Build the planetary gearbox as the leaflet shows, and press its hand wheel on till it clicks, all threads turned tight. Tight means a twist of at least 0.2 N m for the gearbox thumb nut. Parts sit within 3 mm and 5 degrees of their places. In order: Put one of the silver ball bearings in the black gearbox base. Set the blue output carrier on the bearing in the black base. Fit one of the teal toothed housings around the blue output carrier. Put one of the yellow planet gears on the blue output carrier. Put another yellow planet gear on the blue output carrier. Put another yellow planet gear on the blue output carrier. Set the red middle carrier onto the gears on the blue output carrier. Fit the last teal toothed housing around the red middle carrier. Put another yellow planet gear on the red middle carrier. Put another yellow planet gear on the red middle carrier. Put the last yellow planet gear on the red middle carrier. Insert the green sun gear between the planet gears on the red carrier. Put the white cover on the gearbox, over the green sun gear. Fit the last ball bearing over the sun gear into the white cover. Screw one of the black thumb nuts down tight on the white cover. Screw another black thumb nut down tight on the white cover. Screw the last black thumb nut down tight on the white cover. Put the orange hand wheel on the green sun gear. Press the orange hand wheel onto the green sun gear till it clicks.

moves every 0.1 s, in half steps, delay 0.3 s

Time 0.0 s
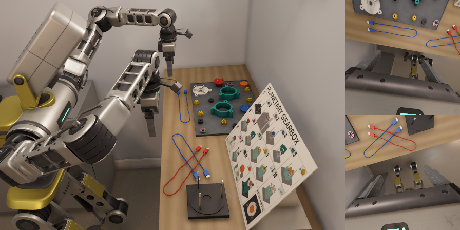C536 R475642433500600500496500400110e449599367 L488644531500600500496500400110e419592552

hold
R500490500 L500490500
R500476500 L500474500
R500452500 L500446500
R500428500 L500420500
R500428500e481462518 L500420500
R499446499e478460515 L499440499
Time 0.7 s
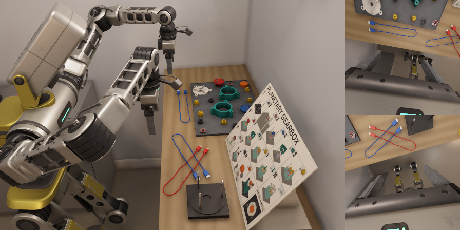C536 R475637433500600500496500400110e448597368 L488638531500600500496500400110e418590550

R500470500e484472509 L500466500
R500488500
hold
hold
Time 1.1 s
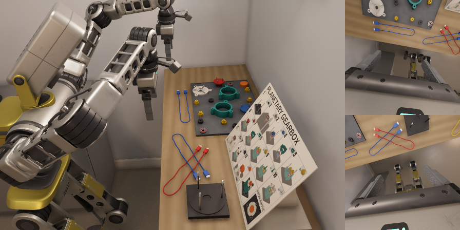C536 R475625433500600500496500400110e444590371 L488625531500600500496500400110e419586546

hold
B500500503
B500500510
B500500519
B500500529
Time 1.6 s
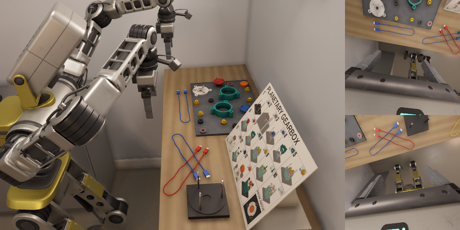C536 R475625433500600500496500400110e444590372 L488625531500600500496500400110e419586546

R500500503 L499500501 B500500539
B500500548
L497500503 B500500555
R499500501 B500500562
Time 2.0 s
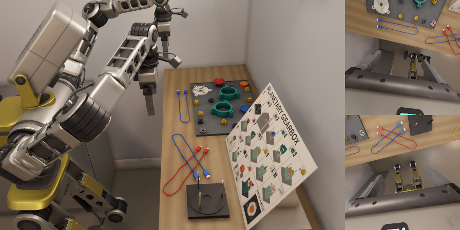C536 R475625440500600500503500400110e449590378 L482625538500600500503500400110e410586550

B500500568
B500500573
B500500577
B500500580
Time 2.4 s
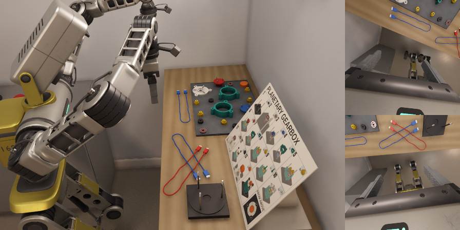C536 R474625458500600500520500402110e460590393 L463625555500600500520500402110e390586554

B500500582
B500500582
B500500581
R500500500 B500500579
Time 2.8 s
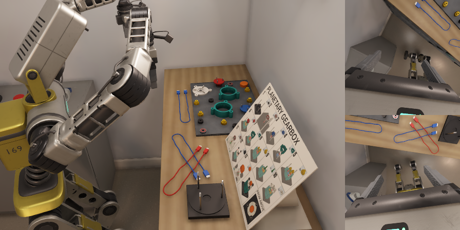C536 R469625478500600500539500408110e467590408 L438625571500600500539500408110e370586555

B500500576
B500500571
B500500565
B500500559
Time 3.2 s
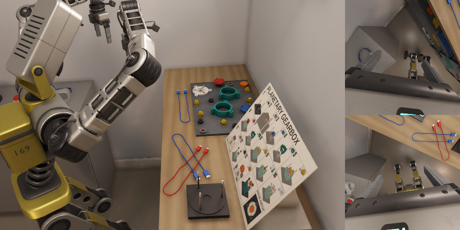C536 R455625502500600500563500422110e473590437 L401625583500600500563500422110e336586549

B500500551
B500500543
B500500534
R501500499 L503500500 B500500525
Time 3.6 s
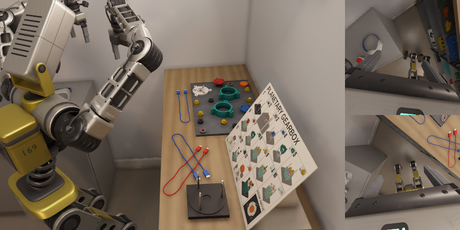C536 R443625516500600500576500435110e472590455 L374625586500600500576500436110e318586540

B500500515
R503500500 L503500500 B501500506
R503500500 B509500501
B523500499
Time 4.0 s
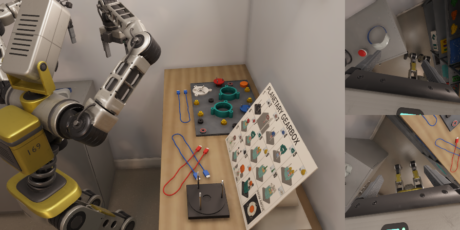C536 R435625522500600500582500443110e471590463 L361625585500600500582500443110e310586536

B538500500
B550500500
B557500500
L501500501 B558500500
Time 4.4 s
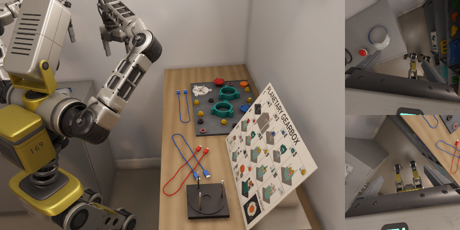C536 R438624527500600500582500443110e476590470 L363625590500600500582500443110e315586543

R500500500 B555500500
B548500500
B537500500
B522500500
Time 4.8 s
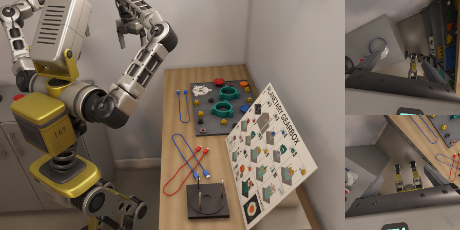C536 R453625547500600500582500443110e490590490 L377625610500600500582500443110e329586563

hold
B500500496
B498500490
B499500483
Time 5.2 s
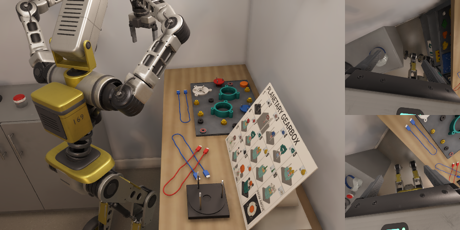C536 R461625559500600500582500443110e496590499 L386625622500600500582500443110e335586572

B500500477
R501500499 B501500471
B501500465
L503500500 B501500459
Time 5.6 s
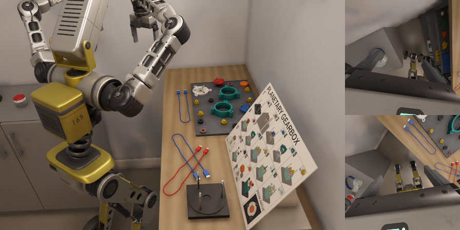C536 R462625556500600500581500441110e496590496 L389625621500600500581500441110e338586573

B500500454
B500500449
B500500443
R501500499 B500500438
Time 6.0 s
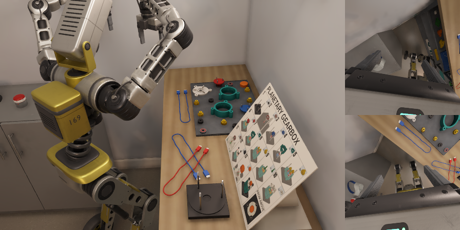C536 R471625548500600500573500432110e498590483 L406625622500600500573500432110e352586581

L503500500 B500500434
B500500431
B500500427
B500500424
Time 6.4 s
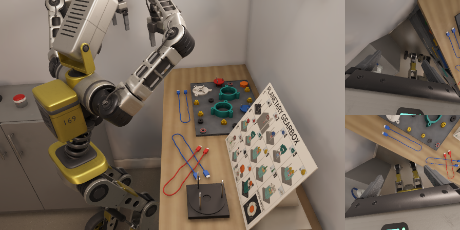C536 R481625537500600500562500422110e498590469 L428625619500600500562500422110e366586586

B500500421
B500500419
B500500417
B500500415
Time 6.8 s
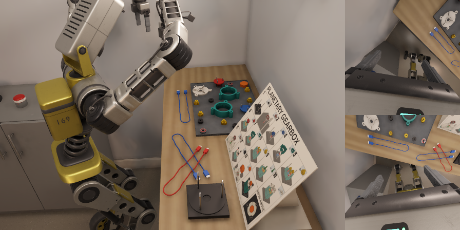C536 R493625515500600500541500409110e492590443 L462625608500600500541500409110e397586591

B500500414
B500500414
B500500414
B500500414
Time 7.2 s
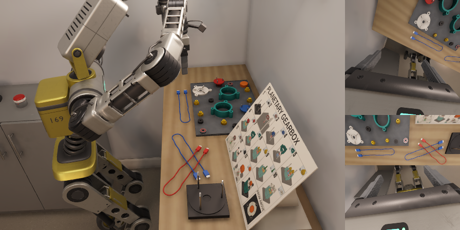C536 R499625490500600500517500401110e480590420 L492625588500600500517500401110e425586588

B500500415
B500500417
B500500419
B500500421
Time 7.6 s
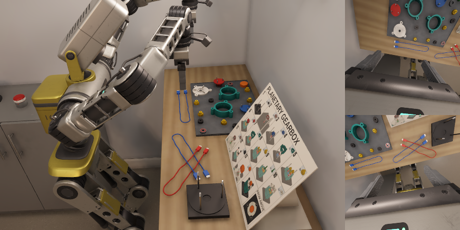C536 R499625464500600500491500400110e462590402 L517625560500600500491500400110e453586578

B500500424
B500500427
B500500431
B500500435
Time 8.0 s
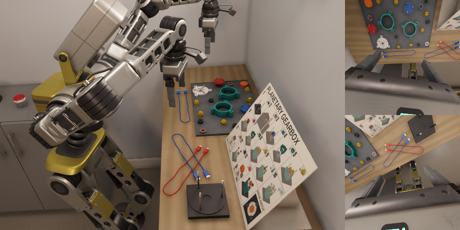C536 R493625441500600500468500405110e443590389 L534625530500600500468500405110e475586562

B500500439
B500500444
B500500449
L500500503 B500500454
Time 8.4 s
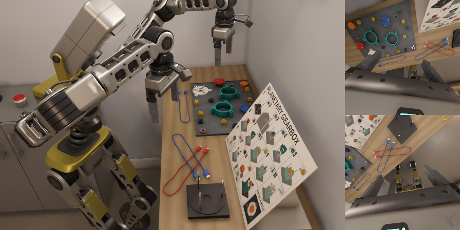C536 R483625422500600500449500414110e424590382 L541625501500600500449500414110e490586546

B500500460
R501500501 B500500466
B500500471
B500500477
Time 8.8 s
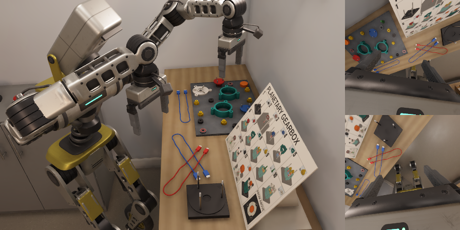C536 R474625410500600500437500422110e410590379 L543625480500600500437500422110e498586532

B500500484
R501500501 L500500503 B500500491
hold
hold
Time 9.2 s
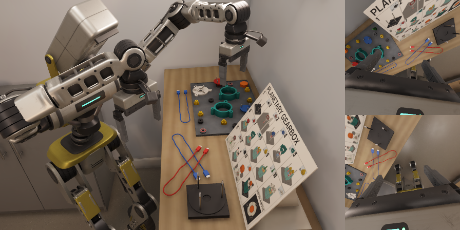C536 R468625405500600500431500428110e404590379 L543625468500600500431500428110e502586525

hold
hold
R484500494
R465500485
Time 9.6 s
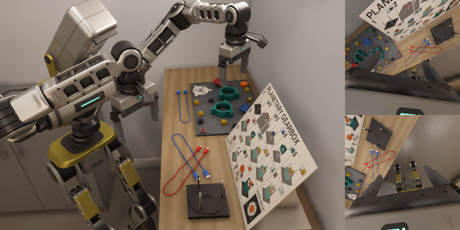C536 R468625404500600500430500429110e403590379 L543625467500600500430500428110e502586525

R436500473
R413500463
R403498459e404506460
R406498462e401496476
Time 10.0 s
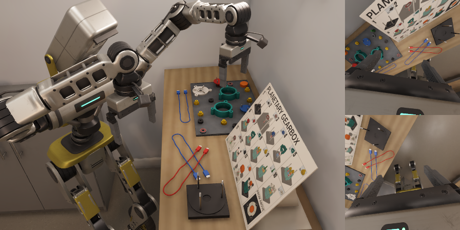C536 R463625402500600500430500428110e397591375 L543625467500600500430500428110e502586525

R427500470e421496486
R452500482
R477500490
hold
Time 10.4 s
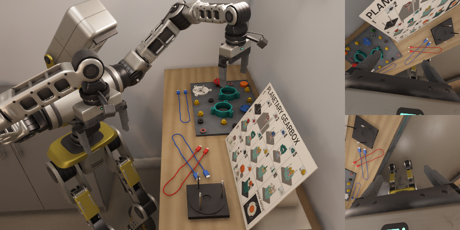C536 R443625394501600500430500429110e377591368 L543625467500600500430500429110e502586525

hold
hold
L501500501
L505496507501498499500
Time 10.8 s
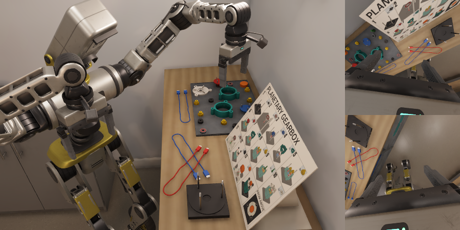C536 R439625392500600500430500428110e374592368 L543625467500600500430500428110e502586525

L512492519500496497500
L520486534500494494500e490498520
L529482552500490492500e485496526
L534476565499488489500e481494534
L537474579499484489500e480496541
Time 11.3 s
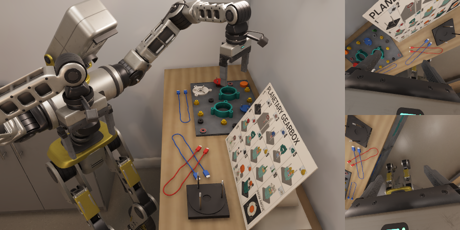C536 R439625392500600500430500429110e374592368 L544624470501600500432501427110e501585527

L541474595499482489500e479500545
L540476611499480489500e476504551
L535478623499480489500e472508555
L530484631499478489500e472512558
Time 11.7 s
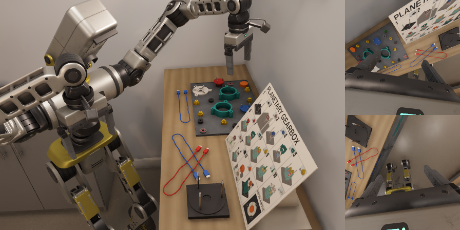C536 R439625392500600500430500428110e374592368 L551619483508600500438505422110e498585533

L524494639500476492500e472518558
L517506644500476494500e472522558
L510518645499478499500e474528557
L504528643499480501500e475534552
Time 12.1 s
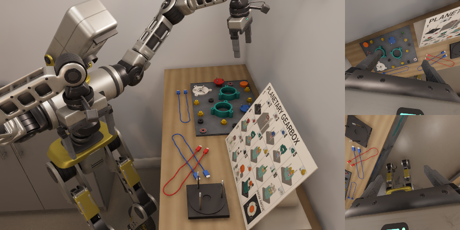C536 R439625392500600500430500429110e374592368 L559615512517599501453509412110e491588548

L498540635499482501500e480540549
L492552624499484504500e483544546
L488560613499486507500
L487564598499488510500
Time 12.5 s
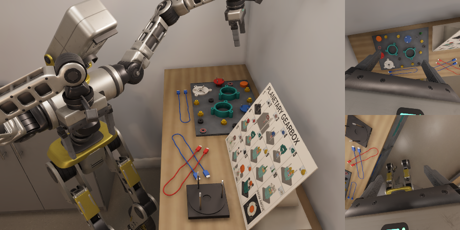C536 R439625392500600500430500429110e374592368 L561619543518598502468507406110e486595560

L485568583499490510500
L484568569499492510500e497546524
L488566556499496510500e501546520
L490560545499498510500e502536513
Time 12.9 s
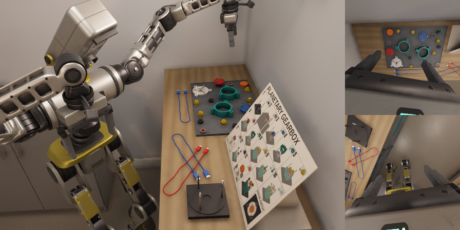C536 R439625392500600500430500429110e374592368 L558632566512599501477504403110e484605567

L489554536500498508500e503534511
L490546526500500508500e505530507
L493538517500502508500e503520503
L495530512e503514503
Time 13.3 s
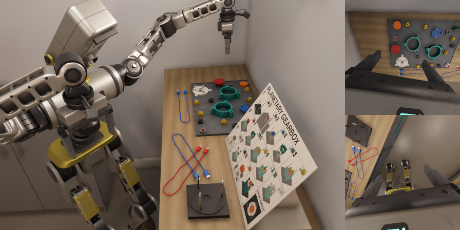C536 R439625392500600500430500429110e374592368 L555646577505600500480501402110e484613571

L498520509500500503500e503514503
L498510506
hold
hold
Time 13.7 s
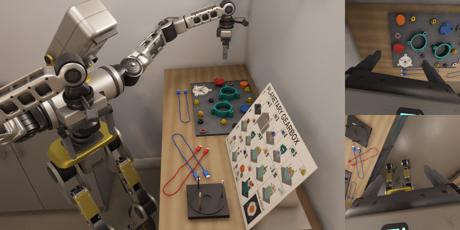C536 R439625392500600500430500429110e374592368 L554654581501600500479500402110e484617571

L500500500
hold
L500502500500500500493
L503510503500498500500
L507522504500496500480
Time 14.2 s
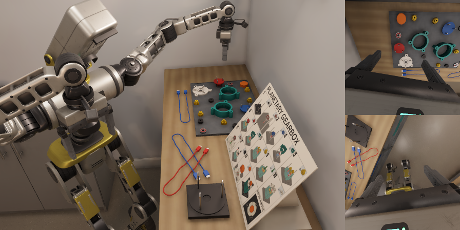C536 R439625392500600500430500429110e374592368 L554655581500600500479500402110e484618572

L515546508500492500500
L522568514500488500477
L526582515500486500500
L528586517500484500483
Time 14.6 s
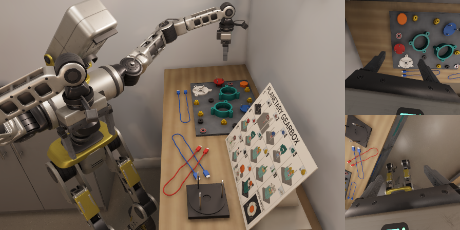C536 R439625392500600500430500429110e374592368 L555658582500600500481500402083e485619571

L524584516501486501500
L521578513500488500500
L513560509
L506540505500498500500
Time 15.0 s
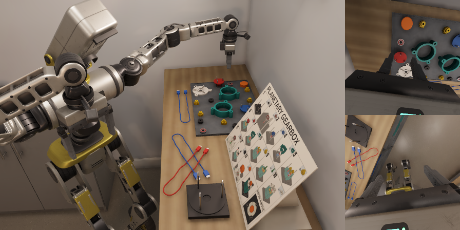C536 R439625392500600500430500429110e374592368 L560676585500600500492500400043e491625569

L501522501
L500512500
hold
L500502500
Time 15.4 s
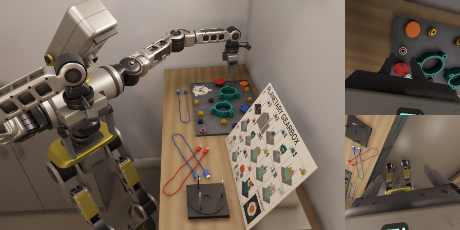C536 R439625392500600500430500429110e374592368 L563687587499600500496500400043e494627566

hold
hold
hold
hold
hold
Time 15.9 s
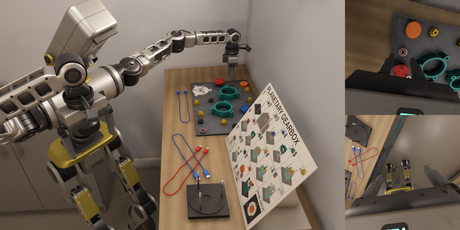C536 R439625392500600500430500429110e374592368 L563689587500600500496500400043e494627567

L499512499500498500500
L499524499
L499538499
L500544497501500499500
L501540499
L500530500
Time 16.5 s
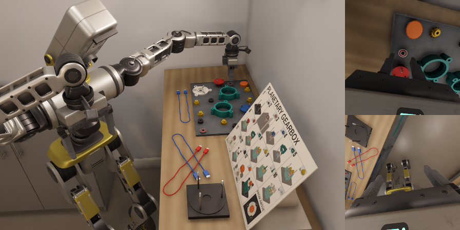C536 R439625392500600500430500429110e374592368 L562693587499600500497500400043e494628566

L500518500
hold
hold
L500500500500500500477
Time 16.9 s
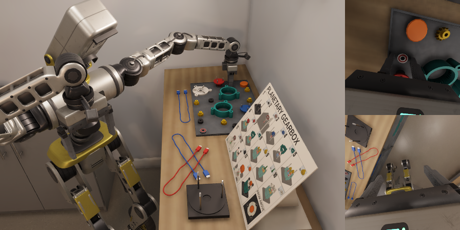C536 R439625392500600500430500429110e374592368 L562700586500600500497500400043e495629566

hold
hold
hold
hold
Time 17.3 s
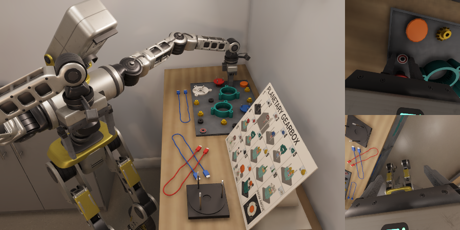C536 R439625392500600500430500429110e374592368 L562700586500600500497500400027e495629566

hold
L500482500500500500490
L500462500
L497438495
L495424485
L483432456
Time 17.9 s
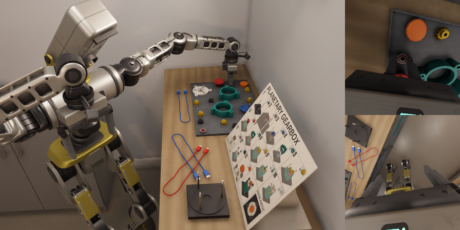C536 R439625392500600500430500429110e374592368 L562696586500600500497500400026e494628566

L471454424
L463476403
L463488395
L463494392497498500500
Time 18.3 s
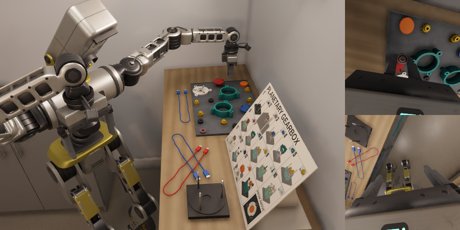C536 R439625392500600500430500429110e374592368 L560684580500600501497501400026e490624569

L463496392
L465494392
L467494390
L468496389
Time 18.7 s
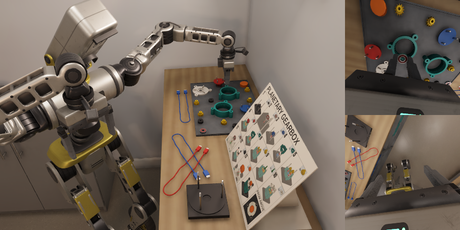C536 R439625392500600500430500429110e374592368 L552681558501600501497501400026e482619573

L468496391499498501500
L471494391
L471492391e541530478
L471494391e551542470
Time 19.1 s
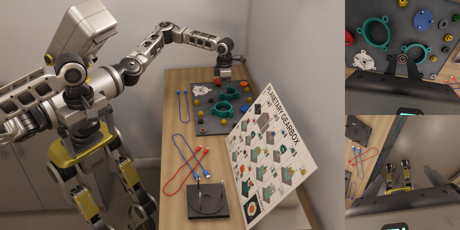C536 R439625392500600500430500429110e374592368 L545679534501600500498500400026e483619573

L472494390e557544460
L472492390
L472494390
L474492391500498500500
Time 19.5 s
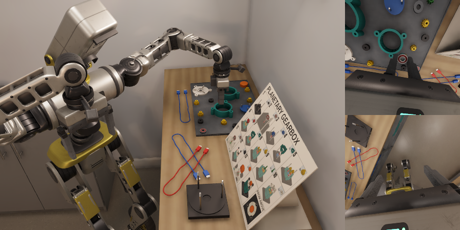C536 R439625392500600500430500428110e374592368 L538678508501600500498500400026e495627565

L474494391
L475494390
L475494390
L475492390e542520396
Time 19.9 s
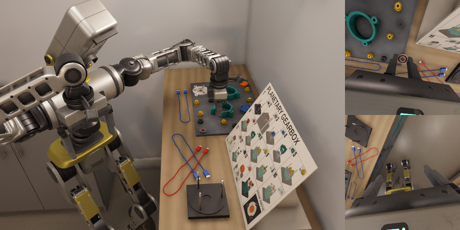C536 R439625392500600500430500429110e374592368 L533676484500600500499500400026e509638550

L474492391e534496402
L474492391e527478404
L474494391499498501500e520468405
L477494391e512470399
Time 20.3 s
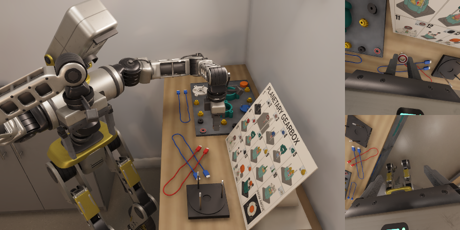C536 R439625392500600500430500429110e374592368 L527675460500600501499501400026e518642528

L477492391e504472402
L474494391e497470401
L474496391499500499500
L472498390
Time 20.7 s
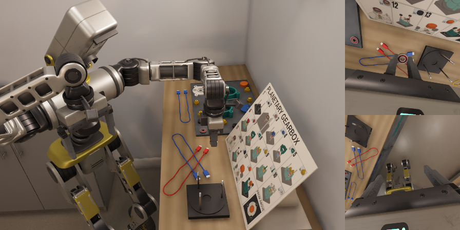C536 R439625392500600500430500429110e374592368 L523673440500600501500501400026e521637512

L472502393
L475520405
L480542420499498499500
L489566452
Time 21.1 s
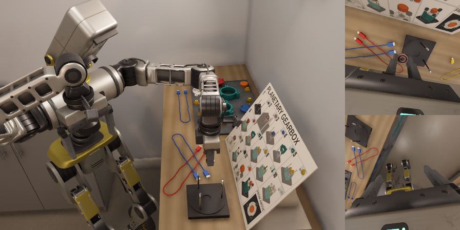C536 R439625392500600500430500429110e374592368 L516673413500600501500501400026e517633484

L498580482
L501574499e500532506
L501560501e500524506
L500536500e500514503
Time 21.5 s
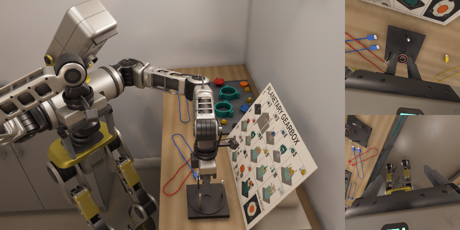C536 R439625392500600500430500429110e374592368 L513683402501600501501501400026e512636473

L500520500
hold
L500502503
hold
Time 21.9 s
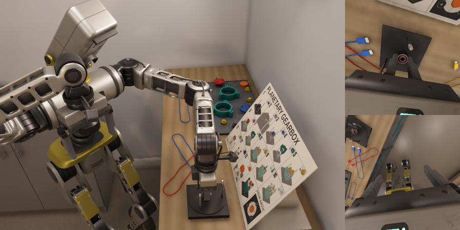C536 R439625392500600500430500429110e374592368 L514694402501600500501500400026e512642474

L500500500
hold
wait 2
L500508500
L499516501
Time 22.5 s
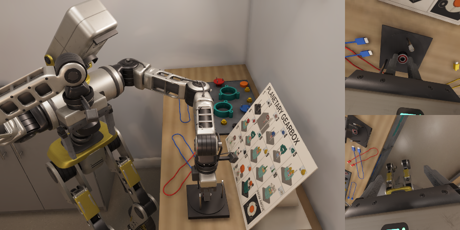C536 R439625392500600500430500429110e374592368 L514694402500600500501500400026e512642474

L499518501
L500512500
L500508500
hold
hold
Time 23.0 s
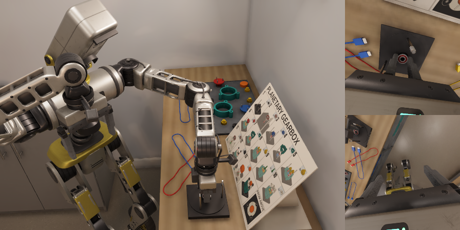C536 R439625392500600500430500429110e374592368 L513697402500600500501500400026e512643474

L501502499
L501502496
L502502494499502501500
L500502494
hold
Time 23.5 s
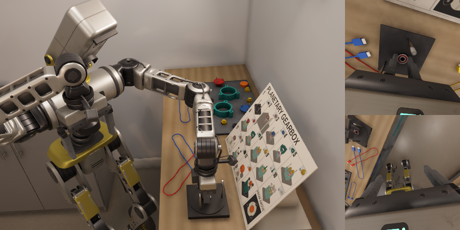C536 R439625392500600500430500429110e374592368 L514697402500600500501500400026e512643474

hold
L500504497
L499504499499500499510
hold
L500498500
L501486501
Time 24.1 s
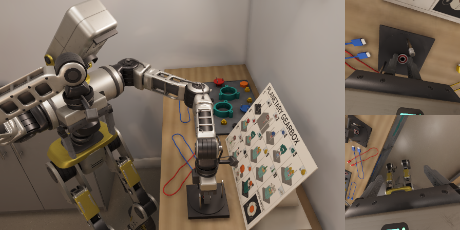C536 R439625392500600500430500429110e374592368 L514697402500600500501500400026e512644474

L500478500
L500484500
L500492500
hold
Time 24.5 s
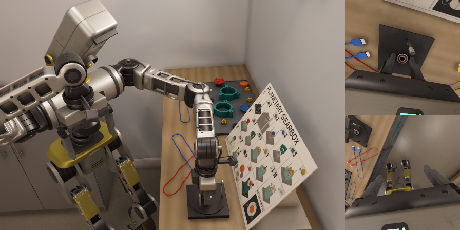C536 R439625392500600500430500429110e374592368 L514696402500600500501500400036e512643474

hold
L500500500500500500478
hold
hold
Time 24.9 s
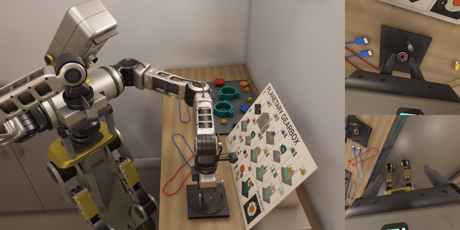C536 R439625392500600500430500429110e374592368 L514694402500600500501500400036e512642474

hold
L500502500
L500510500
L500518500
L500524500
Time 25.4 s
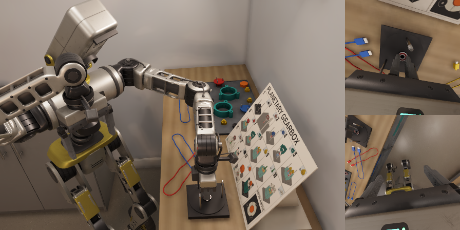C536 R439625392500600500430500429110e374592368 L514694402500600500501500400014e512642474

L500526500
L500534500
L500540500
L500542500
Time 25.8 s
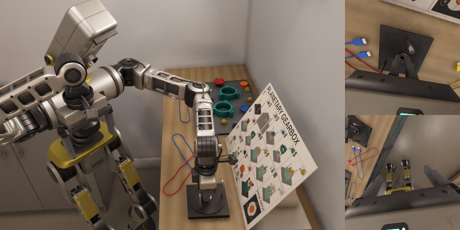C536 R438625392500600500430500428110e374592368 L514696402501600500501500400014e512643474

hold
hold
L499520501
L499500501
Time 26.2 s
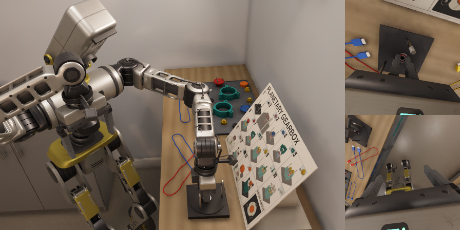C536 R438625392500600500430500429110e374592368 L514697402501600499501499400014e512644474

L499484501
L500462500
L500436500e503466497
L500420503500500500512e504454498
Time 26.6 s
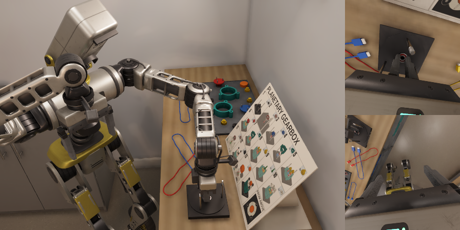C536 R439625392500600500430500429110e374592368 L513696402500600500501500400014e512643474

L501412517
L504420538501504501537
L510448579500508500500
L515478612500510500514
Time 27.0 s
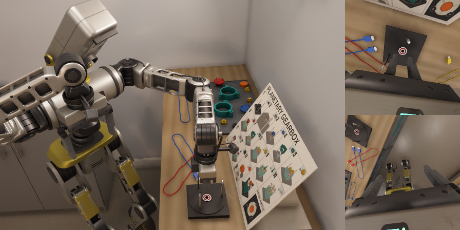C536 R439625392500600500430500429110e374592368 L513683403501600500501500400026e513637474

L519496632501510501500
L521502633501510501500e523506630
L525506632501512501500e511504633
L528508632501512501500e498502635
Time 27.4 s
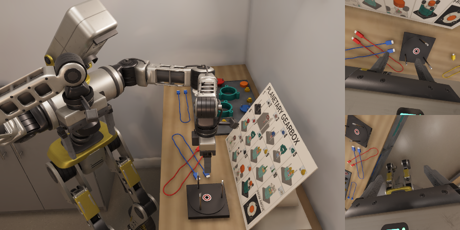C536 R439625392500600500430500428110e374592368 L516673421501600500495500400070e518634488

L533510631501512501500
L534512630501510501500
L541510628501510501500
L547508625500512500500
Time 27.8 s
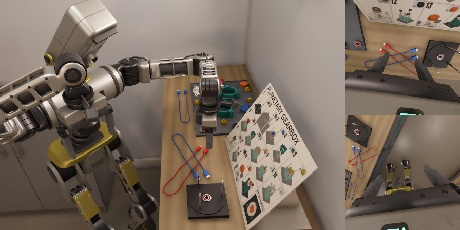C536 R439625392500600500430500429110e374591367 L522674453500600500486500401070e520635523

L552508622500512500500
L559508620500512500500
L568510616503510500500
L573510610503510500500
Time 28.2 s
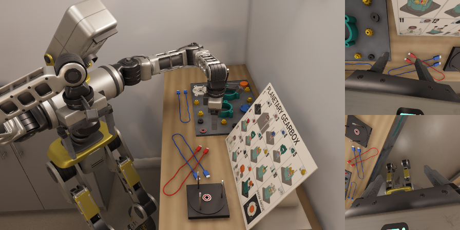C536 R439625392500600500430500429110e374591367 L532676480500600499477499403070e510634548

L580508606500512500500
L587508601500512500500
L592508595501512499500
L594510587501512499500
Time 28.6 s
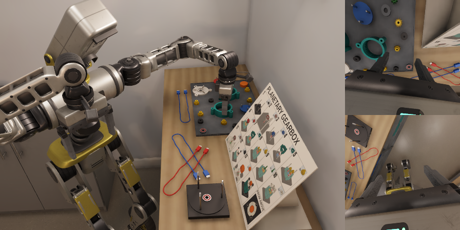C536 R439625392500600500430500429110e374591367 L545677501500600500471500404070e503632558

L585526570501510499500
L567542551501508499500
L539548529
L516544509
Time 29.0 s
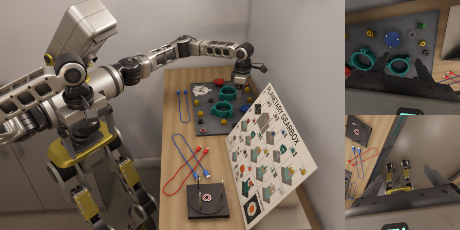C536 R439625392500600500430500429110e374591367 L566681523499600499462499407070e503632558

L504530498
L500518497
L500508497
hold
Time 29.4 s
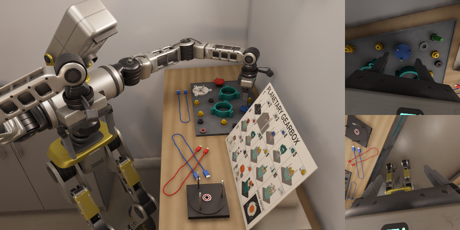C536 R439625392500600500430500429110e374591368 L571689527500600500461500408070e505634556

hold
L500490500
L500480500
L500482500
L501492499
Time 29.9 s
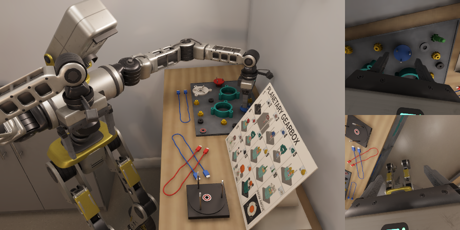C536 R439625392500600500430500429110e374591368 L571690527500600500461500408070e505634556

L501506499
L500516500
L500516500
L500510500
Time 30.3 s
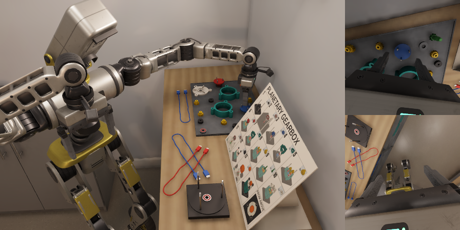C536 R439625392500600500430500429110e374591368 L571687527500600500461500408070e505634555

L499506499
hold
hold
hold
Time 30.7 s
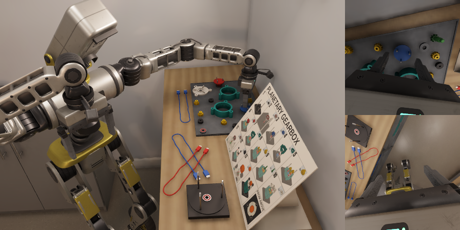C536 R439625392500600500430500429110e374591368 L571690526500600500460500408070e505634555

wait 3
L501508501
L501518501
L500530500
L500536500
L500534500
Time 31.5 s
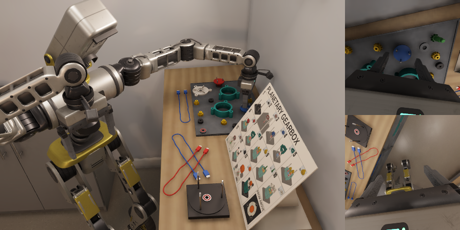C536 R439625392500600500430500429110e374591368 L571691527500600500461500408070e505634555

L500524500
L500512500
L500504500
hold
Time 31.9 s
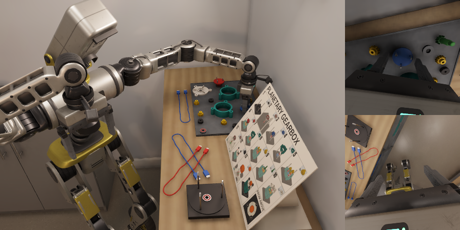C536 R439625392500600500430500429110e374591368 L571698527500600500461500408070e505635555

hold
L500500500500500500478
hold
hold
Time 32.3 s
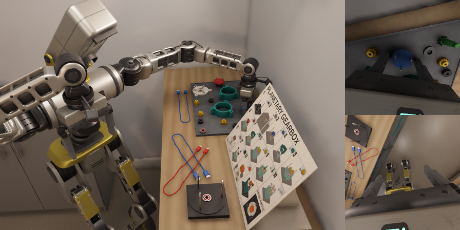C536 R439625392500600500430500429110e374591368 L571699527500600500461500408070e505635555

hold
hold
L500500500500500500490
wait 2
L500482500
L500462500
L497436497
L490422491500502500500
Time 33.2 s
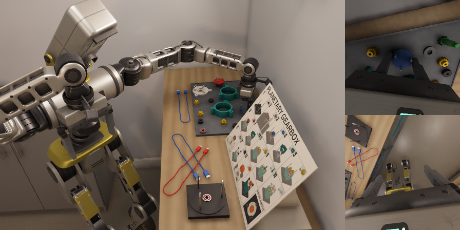C536 R439625392500600500430500429110e374591368 L571699527500600500460500408055e505635555

L464430471500506500500
L438450450500510500500
L421470435501514501500
L418484427500514503500
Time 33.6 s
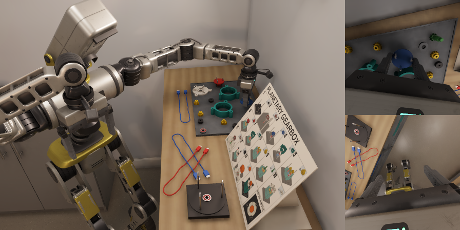C536 R439625392500600500430500429110e374591368 L570685525501600500459500409055e504633557

L419492420499514501500
L423492415499514501500
L427492411499514501500
L434492406499514501500
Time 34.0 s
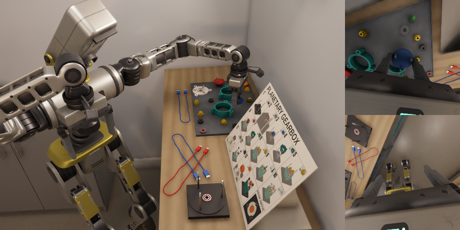C536 R439625392500600500430500429110e374591368 L553679511501600501451501413055e501631560

L439492403499516501500
L443490401500516503500
L447490400500514500500e545514428
L452490398500514500500e544510421
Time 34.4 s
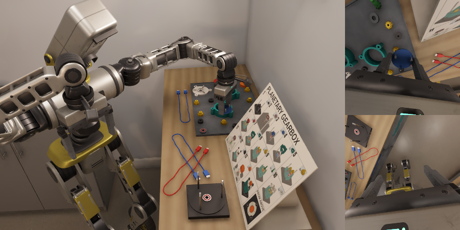C536 R439625392500600500430500429110e374591368 L538677491501600500442500419055e507634553

L457490395500514500500
L463490392499514501500
L468490391499514501500
L471490391499514501500e521494398
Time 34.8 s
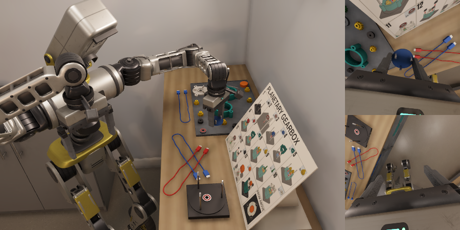C536 R439625392500600500430500429110e374592368 L527675470500600500433501426055e516637536

L471492391500516500500e514480394
L474490391499514499500e505478395
L478492389499514499500e497476395
L481496389499514499500e488478393
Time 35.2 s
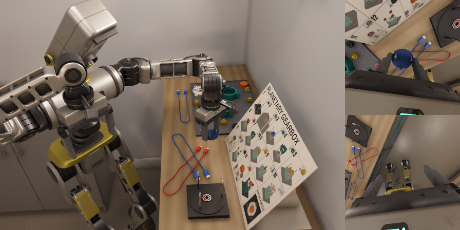C536 R439625392500600500430500428110e374592368 L521673446499600500426500433055e521636513

L482500388499514499500e480484394
Re497498500 L486506389500514500500e470492396
L490520400499514501500e466502408
L492542418497512500500e469514430
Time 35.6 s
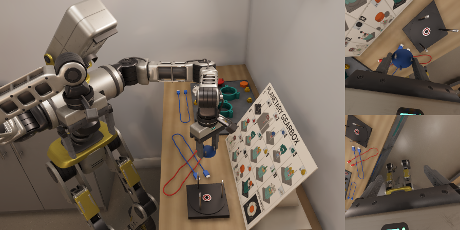C536 R439625392500600500430500429110e374591367 L516672423500600501419500441055e519632490

L497566452
L499582483499502499500
L501576499
L501560501
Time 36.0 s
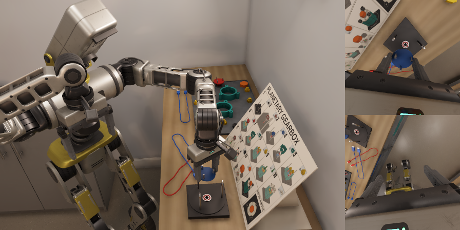C536 R439625392500600500430500429110e374591368 L514676404499600500414500448055e513632475

L501538501
L501520501
hold
L500502500
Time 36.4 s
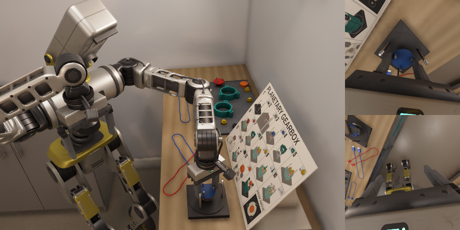C536 R439625392500600500430500428110e374591368 L514692402500600500414500449055e512641474

hold
hold
hold
hold
hold
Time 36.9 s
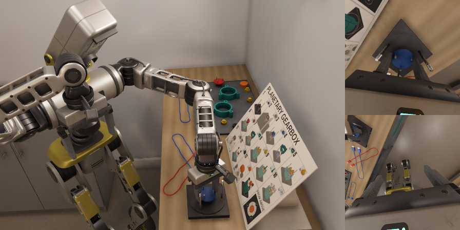C536 R439625392500600500430500429110e374591368 L514694402500600500414500449055e512641474

L499506501
L500514503
L500518503
L501516501
L500512500
L500506500
hold
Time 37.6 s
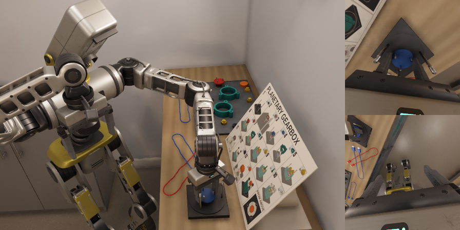C536 R439625392500600500430500429110e374591368 L514696402500600500414500449055e512643475

hold
L500502500501500501512
hold
hold
hold
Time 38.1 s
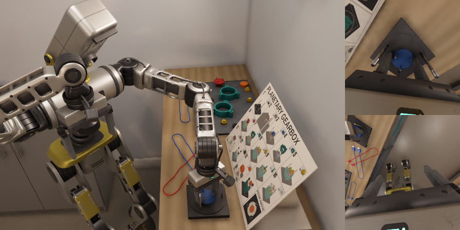C536 R439625392500600500430500429110e374591368 L514697402500600500414500449055e512643474

L500490500
L500472500
L500448500
L500426500e503460497
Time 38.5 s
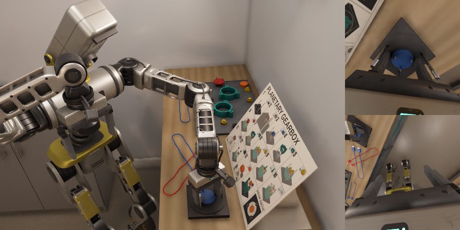C536 R439625392500600500430500429110e374591368 L514697402499600500414500449067e512643474

L502414510500502500507e508452509
L502412528
L506432562500504500526
L510462600500508500500
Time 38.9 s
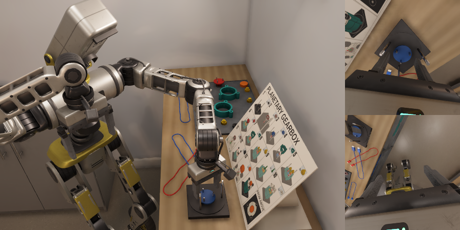C536 R439625392500600500430500428110e374591368 L514685402500600500414500449067e513635475

L515490628500512500504
L519502638500514500500
L522504638501514501500
L526506636501512501500e502498633
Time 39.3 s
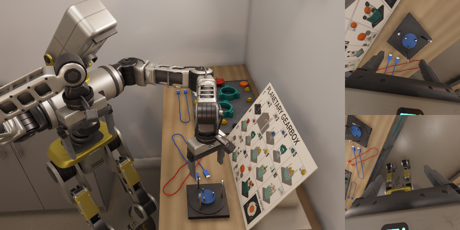C536 R439625392500600500430500429110e374591368 L515673418500600500412500453099e520633493

L532508636503512500500
L535508635503512500500
L536508634501512501500
L537508632501512501500
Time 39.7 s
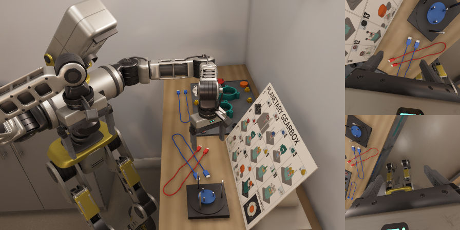C536 R439625392500600500430500429110e374592368 L520674447500600499408500462099e520634522

L542508631500512500500
L543508629500512500500
L543508629501512501500
L546506629503512500500
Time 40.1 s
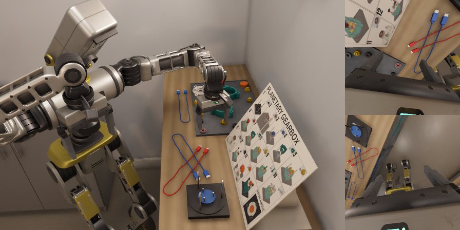C536 R439625392500600500430500428110e374591368 L528675476500600500404500471099e510633548

L546506629501512499500
L546508629500514500500
L546508629500514500500
L544508628501512499500e459496531
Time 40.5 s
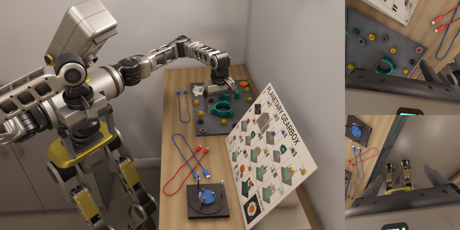C536 R439625392500600500430500429110e374591368 L538677504500600500402500479099e496631565

L543506629501512499500
L543506629501512499500
L538514622503512500500
L532528606503510500500
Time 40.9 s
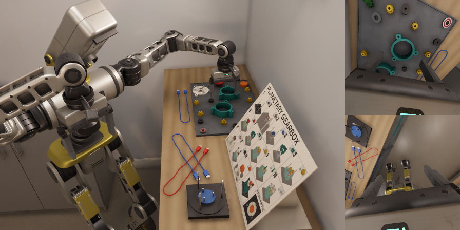C536 R439625392500600500430500428110e374591368 L546678528500600500401500487099e488629571

L524540575501508499500
L514546539
L506540511
L501526499
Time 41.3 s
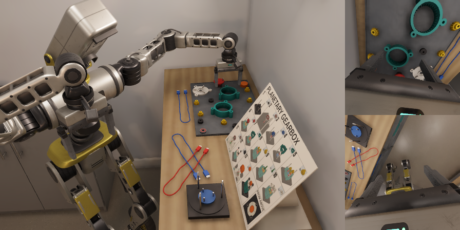C536 R439625392500600500430500429110e374591368 L554682556500600500400500496099e484628573

L500512497
hold
hold
hold
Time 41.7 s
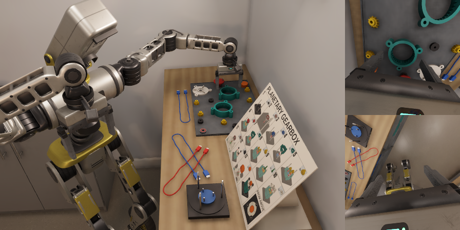C536 R439625392500600500430500429110e374591368 L556690559500600500400500497099e485629573

L500516500
L500532500
L500538500499502501500
L500534500
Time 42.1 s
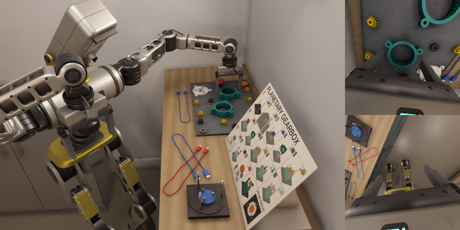C536 R439625392500600500430500429110e374591368 L556691559501600500400501497099e485629573

L500522500500500500500
hold
hold
L500500500500500500478
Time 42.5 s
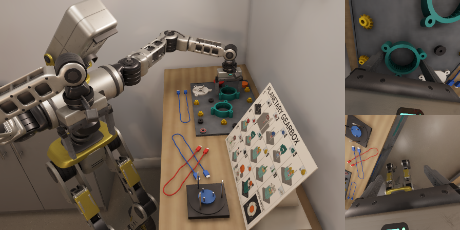C536 R439625392500600500430500429110e374591368 L556698559500600500400500498099e486629572

hold
hold
hold
hold
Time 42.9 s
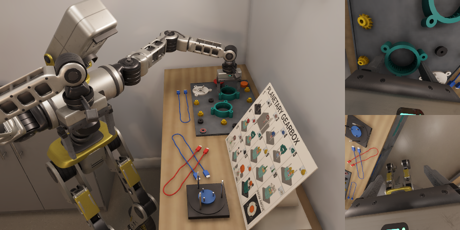C536 R439625392500600500430500429110e374591368 L556698559500600500400500497083e486629572

L500500500500500500490
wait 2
L500484500
L499464499e493504505
L498440496e493504505
L498424490
L487428464501496501500
L475446435501494501500
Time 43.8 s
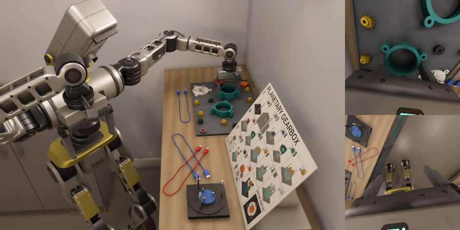C536 R439625392500600500430500429110e374591368 L555693559500600500400500497083e485629573

L467468414500492500500
L463482403499490501500
L462490399499490501500
L463492397499492501500
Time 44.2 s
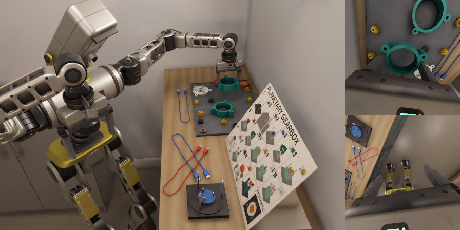C536 R439625392500600500430500429110e374591368 L553680552500600501400500495083e484629573

L464490399499492501500
L466488397500490500500
L466488397499490499500
L467490399499490501500
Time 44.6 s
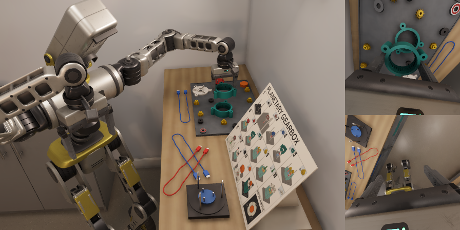C536 R439625392500600500430500429110e374591368 L544677528500600501401500488083e488629571

L468490397499490501500
L470490396500490500500
L470490396500490500500
L471490397499490501500
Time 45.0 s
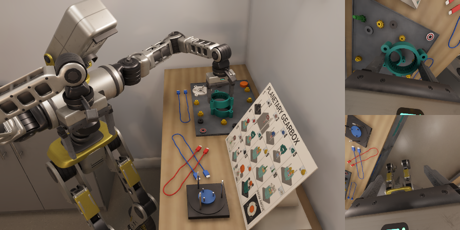C536 R439625392500600500430500429110e374591368 L538675509500600500402500481083e495630566

Re501500501 L471490397499490501500e552506423
L473488395500490500500
L473488395499490499500
L474490397499490499500
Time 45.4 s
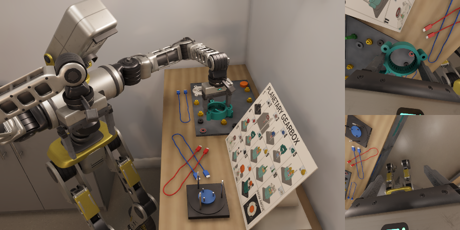C536 R439625392500600500430500429110e374591368 L530672483499600500404500473083e510633548

L475490395500490500500
L477490394500492500500
L477490394500492500500e518492398
L477490397497490500500e506488401
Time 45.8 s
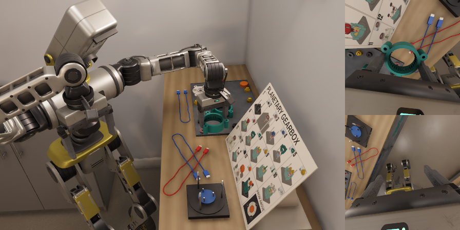C536 R439625392500600500430500429110e374591368 L525670461500600500406500466083e519633527

L478492395497490500500e500492401
L478496395500490500500e493494397
Re501504499 L480498394500490500500e484490398
L481500395499492499500
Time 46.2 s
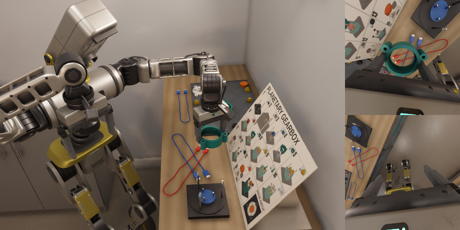C536 R439625392500600500430500428110e374591368 L520668441500600500408500460083e521632510

L484500395499492499500
L484502400499492499500
L489516431499494499500
L495528463
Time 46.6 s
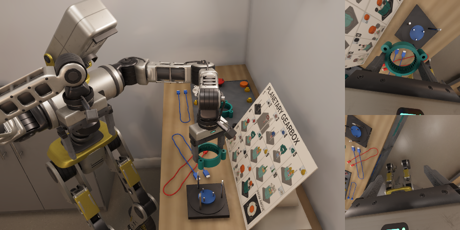C536 R439625392500600500430500429110e374591368 L516668415499600501412500453083e516630482

L501526487
L503516497
L501508501
hold
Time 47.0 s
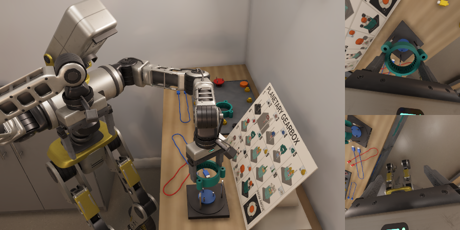C536 R439625392500600500430500429110e374591368 L513672402500600500413500450083e512631473

hold
hold
hold
hold
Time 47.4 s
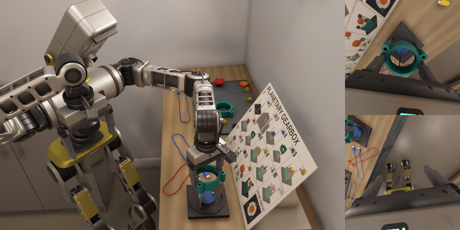C536 R439625392500600500430500429110e374591368 L514673402500600500413500450083e512632473

hold
L500506500500498500500
L501512499
L500520500
L500522500
L500520500
L500514500
hold
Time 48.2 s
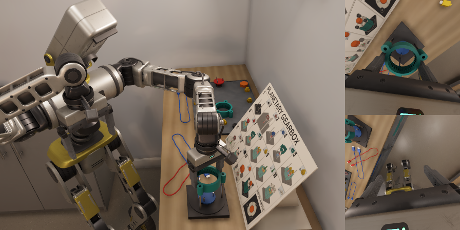C536 R439625392500600500430500429110e374591367 L514676402500600500414500449083e512634473

hold
hold
L500510500
L500524500
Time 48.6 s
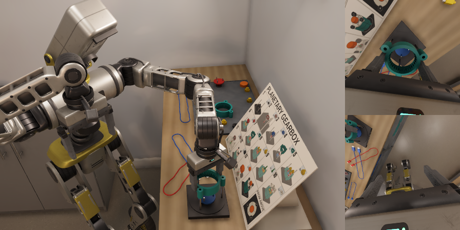C536 R439625392500600500430500429110e374591367 L514679402500600500414500449083e512635473

L500544500
L500556500
L500556500e500520503
L500548500
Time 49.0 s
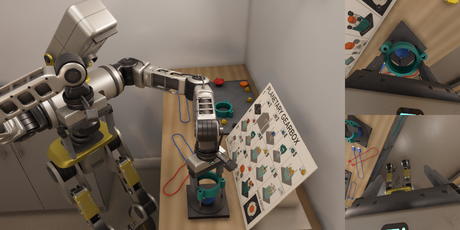C536 R439625392500600500430500429110e374591367 L514684402500600500414500449083e512637474

L500532500
L500518500
L500508500
hold
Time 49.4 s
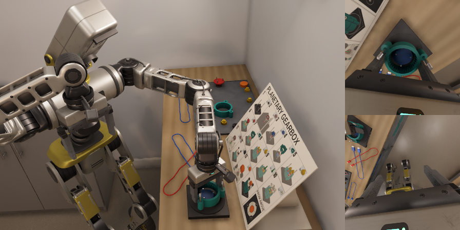C536 R439625392500600500430500429110e374592368 L514694402500600500414500449083e512641474

hold
L500502500500500500511
hold
hold
hold
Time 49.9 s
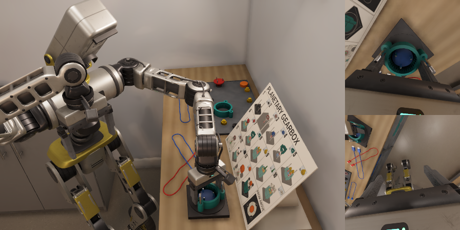C536 R439625392500600500430500429110e374591368 L514695402500600500414500449083e512642474

L500490500
L500474500
L500452500
L500430500
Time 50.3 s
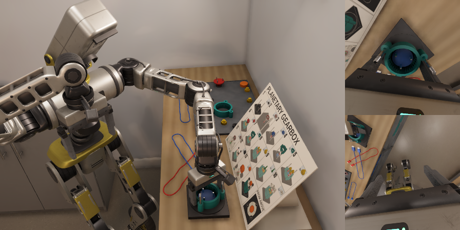C536 R439625392500600500430500429110e374592368 L514695402500600500414500449094e512642474

L499420513500500500485
L501420535
L504440571500502500460
L505470603501504501468e537490597
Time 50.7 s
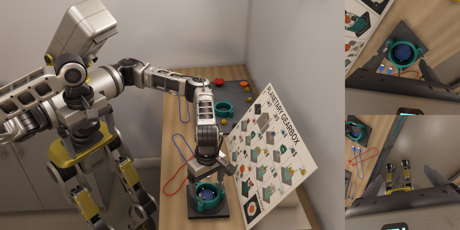C536 R439625392500600500430500429110e374591368 L514681403500600500414500450092e513636475

L506496626501504501478e535500620
L506508631
L505514633501502501500
L506518631501504501500
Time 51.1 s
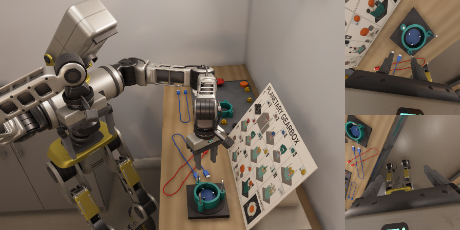C536 R439625392500600500430500429110e374591368 L515673423500600500413500451030e520633494

L505522633501504501500
L505522633501504501500
L506522631501504501497
L505522630501504501500
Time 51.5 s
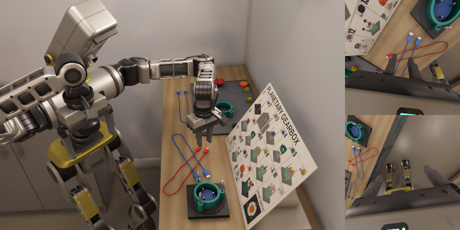C536 R439625392500600500430500429110e374592368 L516676451500600500412500453030e520636522

L505522630
L505520630500504500500
L506520631
L506520631501504501500
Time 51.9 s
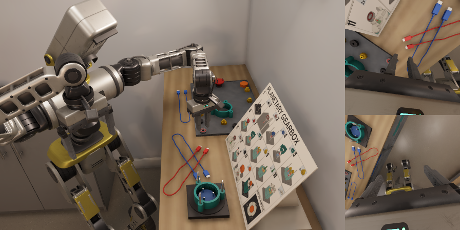C536 R439625392500600500430500429110e374592368 L517681479500600500410500456027e509634550

L506520626e395472578
L506520620501502499500e396478563
L504524597501502499500e419488543
L502532558e457492521
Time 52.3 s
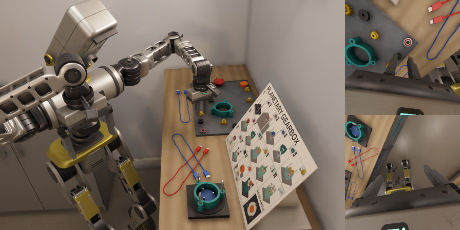C536 R439625392500600500430500429110e374592368 L518685507499600500409499458027e487628572

L503532524
L502524507
L501510501500500500500
L500504500
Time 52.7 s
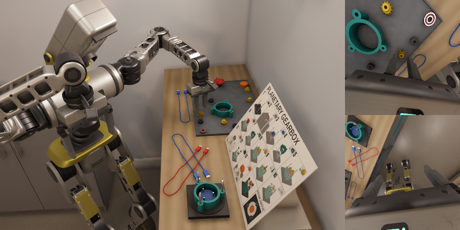C536 R439625392500600500430500429110e374591367 L518691521500600500409500459027e475625578

hold
hold
hold
hold
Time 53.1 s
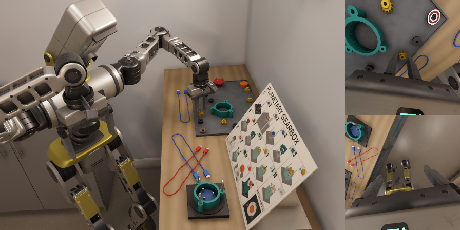C536 R439625392500600500430500429110e374591367 L519693521500600500409500459027e475625578

L500508500
L499518499
L499522499
L500520500
L500512500
hold
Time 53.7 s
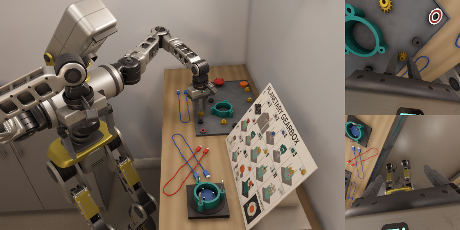C536 R439625392500600500430500429110e374591367 L518696521500600500409500459027e476625577

hold
L500500500500500500481
hold
hold
hold
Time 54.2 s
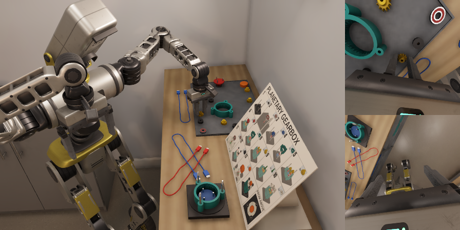C536 R439625392500600500430500429110e374591367 L518697521500600500409500459027e476625577

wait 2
L500484500
L500466497
L499444480
L496434456
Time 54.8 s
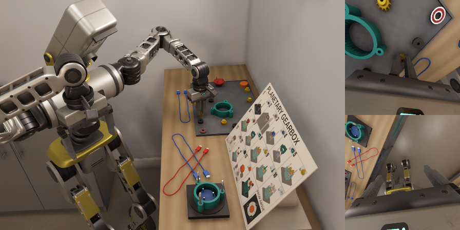C536 R439625392500600500430500429110e374591367 L518697521500600500409500459013e476625577

L496448427500498500500
L494468404500496500500e585524450
L494480393
L494482390499498501500
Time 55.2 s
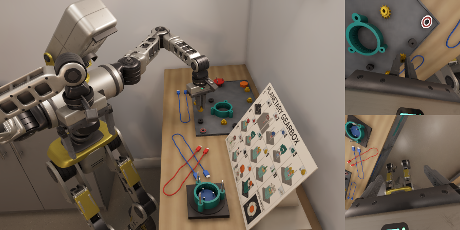C536 R439625392500600500430500429110e374591367 L518685515500600500409500459013e482626575

L494480390499496501500
L492480391500496500500
L492482391
L494482393500498500500
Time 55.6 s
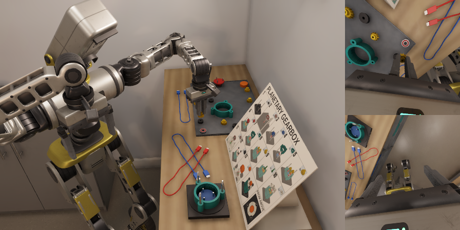C536 R439625392500600500430500428110e374591368 L517680492500600500410500457013e502632559

L494480393500496500500e553502389
L492480391499496499500
L492480391
L492482391499498501500
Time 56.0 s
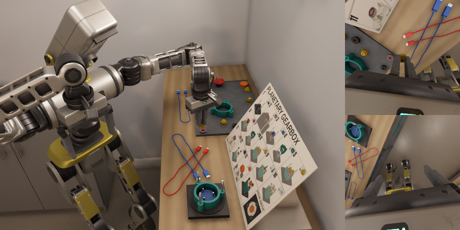C536 R439625392500600500430500429110e374591368 L515676469499600501411500455013e516635536

L495484391499496501500
L495486391499496499500
Re500500500 L492488391499498499500e494478396
L492492391499498499500e486468399
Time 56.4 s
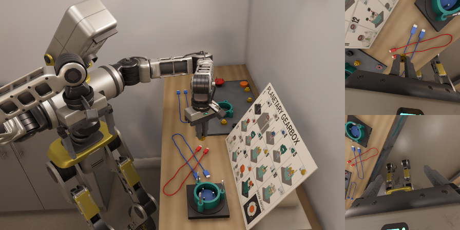C536 R439625392500600500430500429110e374591368 L514672445499600501412499453013e521635512

L494496390499498499500e477476397
L494506396499498499500e472492405
L495534418499498499500e474508426
L498562448
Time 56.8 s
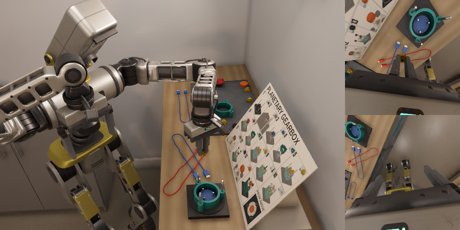C536 R439625392500600500430500429110e374592368 L512670422500600501413500451013e519630489

L501566474
L501554493
L500534500
L501518501
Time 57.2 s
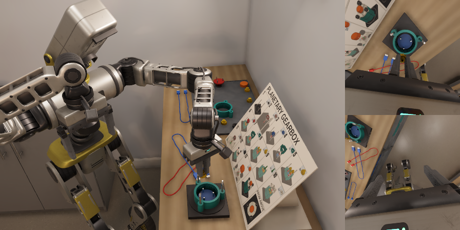C536 R439625392500600500430500429110e374591368 L511678406500600501414500449013e514633477

L501508501
L500504500
hold
hold
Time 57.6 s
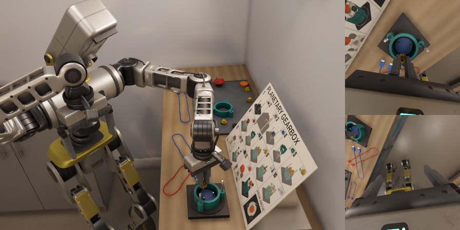C536 R439625392500600500430500429110e374591368 L512684406500600500414500450013e514636478

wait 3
L500508500500496500500
L500518500500494500500
L500524500
L500522500
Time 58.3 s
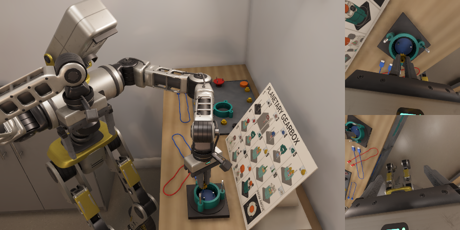C536 R439625392500600500430500429110e374591368 L512685406500600500414500449013e514636478

L499522501
L500522500
L501514501
hold
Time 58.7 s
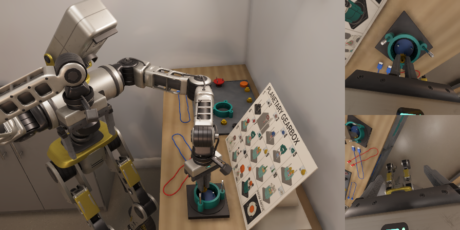C536 R439625392500600500430500429110e374591368 L511690406500600500415500447013e514639478

hold
hold
L500500500500500500510
L500500500500500500505
hold
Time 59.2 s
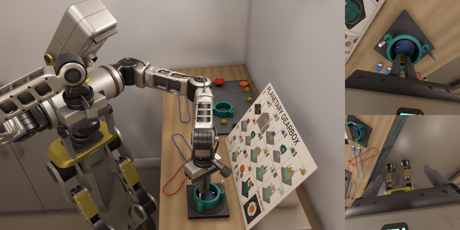C536 R439625392500600500430500429110e374591368 L512692406500600500415500447013e514640478

hold
L500492500
L500476500
L500452500
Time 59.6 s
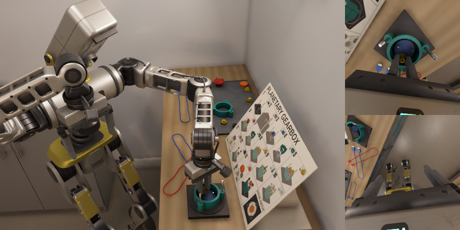C536 R439625392500600500430500429110e374591368 L512692406500600500415500447018e514640478

Re501500501 L499428501e501460499
L500422524500496500504
L502436564500488500500
L504460597500482500504
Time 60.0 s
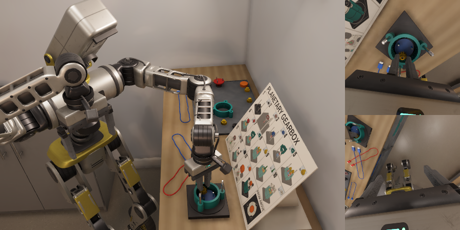C536 R439625392500600500430500429110e374591368 L512687406500600500415500447018e515638478

L503484620501478501500
L503502632501476501500
L504510634501476501500
L504514634501476501500e498506638
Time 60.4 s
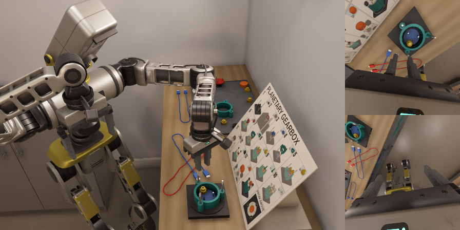C536 R439625392500600500430500428110e374591368 L512673421501600500420500440026e520632495

L502518633501478501500e485498640
L502518633501478501503
L504518634501476501500
L503518632500476500500
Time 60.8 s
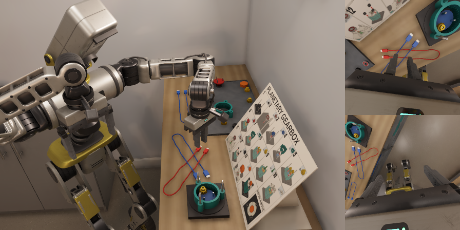C536 R439625392500600500430500429110e374591368 L512675446500600500431500428026e521633517

L502518633500476500500
L503518632501476501500
L503518632501476501500
L503516632501476501500
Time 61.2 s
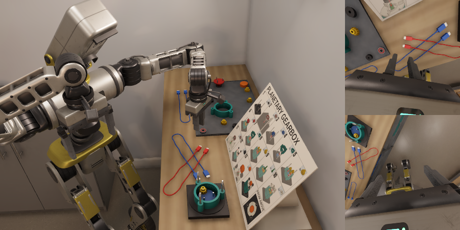C536 R439625392500600500430500428110e374591368 L513679478501600499446500416029e507633553

L502516633501476501500
L505516633500478500500e373484564
L505516633501478499500e380494548
L503516629501476499500
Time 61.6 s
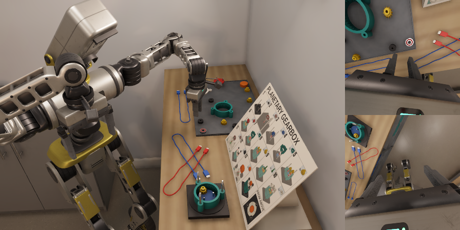C536 R439625392500600500430500429110e374591368 L513682503500600500459500409029e489630571

L503518623500478500500
L502524600501482501500
L501530559501490501500
L501530525503496500500
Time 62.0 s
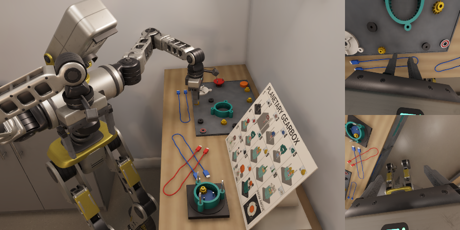C536 R439625392500600500430500429110e374591367 L514686534500600499477499403029e458627583

L502522507501498499500
L501510501
L500504500
hold
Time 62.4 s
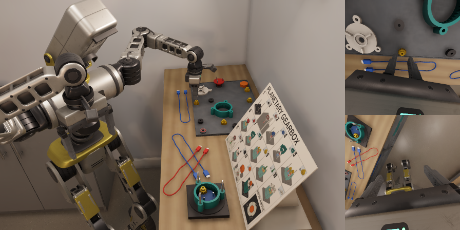C536 R439625392500600500430500429110e374591367 L514692546500600500484500401029e454626583

hold
hold
hold
L500508497e503508500
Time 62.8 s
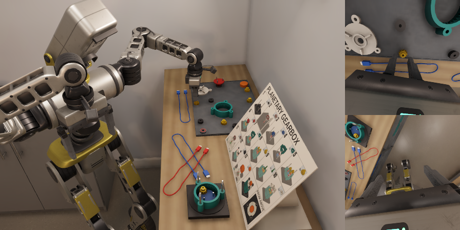C536 R439625392500600500430500429110e374591367 L514693546500600500484500401029e453626583

L500518497
L500522500
L499520501
L500512500
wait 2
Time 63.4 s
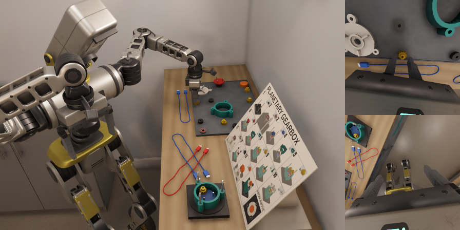C536 R439625392500600500430500429110e374591368 L514696546500600500484500401029e454627583

L500500500500500500479
hold
hold
hold
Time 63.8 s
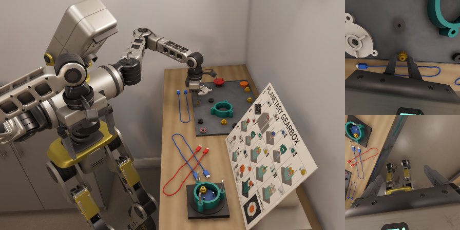C536 R439625392500600500430500429110e374591368 L514697546500600500484500401024e454627583

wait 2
L500484500
L500464497
L499444477
L500436452e525498496
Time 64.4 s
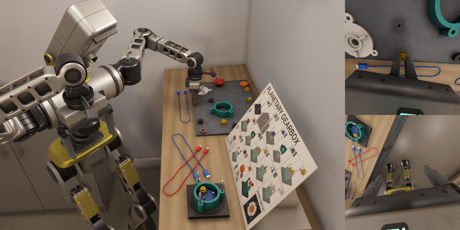C536 R439625392500600500430500429110e374591368 L514696545500600500484500401013e454627583

L503452422501498501500e555506493
L503472398499496501500e577508486
L503482388499496501500e592504478
L502486387500496500500e603508466
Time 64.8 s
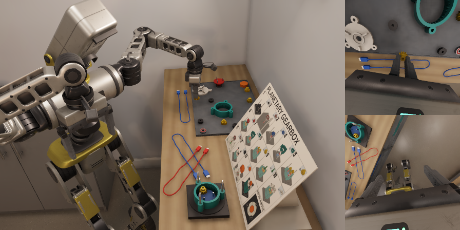C536 R439625392500600500430500429110e374591368 L514685536500600500485500401013e459627582

L503486388500496500500e606512456
L503486388500496500500
L503486388499496501500
L503486388497496500500
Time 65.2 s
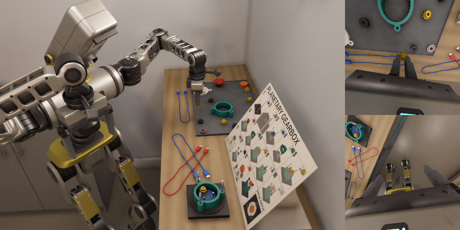C536 R439625392500600500430500428110e374591368 L515681512500600501488501401013e481628575

L502486389499496499500
L502484389500496500500
L503484388500496500500
L503486388499496499500e563502390
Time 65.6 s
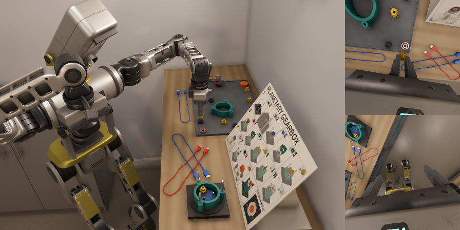C536 R439625392500600500430500429110e374591368 L516678488500600500491500400013e503632558

L503486388499496499500
L502484389
L501486388500498500500
L503484388499496499500
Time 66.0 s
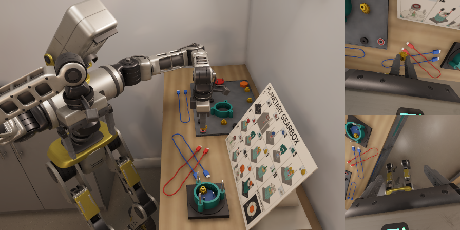C536 R439625392500600500430500428110e374591368 L517675464500600500494500400013e517633535

L503486388499496499500
L502486389499496499500
L502490389499496499500
L503494388499496499500
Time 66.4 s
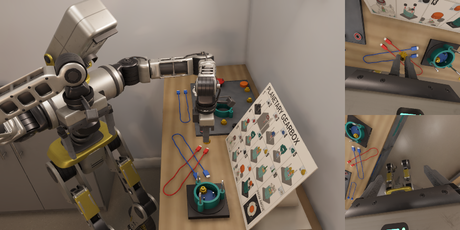C536 R439625392500600500430500429110e374591368 L517671440500600500497500400013e521633510

L503498388
L504506394499498499500e466488400
L504532415497498500500e470500425
L505558440497498500500
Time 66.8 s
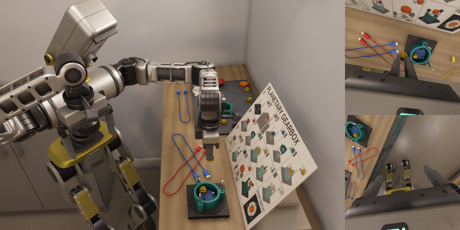C536 R439625392500600500430500429110e374591368 L518670416500600501500501400013e518631486

L503566470
L502558491
L501536501
L501518501
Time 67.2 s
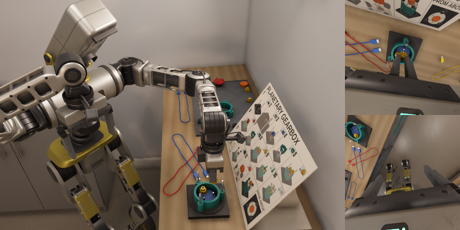C536 R439625392500600500430500429110e374591367 L518680402500600500501500400013e512634474

L500508500
hold
hold
hold
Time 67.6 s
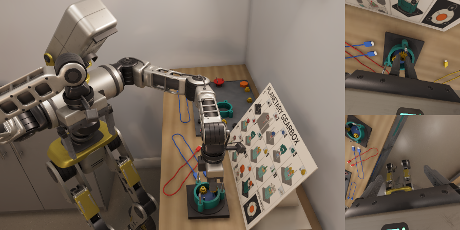C536 R439625392500600500430500429110e374591367 L518685402500600500501500400013e513637474

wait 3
L500510500501496499500
L500518500501494499500
L500524500500496500500
L500522500
L500522500
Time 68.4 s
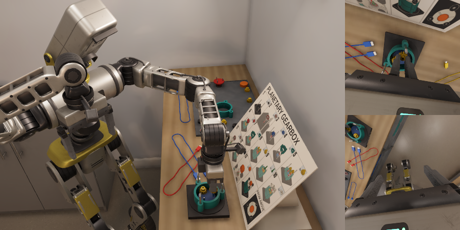C536 R439625392500600500430500429110e374591367 L518687402500600500503500400013e512637474

L500520500
L500514500
hold
hold
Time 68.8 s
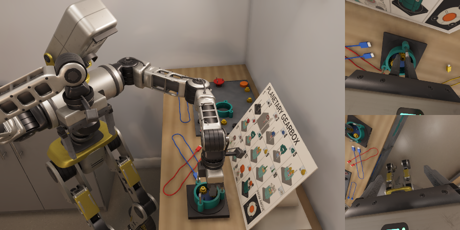C536 R439625392500600500430500429110e374591367 L518691402500600500504500400013e512639474

L500500500501500501510
L500500500501500501505
L500500500500500500500
L500500500
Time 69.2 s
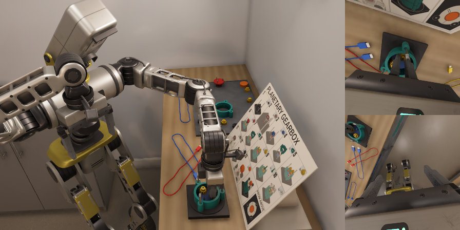C536 R439625392500600500430500429110e374591367 L518692402500600500504500400023e512640474

L500498500
L500484500
L500466500
L500442500
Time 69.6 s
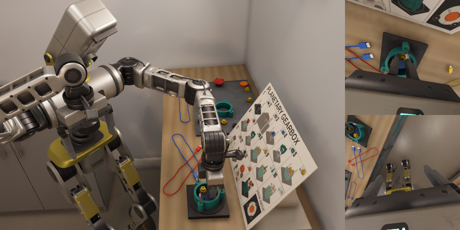C536 R439625392500600500430500429110e374591367 L518692402500600500504500400018e512640474

L500424508500504500504e506458505
L502428540500518500500
L506446575500534500504
L510470606500548500500
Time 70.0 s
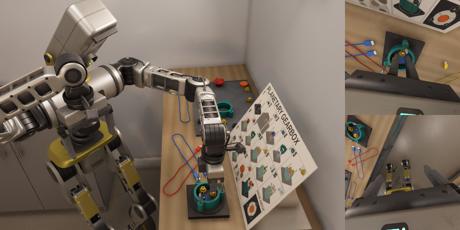C536 R439625392500600500430500429110e374591367 L518681403500600500503500400022e513634474

L511492623500558500500
L512508631501562501500
L512516631501562501500
L513520630501562501500
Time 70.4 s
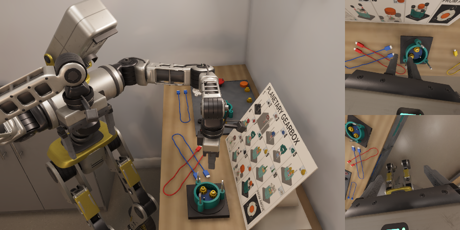C536 R439625392500600500430500428110e374591368 L520673423500600499470499404026e520633494

L513524630501562501503e488502634
L517526628501562501500
L523524628500562500500
L530524626500562500500
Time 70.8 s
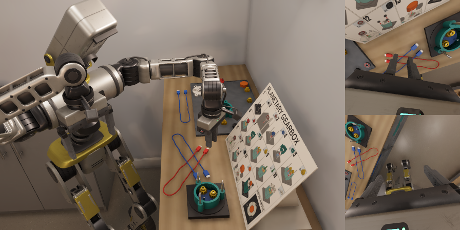C536 R439625392500600500430500429110e374591368 L523677451500600499431500427029e520635522

L537524624503562500500
L544524619503560500500
L552522613500560500500
L557522607500558500500
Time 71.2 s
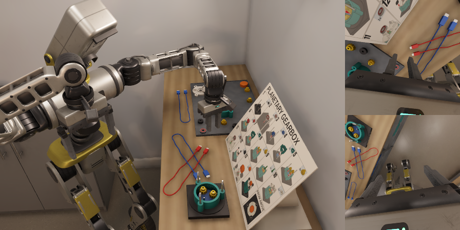C536 R439625392500600500430500429110e374591368 L528681474500600499408499460029e514635542

L556524593501552499500
L538530560501536499500
L520534529501518499500
L508528509
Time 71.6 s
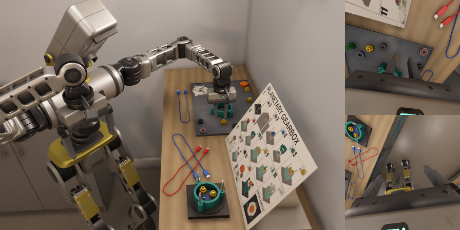C536 R439625392500600500430500429110e374591368 L539686498500600499400500501029e502632559

L501516501500502500500
L499506499
hold
hold
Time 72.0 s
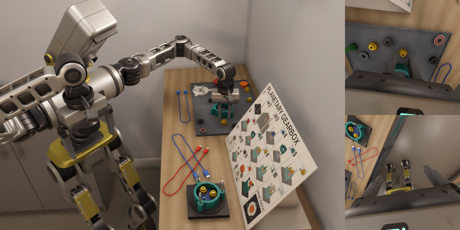C536 R439625392500600500430500429110e374591368 L543693504500600500401500514029e499632562

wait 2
L500510500
L500518500
L500522500
L500520500
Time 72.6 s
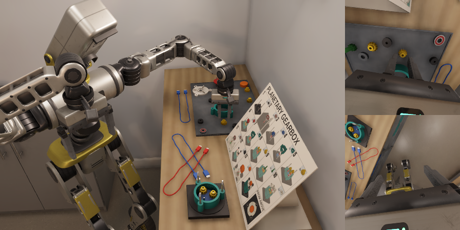C536 R439625392500600500430500429110e374591368 L542693504500600500401500514029e499632562

L500512500
L500504500
hold
L500500500500500500479
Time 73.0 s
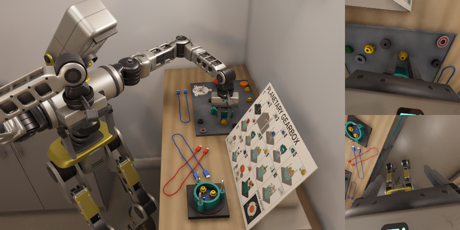C536 R439625392500600500430500429110e374591368 L542697504500600500401500514029e500632562

hold
hold
hold
hold
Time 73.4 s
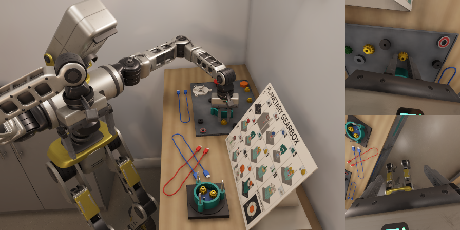C536 R439625392500600500430500429110e374591368 L542697504500600500401500514013e500632561

hold
L500484500
L497466497
L488446484500502500500
L475436467501504501500
L460448443501508501500
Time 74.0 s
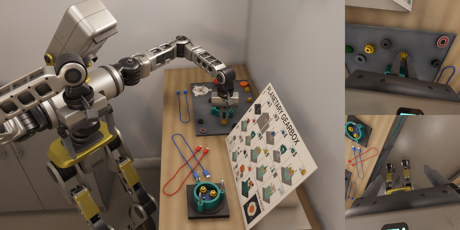C536 R439625392500600500430500429110e374591368 L542694504500600500401500514013e499632562

L447466424500510500500
L445478411500510500500
L449480407500510500500
L455482403500510500500e550506426
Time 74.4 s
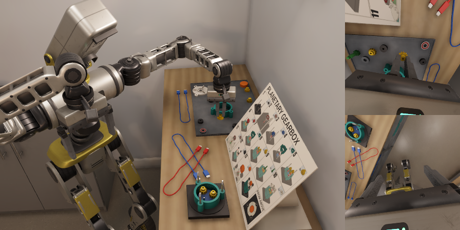C536 R439625392500600500430500429110e374591368 L534683493500600500402500519013e503632558

L459482402500510500500e548500419
L464480399499510501500
L470480398499510501500
L474480397500510500500
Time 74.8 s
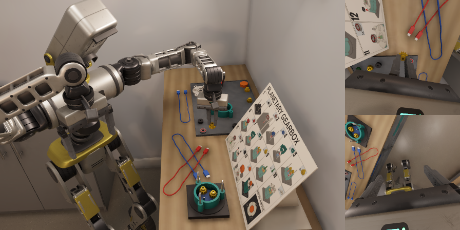C536 R439625392500600500430500429110e374591368 L524679472501600501404500526013e514634542

L477480397500510500500
L480480396500510500500
L483482396499510499500
L484482395499510499500
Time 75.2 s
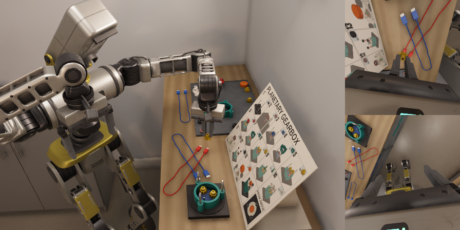C536 R439625392500600500430500429110e374591368 L519675450500600501406500534013e521634520

Re500500500 L487482395497510500500e490482397
L487488395499510501500e481480395
L485494393500510500500
L485502393499510499500
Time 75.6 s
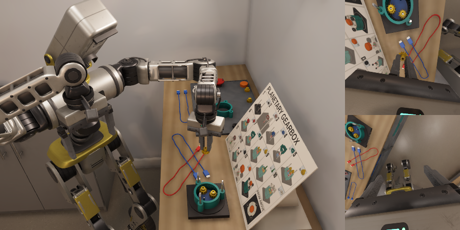C536 R439625392500600500430500429110e374591368 L515671427500600501409500540013e520632497

L487510400499510499500
L493536424499508499500
L496560451
L499566477497502500500
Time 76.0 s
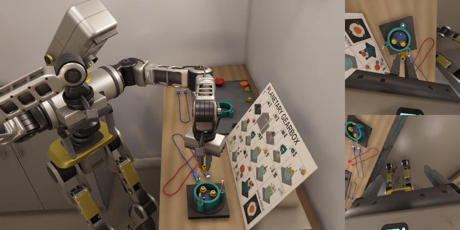C536 R439625392500600500430500428110e374592368 L512671405500600501412499547013e513630475

L501554493
L500532500
L501516501
hold
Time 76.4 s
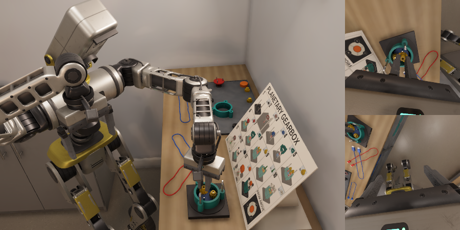C536 R439625392500600500430500428110e374592368 L511683398500600500413500549013e510636470

L500504500
hold
L500500500
hold
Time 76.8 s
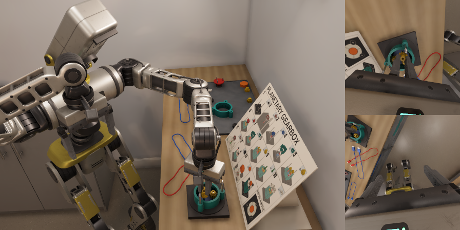C536 R439625392500600500430500429110e374592368 L512685398500600500413500549013e510637470

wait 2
L500508500500498500500
L500518500500496500500
L500524500
L500522500
L500522500e500502500
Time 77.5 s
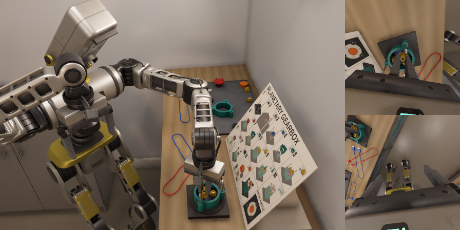C536 R439625392500600500430500429110e374592368 L512685398500600500413500549013e510637470

L501522501
L500514500
hold
L500500500
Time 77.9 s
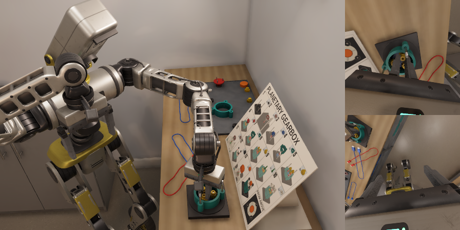C536 R439625392500600500430500428110e374591368 L512691398500600500412500548013e510639470

hold
L500500500500500500510
L500500500500500500505
L500498500
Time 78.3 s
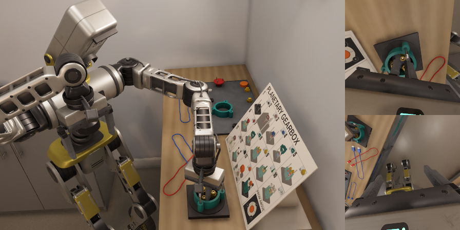C536 R439625392500600500430500429110e374591368 L512692398500600500412500548013e510640470

L500484500
L500462500
L500436503
L503420511500500500519
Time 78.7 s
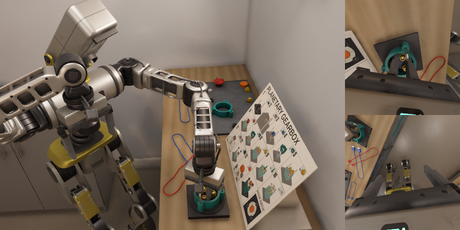C536 R439625392500600500430500429110e374591368 L512691398500600500412500548018e510639470

L510428546
L516450587500500500529
L524476618
L526494630501500501510e540504624
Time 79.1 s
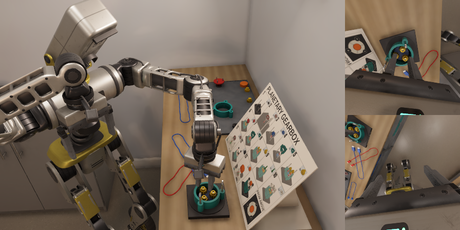C536 R439625392500600500430500429110e374591368 L512676402500600500412500548037e513633474

L526504636e529500633
L526506636501502501500
L525506637
L525508637
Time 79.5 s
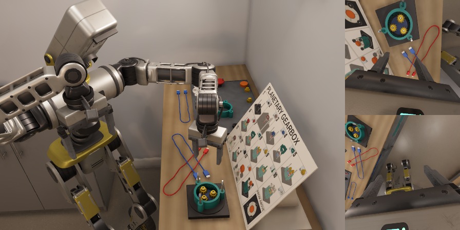C536 R439625392500600500430500429110e374591368 L518673429500600500412500548069e521633499

L526508636
L526508636
L526506636
L526508636
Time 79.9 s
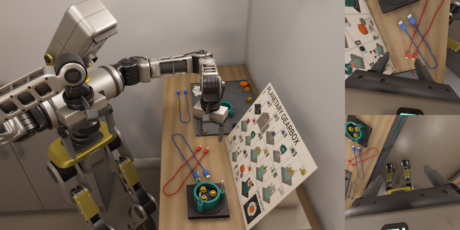C536 R439625392500600500430500429110e374591368 L523674458500600500412500548069e519634528

L526508633
L525506635
L526506633
L526506633e419490576
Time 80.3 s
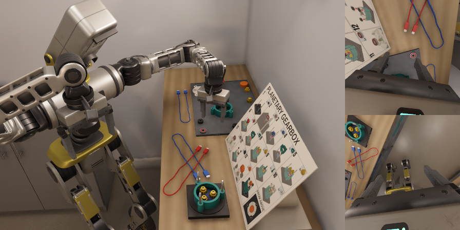C536 R439625392500600500430500429110e374591368 L529676487500600500412500548069e506632554

L526506633501502499500
L528506634
L526506636
L526506633
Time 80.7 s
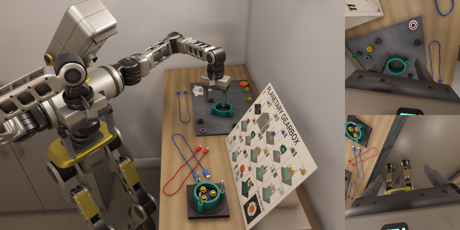C536 R439625392500600500430500429110e374591368 L534677515500600500413500549069e488630571

L526506633e454496521
L526506633e465500515
L526506633e479500508
L526506633e495502503
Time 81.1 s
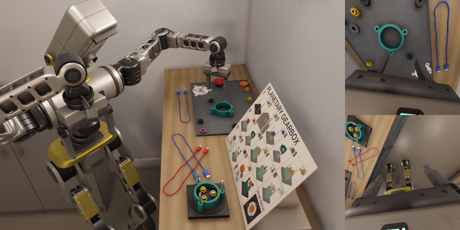C536 R439625392500600500430500428110e374591368 L540678544500600500413500549069e476628578

L527506629
L525508619
L516520584
L510532543
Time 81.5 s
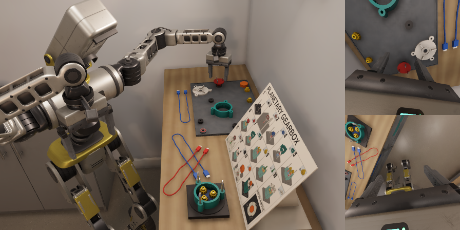C536 R439625392500600500430500428110e374591368 L545679573500600500413500549069e473628579

L506528514
L504516504
L501506499
hold
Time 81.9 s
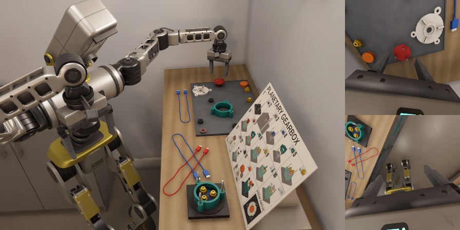C536 R439625392500600500430500429110e374591368 L547684585500600500413500549069e475629578

hold
hold
L500510500
L501520499500502500500
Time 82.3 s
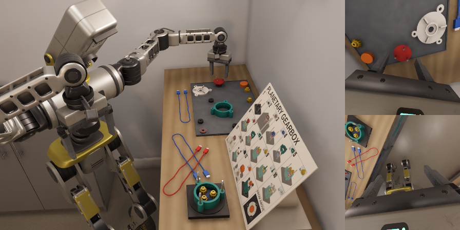C536 R439625392500600500430500429110e374591368 L547685585500600500413500549069e475629578

L501530499
L501536499
L500532500
L500522500
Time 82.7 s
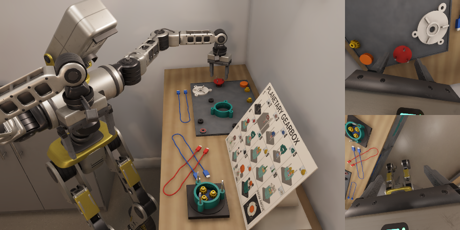C536 R439625392500600500430500429110e374591368 L547689585500600500413500550069e476629578

L500512500
hold
hold
L500500500500500500479
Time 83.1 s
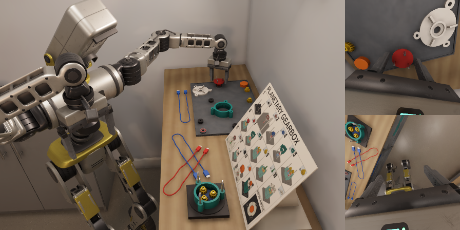C536 R439625392500600500430500429110e374591368 L547695585500600500413500550069e476630578

hold
hold
hold
hold
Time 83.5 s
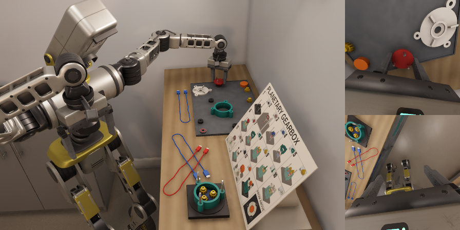C536 R439625392500600500430500429110e374591368 L547695585500600500413500550054e476630578

L500500500500500500490
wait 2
L500484500
L500464497
L498442485
L492432466
L488446436e488496505
L482470409
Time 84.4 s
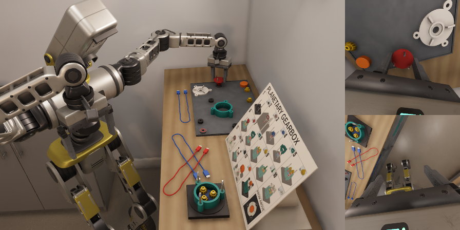C536 R439625392500600500430500429110e374591368 L547690584500600500413500550054e475629578

L480484394
L479490391
L479492391
L479492391
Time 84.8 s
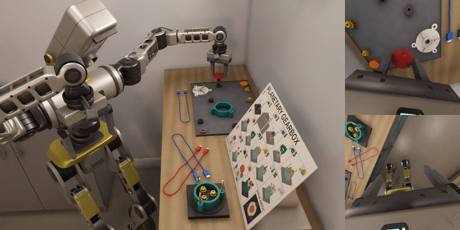C536 R439625392500600500430500429110e374591368 L545680569501600501413500550054e473628579

L479490391e529510488
L481490392
L481490392
L479490391
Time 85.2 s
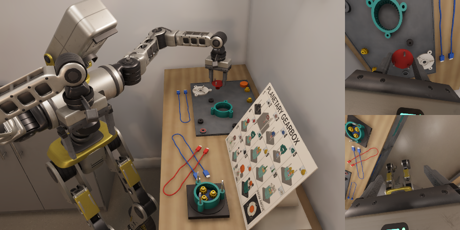C536 R439625392500600500430500429110e374591368 L540678546501600501413500550054e476628577

L479490391
L480490394
L481490392
L479490391
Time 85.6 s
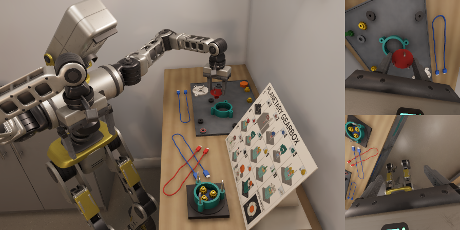C536 R439625392500600500430500429110e374591368 L536675522501600501413500550054e487629572

L479490391
L480490394
L480490394
L481490392
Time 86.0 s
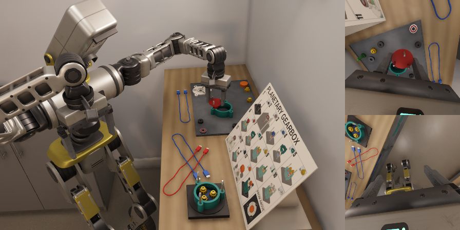C536 R439625392500600500430500429110e374591368 L532673499500600501413500550054e501631560

L481490392e554504406
L481490392e547498402
L479490391e538496400
L479490391
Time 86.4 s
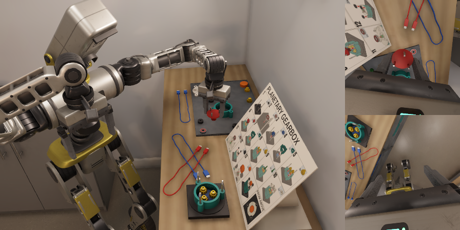C536 R439625392500600500430500429110e374591368 L527671476500600501413500550054e514633541

L480490394
L480490394
L479492391e502482395
L479494391e496474400
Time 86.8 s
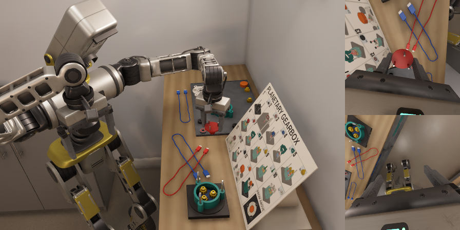C536 R439625392500600500430500429110e374591368 L523669452500600501413500550054e521633519

L481496392e487476400
L481498392
L480502394
L480508399
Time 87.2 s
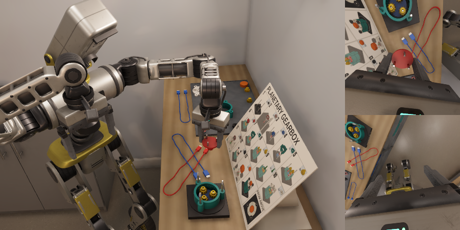C536 R439625392500600500430500429110e374591368 L519667429500600501413500550054e520628496

L487536421
L491562450
L499568477
L500556494
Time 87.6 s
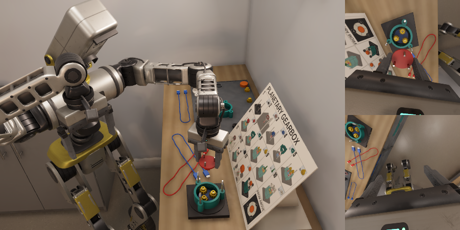C536 R439625392500600500430500428110e374592368 L515668407500600501413500550054e513628476

L500534500
L500516500
L501506501
L501504501
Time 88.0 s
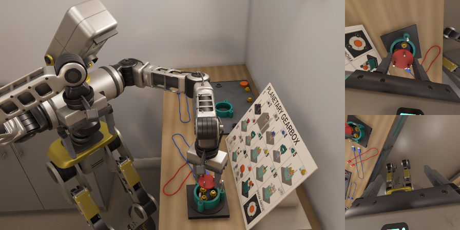C536 R439625392500600500430500428110e374592368 L514681402500600500413500550054e513634474

hold
hold
hold
hold
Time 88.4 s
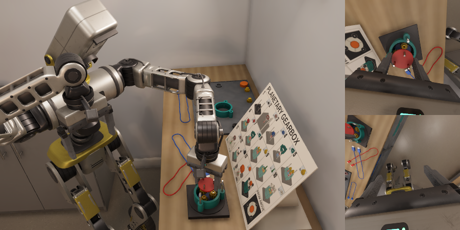C536 R439625392500600500430500429110e374592368 L514683402500600500413500550054e513635474

hold
L499510499
L499520499
L499522499
L500518497499500501500
L499518499e500504500
L500518500e500504500
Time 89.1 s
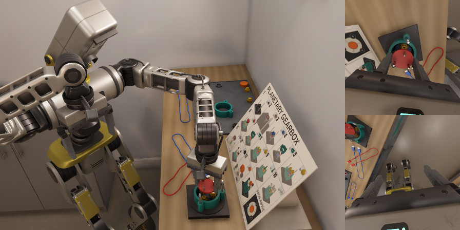C536 R439625392500600500430500429110e374592368 L514685402500600500413500550054e513636474

L500512500
hold
hold
L500500500500500500512
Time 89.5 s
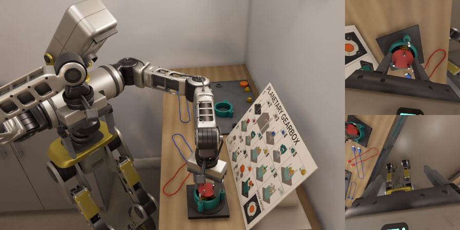C536 R439625392500600500430500429110e374591368 L514689402500600500413500550054e513637474

hold
hold
hold
L500498500
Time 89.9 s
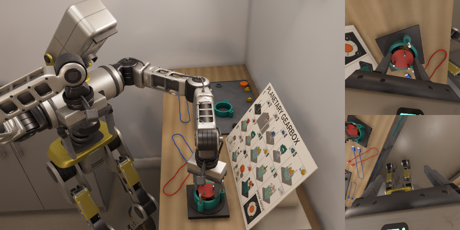C536 R439625392500600500430500429110e374591368 L514689402500600500413500550066e513638474

L500484500
L501466501500500500503
L500440508
L500424521500500500523
L503438559500498500500e524470551
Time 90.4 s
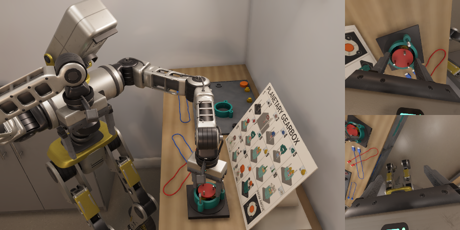C536 R439625392500600500430500429110e374591368 L514686402500600500413500550068e513636474

L506466599500496500507e538488596
L510488624501496501500e538502620
L512496631501496501500e527502626
L515506634501496501500
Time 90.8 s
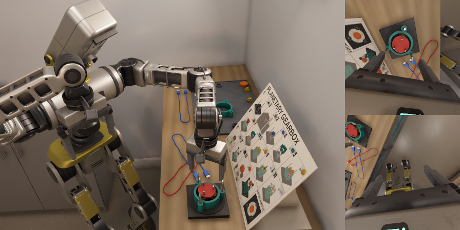C536 R439625392500600500430500428110e374592368 L514674414500600500413500549098e518631485

L518508634501496501500
L521512633501496501500
L523516630501496501500
L527516629501496501500
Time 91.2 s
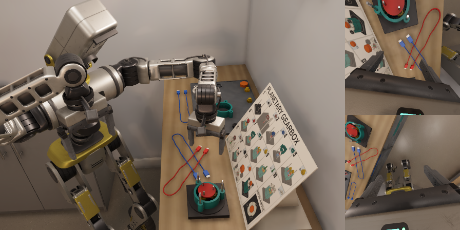C536 R439625392500600500430500428110e374592368 L517673442500600499411500546098e521632513

L532516630503496500500
L536514628501496499500
L538514625500496500500
L543514624501496501500
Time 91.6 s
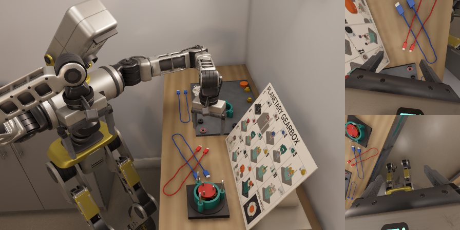C536 R439625392500600500430500428110e374592368 L522676466500600500410500544098e517633534

L545514623501496501500
L550514622500496500500
L549516619501496499500
L549518613501496499500
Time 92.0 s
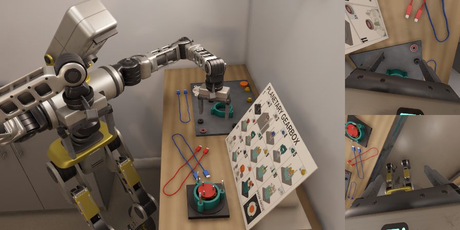C536 R439625392500600500430500429110e374592368 L532680497499600500409500541098e500632561

L547522601500496500500e465498528
L534530567
L517538532
L505530510
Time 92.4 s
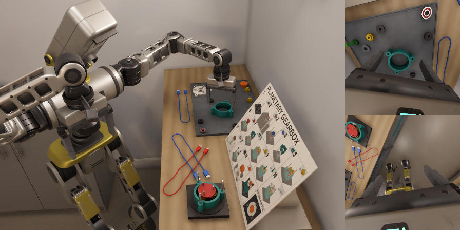C536 R439625392500600500430500429110e374592368 L542684521500600499407500538098e489630570

L500516500
L499506499
hold
hold
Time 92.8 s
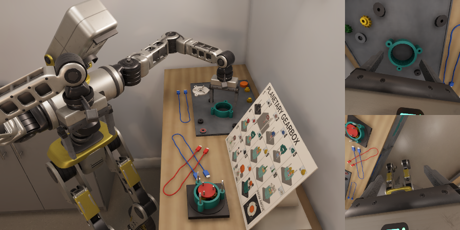C536 R439625392500600500430500429110e374592368 L544689525500600500407500538098e489630571

L500516500
L500532500501500499500
L501538499
L500534497
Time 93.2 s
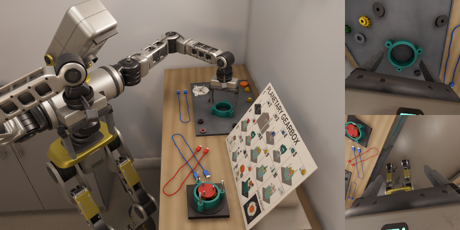C536 R439625392500600500430500429110e374592368 L544691525500600500407500538098e489630571

L500522500
hold
hold
L500498500500500500478
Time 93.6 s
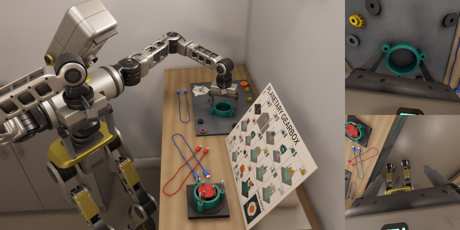C536 R439625392500600500430500429110e374592368 L544698525500600500407500538098e490630570

hold
L500500500
hold
hold
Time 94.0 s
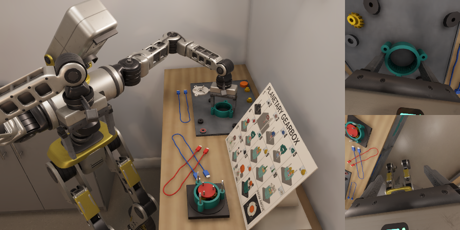C536 R439625392500600500430500429110e374592368 L544698525500600500407500538083e490630570

hold
L500484500500500500490
L500466500
L499440499500498500500
L495424490
L485428465500492500500
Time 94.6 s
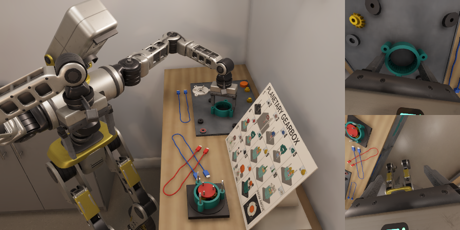C536 R439625392500600500430500429110e374592368 L544695525500600500407500538082e489630570

L474442436500486500500
L465462416500482500500
L461478406500480503500
L462486402500478503500
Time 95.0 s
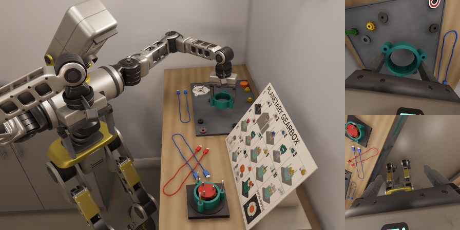C536 R439625392500600500430500429110e374592368 L541680518501600500405501532082e491630569

L464488399500478500500
L467488396499478499500
Re501500499 L470486396499478501500e557502430
L474484397499478501500
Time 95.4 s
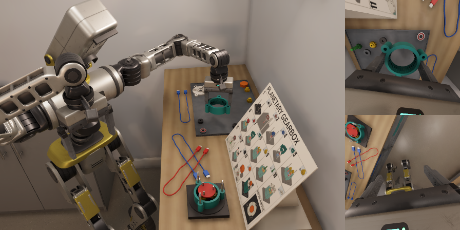C536 R439625392500600500430500429110e374592368 L533676497500600501401500517082e501632560

L477484397500476500500
L477486397500476500500
L478486395499478499500
L480486394499478499500
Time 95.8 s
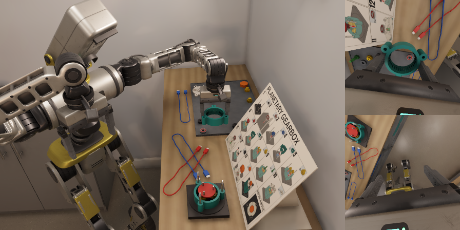C536 R439625392500600500430500429110e374592368 L528673475500600501400500500082e513632543

L481486395500478500500
L481486395499478501500
L481486395497478500500
L482490393499478499500e500486398
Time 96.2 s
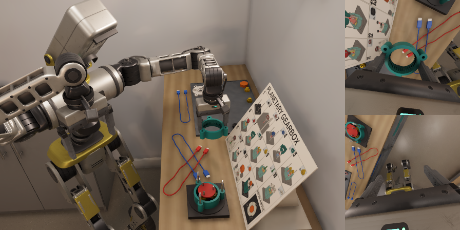C536 R439625392500600500430500429110e374592368 L523670452500600501401500484082e520632521

L481494395500478500500e491482399
L480498394500478500500e484490398
L478498395499478499500e475494395
L477500397499478499500e469490405
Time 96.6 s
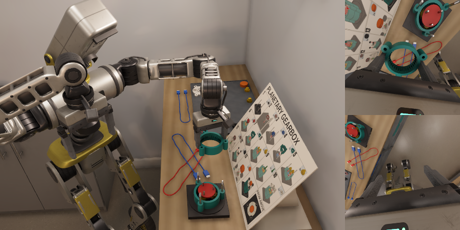C536 R439625392500600500430500429110e374591368 L520668432500600501405500470082e521630504

L480506405499480499500
L486516431499486499500
L494532465
L499526489499498501500
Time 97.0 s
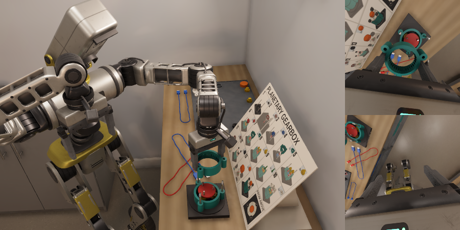C536 R439624392500600500430500429110e374591367 L515668407500600501412500453082e514627477

L500516497
hold
L501502501
hold
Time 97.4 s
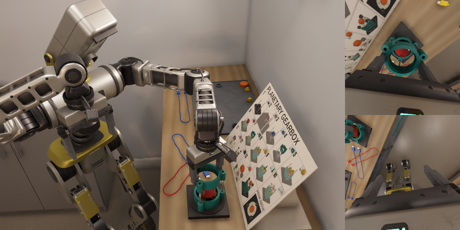C536 R439625392500600500430500429110e374591367 L514673402500600500413500450082e512629473

hold
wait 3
L500506500
L499512499
L499520499
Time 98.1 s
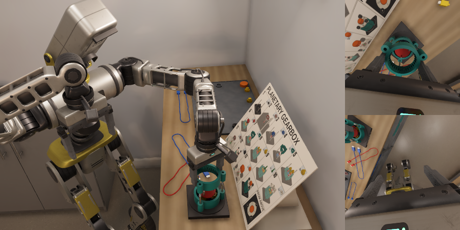C536 R439625392500600500430500429110e374591367 L514673402499600500413500450082e512630473

L500522500
L500520500
L500514500
hold
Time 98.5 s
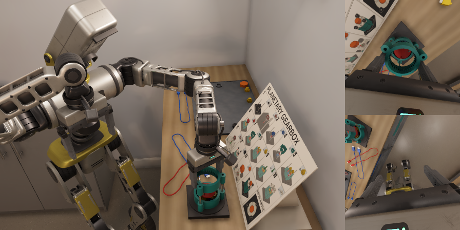C536 R439625392500600500430500429110e374591367 L514677402499600500413500450082e512632473

hold
hold
L500510500
L500520500
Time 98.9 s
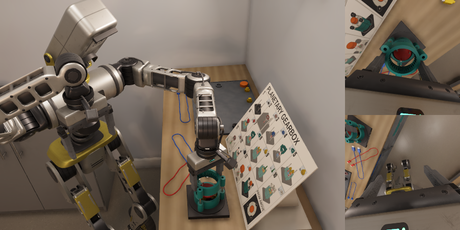C536 R439625392500600500430500429110e374591367 L514679402499600500413500450082e512633474

L500532500
L500534500
L500528500
L500516500
L500508500
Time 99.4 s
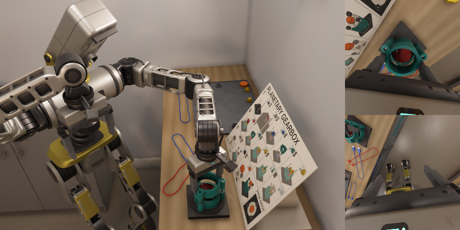C536 R439625392500600500430500429110e374591367 L514684402500600500413500450082e513636474

hold
hold
L500502500500500500512
hold
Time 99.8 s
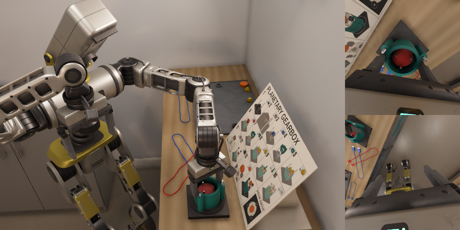C536 R439625392500600500430500429110e374591367 L514687402500600500413500450082e512637474

hold
hold
L500496500
L500482500
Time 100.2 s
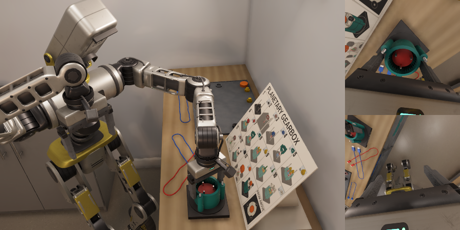C536 R439625392500600500430500429110e374591367 L514687402500600500413500450094e512637474

L500464503500500500488
L501440520
Re499500501 L502430542500500500460e519464539
L508448585500498500464e534478579
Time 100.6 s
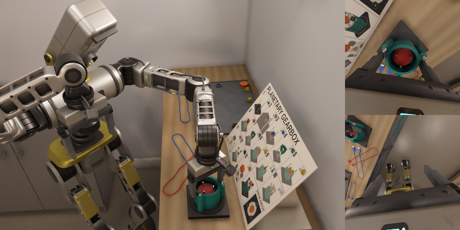C536 R439625392500600500430500429110e374591367 L514683402500600500413500450092e513636474

L507480619500500500475e539496612
L511502635
L512510637
L519514635
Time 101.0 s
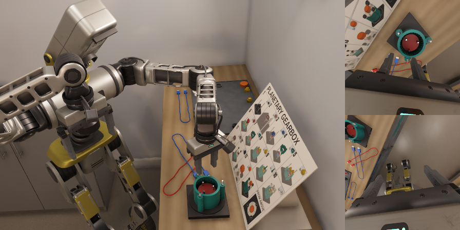C536 R439625392500600500430500429110e374591367 L515673419500600500413500450028e519631490

L526518633501502501500
L535520633
L539522631
L546522626
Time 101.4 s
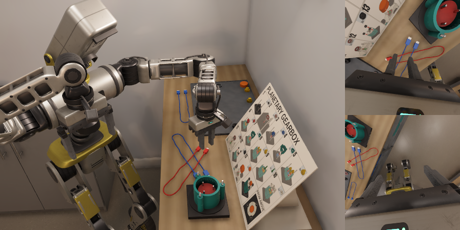C536 R439625392500600500430500429110e374591368 L519676447500600499413500451028e521634518

L553520624
L562520620
L572520612
L588520597500502500500
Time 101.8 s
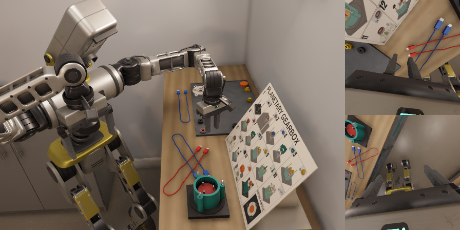C536 R439625392500600500430500429110e374591368 L528680475500600500413500451028e512634545

L602520580
L614520553
L613522526
L583530507
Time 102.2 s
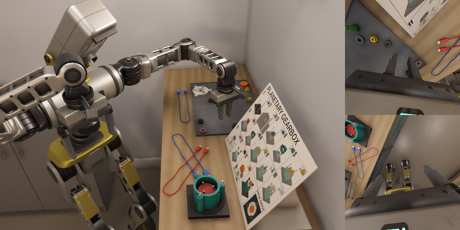C536 R439625392500600500430500429110e374591368 L543684494500600499412499452028e506633555

L545538500
L518530498e509502487
L505516497501502499500e504496496
L501506496
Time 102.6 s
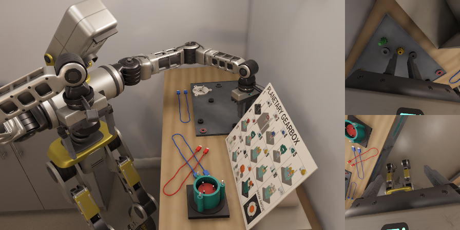C536 R439625392500600500430500429110e374591368 L564691500499600499412499452028e510636548

hold
hold
hold
hold
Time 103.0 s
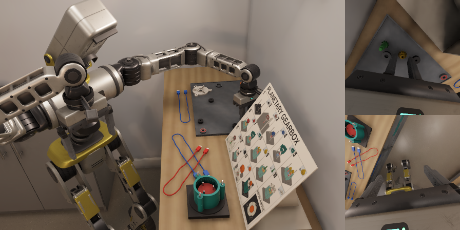C536 R439625392500600500430500429110e374591368 L565693500500600500412500453028e511635547

L499510499
L499518499
L500522500
L500520500
L500512500
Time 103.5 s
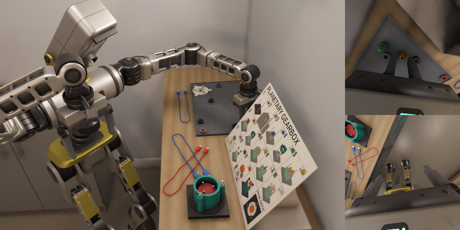C536 R439625392500600500430500429110e374591368 L564695499500600500412500453028e511636547

L500504500
hold
L500500500500500500480
hold
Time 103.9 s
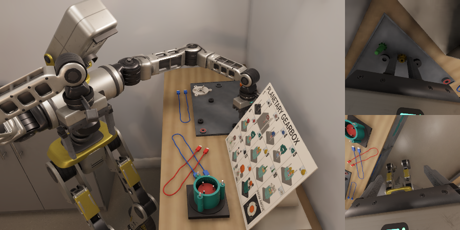C536 R439625392500600500430500429110e374591368 L565697499500600500412500453028e511636547

L500500500
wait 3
L500484500
L497466500
L482446500
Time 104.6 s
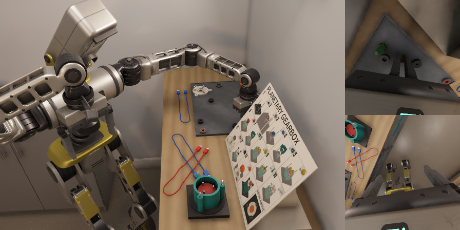C536 R439625392500600500430500429110e374591368 L565698499500600500412500453013e511636547

L459436498
L430446494
L410466487500498500500
L406478467
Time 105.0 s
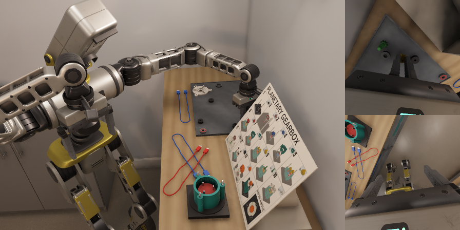C536 R439625392500600500430500429110e374591368 L563691499500600500412500453013e510635548

L412482448
L424482429
L433482419
L442482411500498503500
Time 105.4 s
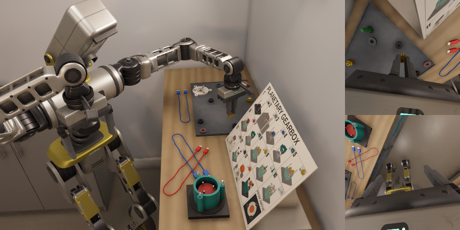C536 R439625392500600500430500429110e374591368 L544682494501600500412501452013e505633555

Re500500500 L449484407e541500430
L455484403e541498418
L459482402e537496413
L463482400
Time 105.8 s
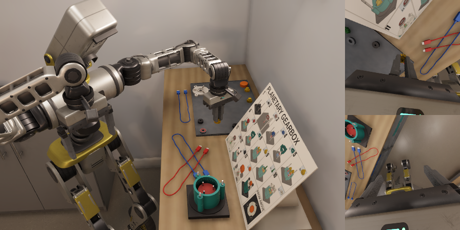C536 R439625392500600500430500429110e374591368 L530678477500600500413500451013e513634543

L466482400499498499500
L469484400
L473484398
L477484397
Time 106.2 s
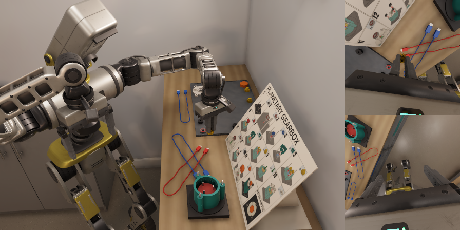C536 R439625392500600500430500429110e374591368 L521674456500600501413500451013e520633523

L478488395500498500500
Re500500500 L480492396e487486397
L483498396e479486401
L487506400e473492409
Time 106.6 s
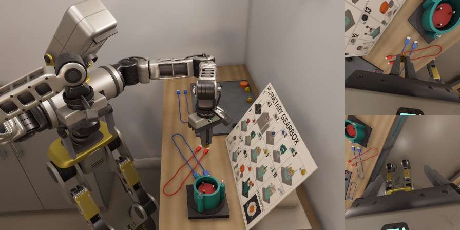C536 R439625392500600500430500429110e374591368 L516670433500600501413500450013e521632500

L489514410
L494526441
L497536473
L501528493
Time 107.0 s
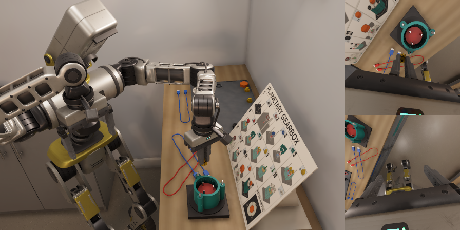C536 R439625392500600500430500428110e374591368 L512671412500600501414500449013e515630480

L503516500
L501506501
hold
hold
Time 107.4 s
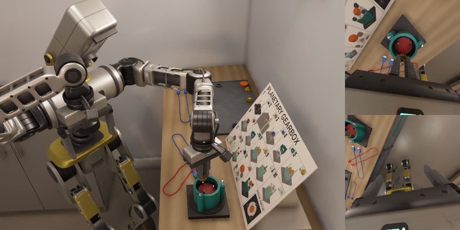C536 R439625392500600500430500429110e374591368 L511676406500600500414500449013e514632477

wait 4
L500510500
L501520499500498500500
L501524499
L500522500
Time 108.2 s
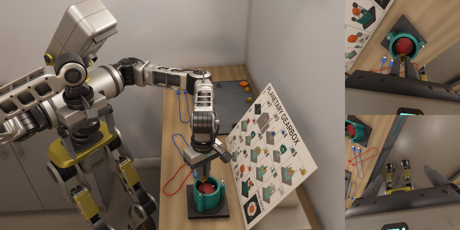C536 R439625392500600500430500429110e374591368 L511677406500600500414500449013e514633477

L500522500
L500522500
L500514500
hold
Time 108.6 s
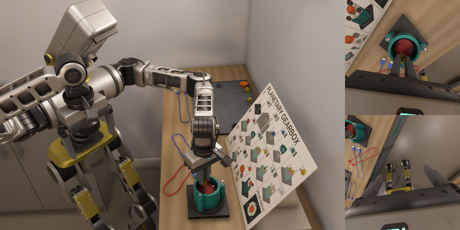C536 R439625392500600500430500429110e374591368 L512682406500600500414500449013e514635477

hold
L500502500500500500510
L500502500500500500505
L500500500
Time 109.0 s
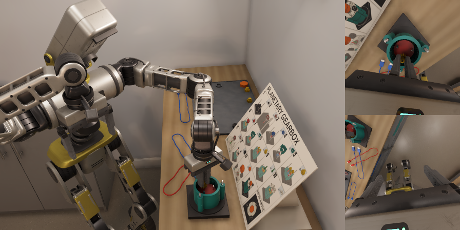C536 R439625392500600500430500429110e374591368 L512684406500600500414500449013e514636477

hold
L500490500
L500474500
L505456518500498500504
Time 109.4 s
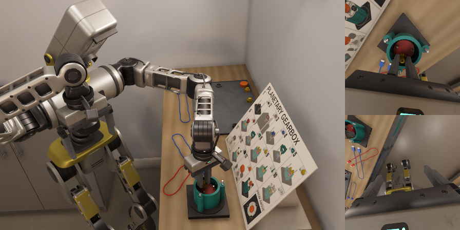C536 R439625392500600500430500429110e374591368 L512684406500600500414500449018e514636477

L514446550500494500500
Re501500501 L526454585500488500505e529478582
L534478613500484500500
L536498628500482500500
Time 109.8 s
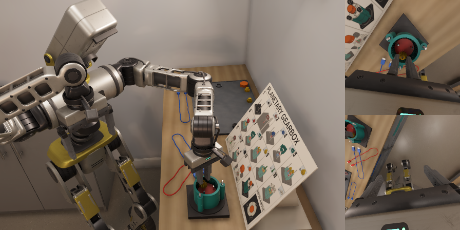C536 R439625392500600500430500429110e374591368 L512678409500600500415500448022e516633482

L536508634501482501500
L535512633501482501500
L535516633501482501500
L535516633500482500500
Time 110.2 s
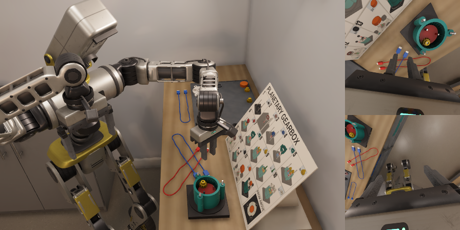C536 R439625392500600500430500428110e374591368 L519673433501600500422500438027e521633507

L537516632500480500500
L539514631501480501500
L541514628501482501500
L546516626500482500500
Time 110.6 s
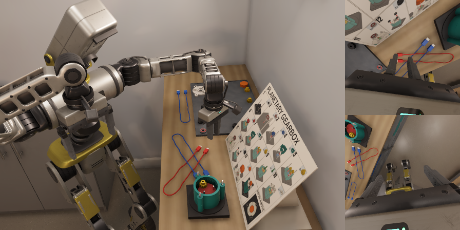C536 R439625392500600500430500429110e374591368 L527676461501600499431500428027e517634535

L550516627500482500500
L555514624501482501500
L561514621503482500500
L568516616501482499500
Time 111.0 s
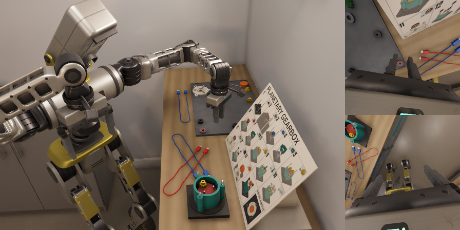C536 R439625392500600500430500429110e374591368 L535679486500600499440499420027e508633552

L576516613501482499500
L583514608500482500500
L589516601500480500500
L590514591501482499500
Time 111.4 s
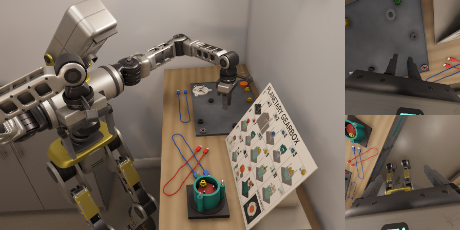C536 R439625392500600500430500429110e374591368 L549683515500600500453500412027e497630565

L589514577501484499500
L580516563501486499500
L555528541501490499500
L531534519
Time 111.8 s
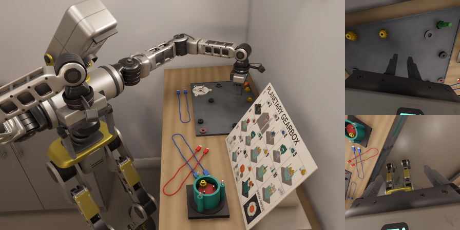C536 R439625392500600500430500429110e374591368 L568686536500600500465499406027e502632560

L514526505
L506514500
L501506499
L500502497
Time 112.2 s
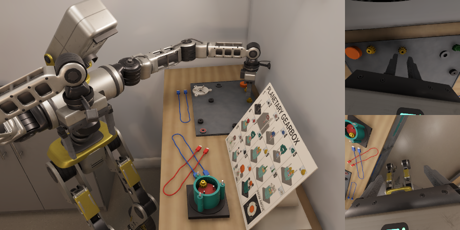C536 R439625392500600500430500429110e374591368 L578691544500600500471500404027e506634554

hold
hold
L500500500
hold
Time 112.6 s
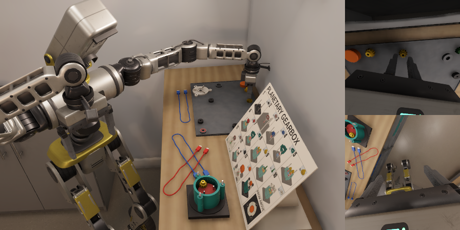C536 R439625392500600500430500429110e374591368 L578693544500600500471500404027e507635553

hold
L500510500
L500518500
L500522500
L500520500500498500500
L500512500
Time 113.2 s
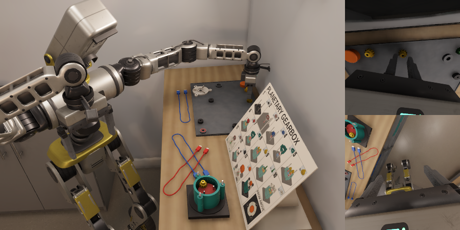C536 R439625392500600500430500429110e374591368 L578695544500600500471500404027e507635553

hold
hold
L500500500500500500482
hold
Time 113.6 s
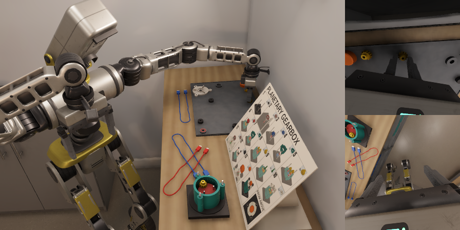C536 R439625392500600500430500429110e374591368 L578697544500600500472500404027e507636553

hold
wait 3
L500484500500500500490
L497466497
L482446484
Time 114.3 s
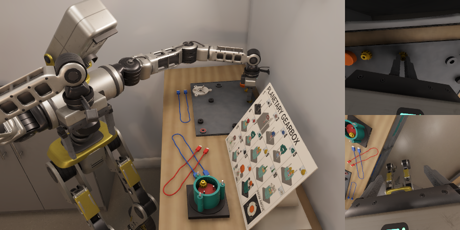C536 R439625392500600500430500429110e374591368 L578697544500600500472500404013e507636553

L467436468500498500500
L447450448500496500500
L431472430499494501500
L423486421500494503500
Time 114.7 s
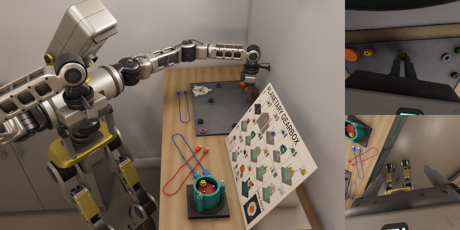C536 R439625392500600500430500429110e374591368 L576689542501600500472500404012e504633557

L424488419499494501500
L428488415499494501500
L430488413499494501500
L434488412499494501500
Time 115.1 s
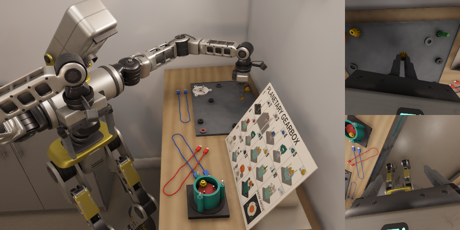C536 R439625392500600500430500429110e374591368 L564683529501600501475501403012e499631562

L437488409499494501500
L439488406499494501500
L443488404499494501500
L449488404499494501500
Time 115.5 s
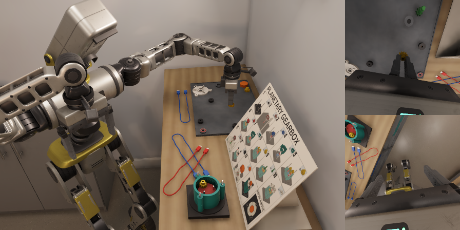C536 R439625392500600500430500429110e374591368 L547680509501600500480501402012e500631562

L450488402499494501500
L455488401500494500500e548512431
L459486399500492500500e546506421
L463486397500492500500
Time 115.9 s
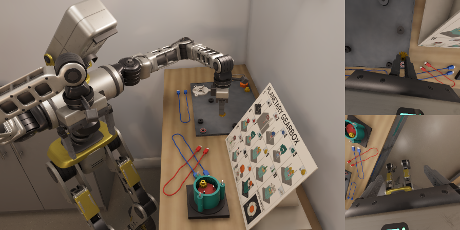C536 R439625392500600500430500429110e374591368 L537678491500600500484500401012e505633555

L464488396499494501500
L468488394499494501500
L473486395500494500500
L477488394500494500500e517492397
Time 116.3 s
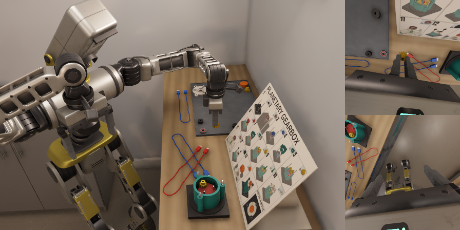C536 R439625392500600500430500429110e374591368 L527675469500600501489501401012e515636538

Re497498500 L478488392499494499500e508478398
L484488392499494499500e501476397
L487490392499494499500
L492494391499494501500
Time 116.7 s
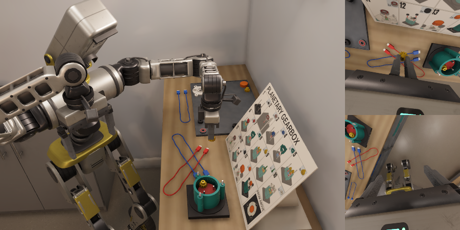C536 R439625392500600500430500429110e374591368 L521672443499600501494501400012e521635510

L496498390497494500500
L498504394499494499500
L499512402
L499526435499498499500
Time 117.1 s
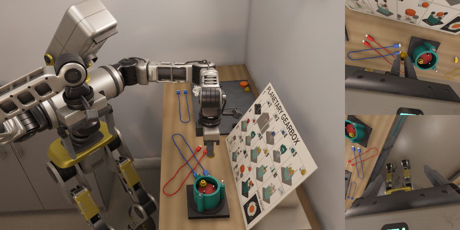C536 R439625392500600500430500429110e374591368 L518670420499600501499501400012e518632487

L501536469
L504530493
L503518500
hold
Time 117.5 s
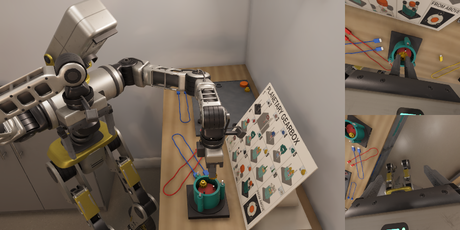C536 R439625392500600500430500429110e374591368 L518674403500600500502500400012e512633473

L500502500
hold
L500500500
hold
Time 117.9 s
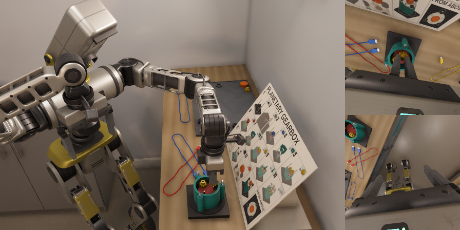C536 R439625392500600500430500429110e374591368 L518677402500600500502500400012e512634473

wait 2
L500510500500498500500
L500520500
L501524499
L501522499
L499522499
L500520500
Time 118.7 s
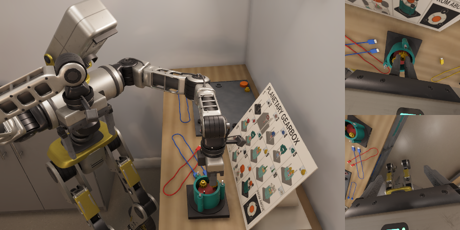C536 R439625392500600500430500429110e374591368 L518680402500600500502500400012e512636473

L500512500
hold
hold
L500502500500500500510
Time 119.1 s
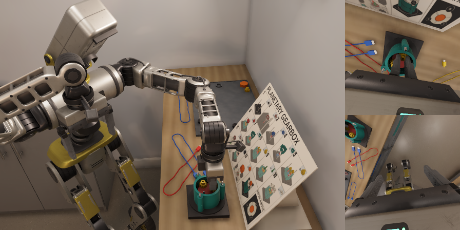C536 R439625392500600500430500429110e374591368 L518684402500600500502500400012e512638473

L500502500500500500505
hold
hold
L500490500
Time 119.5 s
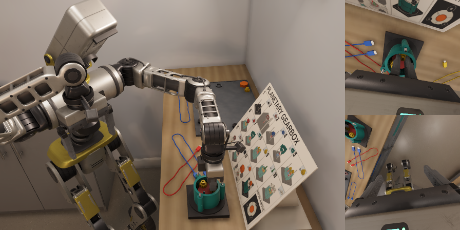C536 R439625392500600500430500429110e374591368 L518684402500600500503500400018e512638473

L500476500
L501458514500500500506e508476512
L501446538500498500500e519472536
L504452568500498500509
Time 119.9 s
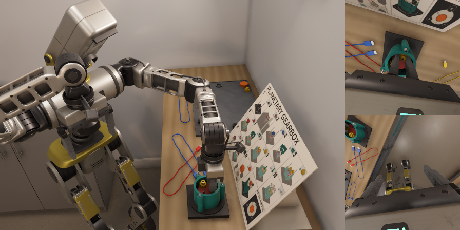C536 R439625392500600500430500429110e374591368 L518683402500600500503500400017e512637473

L505474590501498501500
L506494604501496501508
L506502610
L508506609500496500500
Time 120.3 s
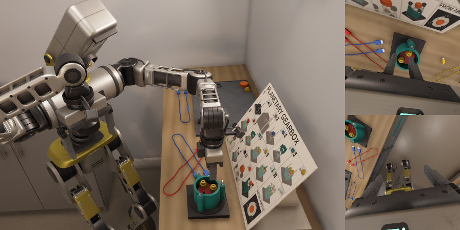C536 R439625392500600500430500429110e374591368 L519673412500600499503499400032e518633486

L511510608
L516512608501496501500e499502612
L520512606
L522512605501498501500
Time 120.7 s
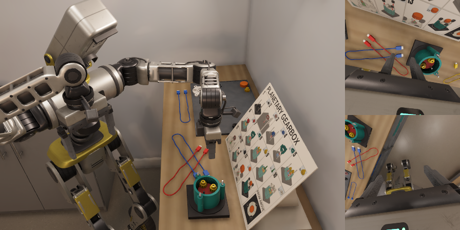C536 R439625392500600500430500429110e374591368 L520673432501600499506499400040e521635503

L525512605501498501500
L527512605501496501500
L529512603
L532512603500498500500
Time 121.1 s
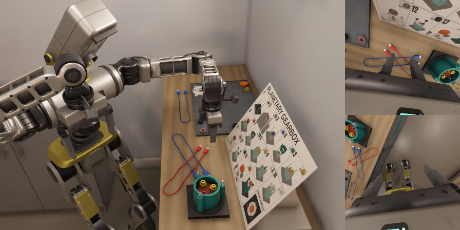C536 R439625392500600500430500429110e374591368 L524676455500600500508499400040e519636526

L534512603500496500500
L536512601
L537512600
L540510600501496499500
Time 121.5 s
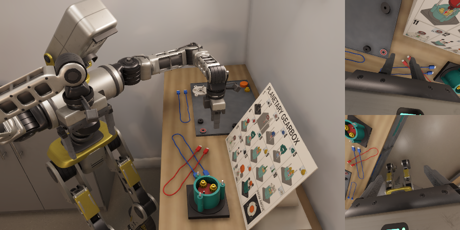C536 R439625392500600500430500429110e374591368 L531679480500600499510499401040e508634551

L541512601
L543512600500496500500e463494539
L544512598
L547510595500498500500
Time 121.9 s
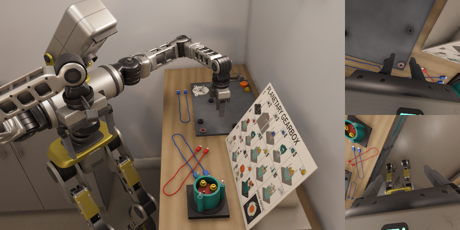C536 R439625392500600500430500429110e374591368 L538681499500600500512500401040e500631561

L548512596503496500500
L549512595
L551512593501498499500
L554512593501496499500
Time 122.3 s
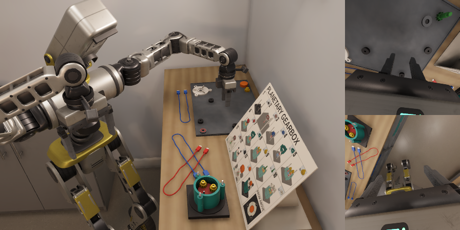C536 R439625392500600500430500429110e374591368 L548684523499600499515499401040e492629569

L558512592501496496500
L563512588502498491500
L570512584503498487500
L575512578503498484500
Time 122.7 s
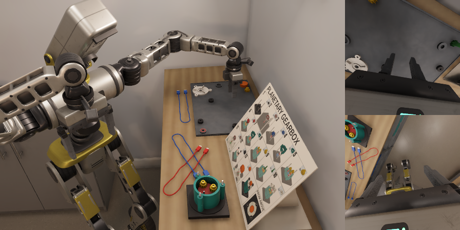C536 R439625392500600500430500429110e374591368 L560686544500600500517500402040e492629568

L578510572504498480500
L564512557505498483500
L542516534502498489500
L522514514501500493500
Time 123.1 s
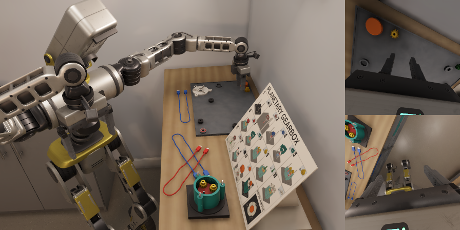C536 R439625392500600500430500429110e374591368 L574689562509600502519500402040e498631563

L510508504
L503504500
hold
hold
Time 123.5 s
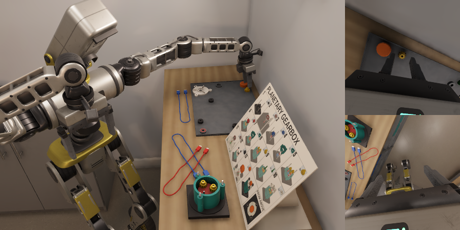C536 R439625392500600500430500429110e374591368 L582691569516599503520500402040e501632560

hold
L501512499
L501528499
L501536499
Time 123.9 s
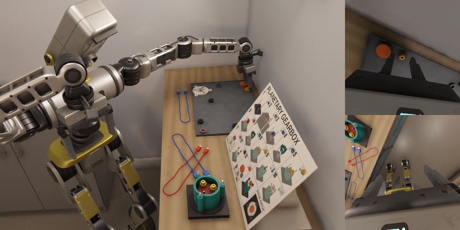C536 R439625392500600500430500429110e374591368 L582692569517599503520500402040e501632560

L500532500
L500520500
hold
hold
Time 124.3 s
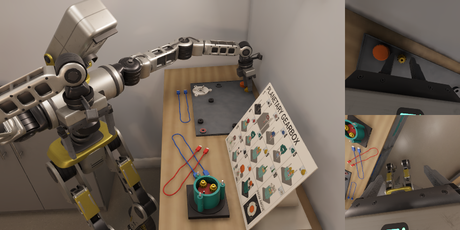C536 R439625392500600500430500429110e374591368 L583698569517599503520500402040e502633559

L500500500500500500477
hold
hold
hold
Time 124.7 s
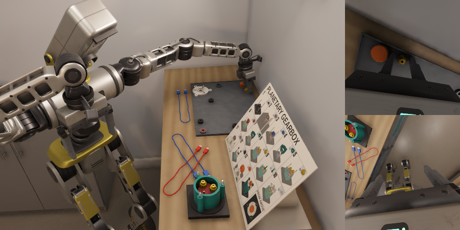C536 R439625392500600500430500429110e374591368 L582699569517599503520500402026e502634559

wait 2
L500484500
L496470499
L475472492
L461484484
L468506488
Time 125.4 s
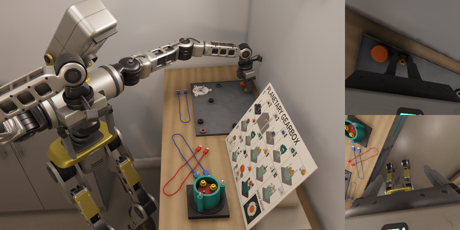C536 R439625392500600500430500429110e374591368 L583698569517599503520500402026e502633559

L487526494
L499530499
L500518500
L500506500
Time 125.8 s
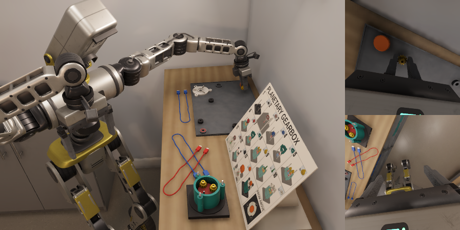C536 R439625392500600500430500429110e374591368 L576696566517598503520500402026e496630565

L500502500
hold
hold
L500500500500500500515
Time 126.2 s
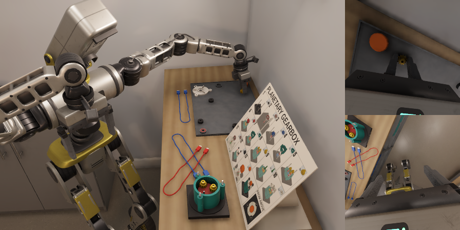C536 R439625392500600500430500429110e374591368 L576699566517599503520500402026e496630565

hold
hold
hold
L500498500
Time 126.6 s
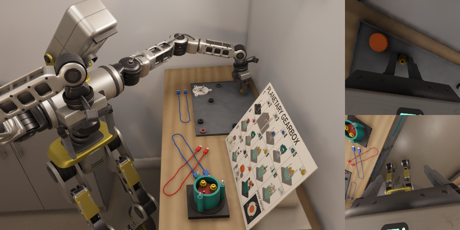C536 R439625392500600500430500429110e374591368 L576699566517599503520500402041e497630565

L500488500
L499474501
L499464501499500510500
L497458500497500521500
L497466497494500524500
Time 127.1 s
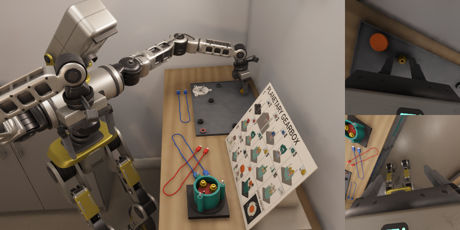C536 R439625392500600500430500429110e374591368 L576698566517599503520500402041e496630565

L494476498496502520496
L496486499498518511500
L497492500500536503492
L497498500501556501500
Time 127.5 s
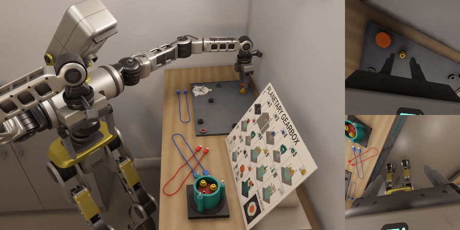C536 R439625392500600500430500429110e374591368 L576690566503600500520500402041e501632560

L496502502500568500500
L499514501500552500500
L499524501500528500500
L500522500
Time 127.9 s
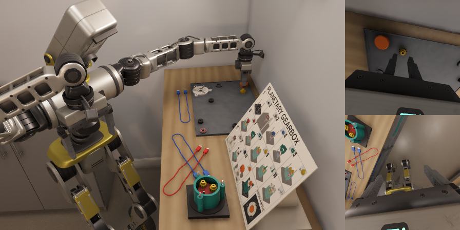C536 R439625392500600500430500429110e374591368 L575689566500600500482500402029e503633558

L500514500
hold
hold
hold
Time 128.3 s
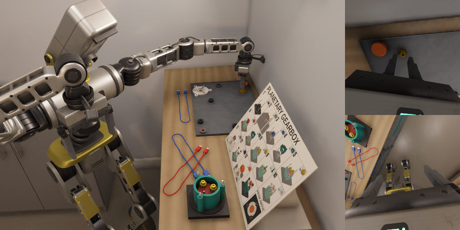C536 R439625392500600500430500429110e374591368 L575693566500600500470500405029e503633558

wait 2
L500510500
L500518500
L500522500500502500500
L500520500
L499512499
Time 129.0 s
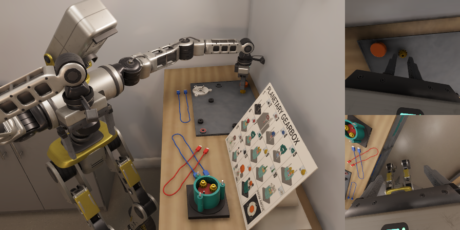C536 R439625392500600500430500429110e374591368 L575695566500600500470500405029e503634558

hold
L500500500
hold
L501502499500500500479
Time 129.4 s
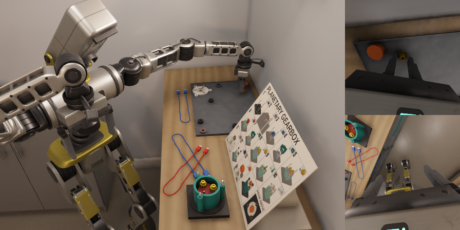C536 R439625392500600500430500429110e374591368 L575697566500600500469500405029e503634558

L500500500
L500500500
hold
hold
hold
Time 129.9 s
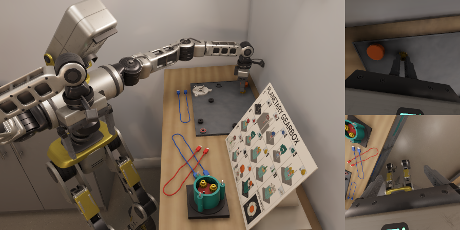C536 R439625392500600500430500429110e374591368 L575698566500600500469500405013e504634557

L500484500
L497466497
L486446482500506500500
L477436463500512500500
L461450439500520500500
L447474418500528500500
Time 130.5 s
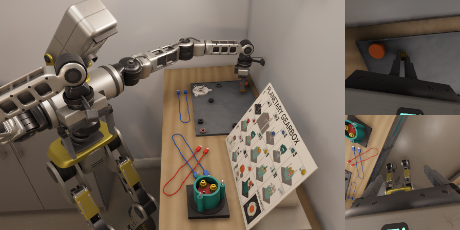C536 R439625392500600500430500429110e374591368 L574693565500600500469500405013e502632560

L439488409499530501500
L438490407499530501500
L441492407499530501500
L443492404499532501500
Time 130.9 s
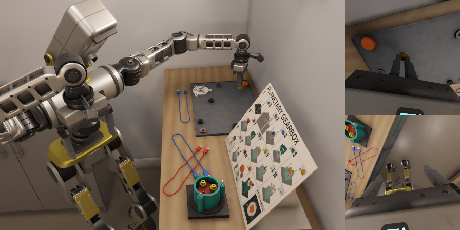C536 R439625392500600500430500429110e374591368 L565684551501600501453501412013e493628567

L445490403499532501500
L446490404499530501500
L446490404499530501500
L449490404500532500500
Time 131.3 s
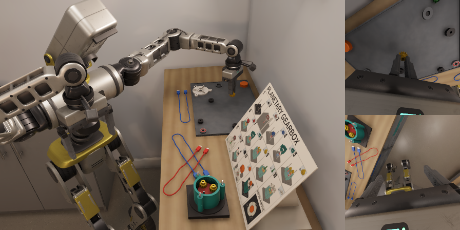C536 R439625392500600500430500429110e374591368 L553681531501600500434501425013e491626569

L450490402500532500500
L452490401499530501500
L453490402500530503500
L455488401500530500500
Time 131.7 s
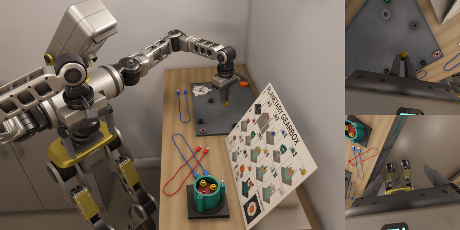C536 R439625392500600500430500429110e374591368 L542679510501600500419501442013e496628565

L459488399500530500500
L460490398499530501500e554522425
L462490399499530501500e550516416
L463488397500530500500e546514412
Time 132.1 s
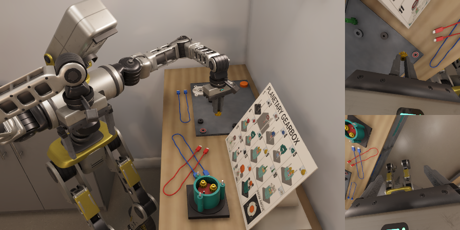C536 R439625392500600500430500429110e374591368 L532677489501600500408501461013e507634553

L466488397500530500500
L468490397500532500500
L470490396500532500500e525500399
L471490394499530501500e518482398
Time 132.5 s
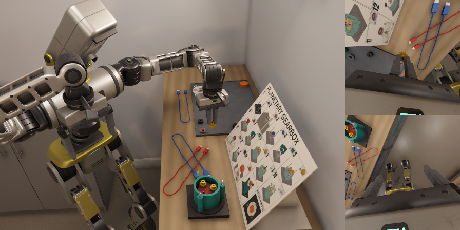C536 R439625392500600500430500429110e374591368 L523674467500600500401500483013e517638533

Re499504499 L474488394497530500500e511470400
L477490394499530499500e503474398
L481490392499530499500
L484492392500530500500
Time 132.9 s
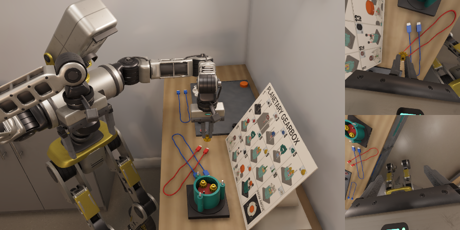C536 R439625392500600500430500429110e374591368 L517672444500600500400500506013e521635511

L488494393500530500500
L491498393499530499500
L492504394497530500500
L493512405497528500500
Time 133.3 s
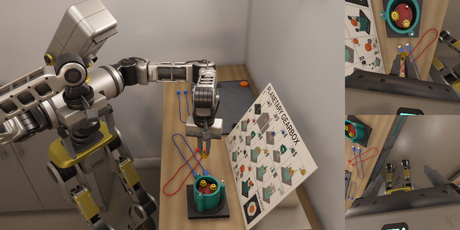C536 R439625392500600500430500429110e374591368 L513670421500600501404499528013e518632488

L496528438499518499500
L500538470499508499500
L502532491
L501516499
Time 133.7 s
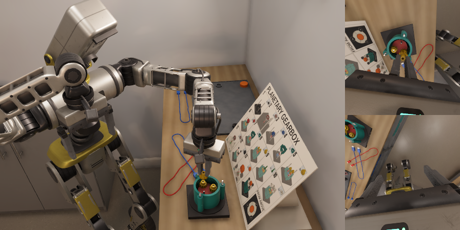C536 R439625392500600500430500429110e374591368 L511671400500600500412500548013e510631470

L501506501
L501504501
hold
hold
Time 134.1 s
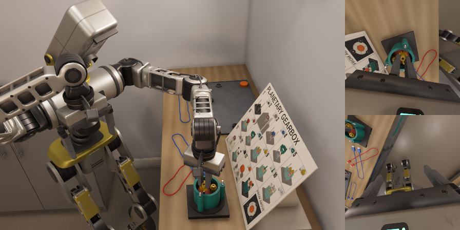C536 R439625392500600500430500428110e374591368 L511677398500600500413500549013e510633469

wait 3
L499508501500498500500
L499518501500494500500
L500524500
L500522500
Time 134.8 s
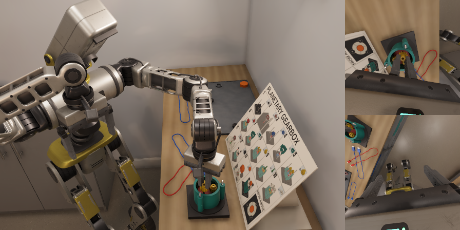C536 R439625392500600500430500429110e374591368 L512677398500600500413500549013e510634469

L500522500e501502501
L500520500
L500512500
hold
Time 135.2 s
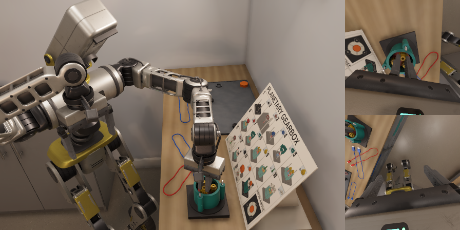C536 R439625392500600500430500429110e374591368 L511682398500600500412500547013e510636470

hold
L500502500500500500510
L500502500500500500505
L500498500
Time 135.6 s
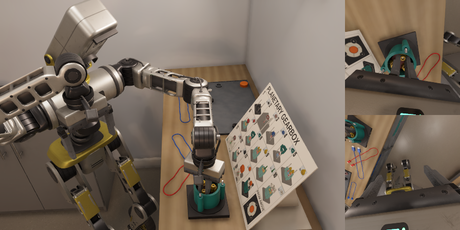C536 R439625392500600500430500429110e374591368 L511684398500600500412500547013e510636470

L500484500
L500466506
L502450528
L503444559500500500507
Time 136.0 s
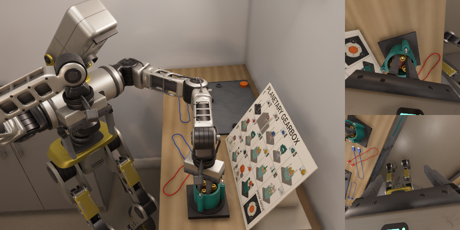C536 R439625392500600500430500429110e374591368 L511684398500600500412500547018e510636470

L504462595
L506486620
L509502631
L511506633
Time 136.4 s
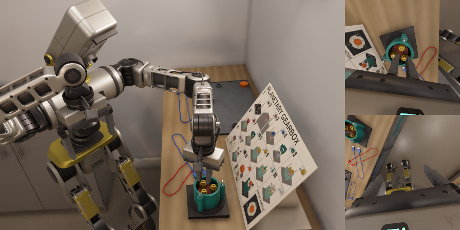C536 R439625392500600500430500429110e374591368 L512674407501600500412501547025e516633481

L516508632e512504631
L523508630501498501500e501496632
L530508629
L533510628
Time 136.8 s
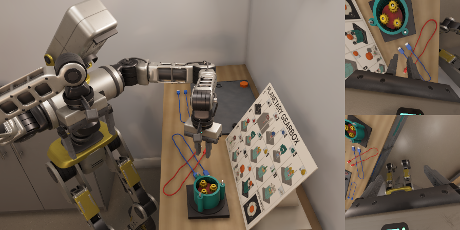C536 R439625392500600500430500429110e374591368 L513673431501600499412501547025e521635501

L537508627
L543508624
L551508620501500501500
L558508616e446484588
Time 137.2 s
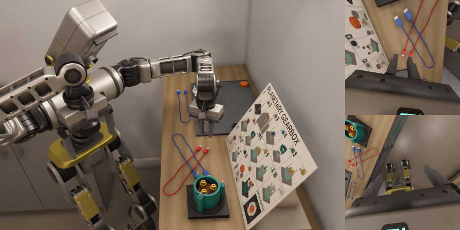C536 R439625392500600500430500428110e374592368 L520675462500600499411501546025e516635536

L569508609
L578510602
L592510590
L606508573
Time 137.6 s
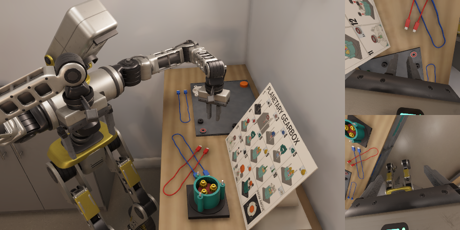C536 R439624392500600500430500429110e374591368 L532677487500600500411500546025e505632556

L616508547
L623508521
L621508493
L610512472
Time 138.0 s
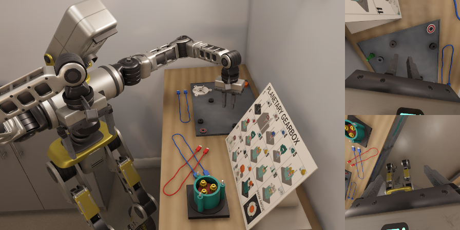C536 R439625392500600500430500429110e374591368 L549679504499600500411500546025e503632559

L575522473
L537530482
L514526491
L505516494
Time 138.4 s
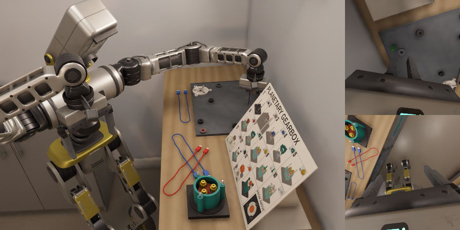C536 R439625392500600500430500429110e374591368 L574681505499600500411499546025e513635543

hold
L500502497
hold
hold
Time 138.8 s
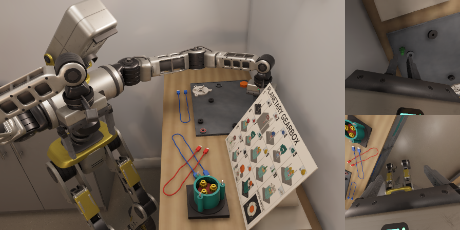C536 R439625392500600500430500429110e374591368 L579686503500600500411500546025e516637537

hold
L501516499e500496500
L500532497500502500500
L499538499
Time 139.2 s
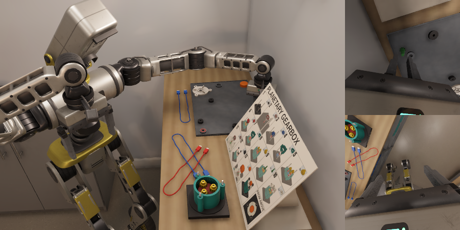C536 R439625392500600500430500429110e374591368 L579686503500600500411500546025e516637537

L500536500
L500524500
hold
hold
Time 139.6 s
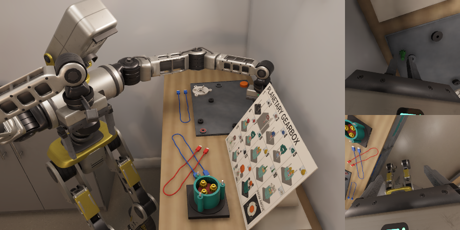C536 R439625392500600500430500429110e374591368 L579693503500600500412500547025e516638537

hold
L500500500500500500482
hold
hold
hold
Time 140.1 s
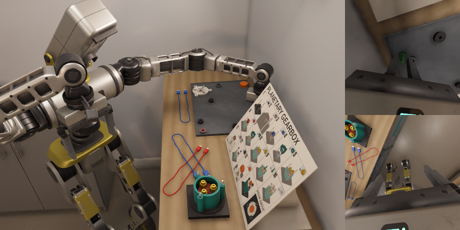C536 R439625392500600500430500429110e374591368 L579695503500600500412500547025e516638537

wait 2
L500484500
L497466500
L481446507500498500500
L458436514
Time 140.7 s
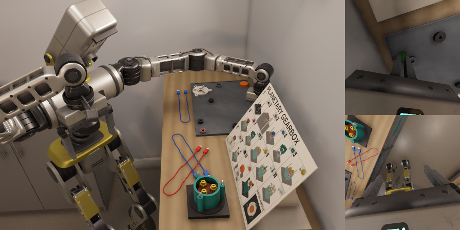C536 R439625392500600500430500429110e374591368 L579694503500600500412500547010e516638537

L430448521500496500500
L409470521500494500500
L397484507500492503500
L395486489500492503500
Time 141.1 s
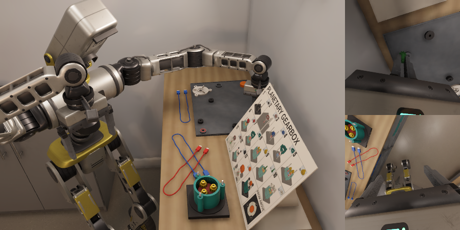C536 R439625392500600500430500429110e374591368 L573683504501600500411500546010e511634546

L398486471500492503500
L404486455499492501500
L413486436499494501500
L423486424499494501500
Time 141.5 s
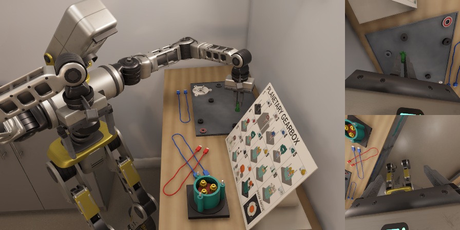C536 R439625392500600500430500429110e374591368 L554679505501600500409500542010e504632557

L433486413500494503500
L439486409500492503500
Re500502500 L448486405500492500500e546506431
L455486403500494500500
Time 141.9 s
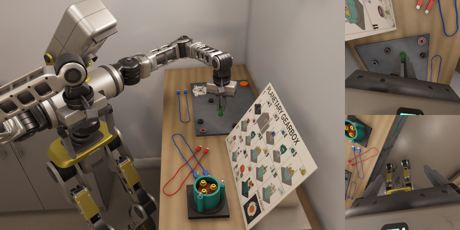C536 R439625392500600500430500429110e374591368 L534676491501600500407500536010e506633554

L459486402499494501500
L463488397499492501500
L468486397500492500500
L473486395500494500500
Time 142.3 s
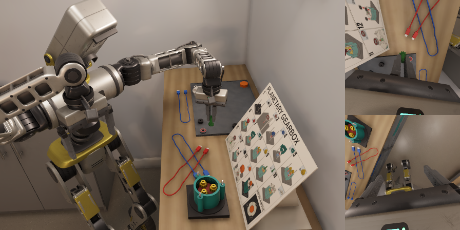C536 R439625392500600500430500429110e374591368 L524673473500600501405500532010e514634542

L477486397499494499500e515488396
Re500500500 L481488395499494499500e506470401
L485488393497494500500e498472400
L491490393499492501500e490480400
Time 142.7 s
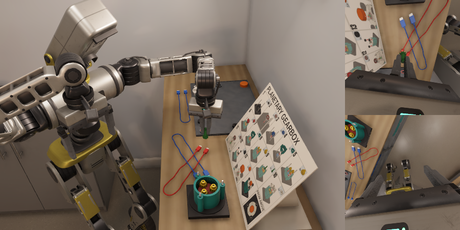C536 R439625392500600500430500429110e374591368 L516670448500600501404499526010e521633514

L497494393500492500500
L499498392499494499500
L501506399499494499500
L503516412499494499500
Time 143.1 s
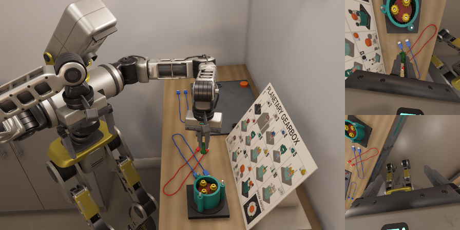C536 R439625392500600500430500429110e374591368 L514667425499600501402499521010e519628492

L504530442
L503538473
L502530494
L500516500
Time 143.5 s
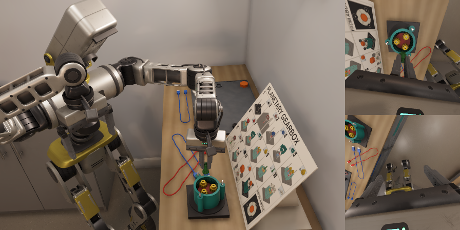C536 R439625392500600500430500429110e374591368 L514669405500600501401500517010e513628474

L500508500
hold
hold
hold
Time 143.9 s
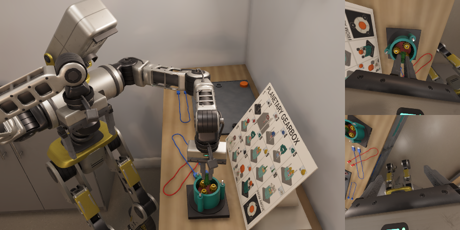C536 R439625392500600500430500428110e374591368 L514674403500600500401500517010e513631474

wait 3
L500510500
L500520500500498500500
L500522500
L500518500
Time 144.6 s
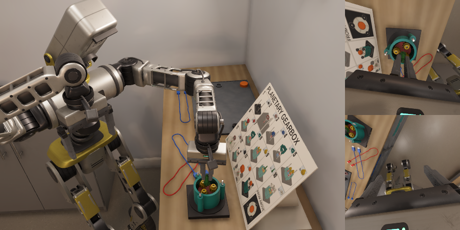C536 R439625392500600500430500429110e374591368 L514675403500600500401500517010e513631474

L500518500
L500520500
hold
L500504500
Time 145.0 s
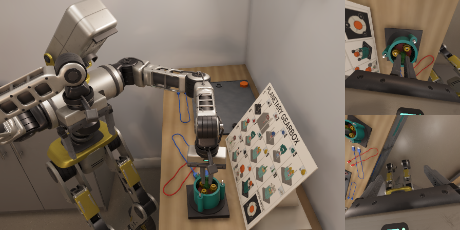C536 R439625392500600500430500429110e374591368 L514680403500600500401500516010e513634474

hold
hold
L500500500500500500510
L500500500500500500509
hold
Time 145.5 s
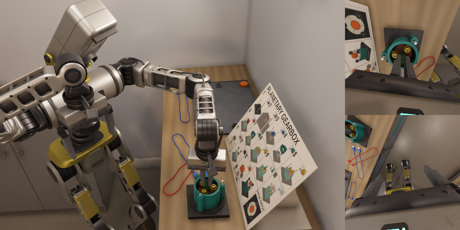C536 R439625392500600500430500429110e374591368 L514681403500600500401500516010e513634474

hold
L500490500
L501474501
L501460520500494500522
Re500502500 L503452556500484500500e524476551
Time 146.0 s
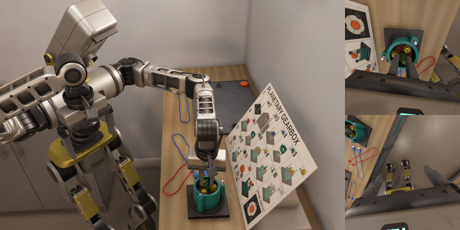C536 R439625392500600500430500429110e374591368 L514681403500600500401500516019e513634475

L505460593500474500539e535484587
Re503506500 L507478621500466500500e536498615
Re499494501 L506496634501462501522e529506630
L508504638501460501500
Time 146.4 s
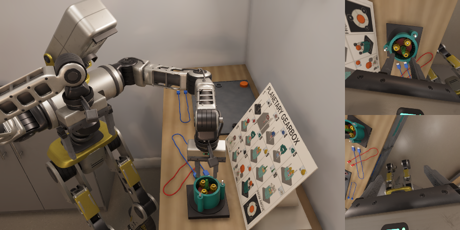C536 R439625392500600500430500429110e374591368 L514672411501600500400501508056e517630485

L508510638501460501505
L505514639501460501500
L505516639501462501500
L507518637501462501500
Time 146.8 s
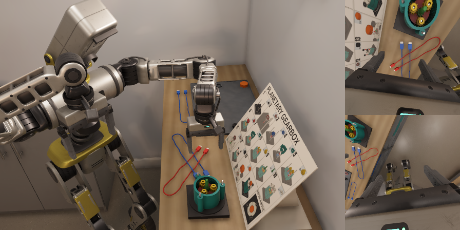C536 R439625392500600500430500428110e374591368 L516671435501600500401501484093e521631506

L507518637501460501500
L507518637501460501500
L507516637500462500500
L507518637500462500500
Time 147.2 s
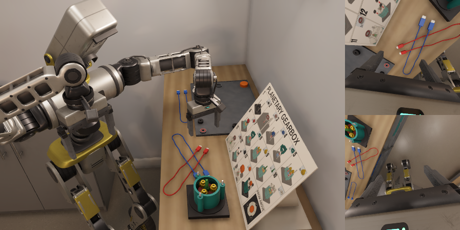C536 R439625392500600500430500429110e374591368 L517675468500600500412500453098e513633543

L508518636501462501500e393486603
L508516636501462501500e387488584
L508516636500462500500e386494568
L507518637501460499500
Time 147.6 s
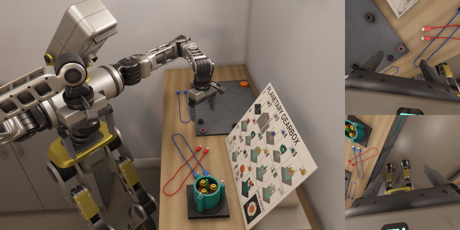C536 R439625392500600500430500429110e374591368 L519679498500600500429500430098e492630568

L507518637501460499500
L508516636501462501500
L508516636501462501500e423494517
L508516636500460500500e437504511
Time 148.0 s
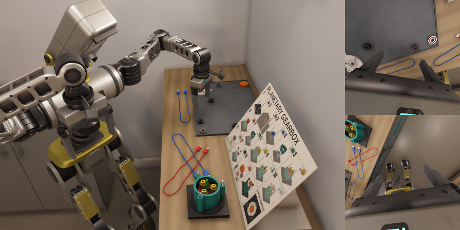C536 R439625392500600500430500429110e374591368 L520682523500600499449500414098e473629579

L508516633501462499500
L506518629503464500500
L505524603503470500500
L504532565500482500500
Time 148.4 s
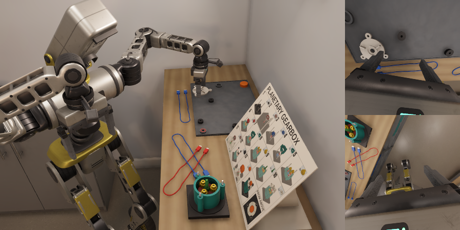C536 R439625392500600500430500428110e374591368 L522686556500600499479499402098e453628583

L503532530500492500500
L502522507
L501510499
hold
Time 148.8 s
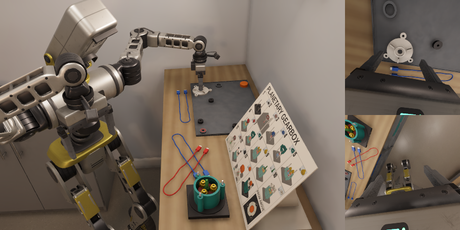C536 R439625392500600500430500429110e374591368 L522692575500600499497499400098e451629583

hold
hold
L500514500
L500526500e506512500
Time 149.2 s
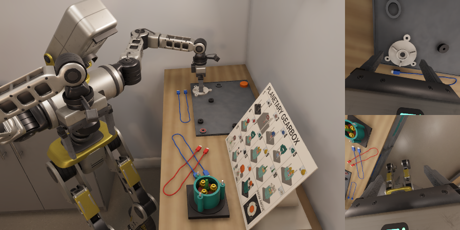C536 R439625392500600500430500429110e374591368 L522694575500600500498500400098e451629583

Re503504500 L501530499e503514500
L501528499
L500518500
hold
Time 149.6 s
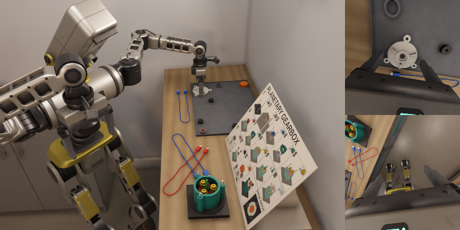C536 R439625392500600500430500428110e374591368 L522698575500600500498500400098e452631583

hold
L500500500500500500478
hold
hold
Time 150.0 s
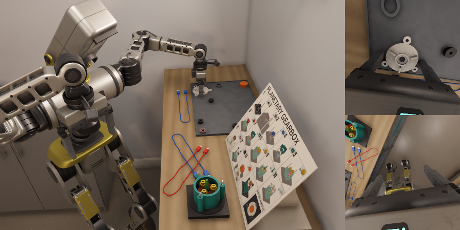C536 R439625392500600500430500429110e374591368 L523700575500600500498500400098e452631583

hold
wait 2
L500484500500500500490
L498466496
L497446479
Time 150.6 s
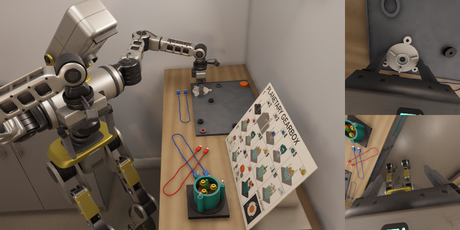C536 R439625392500600500430500429110e374591368 L523700575500600500498500400083e452631583

L497436455
L497448425e506492500
L496470403e520500499
L495482391
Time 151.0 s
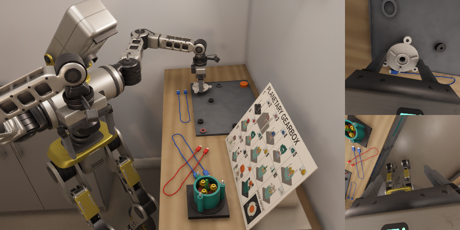C536 R439625392500600500430500429110e374591368 L522690570500600500498500400082e451628583

L494486390
L492486391
L495486391
L495486391500498500500e573510482
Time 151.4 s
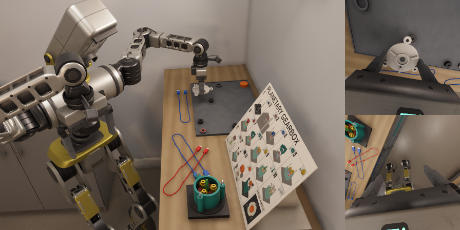C536 R439625392500600500430500429110e374591368 L521685551500600500498500400082e455628583

L495484391
L495484391
L494486390
L494486390
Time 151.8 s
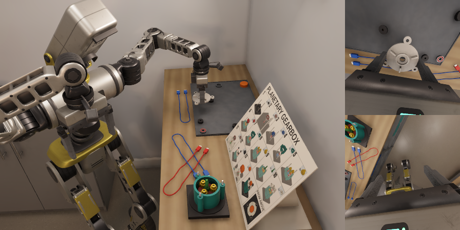C536 R439625392500600500430500428110e374591368 L520682525500600501498501400082e473628579

L494484393
L495484391
L495486391499498501500
L495486391
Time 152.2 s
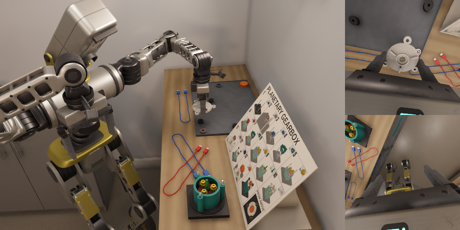C536 R439625392500600500430500429110e374591367 L519678501500600501498501400082e493630568

L495484391
L495484391
L494484390499500499500
L494484390
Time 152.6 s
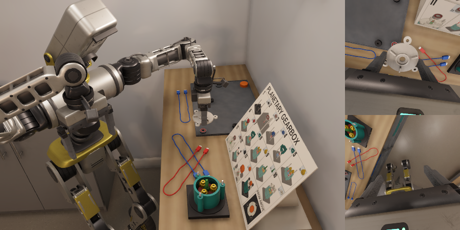C536 R439625392500600500430500429110e374591368 L518675478499600500499500400082e510632548

L495484391
L495486391e523492390
L494488390e513488389
L494490390499498499500e502490392
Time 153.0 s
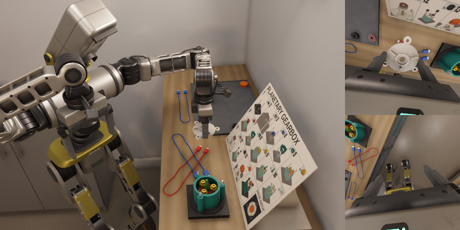C536 R439625392500600500430500429110e374591368 L517672454500600500500500400082e520634524

L495494391e494490396
L495498391
L494498390
L495500391
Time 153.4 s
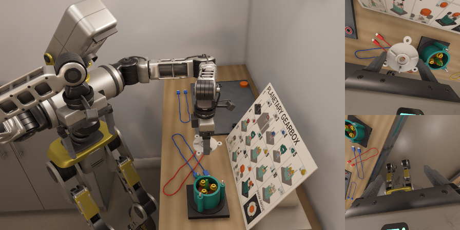C536 R439625392500600500430500429110e374591368 L515670431500600500500500400082e521631500

L496504400
L497518428
L499528459
L502526486
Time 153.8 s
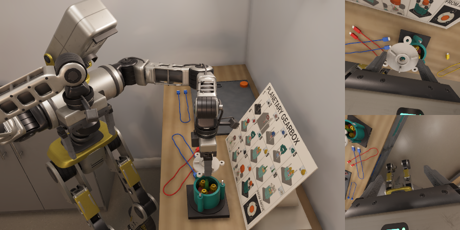C536 R439625392500600500430500429110e374591368 L514670408500600501500501400082e515630478

L501516496
L500508500
hold
hold
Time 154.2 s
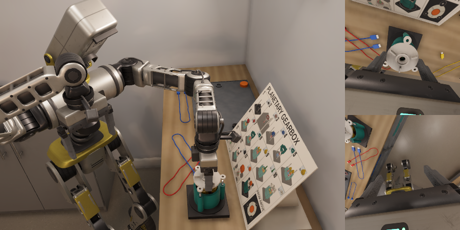C536 R439625392500600500430500428110e374591368 L514674402500600500500500400082e512632473

L501500501
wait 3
L500508500
L499516499
L499522499
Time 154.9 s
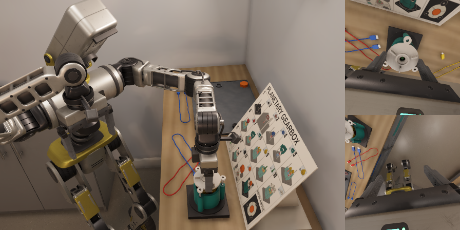C536 R439625392500600500430500429110e374591368 L514675402500600500500500400082e513632474

L500522500
L499522501
L500520500
L500512500
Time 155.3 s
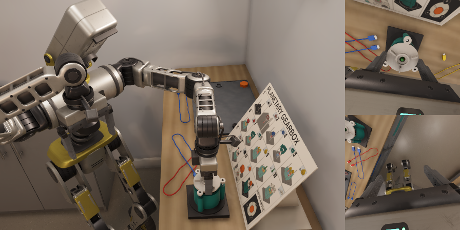C536 R439625392500600500430500429110e374591368 L514679402500600500500500400082e513634474

hold
hold
hold
L503504500503498500500
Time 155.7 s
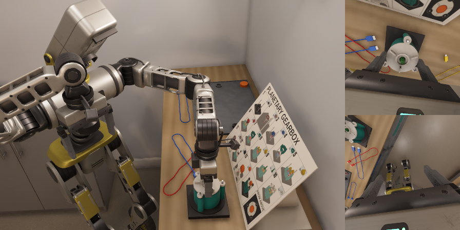C536 R439625392500600500430500429110e374591368 L514681402500600499500499400082e513635474

hold
L506502500
hold
L506500500500498500500
hold
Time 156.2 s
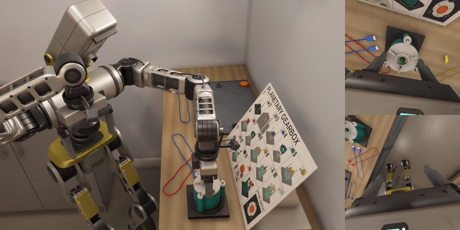C536 R439625392500600500430500429110e374591368 L514681402500600500501500400082e512635474

hold
L501502501
L499502501500500500500
L499502501500500500500
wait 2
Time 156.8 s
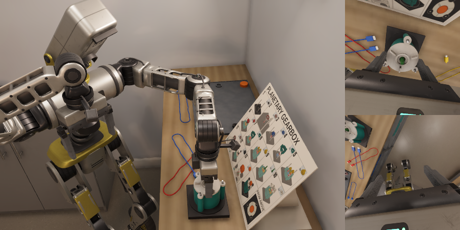C536 R439625392500600500430500429110e374591368 L514681402500600500501500400082e513635474

L500502500500500500512
hold
hold
hold
L500490500
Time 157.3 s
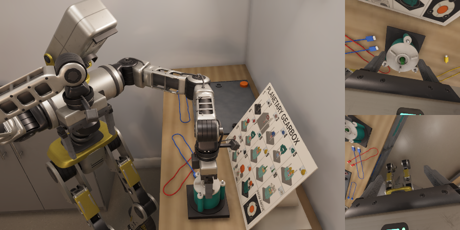C536 R439625392500600500430500429110e374591368 L514682402500600500501500400094e513635474

L500474500e501480499
L499458516500500500486
L501448544
L504456576500502500479
L507478597
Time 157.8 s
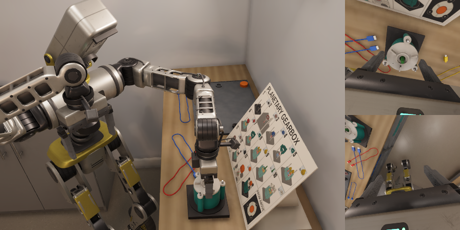C536 R439625392500600500430500429110e374591368 L514678403500600500501500400093e513632475

L506500607501502501486
L505510612
L505516612501502501496
L504522610e505510612
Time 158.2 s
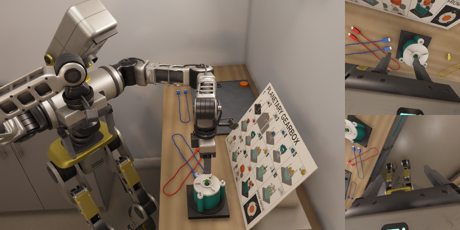C536 R439625392500600500430500428110e374591368 L515671419501600500500500400047e520632493

L505528609e497506612
L505530609
L503532607501502501500
L505532606
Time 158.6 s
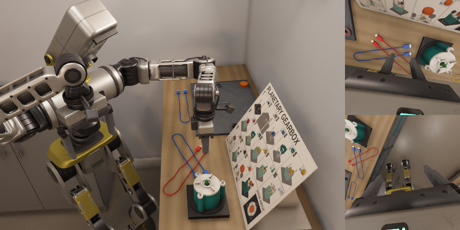C536 R439625392500600500430500429110e374591368 L516675443500600500499500400042e521634517

L505532606500502500500
L506532607
L506532604
L504536600501502501500
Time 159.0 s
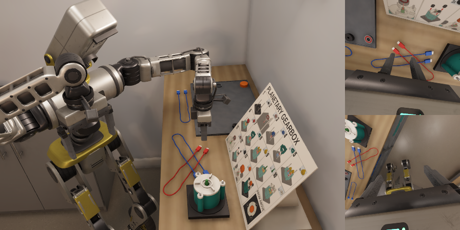C536 R439625392500600500430500429110e374591368 L517682466500600500498500400042e514635541

L503540578
L503542545
L502536518
L502524504
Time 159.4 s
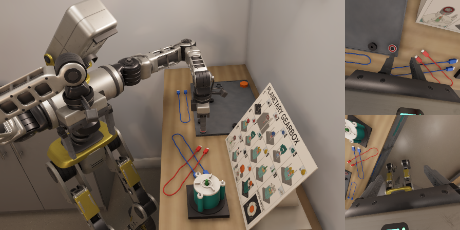C536 R439625392500600500430500429110e374591368 L518689488500600500497500400042e501632560

L500512500
hold
hold
L500500500
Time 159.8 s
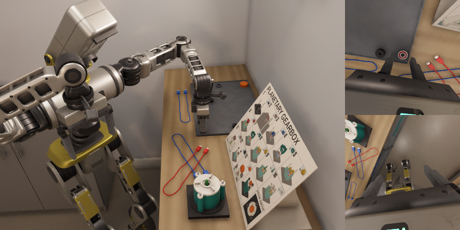C536 R439625392500600500430500429110e374591368 L518695492500600500496500400042e500632561

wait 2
L500508500
L500516500
L500520500
L500518500
L500512500
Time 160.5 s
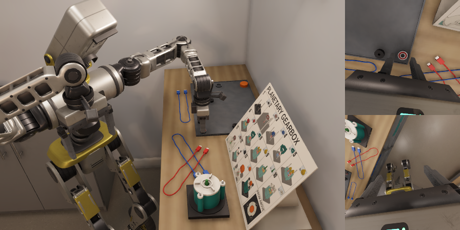C536 R439625392500600500430500429110e374591368 L518696492500600500497500400042e500632561

hold
hold
L499500499500500500478
hold
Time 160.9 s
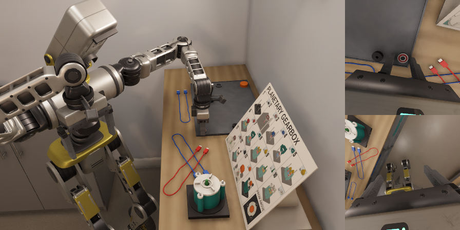C536 R439625392500600500430500429110e374591368 L518700492500600500497500400042e501633561

L500500500
hold
hold
L500500500500500500492
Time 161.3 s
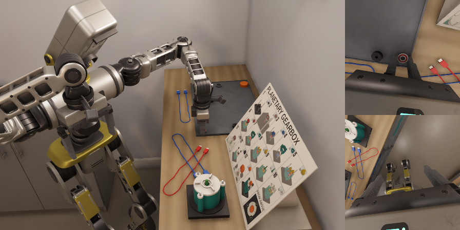C536 R439625392500600500430500429110e374591368 L518700492500600500497500400026e501633561

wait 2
L500486500
L500468497
L499444486
L498430469
L495434442
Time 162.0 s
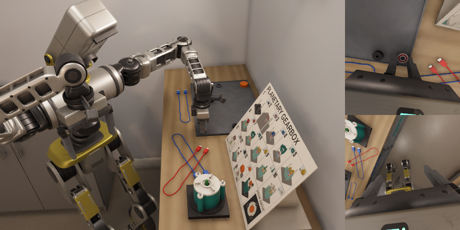C536 R439625392500600500430500429110e374591368 L518697492500600500497500400026e500632561

L495446421
L496456408500498500500e560506411
L496458403e554500406
L494458404e546496397
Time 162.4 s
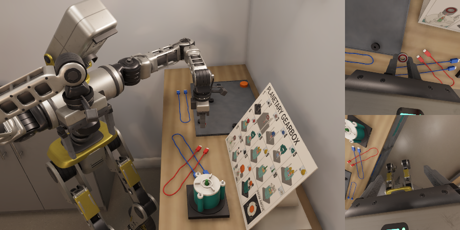C536 R439625392500600500430500429110e374591368 L517683480500600500496500400026e508634552

L494460404500498500500e538496397
L494460404e529490398
L494460404
L494460404
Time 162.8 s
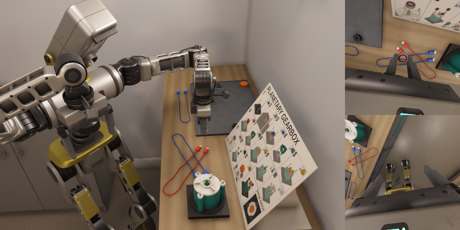C536 R439625392500600500430500429110e374591368 L516674460500600501498501400026e518634530

L496462403499498499500e503464404
L494468401e496462405
L496472400e489472402
L494482398e481482401
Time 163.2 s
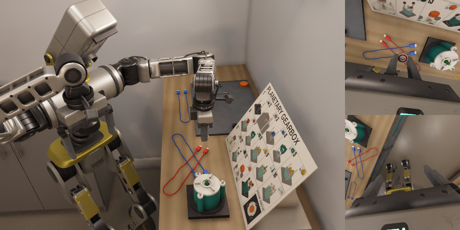C536 R439625392500600500430500429110e374591368 L515667441500600501498501400026e521631513

L495492397499498499500e474488402
L495500397e466488403
L496506405
L498518436
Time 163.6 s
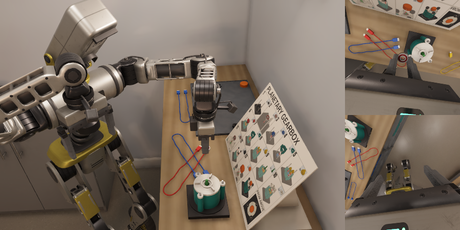C536 R439625392500600500430500429110e374591368 L514662417500600501500501400026e518624486

L500530467
L501528490
L501516499
hold
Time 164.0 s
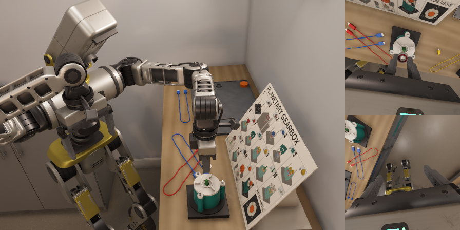C536 R439625392500600500430500429110e374591368 L513665402500600500500500400026e512624473

hold
L500502500
hold
hold
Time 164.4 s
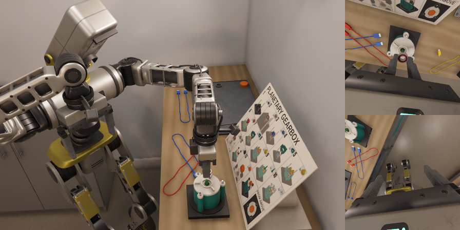C536 R439625392500600500430500428110e374591368 L513667402501600500500500400026e512625473

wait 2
L500510500
L499522501
L499534501
L500536500
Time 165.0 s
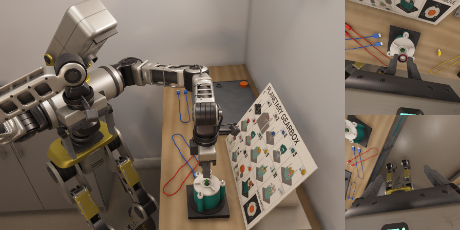C536 R439625392500600500430500429110e374591368 L513668402501600500500500400026e512626473

L500534500
L500526500
L500518500
L500512500
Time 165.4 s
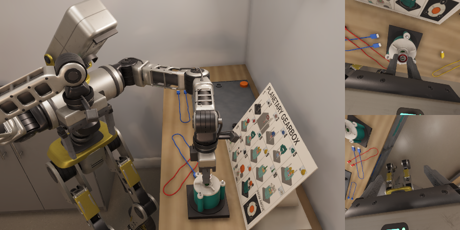C536 R439625392500600500430500429110e374591368 L513675402500600500500500400026e513630474

hold
hold
hold
L500504500
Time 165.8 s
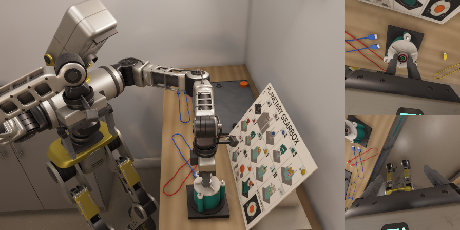C536 R439625392500600500430500429110e374591368 L513678402500600500500500400026e513631474

L500508500
hold
hold
L500502500501500501504
hold
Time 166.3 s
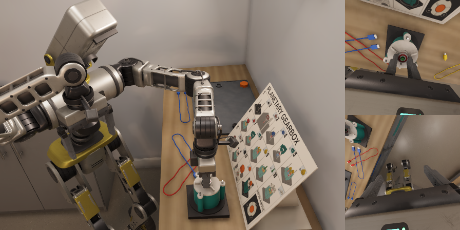C536 R439625392500600500430500429110e374591368 L513679402500600500500500400026e513632474

hold
hold
L503502500
hold
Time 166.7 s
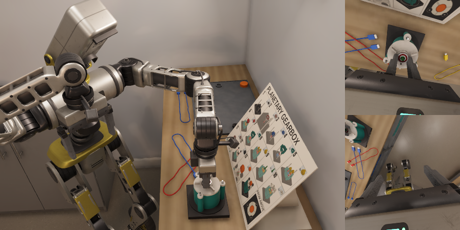C536 R439625392500600500430500429110e374591368 L513679402500600500500500400025e513632474

L506502500
hold
hold
L503500500
hold
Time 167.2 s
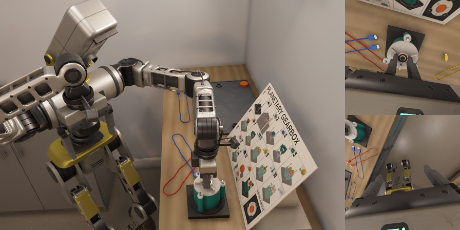C536 R439625392500600500430500429110e374591368 L513679402500600501500501400025e513632474

hold
L500500500
L497500500499498499511
hold
L499500501500500500500
L500500500
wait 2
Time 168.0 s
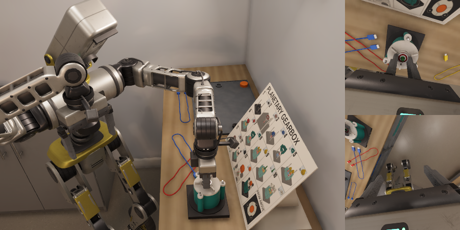C536 R439625392500600500430500429110e374591368 L513679402500600500501500400025e513632474

L500498500
L500484500
L500470508
L505462539500494500500
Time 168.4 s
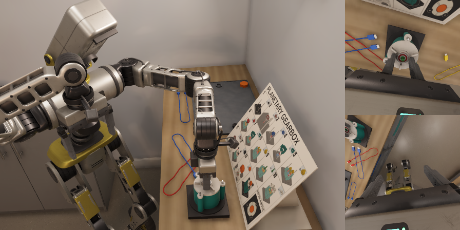C536 R439625392500600500430500429110e374591368 L513679402500600500501500400036e513632474

L511464574500488500503e531482570
L516476602500482500500
L517494619500480500500
L517506628501478501500
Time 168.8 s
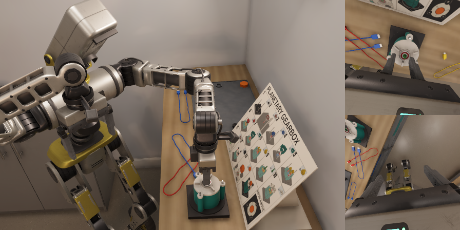C536 R439625392500600500430500429110e374591368 L514673408500600500504500400037e516629482

L519512629501478501500
L519516629501480501500
L517518628501480501500
L517520628501478501500e475502630
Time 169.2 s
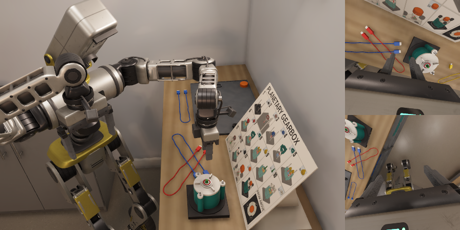C536 R439625392500600500430500429110e374591368 L517672433500600500518500402039e521631507

L517520628500478500500
L517520628500480500500
L519520626501480501500
L519518626501480501500
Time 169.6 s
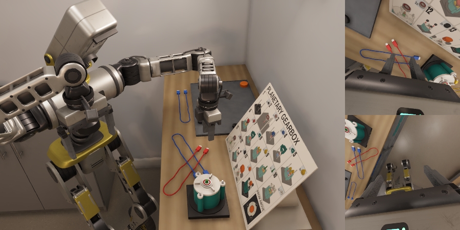C536 R439625392500600500430500429110e374591368 L521676461500600500533500406039e517632535

L519518626501480501500
L517520628500478500500
L519520626500478500500
L517518625503480500500e416498567
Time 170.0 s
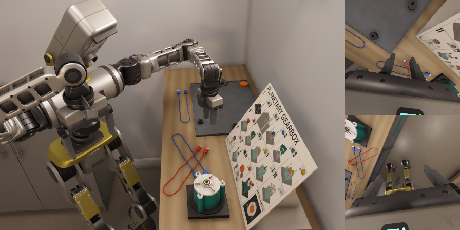C536 R439625392500600500430500429110e374591368 L525680488500600500547500412039e502632559

L517518625503480500500
L519520626500480500500
L519520626500478500500
L517518619500480500500
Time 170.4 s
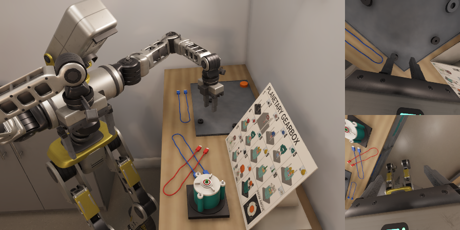C536 R439625392500600500430500429110e374591368 L528684515500600500560500420039e483631574

L515520607501482501500
L510528573503488500500e476504508
L506534535501494499500
L502526510
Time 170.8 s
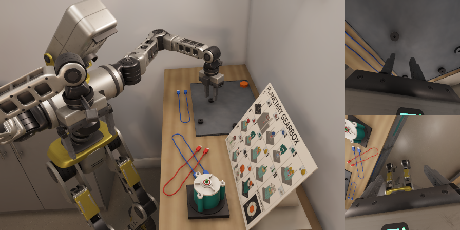C536 R439625392500600500430500429110e374591368 L532688541499600499572500430039e470628580

L500514503
L501506499
hold
hold
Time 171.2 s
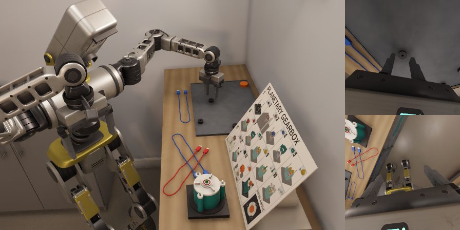C536 R439625392500600500430500429110e374591368 L533694549500600500575500433039e469629580

L499500499
hold
hold
L500512500
L499522499500502500500
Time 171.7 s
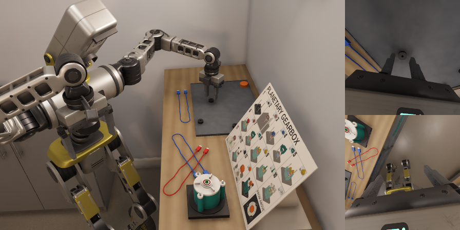C536 R439625392500600500430500429110e374591368 L533694548500600500574500433039e469629580

L499526499
L500524500
L500516500
L500506500
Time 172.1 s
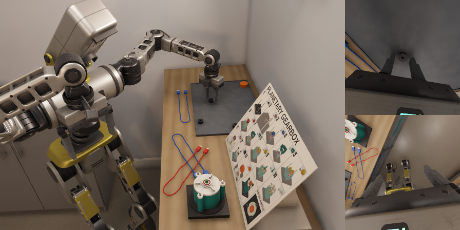C536 R439625392500600500430500429110e374591368 L533697548500600500574500433039e469629580

hold
hold
L500500500500500500478
hold
hold
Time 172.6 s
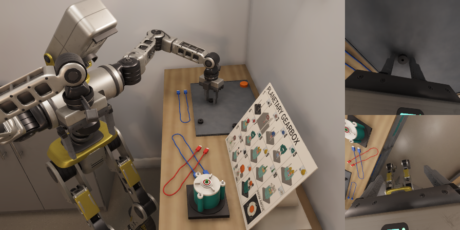C536 R439625392500600500430500429110e374591368 L533700548500600500574500433039e470629580

hold
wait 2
L500484500500500500490
L500464497
L495444479
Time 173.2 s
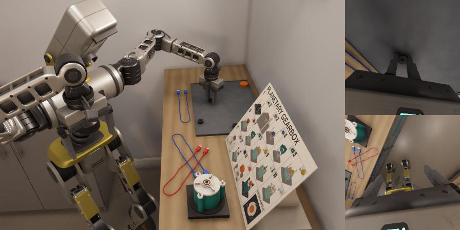C536 R439625392500600500430500429110e374591368 L533700548500600500574500433024e470629580

L492434455500498500500
L486448426e524504492
L482470403500496500500e540510485
L480480394
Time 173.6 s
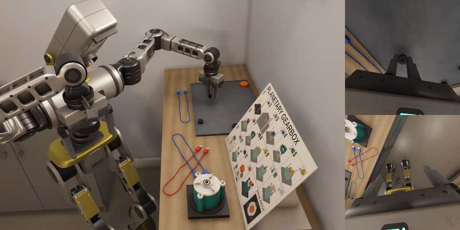C536 R439625392500600500430500429110e374591368 L532689544500600500574500433024e470628580

L481482392499498501500
L478482392499498501500
L478482392499496501500
L480482394500496500500
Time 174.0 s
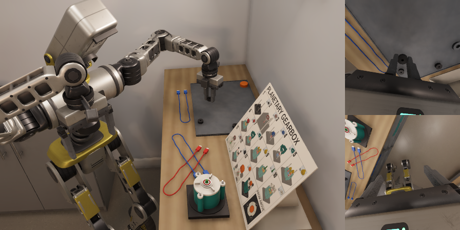C536 R439625392500600500430500429110e374591368 L528684522500600500576500434024e480630576

L481484392
L481482392500498500500
L480482394499496501500
L478482392
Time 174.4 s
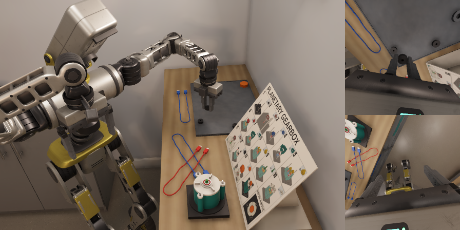C536 R439625392500600500430500429110e374591368 L524680502500600501577500436024e492630568

L478482392499496499500
Re500500500 L480482394e557496400
L481482392500496500500
L481482392
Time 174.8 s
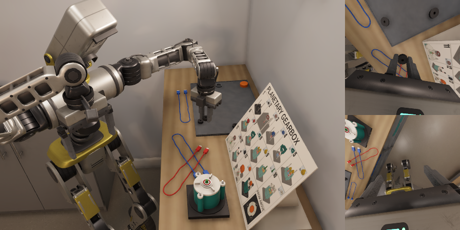C536 R439625392500600500430500429110e374591368 L519676476500600500579500438024e511633546

L480484394499498501500
L478484392497498500500
L478486392499496499500
L479490391e501488391
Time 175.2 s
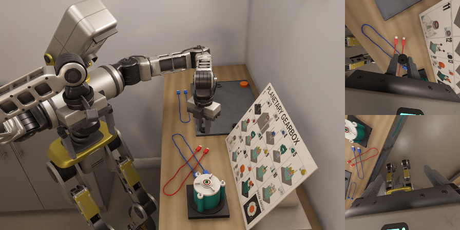C536 R439625392500600500430500429110e374591368 L515672453499600501580501440024e520632523

L479494391499496499500e493486397
L480498394
L481504401500498500500
L487518427
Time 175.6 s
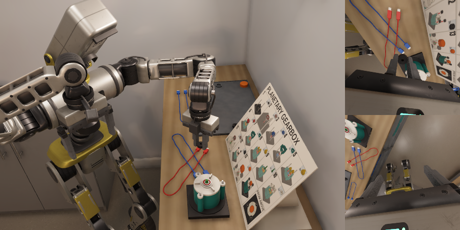C536 R439625392500600500430500429110e374591368 L511670429500600500581500442024e521629499

L493530459
L498528485497500500500
L500516497
hold
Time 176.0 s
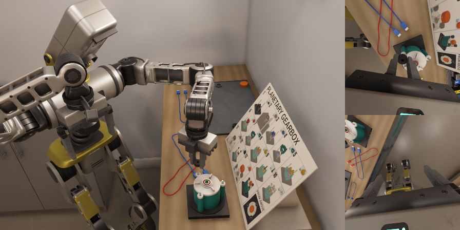C536 R439625392500600500430500429110e374591368 L508673413500600501582501443024e517630483

hold
hold
L500502500
hold
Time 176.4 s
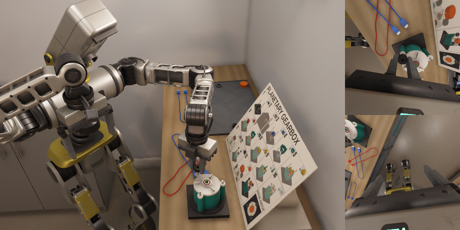C536 R439625392500600500430500429110e374591368 L507675413500600500582500443024e517631483

L500500500
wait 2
L500504500
L499510499
L499512499
L500512500
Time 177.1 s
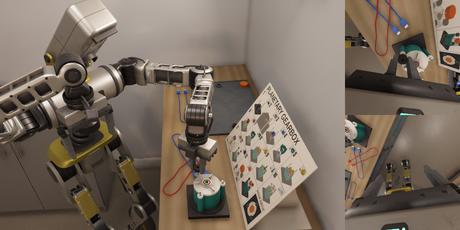C536 R439625392500600500430500429110e374591368 L507676413500600500582500443024e517631484

L500512500
L500510500
L500506500
hold
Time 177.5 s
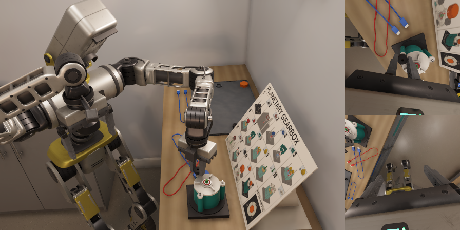C536 R439625392500600500430500429110e374591368 L507678413500600500582500443024e517633484

hold
L500502500500544500500
L500502500500588500500e501496501
L500502500500606500500
L500502500500608500500
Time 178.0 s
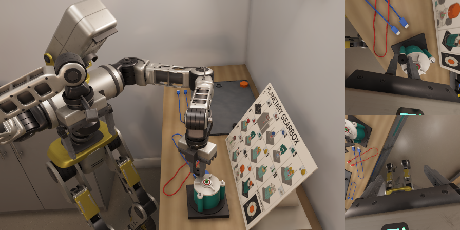C536 R439625392500600500430500429110e374591368 L507679413500600500575500434024e517633484

L501502499500610500500
L501502499500610500500e501498501
L501502499500608500500
L501502499500608500500
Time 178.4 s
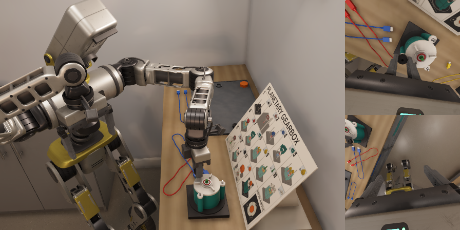C536 R439625392500600500430500429110e374591368 L507679413500600500515500401024e517633484

L500502497500610500500
L500502497500610500500e501498501
L501502496500610500500
L501502496500608500500
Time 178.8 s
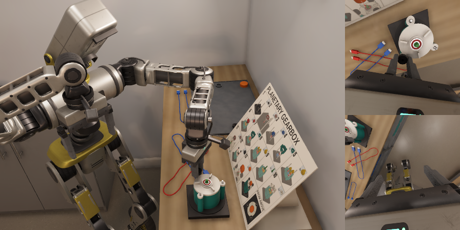C536 R439625392500600500430500429110e374591368 L507679413500600500431500427024e517633484

L500502494499608501500e501498499
L498502496499610501500
L498502496497610500500
L498502496499610501500
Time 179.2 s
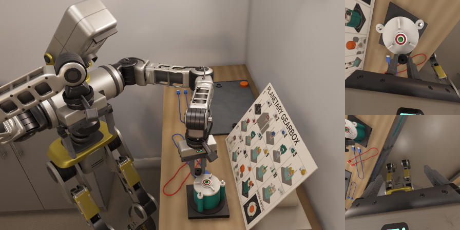C536 R439625392500600500430500428110e374591368 L508679413500600501400500499024e517632484

L498502496500610500500e500498497
L498502496500608500500
L497502497499608501500
L497502497499610501500
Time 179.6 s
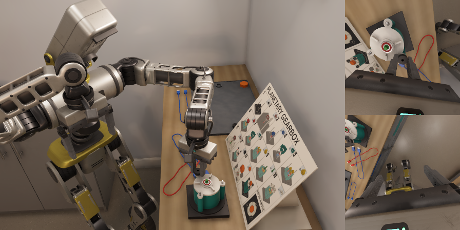C536 R439625392500600500430500429110e374591368 L508679413500600501423500564024e517633484

L497502497499610501500e501496499
L497502497499610501500
L497502497500610500500
L497502497500610500500
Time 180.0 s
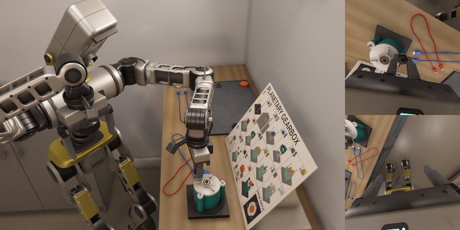C536 R439625392500600500430500429110e374591368 L508679413500600500503500600024e517632484

L496502499499610501500
L496500499500608500500e501496501
L497500500500608500500
L497500500501602501500
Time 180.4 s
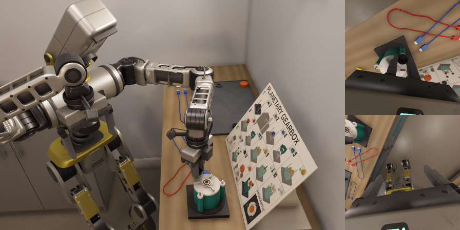C536 R439625392500600500430500429110e374591368 L508679413500600500574500567024e517633484

L497500500501566501500
hold
hold
hold
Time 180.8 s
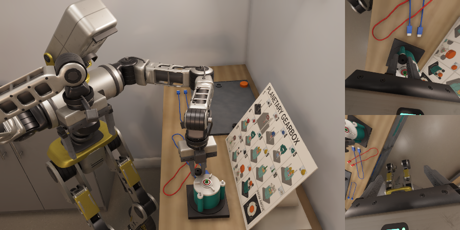C536 R439625392500600500430500429110e374591367 L508679413500600500600500507024e517632484

L499500499500500500510
hold
hold
hold
L501500501500476500500
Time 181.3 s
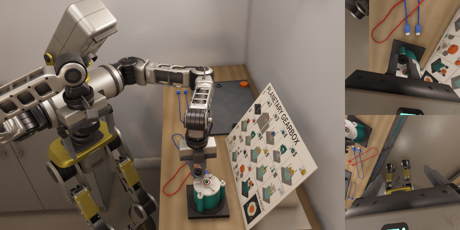C536 R439625392500600500430500429110e374591368 L507679412500600500600500505034e517632483

L500500500500432500500e503498503
L500500500500400500500
L500500500500390500500
L500500500500388500500e501498501
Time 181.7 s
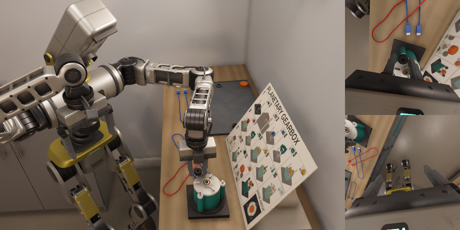C536 R439625392500600500430500429110e374591368 L507679412500600500598500518034e517632483

L500500500500388500500
L500500500500388500500
L500500500500388500500e501500501
L500500500500390500500
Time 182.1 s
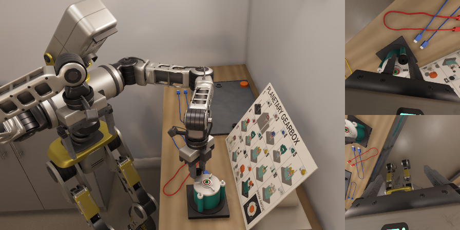C536 R439625392500600500430500428110e374591368 L507679412500600500555500584034e517632483

L500500500500390500500
L500500500500388500500e501500501
L500500500500388500500
L500500500500388500500
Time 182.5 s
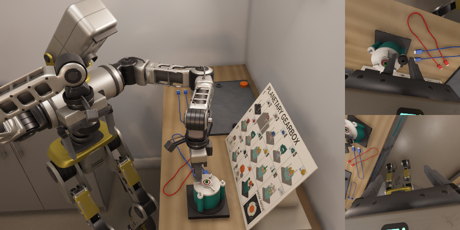C536 R439625392500600500430500429110e374591368 L507679412500600500486500599034e517632483

L500500500500388500500e501498501
L500500500500390500500
L500500500500390500500
L500500500500388500500
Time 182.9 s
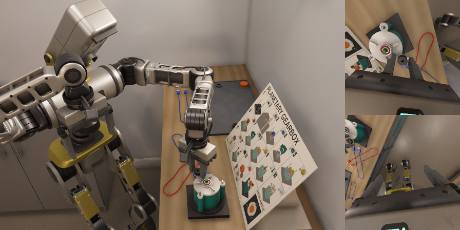C536 R439625392500600500430500429110e374591368 L507679412500600500413500548034e517632484

L500500500500388500500e501498501
L500500500500388500500
L500500500500388500500
L500500500500388500500e501500499
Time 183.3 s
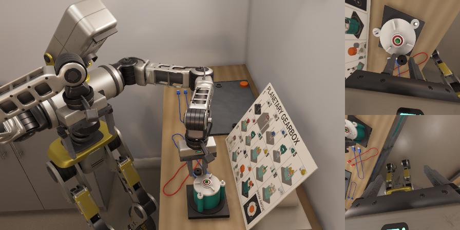C536 R439625392500600500430500429110e374591368 L507679412500600500405500469034e517633483

L500500500500390500500
L500500500500390500500
L500500500500388500500e501498501
L500500500500388500500
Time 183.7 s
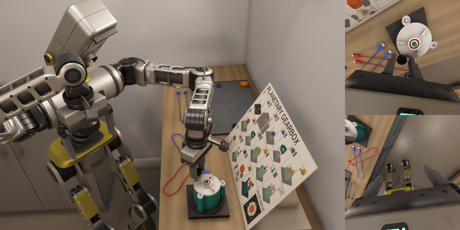C536 R439625392500600500430500429110e374591368 L507679412500600500449500414034e517633483

L500500500500388500500
L500500500500388500500e501500501
L500500500499390499500
L500500500499414499500
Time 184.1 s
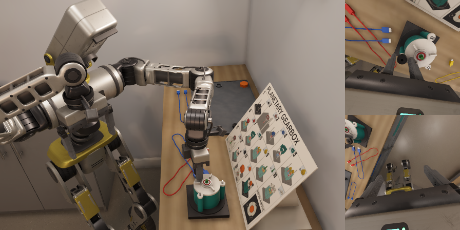C536 R439625392500600500430500428110e374591368 L507679413500600501538501407034e517633483

L500500500500456500500
hold
hold
L500500500500502500466
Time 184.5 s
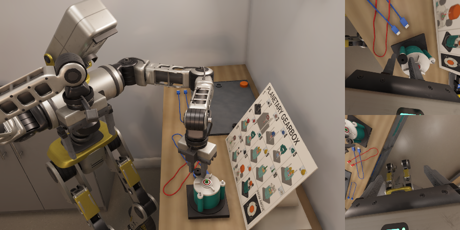C536 R439625392500600500430500429110e374591368 L507679412500600500586500449034e517633483

hold
hold
hold
L500500500500508500500
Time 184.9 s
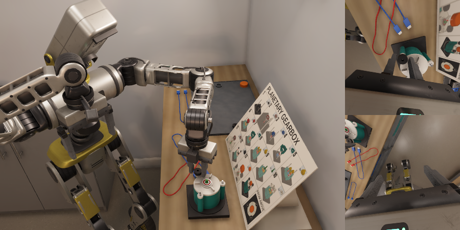C536 R439625392500600500430500429110e374591368 L507679412500600500589500454025e517633483

L500500500500546500500
L500500500500586500500e501496501
L500500500500606500500
L500500500500610500500
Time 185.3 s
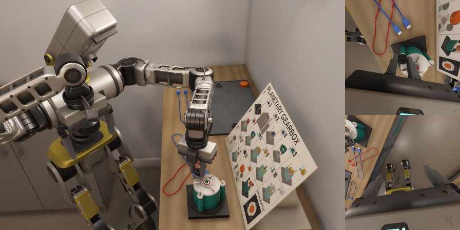C536 R439625392500600500430500429110e374591368 L507679413500600500582500442025e517633483

L501500499500612500500
L501500499500612500500e501496499
L501500499500612500500
L501500499500612500500
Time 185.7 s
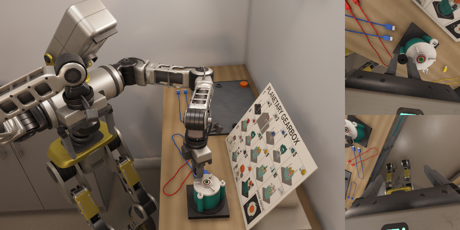C536 R439625392500600500430500429110e374591368 L507679413500600500515500401025e517633483

L501500499500610500500
L501500496500610500500e500496497
L501500496500612500500
L501500496500612500500
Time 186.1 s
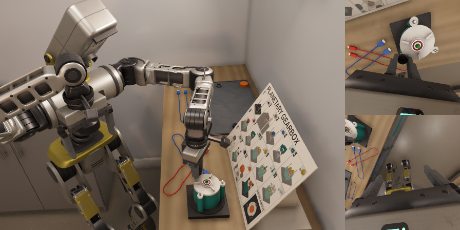C536 R439625392500600500430500429110e374591368 L507679413500600500438500421025e517633484

L501500496500612500500
L500500494500612500500e500496497
L498500496500612500500
L498500496500612500500
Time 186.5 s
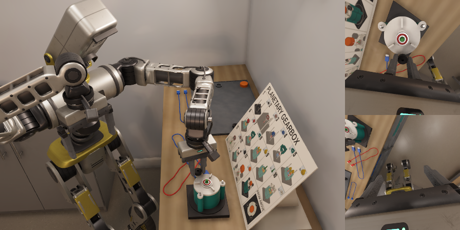C536 R439625392500600500430500429110e374591368 L508679413500600500400500492025e517633484

L498500496500612500500
L497500495500612500500e500496497
L497500495500612500500
L496500496500612500500
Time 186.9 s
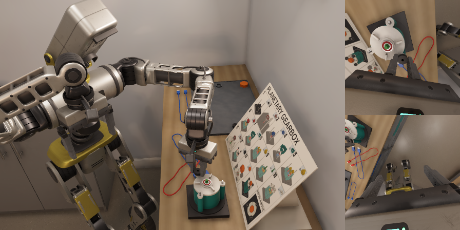C536 R439625392500600500430500429110e374591368 L508679413500600500426500568025e517633484

L496500496500612500500
L496500496500612500500e501496499
L496500499500612500500
L496500499500612500500
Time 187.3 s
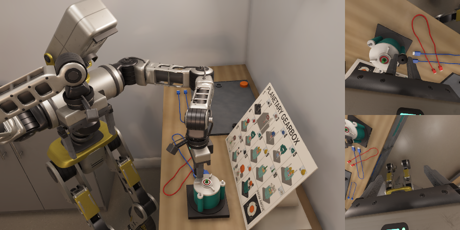C536 R439625392500600500430500429110e374591368 L508679413500600500499500600025e517633484

L496500499500612500500
L496500499500612500500e501496499
L496500499500612500500
L497498500500604500500
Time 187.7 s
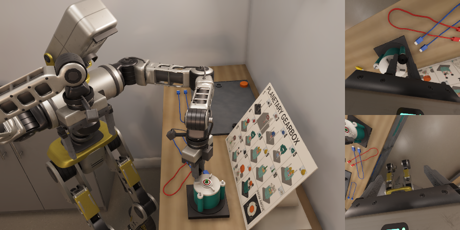C536 R439625392500600500430500429110e374591368 L508679413500600500573500569025e517633484

L497498500500566500500
L497498500500526500500
hold
hold
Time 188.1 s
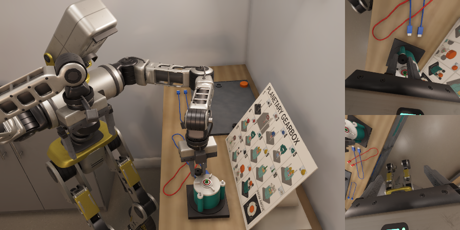C536 R439625392500600500430500429110e374591368 L508679412500600500600500510025e517632484

L499498501500500500510
L499498501500500500508
hold
hold
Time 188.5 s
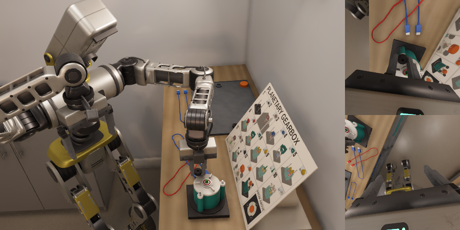C536 R439625392500600500430500429110e374591368 L507679412500600500600500504035e517632484

L500502500500490500500
L500502500500452500500
L500500500500414500500e501496499
L500500500500394500500
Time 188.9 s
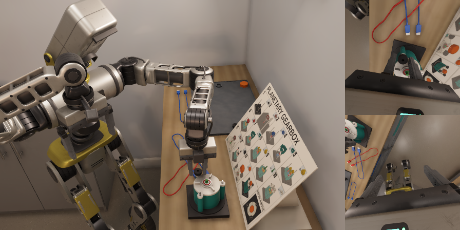C536 R439625392500600500430500429110e374591368 L507679413500600500600500507033e517632484

L500500500500390500500
L500500500500388500500
L500500500500388500500e501496499
L500500500500388500500
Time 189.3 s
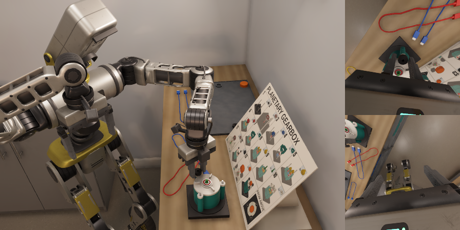C536 R439625392500600500430500429110e374591368 L507679413500600500578500563033e517632484

L500500500500388500500
L500500500500388500500
L500500500500388500500e501498499
L500500500500390500500
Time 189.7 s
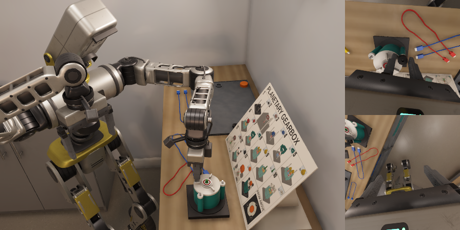C536 R439625392500600500430500429110e374591368 L507679413500600500496500600033e517632484

L500500500500390500500
L500500500499388501500e501498499
L500500500499388501500
L500500500500388500500
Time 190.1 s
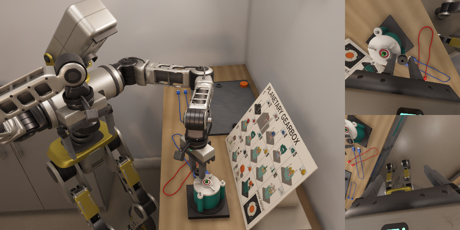C536 R439625392500600500430500429110e374591368 L507679413501600500425500566033e517633484

L500500500501388501500
L500500500500388500500e501498499
L500500500500390500500
L500500500500390500500
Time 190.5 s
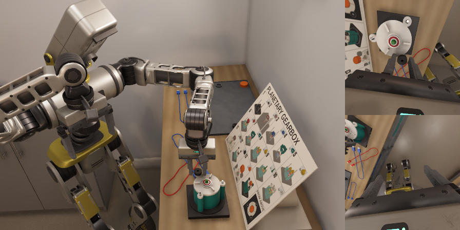C536 R439625392500600500430500429110e374591368 L507679413500600500401500489033e517633484

L500500500500388500500e501500501
L500500500500388500500
L500500500500388500500
L500500500500388500500e501498499
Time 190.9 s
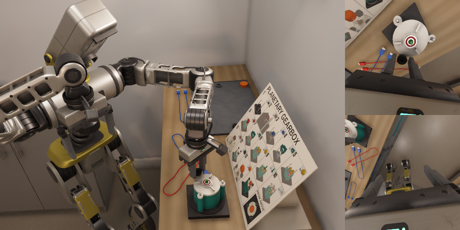C536 R439625392500600500430500429110e374591368 L507679413500600500440500420033e517633483

L500500500500388500500
L500500500500390500500
L500500500500390500500e501498501
L500500500500388500500
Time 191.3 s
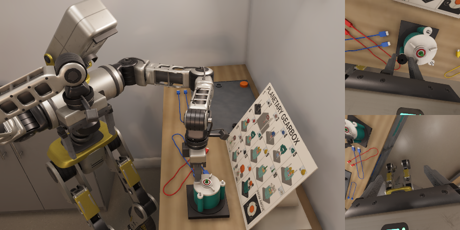C536 R439625392500600500430500429110e374591368 L507679413500600500519500402033e517633483

L500500500499396499500
L500500500500434500500
L500500500500476500500
L500500500500496500500
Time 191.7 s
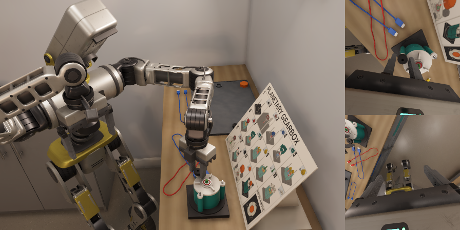C536 R439625392500600500430500429110e374591368 L507679413500600500583500445033e517633484

hold
L500500500500500500467
hold
hold
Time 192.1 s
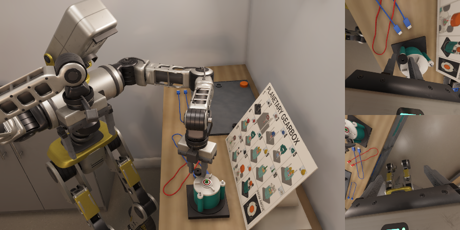C536 R439625392500600500430500429110e374591368 L507679413500600500589500454033e517633484

hold
L500500500500508500500
L500500500500546500500
L500500500500588500500e501496501
L500500500500608500500
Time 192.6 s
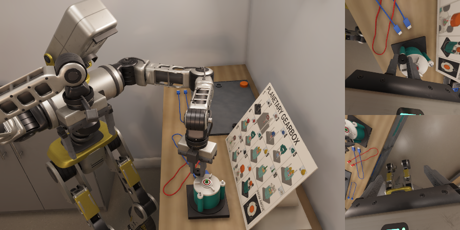C536 R439625392500600500430500429110e374591368 L507679413500600500589500454024e517633483

L500500500500610500500
L501500499500610500500
L501500499500612500500e501496499
L501500499500612500500
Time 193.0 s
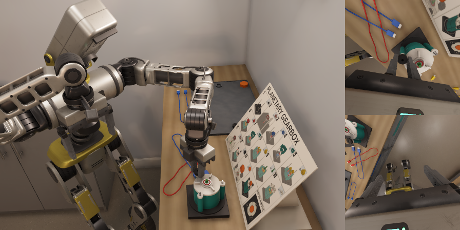C536 R439625392500600500430500429110e374591368 L507679413500600500545500410024e517633484

L500500497500612500500
L500500497500612500500
L500500497500612500500e500496497
L500500497500612500500
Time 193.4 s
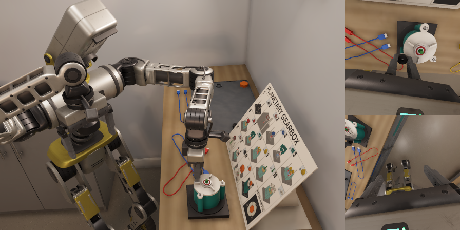C536 R439625392500600500430500428110e374591368 L507679413500600500465500406024e517633484

L500500497500612500500
L500500497500612500500
L498500496500612500500e500496497
L498498496500612500500
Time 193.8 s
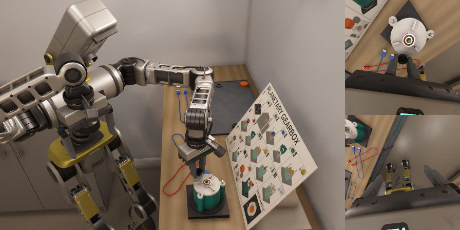C536 R439625392500600500430500428110e374591368 L507679413500600500407500462024e517633484

L498498496500612500500
L498498496500612500500
L498498496500610500500e501496499
L498498496500610500500
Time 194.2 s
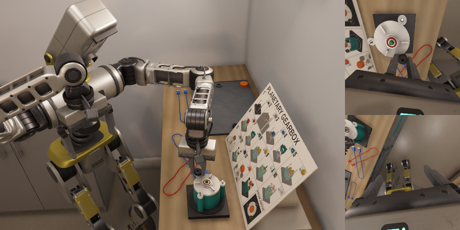C536 R439625392500600500430500429110e374591368 L508679413500600500409500542024e517633484

L497498497500612500500
L497498497500612500500
L497498497500612500500e501496499
L497498497500612500500
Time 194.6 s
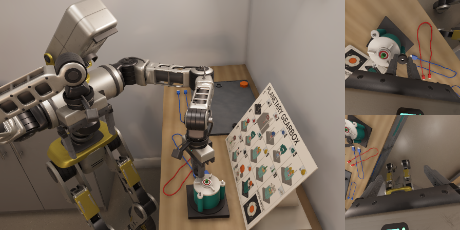C536 R439625392500600500430500429110e374591368 L508679413500600500469500595024e517633484

L497498497500612500500
L496498499500612500500e501496499
L496498499500612500500
L497498500500612500500
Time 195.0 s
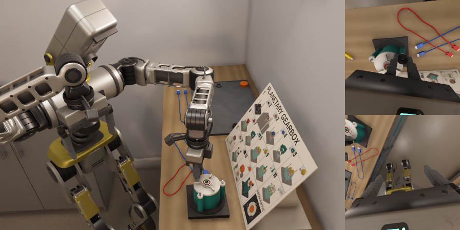C536 R439625392500600500430500429110e374591368 L508679413500600500548500588024e517632484

L497498500500606500500
L497498500500568500500
hold
hold
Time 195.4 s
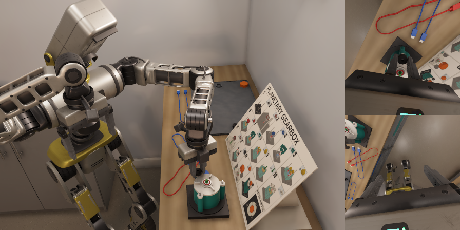C536 R439625392500600500430500429110e374591368 L508679413500600500594500534024e517632484

hold
L499498499500500500510
L499498499500500500509
hold
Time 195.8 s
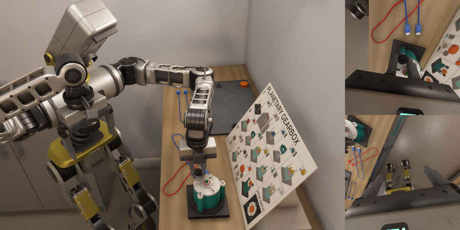C536 R439625392500600500430500429110e374591368 L508679413500600500600500505024e517633484

hold
L501500501500474500500
L501500501500430500500e501494501
L500500500500400500500
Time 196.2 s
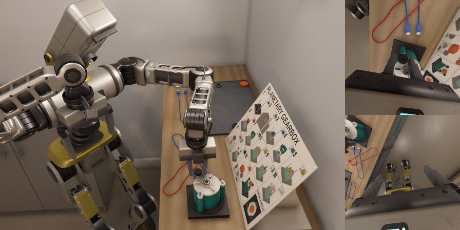C536 R439625392500600500430500429110e374591368 L507679412500600500600500504033e517632484

L500500500500390500500
L500500500500390500500
L500500500500390500500e501498501
L500500500500388500500
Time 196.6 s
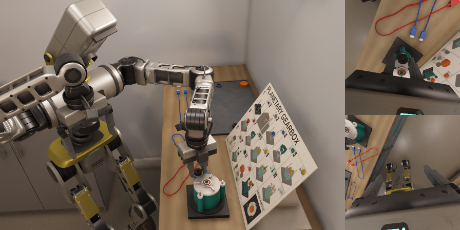C536 R439625392500600500430500428110e374591367 L507679412500600500584500555033e517632484

L500500500500388500500
L500500500500388500500e501498501
L500500500500388500500
L500500500500388500500
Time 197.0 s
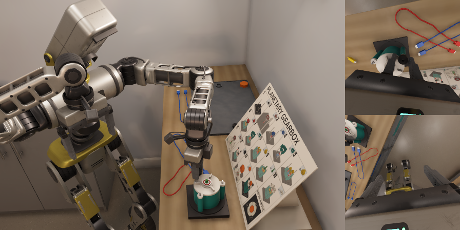C536 R439625392500600500430500429110e374591368 L507679412500600500527500596033e517632484

L500500500500388500500e501500501
L500500500500390500500
L500500500500390500500
L500500500499388501500e501500501
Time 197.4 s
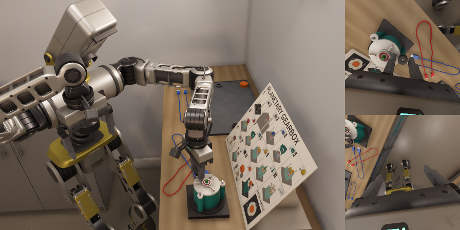C536 R439625392500600500430500429110e374591368 L507679412500600500439500579033e517632483

L500500500499388501500
L500500500500388500500
L500500500500388500500e501498499
L500500500500390500500
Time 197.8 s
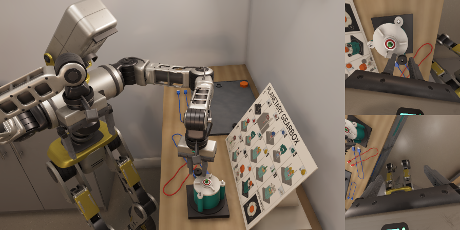C536 R439625392500600500430500429110e374591368 L507679412500600500402500520033e517632484

L500500500500390500500
L500500500500388500500
L500500500500388500500e501498501
L500500500500388500500
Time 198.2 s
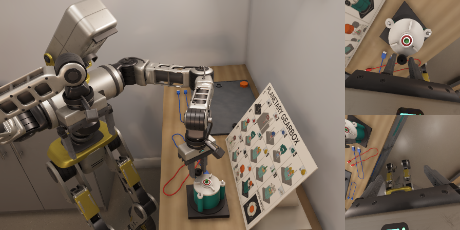C536 R439625392500600500430500429110e374591368 L507679412500600500425500434033e517633483

L500500500500388500500
L500500500500388500500e501498501
L500500500499390501500
L500500500500390500500
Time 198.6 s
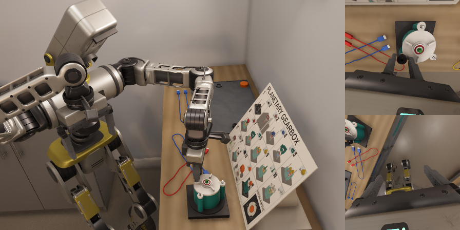C536 R439625392500600500430500429110e374591368 L508679412500600500488500401033e517632483

L500500500500388500500
L499500499500412500500e501498501
L499500501500456500500
hold
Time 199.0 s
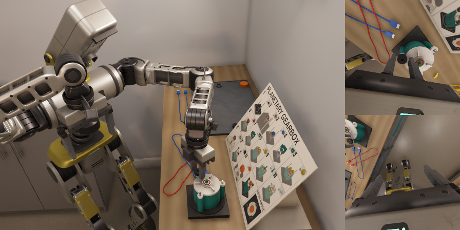C536 R439625392500600500430500428110e374591368 L508679413500600500572500430033e517633483

hold
hold
L501500499500500500467
hold
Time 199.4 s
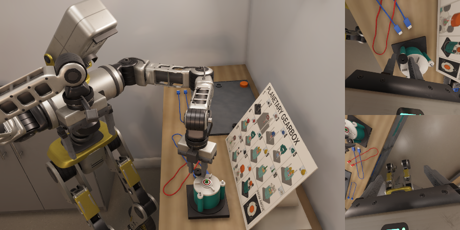C536 R439625392500600500430500429110e374591368 L507679413500600500589500455033e517632484

hold
hold
L500500500500526500500
L500500500500570500500
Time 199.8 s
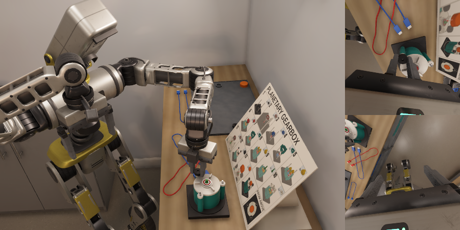C536 R439625392500600500430500429110e374591368 L507679413500600500589500455024e517632483

L500500500500600500500
L500500500500610500500e501498501
L501500499500610500500
L501500499500610500500
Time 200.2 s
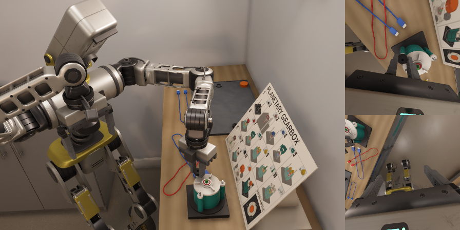C536 R439625392500600500430500429110e374591368 L507679413500600500562500421024e517633483

L501500499500612500500e501498499
L501500499500612500500
L500500497500612500500
L500500497500612500500e501498499
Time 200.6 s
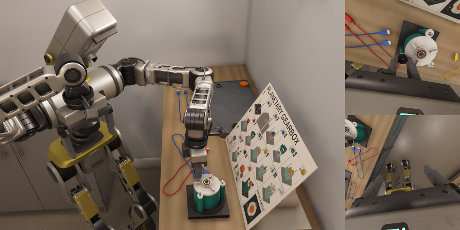C536 R439625392500600500430500428110e374591368 L507679413500600500485500401024e517633484

L500500497500612500500
L500500497500612500500
L500500497500612500500
L498500496500612500500e501496496
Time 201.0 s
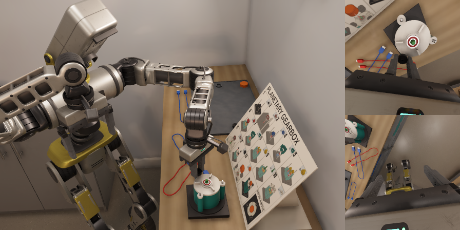C536 R439625392500600500430500428110e374591368 L507679413500600500423500436024e517633484

L498500496500612500500
L498500496500612500500
L498500496500612500500
L498500496500612500500e501496499
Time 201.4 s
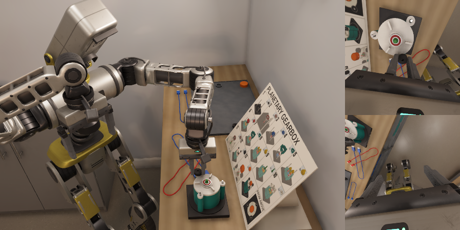C536 R439625392500600500430500429110e374591368 L508679413500600500403500523024e517632484

L498500496499610501500
L497500497499610501500
L497500497499612501500
L497500497500614500500e501496499
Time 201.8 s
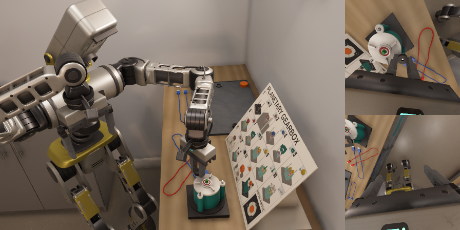C536 R439625392500600500430500429110e374591368 L508679413500600500450500587024e517632484

L497500497500612500500
L497498497500612500500
L497498497500612500500
L497498497501612501500e501498499
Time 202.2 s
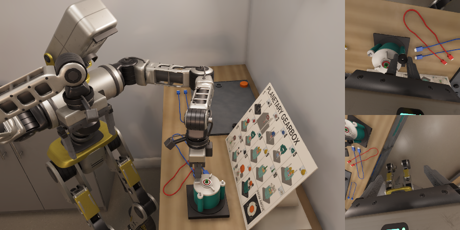C536 R439625392500600500430500429110e374591368 L508679413501600500530500595024e517632484

L499498499501612501500
L499498499500612500500
L499498499500586500500
L499498499500544500500
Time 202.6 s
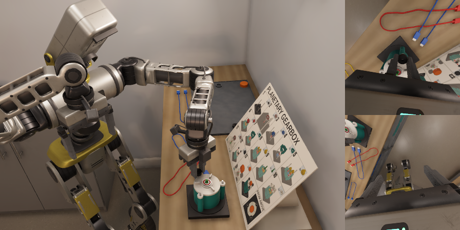C536 R439625392500600500430500429110e374591368 L508679413500600500590500543024e517632484

hold
hold
L499498499500500500510
hold
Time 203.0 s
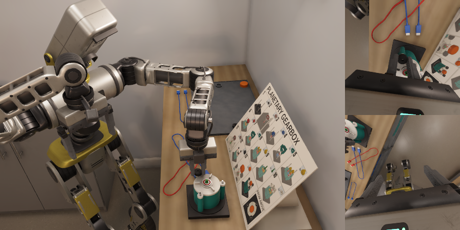C536 R439625392500600500430500429110e374591368 L508679413500600500600500504023e517633484

L500500500500492500500
L501502501500454500500e503494503
L501502501500414500500
L500500500500394500500
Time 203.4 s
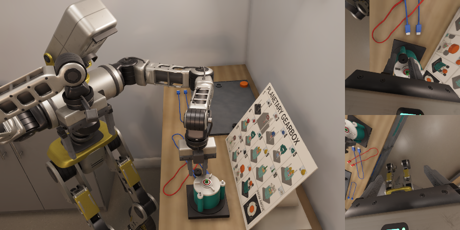C536 R439625392500600500430500429110e374591368 L507679412500600500600500505033e517633483

L500500500500390500500
L499500501500388500500e501498501
L499500501500388500500
L500500500500390500500
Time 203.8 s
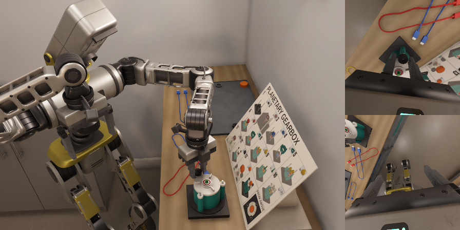C536 R439625392500600500430500429110e374591368 L507679412500600500578500562033e517632484

L501500499500390500500e501498499
L500500500500390500500
L500500500500390500500
L500500500501390501500e501500499
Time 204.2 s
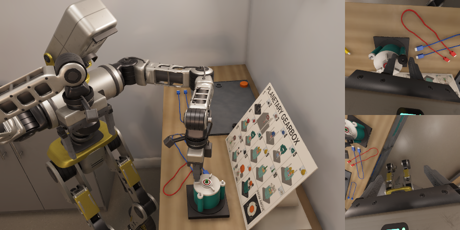C536 R439625392500600500430500429110e374591368 L507679412500600500508500600033e517632484

L500500500501390501500
L500500500500390500500
L500500500500390500500e501498501
L500500500500390500500
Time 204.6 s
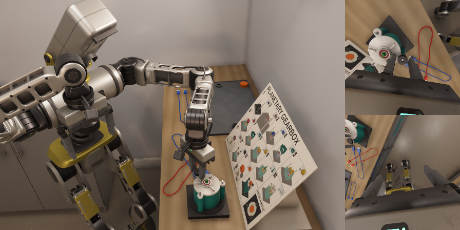C536 R439625392500600500430500429110e374591368 L507679412500600500426500567033e517632483

L500500500500388500500
L500500500500390500500
L500500500500398500500e501498501
L500500500500434500500
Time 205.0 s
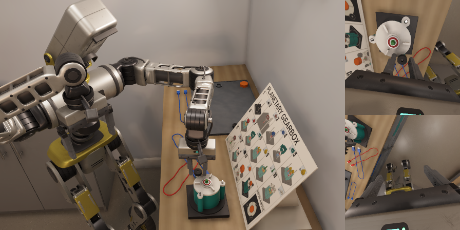C536 R439625392500600500430500428110e374591368 L507679412500600500400500492033e517632483

hold
hold
L500500500500500500500
hold
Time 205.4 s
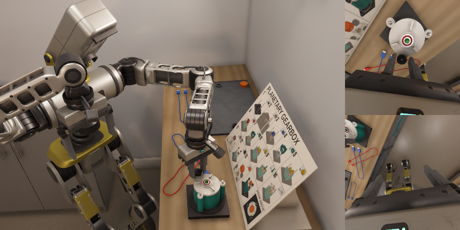C536 R439625392500600500430500429110e374591368 L507679412500600500416500446033e517632483

L500500500500500500467
hold
hold
hold
L499500499500508500500
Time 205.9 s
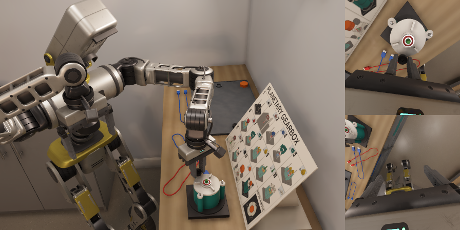C536 R439625392500600500430500429110e374591368 L508679413500600500416500446024e517632484

L499500499500540500500
L499500499500576500500
L500500500500594500500
L500500500500598500500e501498501
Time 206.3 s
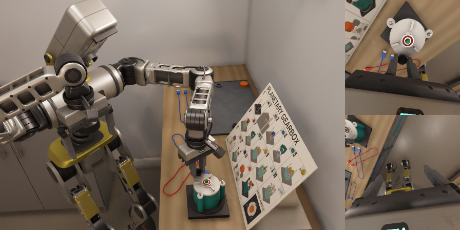C536 R439625392500600500430500429110e374591368 L508679413500600500410500456024e517632483

L500500500500598500500
L500500500500598500500
L500500500500596500500
L500500500500596500500e501496501
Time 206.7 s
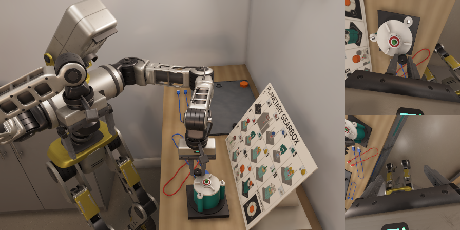C536 R439625392500600500430500429110e374591368 L507679413500600500403500525024e517632484

L501500499500598500500
L501500499500598500500
L501500499500598500500
L501500499500598500500e501496499
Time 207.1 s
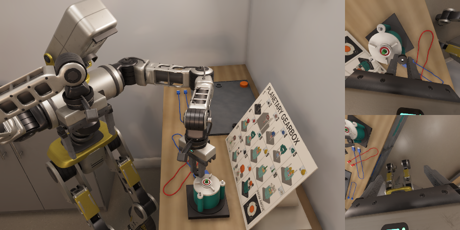C536 R439625392500600500430500428110e374591368 L507679413500600500436500577024e517632484

L501500499500598500500
L501500499500594500500
L501500499500580500500
L503500497500564500500
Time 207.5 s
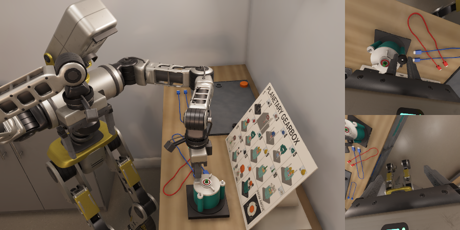C536 R439625392500600500430500429110e374591368 L507679413500600500503500600024e517632484

L503500497500538500500
hold
hold
L500500497500502500511
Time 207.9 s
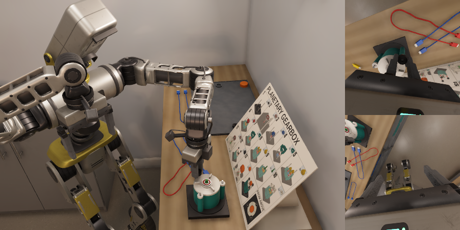C536 R439625392500600500430500429110e374591368 L507679413500600500554500584024e517633484

hold
hold
hold
L500496500
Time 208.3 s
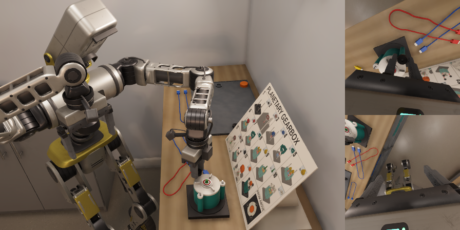C536 R439625392500600500430500429110e374591368 L507679413500600500555500584035e517633484

L500484500
L500470506500494500500
L503462530500468500500e509478529
L507466555500440500503e516478554
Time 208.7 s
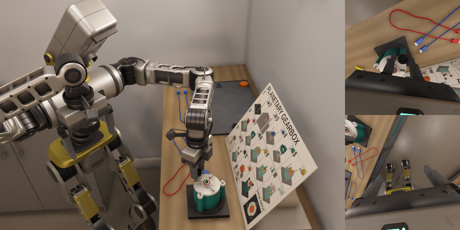C536 R439625392500600500430500429110e374591368 L507678413500600500555500583035e517632483

L508480572500422500500
L507492576500414500500
L507502579500410500500
L509504580501408501500
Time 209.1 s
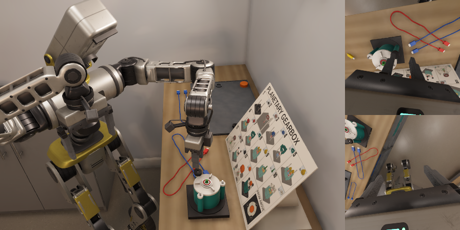C536 R439625392500600500430500428110e374591368 L509671423500600500520500598038e520628493

L508506582501408501500
L509510580501410501500e498498581
L509514580501410501500
L509518580501410501500
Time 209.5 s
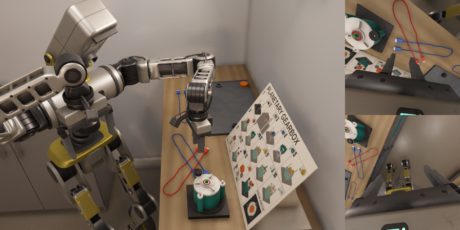C536 R439625392500600500430500429110e374591368 L510672440500600499455501589038e521630510

L507520579500410500500
L507522579500408500500
L509520580501408501500
L509520580501410501500
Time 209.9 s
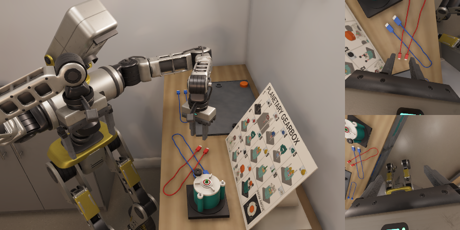C536 R439625392500600500430500428110e374592368 L512676457500600499409500542038e519631528

L509522580500410500500
L509522580500410500500
L509520580501410501500
L507520579501410501500
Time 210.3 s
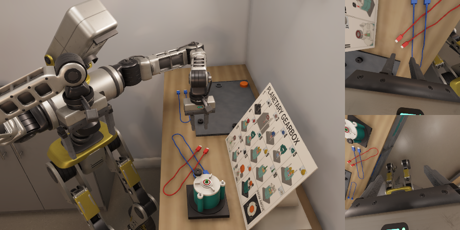C536 R439625392500600500430500429110e374592368 L514680474500600499403500476038e511633546

L507522579500410500500
L509522580500410500500
L509522580501412501500
L507524573501418501500
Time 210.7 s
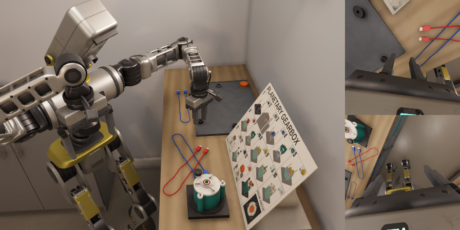C536 R439625392500600500430500429110e374592368 L515684489500600500432500426038e503633558

L506530551500442500500
L503536527501468499500
L502528510
L501516501500498500500
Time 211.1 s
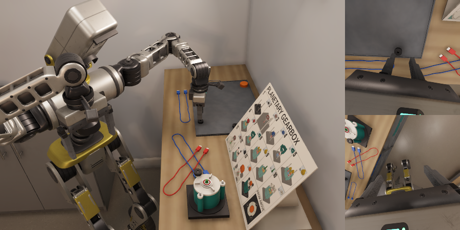C536 R439625392500600500430500429110e374592368 L517690506500600500491500400038e487630572

L500506500
hold
hold
L500512500
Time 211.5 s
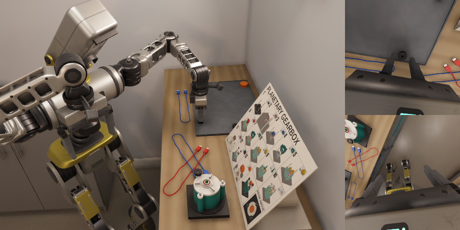C536 R439625392500600500430500429110e374592368 L517694508500600500497500400038e486630572

L500522500500498500500
L500526500e505506497
L500524500e504508498
L500516500
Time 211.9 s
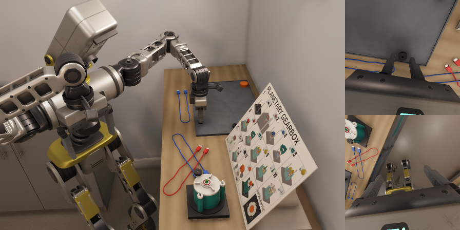C536 R439625392500600500430500429110e374592368 L517697508500600500497500400038e487630572

hold
hold
L500500500500500500479
hold
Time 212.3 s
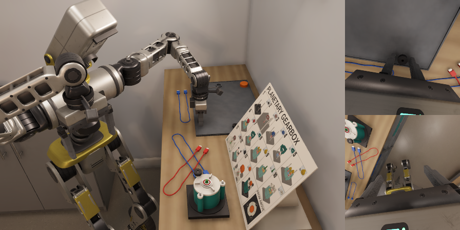C536 R439625392500600500430500429110e374591368 L517700508500600500498500400038e487631572

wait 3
L500500500500500500490
hold
hold
L500482500
L501462496
L499444477500494500500
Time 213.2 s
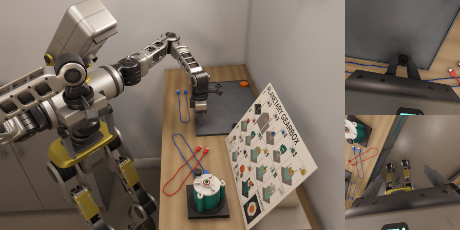C536 R439625392500600500430500429110e374591368 L517700508500600500498500400024e487631572

L496434451500486500500
L494446422500478500500
L491464401500472500500
L489476392500468500500
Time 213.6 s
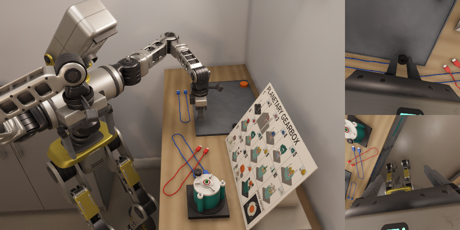C536 R439625392500600500430500429110e374591368 L517691504500600500501500400024e490631570

L491478390500468500500
L492478389500468500500e572498395
L491478387499468501500e562494392
Re497500500 L489478389499468499500e547490390
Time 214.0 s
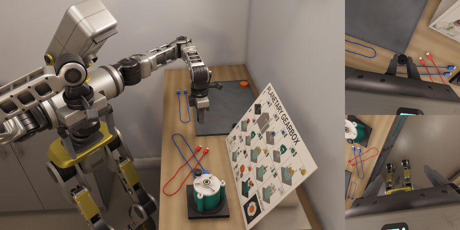C536 R439625392500600500430500429110e374591368 L515683483500600500522500402024e508633552

L491478390499468499500
L491476390500468500500
L491478390499468501500
L491478390499468499500
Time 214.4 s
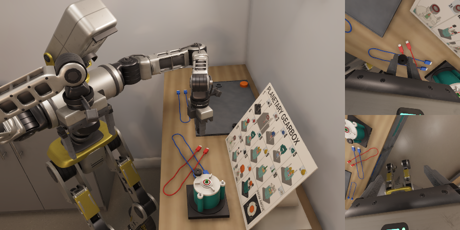C536 R439625392500600500430500429110e374591368 L513679459500600500544500410024e519631528

L491478390499468499500
L489480389499468499500
L489482389499468499500e480480394
L492486389499468499500e471480397
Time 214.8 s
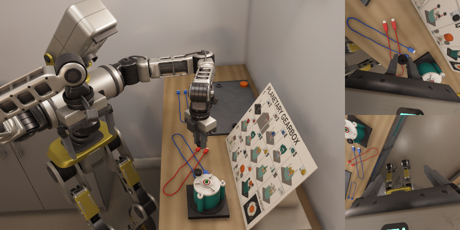C536 R439625392500600500430500429110e374591368 L512674439500600501562501421024e521630509

L492492389497468500500
L492498389497468500500
L492504394499470499500
L494518422499478499500
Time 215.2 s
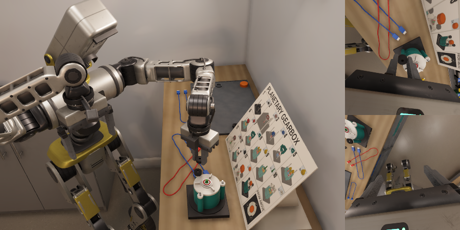C536 R439625392500600500430500428110e374591368 L509670415500600501579500438024e517626485

L499530456499488499500
L503528484
L501516496
L500508500500500500500
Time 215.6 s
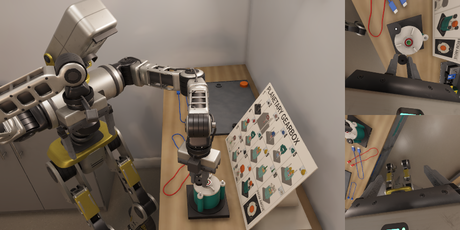C536 R439625392500600500430500429110e374591368 L507672393500600500590500457024e506627464

hold
hold
hold
hold
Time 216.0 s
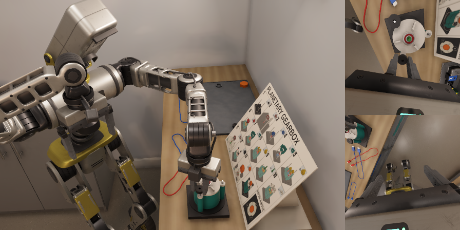C536 R439625392500600500430500429110e374591368 L507676391500600500591500458024e506628463

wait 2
L500504500
L500510500
L500512500
L500512500
L500512500
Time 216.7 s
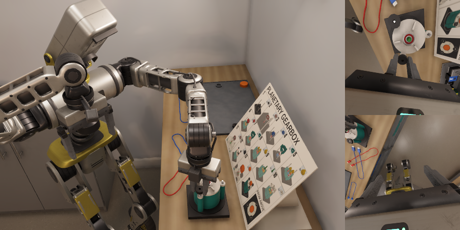C536 R439625392500600500430500429110e374591368 L507676391500600500591500458024e506628463

L500512500
L500506500
hold
hold
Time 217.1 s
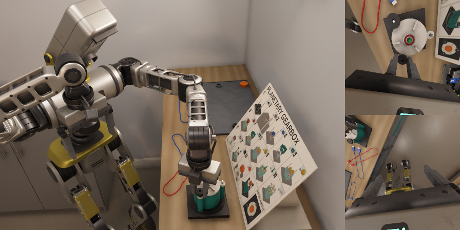C536 R439625392500600500430500429110e374591368 L508679391500600500591500458024e506630463

L500502500500544500500
L500502500500590500500e500496500
L500502500500608500500
L500502500500610500500
L500502500500610500500
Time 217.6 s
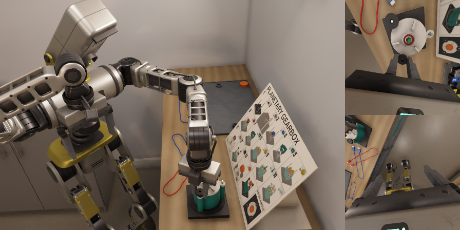C536 R439625392500600500430500429110e374591368 L508679391500600500580500440024e506629463

L500502500500610500500e500496503
L500502500500610500500
L501502499500610500500
L501502499500610500500
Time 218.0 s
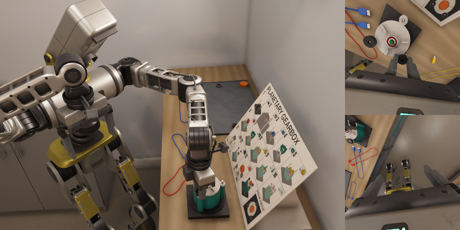C536 R439625392500600500430500429110e374591368 L508679392500600500522500402024e506630463

L501502499500608500500
L501502499499608501500e501498501
L501502499499610501500
L501502499500610500500
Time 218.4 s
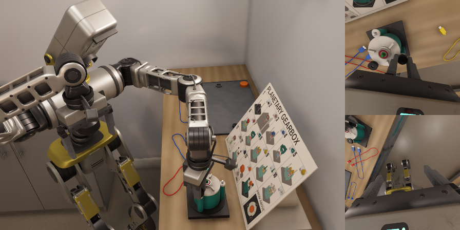C536 R439625392500600500430500428110e374591368 L508679392500600500436501423024e506630463

L500502497500610500500
L500502497500610500500e499494499
L500502497499610501500
L499502499499610501500
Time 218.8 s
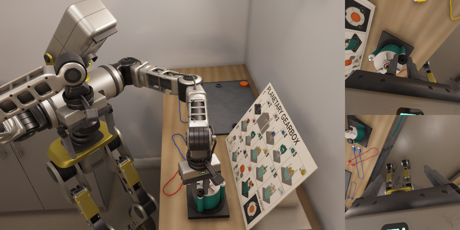C536 R439625392500600500430500429110e374591368 L508679392500600500400500493024e506630463

L499502499500608500500
L499502499500610500500
L499502499500610500500e500498503
L499502499500610500500
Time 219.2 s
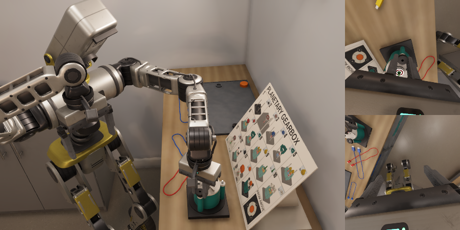C536 R439625392500600500430500429110e374591368 L508679392500600500426500567024e506629464

L499502499500610500500
L499502499500610500500
L499500499500610500500
L499500499500610500500e499494499
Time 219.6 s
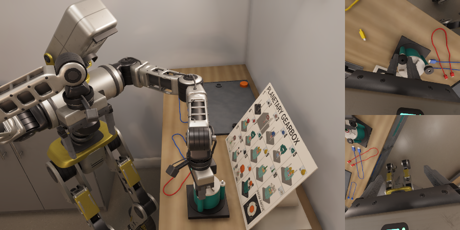C536 R439625392500600500430500428110e374591368 L508679392500600500497500600024e506629464

L499500499500610500500
L500500500500608500500
L500500500500602500500
L500500500500564500500
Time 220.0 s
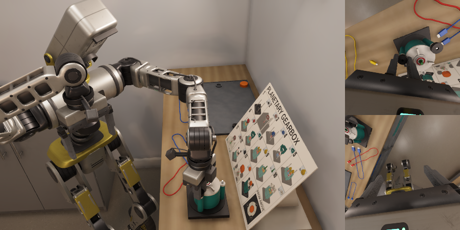C536 R439625392500600500430500429110e374592368 L508679391500600500571500571024e506629463

L500500500500524500500
hold
hold
L500500500500500500510
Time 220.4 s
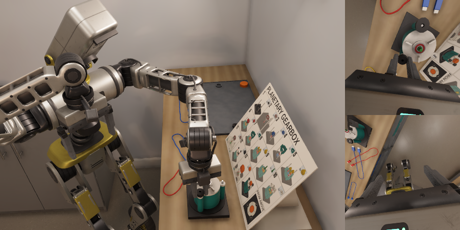C536 R439625392500600500430500428110e374591368 L508679391500600500598500520024e506630463

hold
hold
hold
L500500500500492500500
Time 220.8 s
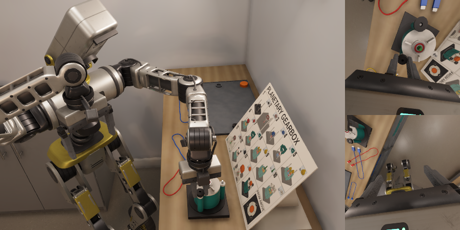C536 R439625392500600500430500429110e374591368 L508679391500600500598500520032e506630463

L500500500500454500500e502494504
L500500500500414500500
L500502500500392500500
L500502500500388500500
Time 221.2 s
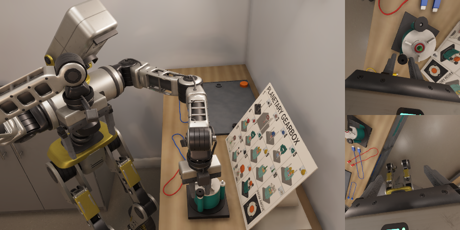C536 R439625392500600500430500428110e374591368 L508679391500600500597500526034e506630463

L500498500500388500500e500496500
L500500500500390500500
L500500500500390500500
L500500500500388500500e500496500
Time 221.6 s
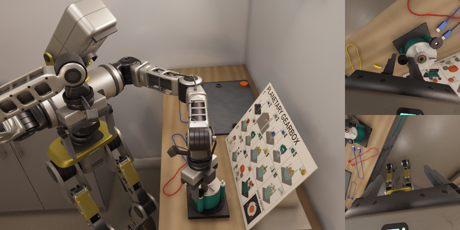C536 R439625392500600500430500429110e374590368 L508679391500600500559500580034e506630463

L500500500500388500500
L500498500500388500500
L500500500501388501500
L500502500501388501500e499498501
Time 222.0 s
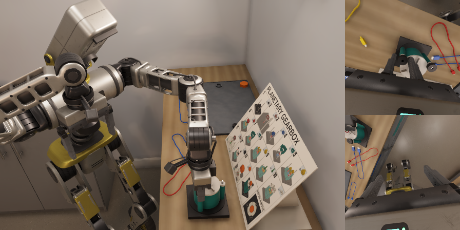C536 R439625392500600500430500429110e374591368 L508679391500600500482500598034e506629464

L500500500500390500500
L500498500500390500500
L500502500500388500500
L500502500500388500500e500498500
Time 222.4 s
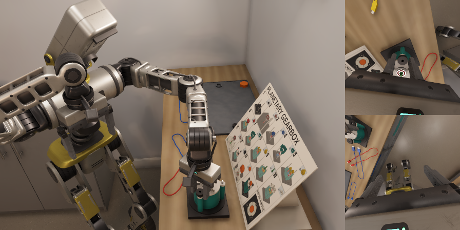C536 R439625392500600500430500428110e374590368 L508679391500600500410500544034e506629463

L500500500500388500500
L501498501500388500500
L500500500500388500500
L500500500500390500500e500496503
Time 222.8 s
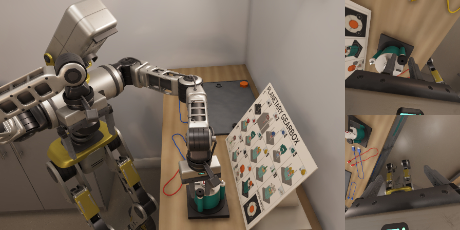C536 R439625392500600500430500429110e374591368 L508679391500600500406500465034e506629463

L500500500500390500500
L500500500500388500500
L500500500500388500500
L500500500500388500500e500498500
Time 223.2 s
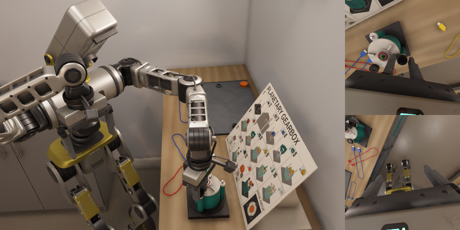C536 R439625392500600500430500429110e374591368 L508679391500600500462500407034e506629463

L500500500500388500500
L500500500500390500500
L500502500500390500500e500498500
L500500500500396500500
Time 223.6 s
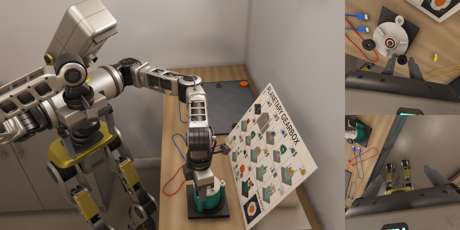C536 R439625392500600500430500428110e374591368 L508679391500600500543500410034e506629463

L500498500500434500500
L500500500500474500500
hold
hold
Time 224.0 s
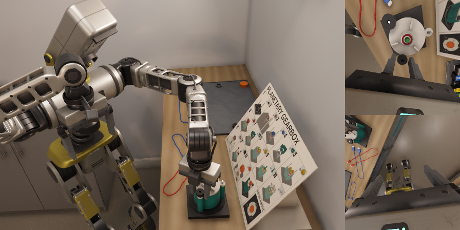C536 R439625392500600500430500429110e374591368 L508679391500600500593500464034e506629463

L499500501500502500467
hold
hold
hold
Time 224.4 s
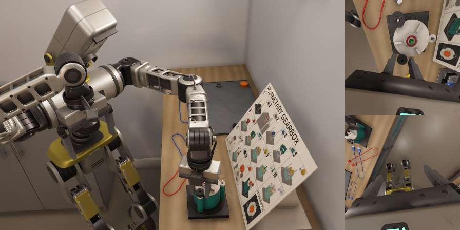C536 R439625392500600500430500429110e374591368 L508679391500600500595500469034e506629463

L500500500500508500500
L500500500500546500500
L500500500500586500500
L500500500500606500500e500498503
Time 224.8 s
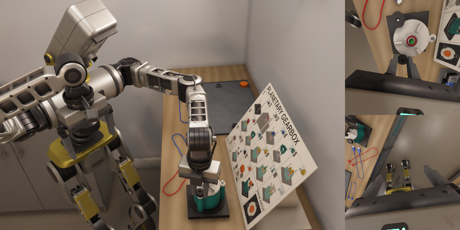C536 R439625392500600500430500429110e374591368 L508679391500600500595500468024e506629463

L500500500500612500500
L500500500500612500500
L500500500500612500500e500494500
L500500500499612501500
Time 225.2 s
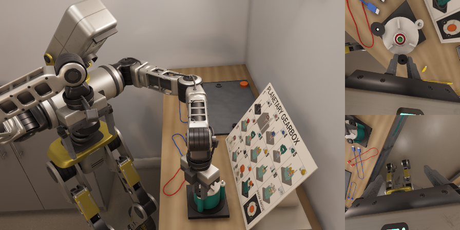C536 R439625392500600500430500429110e374591368 L508679392500600500549500413024e506630463

L500500500500612500500
L501500499500612500500
L501500499500610500500
L501500499500610500500e500496503
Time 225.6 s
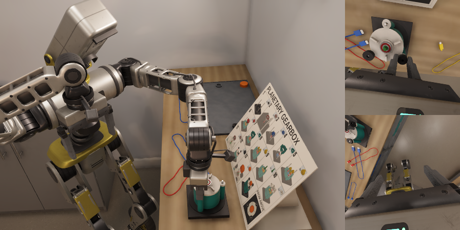C536 R439625392500600500430500429110e374591368 L508679392500600500469500405024e506629463

L501500499500612500500
L501500499500612500500
L500500497500612500500
L500498497500612500500
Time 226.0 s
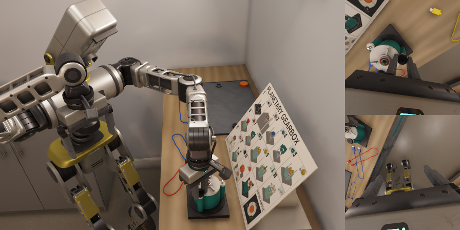C536 R439625392500600500430500428110e374590368 L508679392500600500409500458024e506629463

L500498497500612500500e499494499
L499498499500612500500
L499498499500612500500
L499498499500612500500
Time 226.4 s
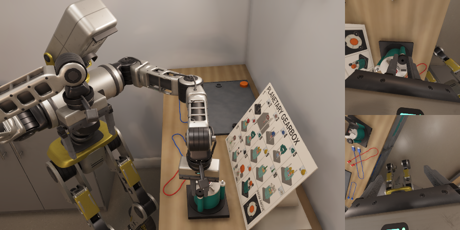C536 R439625392500600500430500429110e374590368 L508679392500600500404500528024e506630463

L499498499500612500500e500498500
L499498499501612501500
L499498499501612501500
L499498499500610500500e498496496
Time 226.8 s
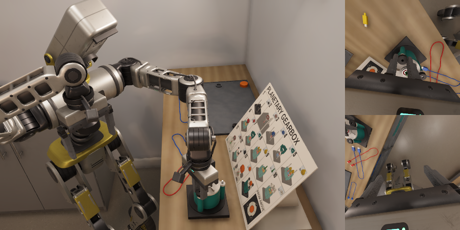C536 R439625392500600500430500428110e374591368 L508679392501600500455500589024e506630464

L499498499500610500500
L499498499500612500500
L497498500500612500500
L499498501500612500500e500492497
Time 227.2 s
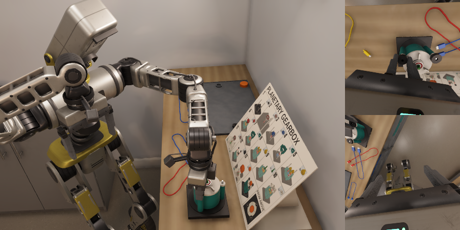C536 R439625392500600500430500429110e374591368 L508679391500600500544500590024e506630464

L499498501500604500500
L499498501500566500500
hold
L500498500501504499500
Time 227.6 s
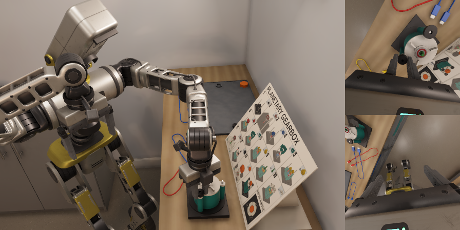C536 R439625392500600500430500429110e374591368 L508679391500600500595500530024e506629464

hold
hold
hold
hold
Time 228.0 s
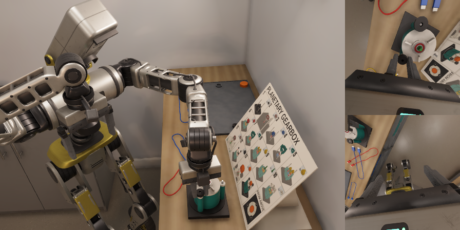C536 R439625392500600500430500429110e374591368 L508679391500600500598500520024e506629463

hold
L499496501
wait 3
L500496500500500500510
L499496501500500500509
hold
hold
L503502500501476499500
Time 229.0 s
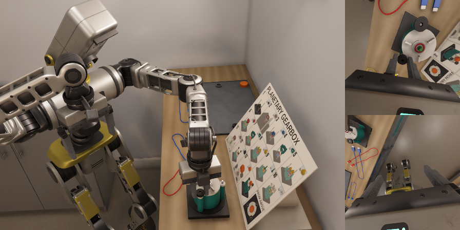C536 R439625392500600500430500429110e374591368 L507679391500600500598501520033e506629464

L501500499500432500500
L500500500500400500500
L499500501500390500500e501498501
L499502501500388500500
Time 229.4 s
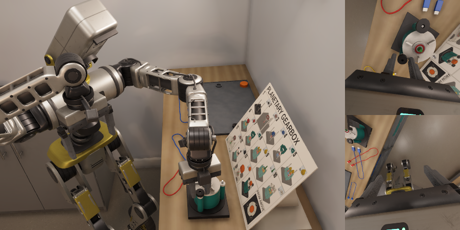C536 R439625392500600500430500429110e374591368 L508679391500600500591500541033e506629463

L500502500500388500500
L500502500501388501500e499498501
L500500500500390500500
R500500500 L500498500500390500500
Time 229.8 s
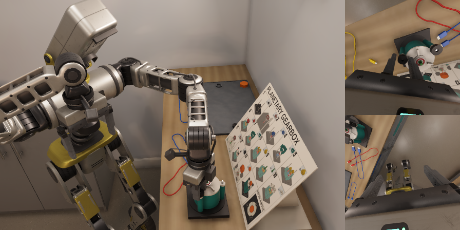C536 R439625392500600500430500429110e374591368 L508679392500600500532500595033e506630464

L500500500500388500500
L501500499500388500500e499498499
L500500500500388500500
L500498500500388500500
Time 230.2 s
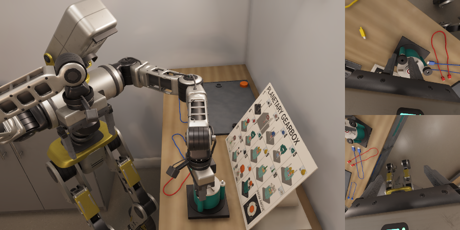C536 R439625392500600500430500429110e374591368 L508679392500600500462500593033e506629464

L500500500500388500500e500498503
L500500500500390500500
L500500500500390500500
L500502500500388500500
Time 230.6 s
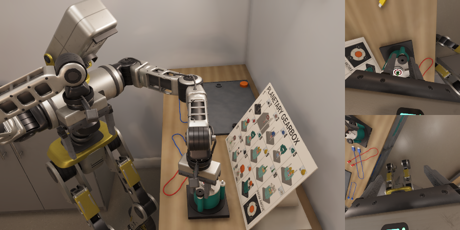C536 R439625392500600500430500428110e374591368 L508679391500600500403500525033e506629463

L500500500500388500500e499494499
L500500500499388501500
L500498500500388500500
L500498500500388500500
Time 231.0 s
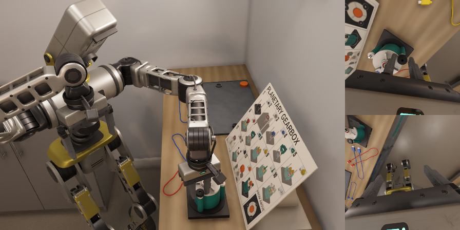C536 R439625392500600500430500429110e374591368 L508679391500600500416500446033e506629463

L500500500500390500500
L501500501500390500500e501496501
L501500501500388500500
L500502500500388500500
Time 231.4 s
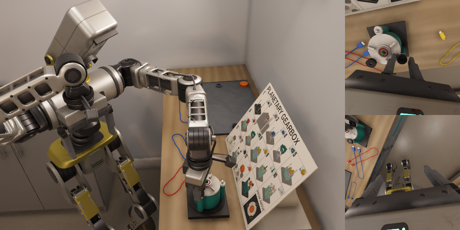C536 R439625392500600500430500428110e374591368 L508679391500600500482500402033e506630463

L497502500500388500500
L500500500500388500500e500494500
L500500500500390500500
L500498500500414500500
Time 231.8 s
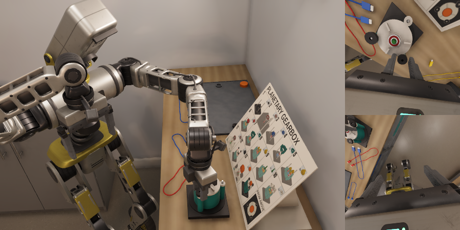C536 R439625392500600500430500429110e374591368 L508679392500600500552500414033e506629463

L500500500500456500500
L500500500
hold
hold
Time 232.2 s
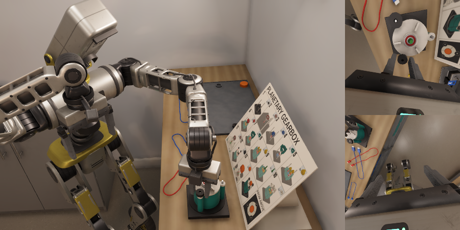C536 R439625392500600500430500429110e374591368 L508679392500600500595500468033e506629463

hold
hold
L500502500
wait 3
L500500500500500500467
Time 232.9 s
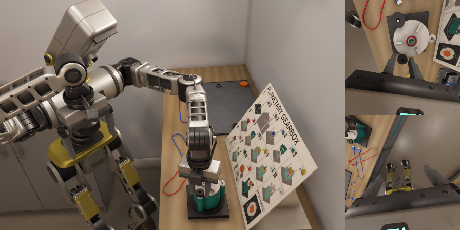C536 R439625392500600500430500429110e374591368 L508679392500600500595500468033e506629463

hold
hold
hold
L500500500500524500500
L500500500500568500500
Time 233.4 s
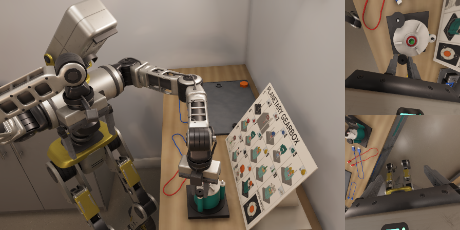C536 R439625392500600500430500429110e374591368 L508679392500600500595500468025e506629463

L500500500500600500500
L500500500500610500500e500496500
L500500500500612500500
L500500500499612501500
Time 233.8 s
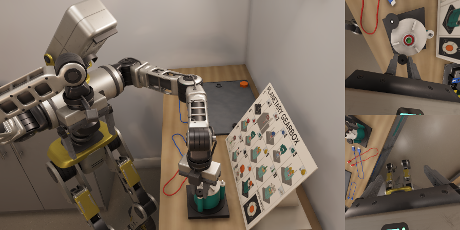C536 R439625392500600500430500429110e374591368 L508679392500600500580500440025e506630463

L500500500499612501500
L500500500500612500500e500496500
L500500500500612500500
L500500500500612500500
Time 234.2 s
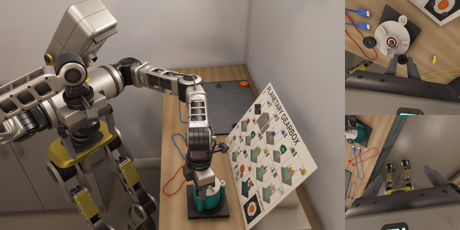C536 R439625392500600500430500429110e374591368 L508679392500600500510500400025e506630463

L500500500500610500500
L500500500500610500500e500494500
L500500500500612500500
L500500500500612500500
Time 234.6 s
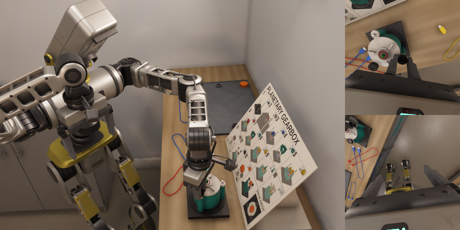C536 R439625392500600500430500429110e374591368 L508679392500600500434500425025e506630463

L500500500500612500500
L500500500500612500500
L499500499500612500500e500496503
L499498499500612500500
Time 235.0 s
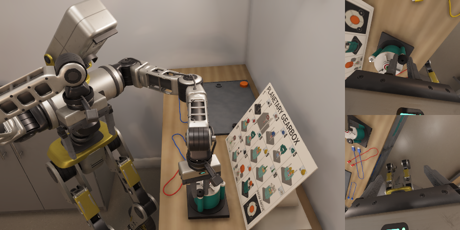C536 R439625392500600500430500429110e374591368 L508679392500600500400500497025e506630464

L500498500500612500500
L500498500500610500500
L500498500500610500500
L499498499500612500500e499492499
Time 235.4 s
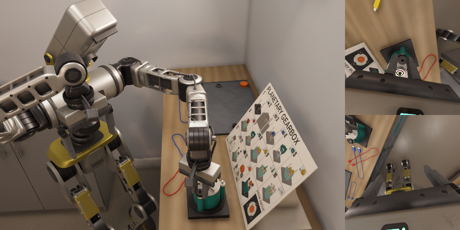C536 R439625392500600500430500428110e374590368 L508679392500600500423500564025e506629464

L499498499500612500500
L499498499500612500500
L500498500500612500500
L500498500500612500500
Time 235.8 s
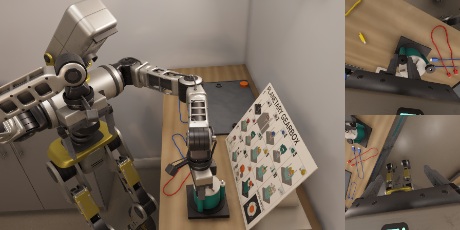C536 R439625392500600500430500429110e374591368 L508679392500600500505500600025e506629464

L500498500500612500500e500496503
L500498500500612500500
L500498500500586500500
L500498500500542500500
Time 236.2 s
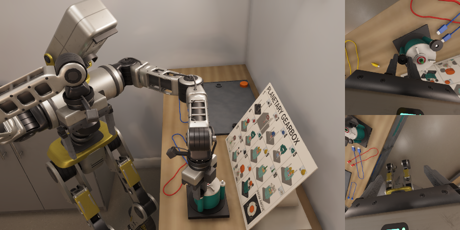C536 R439625392500600500430500429110e374591368 L508679392500600500577500564025e506630464

L500498500500512500500
hold
hold
L500498500500500500510
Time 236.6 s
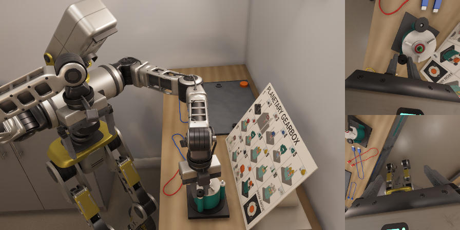C536 R439625392500600500430500429110e374590368 L508679392500600500598500521025e506630464

L500498500500500500508
hold
hold
L500500500500474500500
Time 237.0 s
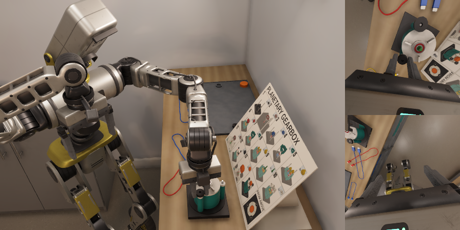C536 R439625392500600500430500429110e374590368 L508679391500600500598500519033e506630463

L500500500500432500500
L499502501500400500500e501496501
L499502501500390500500
L500500500500388500500
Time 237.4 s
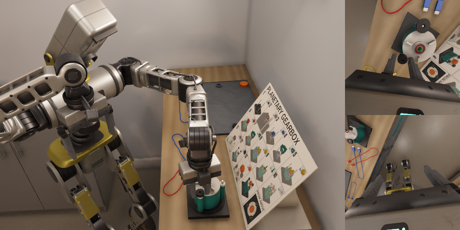C536 R439625392500600500430500429110e374590368 L508679391500600500591500541033e506630463

L500500500500388500500
L500500500500390500500e500498500
L500500500500390500500
L500500500500388500500
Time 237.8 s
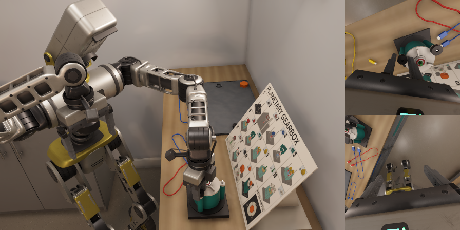C536 R439625392500600500430500429110e374590368 L508679392500600500532500595033e506630464

L500500500501388501500e497496497
L500500500501388501500
L500498500500388500500
L500498500500390500500
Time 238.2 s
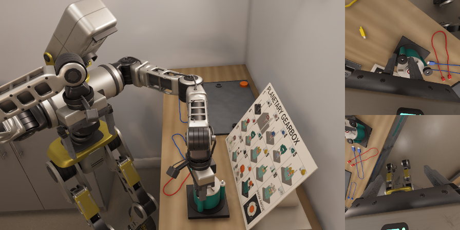C536 R439625392500600500430500429110e374591368 L508679392500600500453500588033e506629464

L500502500500390500500e500498500
L500502500500388500500
L500500500500388500500
L500500500500388500500
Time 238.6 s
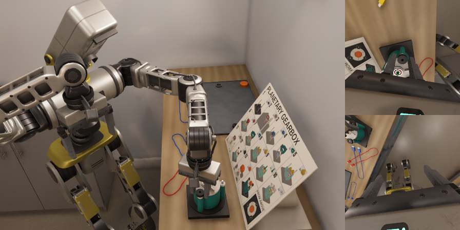C536 R439625392500600500430500428110e374591368 L508679392500600500406500535033e506630463

L500500500500388500500e500496500
L500500500500388500500
L500500500500388500500
L500500500500390500500
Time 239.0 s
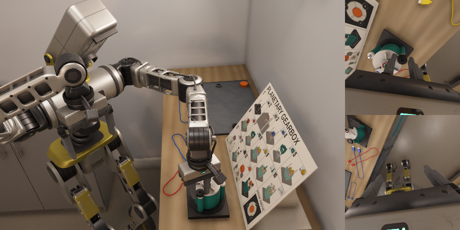C536 R439625392500600500430500429110e374591368 L507679392500600500416500446033e506629463

L500500500500390500500e500496500
L500500500500388500500
L500500500500388500500
L500500500500388500500
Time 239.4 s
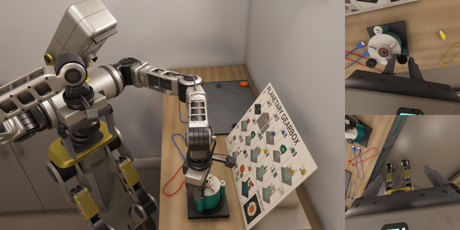C536 R439625392500600500430500429110e374591368 L508679392500600500482500402033e506629463

L500500500500388500500e500496500
L500500500500390500500
L500500500500390500500
L500500500500412500500
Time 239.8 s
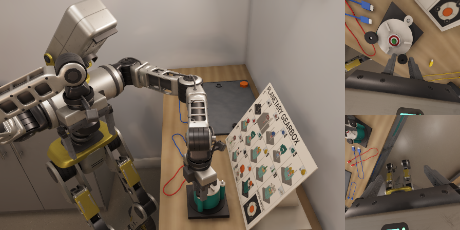C536 R439625392500600500430500429110e374591368 L508679392500600500552500414033e506630463

L500500500500456500500
hold
hold
L500500500500500500467
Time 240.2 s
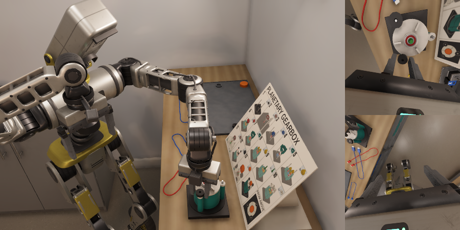C536 R439625392500600500430500429110e374591368 L508679391500600500595500468033e506630463

hold
hold
hold
L500500500500508500500
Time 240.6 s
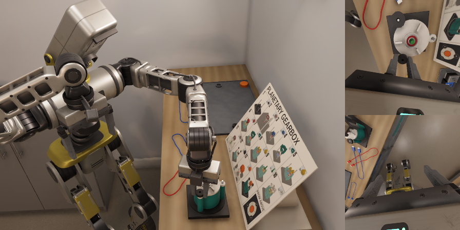C536 R439625392500600500430500429110e374591368 L508679391500600500595500469024e506630463

L500500500500546500500
L500500500500588500500e500496503
L500500500500608500500
L500500500500610500500
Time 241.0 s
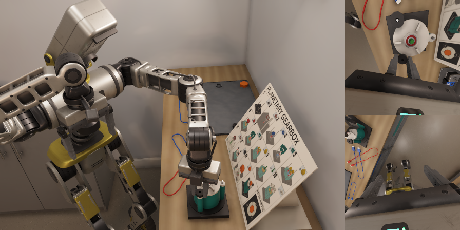C536 R439625392500600500430500429110e374591368 L508679391500600500593500463023e506630463

L500500500500610500500
L500500500500612500500e500496500
L500500500500612500500
L500500500500612500500
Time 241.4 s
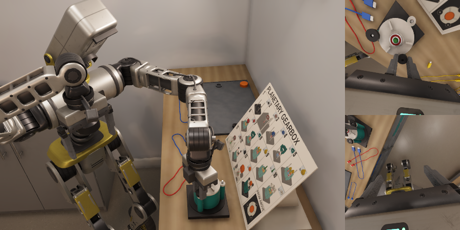C536 R439625392500600500430500429110e374591368 L507679392500600500531500405023e506630463

L501500499500612500500
L501500499500612500500e500496503
L501500499500612500500
L501500499500612500500
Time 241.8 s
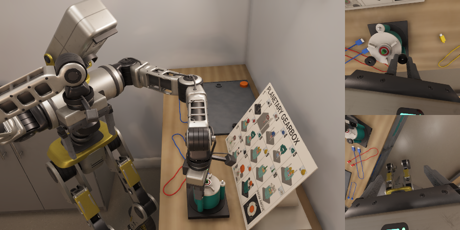C536 R439625392500600500430500429110e374591368 L507679392500600500451500413023e506630463

L501500499500610500500
L501500499500610500500
L500500497500612500500e499492501
L500500497500612500500
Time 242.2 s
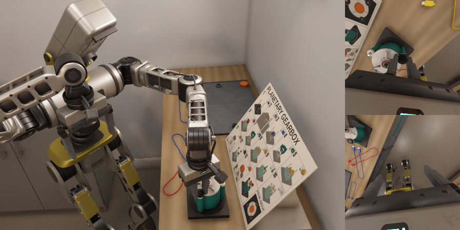C536 R439625392500600500430500429110e374590368 L508679392500600500403500477023e506630464

L499500499500612500500
L499498499500612500500
L499498499501612501500
L499498499501612501500e497494497
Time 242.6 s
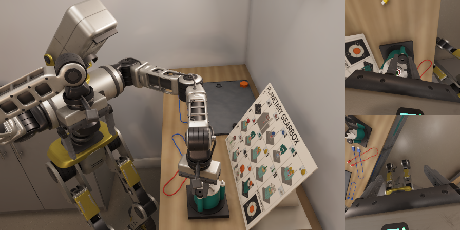C536 R439625392500600500430500429110e374591368 L508679392500600500417501556023e506629464

L499498499500612500500
L499498499500612500500
L499498499500612500500
L499498499500612500500
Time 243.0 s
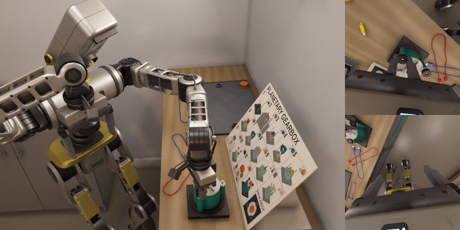C536 R439625392500600500430500428110e374591368 L508679392500600500474500597023e506629464

L497498500500612500500e500494500
L497498500500612500500
L499498501500612500500
L499498501500604500500
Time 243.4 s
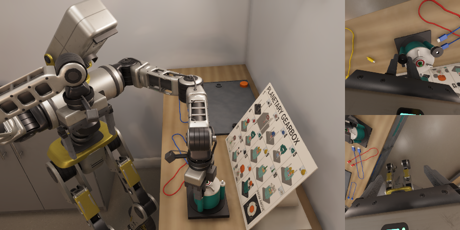C536 R439625392500600500430500429110e374591368 L508679391500600500553500585023e506630464

L499498501500566500500
hold
hold
hold
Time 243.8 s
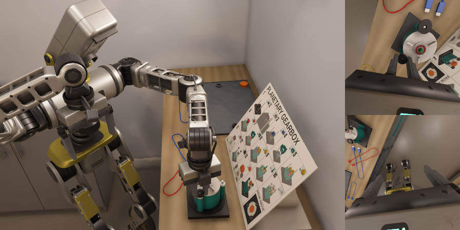C536 R439625392500600500430500429110e374591368 L508679391500600500597500524023e506630463

L499498501501500499510
hold
hold
hold
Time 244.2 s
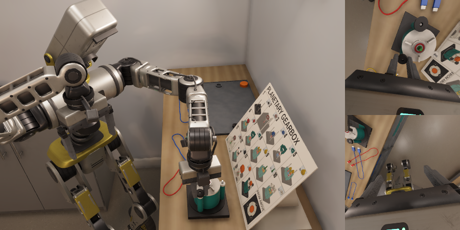C536 R439625392500600500430500429110e374591368 L507679391499600500598501519033e506630463

L503500500500474500500
L501500499500432500500e499496501
L500500500500402500500
L500500500500392500500
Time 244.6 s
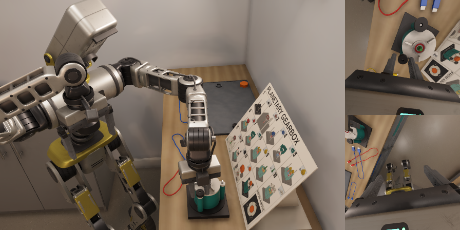C536 R439625392500600500430500429110e374591368 L507679392500600500598500521033e506630463

L500500500500390500500
L499502501500388500500e501494501
L500500500500388500500
L501500501500390500500
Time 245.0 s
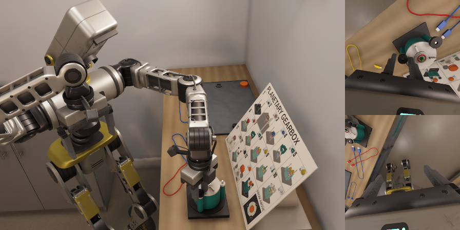C536 R439625392500600500430500428110e374591368 L508679391500600500552500585033e506630463

L500500500500390500500
L500500500500390500500
L500500500500390500500e500496497
L500500500500390500500
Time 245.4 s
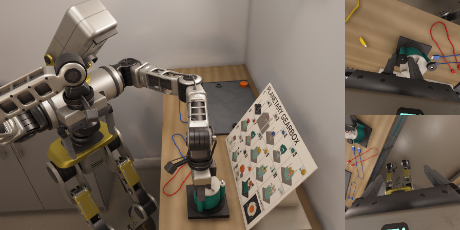C536 R439625392500600500430500429110e374591368 L508679392500600500473500596033e506630464

L500500500500390500500
L500502500500390500500
L500500500500390500500e500498500
L500500500500390500500
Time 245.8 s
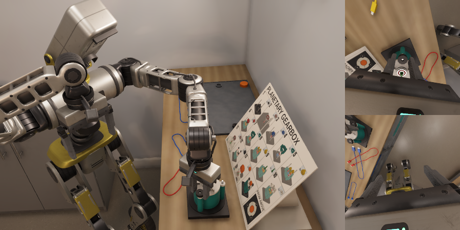C536 R439625392500600500430500429110e374591368 L508679392500600500412500547033e506630464

L500500500500390500500
L500502500500390500500e498498496
L500498500500414500500
L500498500500456500500
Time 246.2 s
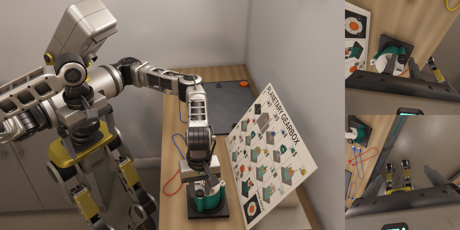C536 R439625392500600500430500429110e374591368 L508679392500600500405500468033e506630463

hold
hold
hold
L500500500500500500467
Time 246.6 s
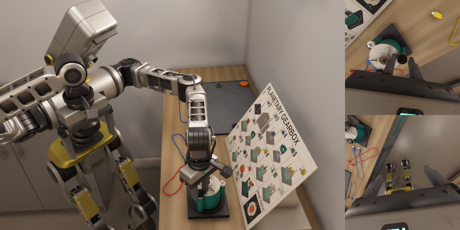C536 R439625392500600500430500429110e374591368 L508679392500600500425500434033e506629463

hold
hold
hold
L500500500499522501500
L500500500499560501500
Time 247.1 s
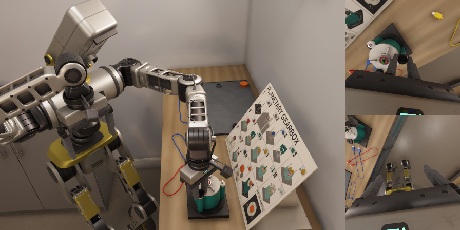C536 R439625392500600500430500428110e374591368 L508679392501600500425501434025e506629463

L500500500500586500500
L500500500500596500500e500496497
L500500500500596500500
L500500500500596500500
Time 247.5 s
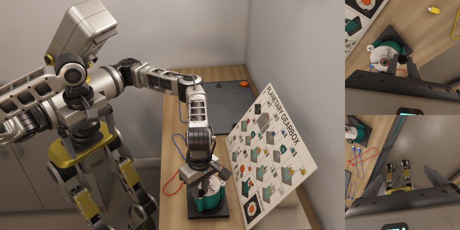C536 R439625392500600500430500429110e374591368 L508679392500600500413500450025e506630463

L500500500501596501500
L500500500501598501500e499494501
L500500500500598500500
L500500500500596500500
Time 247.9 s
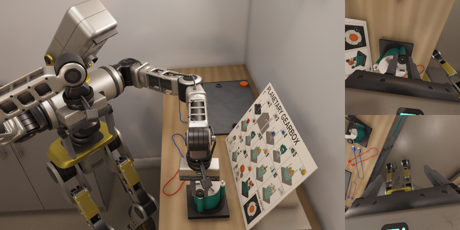C536 R439625392500600500430500429110e374591368 L508679392500600500404500527025e506630463

L500500500500596500500
L500500500500596500500
L500500500500596500500
L500500500500598500500e500494500
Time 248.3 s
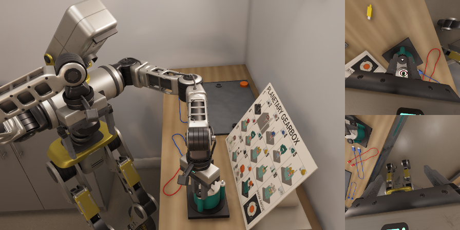C536 R439625392500600500430500429110e374591368 L508679392500600500445500583025e506630464

L500500500500590500500
L500500500500574500500
L500500500500550500500
L500498500500524500500
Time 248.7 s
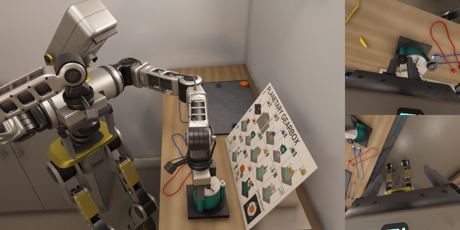C536 R439625392500600500430500429110e374591368 L508679392500600500512500599025e506629464

hold
hold
hold
hold
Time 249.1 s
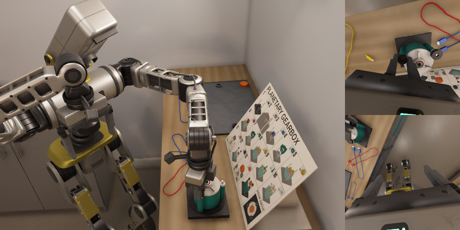C536 R439625392500600500430500429110e374591368 L508679392500600500539500592025e506629464

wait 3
L500498500500502500510
hold
hold
L500500500
L500490500
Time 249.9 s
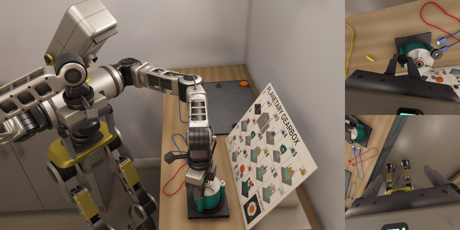C536 R439625392500600500430500429110e374591368 L508679392500600500539500592035e506629464

L500474503
L503464524500484500500
L508464560500456500503
L513474597500430500504e555488595
L516488621500416500500e556494611
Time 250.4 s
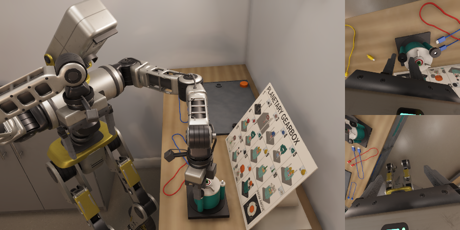C536 R439625392500600500430500429110e374591368 L508676392500600500540500592035e506628464

L515502631501408501500e548502626
L513510632501406501500
L515514634501404501500
L518516634501404501500
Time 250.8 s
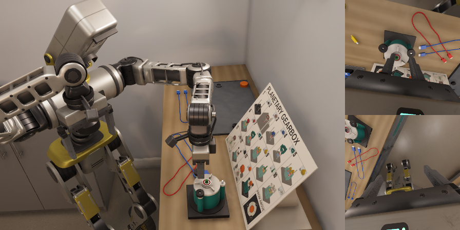C536 R439625392500600500430500429110e374591368 L510671413501600499488501599039e518626488

L525518632501406501500
L530518629501406501500
L540518627501404501500
L548518623501404501500
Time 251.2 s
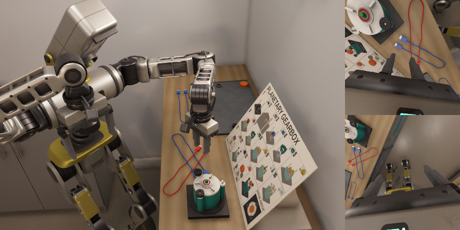C536 R439625392500600500430500429110e374591368 L514674442501600499427501568039e521629517

L559518617501406501500
L573518608501406501500
L585518597500406500500
L596516588500408500500
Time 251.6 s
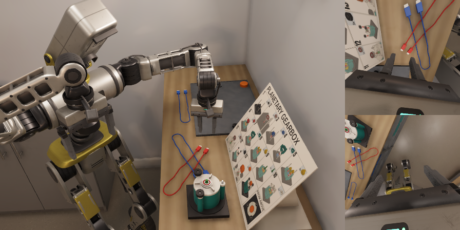C536 R439625392500600500430500429110e374591368 L523677468500600500400500504039e514631542

L598524574500412500500
L593540561501420499500
L572550543503442500500
L537554519500472500500
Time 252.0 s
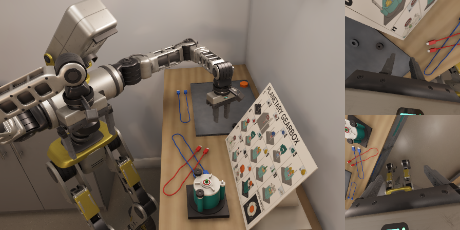C536 R439625392500600500430500429110e374591368 L541681489500600499421499439039e507632552

L510546504501492499500
L500528500
L501512499
hold
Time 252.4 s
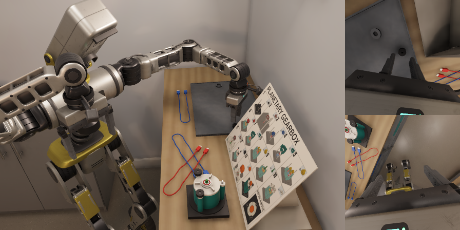C536 R439625392500600500430500429110e374591368 L554692496499600500447499415039e508634552

hold
L499500499
hold
hold
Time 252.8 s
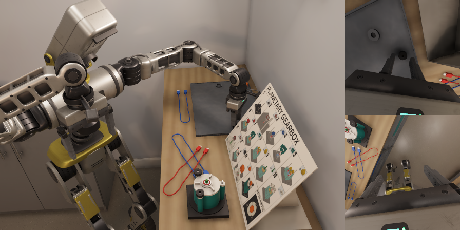C536 R439625392500600500430500429110e374591368 L554694496500600501447501415039e508634552

hold
hold
hold
L500502500
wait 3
L500510500
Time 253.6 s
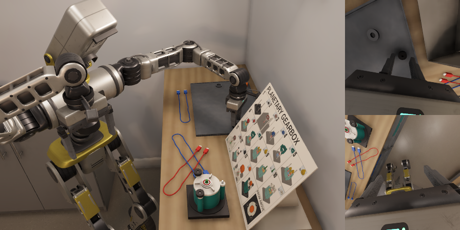C536 R439625392500600500430500429110e374591368 L554694496500600501447500415039e508634552

L500522500497502500500
L500528500
L499524501500500500500
L500514500
L500506500
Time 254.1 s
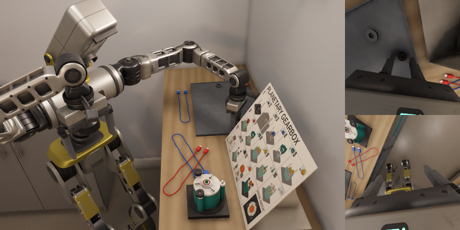C536 R439625392500600500430500429110e374591368 L554697496500600500446500416039e508634552

L500502500
hold
L500500500500500500479
hold
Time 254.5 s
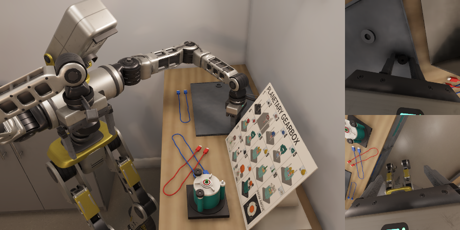C536 R439625392500600500430500429110e374591368 L554700496500600500446500416039e508635551

hold
hold
hold
hold
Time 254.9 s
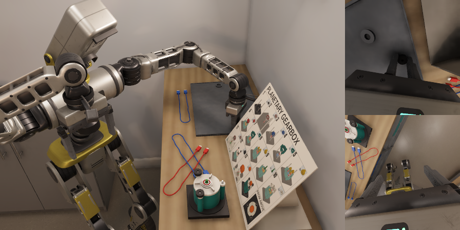C536 R439625392500600500430500429110e374591368 L554700496500600500446500416024e508635551

L500484500500500500490
L499466499
L493442496500496500500
L481428491500488500500
L462438485500478500500
L448458478500468500500
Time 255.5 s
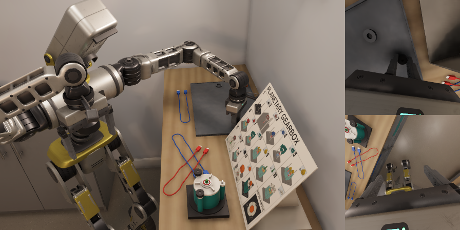C536 R439625392500600500430500429110e374591368 L553695496500600500446500416024e508634552

L444476469501464501500
L447484461501462501500
L455486452499462501500
L463486446499462501500
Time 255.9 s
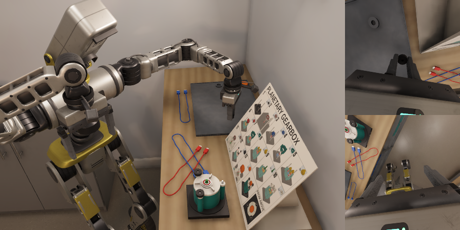C536 R439625392500600500430500429110e374591368 L545684492501600500463500407024e507633553

L469486438500464500500
L475486432500464500500
L479486430500462500500
L482486430499462501500e528494442
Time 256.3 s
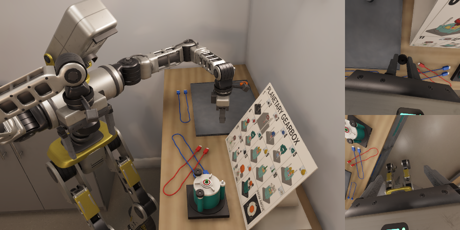C536 R439625392500600500430500429110e374591368 L536680481500600500490500401024e511633547

L486486429499462499500e528490439
L489486428499462499500
L489486428500464500500
L490484427499464501500
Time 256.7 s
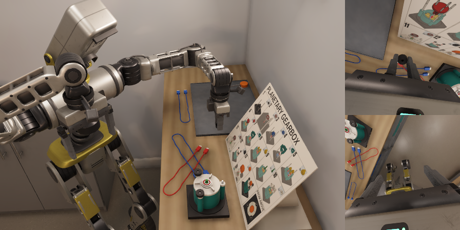C536 R439625392500600500430500428110e374591368 L531677466500600500517500402024e517632534

L492486428500462500500
L493486430500462500500
L494486428499462499500
L494486425499464499500
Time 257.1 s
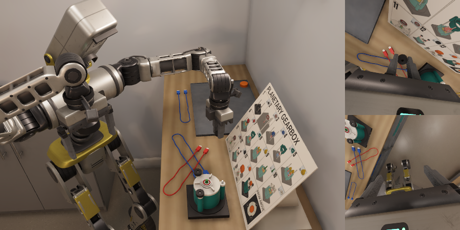C536 R439625392500600500430500429110e374591368 L529674451500600500544500410024e521632519

L494488428500464500500
L494492428500464500500
L494494428499462499500
L496494427499462499500
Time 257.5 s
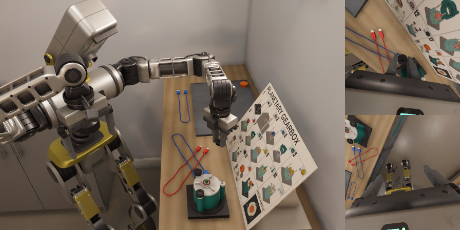C536 R439625392500600500430500429110e374591368 L528671435500600500567500425024e521630504

L497496428500464500500e482486427
L497500428500464500500
L496502427499464499500
L496504429499464499500
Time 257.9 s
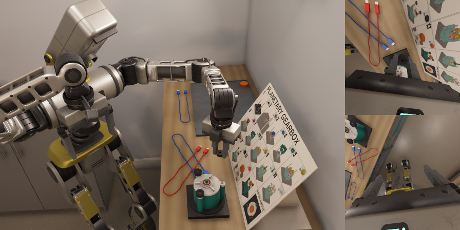C536 R439625392500600500430500429110e374591368 L527670420500600500585500447024e518629488

L497516449499474499500
L500528473499486499500
L501526490
L500516497
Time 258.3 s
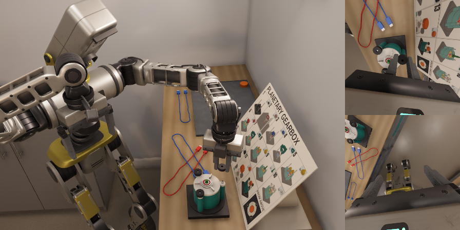C536 R439625392500600500430500429110e374591368 L526671404500600500596500471024e512628474

L500506500500500500500
L500502500
hold
hold
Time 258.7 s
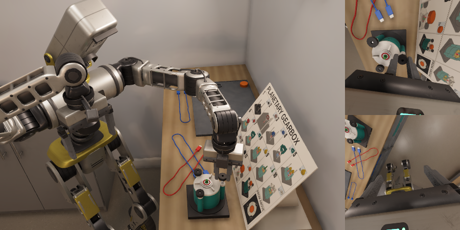C536 R439625392500600500430500428110e374591368 L526675402500600500597500474024e512630473

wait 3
L500506500
L500510500
L500512500
L500512500
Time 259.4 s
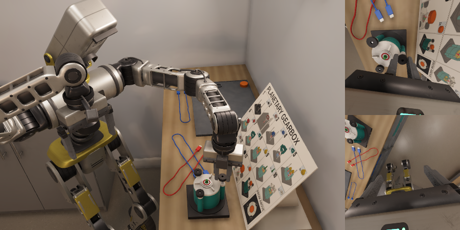C536 R439625392500600500430500429110e374591368 L526676402500600500597500474024e512630473

L500512500
L500510500
hold
L500502500
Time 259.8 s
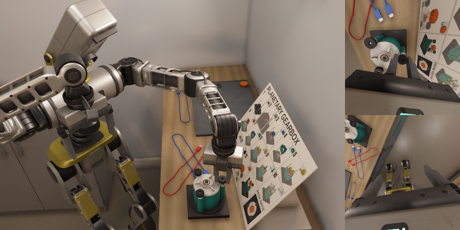C536 R439625392500600500430500429110e374591368 L526678402500600500597500475024e512631473

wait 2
L500502500501544501500
Re500502500 L500502500501588501500e499494499
L500502500500608500500
L500502500500610500500
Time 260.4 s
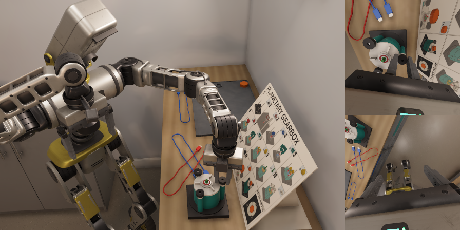C536 R439625392500600500430500429110e374591368 L526679402500600500596500471024e512632472

L500502500500610500500
L500502500500610500500
L500502500500610500500e500494500
L500502500500610500500
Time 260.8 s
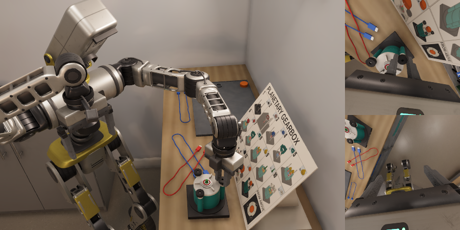C536 R439625392500600500430500429110e374591368 L526679402500600500547500412024e512631473

L500502500500608500500
L500502500500608500500
L500502500500610500500
L500502500500610500500e500496497
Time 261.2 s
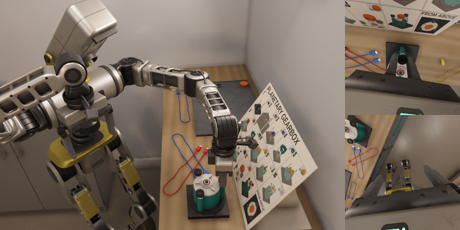C536 R439625392500600500430500429110e374591368 L526679402500600500469500405024e512631473

L500502500500610500500
L500502500500610500500
L500502500500610500500
L500502500500610500500e500496497
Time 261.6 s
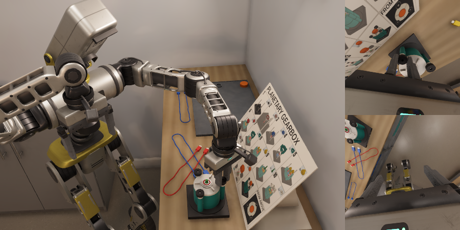C536 R439625392500600500430500429110e374591368 L526679402500600500410500456024e512631473

L499502499500610500500
L499502499500610500500
L499500499500610500500
L500500500500610500500
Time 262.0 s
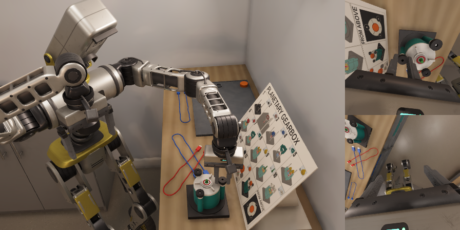C536 R439625392500600500430500429110e374591368 L526679402500600500403500526024e512631473

L500500500500610500500e500496500
L499500499500608500500
L499500499500608500500
L500500500500610500500
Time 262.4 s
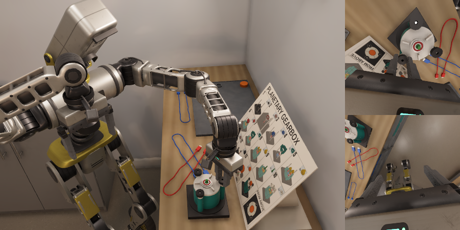C536 R439625392500600500430500429110e374591368 L526679402500600500461500592024e512631473

L500500500500610500500e500496500
L500500500500610500500
L500500500500610500500
L500500500500602500500
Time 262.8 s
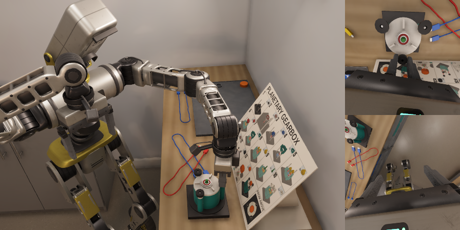C536 R439625392500600500430500429110e374590368 L526679402500600500539500592024e512630473

L500500500500564500500
L500500500500524500500
hold
hold
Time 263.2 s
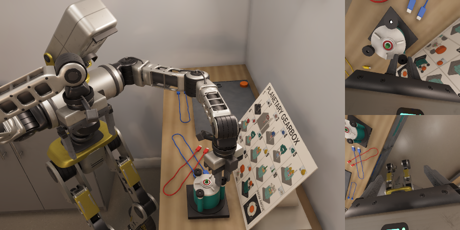C536 R439625392500600500430500429110e374590368 L526679402500600500591500540024e512631473

L500500500500500500510
L500500500500500500509
hold
hold
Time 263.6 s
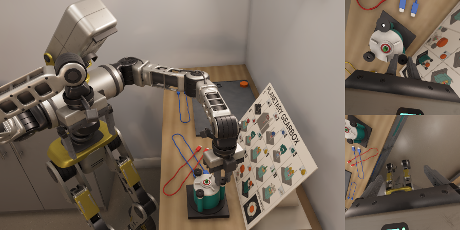C536 R439625392500600500430500429110e374590368 L526679402500600500593500536024e512631473

L500500500500492500500
L500500500500454500500e500494500
L500500500500414500500
L500500500500394500500
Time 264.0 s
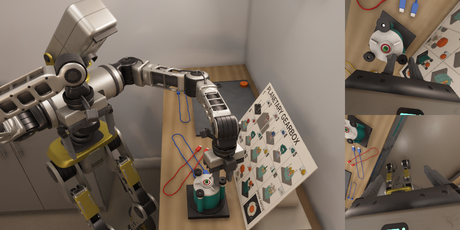C536 R439625392500600500430500429110e374590368 L526679402500600500593500537033e512631473

L500500500500388500500
L500500500500388500500e500496500
L500500500500388500500
L500500500500388500500
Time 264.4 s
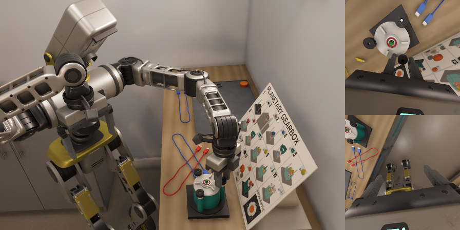C536 R439625392500600500430500429110e374590368 L526679402500600500562500578033e512630473

L500502500500388500500
L500500500500390500500e499496499
L500500500500390500500
L500498500500388500500
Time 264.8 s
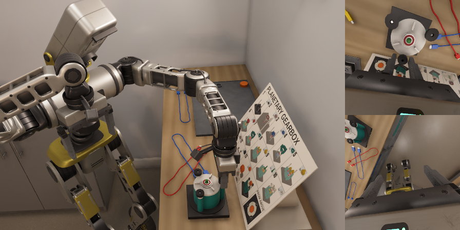C536 R439625392500600500430500429110e374590367 L526679402500600500474500597033e512631473

L500498500500388500500
L500500500500388500500e500498497
L500500500500388500500
L500502500500388500500
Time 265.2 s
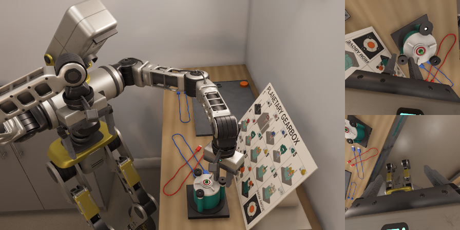C536 R439625392500600500430500429110e374591368 L526679402500600500412500547033e512631473

L500502500500390500500
L500500500499390501500e500496500
L500500500500388500500
L500500500500388500500
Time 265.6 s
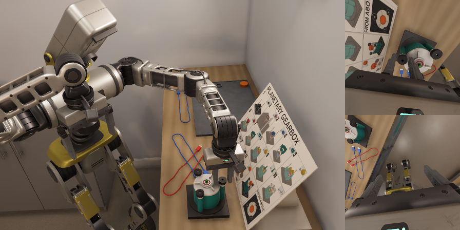C536 R439625392500600500430500429110e374590368 L526679402500600500405500467033e512631472

L500500500500388500500
L500500500500388500500
L499500501500388500500e500498503
L499500501500390500500
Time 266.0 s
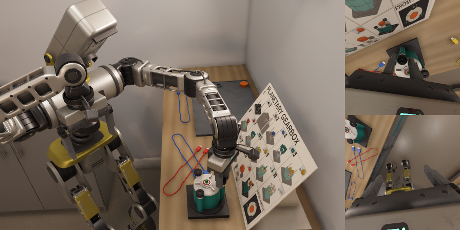C536 R439625392500600500430500429110e374591368 L526679402500600500459500409033e512631472

L500498500500390500500
L500500500500388500500
L500502500500388500500e500500500
L500500500500388500500
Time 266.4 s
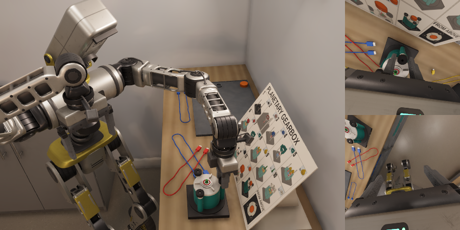C536 R439625392500600500430500429110e374591368 L526679402500600500539500408033e512631472

L500498500499396499500
L500500500500434500500
L500500500500476500500
L500500500
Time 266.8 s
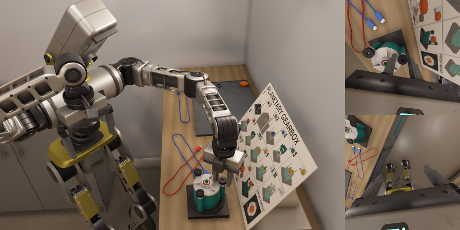C536 R439625392500600500430500428110e374590368 L526679402500600500590500457033e512632472

hold
L500500500500500500467
hold
L500500500
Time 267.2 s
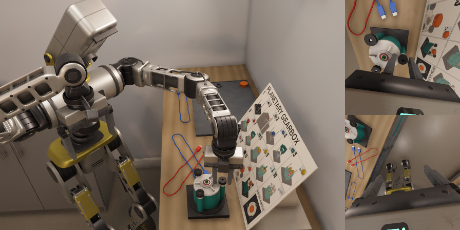C536 R439625392500600500430500429110e374591368 L526679402500600500599500485033e512632472

hold
L500500500500508500500
Re499500501 L500500500500546500500e500492500
L500500500500588500500
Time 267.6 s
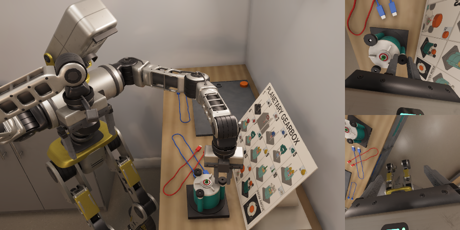C536 R439625392500600500430500429110e374591368 L526679402500600500599500485025e512632472

L500500500500608500500
L500500500500610500500
L500500500500610500500e500496500
L500500500500612500500
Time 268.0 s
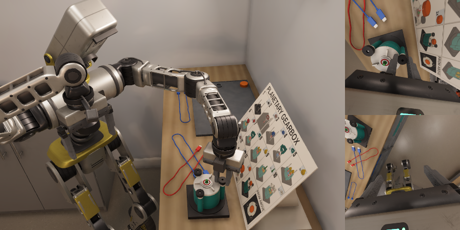C536 R439625392500600500430500429110e374591368 L526679402500600500584500445025e512631473

L500500500500612500500
L500500500500612500500
L500500500500612500500e499496499
L500500500500612500500
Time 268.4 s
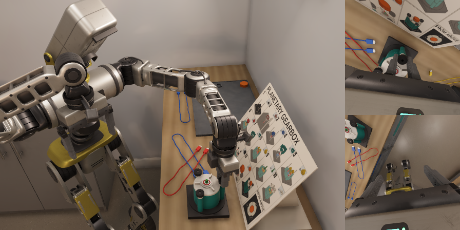C536 R439625392500600500430500429110e374590368 L526679402500600500507500400025e512631473

L500500500500612500500
L500500500500610500500
Re499500501 L500500500500610500500e500494500
L500500500500612500500
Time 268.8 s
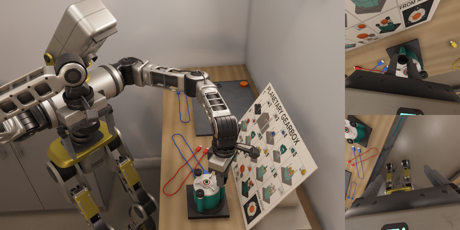C536 R439625392500600500430500429110e374590368 L526679402500600500439500421025e512631473

L500500500500612500500
L500500500500612500500
L500500500500612500500
L500500500500612500500e500496497
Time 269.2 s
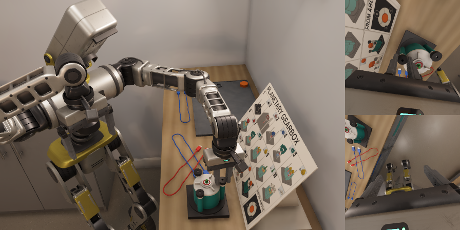C536 R439625392500600500430500429110e374590368 L526679402500600500400500500025e512631473

L500500500500612500500
L500500500500612500500
L500500500500612500500
Re499500501 L500500500500610500500e500494500
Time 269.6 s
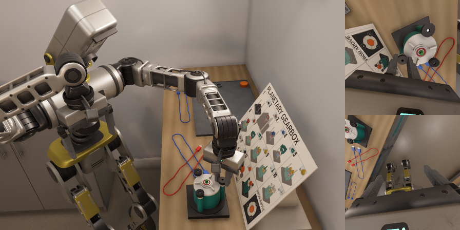C536 R439625392500600500430500428110e374590368 L526679402500600500433500574025e512631473

L500500500500610500500
L500500500500612500500
L500500500500612500500
L500498500500612500500
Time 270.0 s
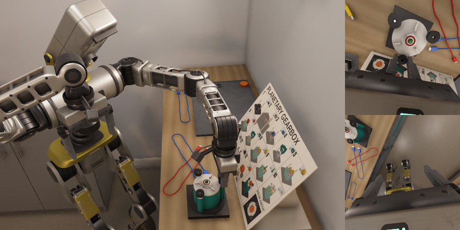C536 R439625392500600500430500429110e374590368 L526679402500600500508500600025e512630473

L500498500500612500500e500494497
L500498500500604500500
L500498500500566500500
hold
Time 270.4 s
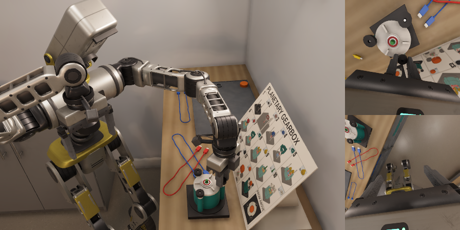C536 R439625392500600500430500428110e374590368 L526679402500600500579500562025e512630473

L500498500500504500500
hold
hold
hold
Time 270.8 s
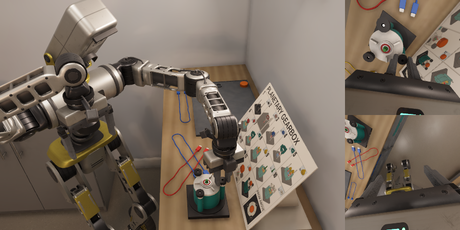C536 R439625392500600500430500429110e374590368 L526679402500600500593500536025e512630473

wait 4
L500496500500500500510
L500496500500500500508
hold
hold
L500502500500476500500
L500502500500432500500
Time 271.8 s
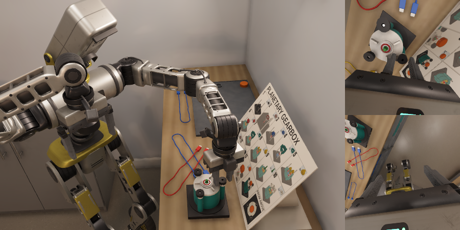C536 R439625392500600500430500429110e374590368 L526678402500600500593500536033e512630473

L500500500500400500500e500498497
L500500500500390500500
L500500500500388500500
L500500500500388500500e500500497
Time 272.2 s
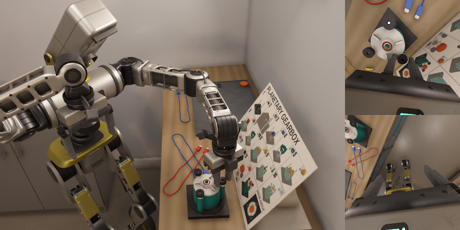C536 R439625392500600500430500429110e374590368 L526679402500600500583500556033e512630473

L500500500500388500500
L500500500500388500500
Re499500501 L500502500500388500500e500498500
Re503508497 L500500500500390500500
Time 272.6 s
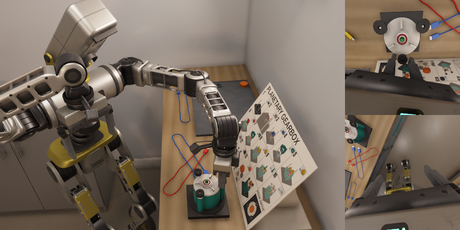C536 R439625392500600500430500429110e374590368 L526679402500600500505500600033e512630473

L500498500500390500500
L500500500500388500500
L500502500500388500500
Re500500500 L500500500500388500500e500496500
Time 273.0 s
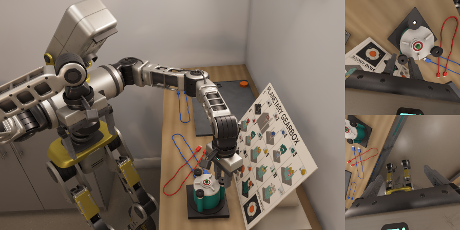C536 R439625392500600500430500428110e374591368 L526679402500600500431500572033e512630473

L500500500500388500500
L500498500500388500500
L500500500500390500500
L500500500500390500500e500498497
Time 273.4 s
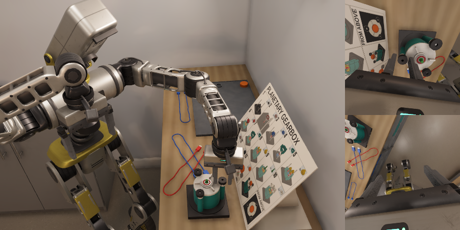C536 R439625392500600500430500429110e374591368 L526679402500600500400500498033e512630473

L500500500500388500500
L500500500500388500500
L499502501499388501500
Re499500501 L500500500500388500500e502498504
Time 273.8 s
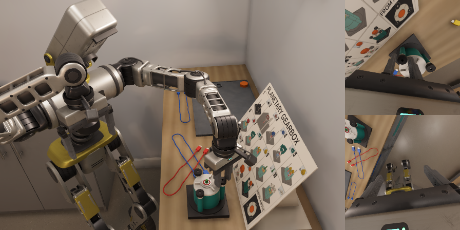C536 R439625392500600500430500428110e374590368 L526679402500600500434501425033e512630472

L500500500500390500500
L500498500500390500500
L500500500500388500500
Re499500501 L500500500500388500500e500496500
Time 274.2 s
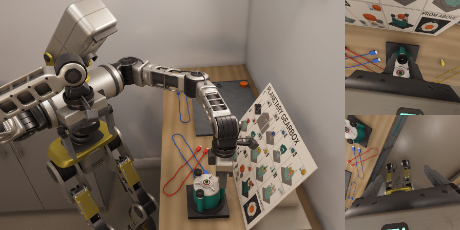C536 R439625392500600500430500429110e374590368 L526679402500600500510500400033e512631472

L499500499500388500500
L500500500500388500500
L500502500500414500500
L501500501500458500500
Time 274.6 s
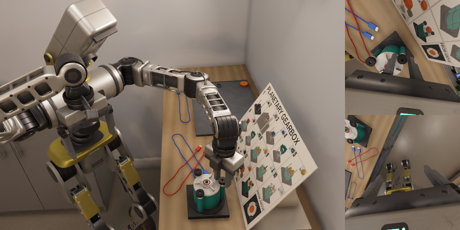C536 R439625392500600500430500429110e374590368 L526679402500600500580500439033e512631472

L500498500
hold
hold
hold
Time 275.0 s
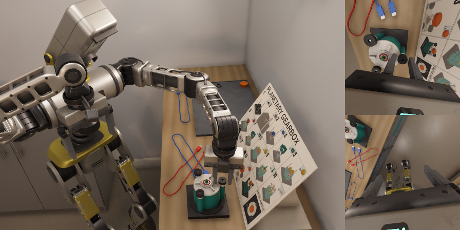C536 R439625392500600500430500429110e374590368 L526679402500600500599500485033e512632472

hold
L500502500
hold
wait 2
L500500500500498500467
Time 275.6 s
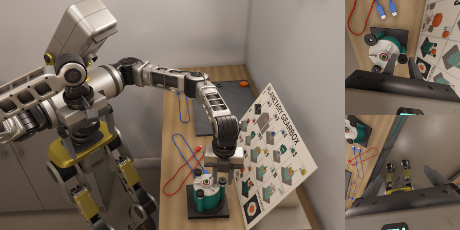C536 R439625392500600500430500429110e374590368 L526679402500600500599500484033e512632472

hold
hold
hold
L500500500500526500500
L500500500500570500500
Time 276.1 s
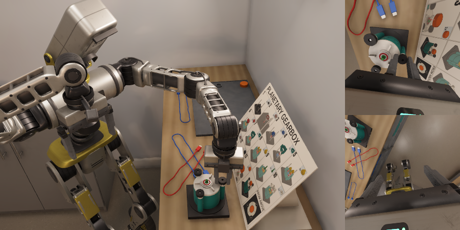C536 R439625392500600500430500429110e374590368 L526679402500600500599500485024e512632472

Re500502500 L500500500500600500500e500492500
L500500500500608500500
L500500500500610500500
L500500500500612500500
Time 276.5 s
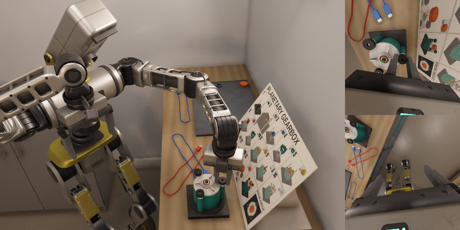C536 R439625392500600500430500429110e374590368 L526679402500600500589500454024e512631472

L500500500500612500500
L501500499500612500500e499496501
L501500499500612500500
L501500499500612500500
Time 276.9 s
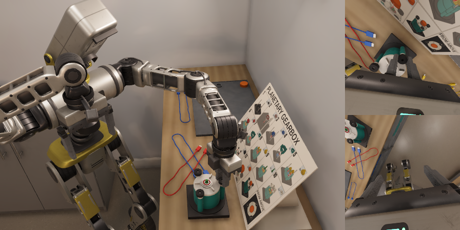C536 R439625392500600500430500429110e374590368 L526679402500600500527500404024e512632472

L501500499500612500500
L501500499500612500500e499494501
L501500499500610500500
L500500497500610500500
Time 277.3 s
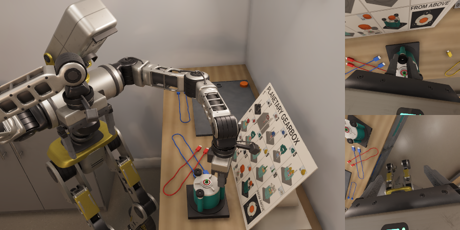C536 R439625392500600500430500429110e374590368 L526679402500600500448500415024e512631472

L500500497500612500500
L500500497499612501500e500496497
L500500497499612501500
L500500497500612500500
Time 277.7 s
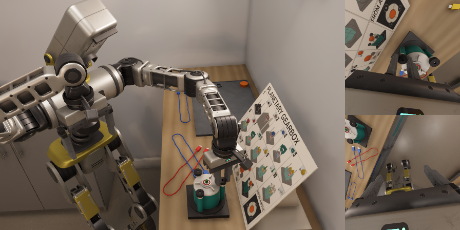C536 R439625392500600500430500429110e374591368 L526679402500600500402500480024e512631473

L500500497500612500500
L500498497499612501500
Re499500501 L499498499499612501500e500494500
L499498499500612500500
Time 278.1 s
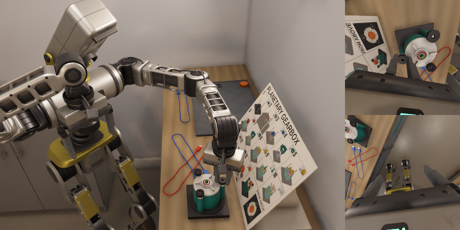C536 R439625392500600500430500429110e374590368 L526679402500600500413500550024e512631473

L499498499500612500500
L499498499500612500500
Re501500501 L499498499500612500500e499496499
L499498499500612500500
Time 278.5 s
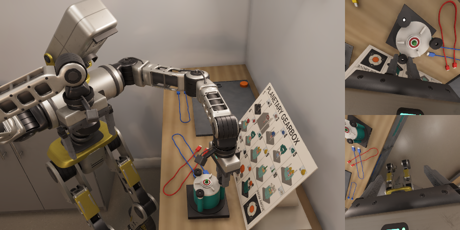C536 R439625392500600500430500429110e374590368 L526679402500600500477500597024e512630473

L499498499500612500500
L499498499500612500500
L499498499500586500500e499494501
L500498500500542500500
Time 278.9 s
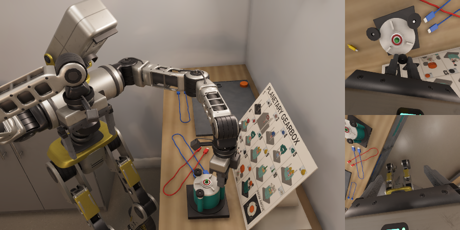C536 R439625392500600500430500429110e374590368 L526679402500600500564500576024e512631473

L500498500500512500500
hold
hold
L500498500500500500510
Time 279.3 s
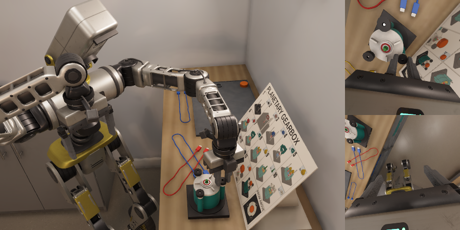C536 R439625392500600500430500429110e374591368 L526679402500600500593500536024e512630473

L500498500500500500509
hold
hold
L500502500500474500500
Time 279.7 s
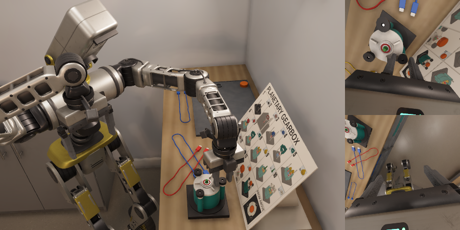C536 R439625392500600500430500429110e374591368 L526679402500600500593500536034e512630473

L499502501500430500500
L499500501500400500500
L500500500500390500500e500498497
L500500500500390500500
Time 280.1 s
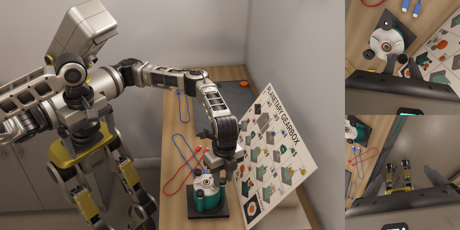C536 R439625392500600500430500428110e374591368 L526679402500600500583500557033e512630473

L500500500500390500500
L500500500500388500500
L500500500500388500500e500496497
L500500500500388500500
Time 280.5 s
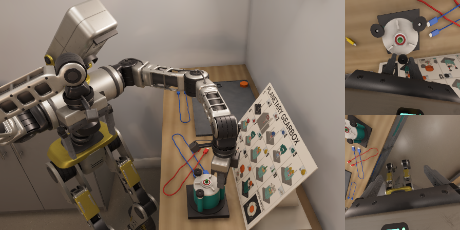C536 R439625392500600500430500429110e374591368 L526679402500600500516500599033e512630473

L500500500500388500500
L500502500500388500500e500498497
L500500500500388500500
L500498500500390500500
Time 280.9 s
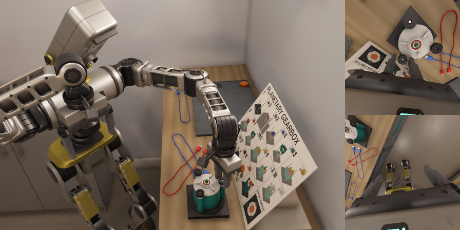C536 R439625392500600500430500429110e374591368 L526679402500600500438500579033e512630473

L500500500500390500500
L500500500500388500500e500498497
L500500500500388500500
L500500500500388500500
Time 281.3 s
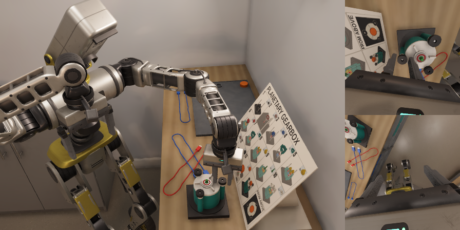C536 R439625392500600500430500429110e374590368 L526679402500600500402500519033e512630472

L500500500500388500500e499498501
L500500500500388500500
L500498500499390499500
L500498500499390499500
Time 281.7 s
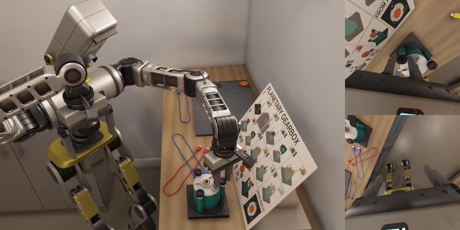C536 R439625392500600500430500429110e374591368 L526679402500600500426500432033e512630472

L500502500500388500500e500494500
L500502500500388500500
L500500500500388500500
L500500500499388501500
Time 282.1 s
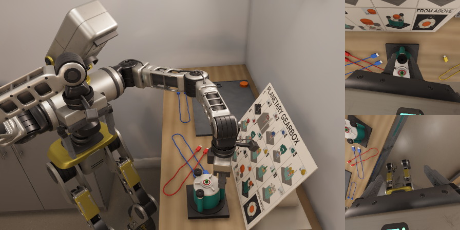C536 R439625392500600500430500428110e374591369 L526679402500600500499500400033e512630472

L500500500500388500500
L500500500500390500500e500498500
L500500500500390500500
L501500501500412500500
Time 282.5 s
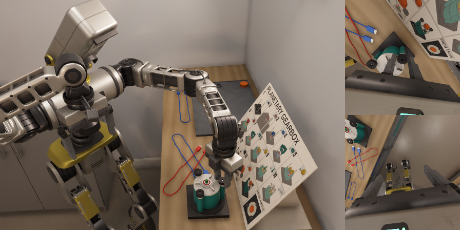C536 R439625392500600500430500429110e374591368 L526679402500600500573500432033e512630472

L500502500500456500500
L500500500
hold
hold
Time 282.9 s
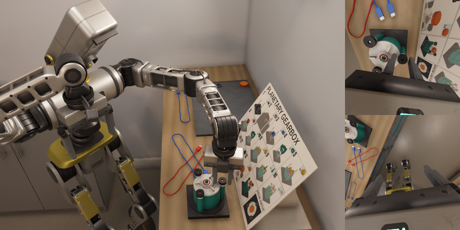C536 R439625392500600500430500429110e374591368 L526679402500600500599500485033e512630472

L500500500500500500467
hold
hold
hold
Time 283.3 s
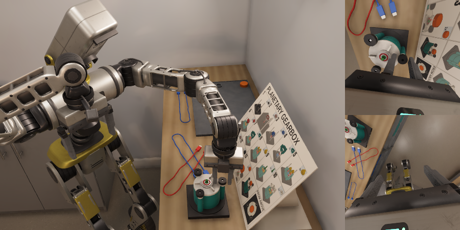C536 R439625392500600500430500429110e374591368 L526679402500600500599500485033e512630473

L500500500500526500500
L500500500500568500500
L500500500500600500500e500494497
L500500500500610500500
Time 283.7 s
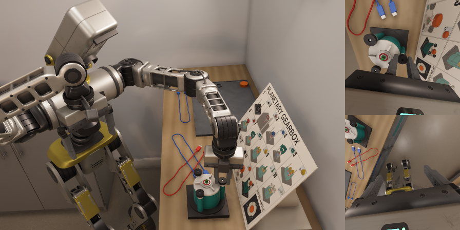C536 R439625392500600500430500429110e374591368 L526679402500600500598500478024e512630473

L500500500500610500500
L500500500500612500500
L500500500500612500500
L500500500500612500500e500494500
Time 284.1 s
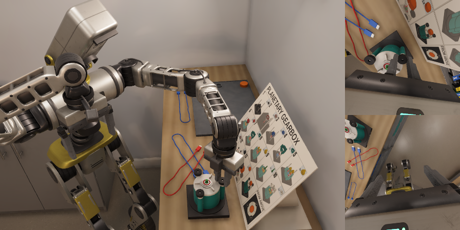C536 R439625392500600500430500429110e374591368 L526679402500600500555500417024e512630473

L501500499500612500500
L501500499500612500500
L501500499500610500500
L501498499500610500500
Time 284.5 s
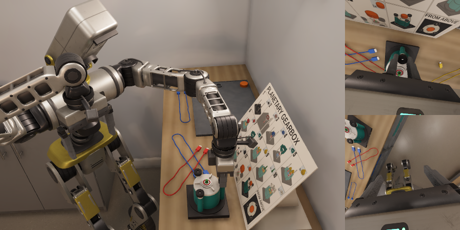C536 R439625392500600500430500429110e374591368 L526679402500600500476500403024e512630473

L500498497500612500500e499494499
L500498497500612500500
L500498497500612500500
L500498497500612500500
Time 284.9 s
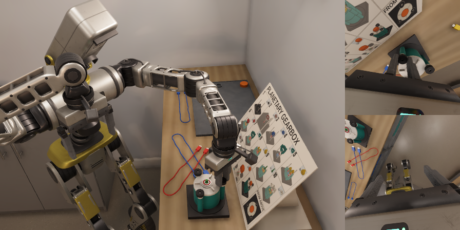C536 R439625392500600500430500428110e374591368 L526679402500600500413500451024e512630473

L500498497500612500500e499496499
L500498497500612500500
L500498497499612501500
L500498497499612501500
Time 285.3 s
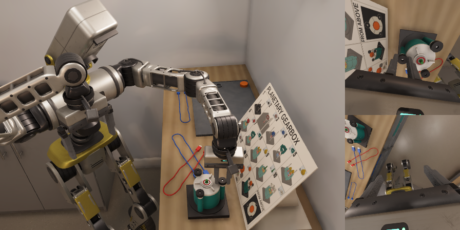C536 R439625392500600500430500429110e374591368 L526679402500600501402500521024e512631473

L499498499499612501500e500494503
L499498499500612500500
L499498499500612500500
L499498499500612500500
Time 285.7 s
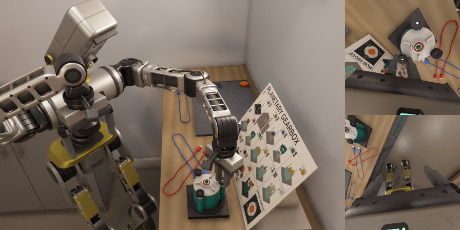C536 R439625392500600500430500429110e374591368 L526679402500600500458500591024e512630473

L499498499500612500500
L499498499500610500500e500496497
L499498499500610500500
L499498499500612500500
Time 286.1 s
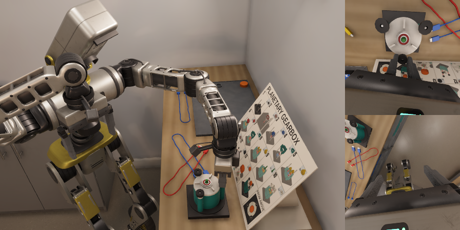C536 R439625392500600500430500429110e374591369 L526679402500600500529500596024e512630473

L499498499500588500500
L499498499500544500500
hold
hold
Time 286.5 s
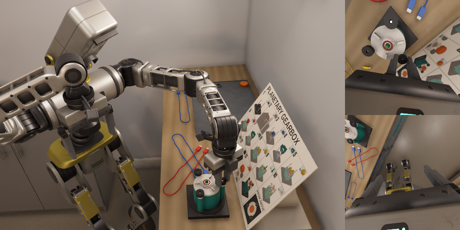C536 R439625392500600500430500428110e374591368 L526679402500600500591500541024e512631473

L500498500500500500510
L500498500500500500509
hold
L500500500
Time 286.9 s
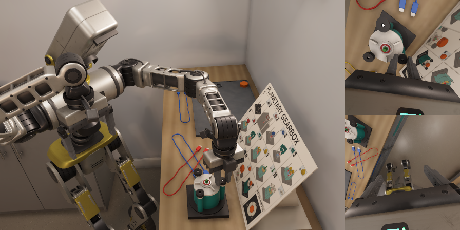C536 R439625392500600500430500429110e374591368 L526679402500600500593500536026e512631473

L500500500500492500500
L500500500500456500500e500494500
L500500500501416501500
L501500501500396500500
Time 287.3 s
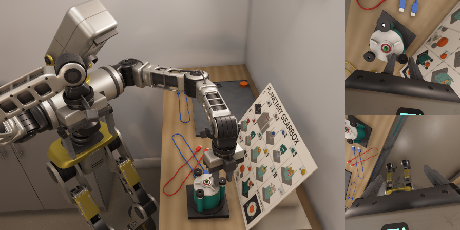C536 R439625392500600500430500429110e374591368 L526679402500600500593500538033e512631473

L500502500500394500500
L500502500500394500500e500496500
L500500500500394500500
L500498500500394500500
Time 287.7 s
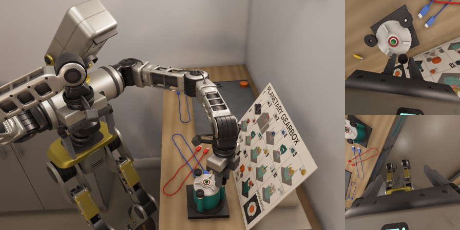C536 R439625392500600500430500429110e374591368 L526679402500600500548500588033e512631473

L500500500500394500500
L501502501500394500500
L500500500500394500500e500496497
L500500500500394500500
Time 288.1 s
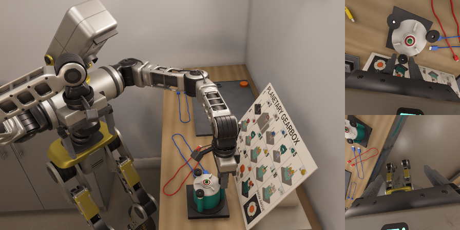C536 R439625392500600500430500429110e374591368 L526679402500600500472500596033e512630473

L500498500500394500500
L499500501500394500500
L500500500500392500500e500496497
L500500500500394500500
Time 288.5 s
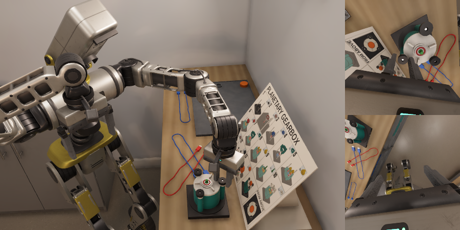C536 R439625392500600500430500429110e374591368 L526679402500600500412500548033e512630473

L500500500500402500500
L500502500500438500500
L500500500499476501500
hold
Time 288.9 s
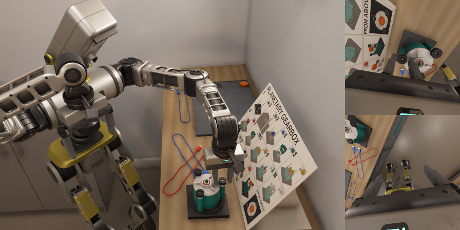C536 R439625392500600500430500429110e374590368 L526679402500600500403500474033e512630472

L500500500500500500500
L500500500500500500467
hold
hold
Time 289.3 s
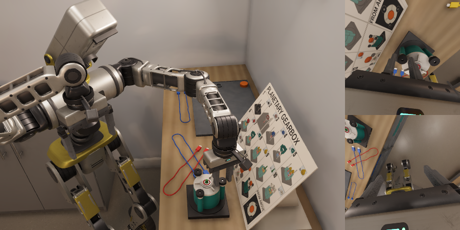C536 R439625392500600500430500429110e374590368 L526679402500600500407500464033e512631473

hold
L500500500500508500500
L500500500500540500500
L500500500500576500500e500494497
L500500500500592500500
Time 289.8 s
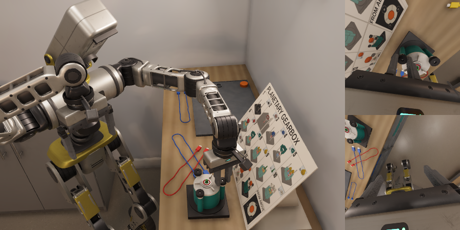C536 R439625392500600500430500429110e374590368 L526679402500600500407500464024e512631473

L500500500500596500500
L500498500500596500500
L500498500500596500500
L500498500500596500500e500494497
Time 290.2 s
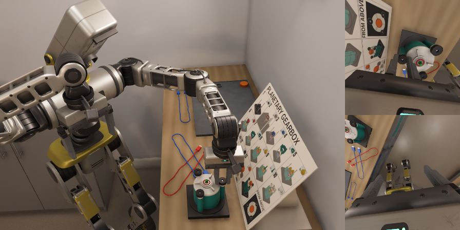C536 R439625392500600500430500429110e374590368 L526679402500600500402500517024e512630473

L500498500500596500500
L500498500500596500500
L500498500500598500500
L500498500500598500500
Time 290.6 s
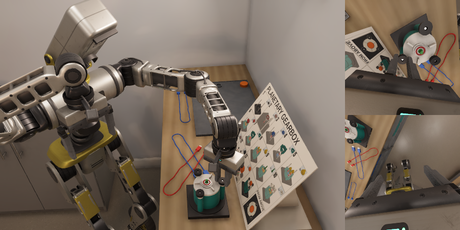C536 R439625392500600500430500428110e374590368 L526679402500600500437500577024e512630473

L500498500500596500500
L501498499500596500500e498494496
L501498499500594500500
L499498499500580500500
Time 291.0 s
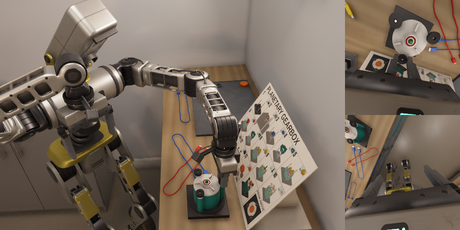C536 R439625392500600500430500429110e374590368 L526679402500600500503500600024e512631473

L499498499500562500500
L499498499500538500500
hold
hold
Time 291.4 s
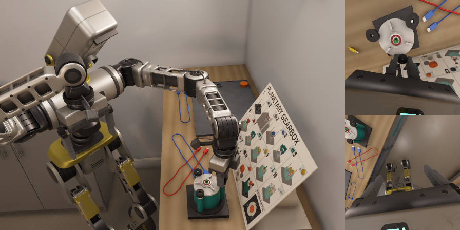C536 R439625392500600500430500429110e374591368 L526679402500600500556500583023e512630472

hold
L499498499500530500500
L499498499500554500500
L499498499500542500500
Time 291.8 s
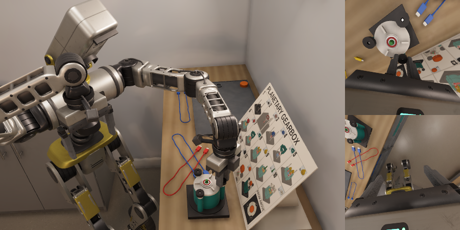C536 R439625392500600500430500428110e374591368 L526679402500600500568500573023e512630472

hold
hold
L499498501500504500512
hold
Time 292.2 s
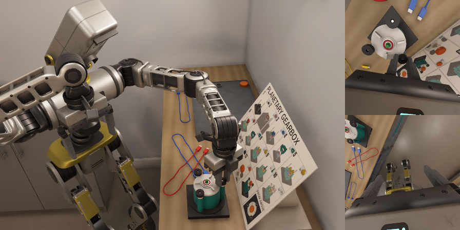C536 R439625392500600500430500429110e374591368 L526679402500600500584500554023e512631472

hold
hold
L501500501
L501484501500498500500e500486500
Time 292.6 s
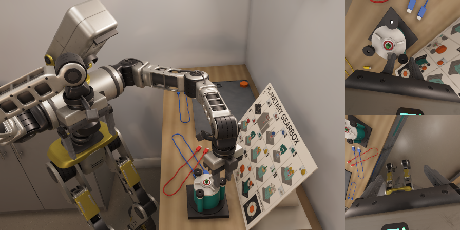C536 R439625392500600500430500429110e374591368 L526679402500600500585500553035e512631472

L500468508500494500508e503478505
L497462540500474500500e520478544
L496470574500450500509
L497482599500434500500
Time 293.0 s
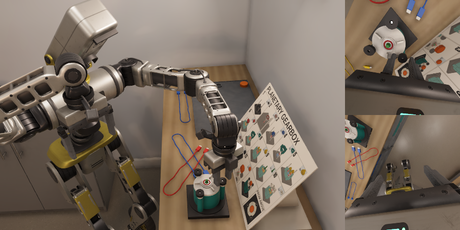C536 R439625392500600500430500429110e374590368 L526675403500600500584500554043e512628473

L495494611499428501505
L494502615500424503500
L497506615501422501500
L501510613501424501500
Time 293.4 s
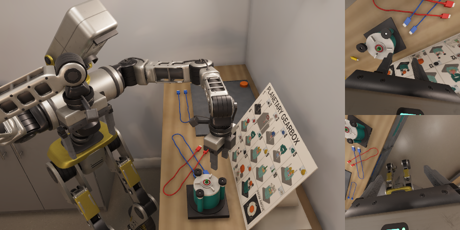C536 R439625392500600500430500428110e374591368 L525671422501600499553500585057e519627493

L504512613501424501500e496504609
L505512614501424501500
L508512614500424500500
L511514614501424501500
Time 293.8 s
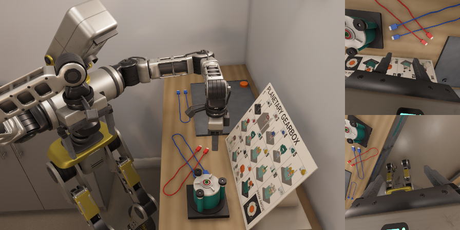C536 R439625392500600500430500428110e374591368 L525673446500600500500500600057e521629517

L514514611501424501500
L516514611500424500500
L519512611500426500500
L522512611501426501500
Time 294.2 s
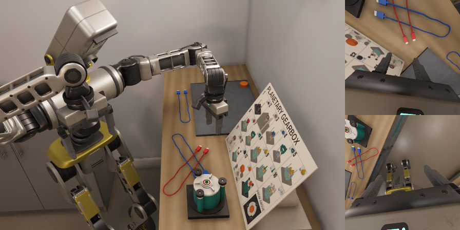C536 R439625392500600500430500429110e374591368 L527676470500600500446500584057e514631541

L525514608501426501500
L528514607501426501500
L529512609500424500500e443508559
L532512609501424499500e445508550
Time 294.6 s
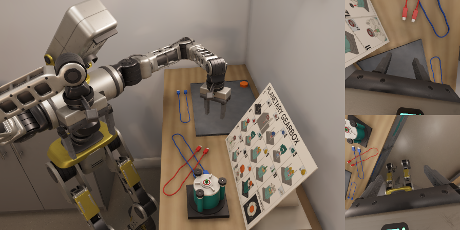C536 R439625392500600500430500429110e374591368 L532678494500600499410500543057e502632559

L533512607500426500500e451506540
L537512605500426500500e459502531
L539514604501426501500e469502523
L543512602501426501500e475500516
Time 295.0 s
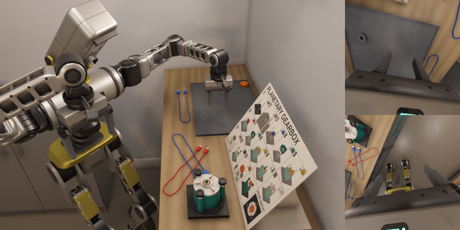C536 R439625392500600500430500429110e374591369 L538681517500600499401500488057e489633570

L546512602501426499500e485500511
L546514602501426499500e495500506
L547514601501426499500e506500500
L554512599500428497500e515498492
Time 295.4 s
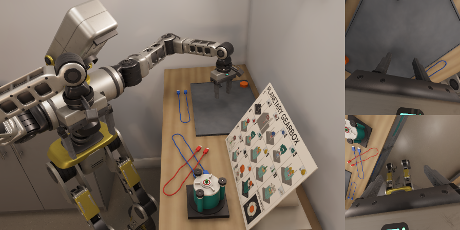C536 R439625392500600500430500429110e374591369 L547684539500600499423500437057e484634574

L561512594500432494500e525500487
L566514583502438489500e532500483
L569514572503446484500e531500480
L566510561502458483500e531500477
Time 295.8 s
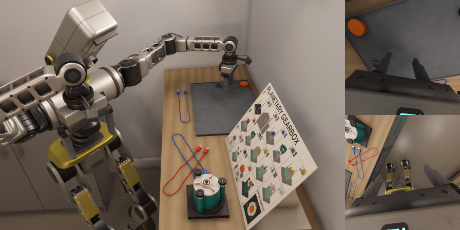C536 R439625392500600500430500429110e374591368 L558687561502600499466500406057e486634572

L561508552500464482500
L558510546500468482500
L556510542499470483500
L544512531498478487500
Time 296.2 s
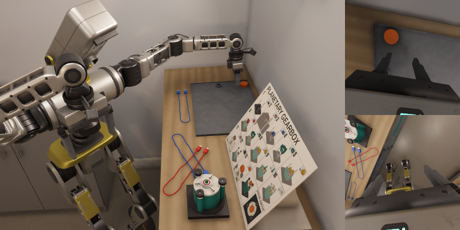C536 R439625392500600500430500429110e374591368 L570689574511599502498502400057e491634569

L528516520500486492500
L513512509500494494500
L506506502
hold
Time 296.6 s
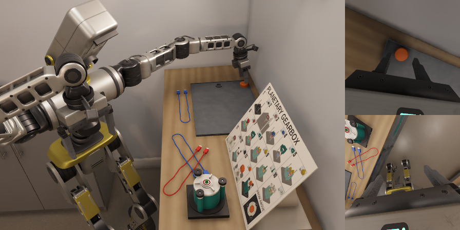C536 R439625392500600500430500429110e374591369 L581692583521598504519500402057e499634562

hold
hold
L503512500
L503524500
L503530500
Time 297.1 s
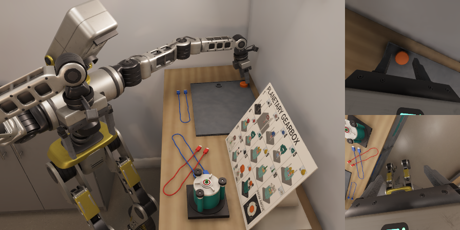C536 R439625392500600500430500429110e374591369 L581693583522597504519500402057e500634561

L500528500
L500518500
hold
hold
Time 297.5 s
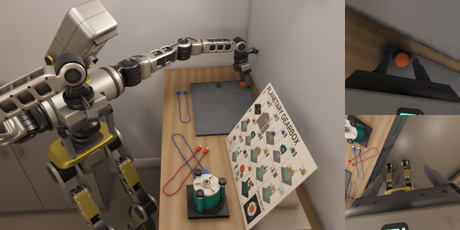C536 R439625392500600500430500429110e374591369 L582698583522597504519500402057e501635560

L500500500500500500476
hold
hold
hold
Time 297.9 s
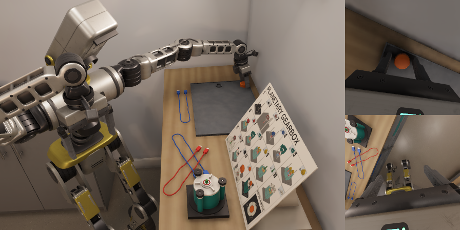C536 R439625392500600500430500429110e374591369 L582699583522597504519500402057e501635560

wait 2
L499484499500500500490
L496468496
L476470484
L458482468
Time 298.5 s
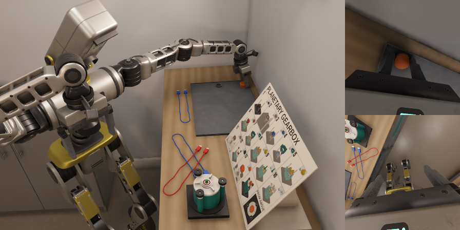C536 R439625392500600500430500429110e374591369 L582699583522597504519500402041e501635560

Re501500499 L453494466e441500549
L467516474
L485534484
L494530495
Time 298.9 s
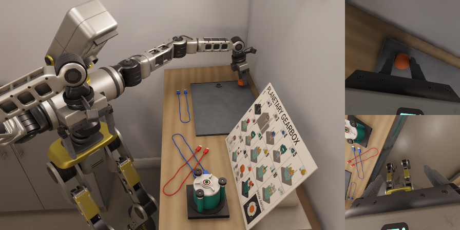C536 R439625392500600500430500429110e374591369 L577694580522597505519500402041e494634567

L497516500
hold
hold
L500500500500500500517
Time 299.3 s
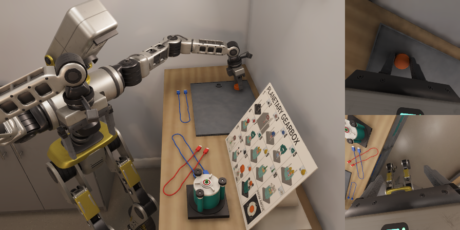C536 R439625392500600500430500428110e374591368 L573699576522597504519500402041e489634570

hold
hold
hold
hold
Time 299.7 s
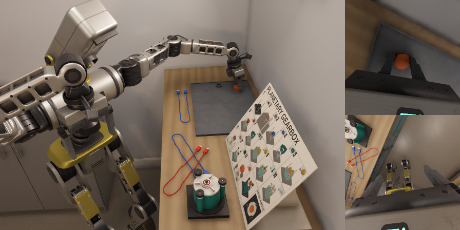C536 R439625392500600500430500429110e374591368 L572699576522597504519500402058e489634570

L500490500
L500478500500500503500
L500468500498500511500
L497466500496500526500
L494470498495500530500
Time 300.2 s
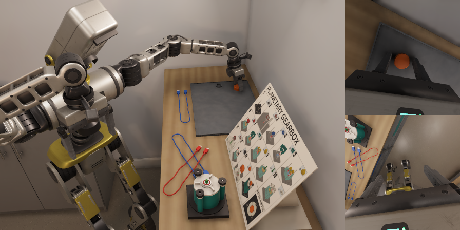C536 R439625392500600500430500429110e374591368 L572698576522597504519500402058e489634570

L496478496496500526497
L497486497497500516500
L499496499
L499508501
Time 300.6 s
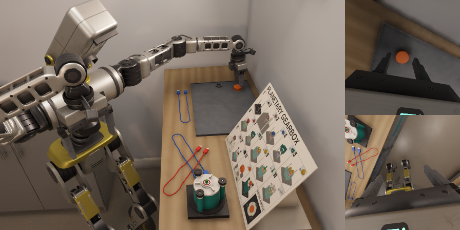C536 R439625392500600500430500429110e374591368 L572691576505600501519500402058e499634562

L499520501
L500520500
L500514500
L501506499
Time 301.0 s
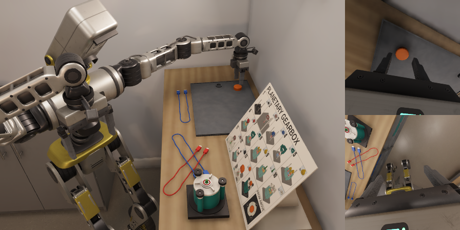C536 R439625392500600500430500429110e374591368 L571691576500600500519500402055e500634561

L500504500
L500502500
hold
hold
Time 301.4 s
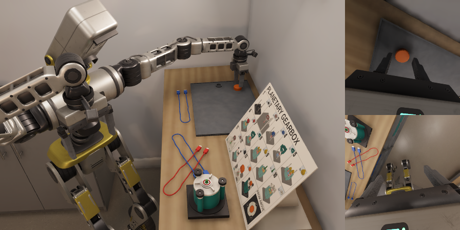C536 R439625392500600500430500429110e374591368 L571694576500600500519500402055e501634561

L499512499
L496524499
L497528500
L499526501
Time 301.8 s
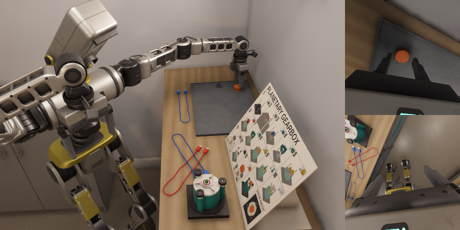C536 R439625392500600500430500429110e374591368 L571694576500600500519500402055e501634561

L500516500500502500500
L500506500
hold
hold
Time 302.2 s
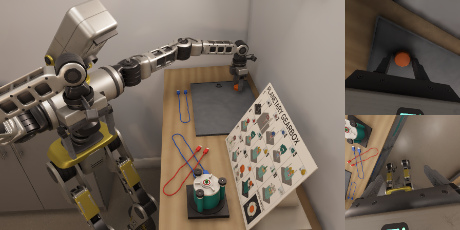C536 R439625392500600500430500429110e374591368 L571700576500600500519500402055e501635561

L500500500500500500479
hold
hold
hold
hold
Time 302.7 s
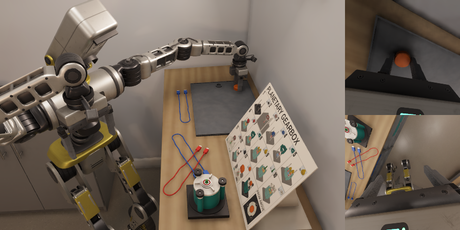C536 R439625392500600500430500429110e374591368 L571700576500600500519500402041e501635561

hold
L500484500500500500490
L498466496
L492446479
L479436460
L468448434500502500500
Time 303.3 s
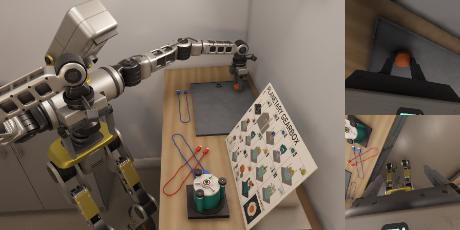C536 R439625392500600500430500429110e374591368 L571697575500600500518500402041e500634561

L460470413
L456484402499504501500e470504524
L453488399e481506515
L453488399499504501500e489504509
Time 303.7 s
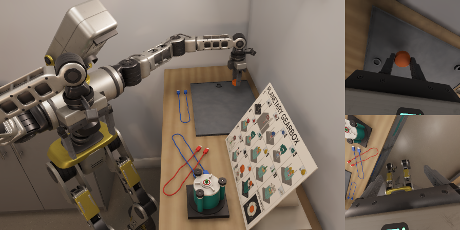C536 R439625392500600500430500429110e374591368 L565686562501600501518500402041e492633568

L453486399499504501500e499500504
L456486399499504501500e505500497
L454488398e514500491
L454486398499502501500e520498486
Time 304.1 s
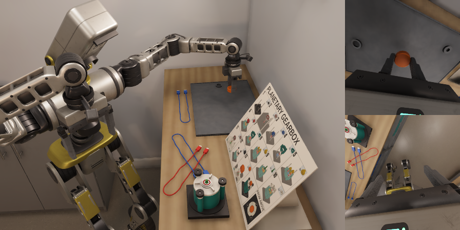C536 R439625392500600500430500428110e374591368 L555683541501600501515501401041e489634571

L457486398499504501500e526498480
L459486399499504501500e534498474
L459486399499504501500
L460486398
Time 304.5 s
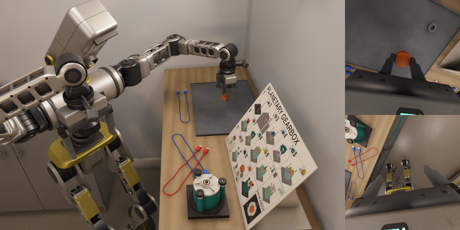C536 R439625392500600500430500428110e374591368 L546680522501600501513501401041e491634569

L460486398499504501500
L462486399
L464486399500504500500
L466486397e548490428
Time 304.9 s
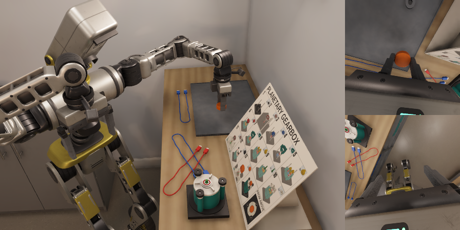C536 R439625392500600500430500429110e374591368 L537677497500600500510500401041e502633559

L464486396500504500500e547486424
L466484397e543488415
L468486397499502501500e537488413
L471484397497502500500
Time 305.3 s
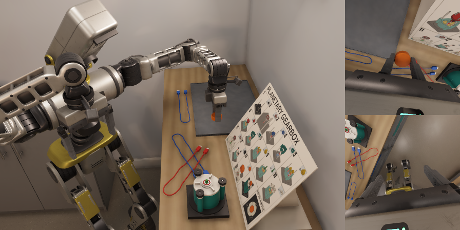C536 R439625392500600500430500428110e374591368 L530674478500600501508501400041e510632549

L473484395499504499500
L474486394500504500500
L474486394500504500500
L477488394
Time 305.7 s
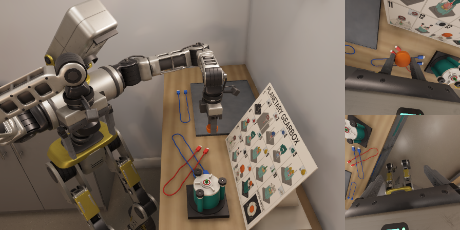C536 R439625392500600500430500429110e374591368 L523671453500600500506500400041e520628524

L480490394499504499500e493482397
L481494392
L484496392497504500500
L485500393
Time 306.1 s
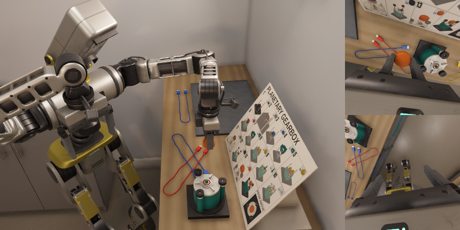C536 R439625392500600500430500429110e374591368 L518668430500600501503501400041e521626501

L487504400500504500500
L492518428
L496530462
L501528487
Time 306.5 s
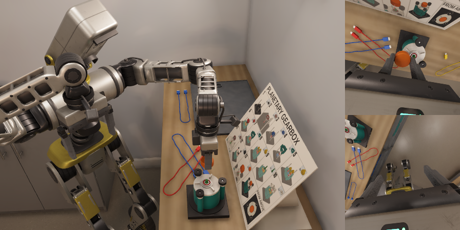C536 R439625392500600500430500429110e374591368 L514668407499600501501501400041e514624478

L503516497
L500508500
hold
hold
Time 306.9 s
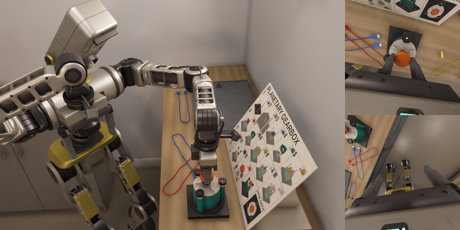C536 R439625392500600500430500428110e374591368 L514673402500600501500501400041e512627473

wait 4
L500504500
L500510500
L500514500
L500514500
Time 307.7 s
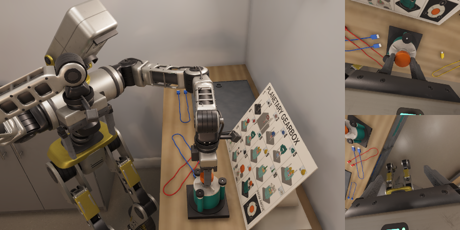C536 R439625392500600500430500429110e374591368 L514673402500600501500501400041e512627474

L500514500
L500512500
L500508500
hold
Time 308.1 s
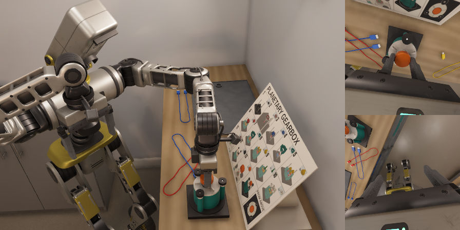C536 R439625392500600500430500429110e374591368 L514676402500600500500500400041e512629474

hold
hold
L500504500500500500510
hold
L500496500
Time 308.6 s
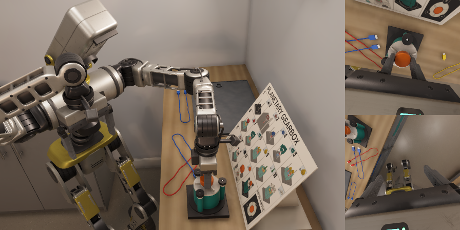C536 R439625392500600500430500429110e374591368 L514677402500600500500500400041e512629474

L500478500
L500466500
L500474500e497478500
L500488500e499488501
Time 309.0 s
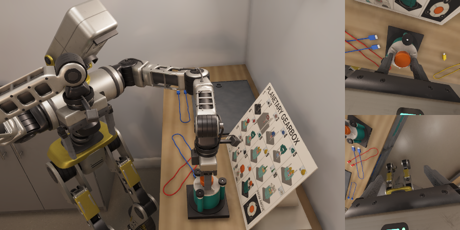C536 R439625392500600500430500429110e374591368 L514676402500600500500500400051e512628474

hold
hold
hold
L500502500500500500464
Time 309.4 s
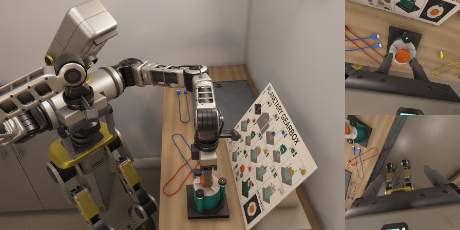C536 R439625392500600500430500429110e374591368 L514672402500600500500500400051e512626474

hold
L500500500
hold
L500504500
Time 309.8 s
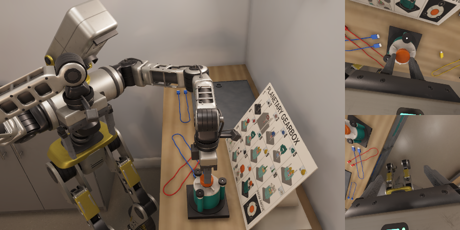C536 R439625392500600500430500429110e374591368 L514672402500600500500500400015e512626474

L500512500
L500520500
L500522500
L500528500500500500500
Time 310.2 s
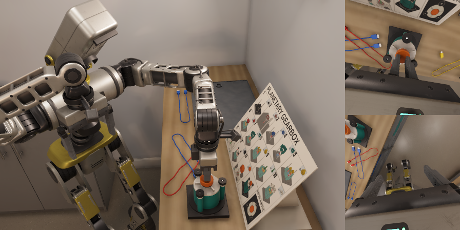C536 R439625392500600500430500429110e374591368 L514673402500600500500500400015e512626474

L501536501
L501540501
hold
hold
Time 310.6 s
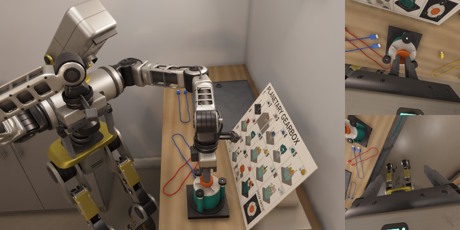C536 R438625392500600500430500428110e374591368 L514674402501600499500499400015e512627474

L500518500
L500500500503500503507
L500486500501500501500
L499470501500500500520
L495446506
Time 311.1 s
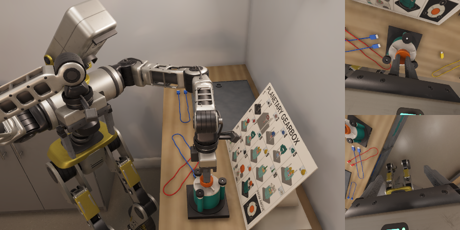C536 R439625392500600500430500429110e374591368 L514674402500600500500500400018e512627474

L490432515500500500515e501464511
L479434535e509460529
L466446556500500500510
L460460569
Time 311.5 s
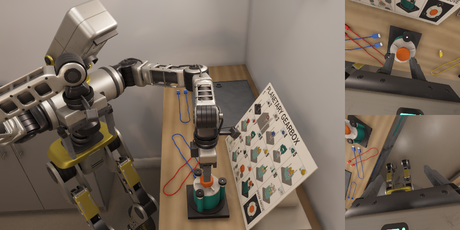C536 R439625392500600500430500428110e374591368 L513666403500600500500500400055e512622475

L457468569500500500504e516474560
L466478553e510474546
L478488534501500501500e504484528
L491496516
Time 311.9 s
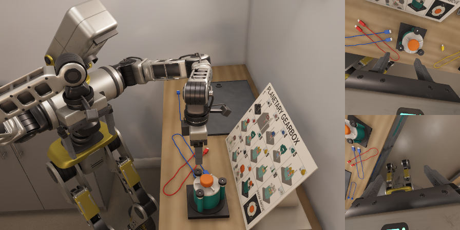C536 R439625392500600500430500429110e374591368 L507656413500600500500500400066e515618483

hold
hold
hold
hold
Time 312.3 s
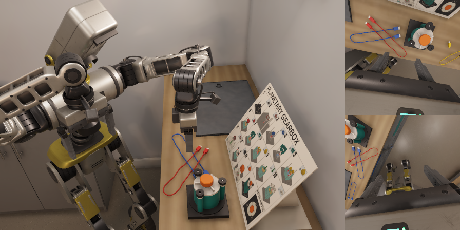C536 R439625392500600500430500429110e374591368 L502653421500600500500500400070e516615490

hold
hold
hold
hold
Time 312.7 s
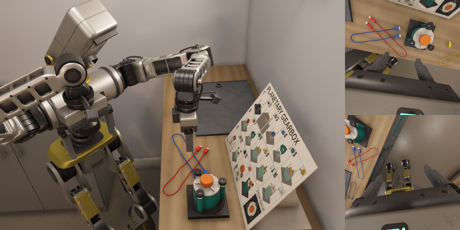C536 R439625392500600500430500429110e374591368 L502653421500600500500500400070e516615490

hold
hold
hold
hold
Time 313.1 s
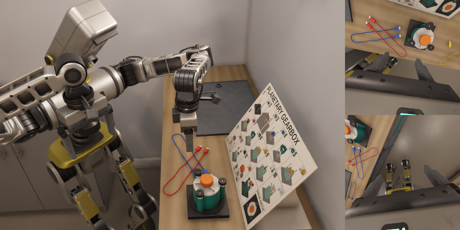C536 R439625392500600500430500429110e374591368 L502653421500600500500500400070e516615490

done
